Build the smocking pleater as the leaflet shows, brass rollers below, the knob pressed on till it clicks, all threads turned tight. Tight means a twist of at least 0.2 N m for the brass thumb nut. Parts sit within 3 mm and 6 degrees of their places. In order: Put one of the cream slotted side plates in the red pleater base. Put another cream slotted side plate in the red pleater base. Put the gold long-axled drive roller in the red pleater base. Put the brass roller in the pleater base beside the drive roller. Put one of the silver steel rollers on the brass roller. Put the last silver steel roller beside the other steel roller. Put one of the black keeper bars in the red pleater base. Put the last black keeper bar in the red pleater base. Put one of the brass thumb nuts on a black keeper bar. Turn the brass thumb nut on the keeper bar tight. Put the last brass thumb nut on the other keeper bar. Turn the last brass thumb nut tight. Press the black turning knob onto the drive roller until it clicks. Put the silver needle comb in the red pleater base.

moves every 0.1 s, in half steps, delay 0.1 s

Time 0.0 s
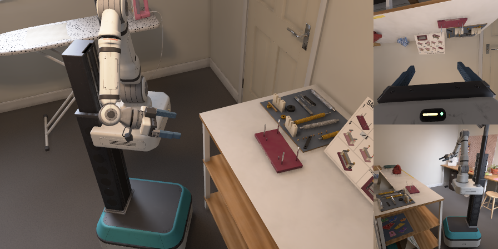C540 R483701485593535513484506599110e431617547

hold
R504504505497496503500
R508510512492492507500
R513518519487486511500
R516524526482482515500
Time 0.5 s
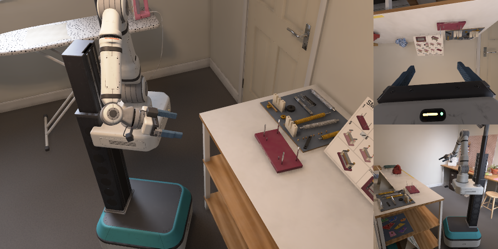C540 R485703488590540516478510597110e432617548

R517528530479478518500
R516528533477476519500
R513526529477476519500
R509524526476476517500
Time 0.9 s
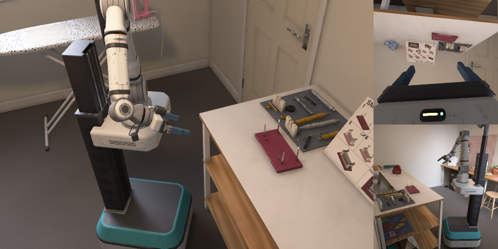C540 R488708494581554523460521589110e433616552

R508522523474474518500
R507522521474474516500
R507520519476476515500
R506520517475476513500
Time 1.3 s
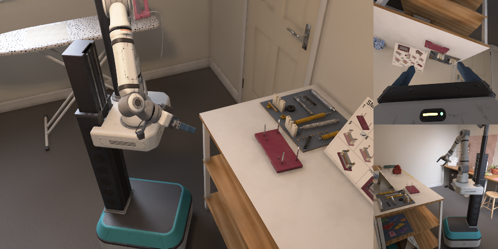C540 R490713498569567526442531576110e434616556

R506518517475474513500
R505516515475474513500
R504514511474474511500
R503512509474474511500
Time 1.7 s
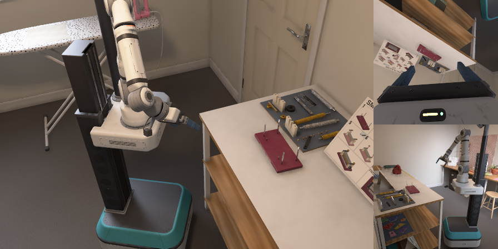C540 R491716501559577525428536559110e434616558

R503512508476474511500
R505510507476474509500
R504508505474474509500
R506506504474474509500
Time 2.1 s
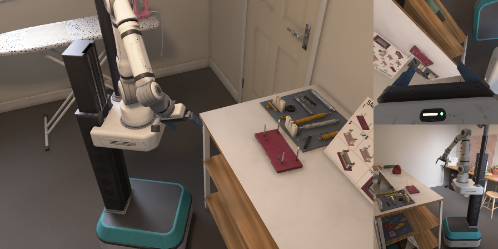C540 R492719503549585520416540537110e434615561

R507504502475472507500
R507502502475472507500
R509500501475474507500
R509500501474474505500
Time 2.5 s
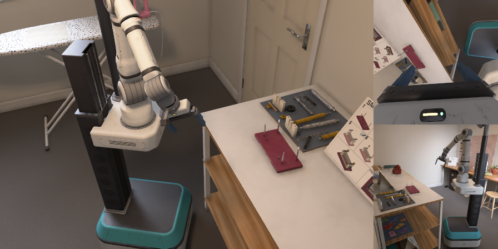C540 R493719503540591512408539509110e433615566

R510498499474472505500
R512496498474472505500
R512494498474472505500
R514494497474472505500
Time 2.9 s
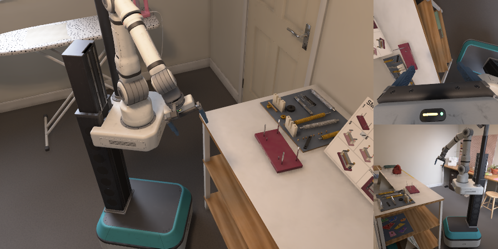C540 R496719503535594502408535483110e431615568

R516492496474472505500
R516490498475474502500
R517488500475472502500
R519486500475472502500
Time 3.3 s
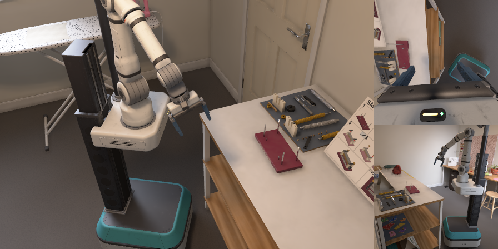C540 R499717502533594492413527458110e429615571

R523486498474472503500
R523484500475472501500
R524482502475472501500
R524482502475472501500
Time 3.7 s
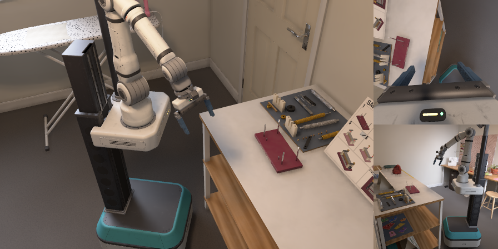C540 R504713502535592482424516437110e426615573

R527480503475472501500
R527480505475472501500
R524480506478476499500
R518484504483480500500
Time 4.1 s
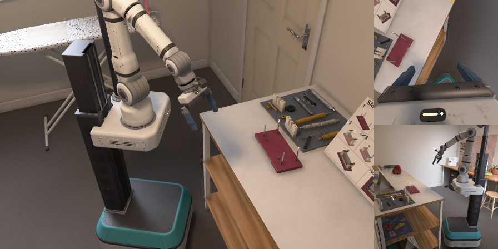C540 R509709503539588473438504422110e424616574

R511490502489488500500
hold
hold
hold
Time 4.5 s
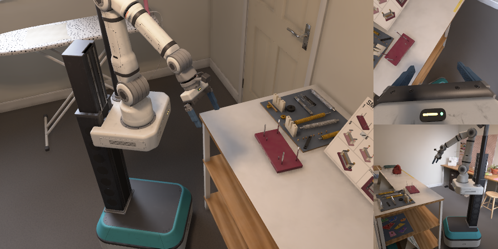C540 R511708504541587471442500418110e423616575

hold
B500500504
B500500511
B500500520
R503500501 B500500531
B500500541
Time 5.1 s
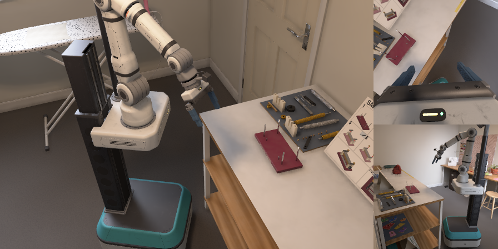C540 R513708506542587472444500417110e423616575

B500500551
R501500502500498500500 B500500560
B500500569
B501500577
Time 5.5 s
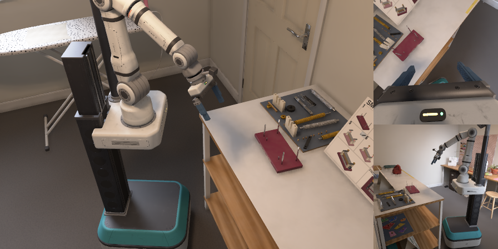C540 R519708517545587477455500411110e422616575

B501500587
B501500596
R501500502 B500500603
B500500611
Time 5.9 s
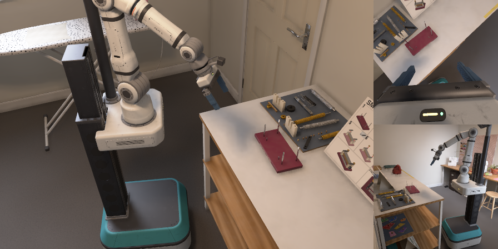C540 R527708536548587486471500404110e421616576

B501501614
B501500619
B500499623
B499499627
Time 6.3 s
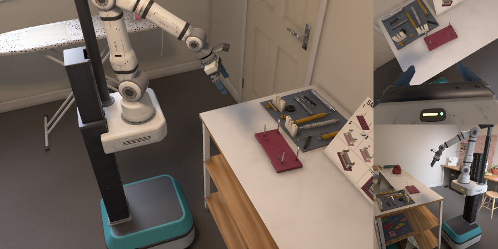C540 R532708559550587495490500400110e420616577

R497498497 B502502627
B502501628
B497495620
B498499615
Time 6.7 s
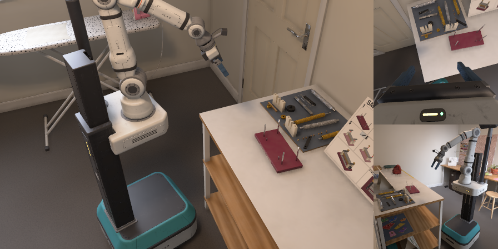C540 R531709593549587509519499402110e418616578

B501504608
B497498601
B499499601
R502498493 B503504594
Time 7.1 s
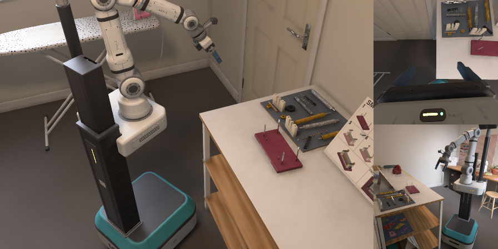C540 R520708619544586524546501411110e415616577

B501499589
B500496585
B502501580
B501500577
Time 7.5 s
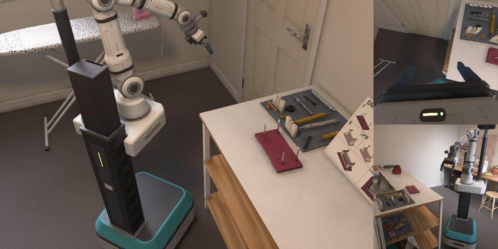C540 R509708638540586531561501420110e414616577

B499497568
R508498482 B501499562
B501500555
B499498546
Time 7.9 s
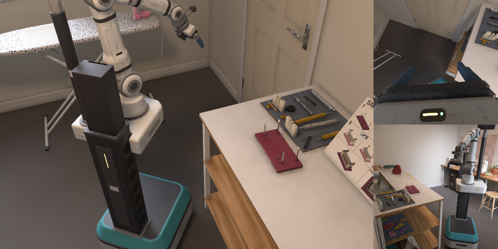C540 R495708654535587536572499431110e413616577

B499498539
B501500531
R496502508 B500499522
B501498518
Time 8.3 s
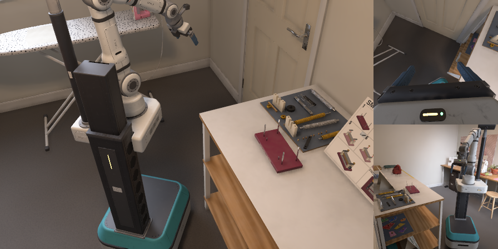C540 R491708659532587538577500436110e413616576

R504498494 B506499524
B513499540
R500502506 B519499558
R500500500 B523500578
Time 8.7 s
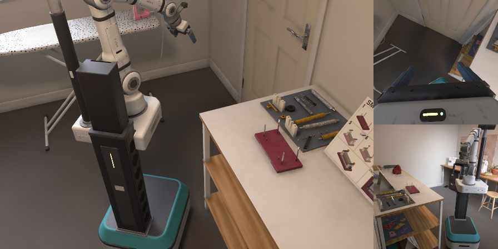C540 R488708665531587540579500439110e413616579

B526501595
R497500503 B527502606
B527502609
R500500500 B524503604
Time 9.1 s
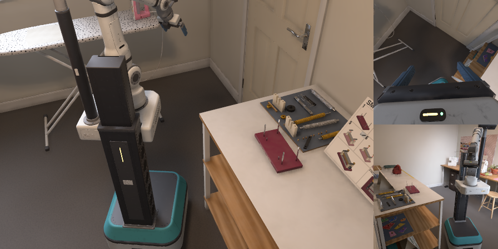C540 R472708687523587544589500454110e414616590

B521504592
R498500501 B514503572
B507504549
B505505525
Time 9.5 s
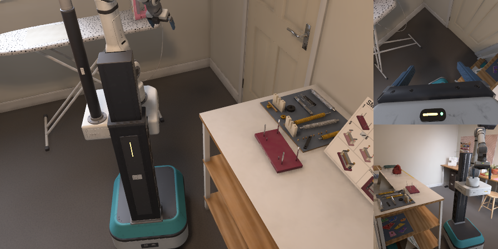C540 R457708700516587547595500468110e414616595

R499500498 B508506509
R504502501500502500500 B514506496
R503502503 B519505484
B525504471
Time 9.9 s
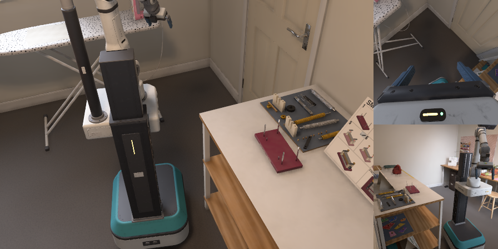C540 R455708706516587548595500469110e413616601

R500498500 B530504457
R503500501 B535502442
B540501431
B545500422
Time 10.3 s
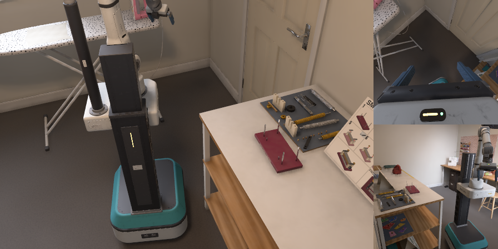C540 R458708716518587547594500465110e412616611

B549498416
R502500499 B552497410
B555495407
B556494405
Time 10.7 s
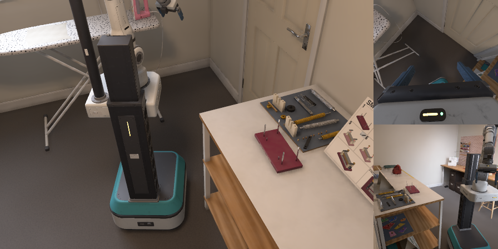C540 R472708731524587544588500453110e412616632

B557492404
B558490405
B560488410
B558489416
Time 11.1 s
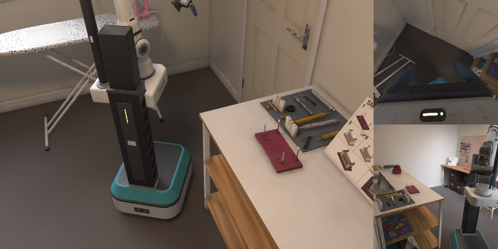C540 R497708744532587538576500435110e418616663

B556489423
B555487434
B553487445
B547489453
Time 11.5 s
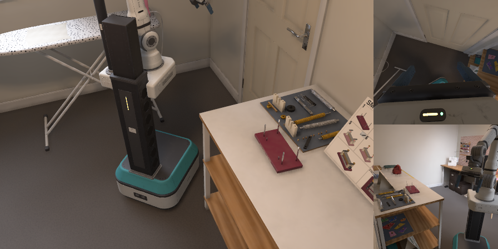C540 R522709750539587530561500421110e427616686

R490496497 B544487463
B541486472
B536487474
B531487477
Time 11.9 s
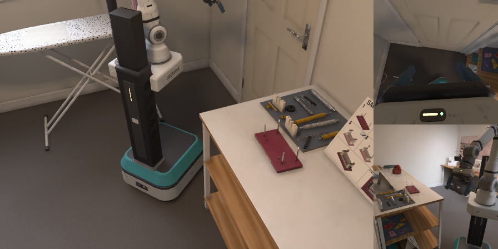C540 R537708754543587526552500415110e436616701

B526486483
R501500502 B519486488
B513486494
hold
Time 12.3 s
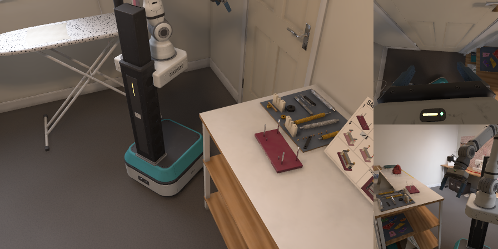C540 R544708756544587523547500412110e441616709

R501500497
hold
hold
hold
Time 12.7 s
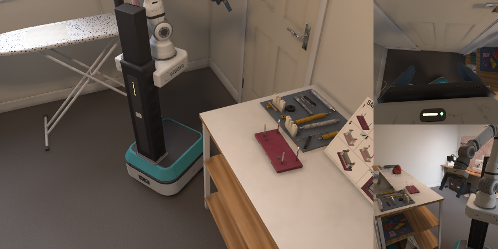C540 R544708756544587524547500412110e441616709

hold
hold
B500500500
B500500498
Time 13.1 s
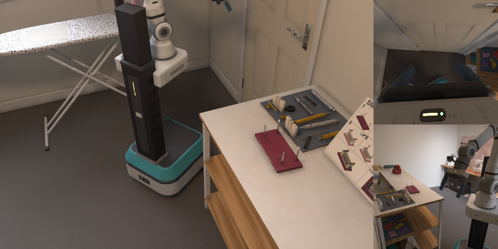C540 R544708756544587524547500412110e442616709

B501500494
B502500488
B504500479
B505500470
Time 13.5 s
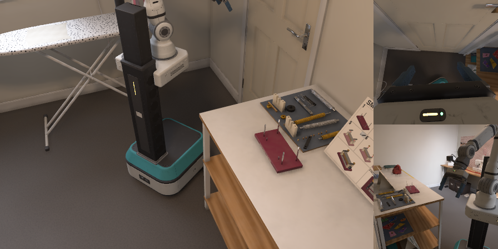C540 R546708756545587523546500411110e443616710

B507500462
R501500497 B509500455
B511500449
B513500442
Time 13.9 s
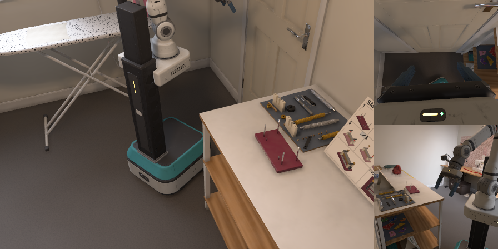C540 R553708749546587519538500407110e446616713

B515500436
B516500429
B516500422
B518499414
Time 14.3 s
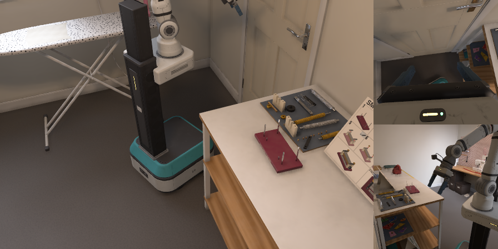C540 R563708738549587512524500403110e452616718

B519499408
B520499403
R499500498 B520499398
B523497393
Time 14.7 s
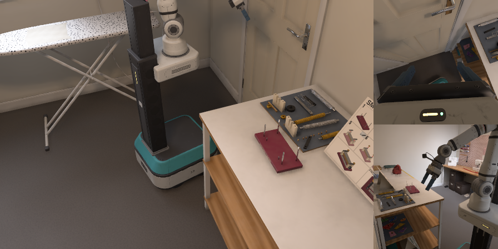C540 R573708720550586502505500400110e460616722

B524496390
B521500392
R487494505499502498500 B523497388
B527492395
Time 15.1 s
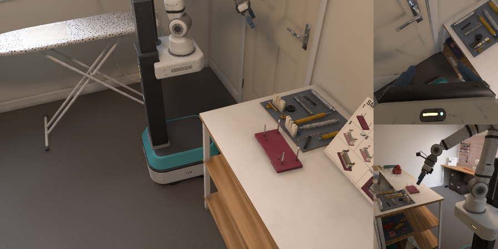C540 R579707693550586488477500403110e472616724

B525498401
B525498394
B527493397
B525495400
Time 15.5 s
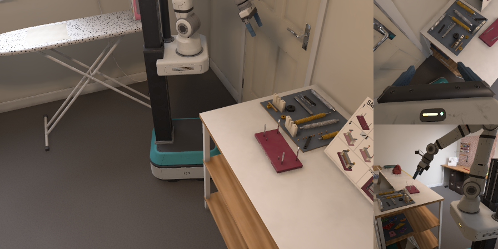C540 R580707668545586477455500411110e481616725

R501500502 B522499400
B526493402
B528491411
B524498418
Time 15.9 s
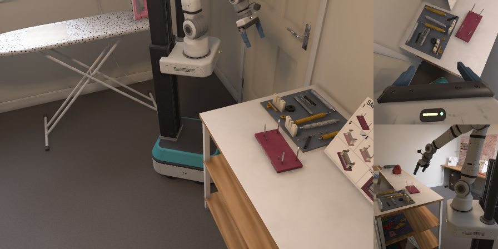C540 R574709635536587466431501428110e496616720

B523497412
B524491421
B521495423
B520495419
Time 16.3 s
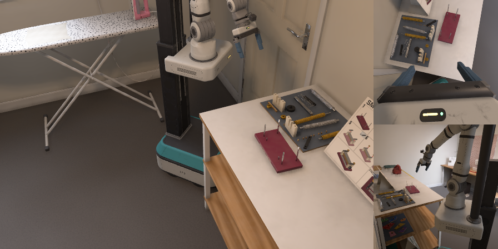C540 R561709615526587458415500447110e507616716

B523490431
B520492436
B516495440
B517492443
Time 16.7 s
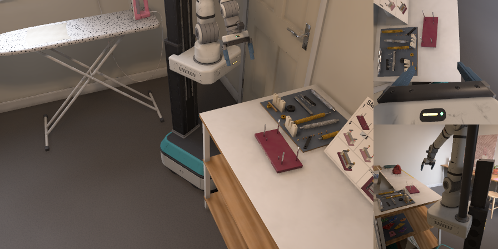C540 R547708602517586453406500466110e514616709

B515490451
R500506489 B512493454
B511492452
B510490458
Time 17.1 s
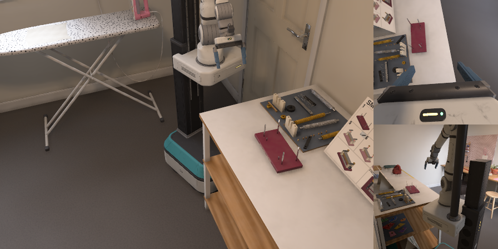C540 R537708592511586451402500478110e519616703

B506491462
R502498506500498500500 B504491465
B503490472
B502490478
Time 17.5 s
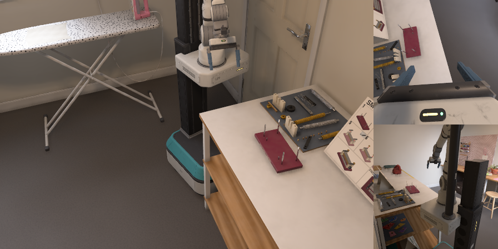C540 R530708586507587450401500486110e521616699

B500490484
R502496506
hold
hold
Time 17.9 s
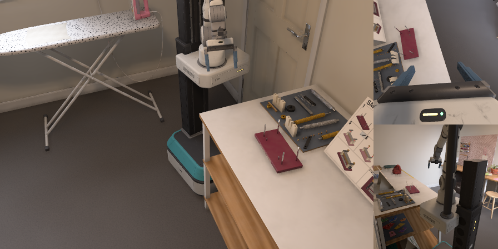C540 R528708586506587450401500488110e522616699

hold
hold
hold
hold
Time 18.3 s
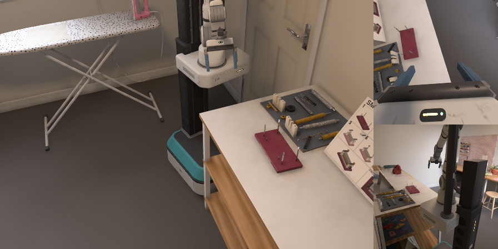C540 R528708585506587450401500488110e521616699

B500500499
B501500491
B502500475
R498500501 B504500455
B506499438
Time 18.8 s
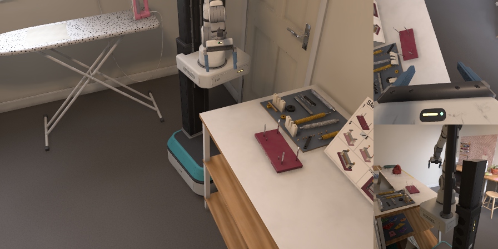C540 R525708584505587450400500491110e522616697

B507499427
R499500498 B507500421
B507499423
B506499435
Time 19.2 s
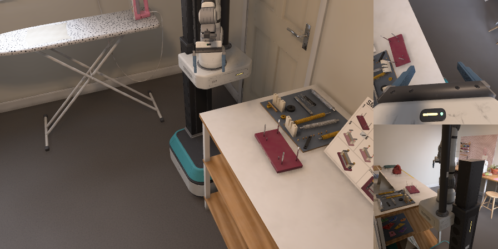C540 R512708581498587450400500503110e523616694

B502500453
hold
hold
hold
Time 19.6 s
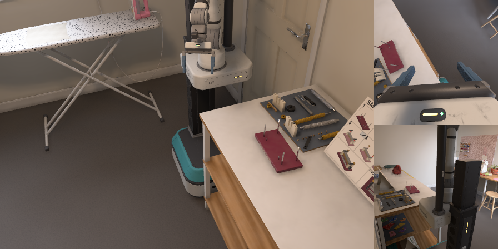C540 R501708581493587450401500513110e524616692

R504500499
R503500501
hold
hold
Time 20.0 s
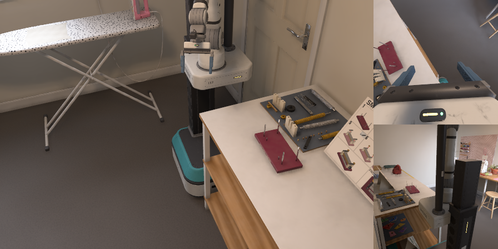C540 R500708581493587451401500515110e523616692

hold
B500500500
R500504500
R500512500e500514500
R500524500e501528502
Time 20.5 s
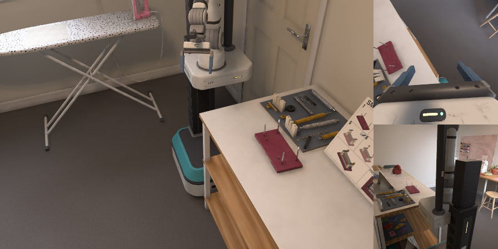C540 R500708581493587451401500515110e523616692

R500536500e501540502
R500546500e499542498
R500556500e498544494
R500554500e498544494
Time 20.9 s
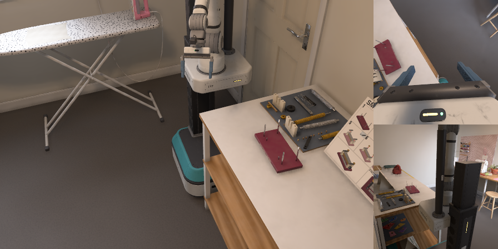C540 R500717581493587451401500515110e523625691

R500546500e499544498
R500542500e500544500
R500542500e500544500
R500544500e500544500
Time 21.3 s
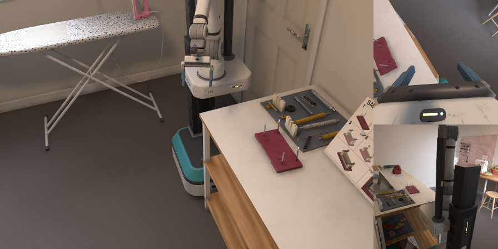C540 R500727581493587451401500515110e523634691

R500544500e500544500
R500544500e500544500
R500542500e500544500
R500540500e501544502
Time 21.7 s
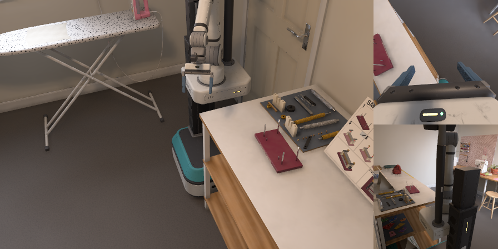C540 R500736581493587451401500515110e523641691

R500542500e501544502
R500542500e500544500
R500542500e500542500
R500540500e500542500
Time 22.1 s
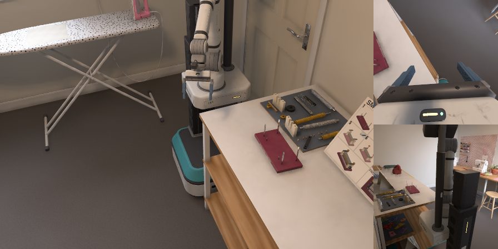C540 R500745581493587451401500515110e523650691

R500538500e501542502
R500530500e502544506
R500520500e502532506
hold
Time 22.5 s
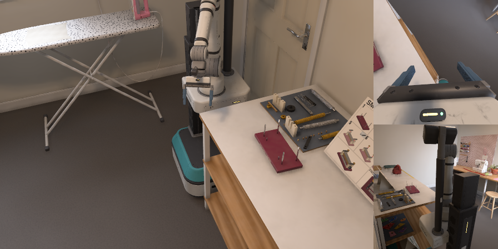C540 R500753581493587451401500515110e523661692

hold
hold
hold
hold
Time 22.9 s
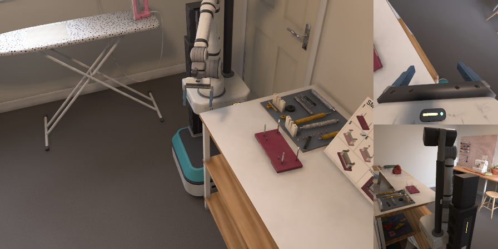C540 R500753581493587451401500515110e523661692

R511472500
R526446497501498497500
R559442494502494495500
R587460488504490494460
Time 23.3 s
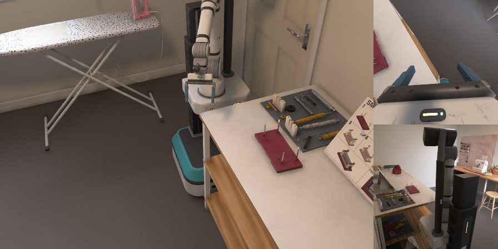C540 R506745580495587451401502513110e523662696

R607476485504488492460
R612488485504488492460
R614496487506486492460
R614498485504486492460
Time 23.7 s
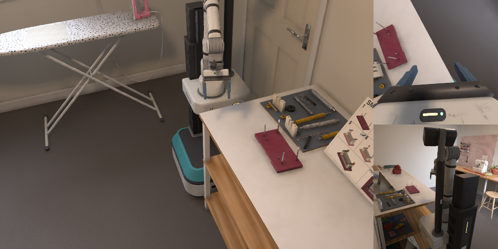C540 R528741577503589454400506505087e520661694

R614502485504488492460
R614504485502488495460
R614510485501488497461
R614514485499486498500
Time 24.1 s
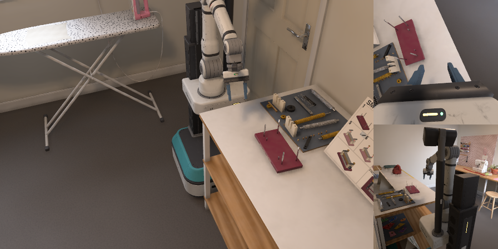C540 R552742574509589456400508497051e519660685

R614518485499488498500
R612520485500488500500
R612524485497488503500
R612528485495488504500
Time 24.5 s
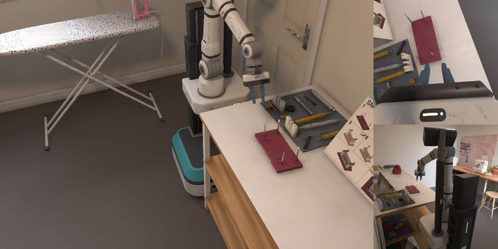C540 R575746572511589456401507488030e525661674

R612530485495488504500
R607532485495488504500
R603536486495488504500
R595544487495490504500
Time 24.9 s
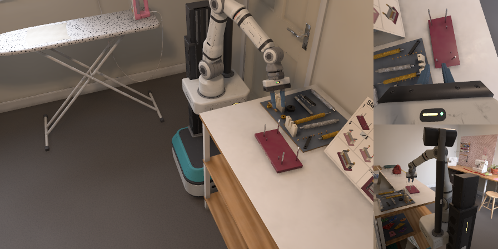C540 R595752569512588454402503481030e533662665

R577554489495492504500
R555564493496494501500
R530560496
R515548499498498501500
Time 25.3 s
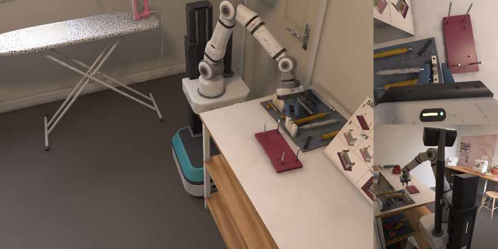C540 R609764567512587452403500476030e545667655

R504526499
R500510500
hold
hold
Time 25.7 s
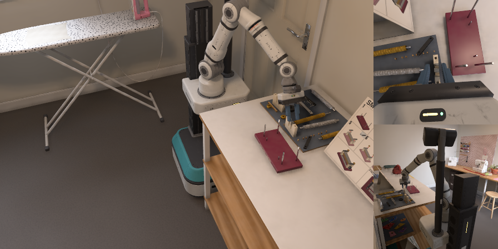C540 R610769567512587452403499475030e548668653

R500518500
R499538498502500499500
R499548498
R497544499
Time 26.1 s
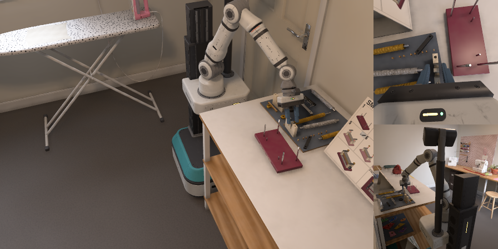C540 R610774567512587453403500475030e549669651

R498536501
R500528500
R500516500
hold
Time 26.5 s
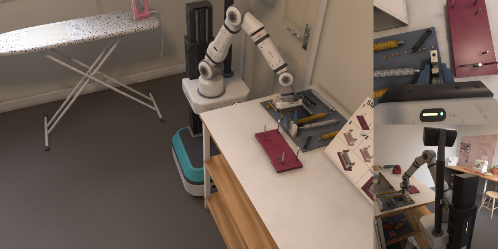C540 R610781567512587453403500475030e552671648

hold
R500498500500500500470
hold
hold
hold
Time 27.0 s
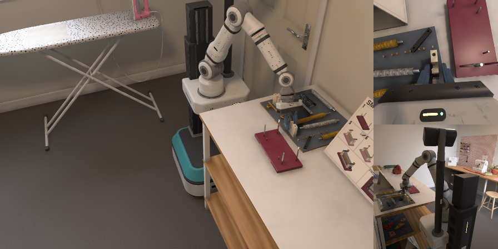C540 R610781567512587453403500475023e552671648

hold
hold
hold
hold
R500472500
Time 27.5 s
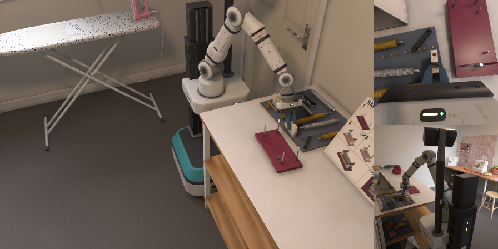C540 R610781567512587453403500475014e552671648

R500440500500498500500
R496412501500494500500
R494404500500490500500
R489416498500478500500
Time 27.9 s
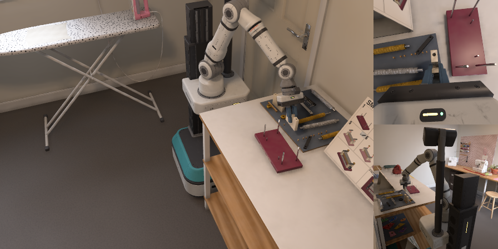C540 R610765567514587453404500472014e546667654

R484440497500468500500
R480460497500462500500
R480470497500462500500
R482472496497462499500
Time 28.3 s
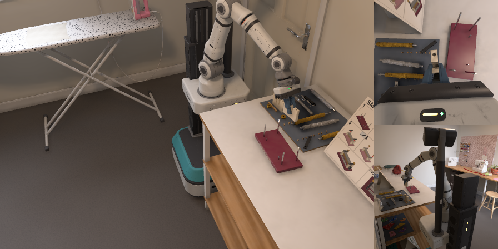C540 R606755566525587458414500449014e539665658

R482474496498462501500
R482474496500462500500
R482476496500462500500
R480480497500462500500
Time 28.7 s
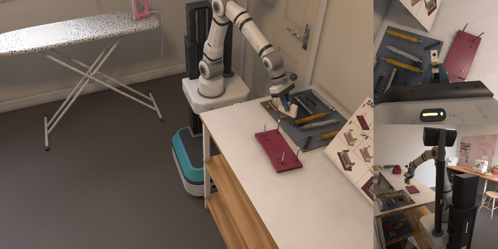C540 R602750565536587466431500428014e535664659

R480482497498460501500
R482484496497460499500
R482486496499462498500
R482490496500462500500
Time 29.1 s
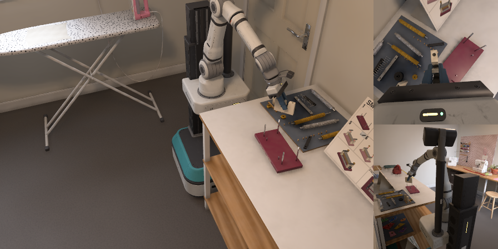C540 R598747564544587477454500411014e533664657

R482494496500462500500
R480498497500462500500
R479500495498462501500
R480502497498462501500
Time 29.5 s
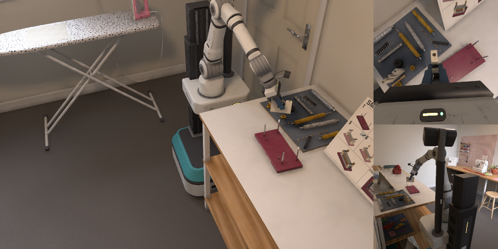C540 R594747563549587488476500403014e532665653

R482502496500462500500
R482502496500462500500
R481504494500464500500
R482510496500466500500
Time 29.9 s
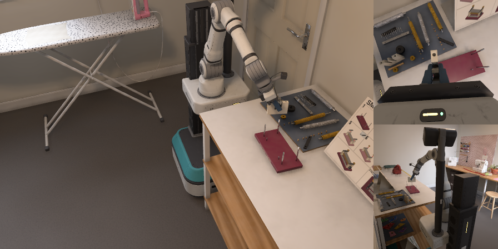C540 R590748562550587503507500400014e533668645

R482516498500468500500
R489526498500476500500
R493530498500484500500
R496522499
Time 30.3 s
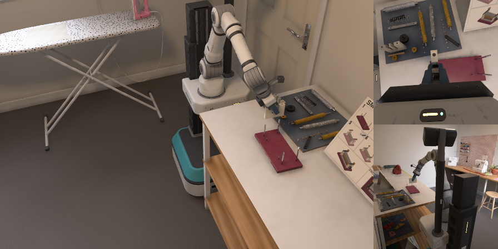C540 R587753562549586513525500403014e533670639

hold
hold
hold
R497510499
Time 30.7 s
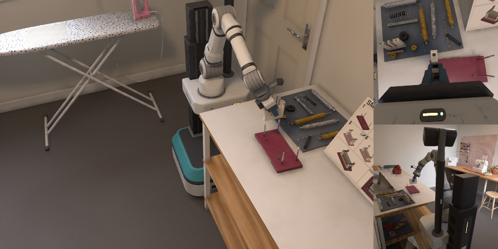C540 R587754562548587513526500403014e534670639

R497520499
R497522499
R498516501
hold
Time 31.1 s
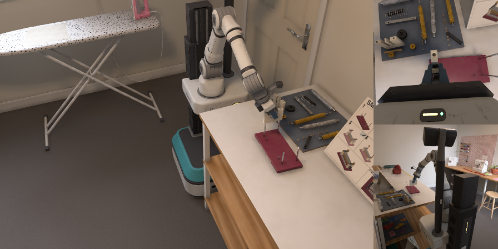C540 R587758562549586513526500403014e534671637

hold
hold
R500506500
R500512500
R500514500
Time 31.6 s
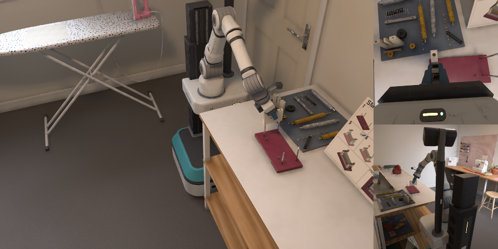C540 R587759562549586513526500403014e534671637

R498510501
hold
hold
hold
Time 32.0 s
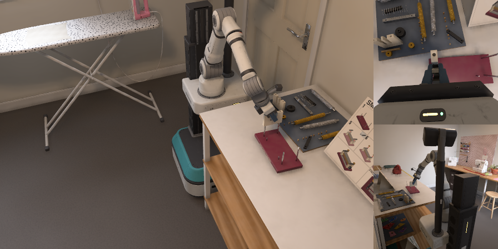C540 R587761562549586513526500403014e534672636

R500520500
R500542500
R500556500
R498554501
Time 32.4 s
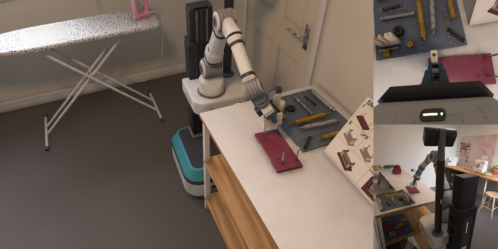C540 R587767562549586513526500403014e535673633

R498548501
R497542499
R497530499
R497522499
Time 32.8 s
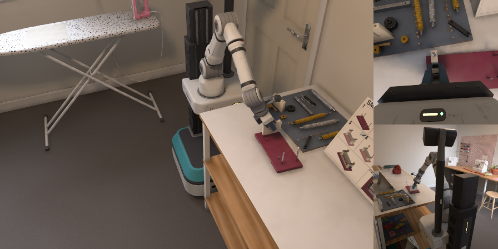C540 R587777562548587513526500403014e536676630

R497510499
hold
hold
R498504501502500499510
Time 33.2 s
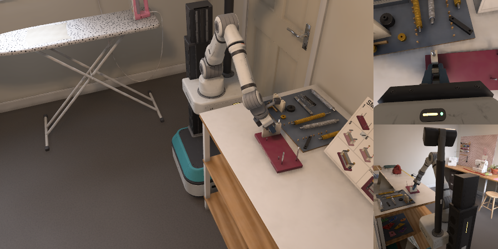C540 R587779562548587513526500403014e536676629

R498504501502500499508
hold
hold
hold
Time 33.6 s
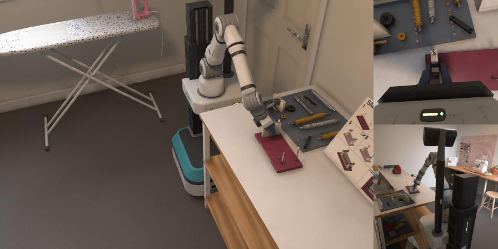C540 R586779562548587514526501403022e536676629

hold
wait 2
R492470496
R484440497
R482416502498504501500
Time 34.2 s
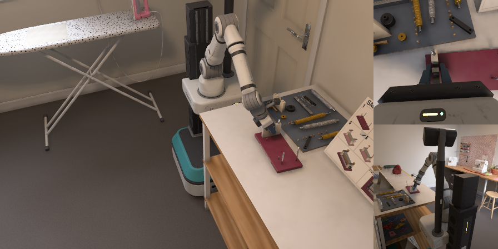C540 R586775561548586513526501403022e535674631

R489412510496510501500
R502434525492520503500
R515466541491530503508
R521488548489536504500
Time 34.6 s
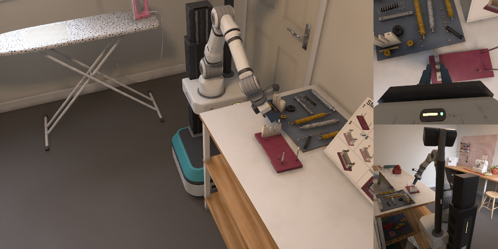C540 R584760565548588505515497401022e532667645

R519492548489538504500
R519494548489538504500
R519494548489538506500
R519496548492538507500
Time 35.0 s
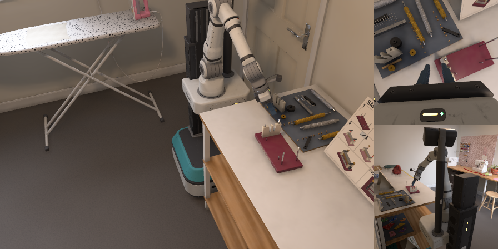C540 R589759575544589484488489401030e530663662

R520496550496538506500
R520498550497538503500
R520498550499540503500
R520498550501540502500
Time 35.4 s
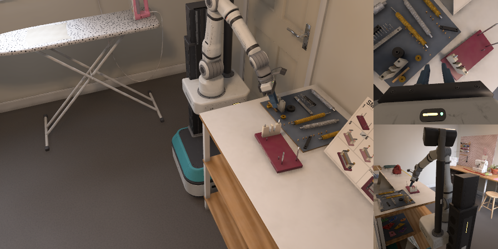C540 R592758584535589471466484407030e527661670

R522500549504540499500
R520502550505540496500
R520504550507540495500
R519504548506540494500
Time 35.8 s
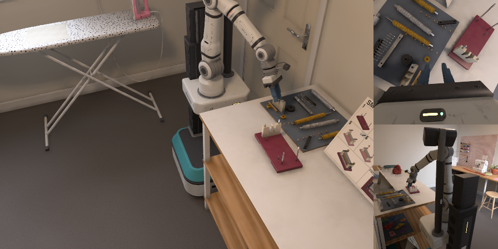C540 R597758596525589463438486423030e525661677

R519504548507540489500
R519506548506538487500
R519508548507538489500
R519520546505536490500
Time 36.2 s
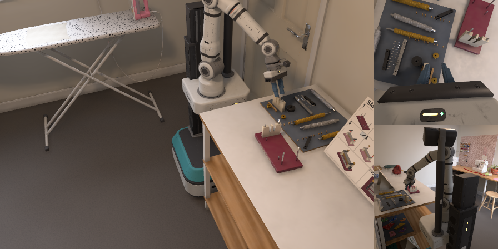C540 R602759606521589460418494443030e524660678

R517532541503532490500
R512542528502522493500
R507544514502512495500
R502528506
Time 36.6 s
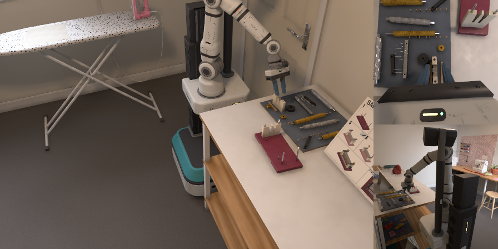C540 R605766613518589458408499460030e528661676

R501510502
hold
hold
R499518498
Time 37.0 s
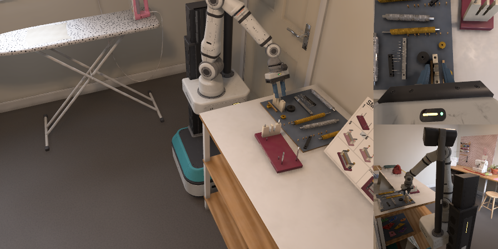C540 R605768614518589458408500461030e529661676

R501538497
R502548499501502502500
R502544499
R500536500
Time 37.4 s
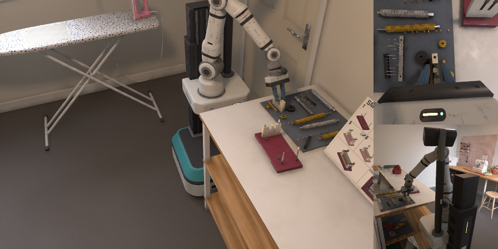C540 R605775614518589458408500461030e533661674

R500526500
R498514501
R500504500
R500500500
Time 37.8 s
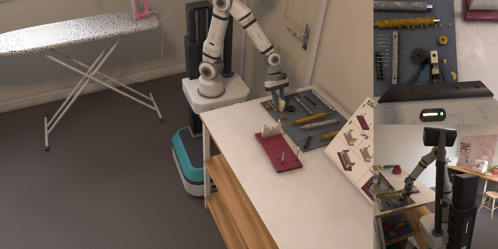C540 R605781614517589459408500461030e537662671

R500500500500500500470
hold
hold
hold
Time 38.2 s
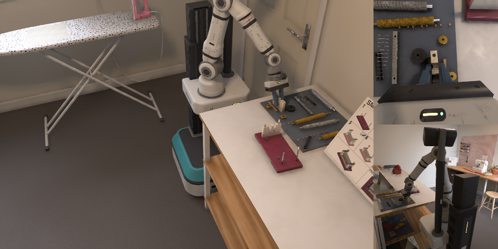C540 R605781614517589459408500461015e537662671

hold
hold
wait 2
R500470500
R499440498
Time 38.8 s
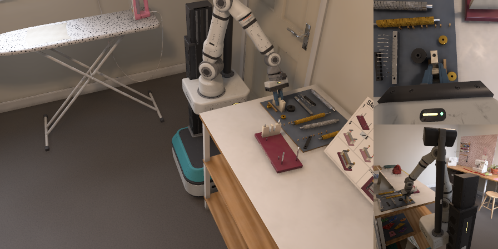C540 R605781614517589459408500461014e537662671

R499414492499496498500
R499408479500490500500
R498418452500478500500
R495440427500468500500
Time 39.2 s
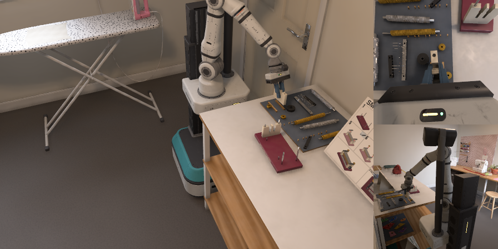C540 R605765611519589459409500458014e528661676

R494460411498464501500
R494468411498462501500
R494474411497462499500
R494476411497460499500
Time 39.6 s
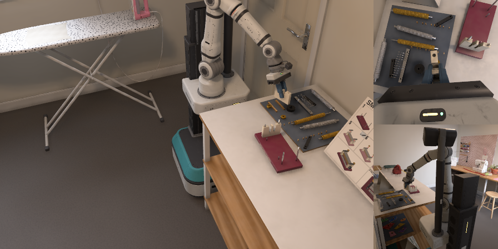C540 R604756595528589465422500438014e528661674

R494478411498460501500
R494478413498462501500
R496482412497462499500
R494484411497462499500
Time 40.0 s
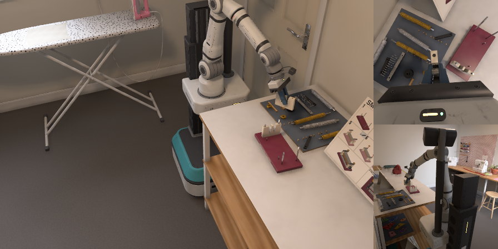C540 R602751574538589475445500417014e534663660

R494488411498462501500
R494490411498462501500
R494494411499462498500
R494498411499462498500
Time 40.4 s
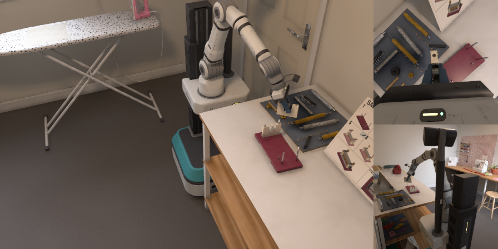C540 R601749555543589486470500405014e538670642

R494500411499462498500
R496502412498462501500
R494502411498462501500
R494504413499464498500
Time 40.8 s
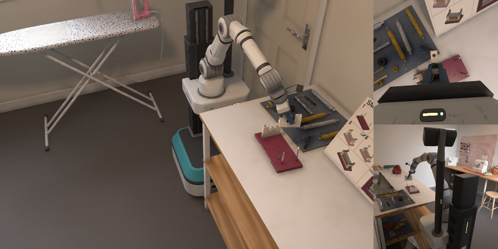C540 R600749536546589499497500400014e542683621

R495510415499466498500
R496516423497468499500
R497524446497476499500
R497528467499486498500
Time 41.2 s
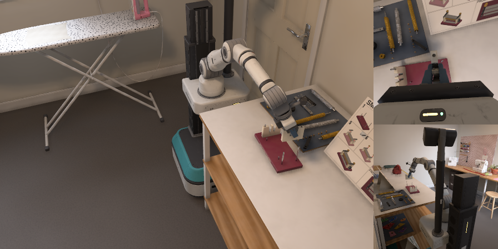C540 R599752520545589510522500402014e545703602

R497516486
R499506496
hold
hold
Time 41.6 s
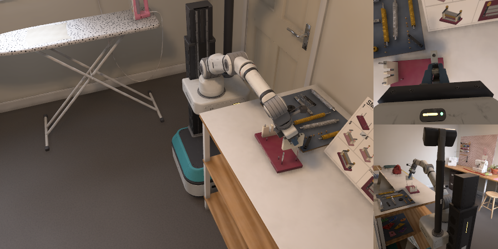C540 R598756517545588512526500403014e546707599

hold
hold
R500496500
R500496500
hold
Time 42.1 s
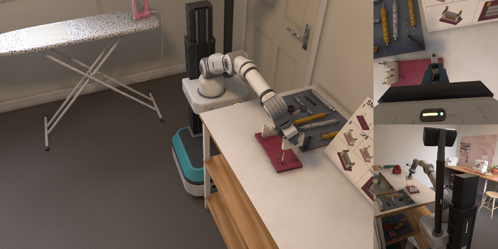C540 R599755517545588512525500403014e546707599

hold
R500504500501500502500
R500512500
R500514500
R498510501
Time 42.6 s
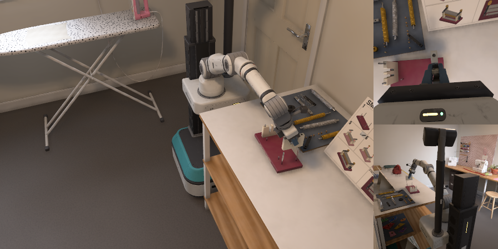C540 R599757517544589512525501403014e546708599

hold
hold
hold
R500506500
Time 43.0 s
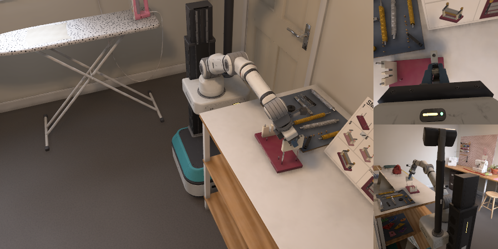C540 R598758517545589512525500403014e546707599

R500514500
R500516500
R498510501
hold
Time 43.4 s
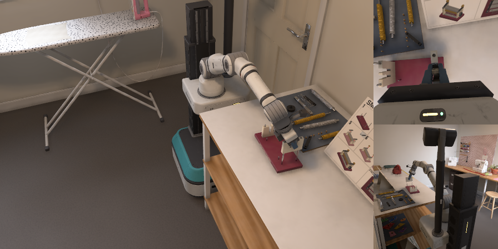C540 R598761517545589512525500403014e546707599

hold
R500498500
hold
R500502500
R501520502
R501538502
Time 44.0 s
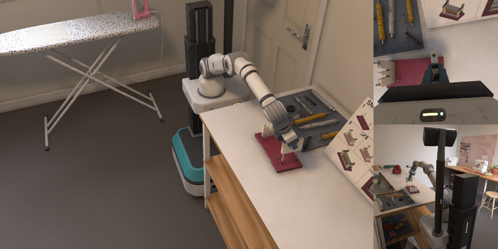C540 R598763517544589512525500403014e546707599

R500552500
R498554501
R498550501
R500540500
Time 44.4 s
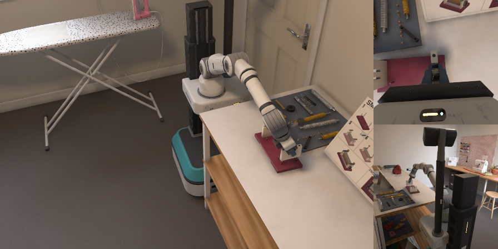C540 R598774517545589512526501403014e546709598

R499530498
R498520501
R498510501
hold
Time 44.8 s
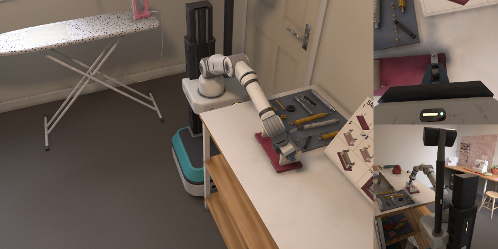C540 R598779517544589512525500403014e546710598

hold
R500500500500500500510
R500500500500502500508
hold
R500500500
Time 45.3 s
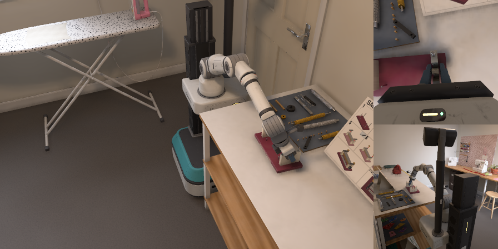C540 R598779517544589512525500403023e546709598

hold
hold
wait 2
R491470499
R485440499
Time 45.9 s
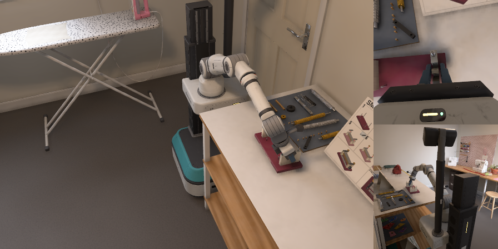C540 R598778517544589512525501403022e546709598

R487414505496498501500
R497414516492498503500
R521434541481498505500
R540464569469500507514
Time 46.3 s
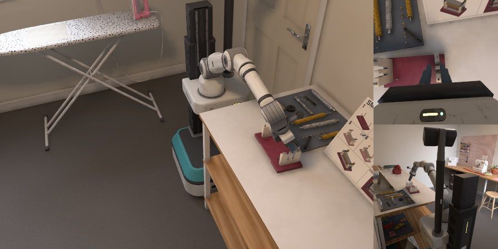C540 R598761520543590506526494404022e545699606

R550484586463500509500
R548490587463500509500
R550496586465502508500
R554498591470502506500
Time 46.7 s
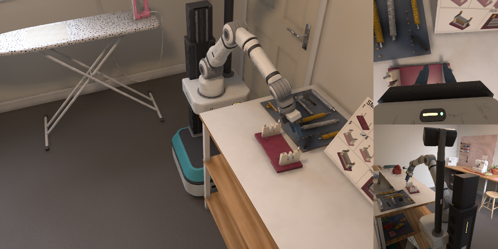C540 R608759538537591481526470408036e547678629

R557502594481500505500
R557506594490498501500
R560510595502494499500
R558512596513492495500
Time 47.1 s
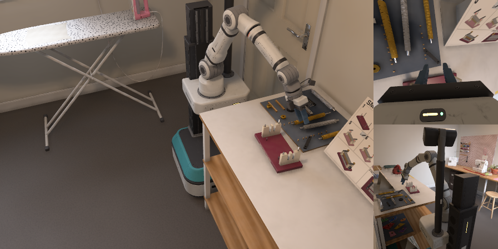C540 R620760558537589474528462412036e548672643

R557518592525490493500
R553520587535490490500
R551522582539492490500
R550524580539492490500
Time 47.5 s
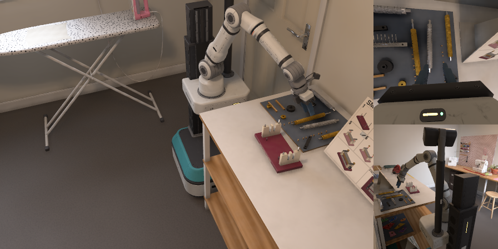C540 R631764576543590495532480407036e552672645

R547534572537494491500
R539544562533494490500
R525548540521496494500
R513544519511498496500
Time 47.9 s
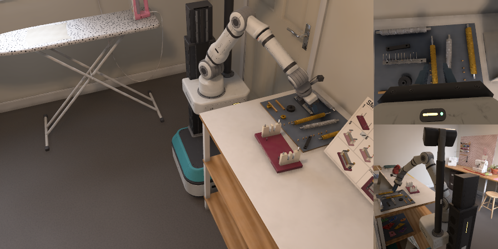C540 R639772589547587516535498406036e557676641

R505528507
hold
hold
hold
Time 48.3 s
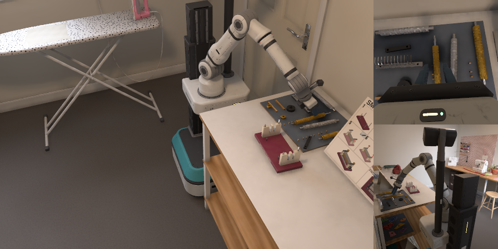C540 R640776590548586518535500406036e558677640

hold
hold
R497520497501500502500
R496542495
R496548495501502502500
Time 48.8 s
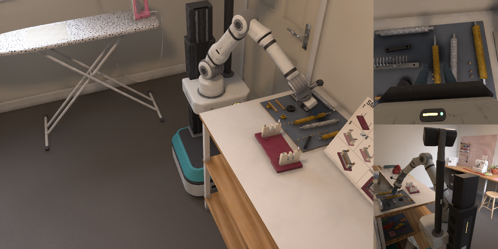C540 R640777590547586518535500406036e559678639

R497536499
R498520501
hold
hold
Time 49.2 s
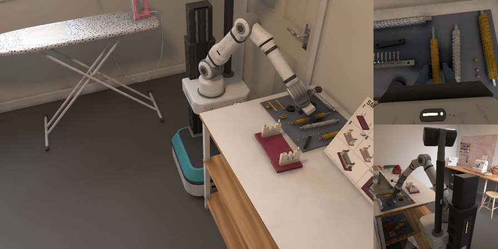C540 R639785589547587518534501406036e561680636

R500498500500500500464
hold
hold
hold
hold
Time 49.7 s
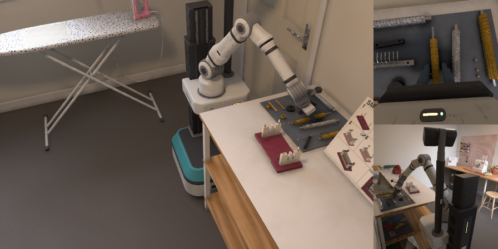C540 R639785589547587518534501406022e561680636

hold
hold
hold
R500470500
R500436500
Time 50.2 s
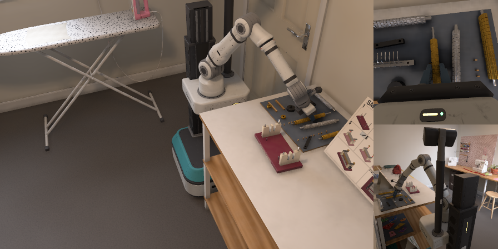C540 R639785589547587518534501406019e561680636

R498402501
R496390499500502500500
R484396485500514500500
R471410472499526498500
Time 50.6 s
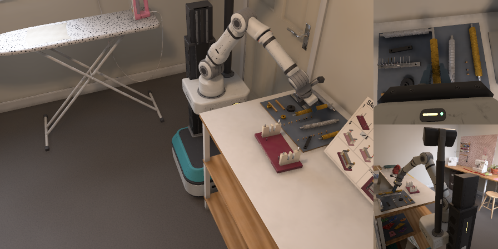C540 R639766589547587517533501405019e554674643

R463440462499534498500
R459466457500538500500
R458482454500540500500
R457484456500540500500
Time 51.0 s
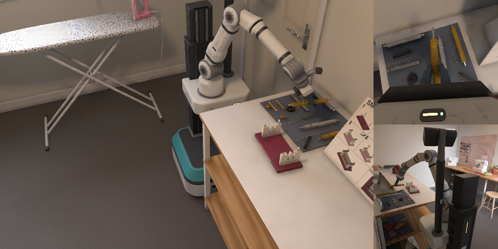C540 R631755581550587504508501400019e547670647

R457484456500538500500
R457486456500538500500
R457488456500540500500
R457488458500540500500
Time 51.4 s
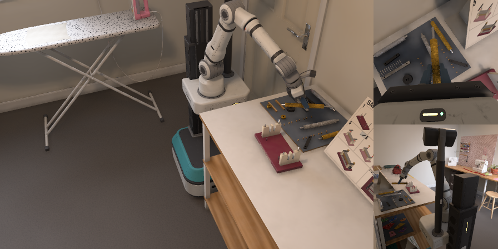C540 R622752571549586490479500402019e543668649

R457490456500540500500
R457492456500540500500
R457492456498540501500
R457494456498540501500
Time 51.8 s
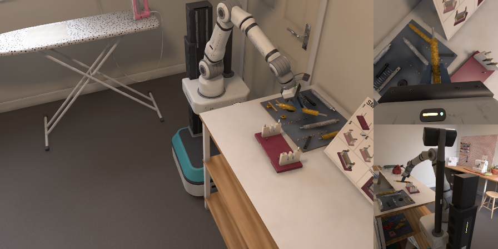C540 R613751562544586476452501412019e540667650

R458496455500540500500
R457498456499540498500
R457500456499538498500
R457500458500538500500
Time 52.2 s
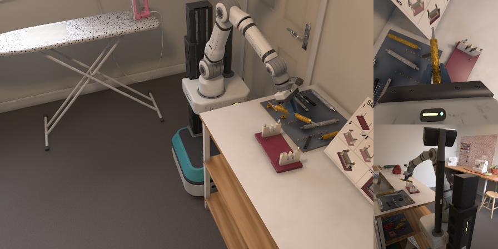C540 R604751552536586464429500430019e539667649

R458500455500540500500
R457502456498540501500
R457508456498540501500
R459516457500538500500
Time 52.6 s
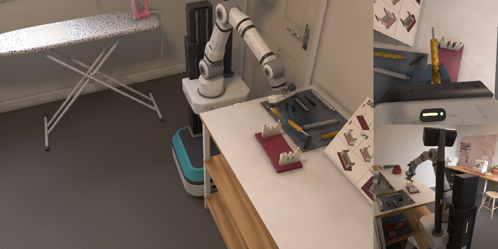C540 R597751544526586456413500450019e539668647

R466536463500534500500
R471554472500526500500
R484558485500516500500
R494548494
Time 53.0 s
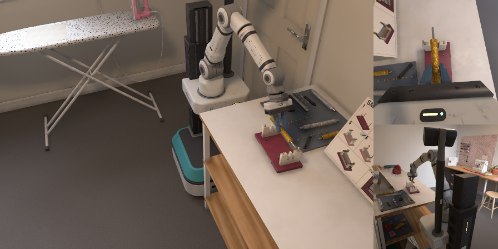C540 R589761535514586451404500474019e542672640

R498526501
hold
hold
hold
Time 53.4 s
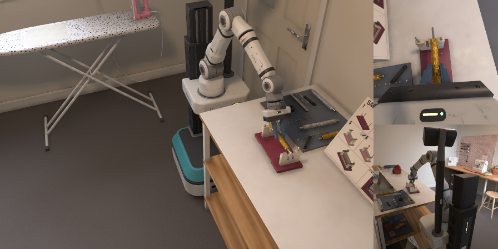C540 R588766535513586451403500475019e543672638

R501514502501500502500
R503534501
R503544501
R501542502
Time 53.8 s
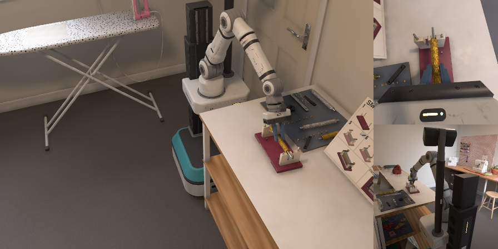C540 R589772535512586451403500475019e544674636

R499532503
R499522503
R498508501
R498502501
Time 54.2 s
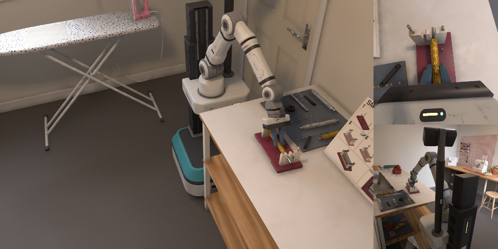C540 R589778535513586451403500475019e545675634

hold
hold
R500500500500500500510
R500500500500500500506
hold
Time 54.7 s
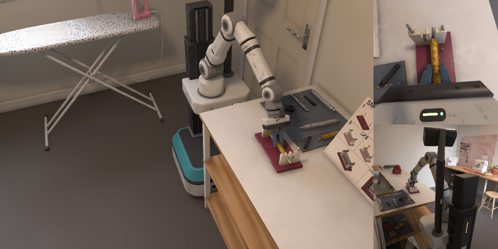C540 R589777535513586451403500475024e545675634

hold
hold
hold
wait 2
R499472504
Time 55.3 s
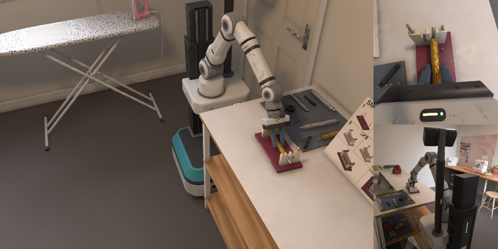C540 R589778535513586451403500475025e545675634

R501444508500498500500
R514434514499490503500
R531448514498480507510
R546470515497470510500
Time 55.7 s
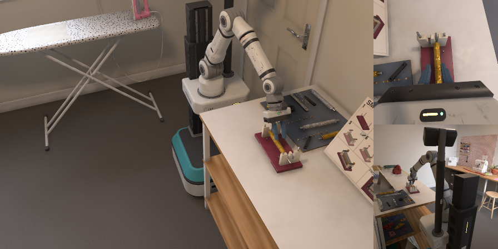C540 R591766538514586451405497468025e544672639

R555486516497466510500
R558496520495464510500
R558498520495462510500
R558496520494462508500
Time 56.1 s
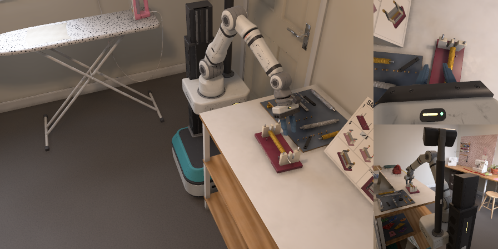C540 R602765541519586453415490448035e546672640

R558498520494462508500
R560500519492462507500
R560500519494462506500
R560500519496462506500
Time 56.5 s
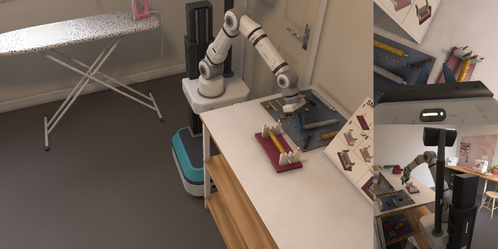C540 R616764545528585456436482425035e550674640

R561500521496462506500
R561502521497462503500
R561504521499462503500
R561508521501460502500
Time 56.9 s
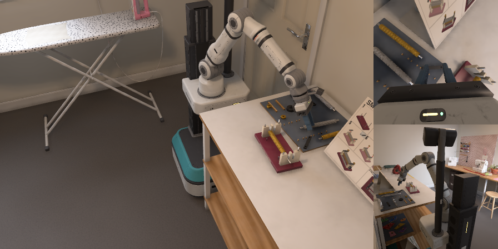C540 R628765550536586463460478411035e554676639

R562508520501460502500
R561508521503462503500
R562510520505462502500
R562510520507462502500
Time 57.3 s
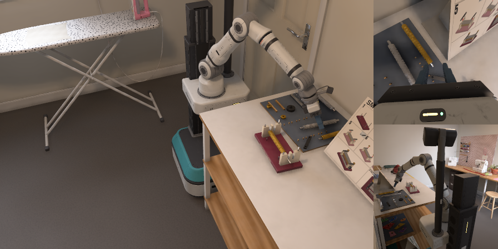C540 R641767554543587476486480403035e560681635

R561510521508462504500
R561512521506462504500
R561514521506462504500
R557516518506464504500
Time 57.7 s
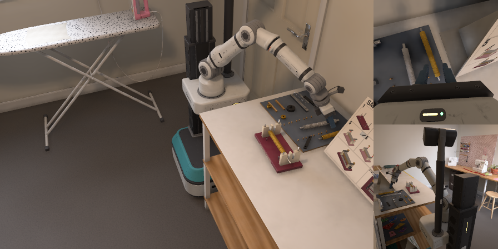C540 R654770558544589492514485402035e568689629

R552520515504466505500
R539528514503474503500
R525532510503484501500
R512522504
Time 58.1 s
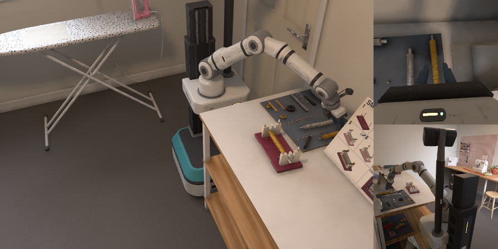C540 R662775561542591503533488406035e575698625

hold
hold
R497498499
hold
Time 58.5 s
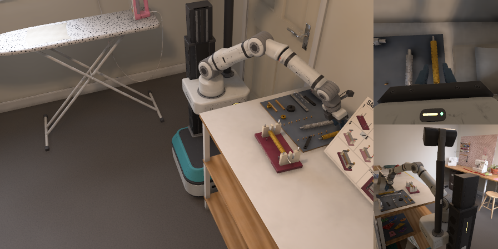C540 R663776561542591503533488407035e576698624

hold
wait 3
R499522498499500503500
R499542496
R499548498
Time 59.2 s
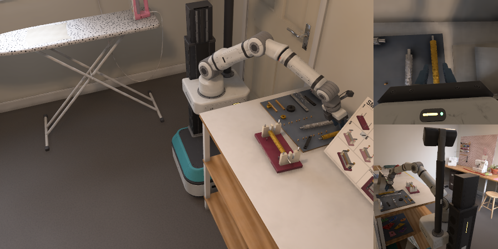C540 R663779561541591503533488407035e577700624

R500534500
R500518500
R500508500
hold
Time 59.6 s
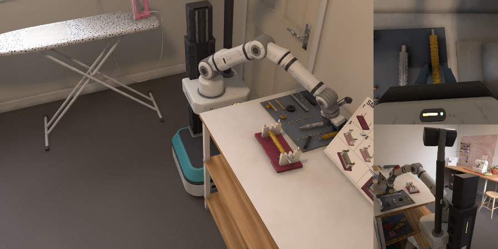C540 R663785561541591503533488407035e577701623

R500498500500500500465
R500498500
hold
hold
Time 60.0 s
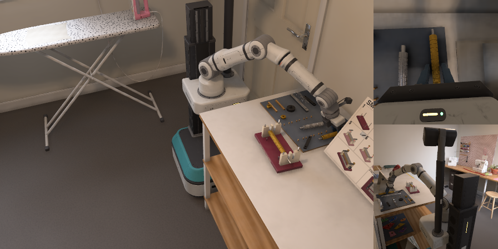C540 R663786561541591503533488407025e577701623

hold
hold
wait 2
R500468500
R500436500
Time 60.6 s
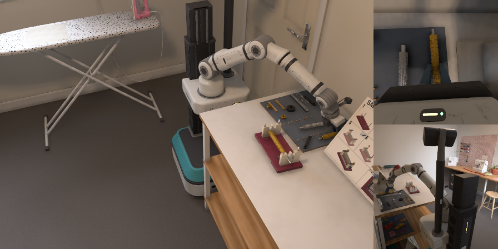C540 R663786561541591503534488407019e577701623

R500402500
R499388503
R498380501
R494382500500502500500
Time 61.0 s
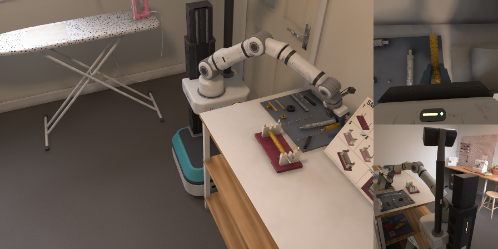C540 R663766561541591503533488406019e574696626

R482388496499512498500
R468398493499522496500
R453422487495530493500
R445454484494536494500
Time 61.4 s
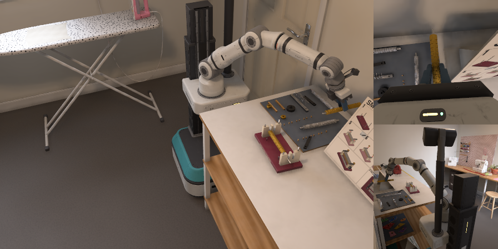C540 R658744559542591498523487404019e568688630

R443476482495538493500
R441482483495538493500
R441486483494538496500
R441486485492538496500
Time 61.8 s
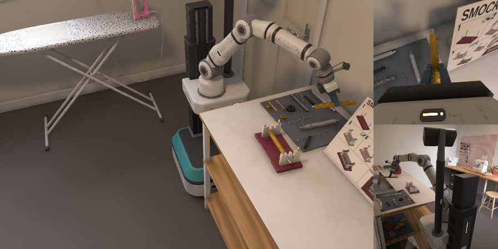C540 R648739556544588484498483401019e561680636

R441486485490538497500
R441486483491538499500
R443488482490538501500
R445490482488538502500
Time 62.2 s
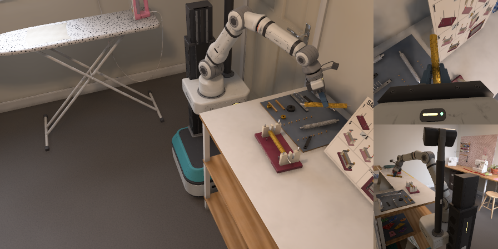C540 R634736552538586465468477408019e552672644

R445492484487538505500
R446494485488538508500
R448496485487536511500
R448498485488536513500
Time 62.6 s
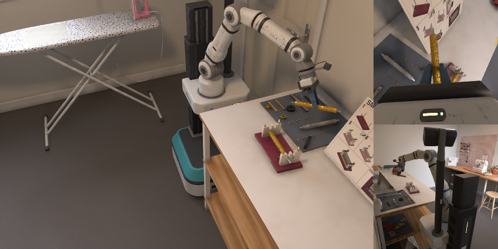C540 R624736548525583451448469420019e549670648

R450498486488536515500
R452500485489534517500
R452502485490534519500
R452502485490534519500
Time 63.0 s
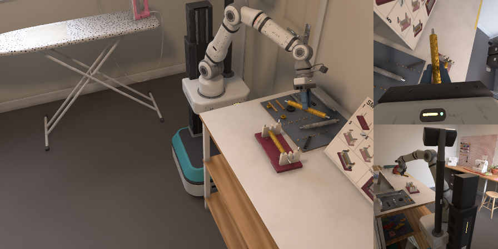C540 R614736545503580440434457439019e550670649

R455500486490536519500
R455500486492536520500
R453504487495534521500
R455512486495534521500
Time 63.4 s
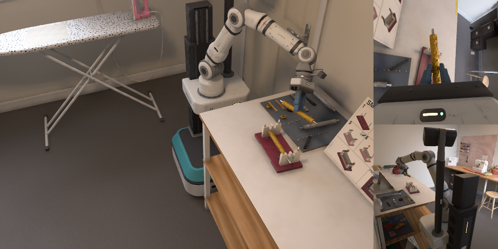C540 R603737542474574438427443462019e556674644

R457532488496532518500
R464554489497528516500
R474572492498520511500
R486576497498510507500
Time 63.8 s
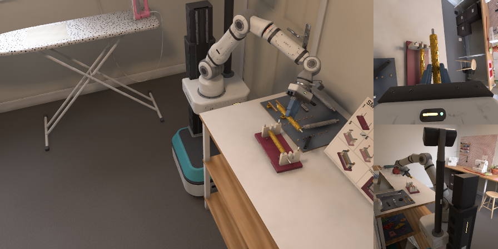C540 R595743539455569443428434478019e560678639

R496576499
R498570501
R501558502
R501544502
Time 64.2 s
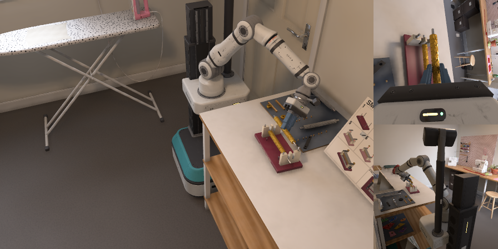C540 R593759538450567445429432481019e564683634

R500522500
hold
hold
hold
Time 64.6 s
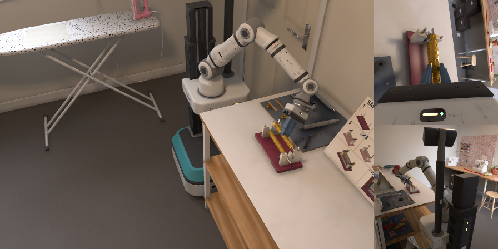C540 R593766538450567445429432481019e565685633

R501498502
hold
hold
R501498504
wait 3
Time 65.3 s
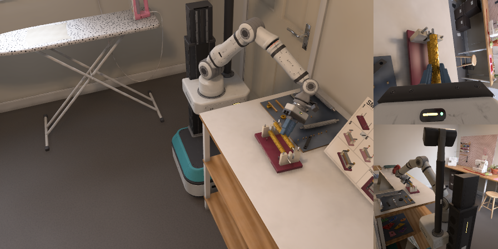C540 R593766539450567445429432481019e566684633

R502514499501500502500
R502532499
R502544499
R501542502
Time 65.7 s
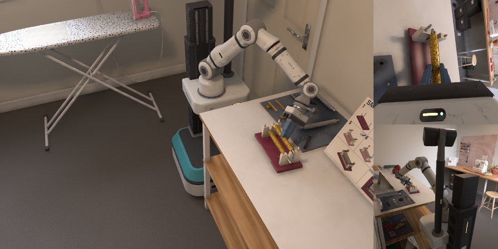C540 R594772539450567445430432481019e567687631

R501534502
R500522500
R501508502
hold
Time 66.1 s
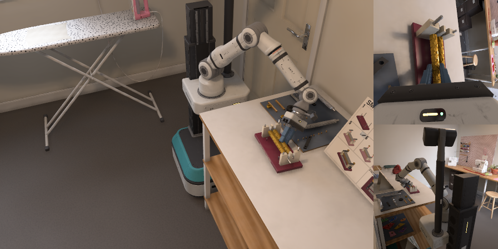C540 R593777539450567445430432481019e569689630

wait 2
R498500501500500500510
R498500501500500500506
hold
R500500500
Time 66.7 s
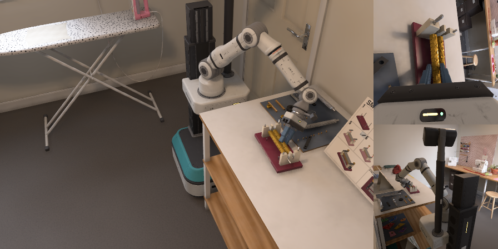C540 R593777539450567445430432481029e569689630

hold
hold
hold
hold
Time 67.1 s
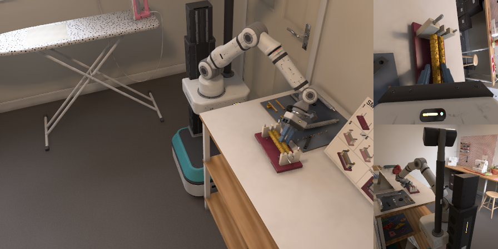C540 R593777539450567445430432481025e569689630

R500500500
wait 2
R510476511
R518452521
R526438531501500491500
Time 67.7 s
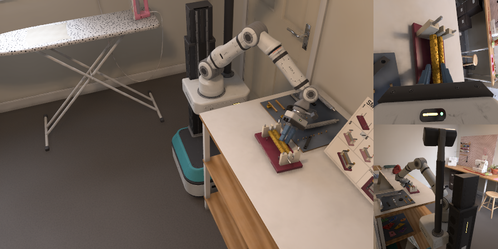C540 R595775540450567445430432481025e569688630

R527444533504498482511
R534464541507498472500
R538484548507498468500
R542498551509498465500
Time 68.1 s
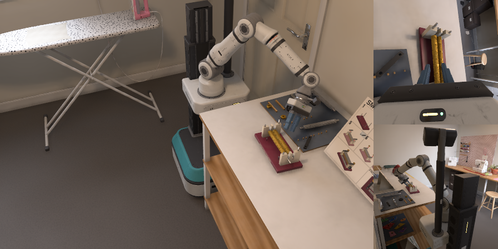C540 R601765548461575447421443478033e565681638

R542498551510498462500
R542498551510498462500
R542498551510498462500
R542498553511498464500
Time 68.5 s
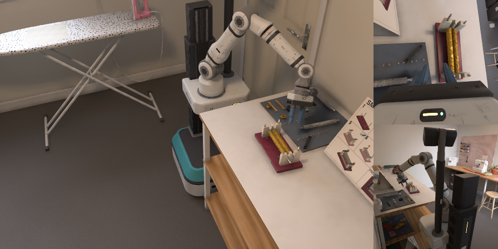C540 R611765560486587453408471474036e558674646

R542498553511496464500
R544498552510496462500
R545500554510498462500
R553500564508498463500
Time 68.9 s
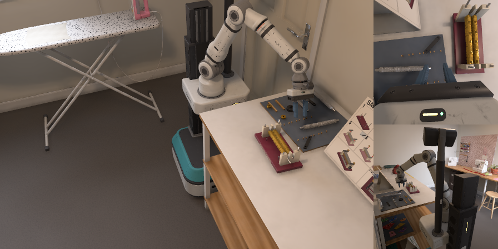C540 R619764570507590458404494471036e554671651

R561502574507498466500
R565504581507498472500
R568508582505498479500
R570512583502498487500
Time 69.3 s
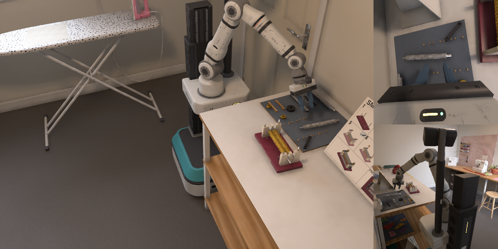C540 R634765587529588463406518470036e551668658

R568512584497498492500
R568512582495498498500
R568514582494498502500
R568514582493498505500
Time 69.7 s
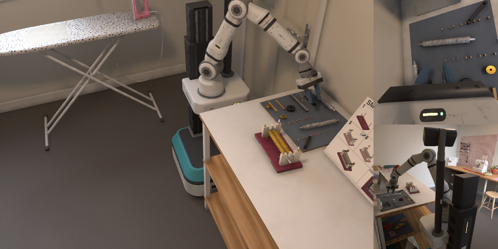C540 R646768603532586461407520469036e555668662

R567516580492498507500
R561520574494498506500
R555524565494500506500
R538528548
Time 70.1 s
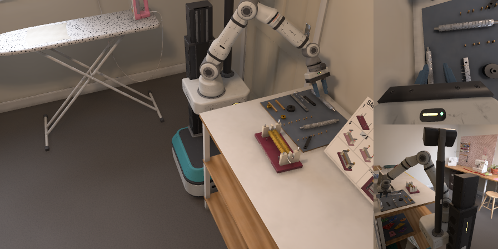C540 R659772619528586457407514467036e565672667

R525532529498498501500
R508522512500498500500
hold
R500500500500500500500
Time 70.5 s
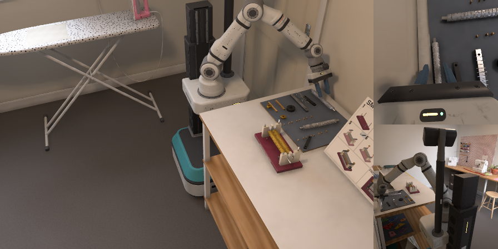C540 R664777624527585455407512466036e572675669

hold
R500504500
R500518500
R502536499501498502500
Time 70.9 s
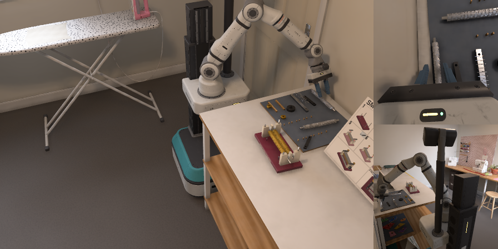C540 R664778624527585455407512466036e572675669

R501542497
R501532497
R500518500
hold
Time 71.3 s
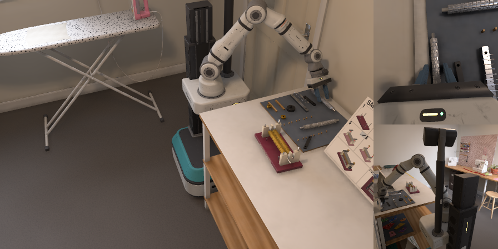C540 R664785624527586456407511466036e576678668

hold
R500498500499500498464
hold
R500498500500500500500
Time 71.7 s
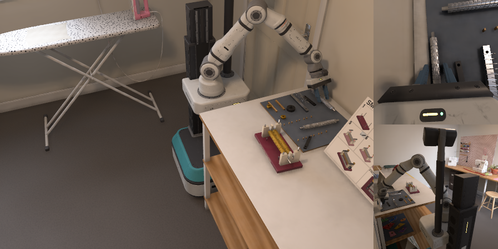C540 R664785624527585456407512466033e576678668

hold
hold
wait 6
R499498498
hold
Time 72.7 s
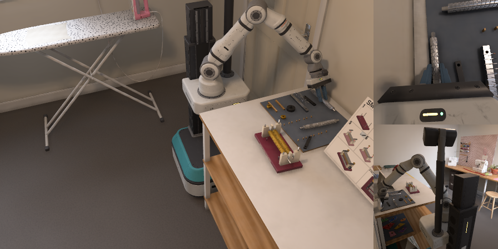C540 R664785624527586456407512466019e576678668

hold
hold
R500468500
R500434500
R498402501
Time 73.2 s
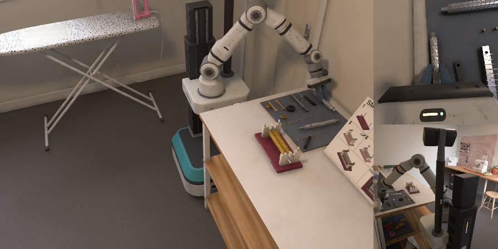C540 R664781624527586456407512466019e573676668

R492390496
R475396473
R456414448499502503500
R440442428
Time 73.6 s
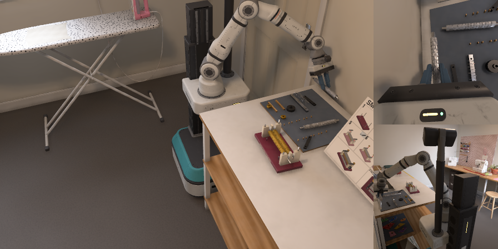C540 R661760620527586456407512466019e562670669

R432464418499502503500
R427476414499504503500
R428482411498504505500
R428484411
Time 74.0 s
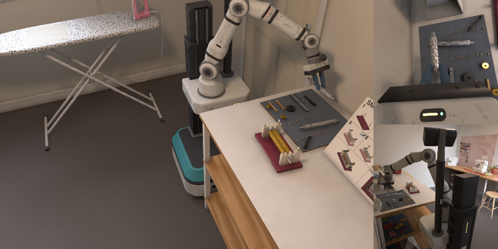C540 R647753603524586455406509468019e553667665

R426486412497502503500
R426486412497504503500
R426490412498504505500
R426492412
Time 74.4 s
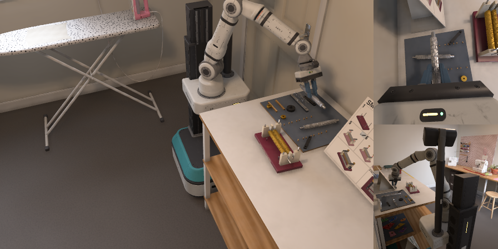C540 R632751584521586453405506469019e548666661

R426494412499504503500
R426496412497504503500
R428498411498504505500
R427500409
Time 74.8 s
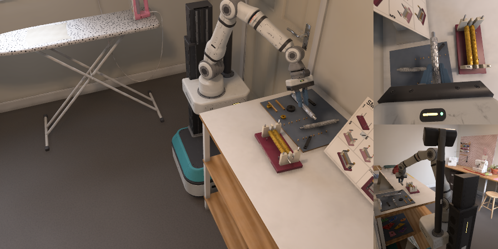C540 R616751565518586452404504471019e545667655

R428502411499504503500
R429510415497504503500
R434518422497504503500
R445538437499502503500
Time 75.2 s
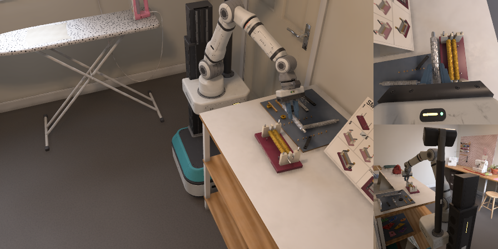C540 R601753547515586451404501473019e543669647

R461552450499502503500
R478556474
R492546490
R498524501
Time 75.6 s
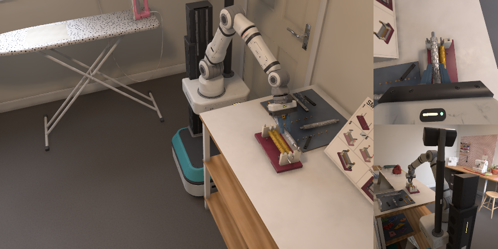C540 R594762538513586451403500474019e544672641

hold
hold
hold
R499514503501500502500
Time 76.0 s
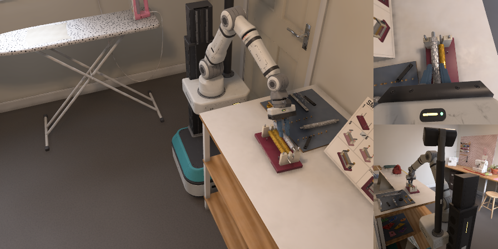C540 R594766538513586451403500474019e545672639

R499530503503500501500
R499534503
R499524503
hold
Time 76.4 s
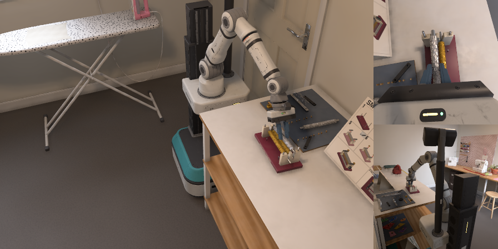C540 R594770538513586451403500474019e546673638

R499520503
hold
hold
R499502503
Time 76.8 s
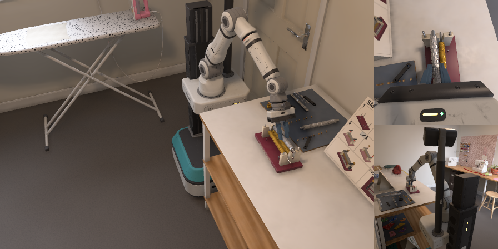C540 R594770538513586450403500474019e546673638

R499486503
R501472502
R500460500
R501472502
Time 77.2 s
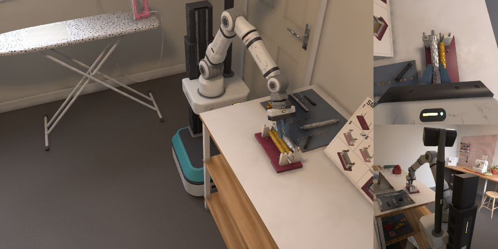C540 R594766538512587452403500475019e545673639

hold
hold
hold
R498504501507500502500
R498512501514500503500
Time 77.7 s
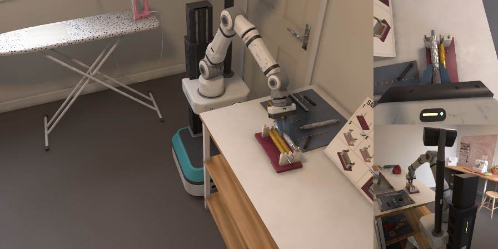C540 R594764538512587452403500474019e545673639

R500522500511500502500
R500530500505500502500
R499528503
R500520500
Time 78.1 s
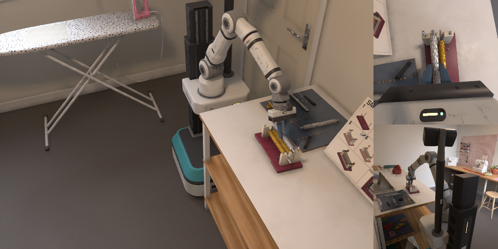C540 R594770538510590459403499475019e547675635

R498508501
hold
hold
R500502500502500499510
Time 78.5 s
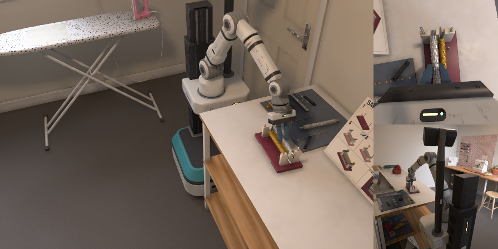C540 R594772538510590458403499474019e547675635

R500502500502500499506
R500502500500500500500
hold
hold
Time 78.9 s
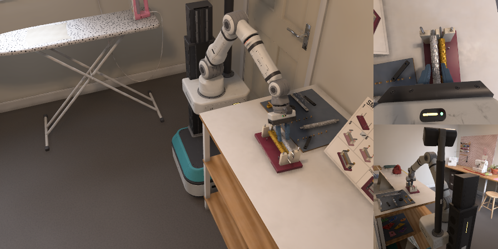C540 R594772538511591459403500474025e547675635

hold
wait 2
R499470504
R501442508500498500500
R512434517499488503500
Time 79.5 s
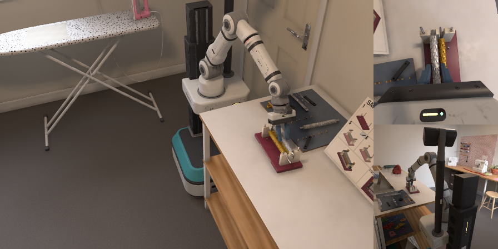C540 R594769538511590459403500474025e546674637

R525450523496478506511
R537472527494470506500
R543488531494464506500
R546500532492462507500
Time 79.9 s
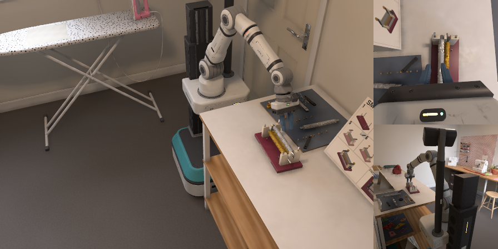C540 R599759543514590458409495458034e545671642

R548500534492460507500
R546498534492460507500
R546500532491462505500
R546504532492462503500
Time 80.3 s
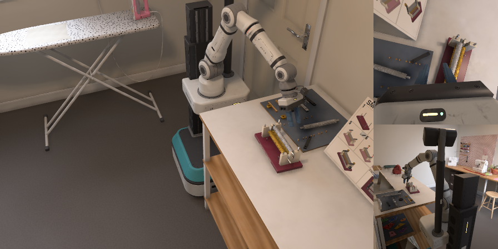C540 R609760550522588458425487435036e547670645

R548504534494460502500
R548506534496460501500
R548508534498460501500
R549510536502460499500
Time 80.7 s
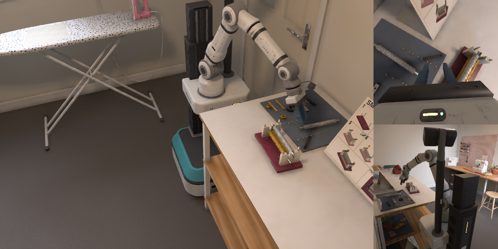C540 R619761557532587462447483417036e548670646

R550512533504460499500
R550516533506460500500
R548516534507460502500
R548518534509460501500
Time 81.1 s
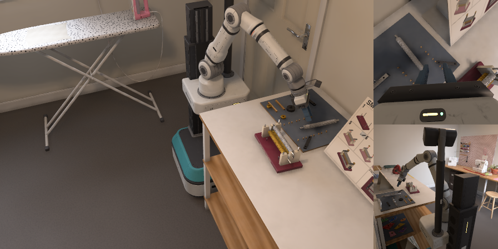C540 R629764564541588475472486405036e552673644

R546518534511460502500
R546520532511460502500
R546520532510462505500
R546524532510464505500
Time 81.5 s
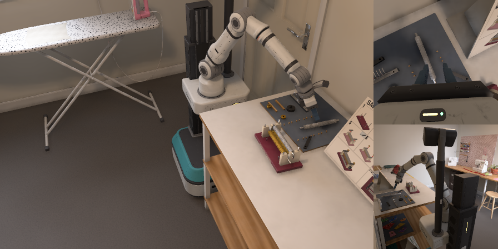C540 R639768571543590494501493400036e558678639

R542528529510466505500
R531534521508474504500
R520536514503484501500
R509524507502492499500
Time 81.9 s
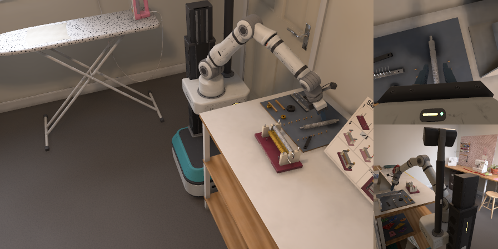C540 R647774577540591509522500403036e565684634

hold
R499500498500500500500
hold
R500502500
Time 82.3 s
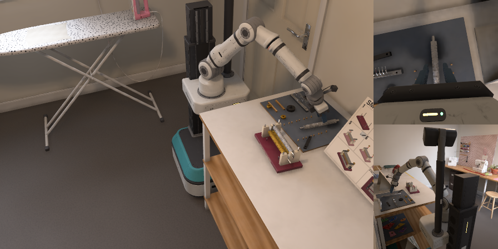C540 R648776577540591510525500403036e566684634

R496520501501502502500
R496540501
R498544501
R498534501
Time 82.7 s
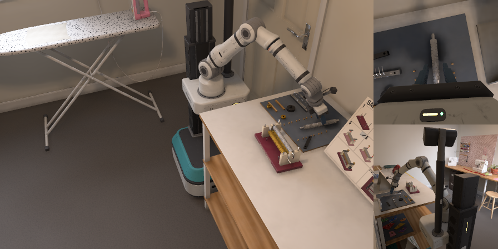C540 R647782577539592510524501403036e567686632

R498518501
hold
hold
R500500500500500500464
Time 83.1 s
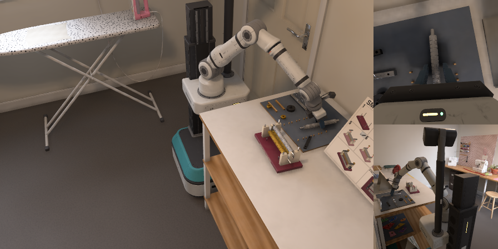C540 R647785577539592510524500403036e568687632

hold
hold
hold
hold
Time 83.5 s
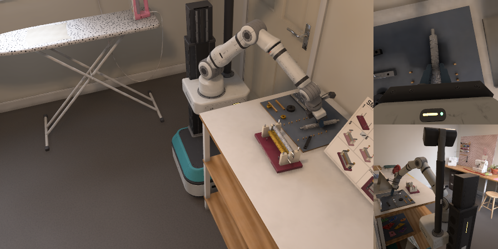C540 R647785577539592510524500403020e568687632

hold
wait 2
R500468500
R500436500
R498402501
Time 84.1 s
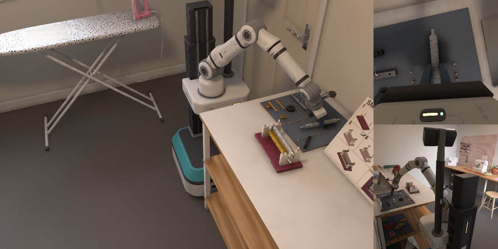C540 R647780577539592510524501403019e566685633

R494388500500502500500
R481394490497512499500
R467410478494524496500
R456440471491534493500
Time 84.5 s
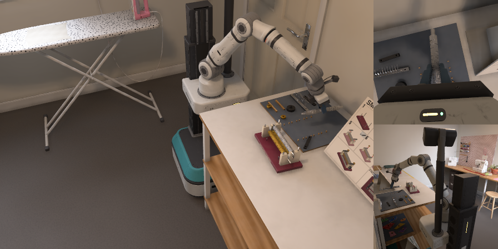C540 R644759575540591504515498401019e559678639

R451464469489536493500
R450480467488538496500
R449484465489538498500
R450486467490538497500
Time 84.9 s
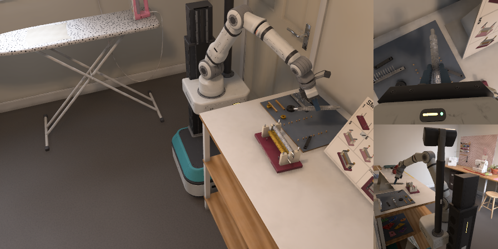C540 R633754568542589486488490401019e551672645

R449484465490538497500
R447486466493538498500
R447488466499540496500
R447488466504538494500
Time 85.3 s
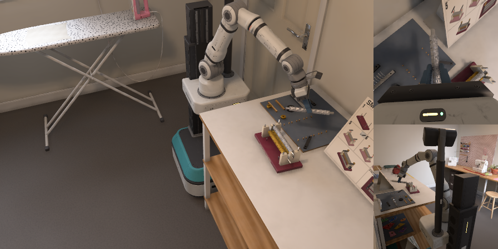C540 R623751560538588470460486409019e546669648

R450490467509536495500
R453494470514536493500
R458496472517534489500
R461498474520530484500
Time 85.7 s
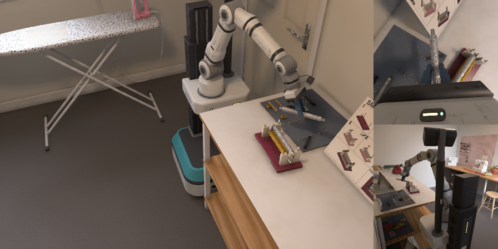C540 R613751554535589469438497422019e543669647

R464498477521526482500
R466498476522524479500
R468500477522524479500
R467500478522524477500
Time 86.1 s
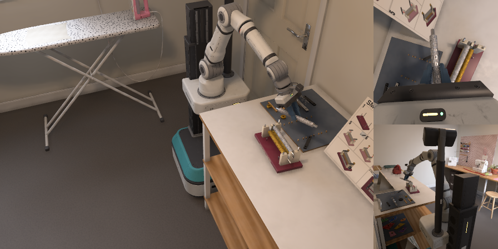C540 R606751549542588476425519436019e541670642

R467500478520524478500
R465498479519524476500
R467500478518524474500
R467500478518524472500
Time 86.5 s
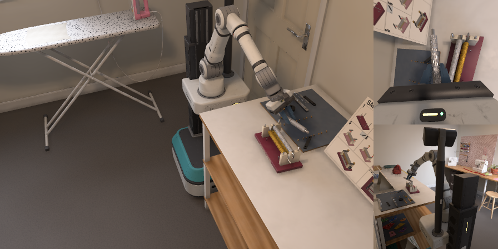C540 R600751545552583480421538452019e538671639

R467502478516524473500
R467504478514522474500
R467512478513522472500
R470534481512520474500
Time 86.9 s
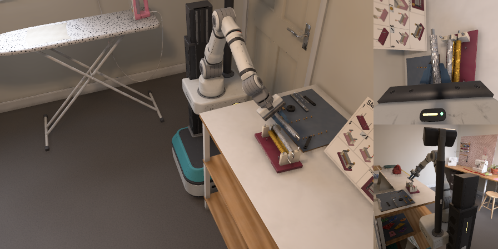C540 R592753539565573479425560473019e533672635

R476556485508516480500
R486558490504510488500
R495548498
R498526501
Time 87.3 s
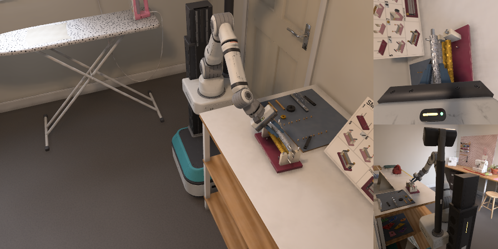C540 R589764537570567476429568482019e532675629

hold
hold
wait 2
R500496500499500498500
R498506501
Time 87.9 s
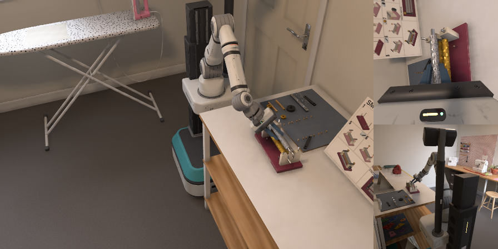C540 R589766537570567476429568481019e532676628

R496522501
R496532501502500499500
R498526501
R498516501
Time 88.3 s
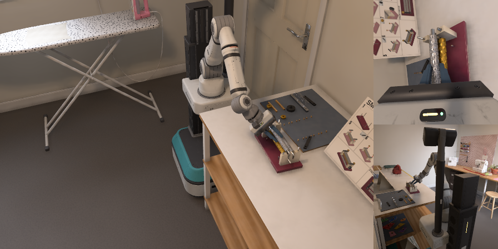C540 R588771537571567477429568482019e532677626

hold
R498500501
hold
hold
R500498500498500501510
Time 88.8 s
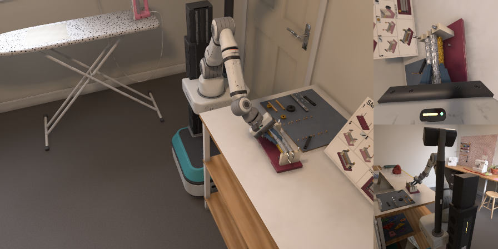C540 R588773537570567477429568482019e532678625

R500498500498500501506
hold
hold
hold
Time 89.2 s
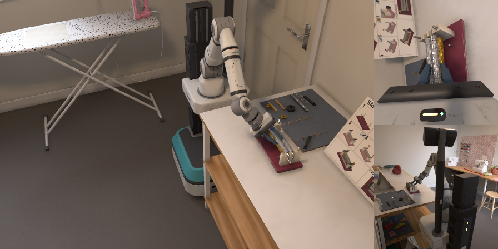C540 R588772537570567476429568482025e532678625

hold
R485476505
R474450511
R487424522499500504500
R511422530499498509500
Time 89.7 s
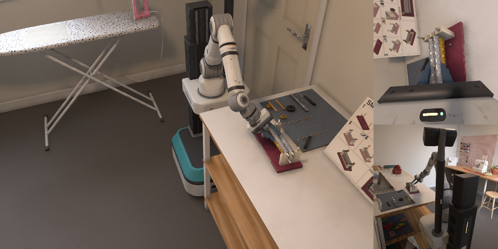C540 R585766539570567476429568482025e530675629

R535440551495498517500
R552466573492496524505
R563484586490496527500
R563492586490496527500
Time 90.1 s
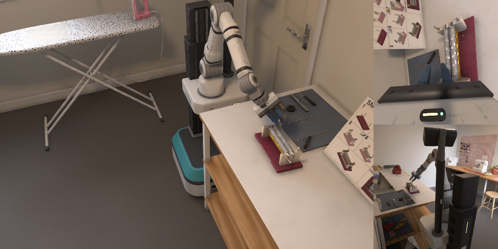C540 R595754553559576474419554477030e533667647

R561496587490496527500
R561498587490496527500
R561500587490496527500
R562502584490496525500
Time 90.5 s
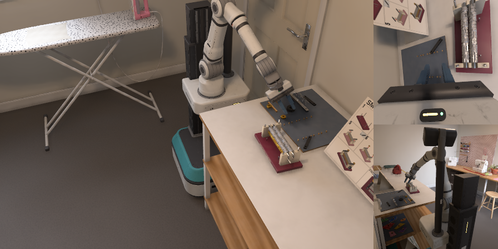C540 R607754571544584469411536471030e535664659

R563506586491496522500
R563508586490496520500
R560512585492496518500
R560514585493494515500
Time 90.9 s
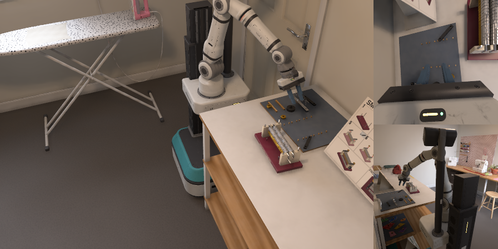C540 R621755589532587464408520466030e538663665

R560518585492494513500
R563520586492496513500
R563522586493496511500
R562524584493494509500
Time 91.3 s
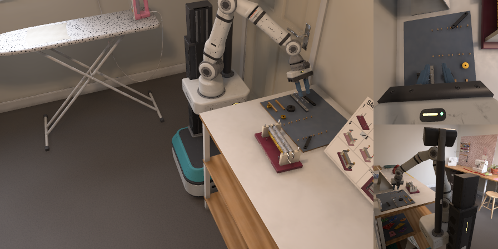C540 R634759607525588460408509462030e545664668

R558532579494494508500
R556538573494496508500
R544550558496496508500
R531558544496496506500
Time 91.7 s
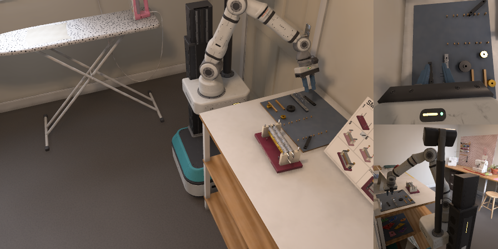C540 R645768622521587456409501458030e556667670

R517556524
R508546510
R503526503
R501510502
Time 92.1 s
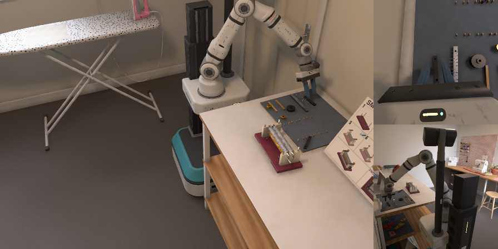C540 R647777625521587456410500457030e562670670

hold
hold
R501520497
R501540497
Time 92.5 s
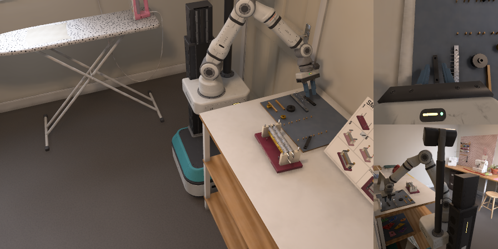C540 R647778625521587456410500457030e563670670

R502544499501500502500
R500532500
R500518500
hold
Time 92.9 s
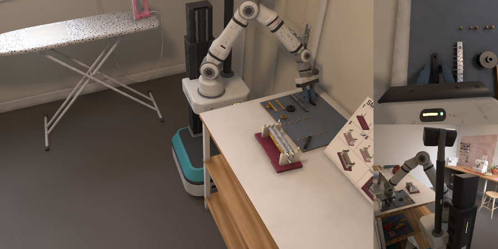C540 R648786625520588456410499457030e568673669

R500500500
R500500500500500500470
hold
hold
hold
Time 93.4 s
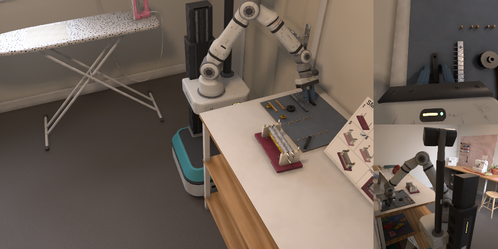C540 R648786625520587456410499457026e568673669

hold
hold
hold
hold
R500472500
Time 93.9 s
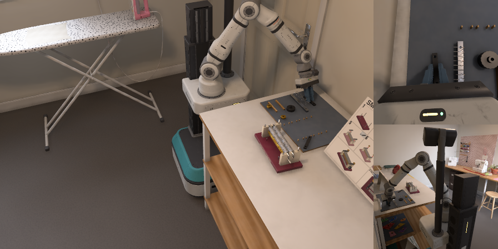C540 R648786625520587456410499457013e568673669

R498440501
R492414494502498499500
R484408485503494501500
R464420464505488502500
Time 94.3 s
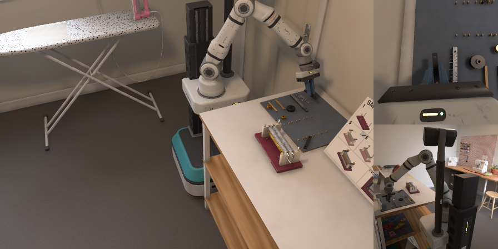C540 R646771624521588457410500455013e558668670

R446438445506484504500
R435454432508480504500
R430464429508478506500
R428468428506474506500
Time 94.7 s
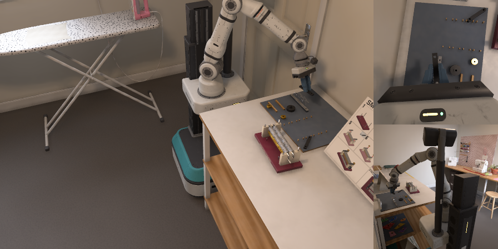C540 R634760611524591465417500444013e545664669

R429470428505472507500
R429474428504468505500
R432480429503466503500
R436486434501464502500
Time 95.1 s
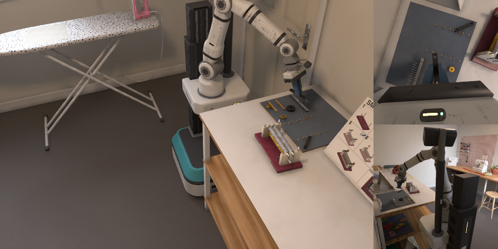C540 R621755597527592473430500429013e539663667

R443490442498462501500
R450494450497462499500
R455496452497462497500
R458500455497462497500
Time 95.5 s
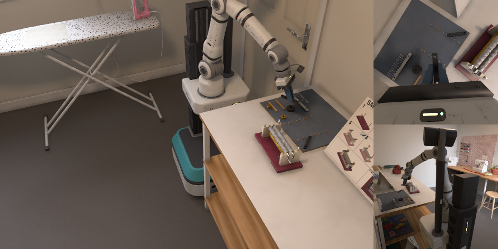C540 R608753584535592482454501411013e534663663

R460502459497462497500
R461504461496462495500
R462504460496462495500
R462502460498462494500
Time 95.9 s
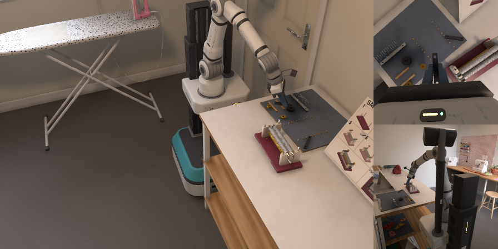C540 R599754576542590491479500402013e534664657

R462502460499462496500
R460502459499462496500
R461504461501464496500
R464510464500466494500
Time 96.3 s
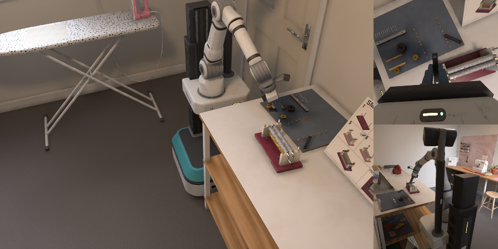C540 R591754567546589503507500400013e534667647

R469516467501468496500
R476524475499476498500
R486530484499486498500
R494522494499494498500
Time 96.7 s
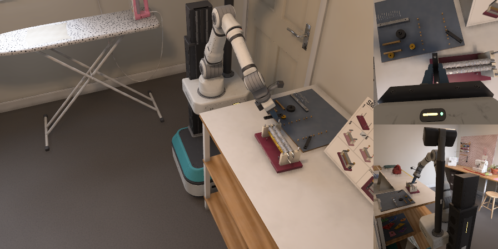C540 R586758562547588511523500403013e534670639

hold
hold
hold
R500506500501500502500
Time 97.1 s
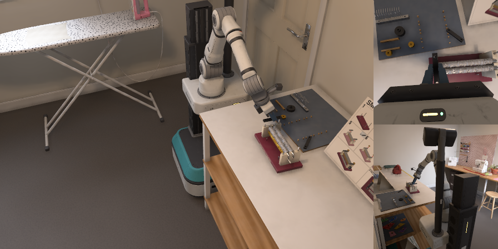C540 R586760562547587512525500403013e534671637

R502512499
R502512499
R500508500
hold
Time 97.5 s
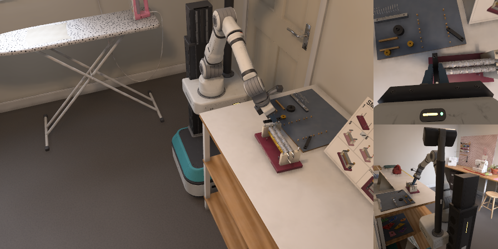C540 R586762562546588512525500403013e534672636

hold
hold
R500496500
R500494500
hold
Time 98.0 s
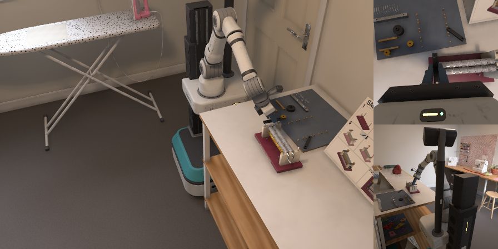C540 R586762562546588512525500403013e534672636

hold
R500502500
R501502502
hold
R499500503
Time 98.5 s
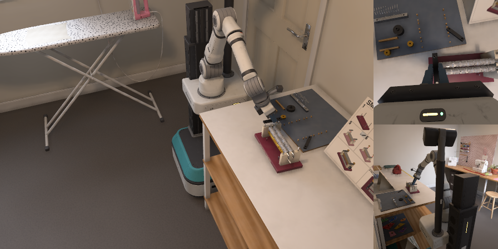C540 R586762562546588512525500403013e534672636

R498500501
R497498499
R499498496
hold
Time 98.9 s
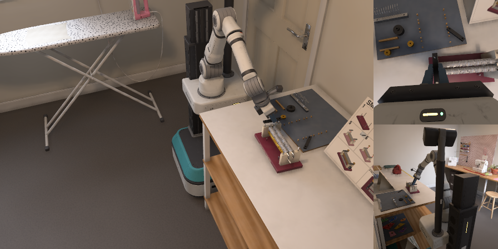C540 R586762562546588512525500403013e534672636

R499500498
R501500497
R502500499
hold
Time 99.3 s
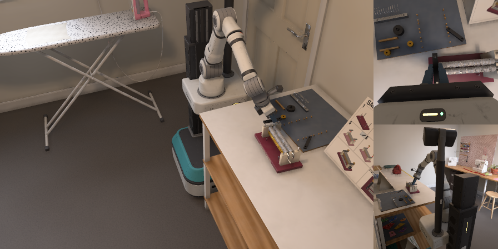C540 R586762561546588512525500403013e535672636

R501502502
hold
R498502501
hold
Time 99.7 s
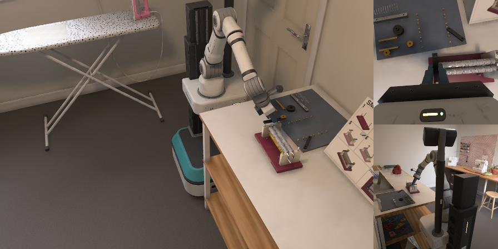C540 R586763562546588512525500403013e535672636

hold
hold
R500506500
R500514500
R500516500
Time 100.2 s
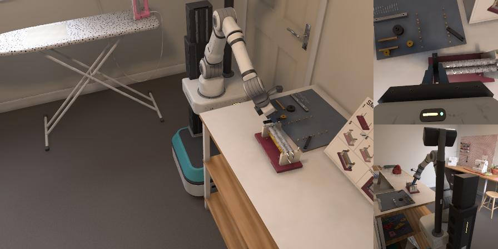C540 R586764562546588512525500403013e535672636

R500512500
hold
hold
hold
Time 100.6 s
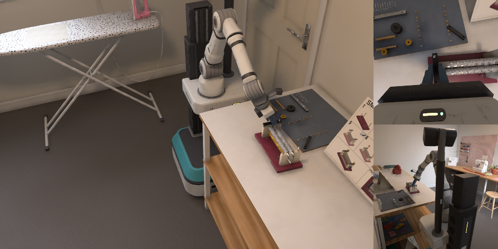C540 R586766562546588512525500403013e535672635

R500508500
R498516501
R498516501
hold
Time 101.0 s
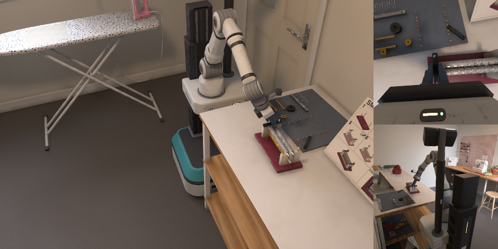C540 R586768562547587512525500403013e535673634

hold
hold
R500502500500500500510
R500502500500500500509
hold
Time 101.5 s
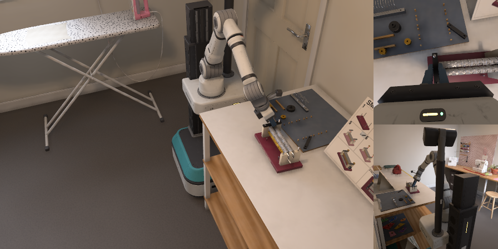C540 R586768562546588512525500403015e535673634

hold
hold
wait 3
R500464500
R500432500500502500500
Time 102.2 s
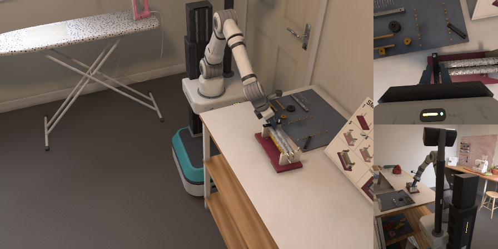C540 R586768562546588512525500403022e535672635

R508432499500516500500
R517458494499530498503
R523478492499538498500
R523488492499540498500
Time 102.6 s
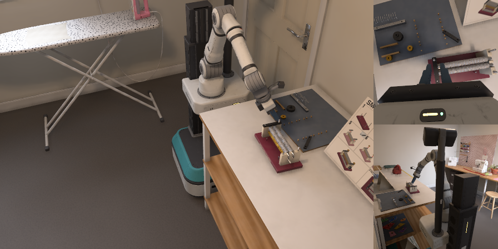C540 R588756560548588505511500401022e534669641

R524496491499540498500
R523498492499540498500
R523496492497540499500
R523496492497540499500
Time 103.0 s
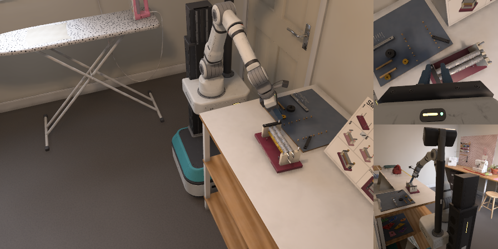C540 R593755559548587490482499402025e535667646

R522496490497540499500
R522496490497540499500
R523498492498540501500
R523498492498540501500
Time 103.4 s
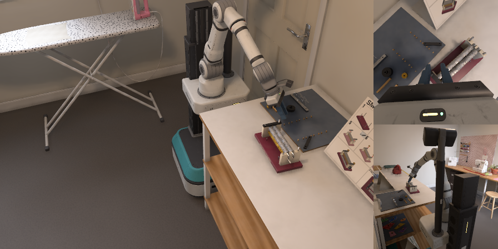C540 R598754557543587475454497411025e536666650

R523498492497540499500
R523500492497540499500
R522502490500540500500
R522504490500540500500
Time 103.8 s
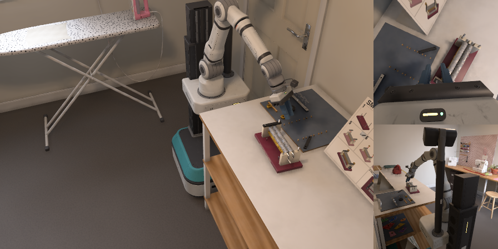C540 R603754555534586462431496428025e539667651

R522506490499542498500
R523508492499542498500
R523512492499540498500
R522512490499540498500
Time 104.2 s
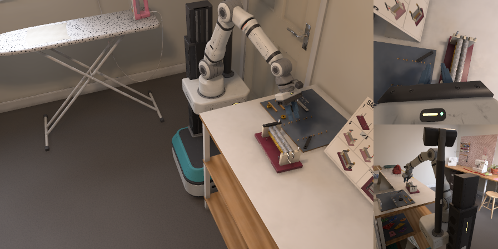C540 R608756553522586454413497451025e544668649

R522514490499542498500
R523516492499542498500
R523518492499540498500
R522516490499540498500
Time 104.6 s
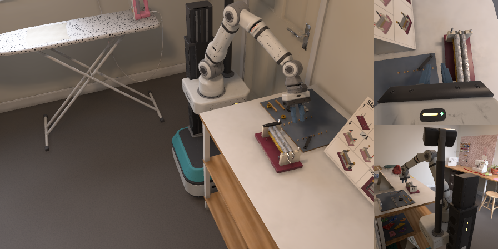C540 R613759551509585449402497478025e552672646

R522516490499540498500
R523518492499540498500
R523518492497540499500
R523518492497540499500
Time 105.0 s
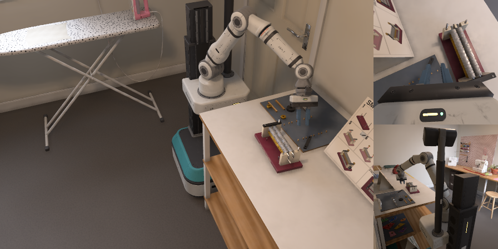C540 R617763549495585448400499507025e561677641

R523518492499540498500
R523520492499540498500
R523532492500538500500
R521542493498534501500
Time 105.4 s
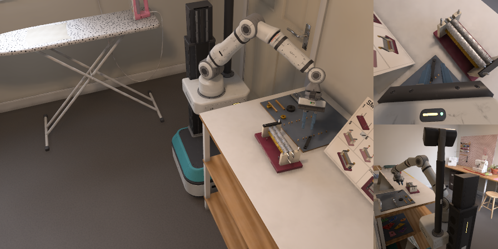C540 R622767548481585450407500536025e570686636

R513548493498522501500
R506546498499510498500
R502528499499504498500
R500510500
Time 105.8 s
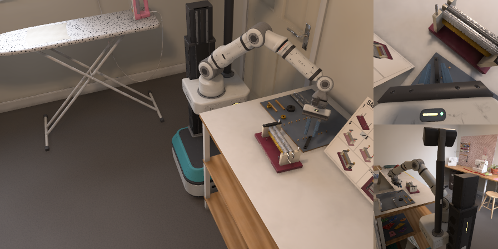C540 R624776547474585453413500549025e575692632

R500500500
hold
R500502500
R498520501
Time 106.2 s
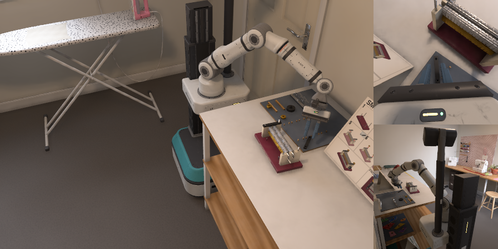C540 R624777547474584453413500549025e575692632

R496540501
R497544499
R498534501
R498520501
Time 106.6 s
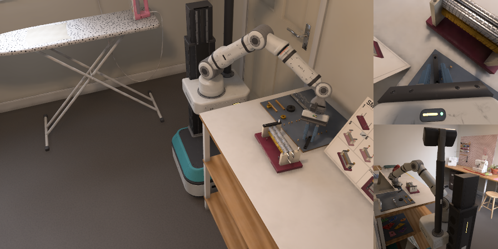C540 R624783547474584453413500549025e576693631

hold
hold
R500498500501500502475
hold
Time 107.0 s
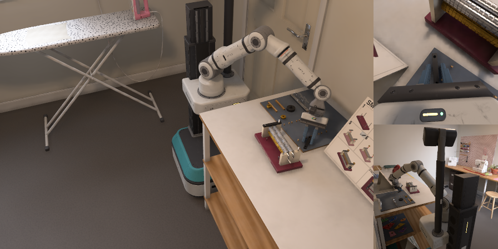C540 R624786547474584453413500549025e577694630

hold
hold
hold
hold
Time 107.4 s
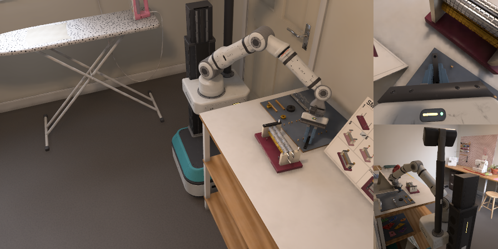C540 R624786547473584453413499549013e577695630

R500470500
R499442498500496500500
R494438494499482498500
R486458486500470500500
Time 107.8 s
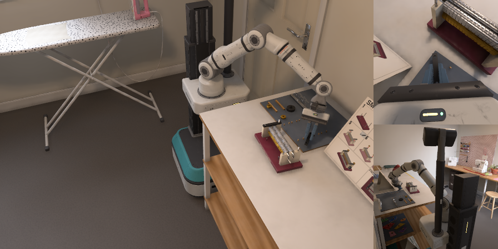C540 R624778546475584453412500547013e576692632

R483470483500462500500
R483474483500460500500
R484474485500460500500
R483474483500462500500
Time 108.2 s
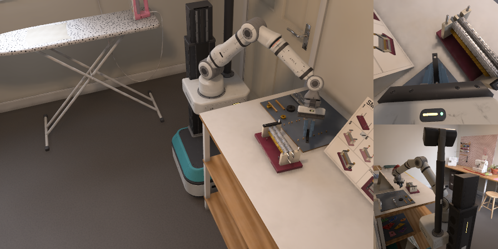C540 R620772543488584448402500521013e568685634

R485474482500462500500
R485474482500460500500
R485476482500460500500
R485476482500460500500
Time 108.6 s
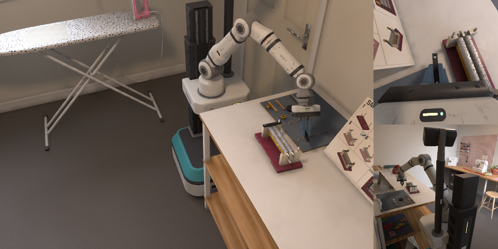C540 R617767539504584447400499493013e560680636

R483476483500460500500
R484476485500460500500
R486476484500460500500
R485478482500460500500
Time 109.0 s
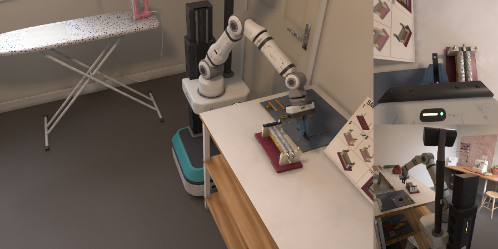C540 R614761535520584451408500461013e552677636

R485480482500460500500
R485482482500460500500
R486484484500460500500
R486488484500460500500
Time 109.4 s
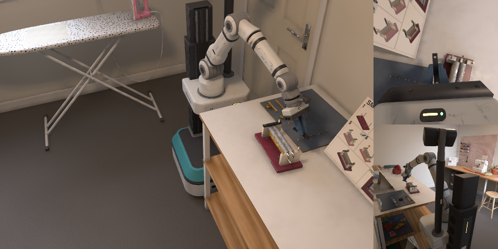C540 R610758531533585459422500437013e548677633

R485490482499460498500
R485492482499460498500
R485494482498460501500
R486494484498460501500
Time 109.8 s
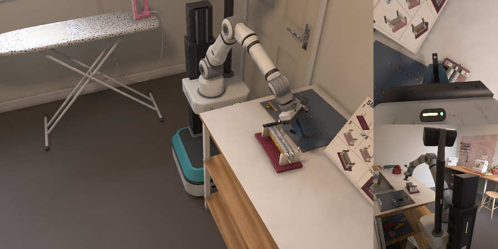C540 R607756527544584469443500418013e545679627

R486496484500460500500
R483496483500460500500
R483498483500460500500
R485498482500460500500
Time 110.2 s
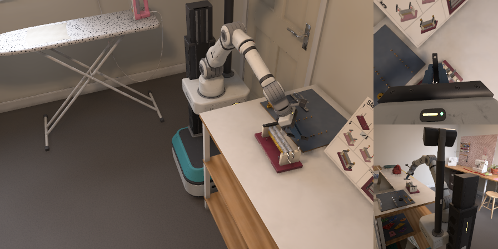C540 R604755524550584482466500406013e544683622

R485498482500460500500
R485498482500460500500
R483496483500462500500
R485498482500462500500
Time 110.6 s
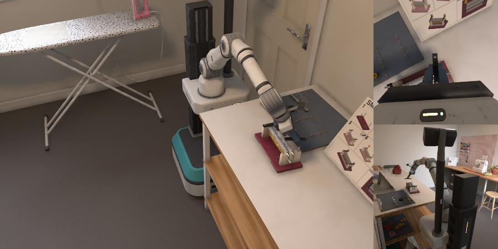C540 R601755520553584499498500400013e543693610

R486502484499462498500
R488510485499466498500
R490522489500474500500
R493530492500484500500
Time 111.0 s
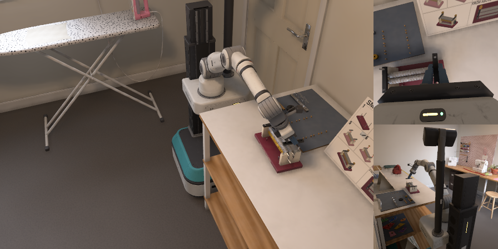C540 R598757517553584512522500402013e543705600

R497522497500492500500
hold
hold
hold
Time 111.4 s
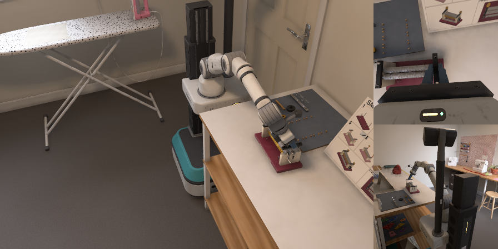C540 R598760517552584514525500403013e543707599

R498506501
R498514501501502502500
R497514499
R500510500
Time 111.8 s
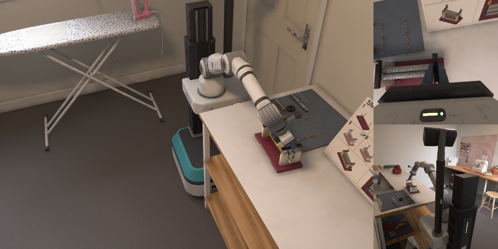C540 R598762516552585513524500403013e543707599

R500504500
hold
R500504500
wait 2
R501500502
R501498502
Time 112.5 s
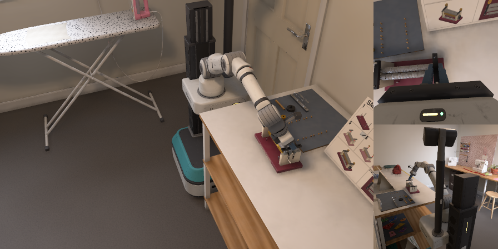C540 R598762516552584513524500403013e543707599

hold
R500500500500498500500
R501500502
hold
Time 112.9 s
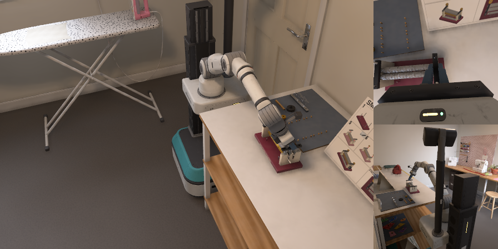C540 R598762517552585514525500403013e543707599

R501500502
R498500501
hold
R497500499
hold
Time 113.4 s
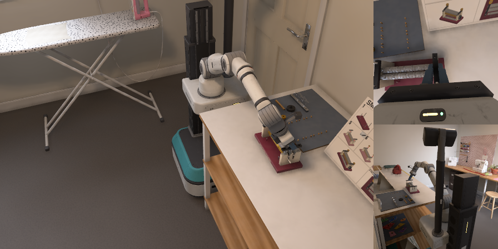C540 R598762517552584514525500403013e543707599

R499500496
hold
R501502497
R503502501
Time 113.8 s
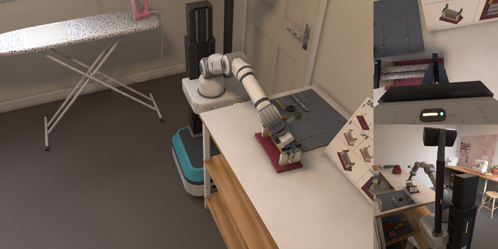C540 R598762516552584514525500403013e543708598

R503502503
hold
R499502503
R498500501
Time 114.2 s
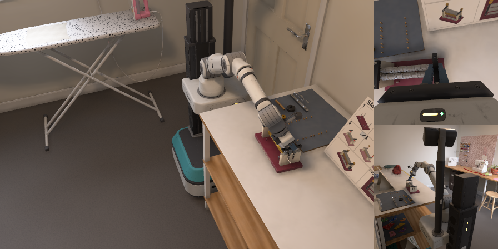C540 R598763517552585514525501403013e544707599

hold
hold
R498506501
R498514501
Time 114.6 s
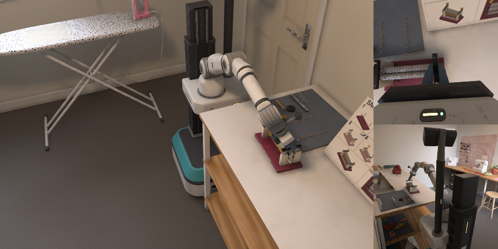C540 R598763517552584514525500403013e543707599

R500516500
R499512498
hold
hold
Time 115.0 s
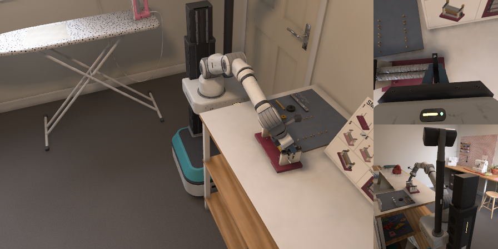C540 R598766517552584514525500403013e544708598

R498510501
R498518501
R498514501
hold
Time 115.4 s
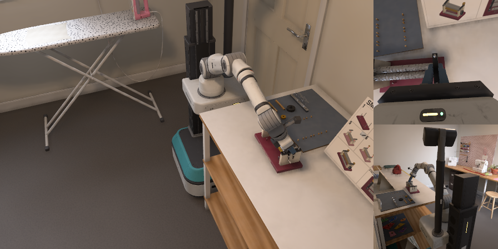C540 R598768517552584514525500403013e544708598

hold
R498500501500500500510
hold
hold
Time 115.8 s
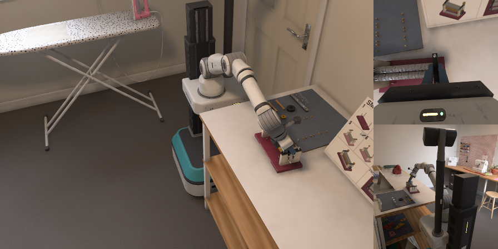C540 R598768517552584514525500403021e543708598

hold
hold
hold
R501468502498502501500
R499442509496506501500
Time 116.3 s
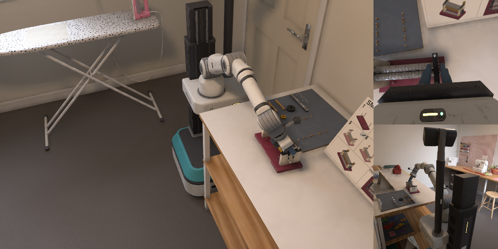C540 R598767517552585513525500403023e543707599

R496442529491514503500
R492466548486524503500
R489478559482532504500
R487482560481532507500
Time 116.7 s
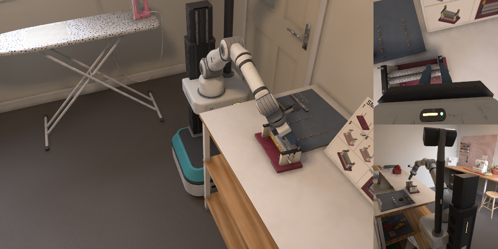C540 R596758525551586497509491401023e541688614

R489486559482532509500
R489488557484532510500
R487486560486534509500
R487486560488534508500
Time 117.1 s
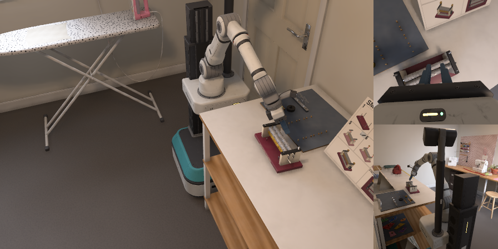C540 R594755537542587475487479403023e538673635

R489488564490534508500
R488490566494536506500
R486492567499536504500
R486492567503536501500
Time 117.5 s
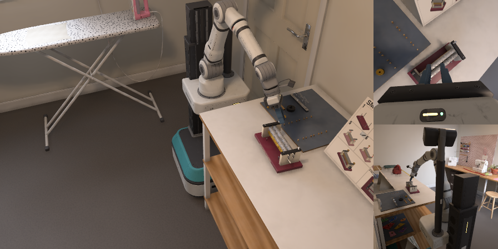C540 R591752551530587462464473411023e535666651

R488496566506536498500
R488498566508536493500
R487500564510536488500
R487500564510534486500
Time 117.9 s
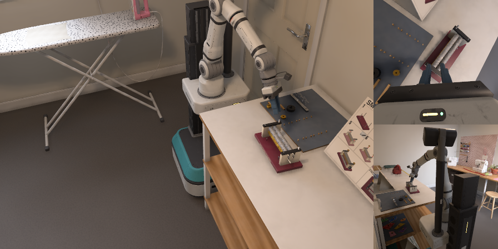C540 R588752564524588459441480422023e531662663

R488502562510532486500
R490502561511532483500
R491502557508530482500
R489502553507528483500
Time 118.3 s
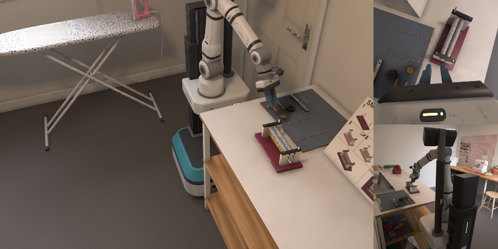C540 R586752577525587458423492437023e526661673

R492502543506522487500
R494500532503518490500
R498500518502510495500
R498500507
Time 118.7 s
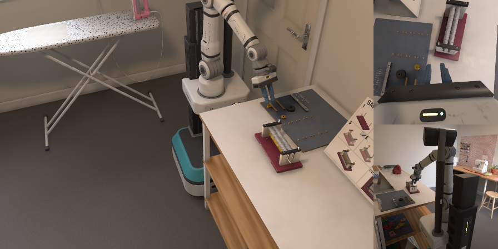C540 R585752584526587457415500448023e522660679

hold
hold
hold
R500494500e500494500
R500482500e500482500
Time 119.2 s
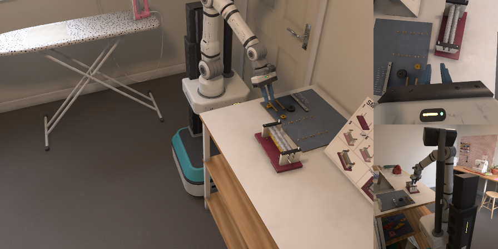C540 R585752584526587458415500448023e522660679

R500470500e500470500
R500460500e500462500
R500450500e497458503
R500446500e498456505
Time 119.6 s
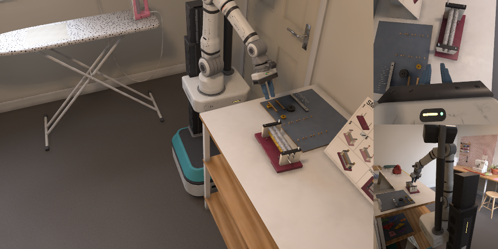C540 R585747584526587458415500448023e522655679

R500452500e499456503
R500458500e500456500
R500458500e500456500
R500456500e500456500
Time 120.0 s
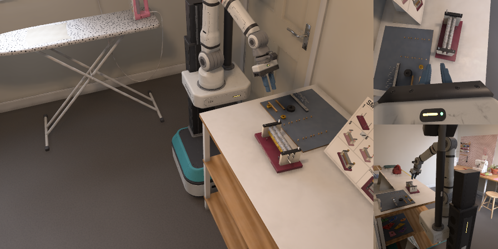C540 R585736584526587458415500448023e522646679

R500456500e500456500
R500456500e500456500
R500458500e500456500
R500458500e500456500
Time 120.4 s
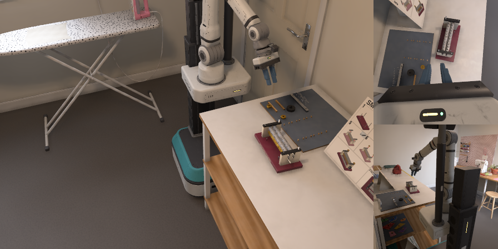C540 R585726584526587458415500448023e522634679

R500456500e500456500
R500456500e500456500
R500456500e500456500
R500458500e500456500
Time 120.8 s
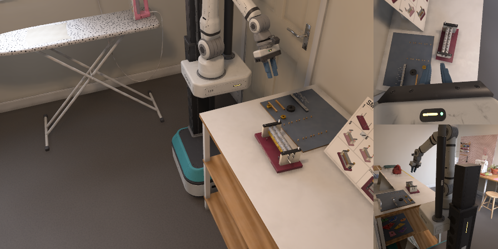C540 R585718584526587458415500448023e522628679

R500460500e500456500
R500468500e503458497
R500478500e503468497
hold
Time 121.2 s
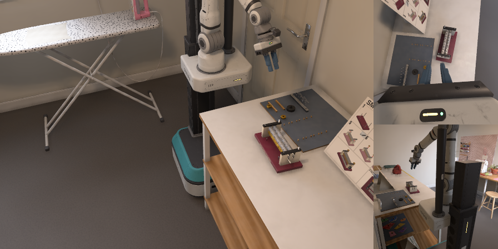C540 R585710584526587458415500448023e522619679

hold
hold
hold
hold
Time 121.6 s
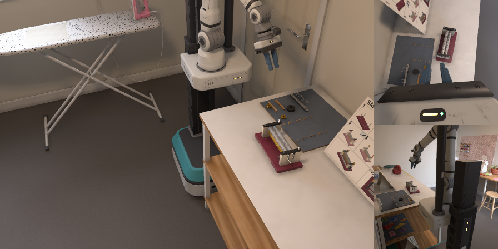C540 R585709584526587458415500448023e522617679

B499500499
B495500493
B487500483
B478501468
R497498503 B469501453
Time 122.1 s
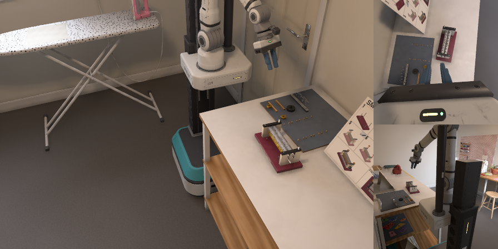C540 R583709585525587458414500449023e521617681

B461501440
R497500499 B454502426
B449503416
R498498501 B445503406
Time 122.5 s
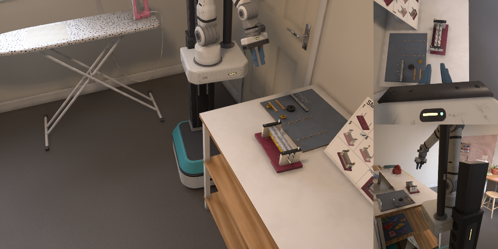C540 R566709596520587455409500459023e516617701

B444505399
B444505397
R500500500 B447506397
B450508400
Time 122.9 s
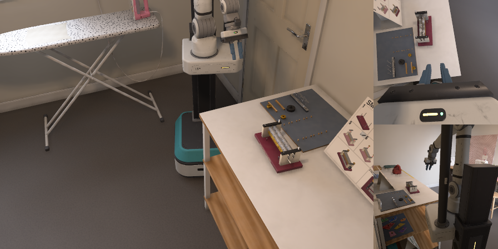C540 R541708611511587452403500477023e511617723

B455509408
B463508423
R499502496 B471509440
R501502497 B479512465
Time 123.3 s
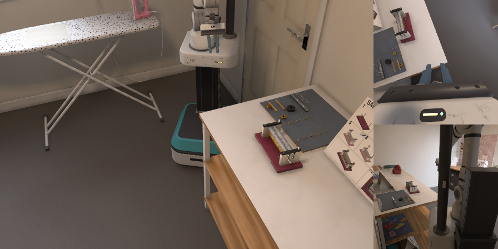C540 R517708625502587450400500496023e509617738

B488512487
R504500499 B497512498
B503512496
B509512489
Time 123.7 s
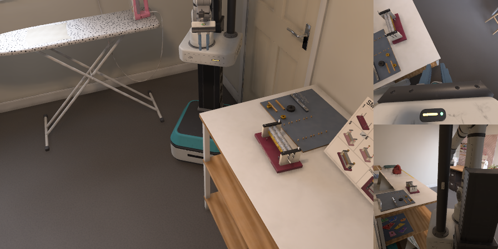C540 R509708630498587450400500503023e509617744

B516512477
B522511462
R496502495 B527510445
B532509430
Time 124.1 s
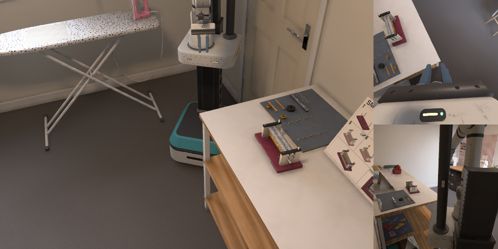C540 R508708624498587450400500503023e507617737

B538507417
R497500499 B542505406
B546503397
R498500501 B550501390
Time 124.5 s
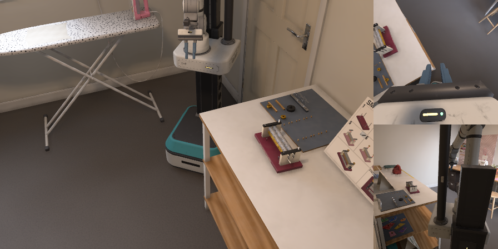C540 R487708608493587451401500514023e498617719

B553498385
B554496382
B556494382
B558490385
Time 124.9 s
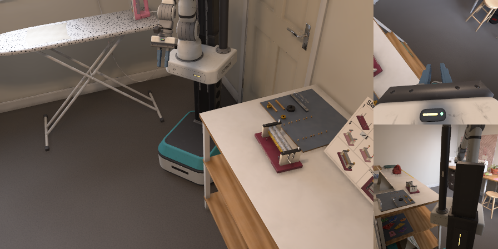C540 R453708595483587453406500533023e484617701

R491502499 B557490389
B554490394
B556485411
B554485426
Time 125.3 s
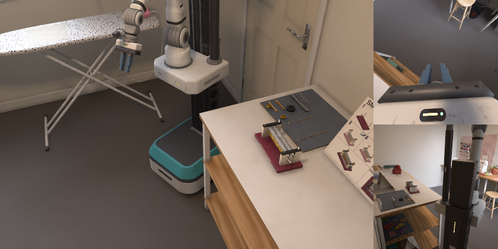C540 R409708592472587459417499556023e465617687

B548488437
R516496496 B544486450
R501498502 B540483465
B533483464
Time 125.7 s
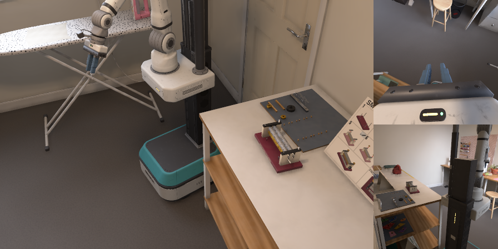C540 R377708593466587464427500569023e452617678

B528482469
R506498500 B523480479
B516480485
B509480493
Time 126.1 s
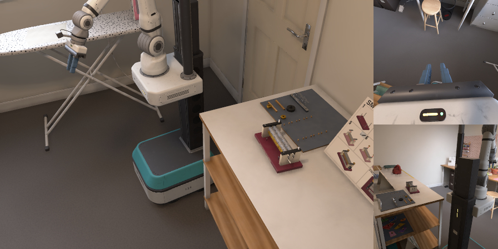C540 R355708596462587468435500576023e439617672

B503479503
B501479509
B504479515
B510479523
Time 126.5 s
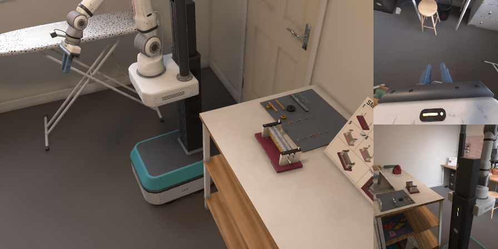C540 R350708597461587469437500578023e436617670

R497502497 B515479534
R499502498 B521480547
R501500497 B527482562
R501500497 B532483575
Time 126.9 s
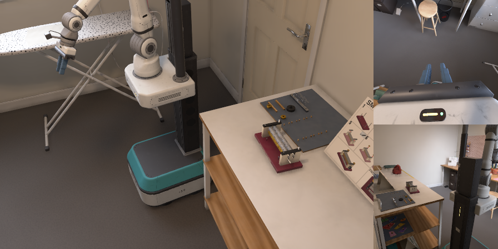C540 R344708591462587468436500577023e427617666

B537484586
R502500499500498500500 B541487595
B545489603
B548491611
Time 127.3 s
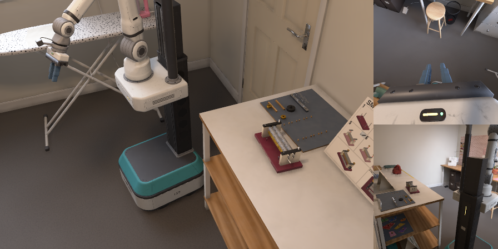C540 R341708576465587465429500570023e418617659

R499500498 B550493616
B553496621
B554500625
R502500499 B555502628
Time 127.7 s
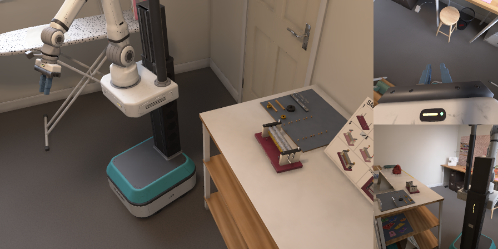C540 R341708546472587459417500555023e399617641

B557506626
R502500499 B559510620
B557510615
B554510607
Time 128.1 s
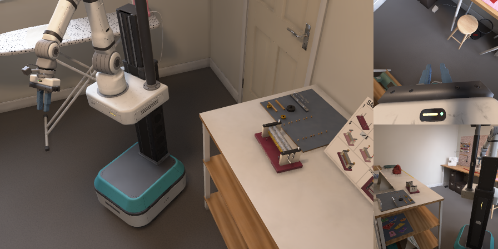C540 R350708519481587454407500537023e389617626

B557515591
R503506486 B553514573
R497504497 B546509560
B542512550
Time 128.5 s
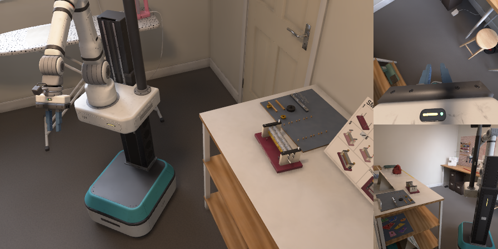C540 R371710490493587452401499513023e381617605

B537515534
R505506490 B531514532
B527515528
B524517519
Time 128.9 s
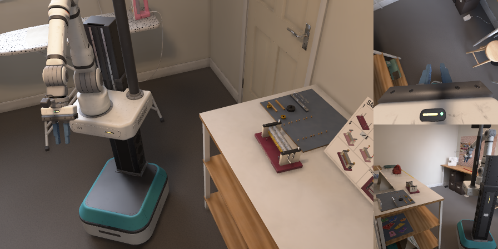C540 R383708475502587450400500497023e376617587

R504504494500502500500 B518516513
R496500501 B512516506
B505517496
R502500499 B502518495
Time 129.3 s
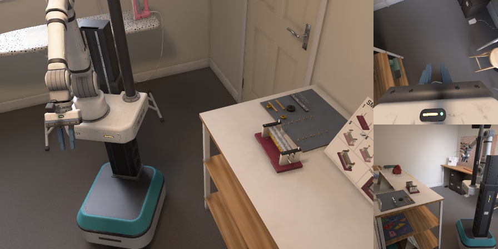C540 R388708468504587450400500492023e375617581

B501518501
B503518512
B505518525
B508518535
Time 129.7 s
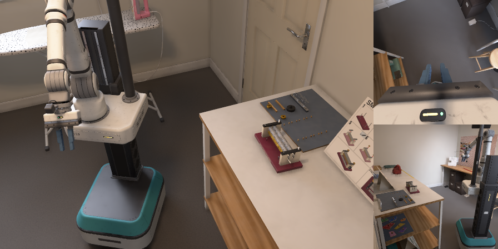C540 R389708467505587450400500491023e375617579

R502500499 B510518543
B512518551
B515518557
R502502499 B517519564
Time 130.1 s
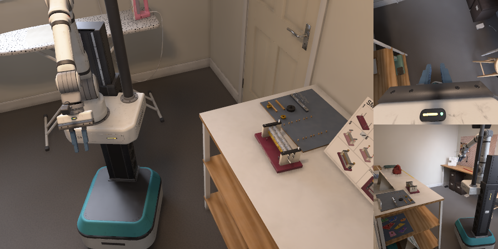C540 R407708464511587451403500478023e377617573

B519519572
B520519578
B521520584
R500500500500498500500 B522520588
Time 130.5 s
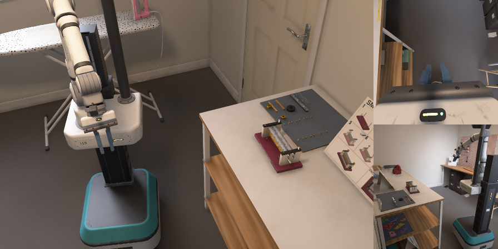C540 R428708463519587454408500462023e380617566

R499498503 B524522591
B525523596
B522520595
B523523595
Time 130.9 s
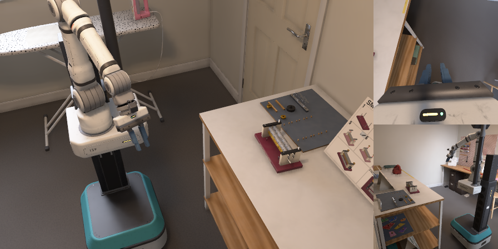C540 R462709469531587461422500437023e387617555

B526528589
B523523583
B520521579
B522527571
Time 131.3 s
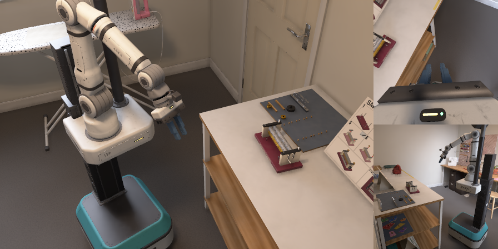C540 R490709485541587471442500419023e397617547

B521527570
B518524567
B520527561
R504500499 B521530553
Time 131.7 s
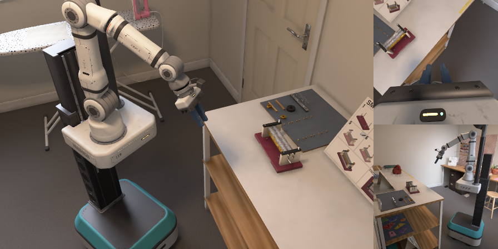C540 R507707501546586480459500409023e405617544

B518526547
B517526541
B516529531
B511527522
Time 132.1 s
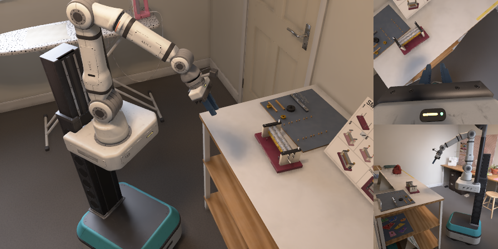C540 R521708515549586487473500404023e412617542

R497500497500502500500 B508527514
B505528505
hold
hold
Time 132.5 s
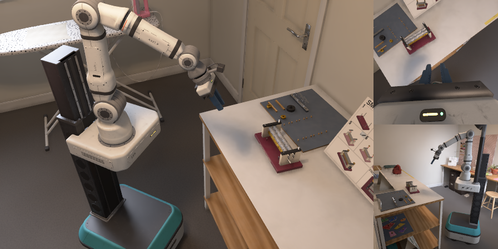C540 R525709519549587488477500403023e414617541

hold
hold
hold
hold
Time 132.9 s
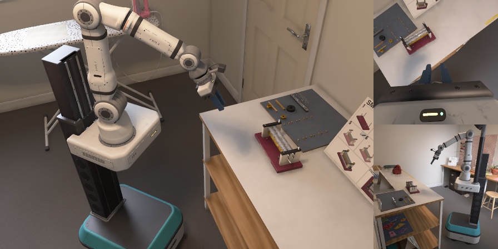C540 R525709519549587488477500403023e414617541

hold
hold
hold
B500500501
B501500507
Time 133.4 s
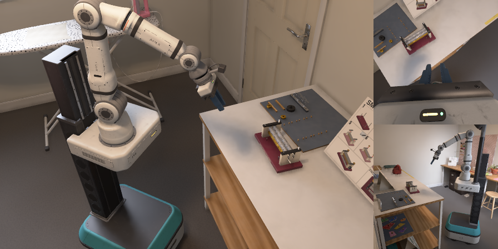C540 R525709519549587488477500403023e414617541

B502500521
B503500541
R501500502 B504500562
R499500504 B506501578
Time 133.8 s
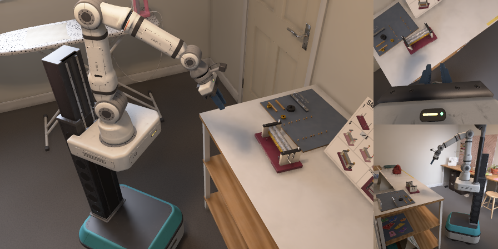C540 R527708524549587491481500402023e415617542

B507501589
B507501595
R500498500 B506501597
R498498501 B506503590
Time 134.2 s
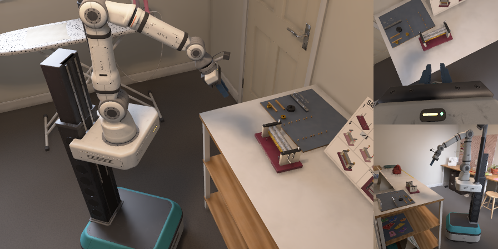C540 R531709548550587500500500400023e418617543

B505503580
B503503563
B502504545
R500500500 B502505526
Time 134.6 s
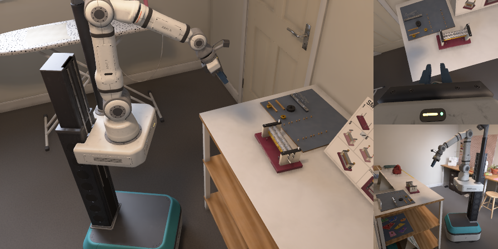C540 R531708569549587508517500401023e420617545

R504502499 B506505521
B516505529
B527505538
B535504542
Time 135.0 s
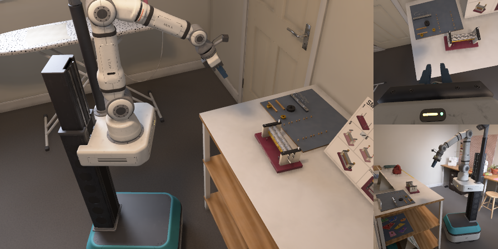C540 R533708580549586513525500403023e427617548

R502502499 B541503551
B547504563
B548504567
B544502566
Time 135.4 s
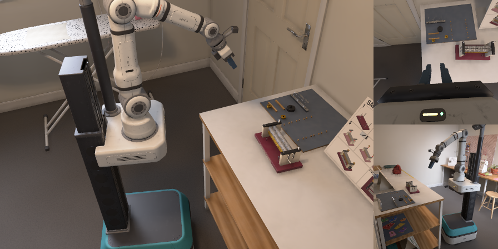C540 R547709600546587519538500408023e446617552

B541504562
B536506546
B524504533
B513505517
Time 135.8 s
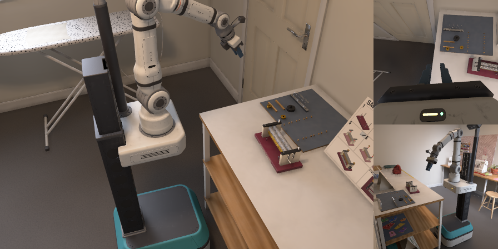C540 R553709622542587526554500416023e460617557

R495494493
hold
hold
hold
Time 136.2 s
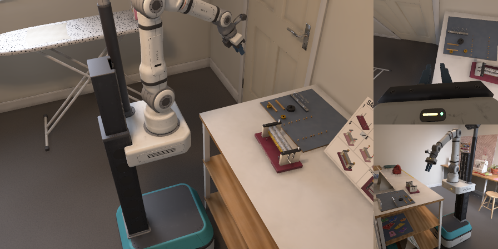C540 R554709623542587528555500417023e461617557

hold
hold
hold
R500500500
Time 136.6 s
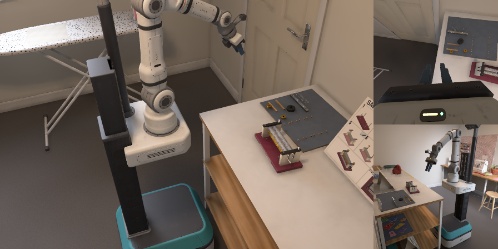C540 R553708623542587528555500417023e461617557

hold
hold
R514504491496492499518 B500500500
R530508483489484498500
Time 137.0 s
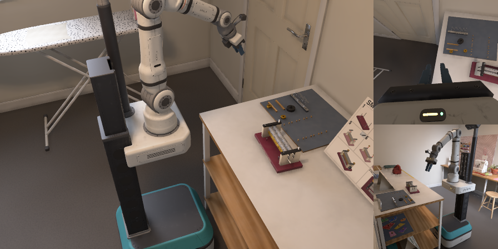C540 R554709622541587527557499418023e462617557

R544514476483478495500
R553516470481474494500
R559518468480470492500
R561522468480470492500
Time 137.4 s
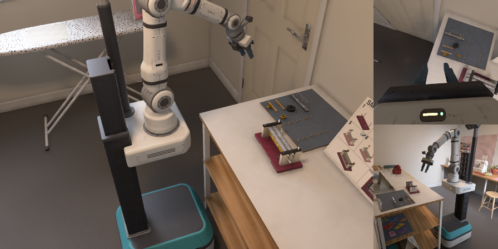C540 R563711618540588524569489428041e467617560

R562532465481470494500
R563542463480468499500
R567556463481468500500
R568568465484470504500
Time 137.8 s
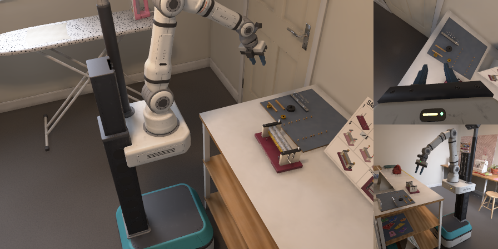C540 R578721609536591520584477451041e483620566

R562578465486472507500
R556582467485474512500
R551586471486476515500
R548590474487478517500
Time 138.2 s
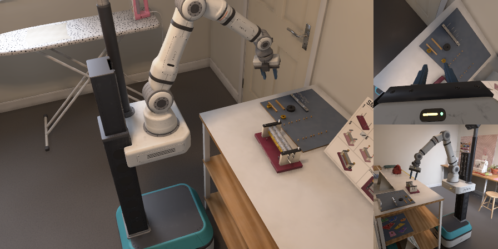C540 R589736603526595517593480468041e498625569

R546592475485478518500
R546592473485478516500
R542592476485480516500
R541590477485480516500
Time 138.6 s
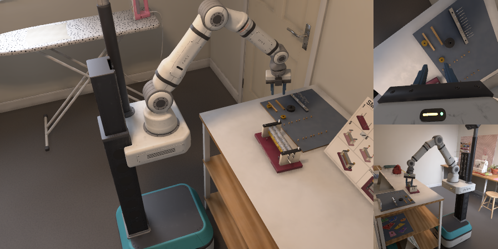C540 R600758597510599509599492487041e523641573

R537584478486482514500
R532578482489484510500
R521564488492490507500
R513548493494494502500
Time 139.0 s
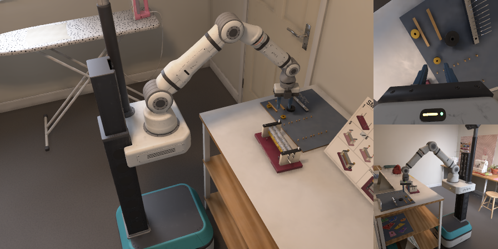C540 R606773594501600502600499499041e534653575

R503526497
hold
R500500500500500500500
hold
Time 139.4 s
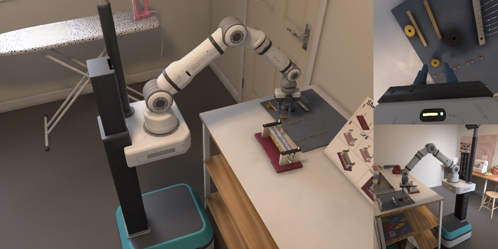C540 R607778593500600500600500500041e538658576

hold
R498518501
R497538499498500501500
R497546499
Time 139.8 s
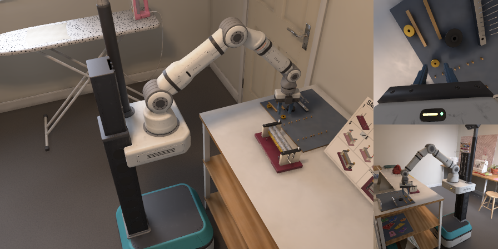C540 R607780593500600500600500500041e538659576

R500536500
R500518500
hold
hold
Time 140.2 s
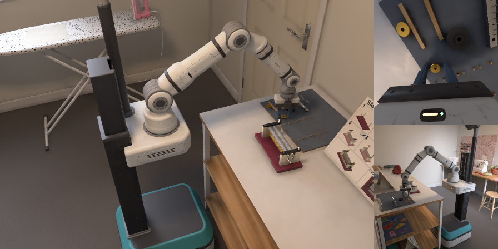C540 R607787593499600499600501500041e541663577

R498498501500500500460
hold
R500500500
hold
hold
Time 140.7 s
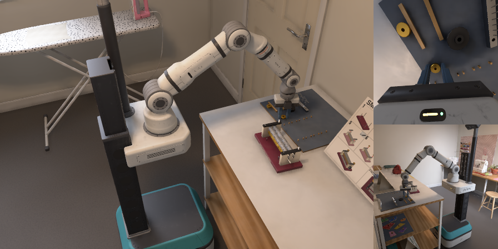C540 R607786593499600499600501500024e541663577

hold
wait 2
R499470498
R499442492499498498500
R498430465497486491500
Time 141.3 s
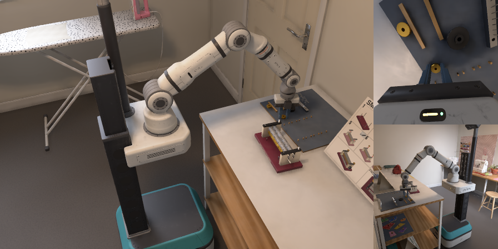C540 R607783593500600499600500500023e539659576

R497438433495474485500
R497444416493470481500
R497448414493468479500
R497450414493468479500
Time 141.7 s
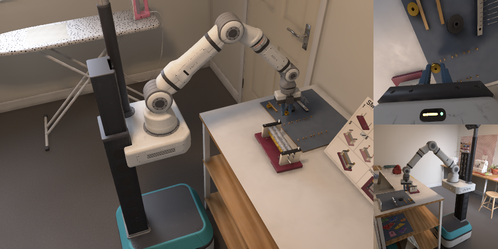C540 R606770579511599497598490518023e530647568

R498452411495468481500
R498456405497466486500
R497460403499462492500
R497468403499462498500
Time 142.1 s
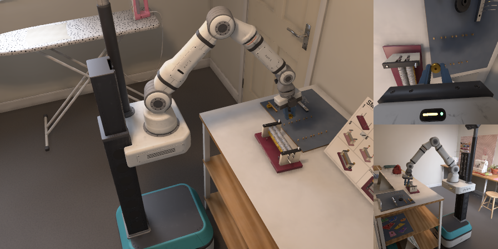C540 R606760560524597499588479542023e522639557

R498474405499462504500
R497482410498464511500
R499486413497464514500
R499492415493466517500
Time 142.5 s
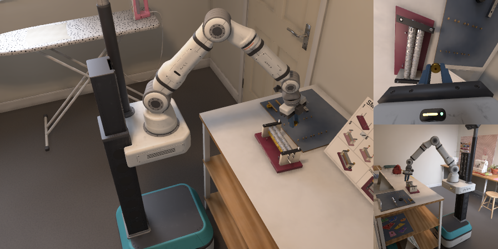C540 R605755541519598504575483564023e522639547

R498494418492466520500
R498500424492468518500
R498508430493472515500
R498520448494480513500
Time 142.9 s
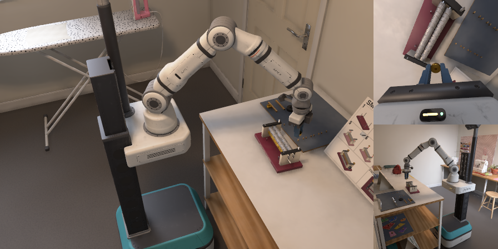C540 R605755526507600503561494579023e526643541

R501528468494488508500
R502522487
R499508496
hold
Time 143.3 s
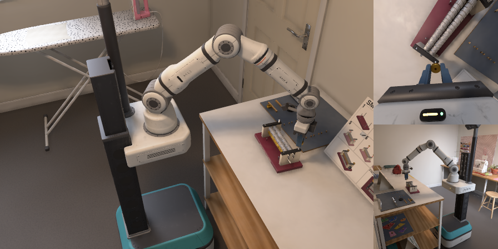C540 R605760518500600500553500585023e530648538

hold
R502510499
R502518499500498500500
R502520499
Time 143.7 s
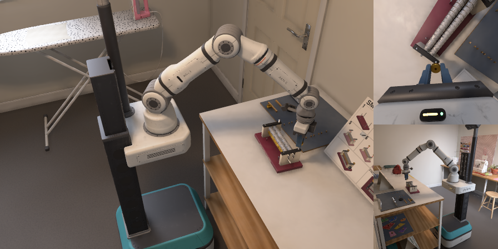C540 R605761518500600500553500585023e531649538

R500514500
hold
hold
hold
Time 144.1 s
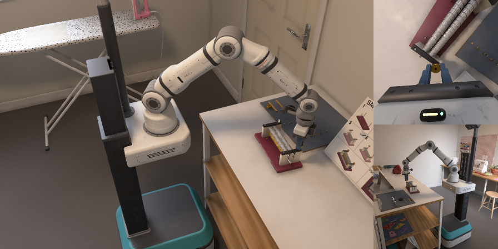C540 R605763518500600500552500585023e531650537

hold
R499508498
R499516498
R499516498
hold
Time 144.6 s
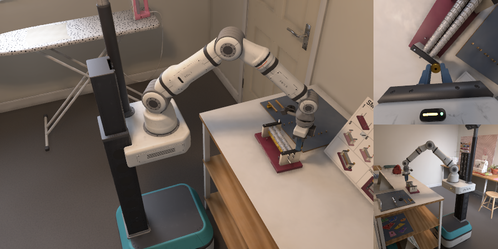C540 R605765518500600500552500585023e532651537

R501502497
hold
R501502497498508501500
R501502497500546500500
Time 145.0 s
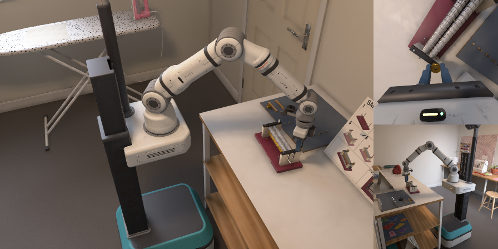C540 R605765518500600500554500584023e532651537

R501502497500588500500
R501502497500610500500
R501502497500616500500
R501500497500616500500
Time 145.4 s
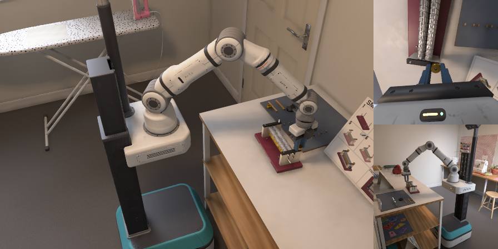C540 R605765518500600500592500539023e532651537

R501500497500616500500
R501500497500616500500
R501500497500616500500
R501500497500616500500
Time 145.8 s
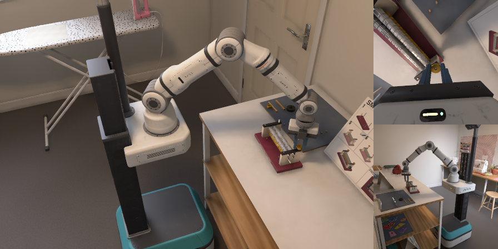C540 R605766518500600500586500450023e533651537

R501500497500616500500
R501500497500616500500
R501500497500616500500
R501500497499616498500
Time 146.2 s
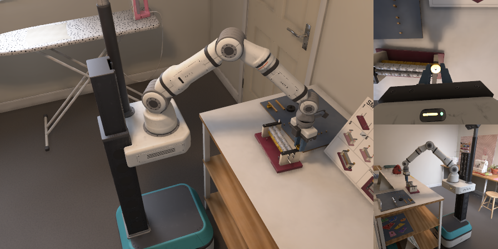C540 R605766518499600500521500402023e533651537

R501500497499616498500
R501500497500616500500
R501500497500616500500
R501500497499616498500
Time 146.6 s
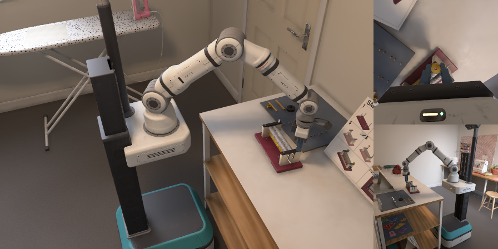C540 R605766518499600500443499418023e533651537

R501500497499616498500
R501500497499616498500
R501500497499616498500
R501500497499616498500
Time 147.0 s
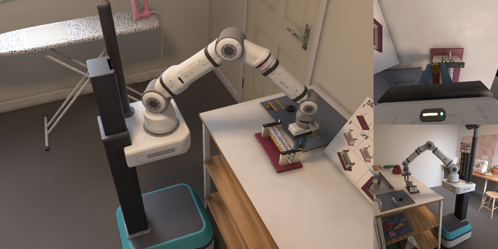C540 R605766518499600500401499487023e533651537

R501500497499616498500
R501500497499616498500
R501500497499616498500
R501500497499616498500
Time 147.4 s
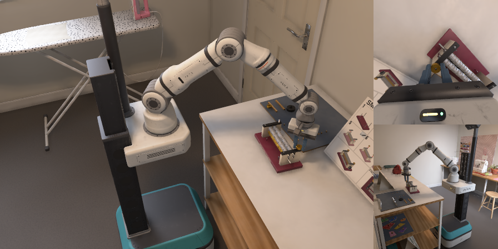C540 R605766518499600500423500564023e533651537

R501500497499616498500
R501500497499616498500
R501500497500608500510
R501500497500570500508
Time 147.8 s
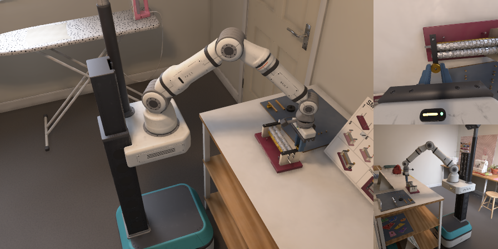C540 R605766518499600500493500600026e533651537

R501500497499528498500
R500498500497506499500
R499498503498494501500
R501500502500454500500
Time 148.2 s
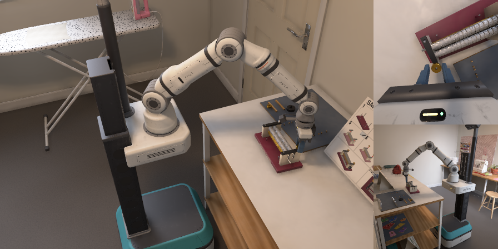C540 R605766518500600499505501600031e533651537

R500500500500410500500
R499500498500388500500
R500498500500384500500
R500500500500384500500
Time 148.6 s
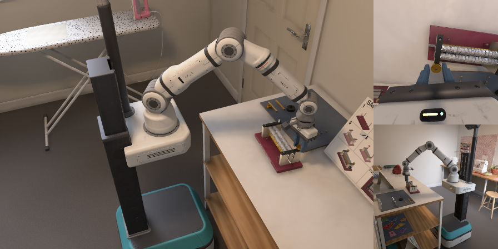C540 R605766518500600499437500578031e533651537

R500500500500384500500
R500500500500386500500
R500498500500386500500
R500498500500384500500
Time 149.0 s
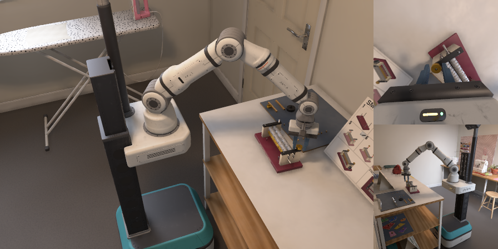C540 R605766518500600500400500506031e532651537

R500500500498384501500
R500500500498384501500
R498500501501384502500
R498500501501384502500
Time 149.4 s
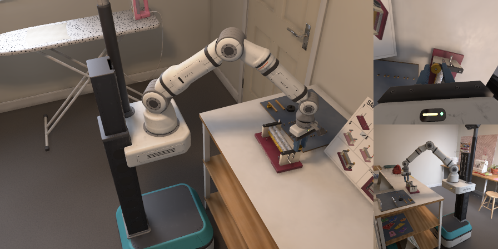C540 R605766518500600500429500430031e533651537

R500500500500384500500
R500500500500384500500
R500498500500386500500
R499500498500386500500
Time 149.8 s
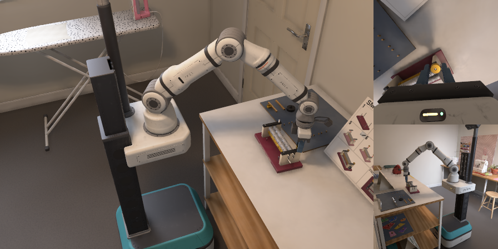C540 R605766518500600500494500400031e533651537

R500500500498384501500
R500500500498384501500
R500498500500384500500
R500500500500384500500
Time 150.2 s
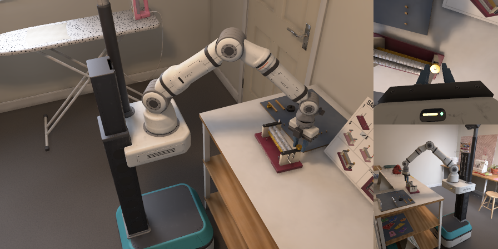C540 R605766518500600499577500436031e533651537

R500500500500384500500
R498500501500384500500
R500498500500386500500
R500498500500386500500
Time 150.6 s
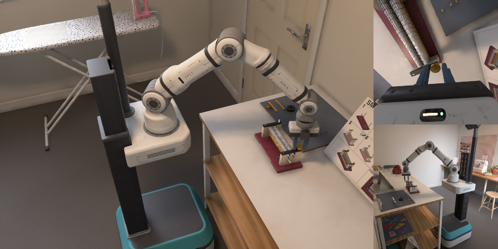C540 R605766518500600500599500514031e533651537

R500500500500384500500
R500500500500384500500
R500500500500392500500
R500500500500430500500
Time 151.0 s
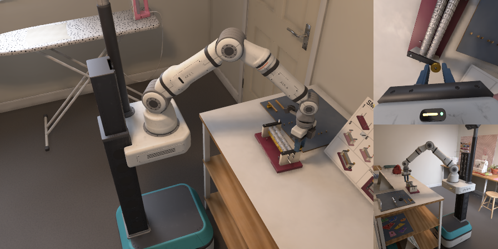C540 R605766518500600500564500577031e533651537

hold
hold
R498498501500500500469
hold
R500500500
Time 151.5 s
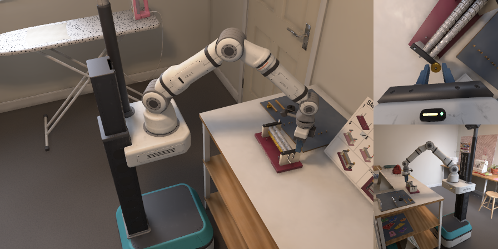C540 R605766518500600500547500588031e533651537

hold
hold
hold
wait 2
R499500498500546500500
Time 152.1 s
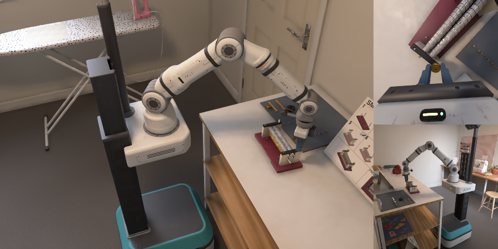C540 R605766518500600500547500588024e533651537

R499500498500594500500
R499500498500614500500
R499500498500614500500
R500500500500616500500
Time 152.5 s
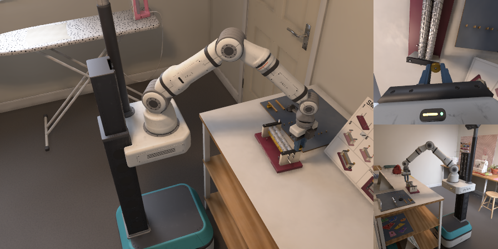C540 R605766518500600500594500534023e533651537

R500500500500616500500
R500500500500616500500
R502500499500616500500
R502500499500616500500
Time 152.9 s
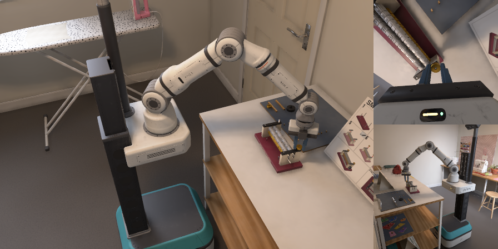C540 R605766518500600500588500453023e533651537

R502500499500616500500
R502500499500616500500
R502500499500616500500
R502500499500616500500
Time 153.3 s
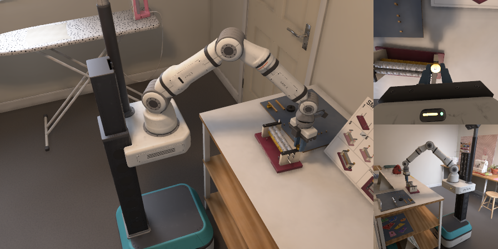C540 R605766518500600500524500403023e533651537

R504500499500616500500
R503500497499616498500
R503500497499616498500
R503500497500616500500
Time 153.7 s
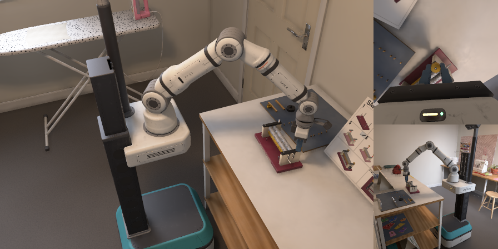C540 R605766518500600500444500417023e533651537

R503500497500616500500
R503500497499614498500
R503500497499614498500
R501500496499616498500
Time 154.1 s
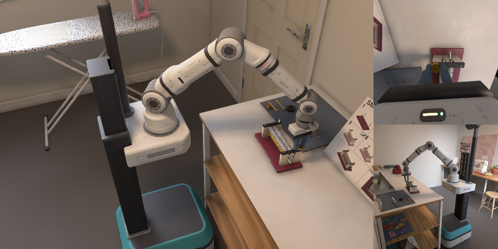C540 R605766518500600500401500485023e533651537

R501500496499616498500
R501500496500616500500
R501500496500616500500
R501498496498616501500
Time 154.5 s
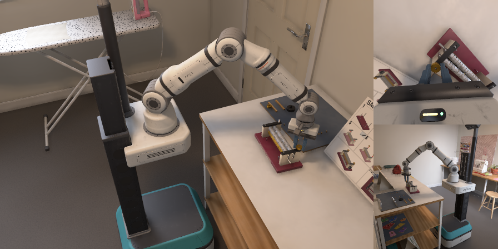C540 R605766518500600500423500564023e533651537

R501498496498616501500
R499498496499616498500
R499498496499608498510
R499498498500570500508
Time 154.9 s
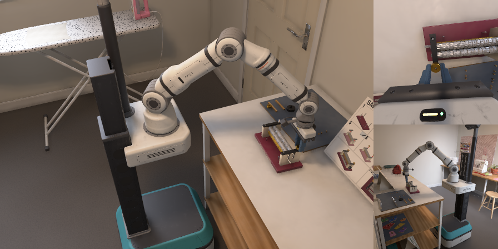C540 R605766518500600500494500600023e533651537

hold
R500500500
R500500500498492501500
R500500500500454500500
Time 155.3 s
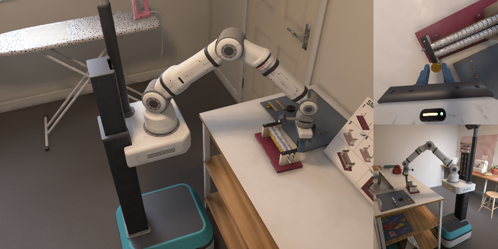C540 R605766518500600499504501600031e533651537

R500500500500412500500
R500500500500388500500
R500500500500384500500
R500500500500384500500
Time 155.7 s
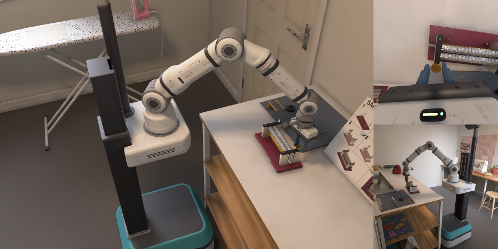C540 R605766518500600500437500578031e533651537

R500500500500384500500
R498500501500384500500
R498498501500386500500
R500498500500386500500
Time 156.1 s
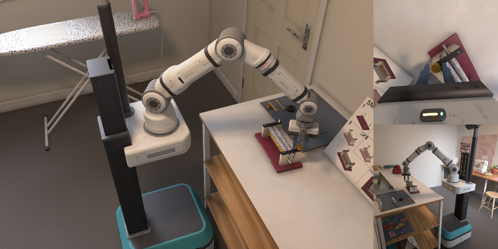C540 R605766518500600500401500516031e533651537

R500500500500384500500
R500500500498384501500
R499500498498384501500
R500498500500384500500
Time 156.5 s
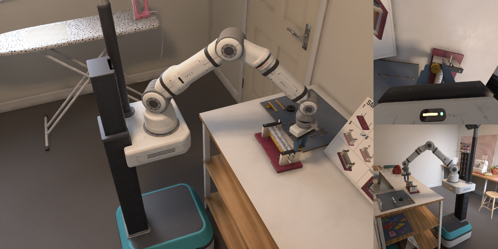C540 R605766518500600499429499430031e533651537

R500500500500384500500
R500500500500384500500
R500500500498384501500
R500500500498386501500
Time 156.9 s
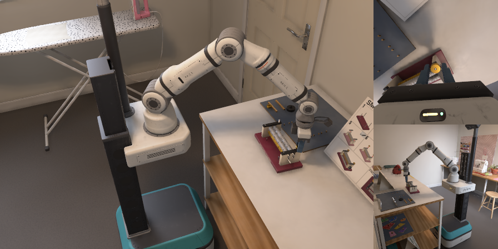C540 R605766518500600499505499400031e533651537

R500500500500386500500
R500498500501384502500
R499498498500384500500
R498500501500384500500
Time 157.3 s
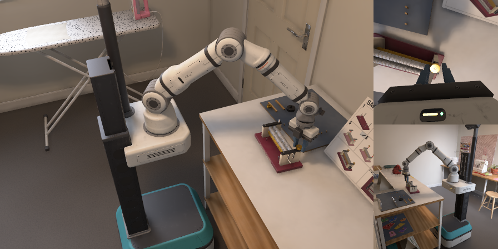C540 R606766518500600500577500436031e533651537

R498500501498384501500
R500500500498384501500
R500500500500384500500
R500500500500386500500
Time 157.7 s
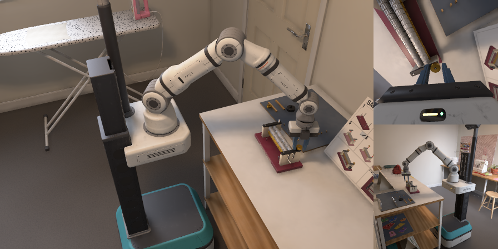C540 R605766518500600499599500515031e533651537

R500500500500386500500
R500498500500384500500
R500498500500392500500
R500500500500430500500
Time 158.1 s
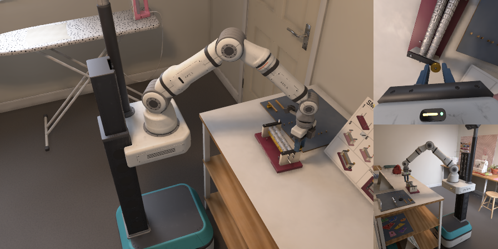C540 R605766518500600500557500582031e533651537

R500500500
R500500500500496500500
R500498500500500500469
hold
R500500500
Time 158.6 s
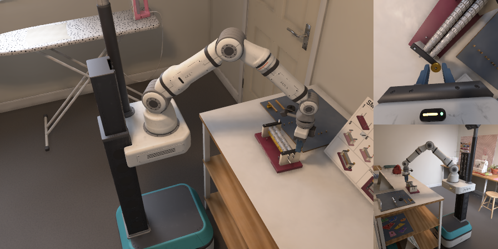C540 R605766518500600500547501588031e533651537

hold
hold
hold
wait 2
R497500499500546500500
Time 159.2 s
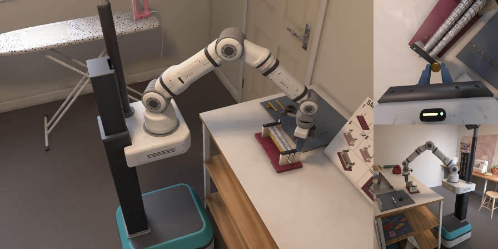C540 R606766518500600500547500588025e533651537

R497500499500594500500
R499500498500614500500
R500500500500616500500
R500500500500616500500
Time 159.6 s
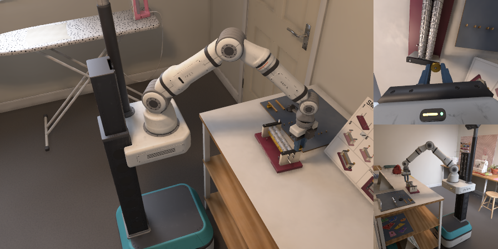C540 R605766518500600499594501534025e533651537

R500500500500616500500
R500500500500616500500
R500500500499616498500
R502500499499614498500
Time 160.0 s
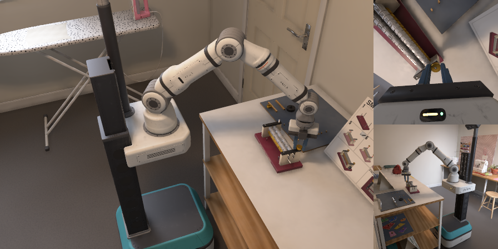C540 R605766518499600499593500462025e533651537

R502500499500614500500
R502500499499616498500
R504500499499616498500
R504500499499616498500
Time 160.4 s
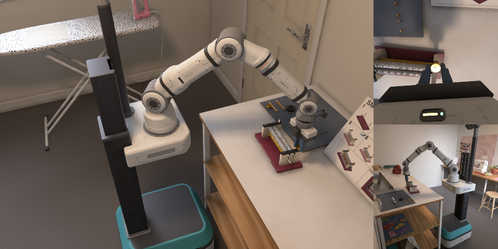C540 R605766518499600499524500403024e533651537

R504500499499616498500
R504500499499616498500
R503500497499616498500
R503500497499616498500
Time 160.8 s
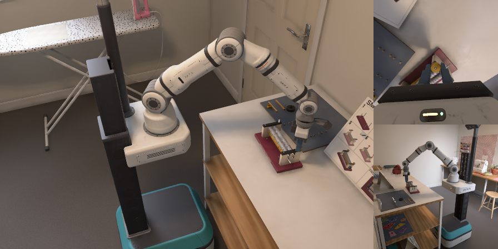C540 R605766518499600500444499417024e533651537

R503500497499616498500
R503500497499616498500
R501500497499616498500
R500498500499614498500
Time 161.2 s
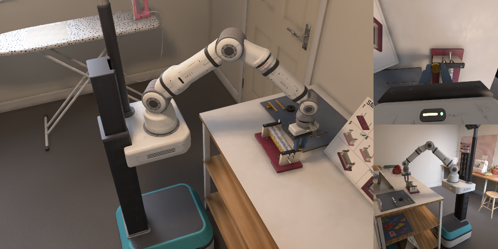C540 R605766518500600500401500486023e533651537

R502498499500614500500
R502498499500616500500
R502498499499616498500
R502498499499616498500
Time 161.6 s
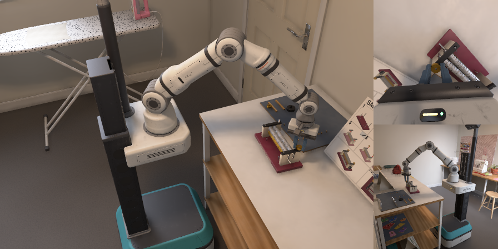C540 R605766518499600500423500564023e533651537

R502498499499616498500
R502498499499616498500
R502498499499608498510
R501498497499570498508
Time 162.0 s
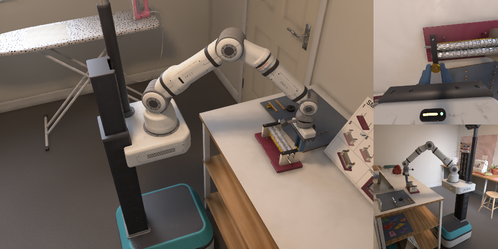C540 R605766518499600500494500600023e533651537

hold
hold
R500500500500492500500
R501500502500454500500
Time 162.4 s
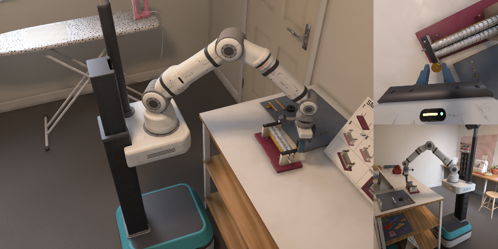C540 R605766518500600500504500600031e533651537

R500500500500412500500
R500500500500388500500
R500500500500384500500
R500500500500384500500
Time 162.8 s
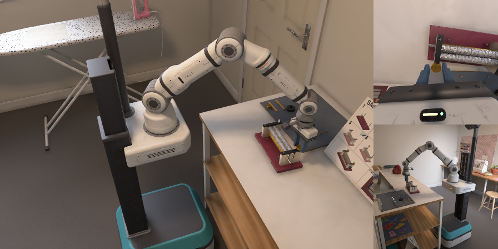C540 R605766518500600500437500578031e533651537

R500500500500384500500
R500498500500384500500
R500498500500386500500
R500500500500386500500
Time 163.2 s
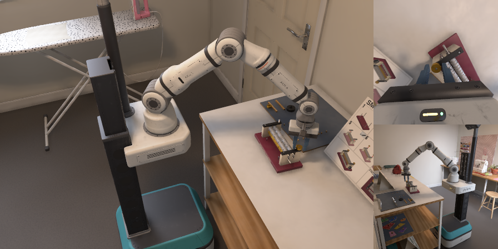C540 R605766518500600500401500516031e533651537

R498500501498384501500
R498500501498384501500
R500498500500384500500
R499500498500384500500
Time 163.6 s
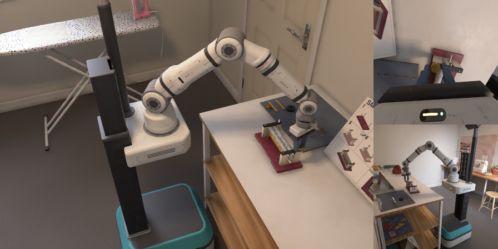C540 R605766518500600499429500429031e533651537

R499500498500384500500
R500500500500384500500
R500498500500384500500
R500500500498386501500
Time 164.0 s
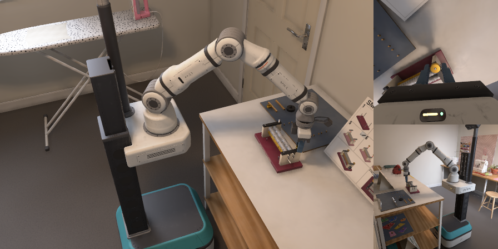C540 R605766518500600500495500400031e532651537

R500500500498386501500
R501500502500384500500
R500500500500384500500
R500500500498384501500
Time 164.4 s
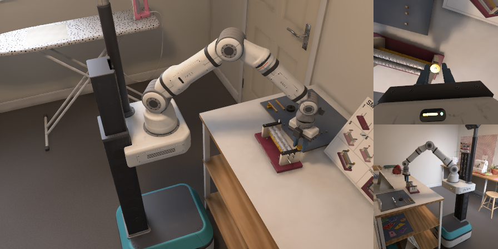C540 R605766518500600500577500437031e533651537

R500500500498384501500
R500498500500384500500
R499498498500384500500
R498498501500386500500
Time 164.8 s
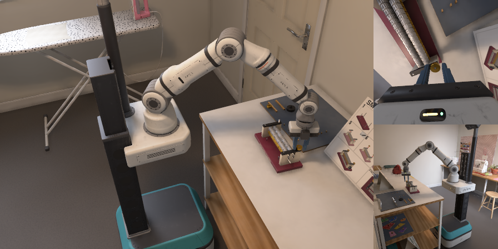C540 R605766518500600500600500505031e533651537

R498500501500386500500
R500500500500384500500
R500500500498392501500
R500500500498430501500
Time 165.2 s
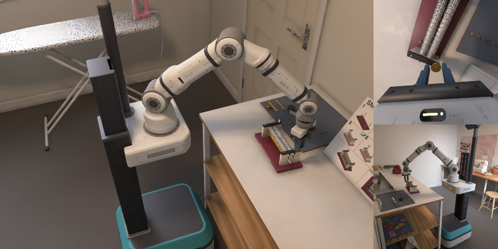C540 R605766518500600500564500577031e532651537

hold
hold
R500500500502500499469
hold
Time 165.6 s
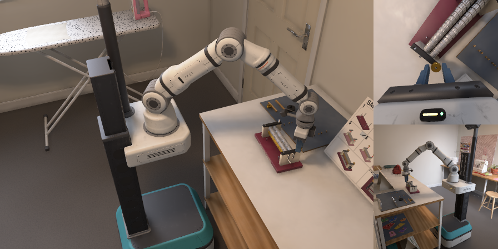C540 R605766518500600499546501589031e533651537

hold
hold
hold
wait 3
R499498498500546500500
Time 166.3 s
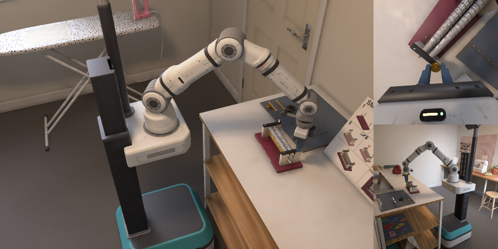C540 R605766518500600500546500589025e533651537

R499498498500594500500
R499498498500614500500
R500498500500616500500
R500498500500616500500
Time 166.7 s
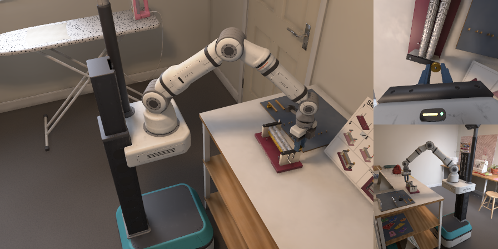C540 R605766518500600500590500544025e533651537

R500498500500616500500
R500498500500616500500
R502498499500616500500
R502498499500616500500
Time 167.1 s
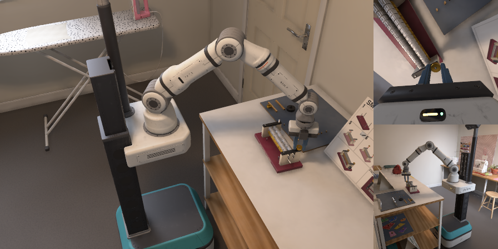C540 R605766518500600499593500463025e533651537

R502498499500616500500
R502498499500614500500
R502498499499614498500
R504498499499616498500
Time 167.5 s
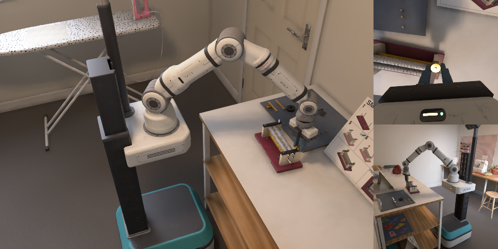C540 R605766518499600499535500406025e533651537

R504498499499616498500
R504498499499616498500
R503498497499616498500
R503498497499616498500
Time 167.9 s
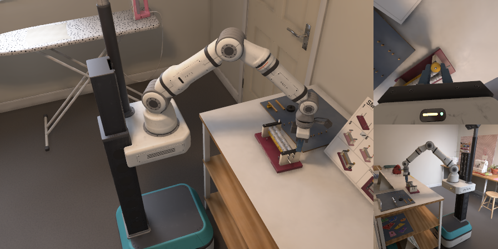C540 R605766518499600500454499411025e533651537

R503498497499616498500
R503498497499616498500
R502498495499616498500
R501498496499616498500
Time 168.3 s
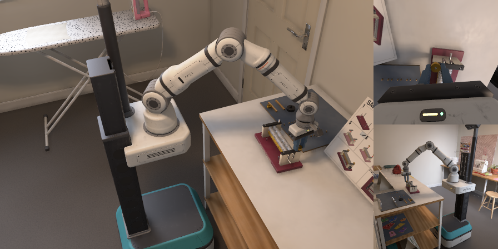C540 R605766518499600500403499475025e533651537

R501498496499616498500
R501498496499616498500
R501498496497616499500
R501498496498616501500
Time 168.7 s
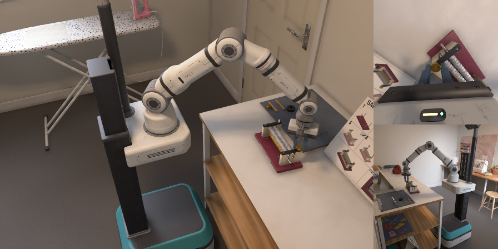C540 R605766518500600500411500546025e533651537

R499498496500616500500
R499498496499616498500
R499498496500608500510
R499498498500570500506
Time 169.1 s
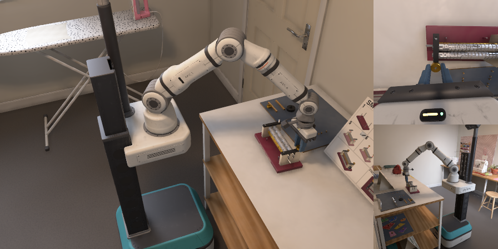C540 R605766518500600500475500597025e533651537

hold
hold
R500500500498492501500
R500500500498456501500
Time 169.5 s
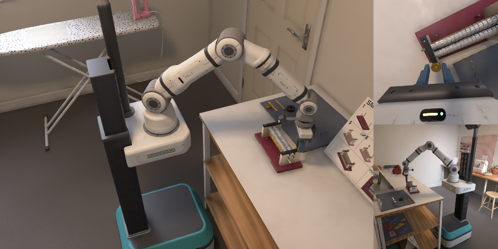C540 R605766518500600500505500600031e533651537

R500500500500416500500
R498500501500396500500
R497498499500392500500
R500498500500392500500
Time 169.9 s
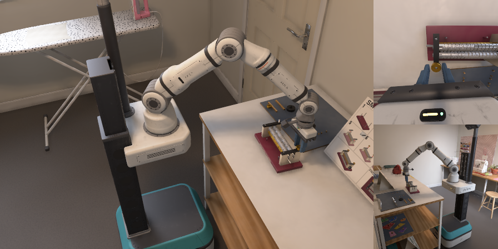C540 R605766518500600499449501586031e532651537

R500500500500392500500
R500500500500392500500
R500500500500392500500
R500498500500392500500
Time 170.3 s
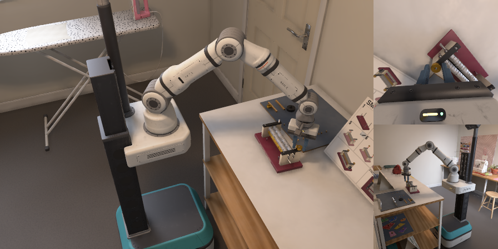C540 R605766518500600500403500525031e532651537

R500500500498390501500
R500500500498390501500
R500500500501392502500
R500498500501392502500
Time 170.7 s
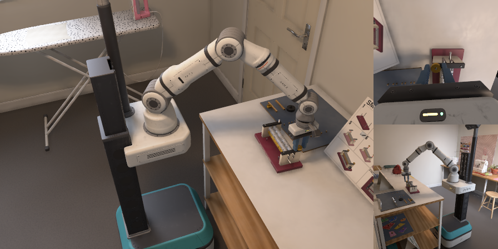C540 R605766518500600499414500449031e533651537

R499500498500392500500
R498500501500392500500
R500500500500392500500
R500498500500392500500
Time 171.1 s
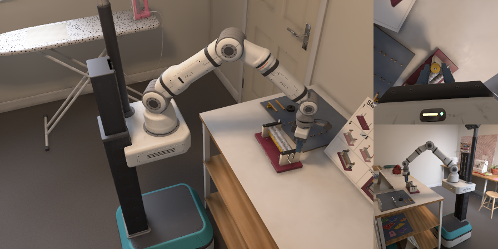C540 R605766518500600500466500406031e533651537

R500500500498392501500
R498500501498390501500
R500500500500398500500
R500498500500436500500
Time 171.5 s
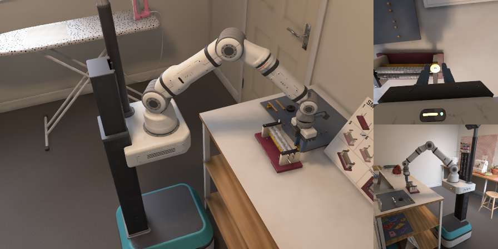C540 R605766518500600499551500414031e533651537

R500498500500476500500
R500500500
R500500500500500500469
hold
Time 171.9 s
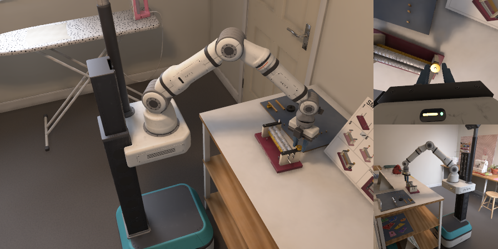C540 R605766518500600500567500425031e533651537

hold
hold
hold
hold
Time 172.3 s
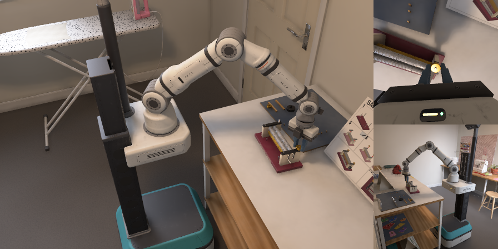C540 R605766518500600500567500425025e533651537

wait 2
R501500497500542500500
R501500497500586500500
R501500497500606500500
R501500497500606500500
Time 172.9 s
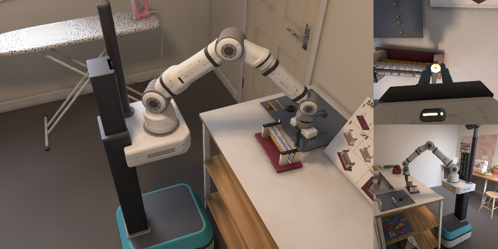C540 R605766518499600500525500403025e533651537

R501500497499606498500
R501500497499608498500
R501500497500608500500
R501500497500608500500
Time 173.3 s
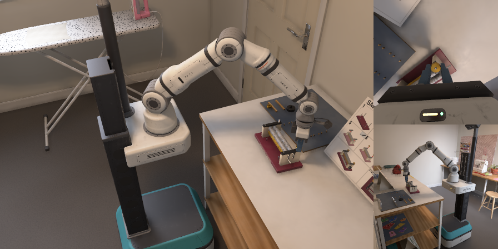C540 R605766518500600500451499413025e533651537

R501498497499608498500
R501498497499608498500
R501498497499608498500
R501498497500600500500
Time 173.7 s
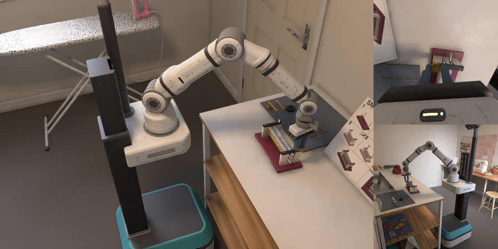C540 R605766518500600499404499471025e533651537

R501498497500564500500
R501498497499526498500
hold
hold
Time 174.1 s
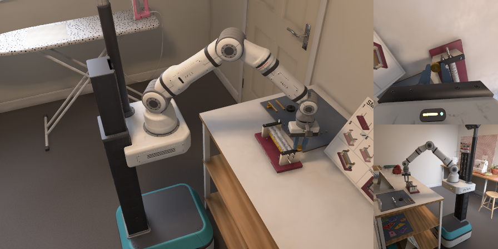C540 R605766518500600500400500499024e533651537

R501498497500540500500
R501498497500572500500
R501498497500558500500
R502498499499524498500
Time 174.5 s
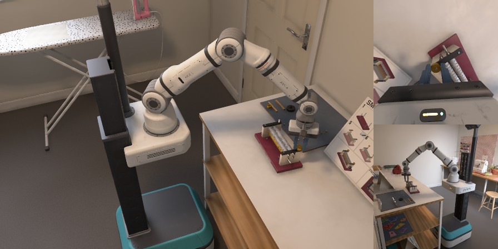C540 R605766518499600500405499530024e533651537

hold
hold
R503498501499538498500
R503498501499572498500
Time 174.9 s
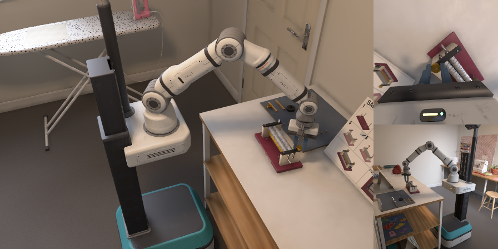C540 R605766518499600500407500536023e533651537

R503498501499558498500
hold
hold
hold
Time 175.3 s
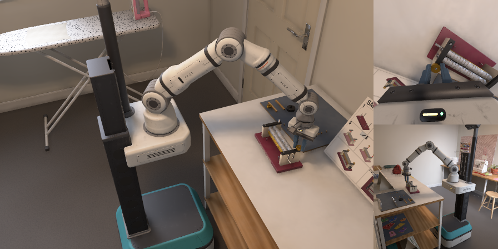C540 R605766518499600499423500564023e533651537

R502498499500540500500
R502498499500572500500
R502498499499558498500
R504498499499526498500
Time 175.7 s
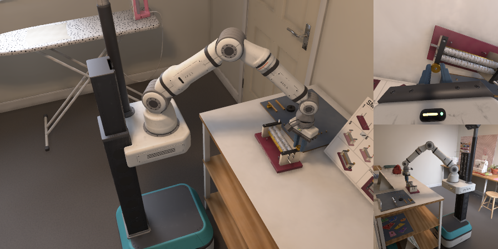C540 R605766518499600499447500585023e533651537

hold
hold
R504498499499502498511
hold
hold
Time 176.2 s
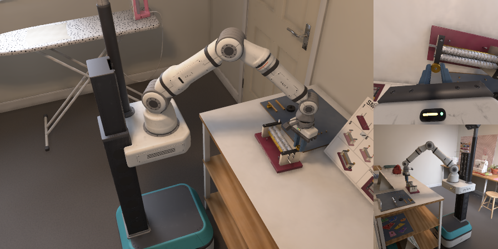C540 R605766518499600499449500586024e533651537

R500500500
hold
hold
hold
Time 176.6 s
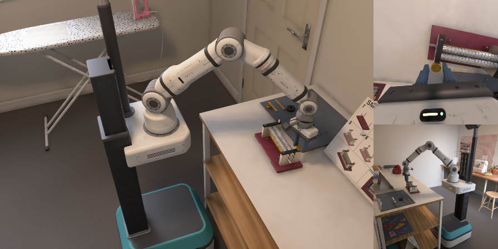C540 R605766518500600499450501587034e533651537

R500466500
R499436503500498500500
R495432517497486499500
R494452532494474500506
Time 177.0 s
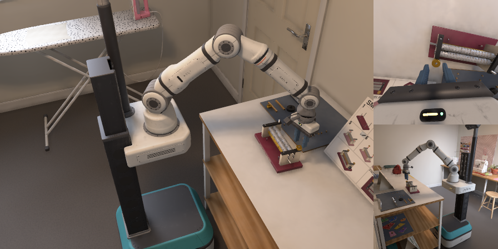C540 R605756519501600499447502585034e529646539

R496474542491464499500
R495488544492462496500
R494496543492462496500
R495498544492462496500
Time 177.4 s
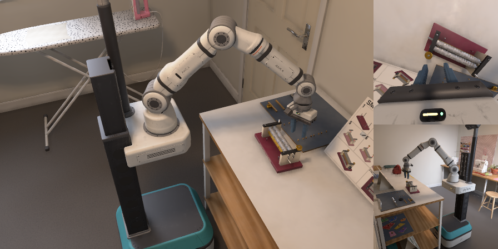C540 R604752528504600493427507567040e525642545

R495498544492460494500
R493496545494462494500
R493498545494462494500
R495498544494462494500
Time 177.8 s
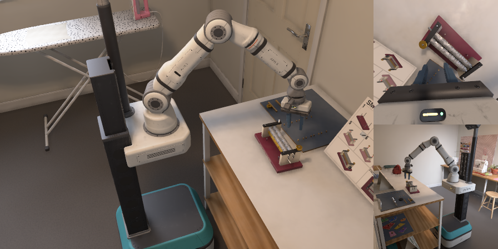C540 R603752536509599490413513547040e522639549

R495498544494462494500
R495496544495462491500
R493498545495462491500
R493498545495460493500
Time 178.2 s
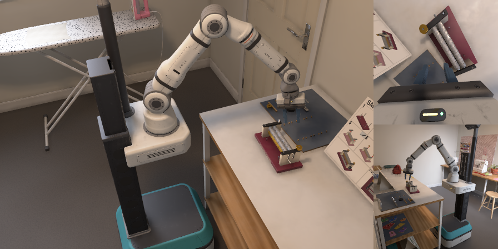C540 R602752547519598489404520517040e518635555

R495496544497460492500
R495498544497462492500
R493498545499462490500
R493498547499462492500
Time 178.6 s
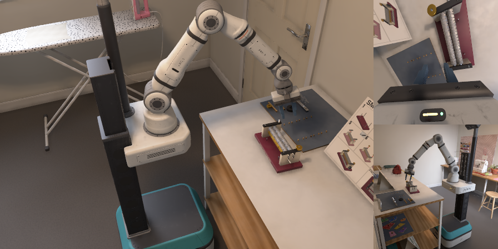C540 R601751556527596493404526488040e514633558

R493500547500462494500
R495502546501460496500
R495506544499460498500
R495506544500460500500
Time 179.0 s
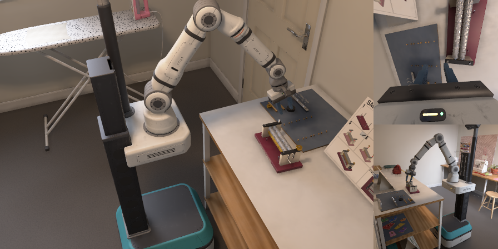C540 R599752566531595501412529462040e512632560

R493508547501460502500
R493510547499460504500
R495512544499460504500
R495514544498460507500
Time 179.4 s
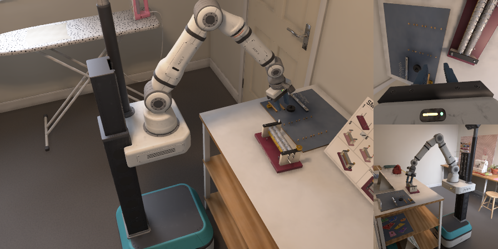C540 R598754576527596509426527438040e514633562

R494516543496462508500
R495516544496462508500
R495514544496462508500
R495516544494460508500
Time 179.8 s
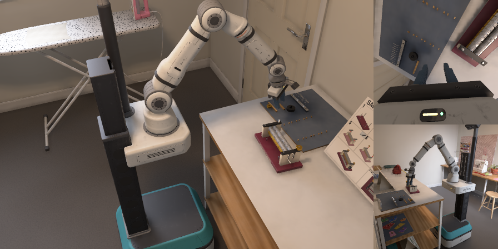C540 R597757584520597513443522421040e517635565

R495516544494460506500
R494516543494462506500
R494514543494462506500
R495516544494462506500
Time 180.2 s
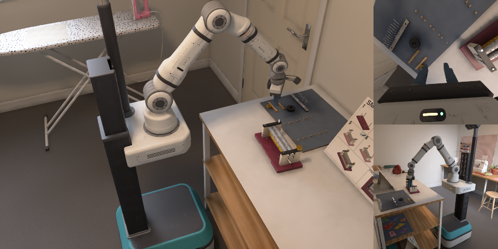C540 R596760594510599512470515406040e522640571

R495516544493462505500
R495516544492462503500
R494514543491462503500
R493516545491462503500
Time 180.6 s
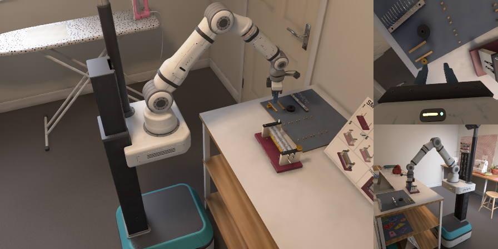C540 R594764603504600508496509400040e525644577

R495516544491462503500
R494520543492462503500
R496530542492464501500
R495542538492468501500
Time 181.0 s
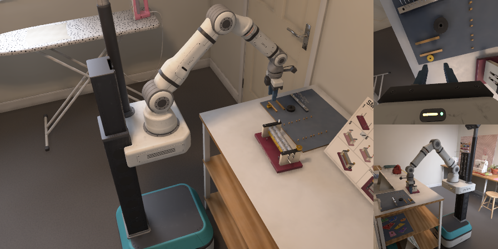C540 R594767611501600503521503402040e526647582

R497546527494478500500
R498544511498488501500
R499528503
hold
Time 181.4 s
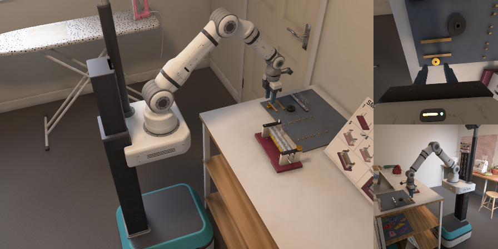C540 R593777616500600500534500406040e530654588

R500500500
hold
R500504500
R500522500
R501540497
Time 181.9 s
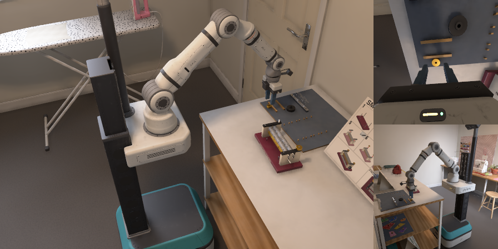C540 R593777616500600500534500406040e531654588

R501544497498500501500
R502536499
R498520501
hold
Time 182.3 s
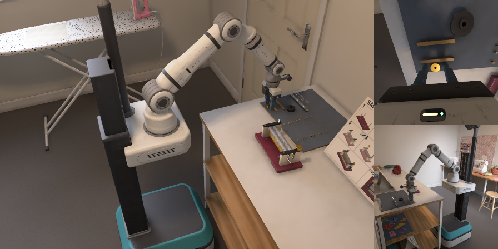C540 R593786616499600499534500406040e534659590

R500498500
R500498500500500500460
hold
R500500500
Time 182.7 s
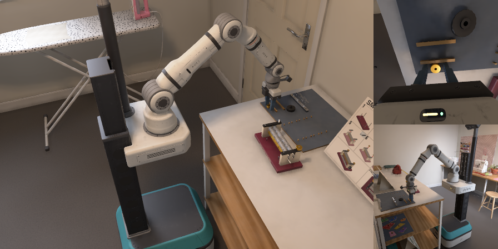C540 R593786616499600499534500406039e534660590

hold
hold
hold
hold
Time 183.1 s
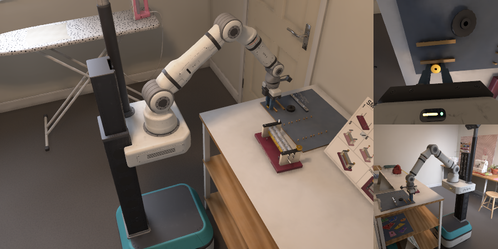C540 R593786616499600499534500406024e534660590

hold
R500472500
R499444496501498497500
R498432475499486492500
R498438452497474486500
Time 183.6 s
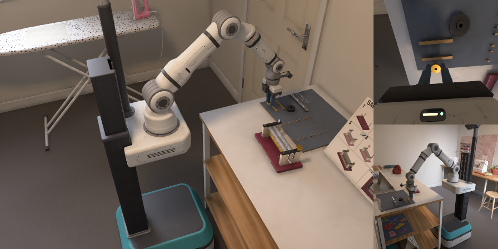C540 R593777614502600499538499407024e530653587

R501446442496468482500
R500450441498468482500
R500454441498468484500
R502456440499466485500
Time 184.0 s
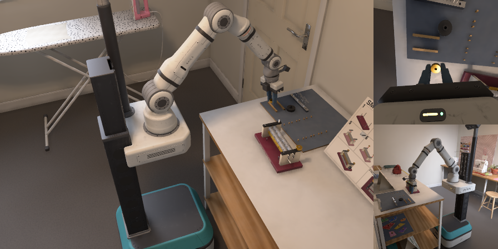C540 R593767602515599500558492419024e522642579

R501458438500464487500
R500462436501464491500
R499468432501464497500
R501474432499464503500
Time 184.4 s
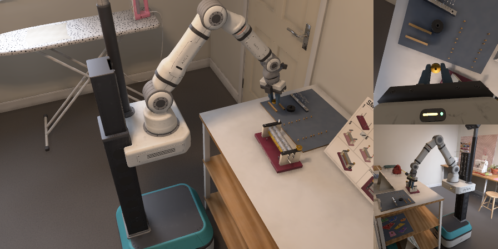C540 R593759588520598506576488436024e516636570

R502480434496464508500
R500484436493464511500
R501490438492466513500
R499496439491468516500
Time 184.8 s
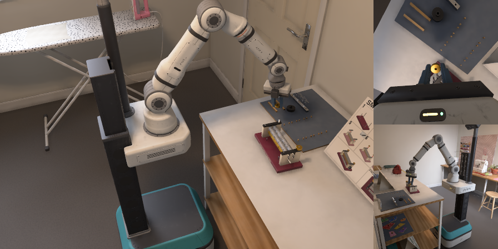C540 R594756575512599506590492458024e517635563

R499502443489470517500
R501508449490472512500
R502520463491480510500
R500528477494488506500
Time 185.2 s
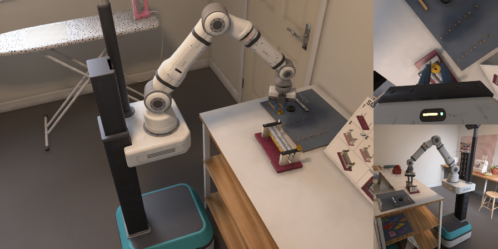C540 R594757564501600501597499477024e521638560

R500520489
hold
hold
R500500500
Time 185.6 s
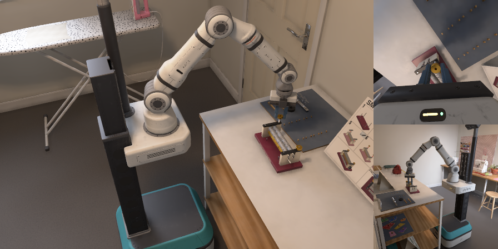C540 R594760563500600500598500479024e523640559

hold
hold
R499508503
R499516504
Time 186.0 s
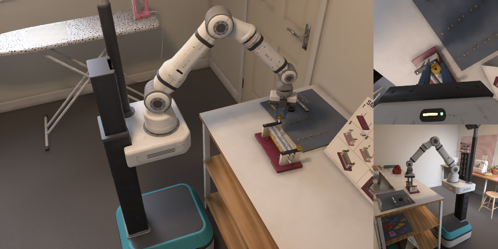C540 R594761563500600500598500479024e524640560

R501518502498498501500
R500512500
R500506500500500500500
hold
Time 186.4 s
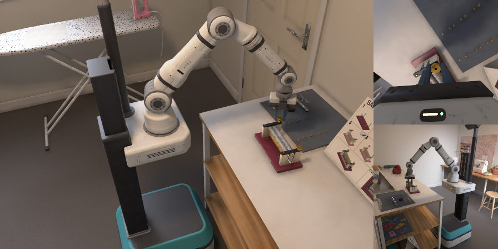C540 R594764563500600499598500479024e525641560

hold
hold
R500508500
R500516500
R500514500
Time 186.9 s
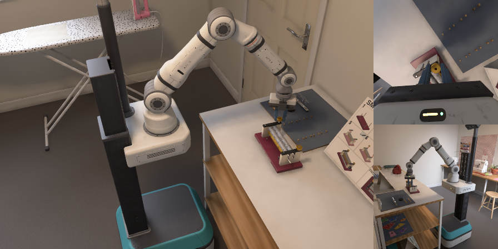C540 R594765563499600499598500479024e525642560

hold
hold
R502506499500542500500
R502506499500586500500
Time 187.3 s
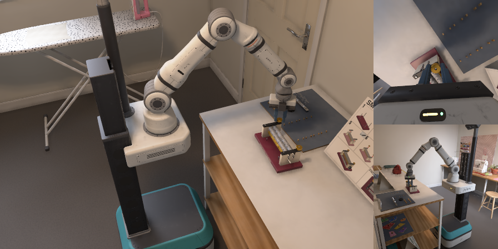C540 R594765563499600499595500469024e526642560

R500506500500606500500
R500506500499608498500
R500506500499608498500
R500506500500608500500
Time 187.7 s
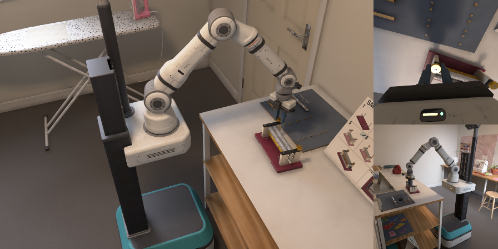C540 R594765563500600499547499412024e526642560

R500506500500608500500
R498504501500608500500
R498504501500606500500
R498504501500606500500
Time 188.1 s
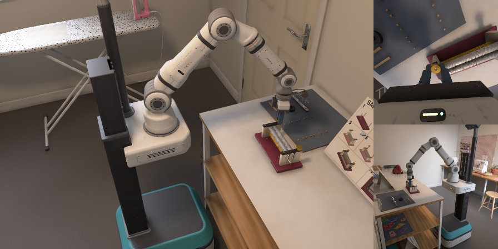C540 R594765563500600499473499404023e526642560

R499504503500608500500
R499504503500608500500
R499504503499608498500
R499504503499608498500
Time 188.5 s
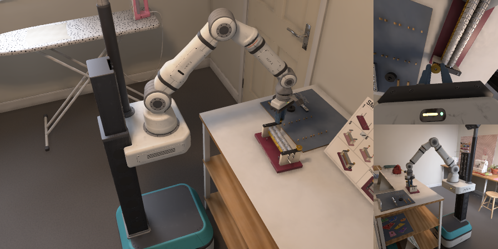C540 R594766563499600499419499442023e526642560

R501504502499608498500
R501504504502608499500
R501504504501608497500
R501504504499608498500
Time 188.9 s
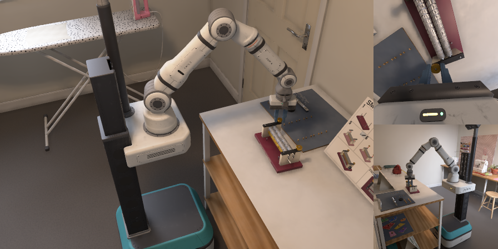C540 R593766563499600499403499524023e526642560

R501504504499608498500
R503504503499608498500
R503504503499608498500
R503504503499600498510
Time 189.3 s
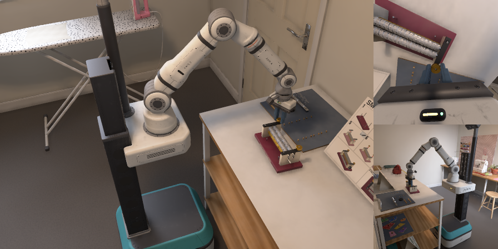C540 R593766563499600499447500585023e526642560

R503504503499564498508
R503504501499526498500
hold
R500500500500494500500
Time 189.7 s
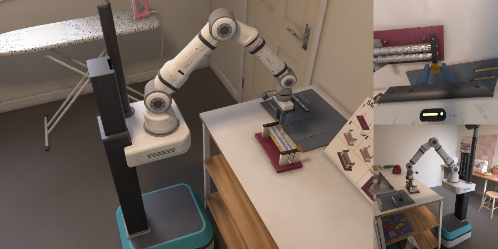C540 R594766563499600499474501596031e526643560

R500498500500454500500
R500500500500412500500
R500500500500388500500
R500500500501384502500
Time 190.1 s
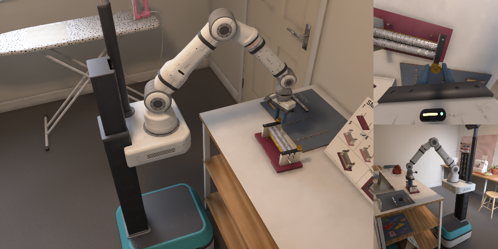C540 R594766563500600499429500570031e526643560

R500500500501384502500
R500500500500384500500
R497498499500384500500
R498498501501386502500
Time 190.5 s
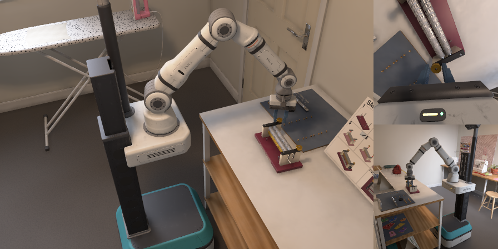C540 R594766563500600499400500504031e526643560

R500500500501386502500
R500500500501384502500
R499500498500384500500
R500500500500384500500
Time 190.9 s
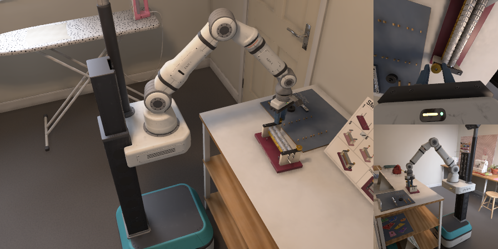C540 R594766563500600499437499422031e526643560

R500500500501384502500
R500500500501384502500
R500500500500384500500
R500500500500384500500
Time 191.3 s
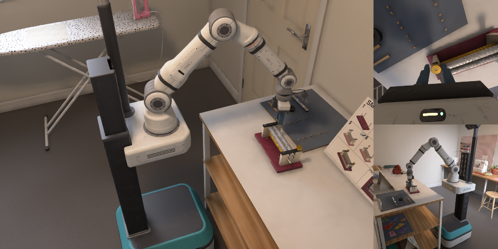C540 R594766563500600499516499401031e526643560

R500498500500386500500
R500500500501386502500
R500500500501384502500
R500500500500384500500
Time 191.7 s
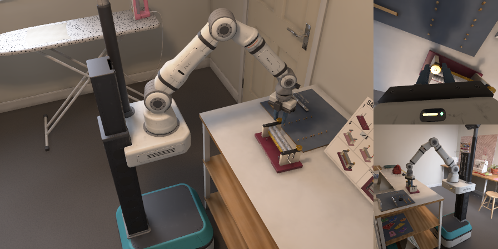C540 R594766563499600499584500446031e527643560

R500498500500384500500
R497498499500384500500
R500500500500384500500
R500500500500384500500
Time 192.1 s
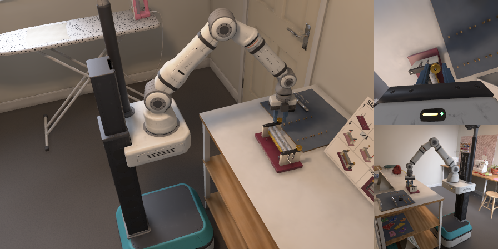C540 R594766563500600499599501516031e526643560

R500500500500384500500
R500500500501386502500
R500500500501386502500
R500500500500392500500
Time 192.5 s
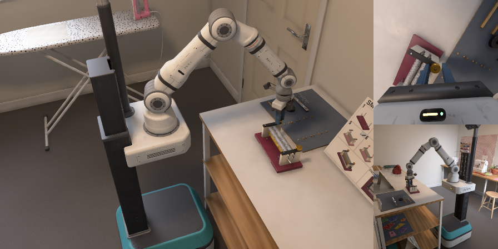C540 R594766563499600499555501584031e526643560

R498500501500430500500
hold
R500500500500496500500
R500498500500500500469
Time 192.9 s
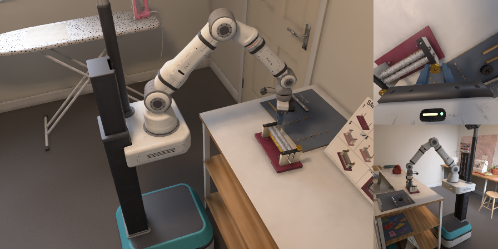C540 R594766563499600499516501599031e526643560

R499498498
hold
hold
hold
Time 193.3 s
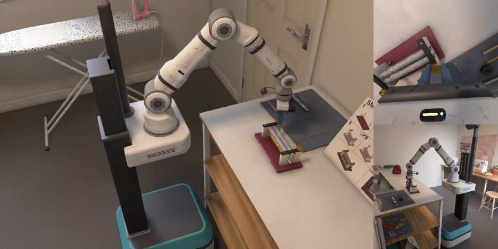C540 R594766563499600499516501599025e526643560

hold
R501500502500546500500
R501500502499594498500
R501500502499614498500
R501500502499616498500
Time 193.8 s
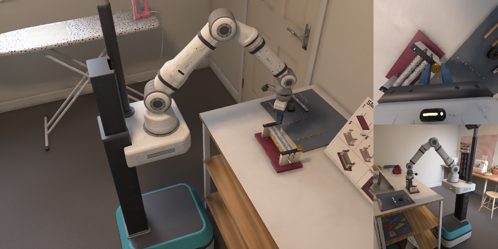C540 R594766563499600499555501583025e526643560

R501500502500616500500
R501500502499616498500
R501500502499616498500
R501500502500618500500
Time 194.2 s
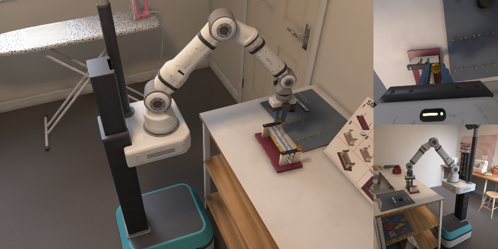C540 R594766563499600499599501515025e526643560

R501500502502618499500
R501500502499616498500
R503500501499616498500
R503500501499616498500
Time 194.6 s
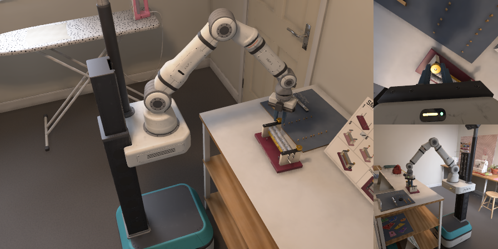C540 R593766563499600499570500429025e526643560

R503500501499616498500
R503500501499616498500
R503498501499616498500
R503498501499616498500
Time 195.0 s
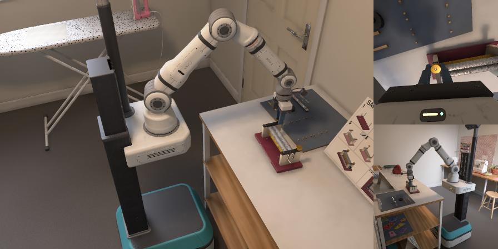C540 R593766563499600499505499400025e527643560

R503498501499618498500
R503498501499618498500
R503498501499616498500
R503498501497616499500
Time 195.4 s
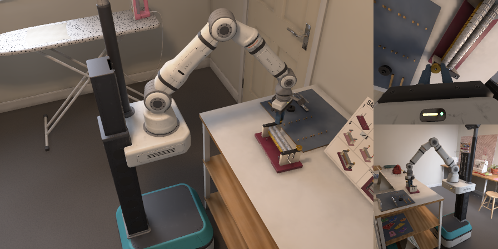C540 R593766563499600500422499437025e526643560

R502498499497616499500
R502498499499616498500
R502498499499616498500
R502498499499616498500
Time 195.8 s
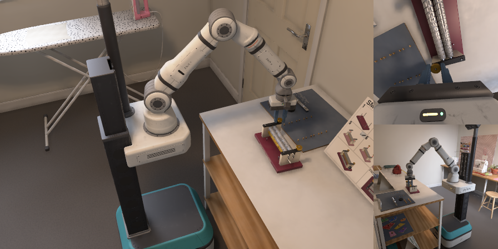C540 R594766563499600499400499505025e526643560

R502498499499616498500
R500498500499616498500
R500498500499616498500
R500498500499608498510
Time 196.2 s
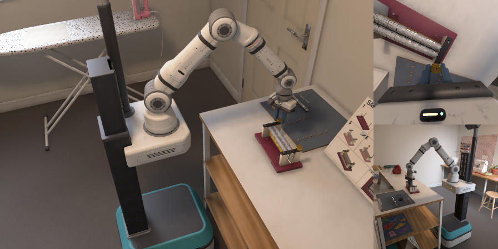C540 R594766563499600500446500584025e526643560

R500498500499570498506
hold
R500500500
R500500500500492500500
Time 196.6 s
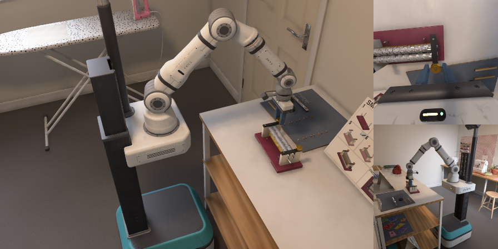C540 R594766563500600499474500597031e526642560

R500500500500454500500
R500500500500412500500
R500500500500388500500
R500500500500384500500
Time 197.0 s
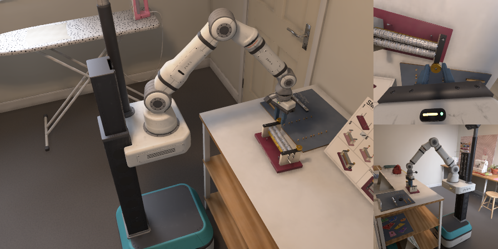C540 R594766563500600499429500570031e526642560

R498500501501384502500
R498500501501384502500
R500500500500384500500
R500498500500386500500
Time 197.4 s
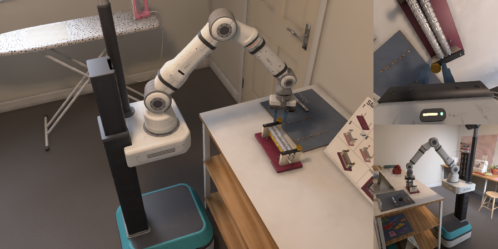C540 R594766563499600499400499494031e526643560

R500498500500386500500
R500500500500384500500
R500500500500384500500
R500500500501384502500
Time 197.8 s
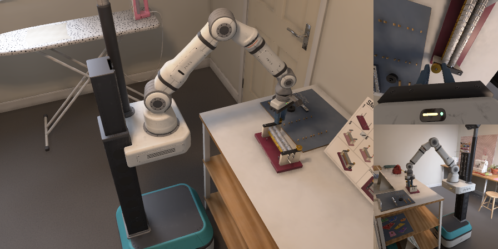C540 R594766563500600499437499422031e526642560

R500500500501384502500
R499500498500384500500
R499498498500384500500
R500498500500386500500
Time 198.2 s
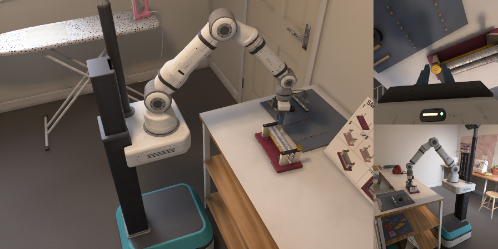C540 R594766563500600499516500401031e526642560

R500500500500386500500
R500500500500384500500
R498500501500384500500
R500500500500384500500
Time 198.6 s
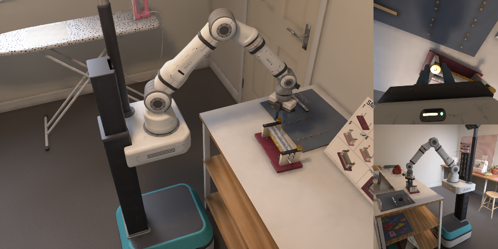C540 R594766563500600500584500446031e526642560

R500500500500384500500
R500498500500384500500
R500498500500384500500
R500500500500384500500
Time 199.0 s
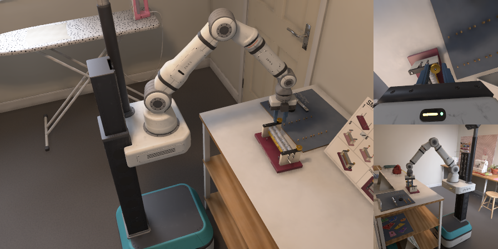C540 R594766563500600500597500526031e526642560

R500500500500386500500
R500500500500386500500
R498500501500384500500
R500500500500392500500
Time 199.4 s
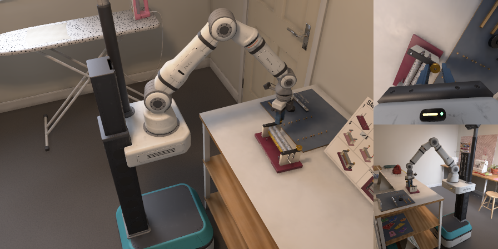C540 R594766563500600499555501584031e526643560

R500500500500430500500
hold
hold
R500498500500500500469
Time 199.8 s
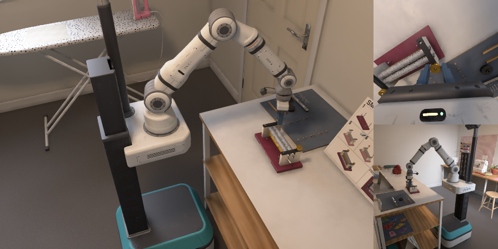C540 R594766563500600499516501599031e526643560

hold
hold
hold
hold
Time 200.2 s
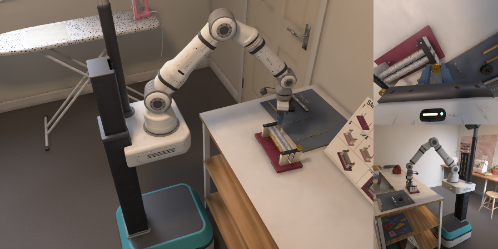C540 R594766563500600499516501599025e526643560

hold
R500500500500546500500
R500500500500594500500
R501500502500616500500
R501500502500616500500
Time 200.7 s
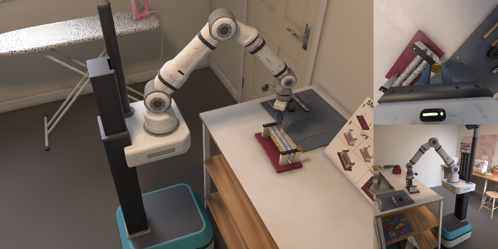C540 R594766563499600499556501583025e526643560

R501500502500616500500
R501500502499616498500
R501500502499616498500
R501500502500614500500
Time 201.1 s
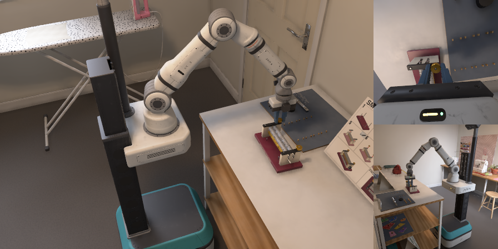C540 R594766563500600499600500504025e526642560

R501500502500614500500
R501500504500616500500
R501500504499616498500
R503500503499616498500
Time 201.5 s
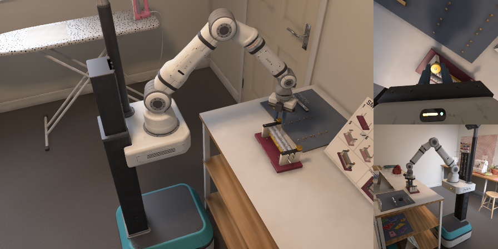C540 R593766563499600499577500436025e526643560

R503500501499616498500
R503500501499616498500
R503498501499616498500
R503498501499616498500
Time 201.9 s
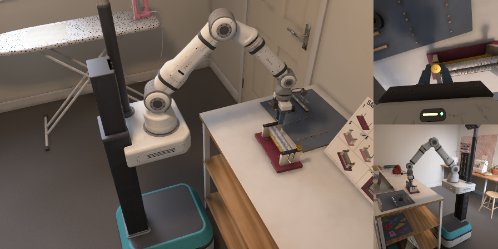C540 R593766563499600499504499400025e526643560

R503498501499616498500
R503498501499616498500
R502498499499616498500
R502498499499614498500
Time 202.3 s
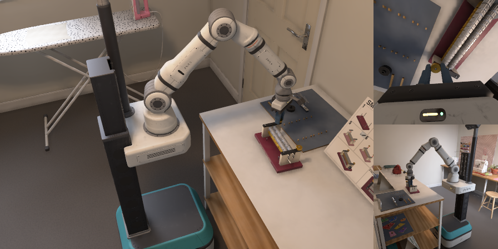C540 R593766563499600499422499438025e526642560

R502498499499614498500
R502498499499616498500
R502498499499616498500
R502498499499616498500
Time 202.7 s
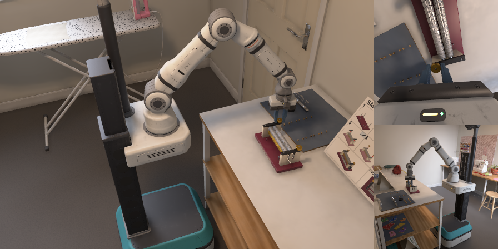C540 R594766563499600499401499516025e526643560

R502498499499616498500
R500498500499616498500
R500498500499616498500
R500498500497608499510
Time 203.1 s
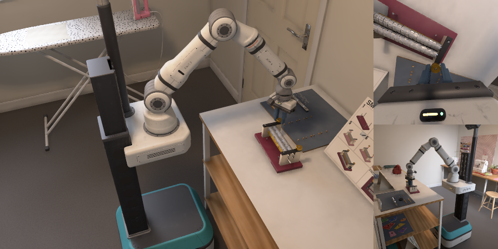C540 R594766563499600500437500578025e526643560

R500498500498570501506
hold
hold
hold
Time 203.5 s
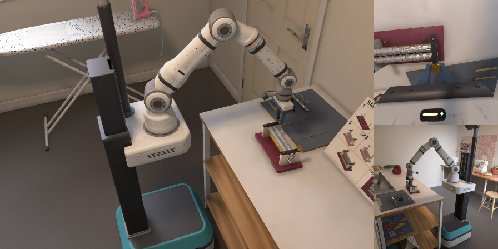C540 R594766563499600499474500597025e527643560

hold
hold
hold
R500500500500492500500
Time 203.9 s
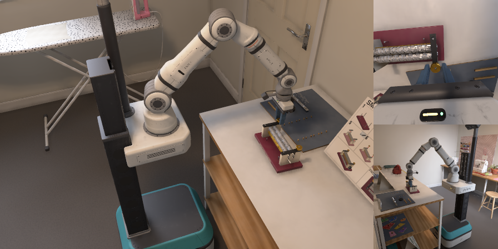C540 R594766563499600499474501596031e526643560

R500500500500454500500
R500500500500412500500
R497500499500390500500
R497500499500384500500
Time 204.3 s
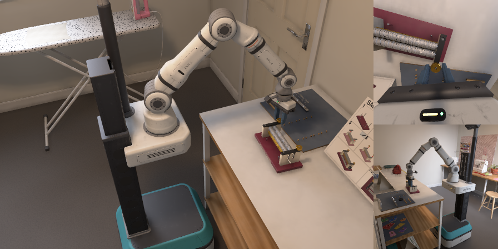C540 R594766563499600499437501577031e526643560

R500500500501384502500
R500500500501384502500
R500500500501384502500
R500498500500384500500
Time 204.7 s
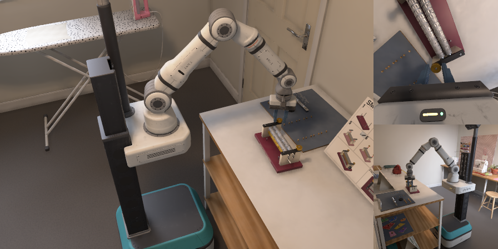C540 R594766563499600499400499504031e526643560

R500498500500386500500
R500500500501386502500
R500500500501384502500
R500500500501384502500
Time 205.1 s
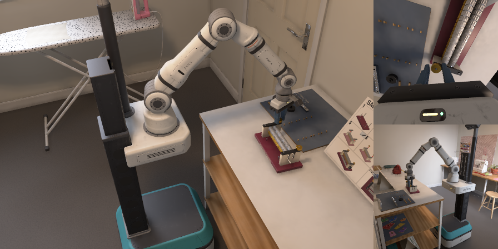C540 R594766563499600499437499422031e526643560

R500500500500384500500
R500500500500384500500
R500498500501384502500
R498498501501384502500
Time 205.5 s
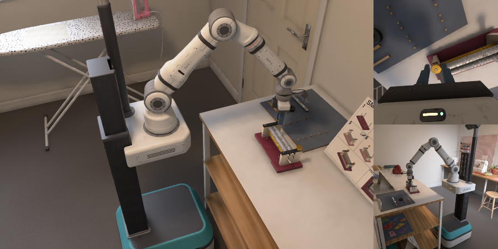C540 R594766563500600499506499400031e526643560

R499500498500384500500
R499500498500386500500
R500500500500386500500
R500500500500384500500
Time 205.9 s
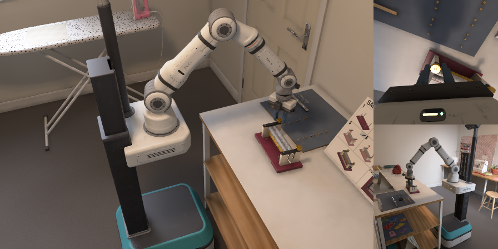C540 R594766563500600499584500445031e526643560

R498500501501384502500
R500498500501384502500
R500500500500384500500
R500500500500384500500
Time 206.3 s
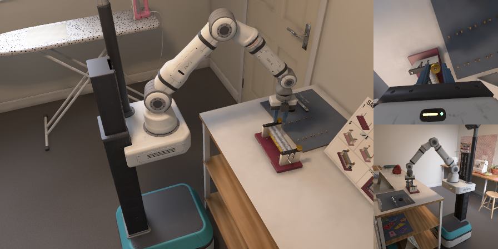C540 R594766563499600499599501516031e526643560

R500500500500384500500
R500498500500386500500
R500500500500386500500
R500500500500392500500
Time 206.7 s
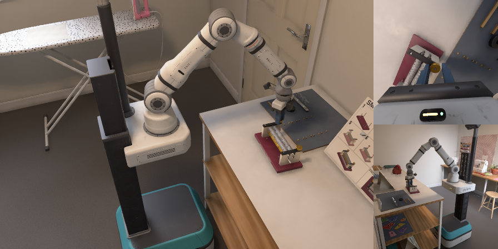C540 R594766563500600499555501584031e526643560

R500500500500430500500
R500498500500472500500
hold
R500500500500500500469
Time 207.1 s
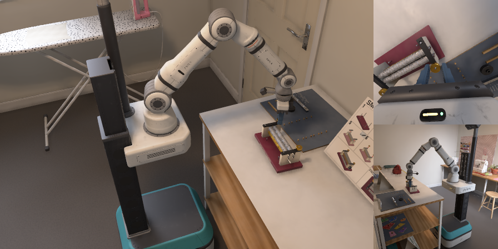C540 R594766563500600499516501599031e526643560

hold
hold
hold
hold
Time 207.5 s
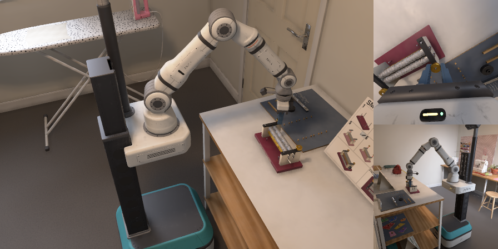C540 R594766563500600499516501599023e526643560

hold
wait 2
R498498501500548500500
R498498501500594500500
R499498503500614500500
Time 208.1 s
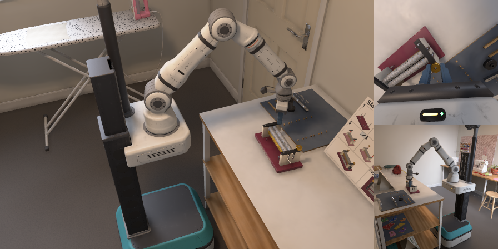C540 R594766563500600499537501593023e526643560

R499498503500616500500
R499498503500618500500
R499498503499618498500
R501498504499618498500
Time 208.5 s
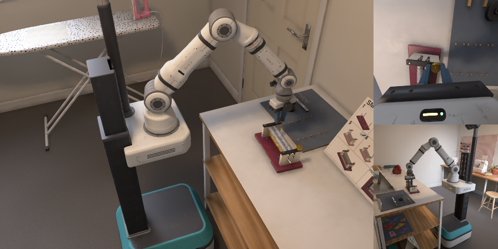C540 R594766563499600499597501526023e526643560

R501498504499618498500
R501498504499616498500
R501498504499616498500
R501498504501618497500
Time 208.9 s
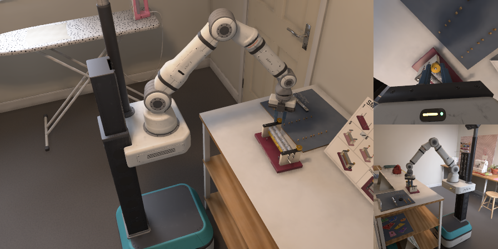C540 R593766563499600499584500446023e526643560

R503498503501618497500
R503498503499618498500
R503498503499616498500
R503498501499616498500
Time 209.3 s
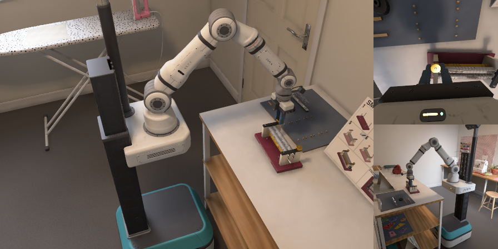C540 R593766563499600499516500401023e526643560

R504498501499618498500
R504498501499618498500
R504498501497618499500
R504498499497618499500
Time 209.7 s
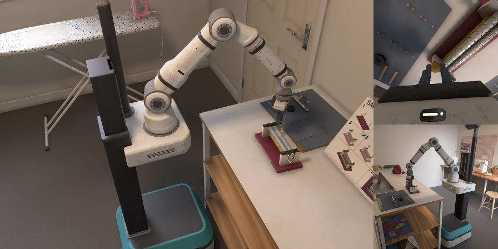C540 R593766563499600500446499416023e527643560

R504498499497618499500
R504498499497618499500
R502498499497616499500
R502498499497616499500
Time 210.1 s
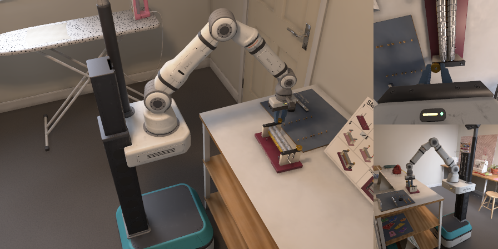C540 R593766563499600500401499484023e527643560

R501498497499618498500
R501498497499616498500
R499498498499616498500
R499498498497616499500
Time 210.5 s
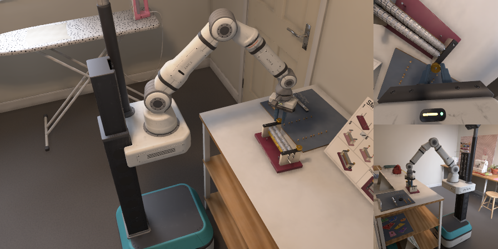C540 R594766563499600500429499571023e527643560

R499498498497608499510
R500498500497570499508
hold
hold
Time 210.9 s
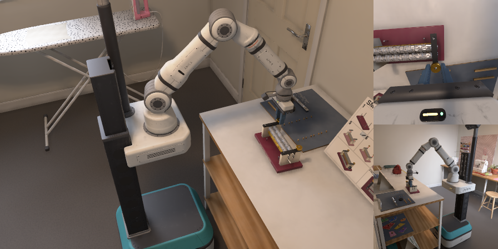C540 R594766563499600499474501597031e526643560

R498498501500492500500
R500500500500456500500
R499500498500416500500
R500500500500396500500
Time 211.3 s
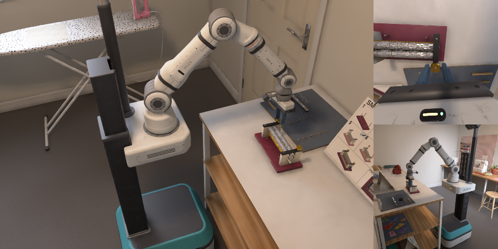C540 R594766563500600499455501589031e526643560

R500498500501392502500
R500500500501392502500
R500500500500392500500
R500500500500392500500
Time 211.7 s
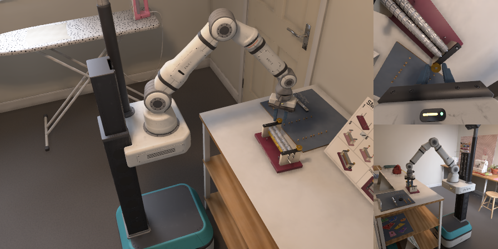C540 R594766563499600499405500532031e526643560

R498498501500392500500
R500500500501392502500
R499500498501390502500
R499500498500390500500
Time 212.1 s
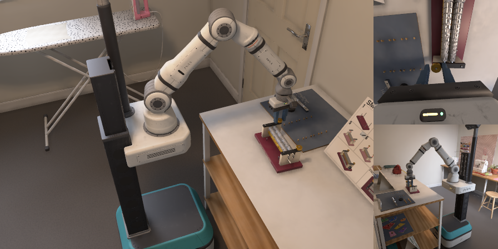C540 R594766563499600499415499447031e526643560

R500500500500392500500
R500498500500392500500
R500500500501392502500
R498500501501392502500
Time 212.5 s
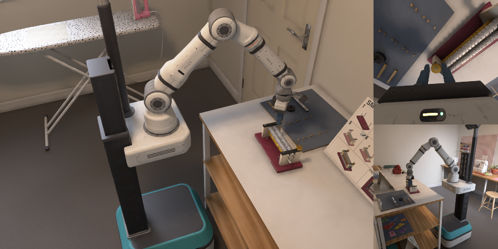C540 R594766563500600499469499405031e526643560

R498500501500392500500
R500498500500392500500
R500498500500392500500
R500500500500390500500
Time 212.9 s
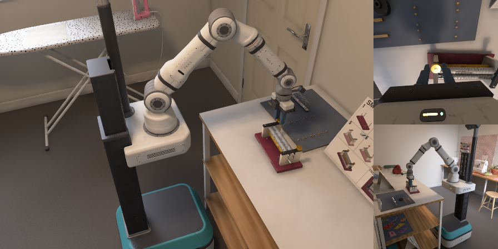C540 R594766563500600499545500410031e526642560

R500500500500390500500
R500500500500392500500
R500500500500392500500
R500500500500392500500
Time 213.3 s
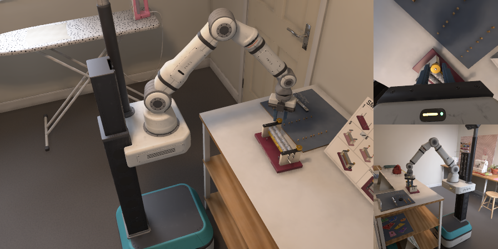C540 R594766563500600499598500478031e526642560

R500500500500392500500
R500500500498392501500
R500500500498392501500
R500498500501392502500
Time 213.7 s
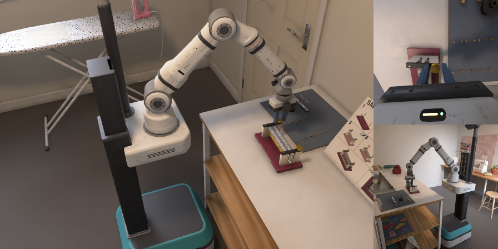C540 R594766563500600499585501553031e526643560

R499498498501398502500
R499500498500434500500
hold
hold
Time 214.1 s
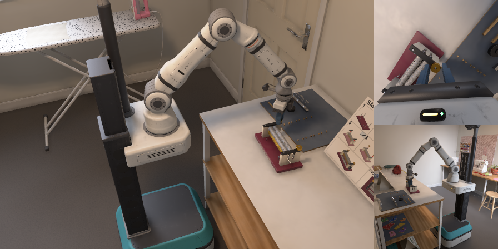C540 R594766563500600499550501587031e526643560

R500498500500500500469
hold
hold
R501500502
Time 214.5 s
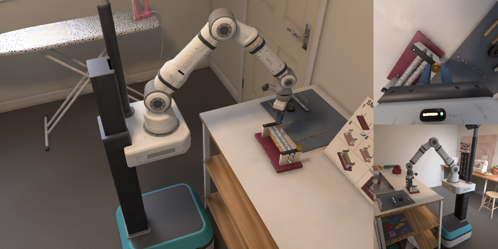C540 R594766563499600499550501587023e526643560

hold
hold
R501500502500544500500
R501500502500586500500
R501500502499606498500
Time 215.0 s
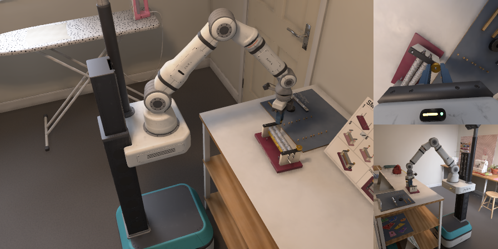C540 R594766563499600499573501569023e526643560

R501500502499608498500
R501500502499608498500
R501500502501608497500
R501500502499608498500
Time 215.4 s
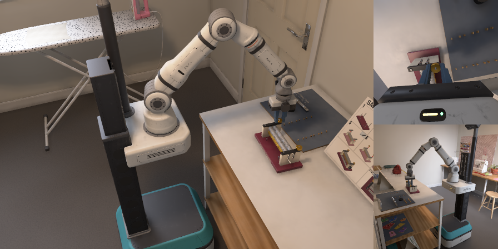C540 R594766563499600499600501509023e526643560

R501500502499608498500
R501500502499608498500
R501500502501608497500
R503500501499608498500
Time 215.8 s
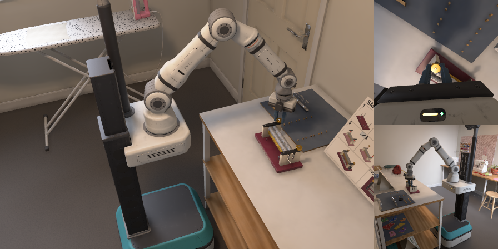C540 R593766563499600499577500437023e526643560

R503500501499608498500
R503500501499606498500
R503500501499606498500
R503500501499608498500
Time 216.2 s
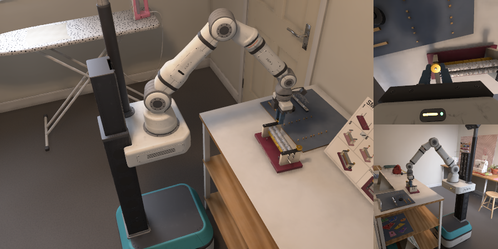C540 R593766563499600499502499400023e526643560

R503500501499608498500
R503500501499608498500
R503500501499608498500
R502498499499608498500
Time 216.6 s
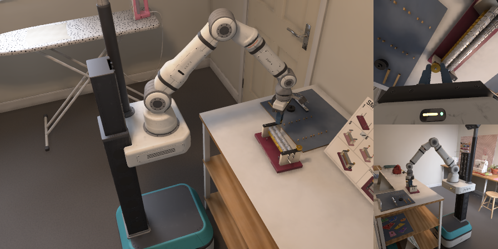C540 R593766563499600500439499421023e526643560

R502498499499600498500
R502498499499564498500
hold
hold
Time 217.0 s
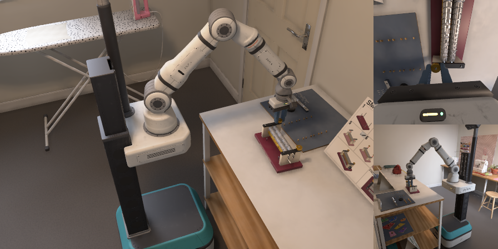C540 R594766563499600500406499466023e526643560

hold
R502498499499540498500
R502498499497572499500
R502498499497556499500
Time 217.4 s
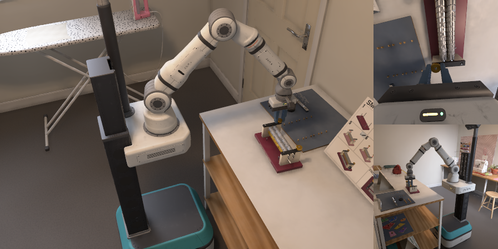C540 R594766563499600499400499491023e526643560

R502498499500522500500
hold
hold
R502498499500502500511
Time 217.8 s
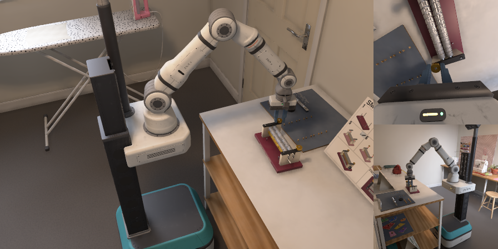C540 R594766563499600499400499500023e526643560

hold
R500500500
hold
hold
hold
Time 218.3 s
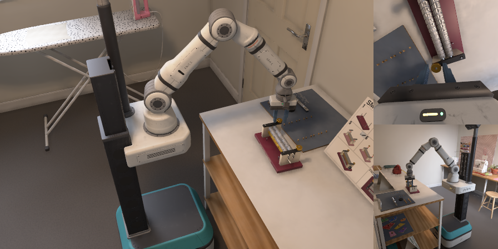C540 R594766563499600499400499501034e527643560

R500498500500500500466
hold
hold
hold
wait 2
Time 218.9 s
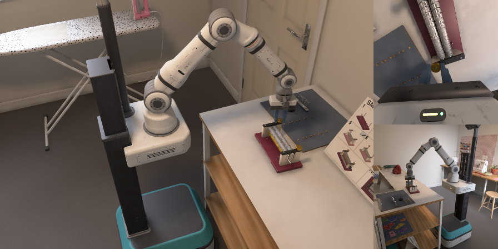C540 R594766563499600499400499501023e526643560

R502500499499512498500
R502500499499534498500
R502500499499552498500
R502500499499560498500
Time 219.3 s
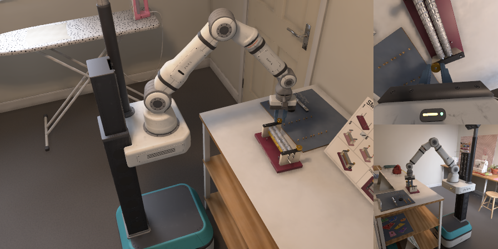C540 R594766563499600499401499516023e526643560

R500500500499548498500
R500500500500526500500
hold
hold
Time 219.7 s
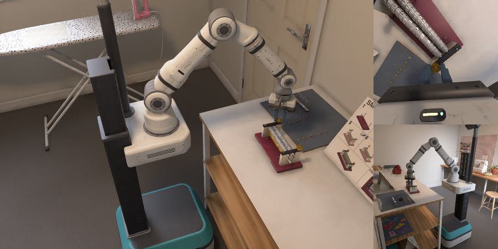C540 R594766563499600499408500540024e526643560

R500500500500504500510
hold
hold
hold
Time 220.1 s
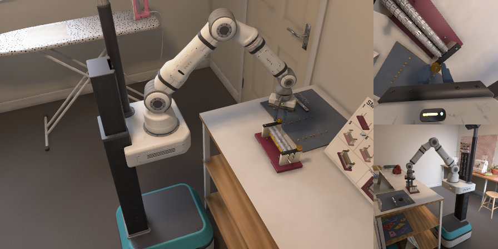C540 R594766563499600499409500540031e526643560

hold
hold
R500470500
R502442506499498498500
R513446525500488487500
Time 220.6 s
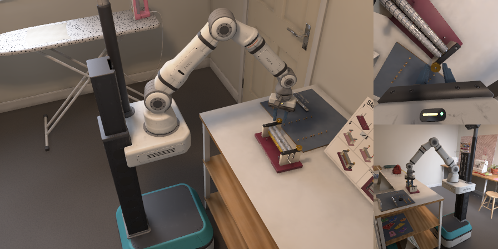C540 R594762563499600499409500541034e523640560

R525476546499478479525
R532494559498472475500
R532498561499472475500
R532500559505472477500
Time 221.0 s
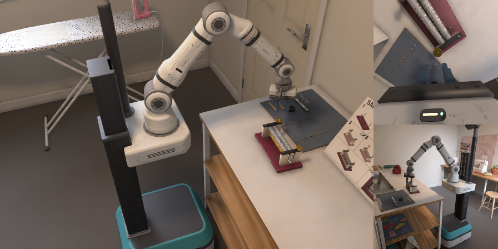C540 R599757573514599499404514526039e520638565

R532504559510470480500
R531508557516470486500
R528510554520470491500
R528512547525472498500
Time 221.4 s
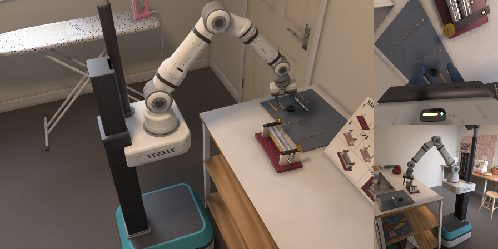C540 R605758585525596511403524507059e522640567

R526512544526474501500
R523514541528474507500
R520514538529476511500
R518516534530478513500
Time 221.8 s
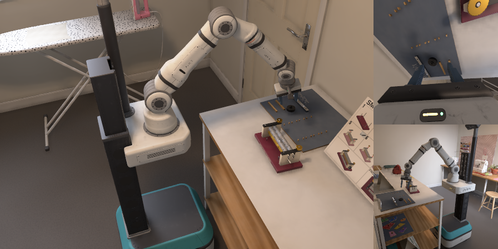C540 R610761593520593530403523495059e528645566

R518514532529478515500
R518516532529480517500
R520516533528482518500
R518518534528482520500
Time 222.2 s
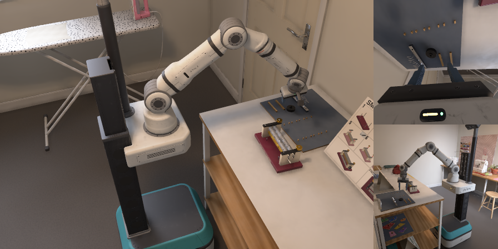C540 R614765601502585553402513482059e541659564

R517518534526482520500
R517522530526484518500
R516526526523486517500
R509532520517488513500
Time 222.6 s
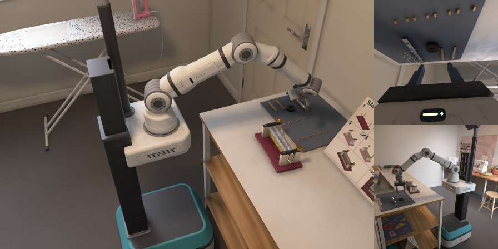C540 R618768607485575565404504473059e549672563

R507534513512492509500
R503522508506498504500
R501508502
hold
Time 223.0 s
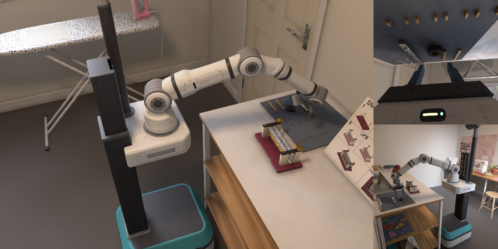C540 R619775610476567570405500468059e554685563

hold
R500526500
R499550498498500501500
R499556498
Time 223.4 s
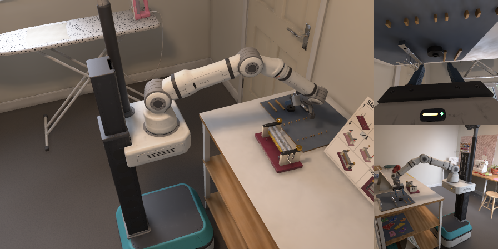C540 R619778610476567570405500468059e555689564

R500540500
R498522501
hold
hold
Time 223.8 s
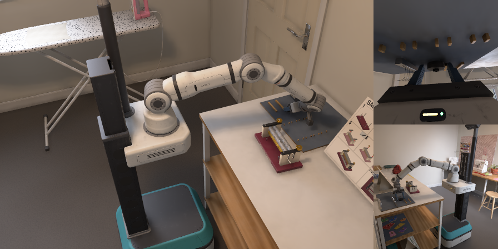C540 R619785610476567570405499468059e556693564

R500498500500500500460
R500498500500500500460
R500500500500500500460
R500500500500500500460
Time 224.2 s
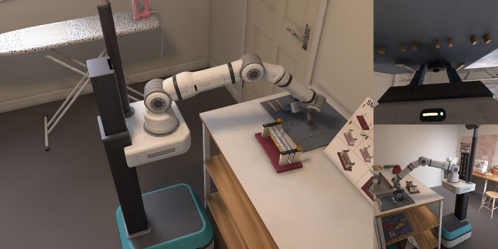C540 R619785610476567570405499468043e556693564

R500500500500500500460
R500500500500500500490
R500500500500500500490
R500500500500500500490
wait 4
R500480500490500497500
R499462498481500494500
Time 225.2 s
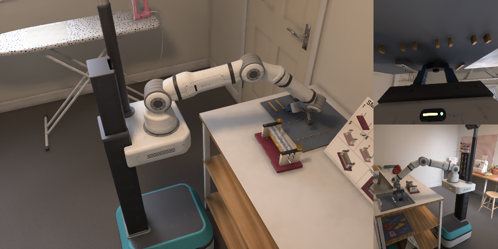C540 R619785610476568570405499468041e556691564

R497456499473500490500
R497466497466500489500
R496478495462500488500
R495486491462502488500
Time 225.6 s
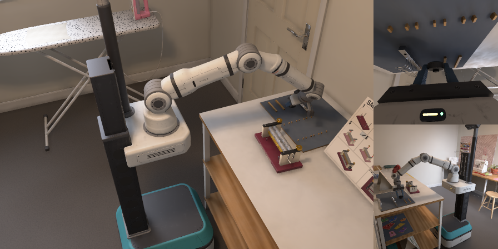C540 R619778610481582554405499468041e551678569

R493494487464502488500
R493498486464502488500
R492500484462502488500
R492498484462502488500
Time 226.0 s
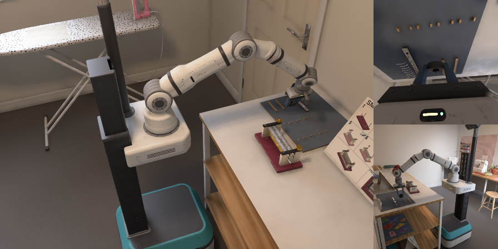C540 R617777607490595531405500469041e546669575

R492500484462502488500
R492500484462502488500
R492500484462502488500
R492498484462502488500
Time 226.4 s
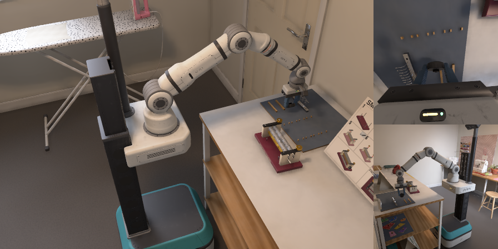C540 R616777604497600507404500470041e542666579

R493498486462502488500
R492500484462502488500
R492500484462502488500
R492500484462502490500
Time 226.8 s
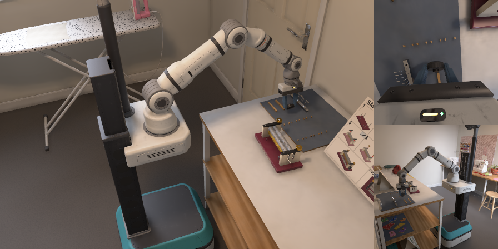C540 R615776600507597477404500472041e539665588

R492500484461504491500
R492500484461504491500
R493500486462502490500
R493502486464502489500
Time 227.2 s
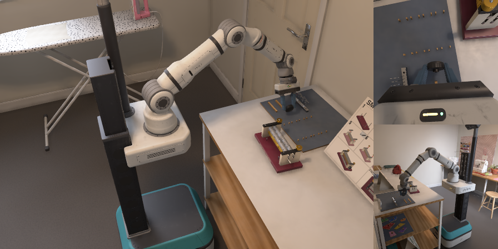C540 R613776597512588454403500474041e538668593

R493514487469502492500
R495530491479500495500
R498534494488500496500
R499528496
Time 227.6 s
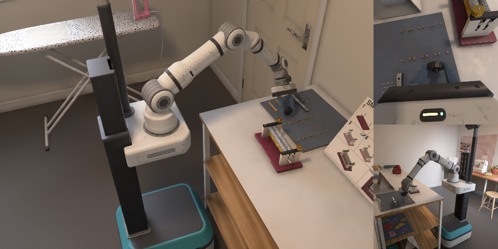C540 R612781595517575436403500474041e540676600

R500516500
hold
hold
R500502500501500502516
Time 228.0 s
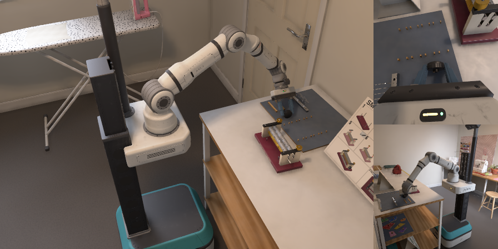C540 R612783595517574435403500475041e540678600

hold
hold
hold
hold
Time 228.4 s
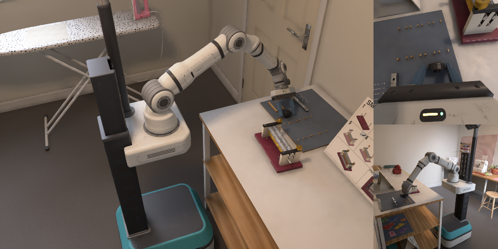C540 R612784595517574435403499475056e540678600

hold
R500500500502500499500
R500500500509500501500
R500500500517500505500
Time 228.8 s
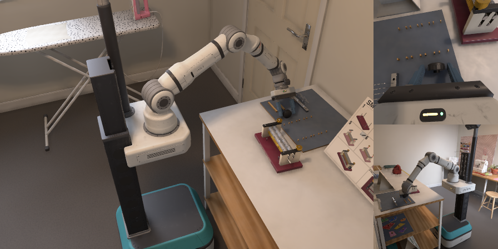C540 R612784595517574435403500475057e540678600

R498500501526500508500
R498500501532500507500
R500500500535500509500
R500500500535500509500
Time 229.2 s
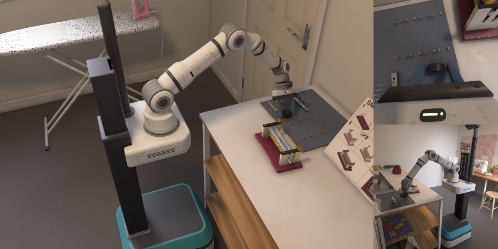C540 R612784595513586451403500475057e540671593

R501500502535500509500
R498500501535500509500
R500500500535500509500
R500500500535500509500
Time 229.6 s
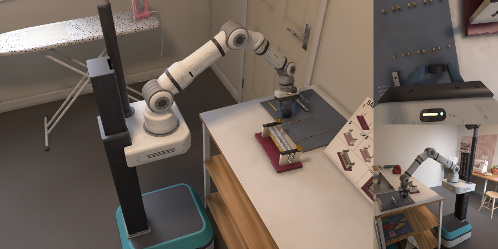C540 R612784595507596474403500475057e541666585

R501500502531500508500
R501498502528500507500
R501500502521500505500
R500500500514500503500
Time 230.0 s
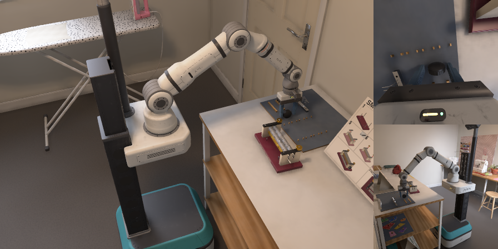C540 R612784595501600495403500475057e542665579

R498500501507500502500
hold
hold
R500500500500500500460
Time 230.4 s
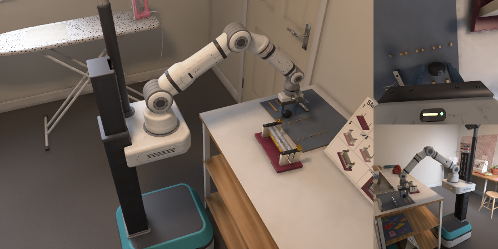C540 R612784595500600500403500475057e542665578

R500500500500500500460
R500500500500500500460
hold
R500500500500500500460
R500500500500500500490
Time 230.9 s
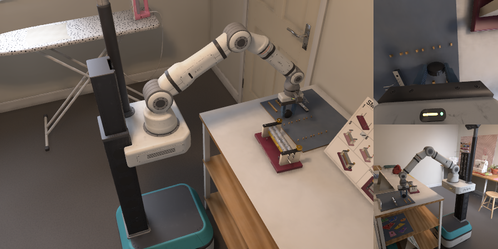C540 R612784595500600500403500475042e542665578

R499500498500500500490
R499500498500500500490
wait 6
R498500501
hold
R498502501
hold
hold
R499472498
R499440498
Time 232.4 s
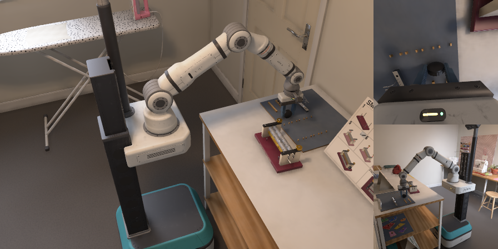C540 R612784595500600500403500475041e541664578

R499406498
R497396492
R494402466500500494500
R489422434499500485500
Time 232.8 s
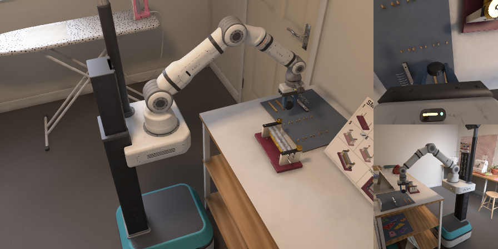C540 R612765594501600500403501475041e534653574

R484446408499500479500
R484468395500500477500
R482484392498500477500
R482490390499502479500
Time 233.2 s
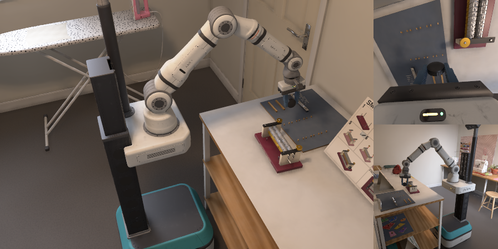C540 R609755575516599500404515475041e523640563

R482492390500502483500
R483494387500500489500
R483496387501500496500
R484498389503500503500
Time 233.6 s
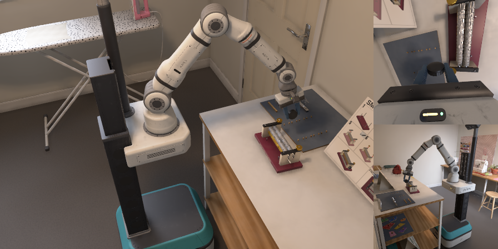C540 R605754551526596500407526475041e518636553

R484498389503498509500
R484502389505498515500
R484506389506498521500
R484510391507498525500
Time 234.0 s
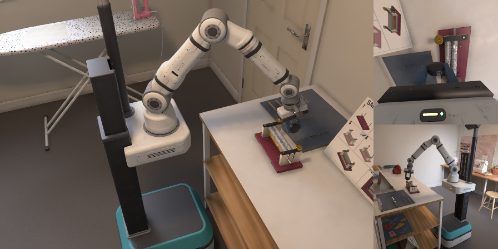C540 R602753531521598504405521475041e518637544

R485522399507498525500
R485536412506498521500
R488556432504500518500
R494568453502500512500
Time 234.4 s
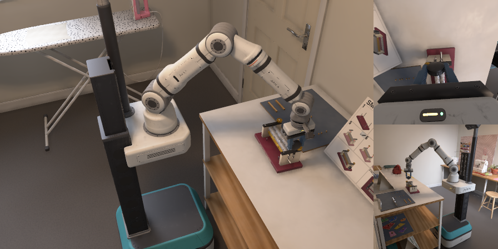C540 R598759508502600509403504474041e527648529

R498574475500500506500
R499572490
R499560496
R499546498
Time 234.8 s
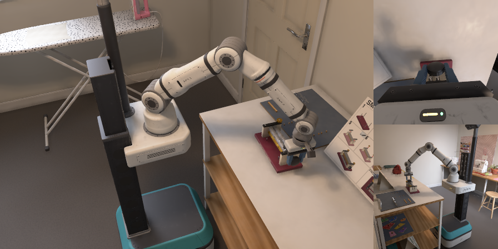C540 R598773503497599510403500475041e532655526

R500524500
hold
hold
hold
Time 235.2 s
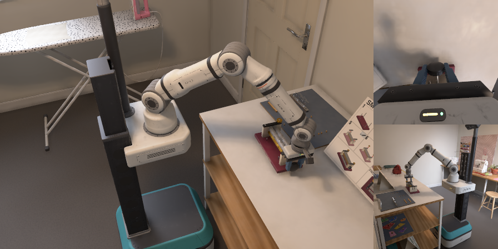C540 R598779503498599510403500475041e535658525

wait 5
R496498508
R495498515501500502500
R493498517
R497500514
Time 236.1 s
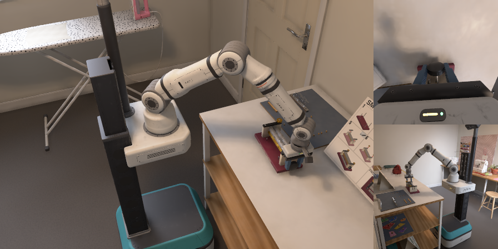C540 R597779505497599510403500475041e534657526

hold
hold
R499500504
R500500500
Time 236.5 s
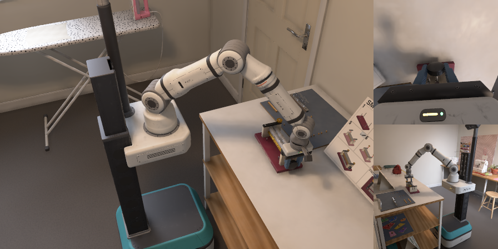C540 R597779506497600509403500475041e534657526

R498500501
R497498503
hold
hold
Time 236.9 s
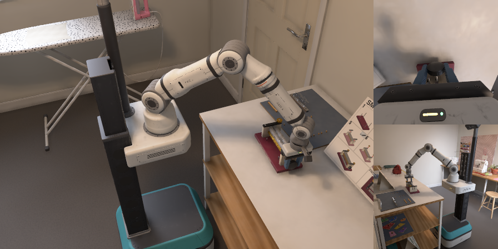C540 R596779506497599510403500475041e534657526

R499500503
hold
R499500503
R501500502
hold
R503498501
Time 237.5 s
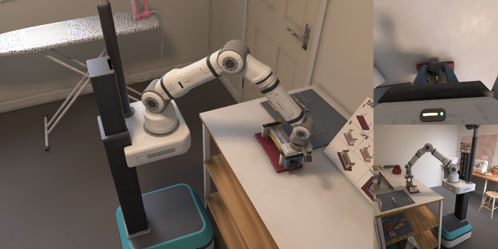C540 R597779506497599510403499475041e534657526

hold
hold
R500496500
hold
R498496501
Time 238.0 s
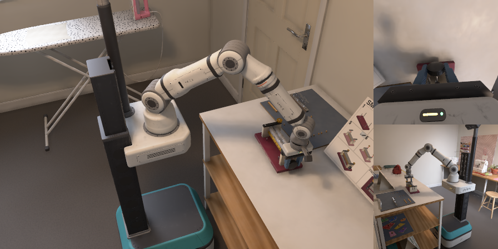C540 R597779506497599510403499475041e534657526

hold
R497498499
hold
R498500501
R499500504
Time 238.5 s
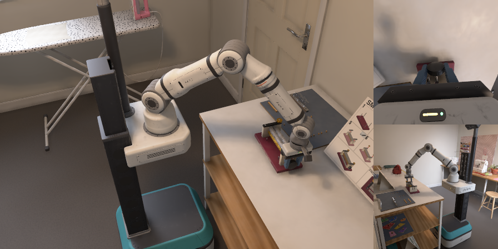C540 R596779506497599510403500475041e534657526

hold
hold
hold
R498498507
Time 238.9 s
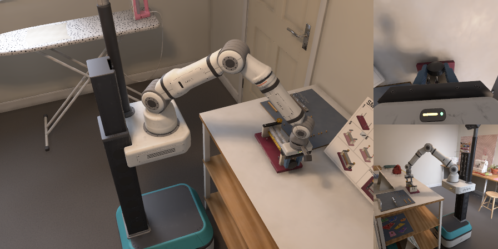C540 R596779507497599510403499475041e534657526

R497498514
R495498517
R497498514
R495498510
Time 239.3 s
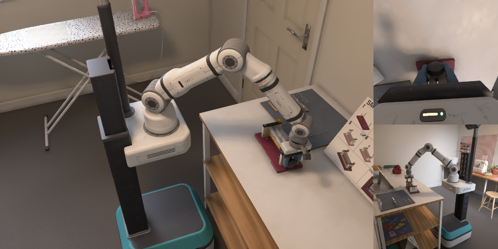C540 R596779509497599510403500475041e534656528

R495498510
hold
R497498510
hold
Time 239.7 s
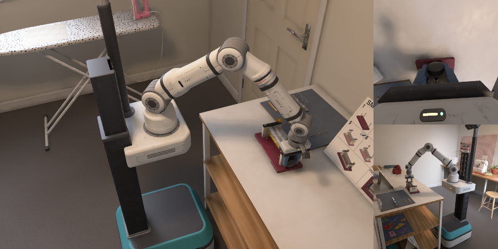C540 R596779509497600509403500474041e534656528

hold
R498498505
R500498500
R501498496
R501498491
R501498491
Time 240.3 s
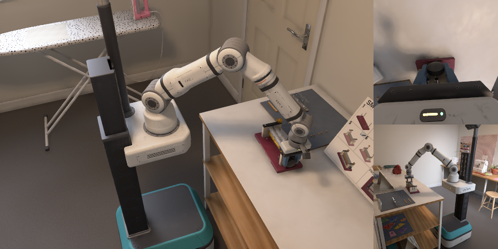C540 R596779509497599510403499475041e534656528

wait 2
R501498497
R500498500499500498515
R499498503
hold
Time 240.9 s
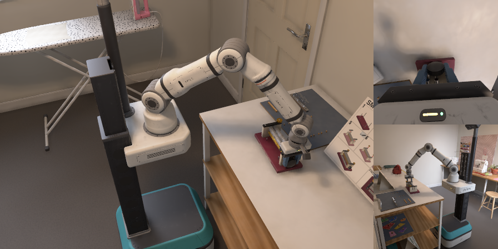C540 R596779509497599510403500474041e534656528

hold
hold
hold
hold
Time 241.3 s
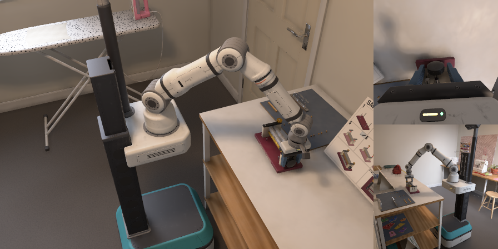C540 R596779509497599510403500474056e534656528

hold
R501470496
R502440495
R501410497
R503404508497496499500
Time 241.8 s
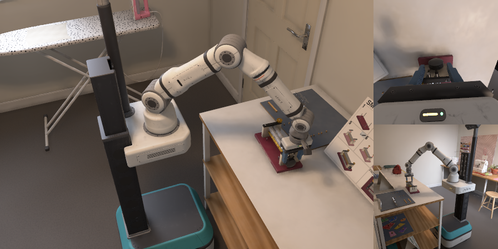C540 R596771509497599510403500475056e532653528

R513424536492484494500
R521454565488472490540
R527480582486468486540
R528490584488468485540
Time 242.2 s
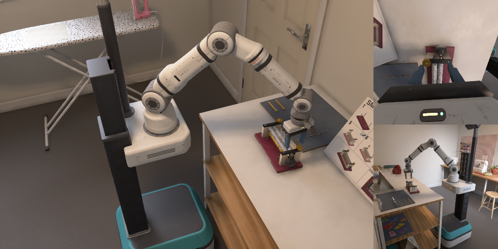C540 R600757520503600503409504459069e525643538

R528496584489466483540
R528496584489466483532
R528496584491468482500
R528496584491468482500
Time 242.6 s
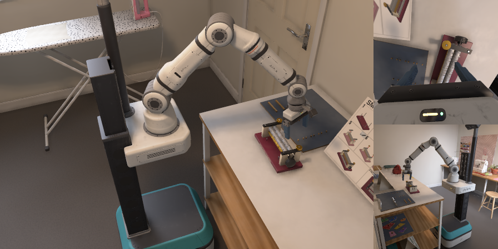C540 R606756537516599497422511438105e523640548

R529496585493466481500
R530496589496466482500
R531496591497464486500
R531498593499462490500
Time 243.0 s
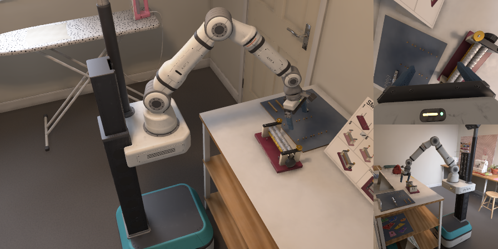C540 R611755553527596498439516422110e523639554

R532500595500462494500
R531500593499462498500
R529502592499462503500
R530502589498462507500
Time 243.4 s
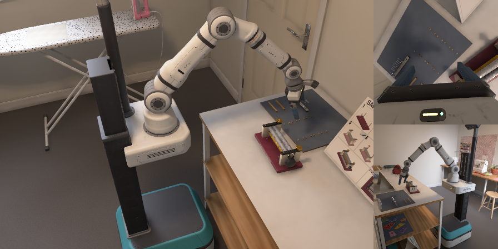C540 R619755575529596506467516407110e527643564

R529504585498462511500
R528504584496464512500
R527504582494464513500
R527502582492464513500
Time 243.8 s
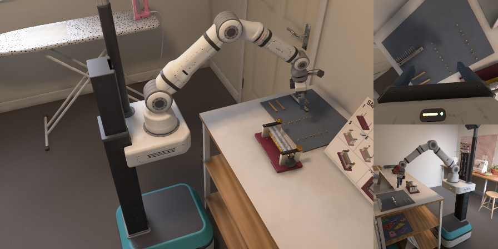C540 R624756593518598509491511401110e534652572

R527504582492464513500
R528506584492466513500
R528510584490466514500
R526518580490466512500
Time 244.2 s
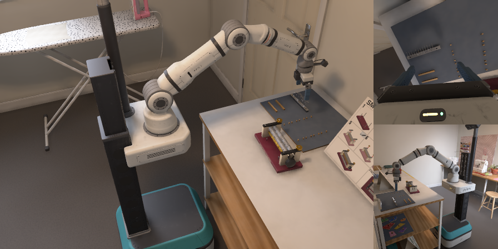C540 R630757608508600506513505401110e540662579

R523536570491470510500
R518552555492476507500
R511556532495486504500
R505548513
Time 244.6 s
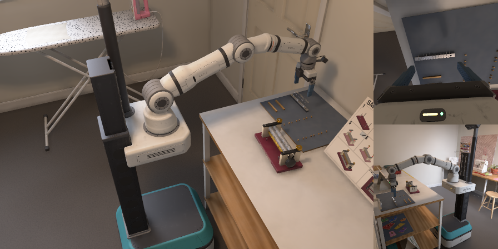C540 R634767622499600500533500406110e549688590

R501526502
hold
hold
hold
R501514497
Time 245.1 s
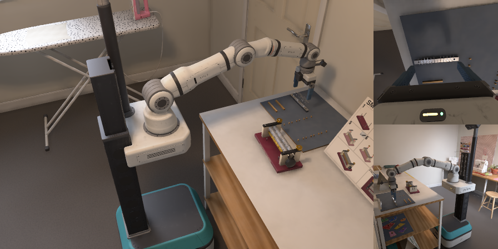C540 R634771623500600500533500406110e549690591

R501528497
R500532500
R500524500
R500518500
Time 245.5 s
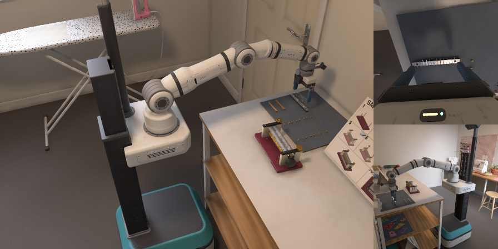C540 R634776622500600500533500406110e550693591

R499514498
hold
hold
hold
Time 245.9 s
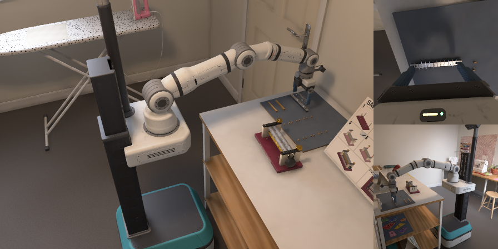C540 R634778622500600500533500406110e550693591

R500516500
R500528500500500500495
R500524500
R500506500500500500495
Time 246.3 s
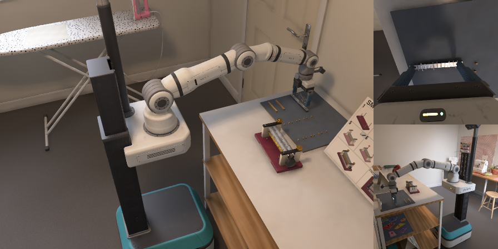C540 R634782622500600500533500406109e551696591

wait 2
R500500500500500500495
hold
R500500500500500500504
hold
R500494500
R500470500
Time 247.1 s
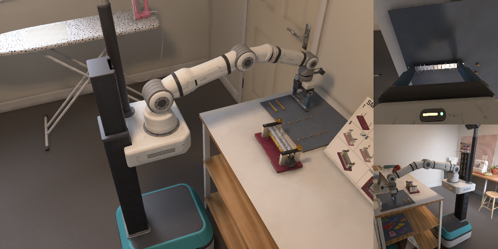C540 R634782622499600500533500406108e551696591

R500438500
R497406499
R497392497500502500500
R492394488504512501500
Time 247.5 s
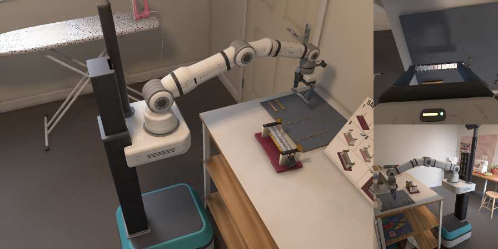C540 R634768622500600500533500406108e549690590

R486410478507522502500
R480440469509532501500
R478470468509536501500
R479488465509538501500
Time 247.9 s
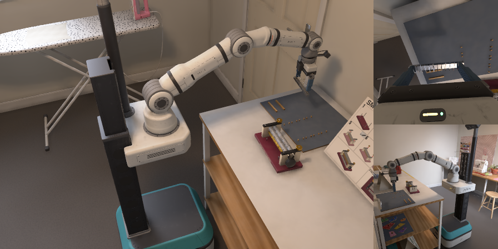C540 R631753618500600505515505401108e545676586

R479490465510538499500
R479492465510536499500
R476492464510538499500
R478492463509538497500
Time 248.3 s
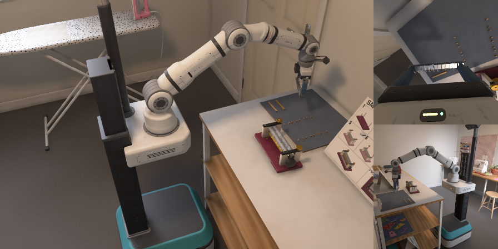C540 R627751610503599512488512401108e541664580

R476492464509538497500
R477492466509536497500
R477494466509536495500
R479492465509538495500
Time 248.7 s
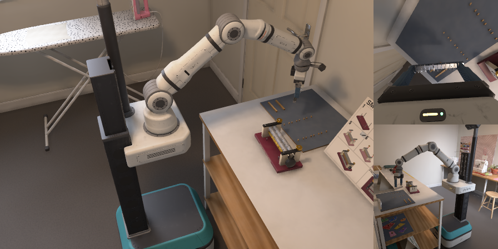C540 R622750602511598518460521411108e533651573

R476492464509538495500
R479492465508538493500
R479492465508538493500
R477492466506536494500
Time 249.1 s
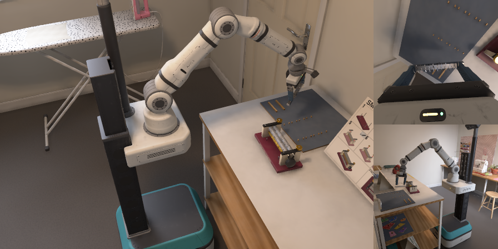C540 R617749595521596519438528427108e526644569

R476494464506536492500
R477494466506538492500
R478492463504538492500
R478492463502538493500
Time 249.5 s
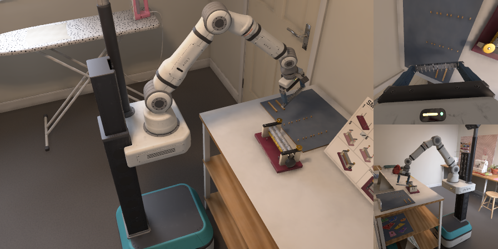C540 R613748588530594517424534445108e521639566

R479494465502538495500
R477496466501538496500
R476496464501538497500
R476496464500540500500
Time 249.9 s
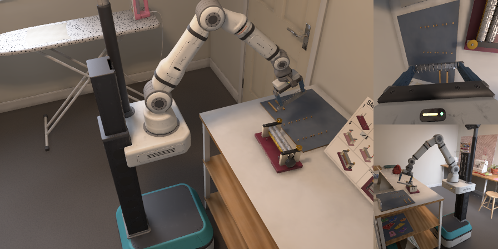C540 R609747581537592508413538468108e515634565

R476496464499540503500
R478498463499540504500
R476500464500538506500
R476500464501538508500
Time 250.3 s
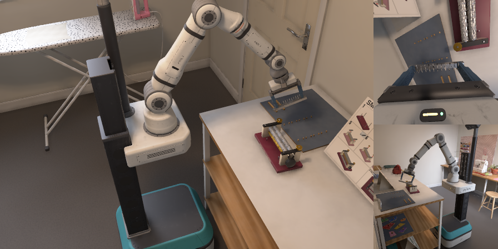C540 R604747573536593498407536494108e512632564

R478500463501538510500
R478500463501538510500
R478500463503538509500
R477500466503538509500
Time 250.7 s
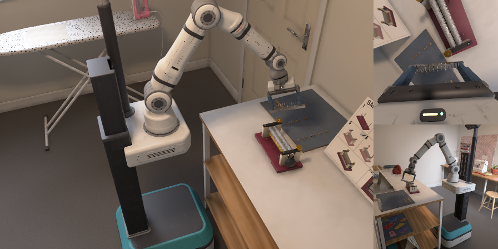C540 R599747564527596489407529524108e511631562

R477500466505538509500
R479502465505538509500
R477502466505536509500
R477502466507536508500
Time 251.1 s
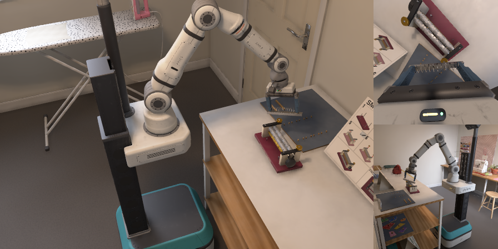C540 R595748558518597487414522546108e511631560

R476500464507538508500
R478500463507538508500
R479500465506538506500
R480500467508538506500
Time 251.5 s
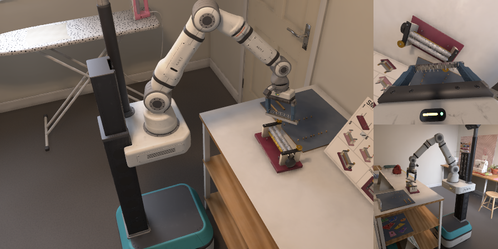C540 R590748550508599489432514572108e511631556

R477500466508536506500
R478500463510536505500
R477504466510538503500
R479512465510538503500
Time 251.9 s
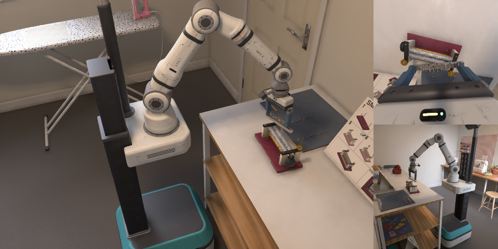C540 R586748543503600493450507586108e511631553

R480528467510536503500
R484552472507528502500
R489572481504520501500
R494578489503510501500
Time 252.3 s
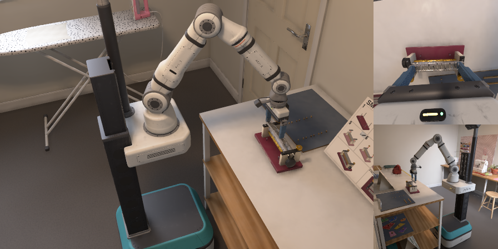C540 R582757537501600499471501596108e513633548

R499572496
R500558500
R498544501499500498500
R498524501
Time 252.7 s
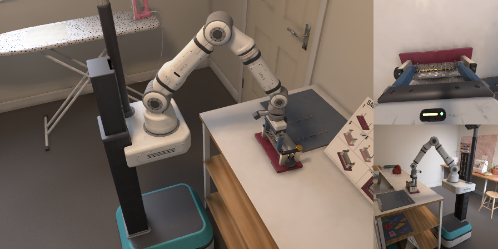C540 R581771536500600500474500597108e522639546

hold
R500498500
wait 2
R500504500
R500510500
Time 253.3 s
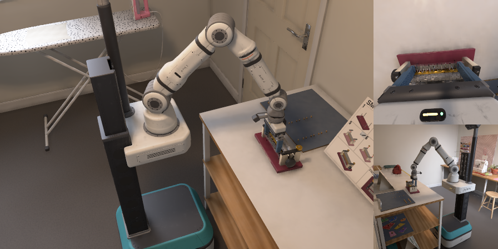C540 R581773536500600500474500597108e524641546

R500510500
R500506500
R500502500
hold
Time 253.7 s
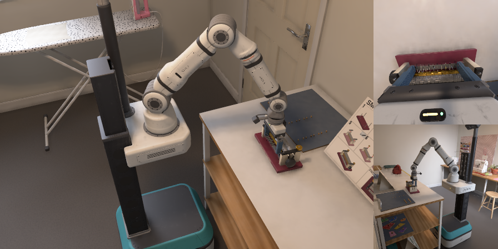C540 R581775536500600500474500597108e525642545

hold
hold
R499508498
R499516498
R500518500
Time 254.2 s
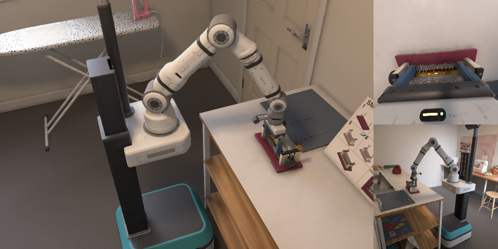C540 R581777536500600500474500597108e526643545

R500514500
hold
hold
hold
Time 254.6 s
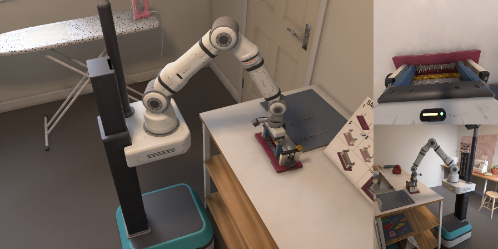C540 R581779536500600500474501597108e527644545

hold
R500500500500500500510
hold
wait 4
R498484501
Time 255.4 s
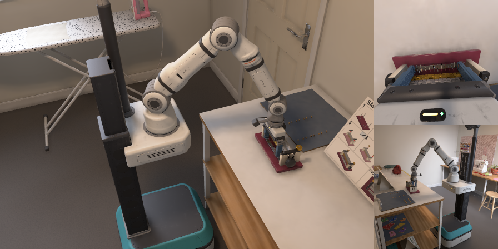C540 R582779536500600500474501597110e527644545

R498468501
R498458501
R498454501
R498434501
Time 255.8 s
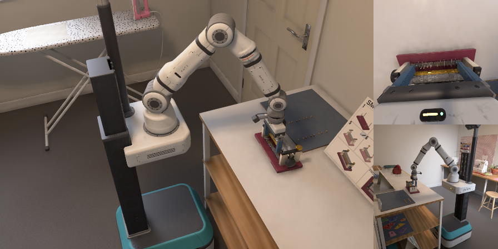C540 R581772536501600500474501597110e523640546

R490416501499500496500
R463416505498500488500
R438430510497500480500
R422440513497500474500
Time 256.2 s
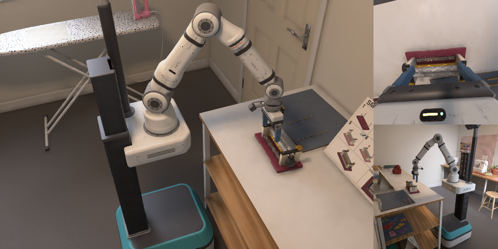C540 R575755537509600498475504597110e506628548

R417446513496498472500
R424452512495498474500
R436458510496498478500
R452468509496498484500
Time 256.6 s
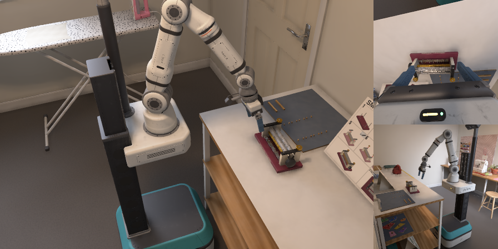C540 R560746539526596496475511596110e486620551

R465478504498498488500
R482490502
R494496500
R500500500
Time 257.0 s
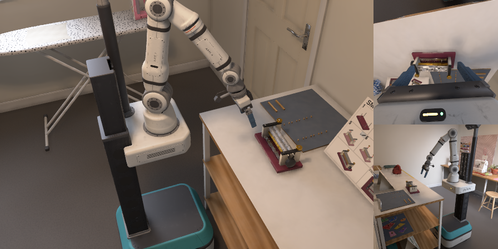C540 R554742540533594495475514596110e472618554

hold
hold
hold
hold
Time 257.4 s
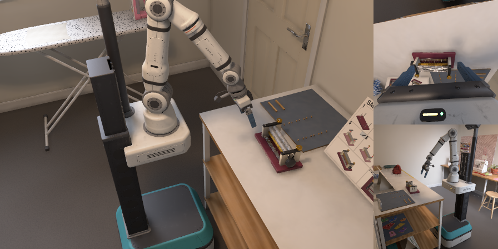C540 R554742540533594495475514596110e472618553

hold
hold
hold
hold
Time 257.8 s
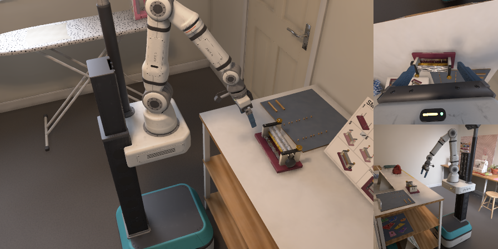C540 R554742540533594495475514596110e472618553

hold
hold
hold
hold
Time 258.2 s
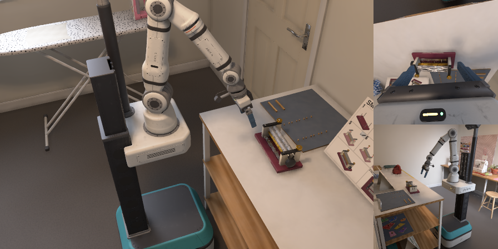C540 R554742540533594495475514596110e472618553

done
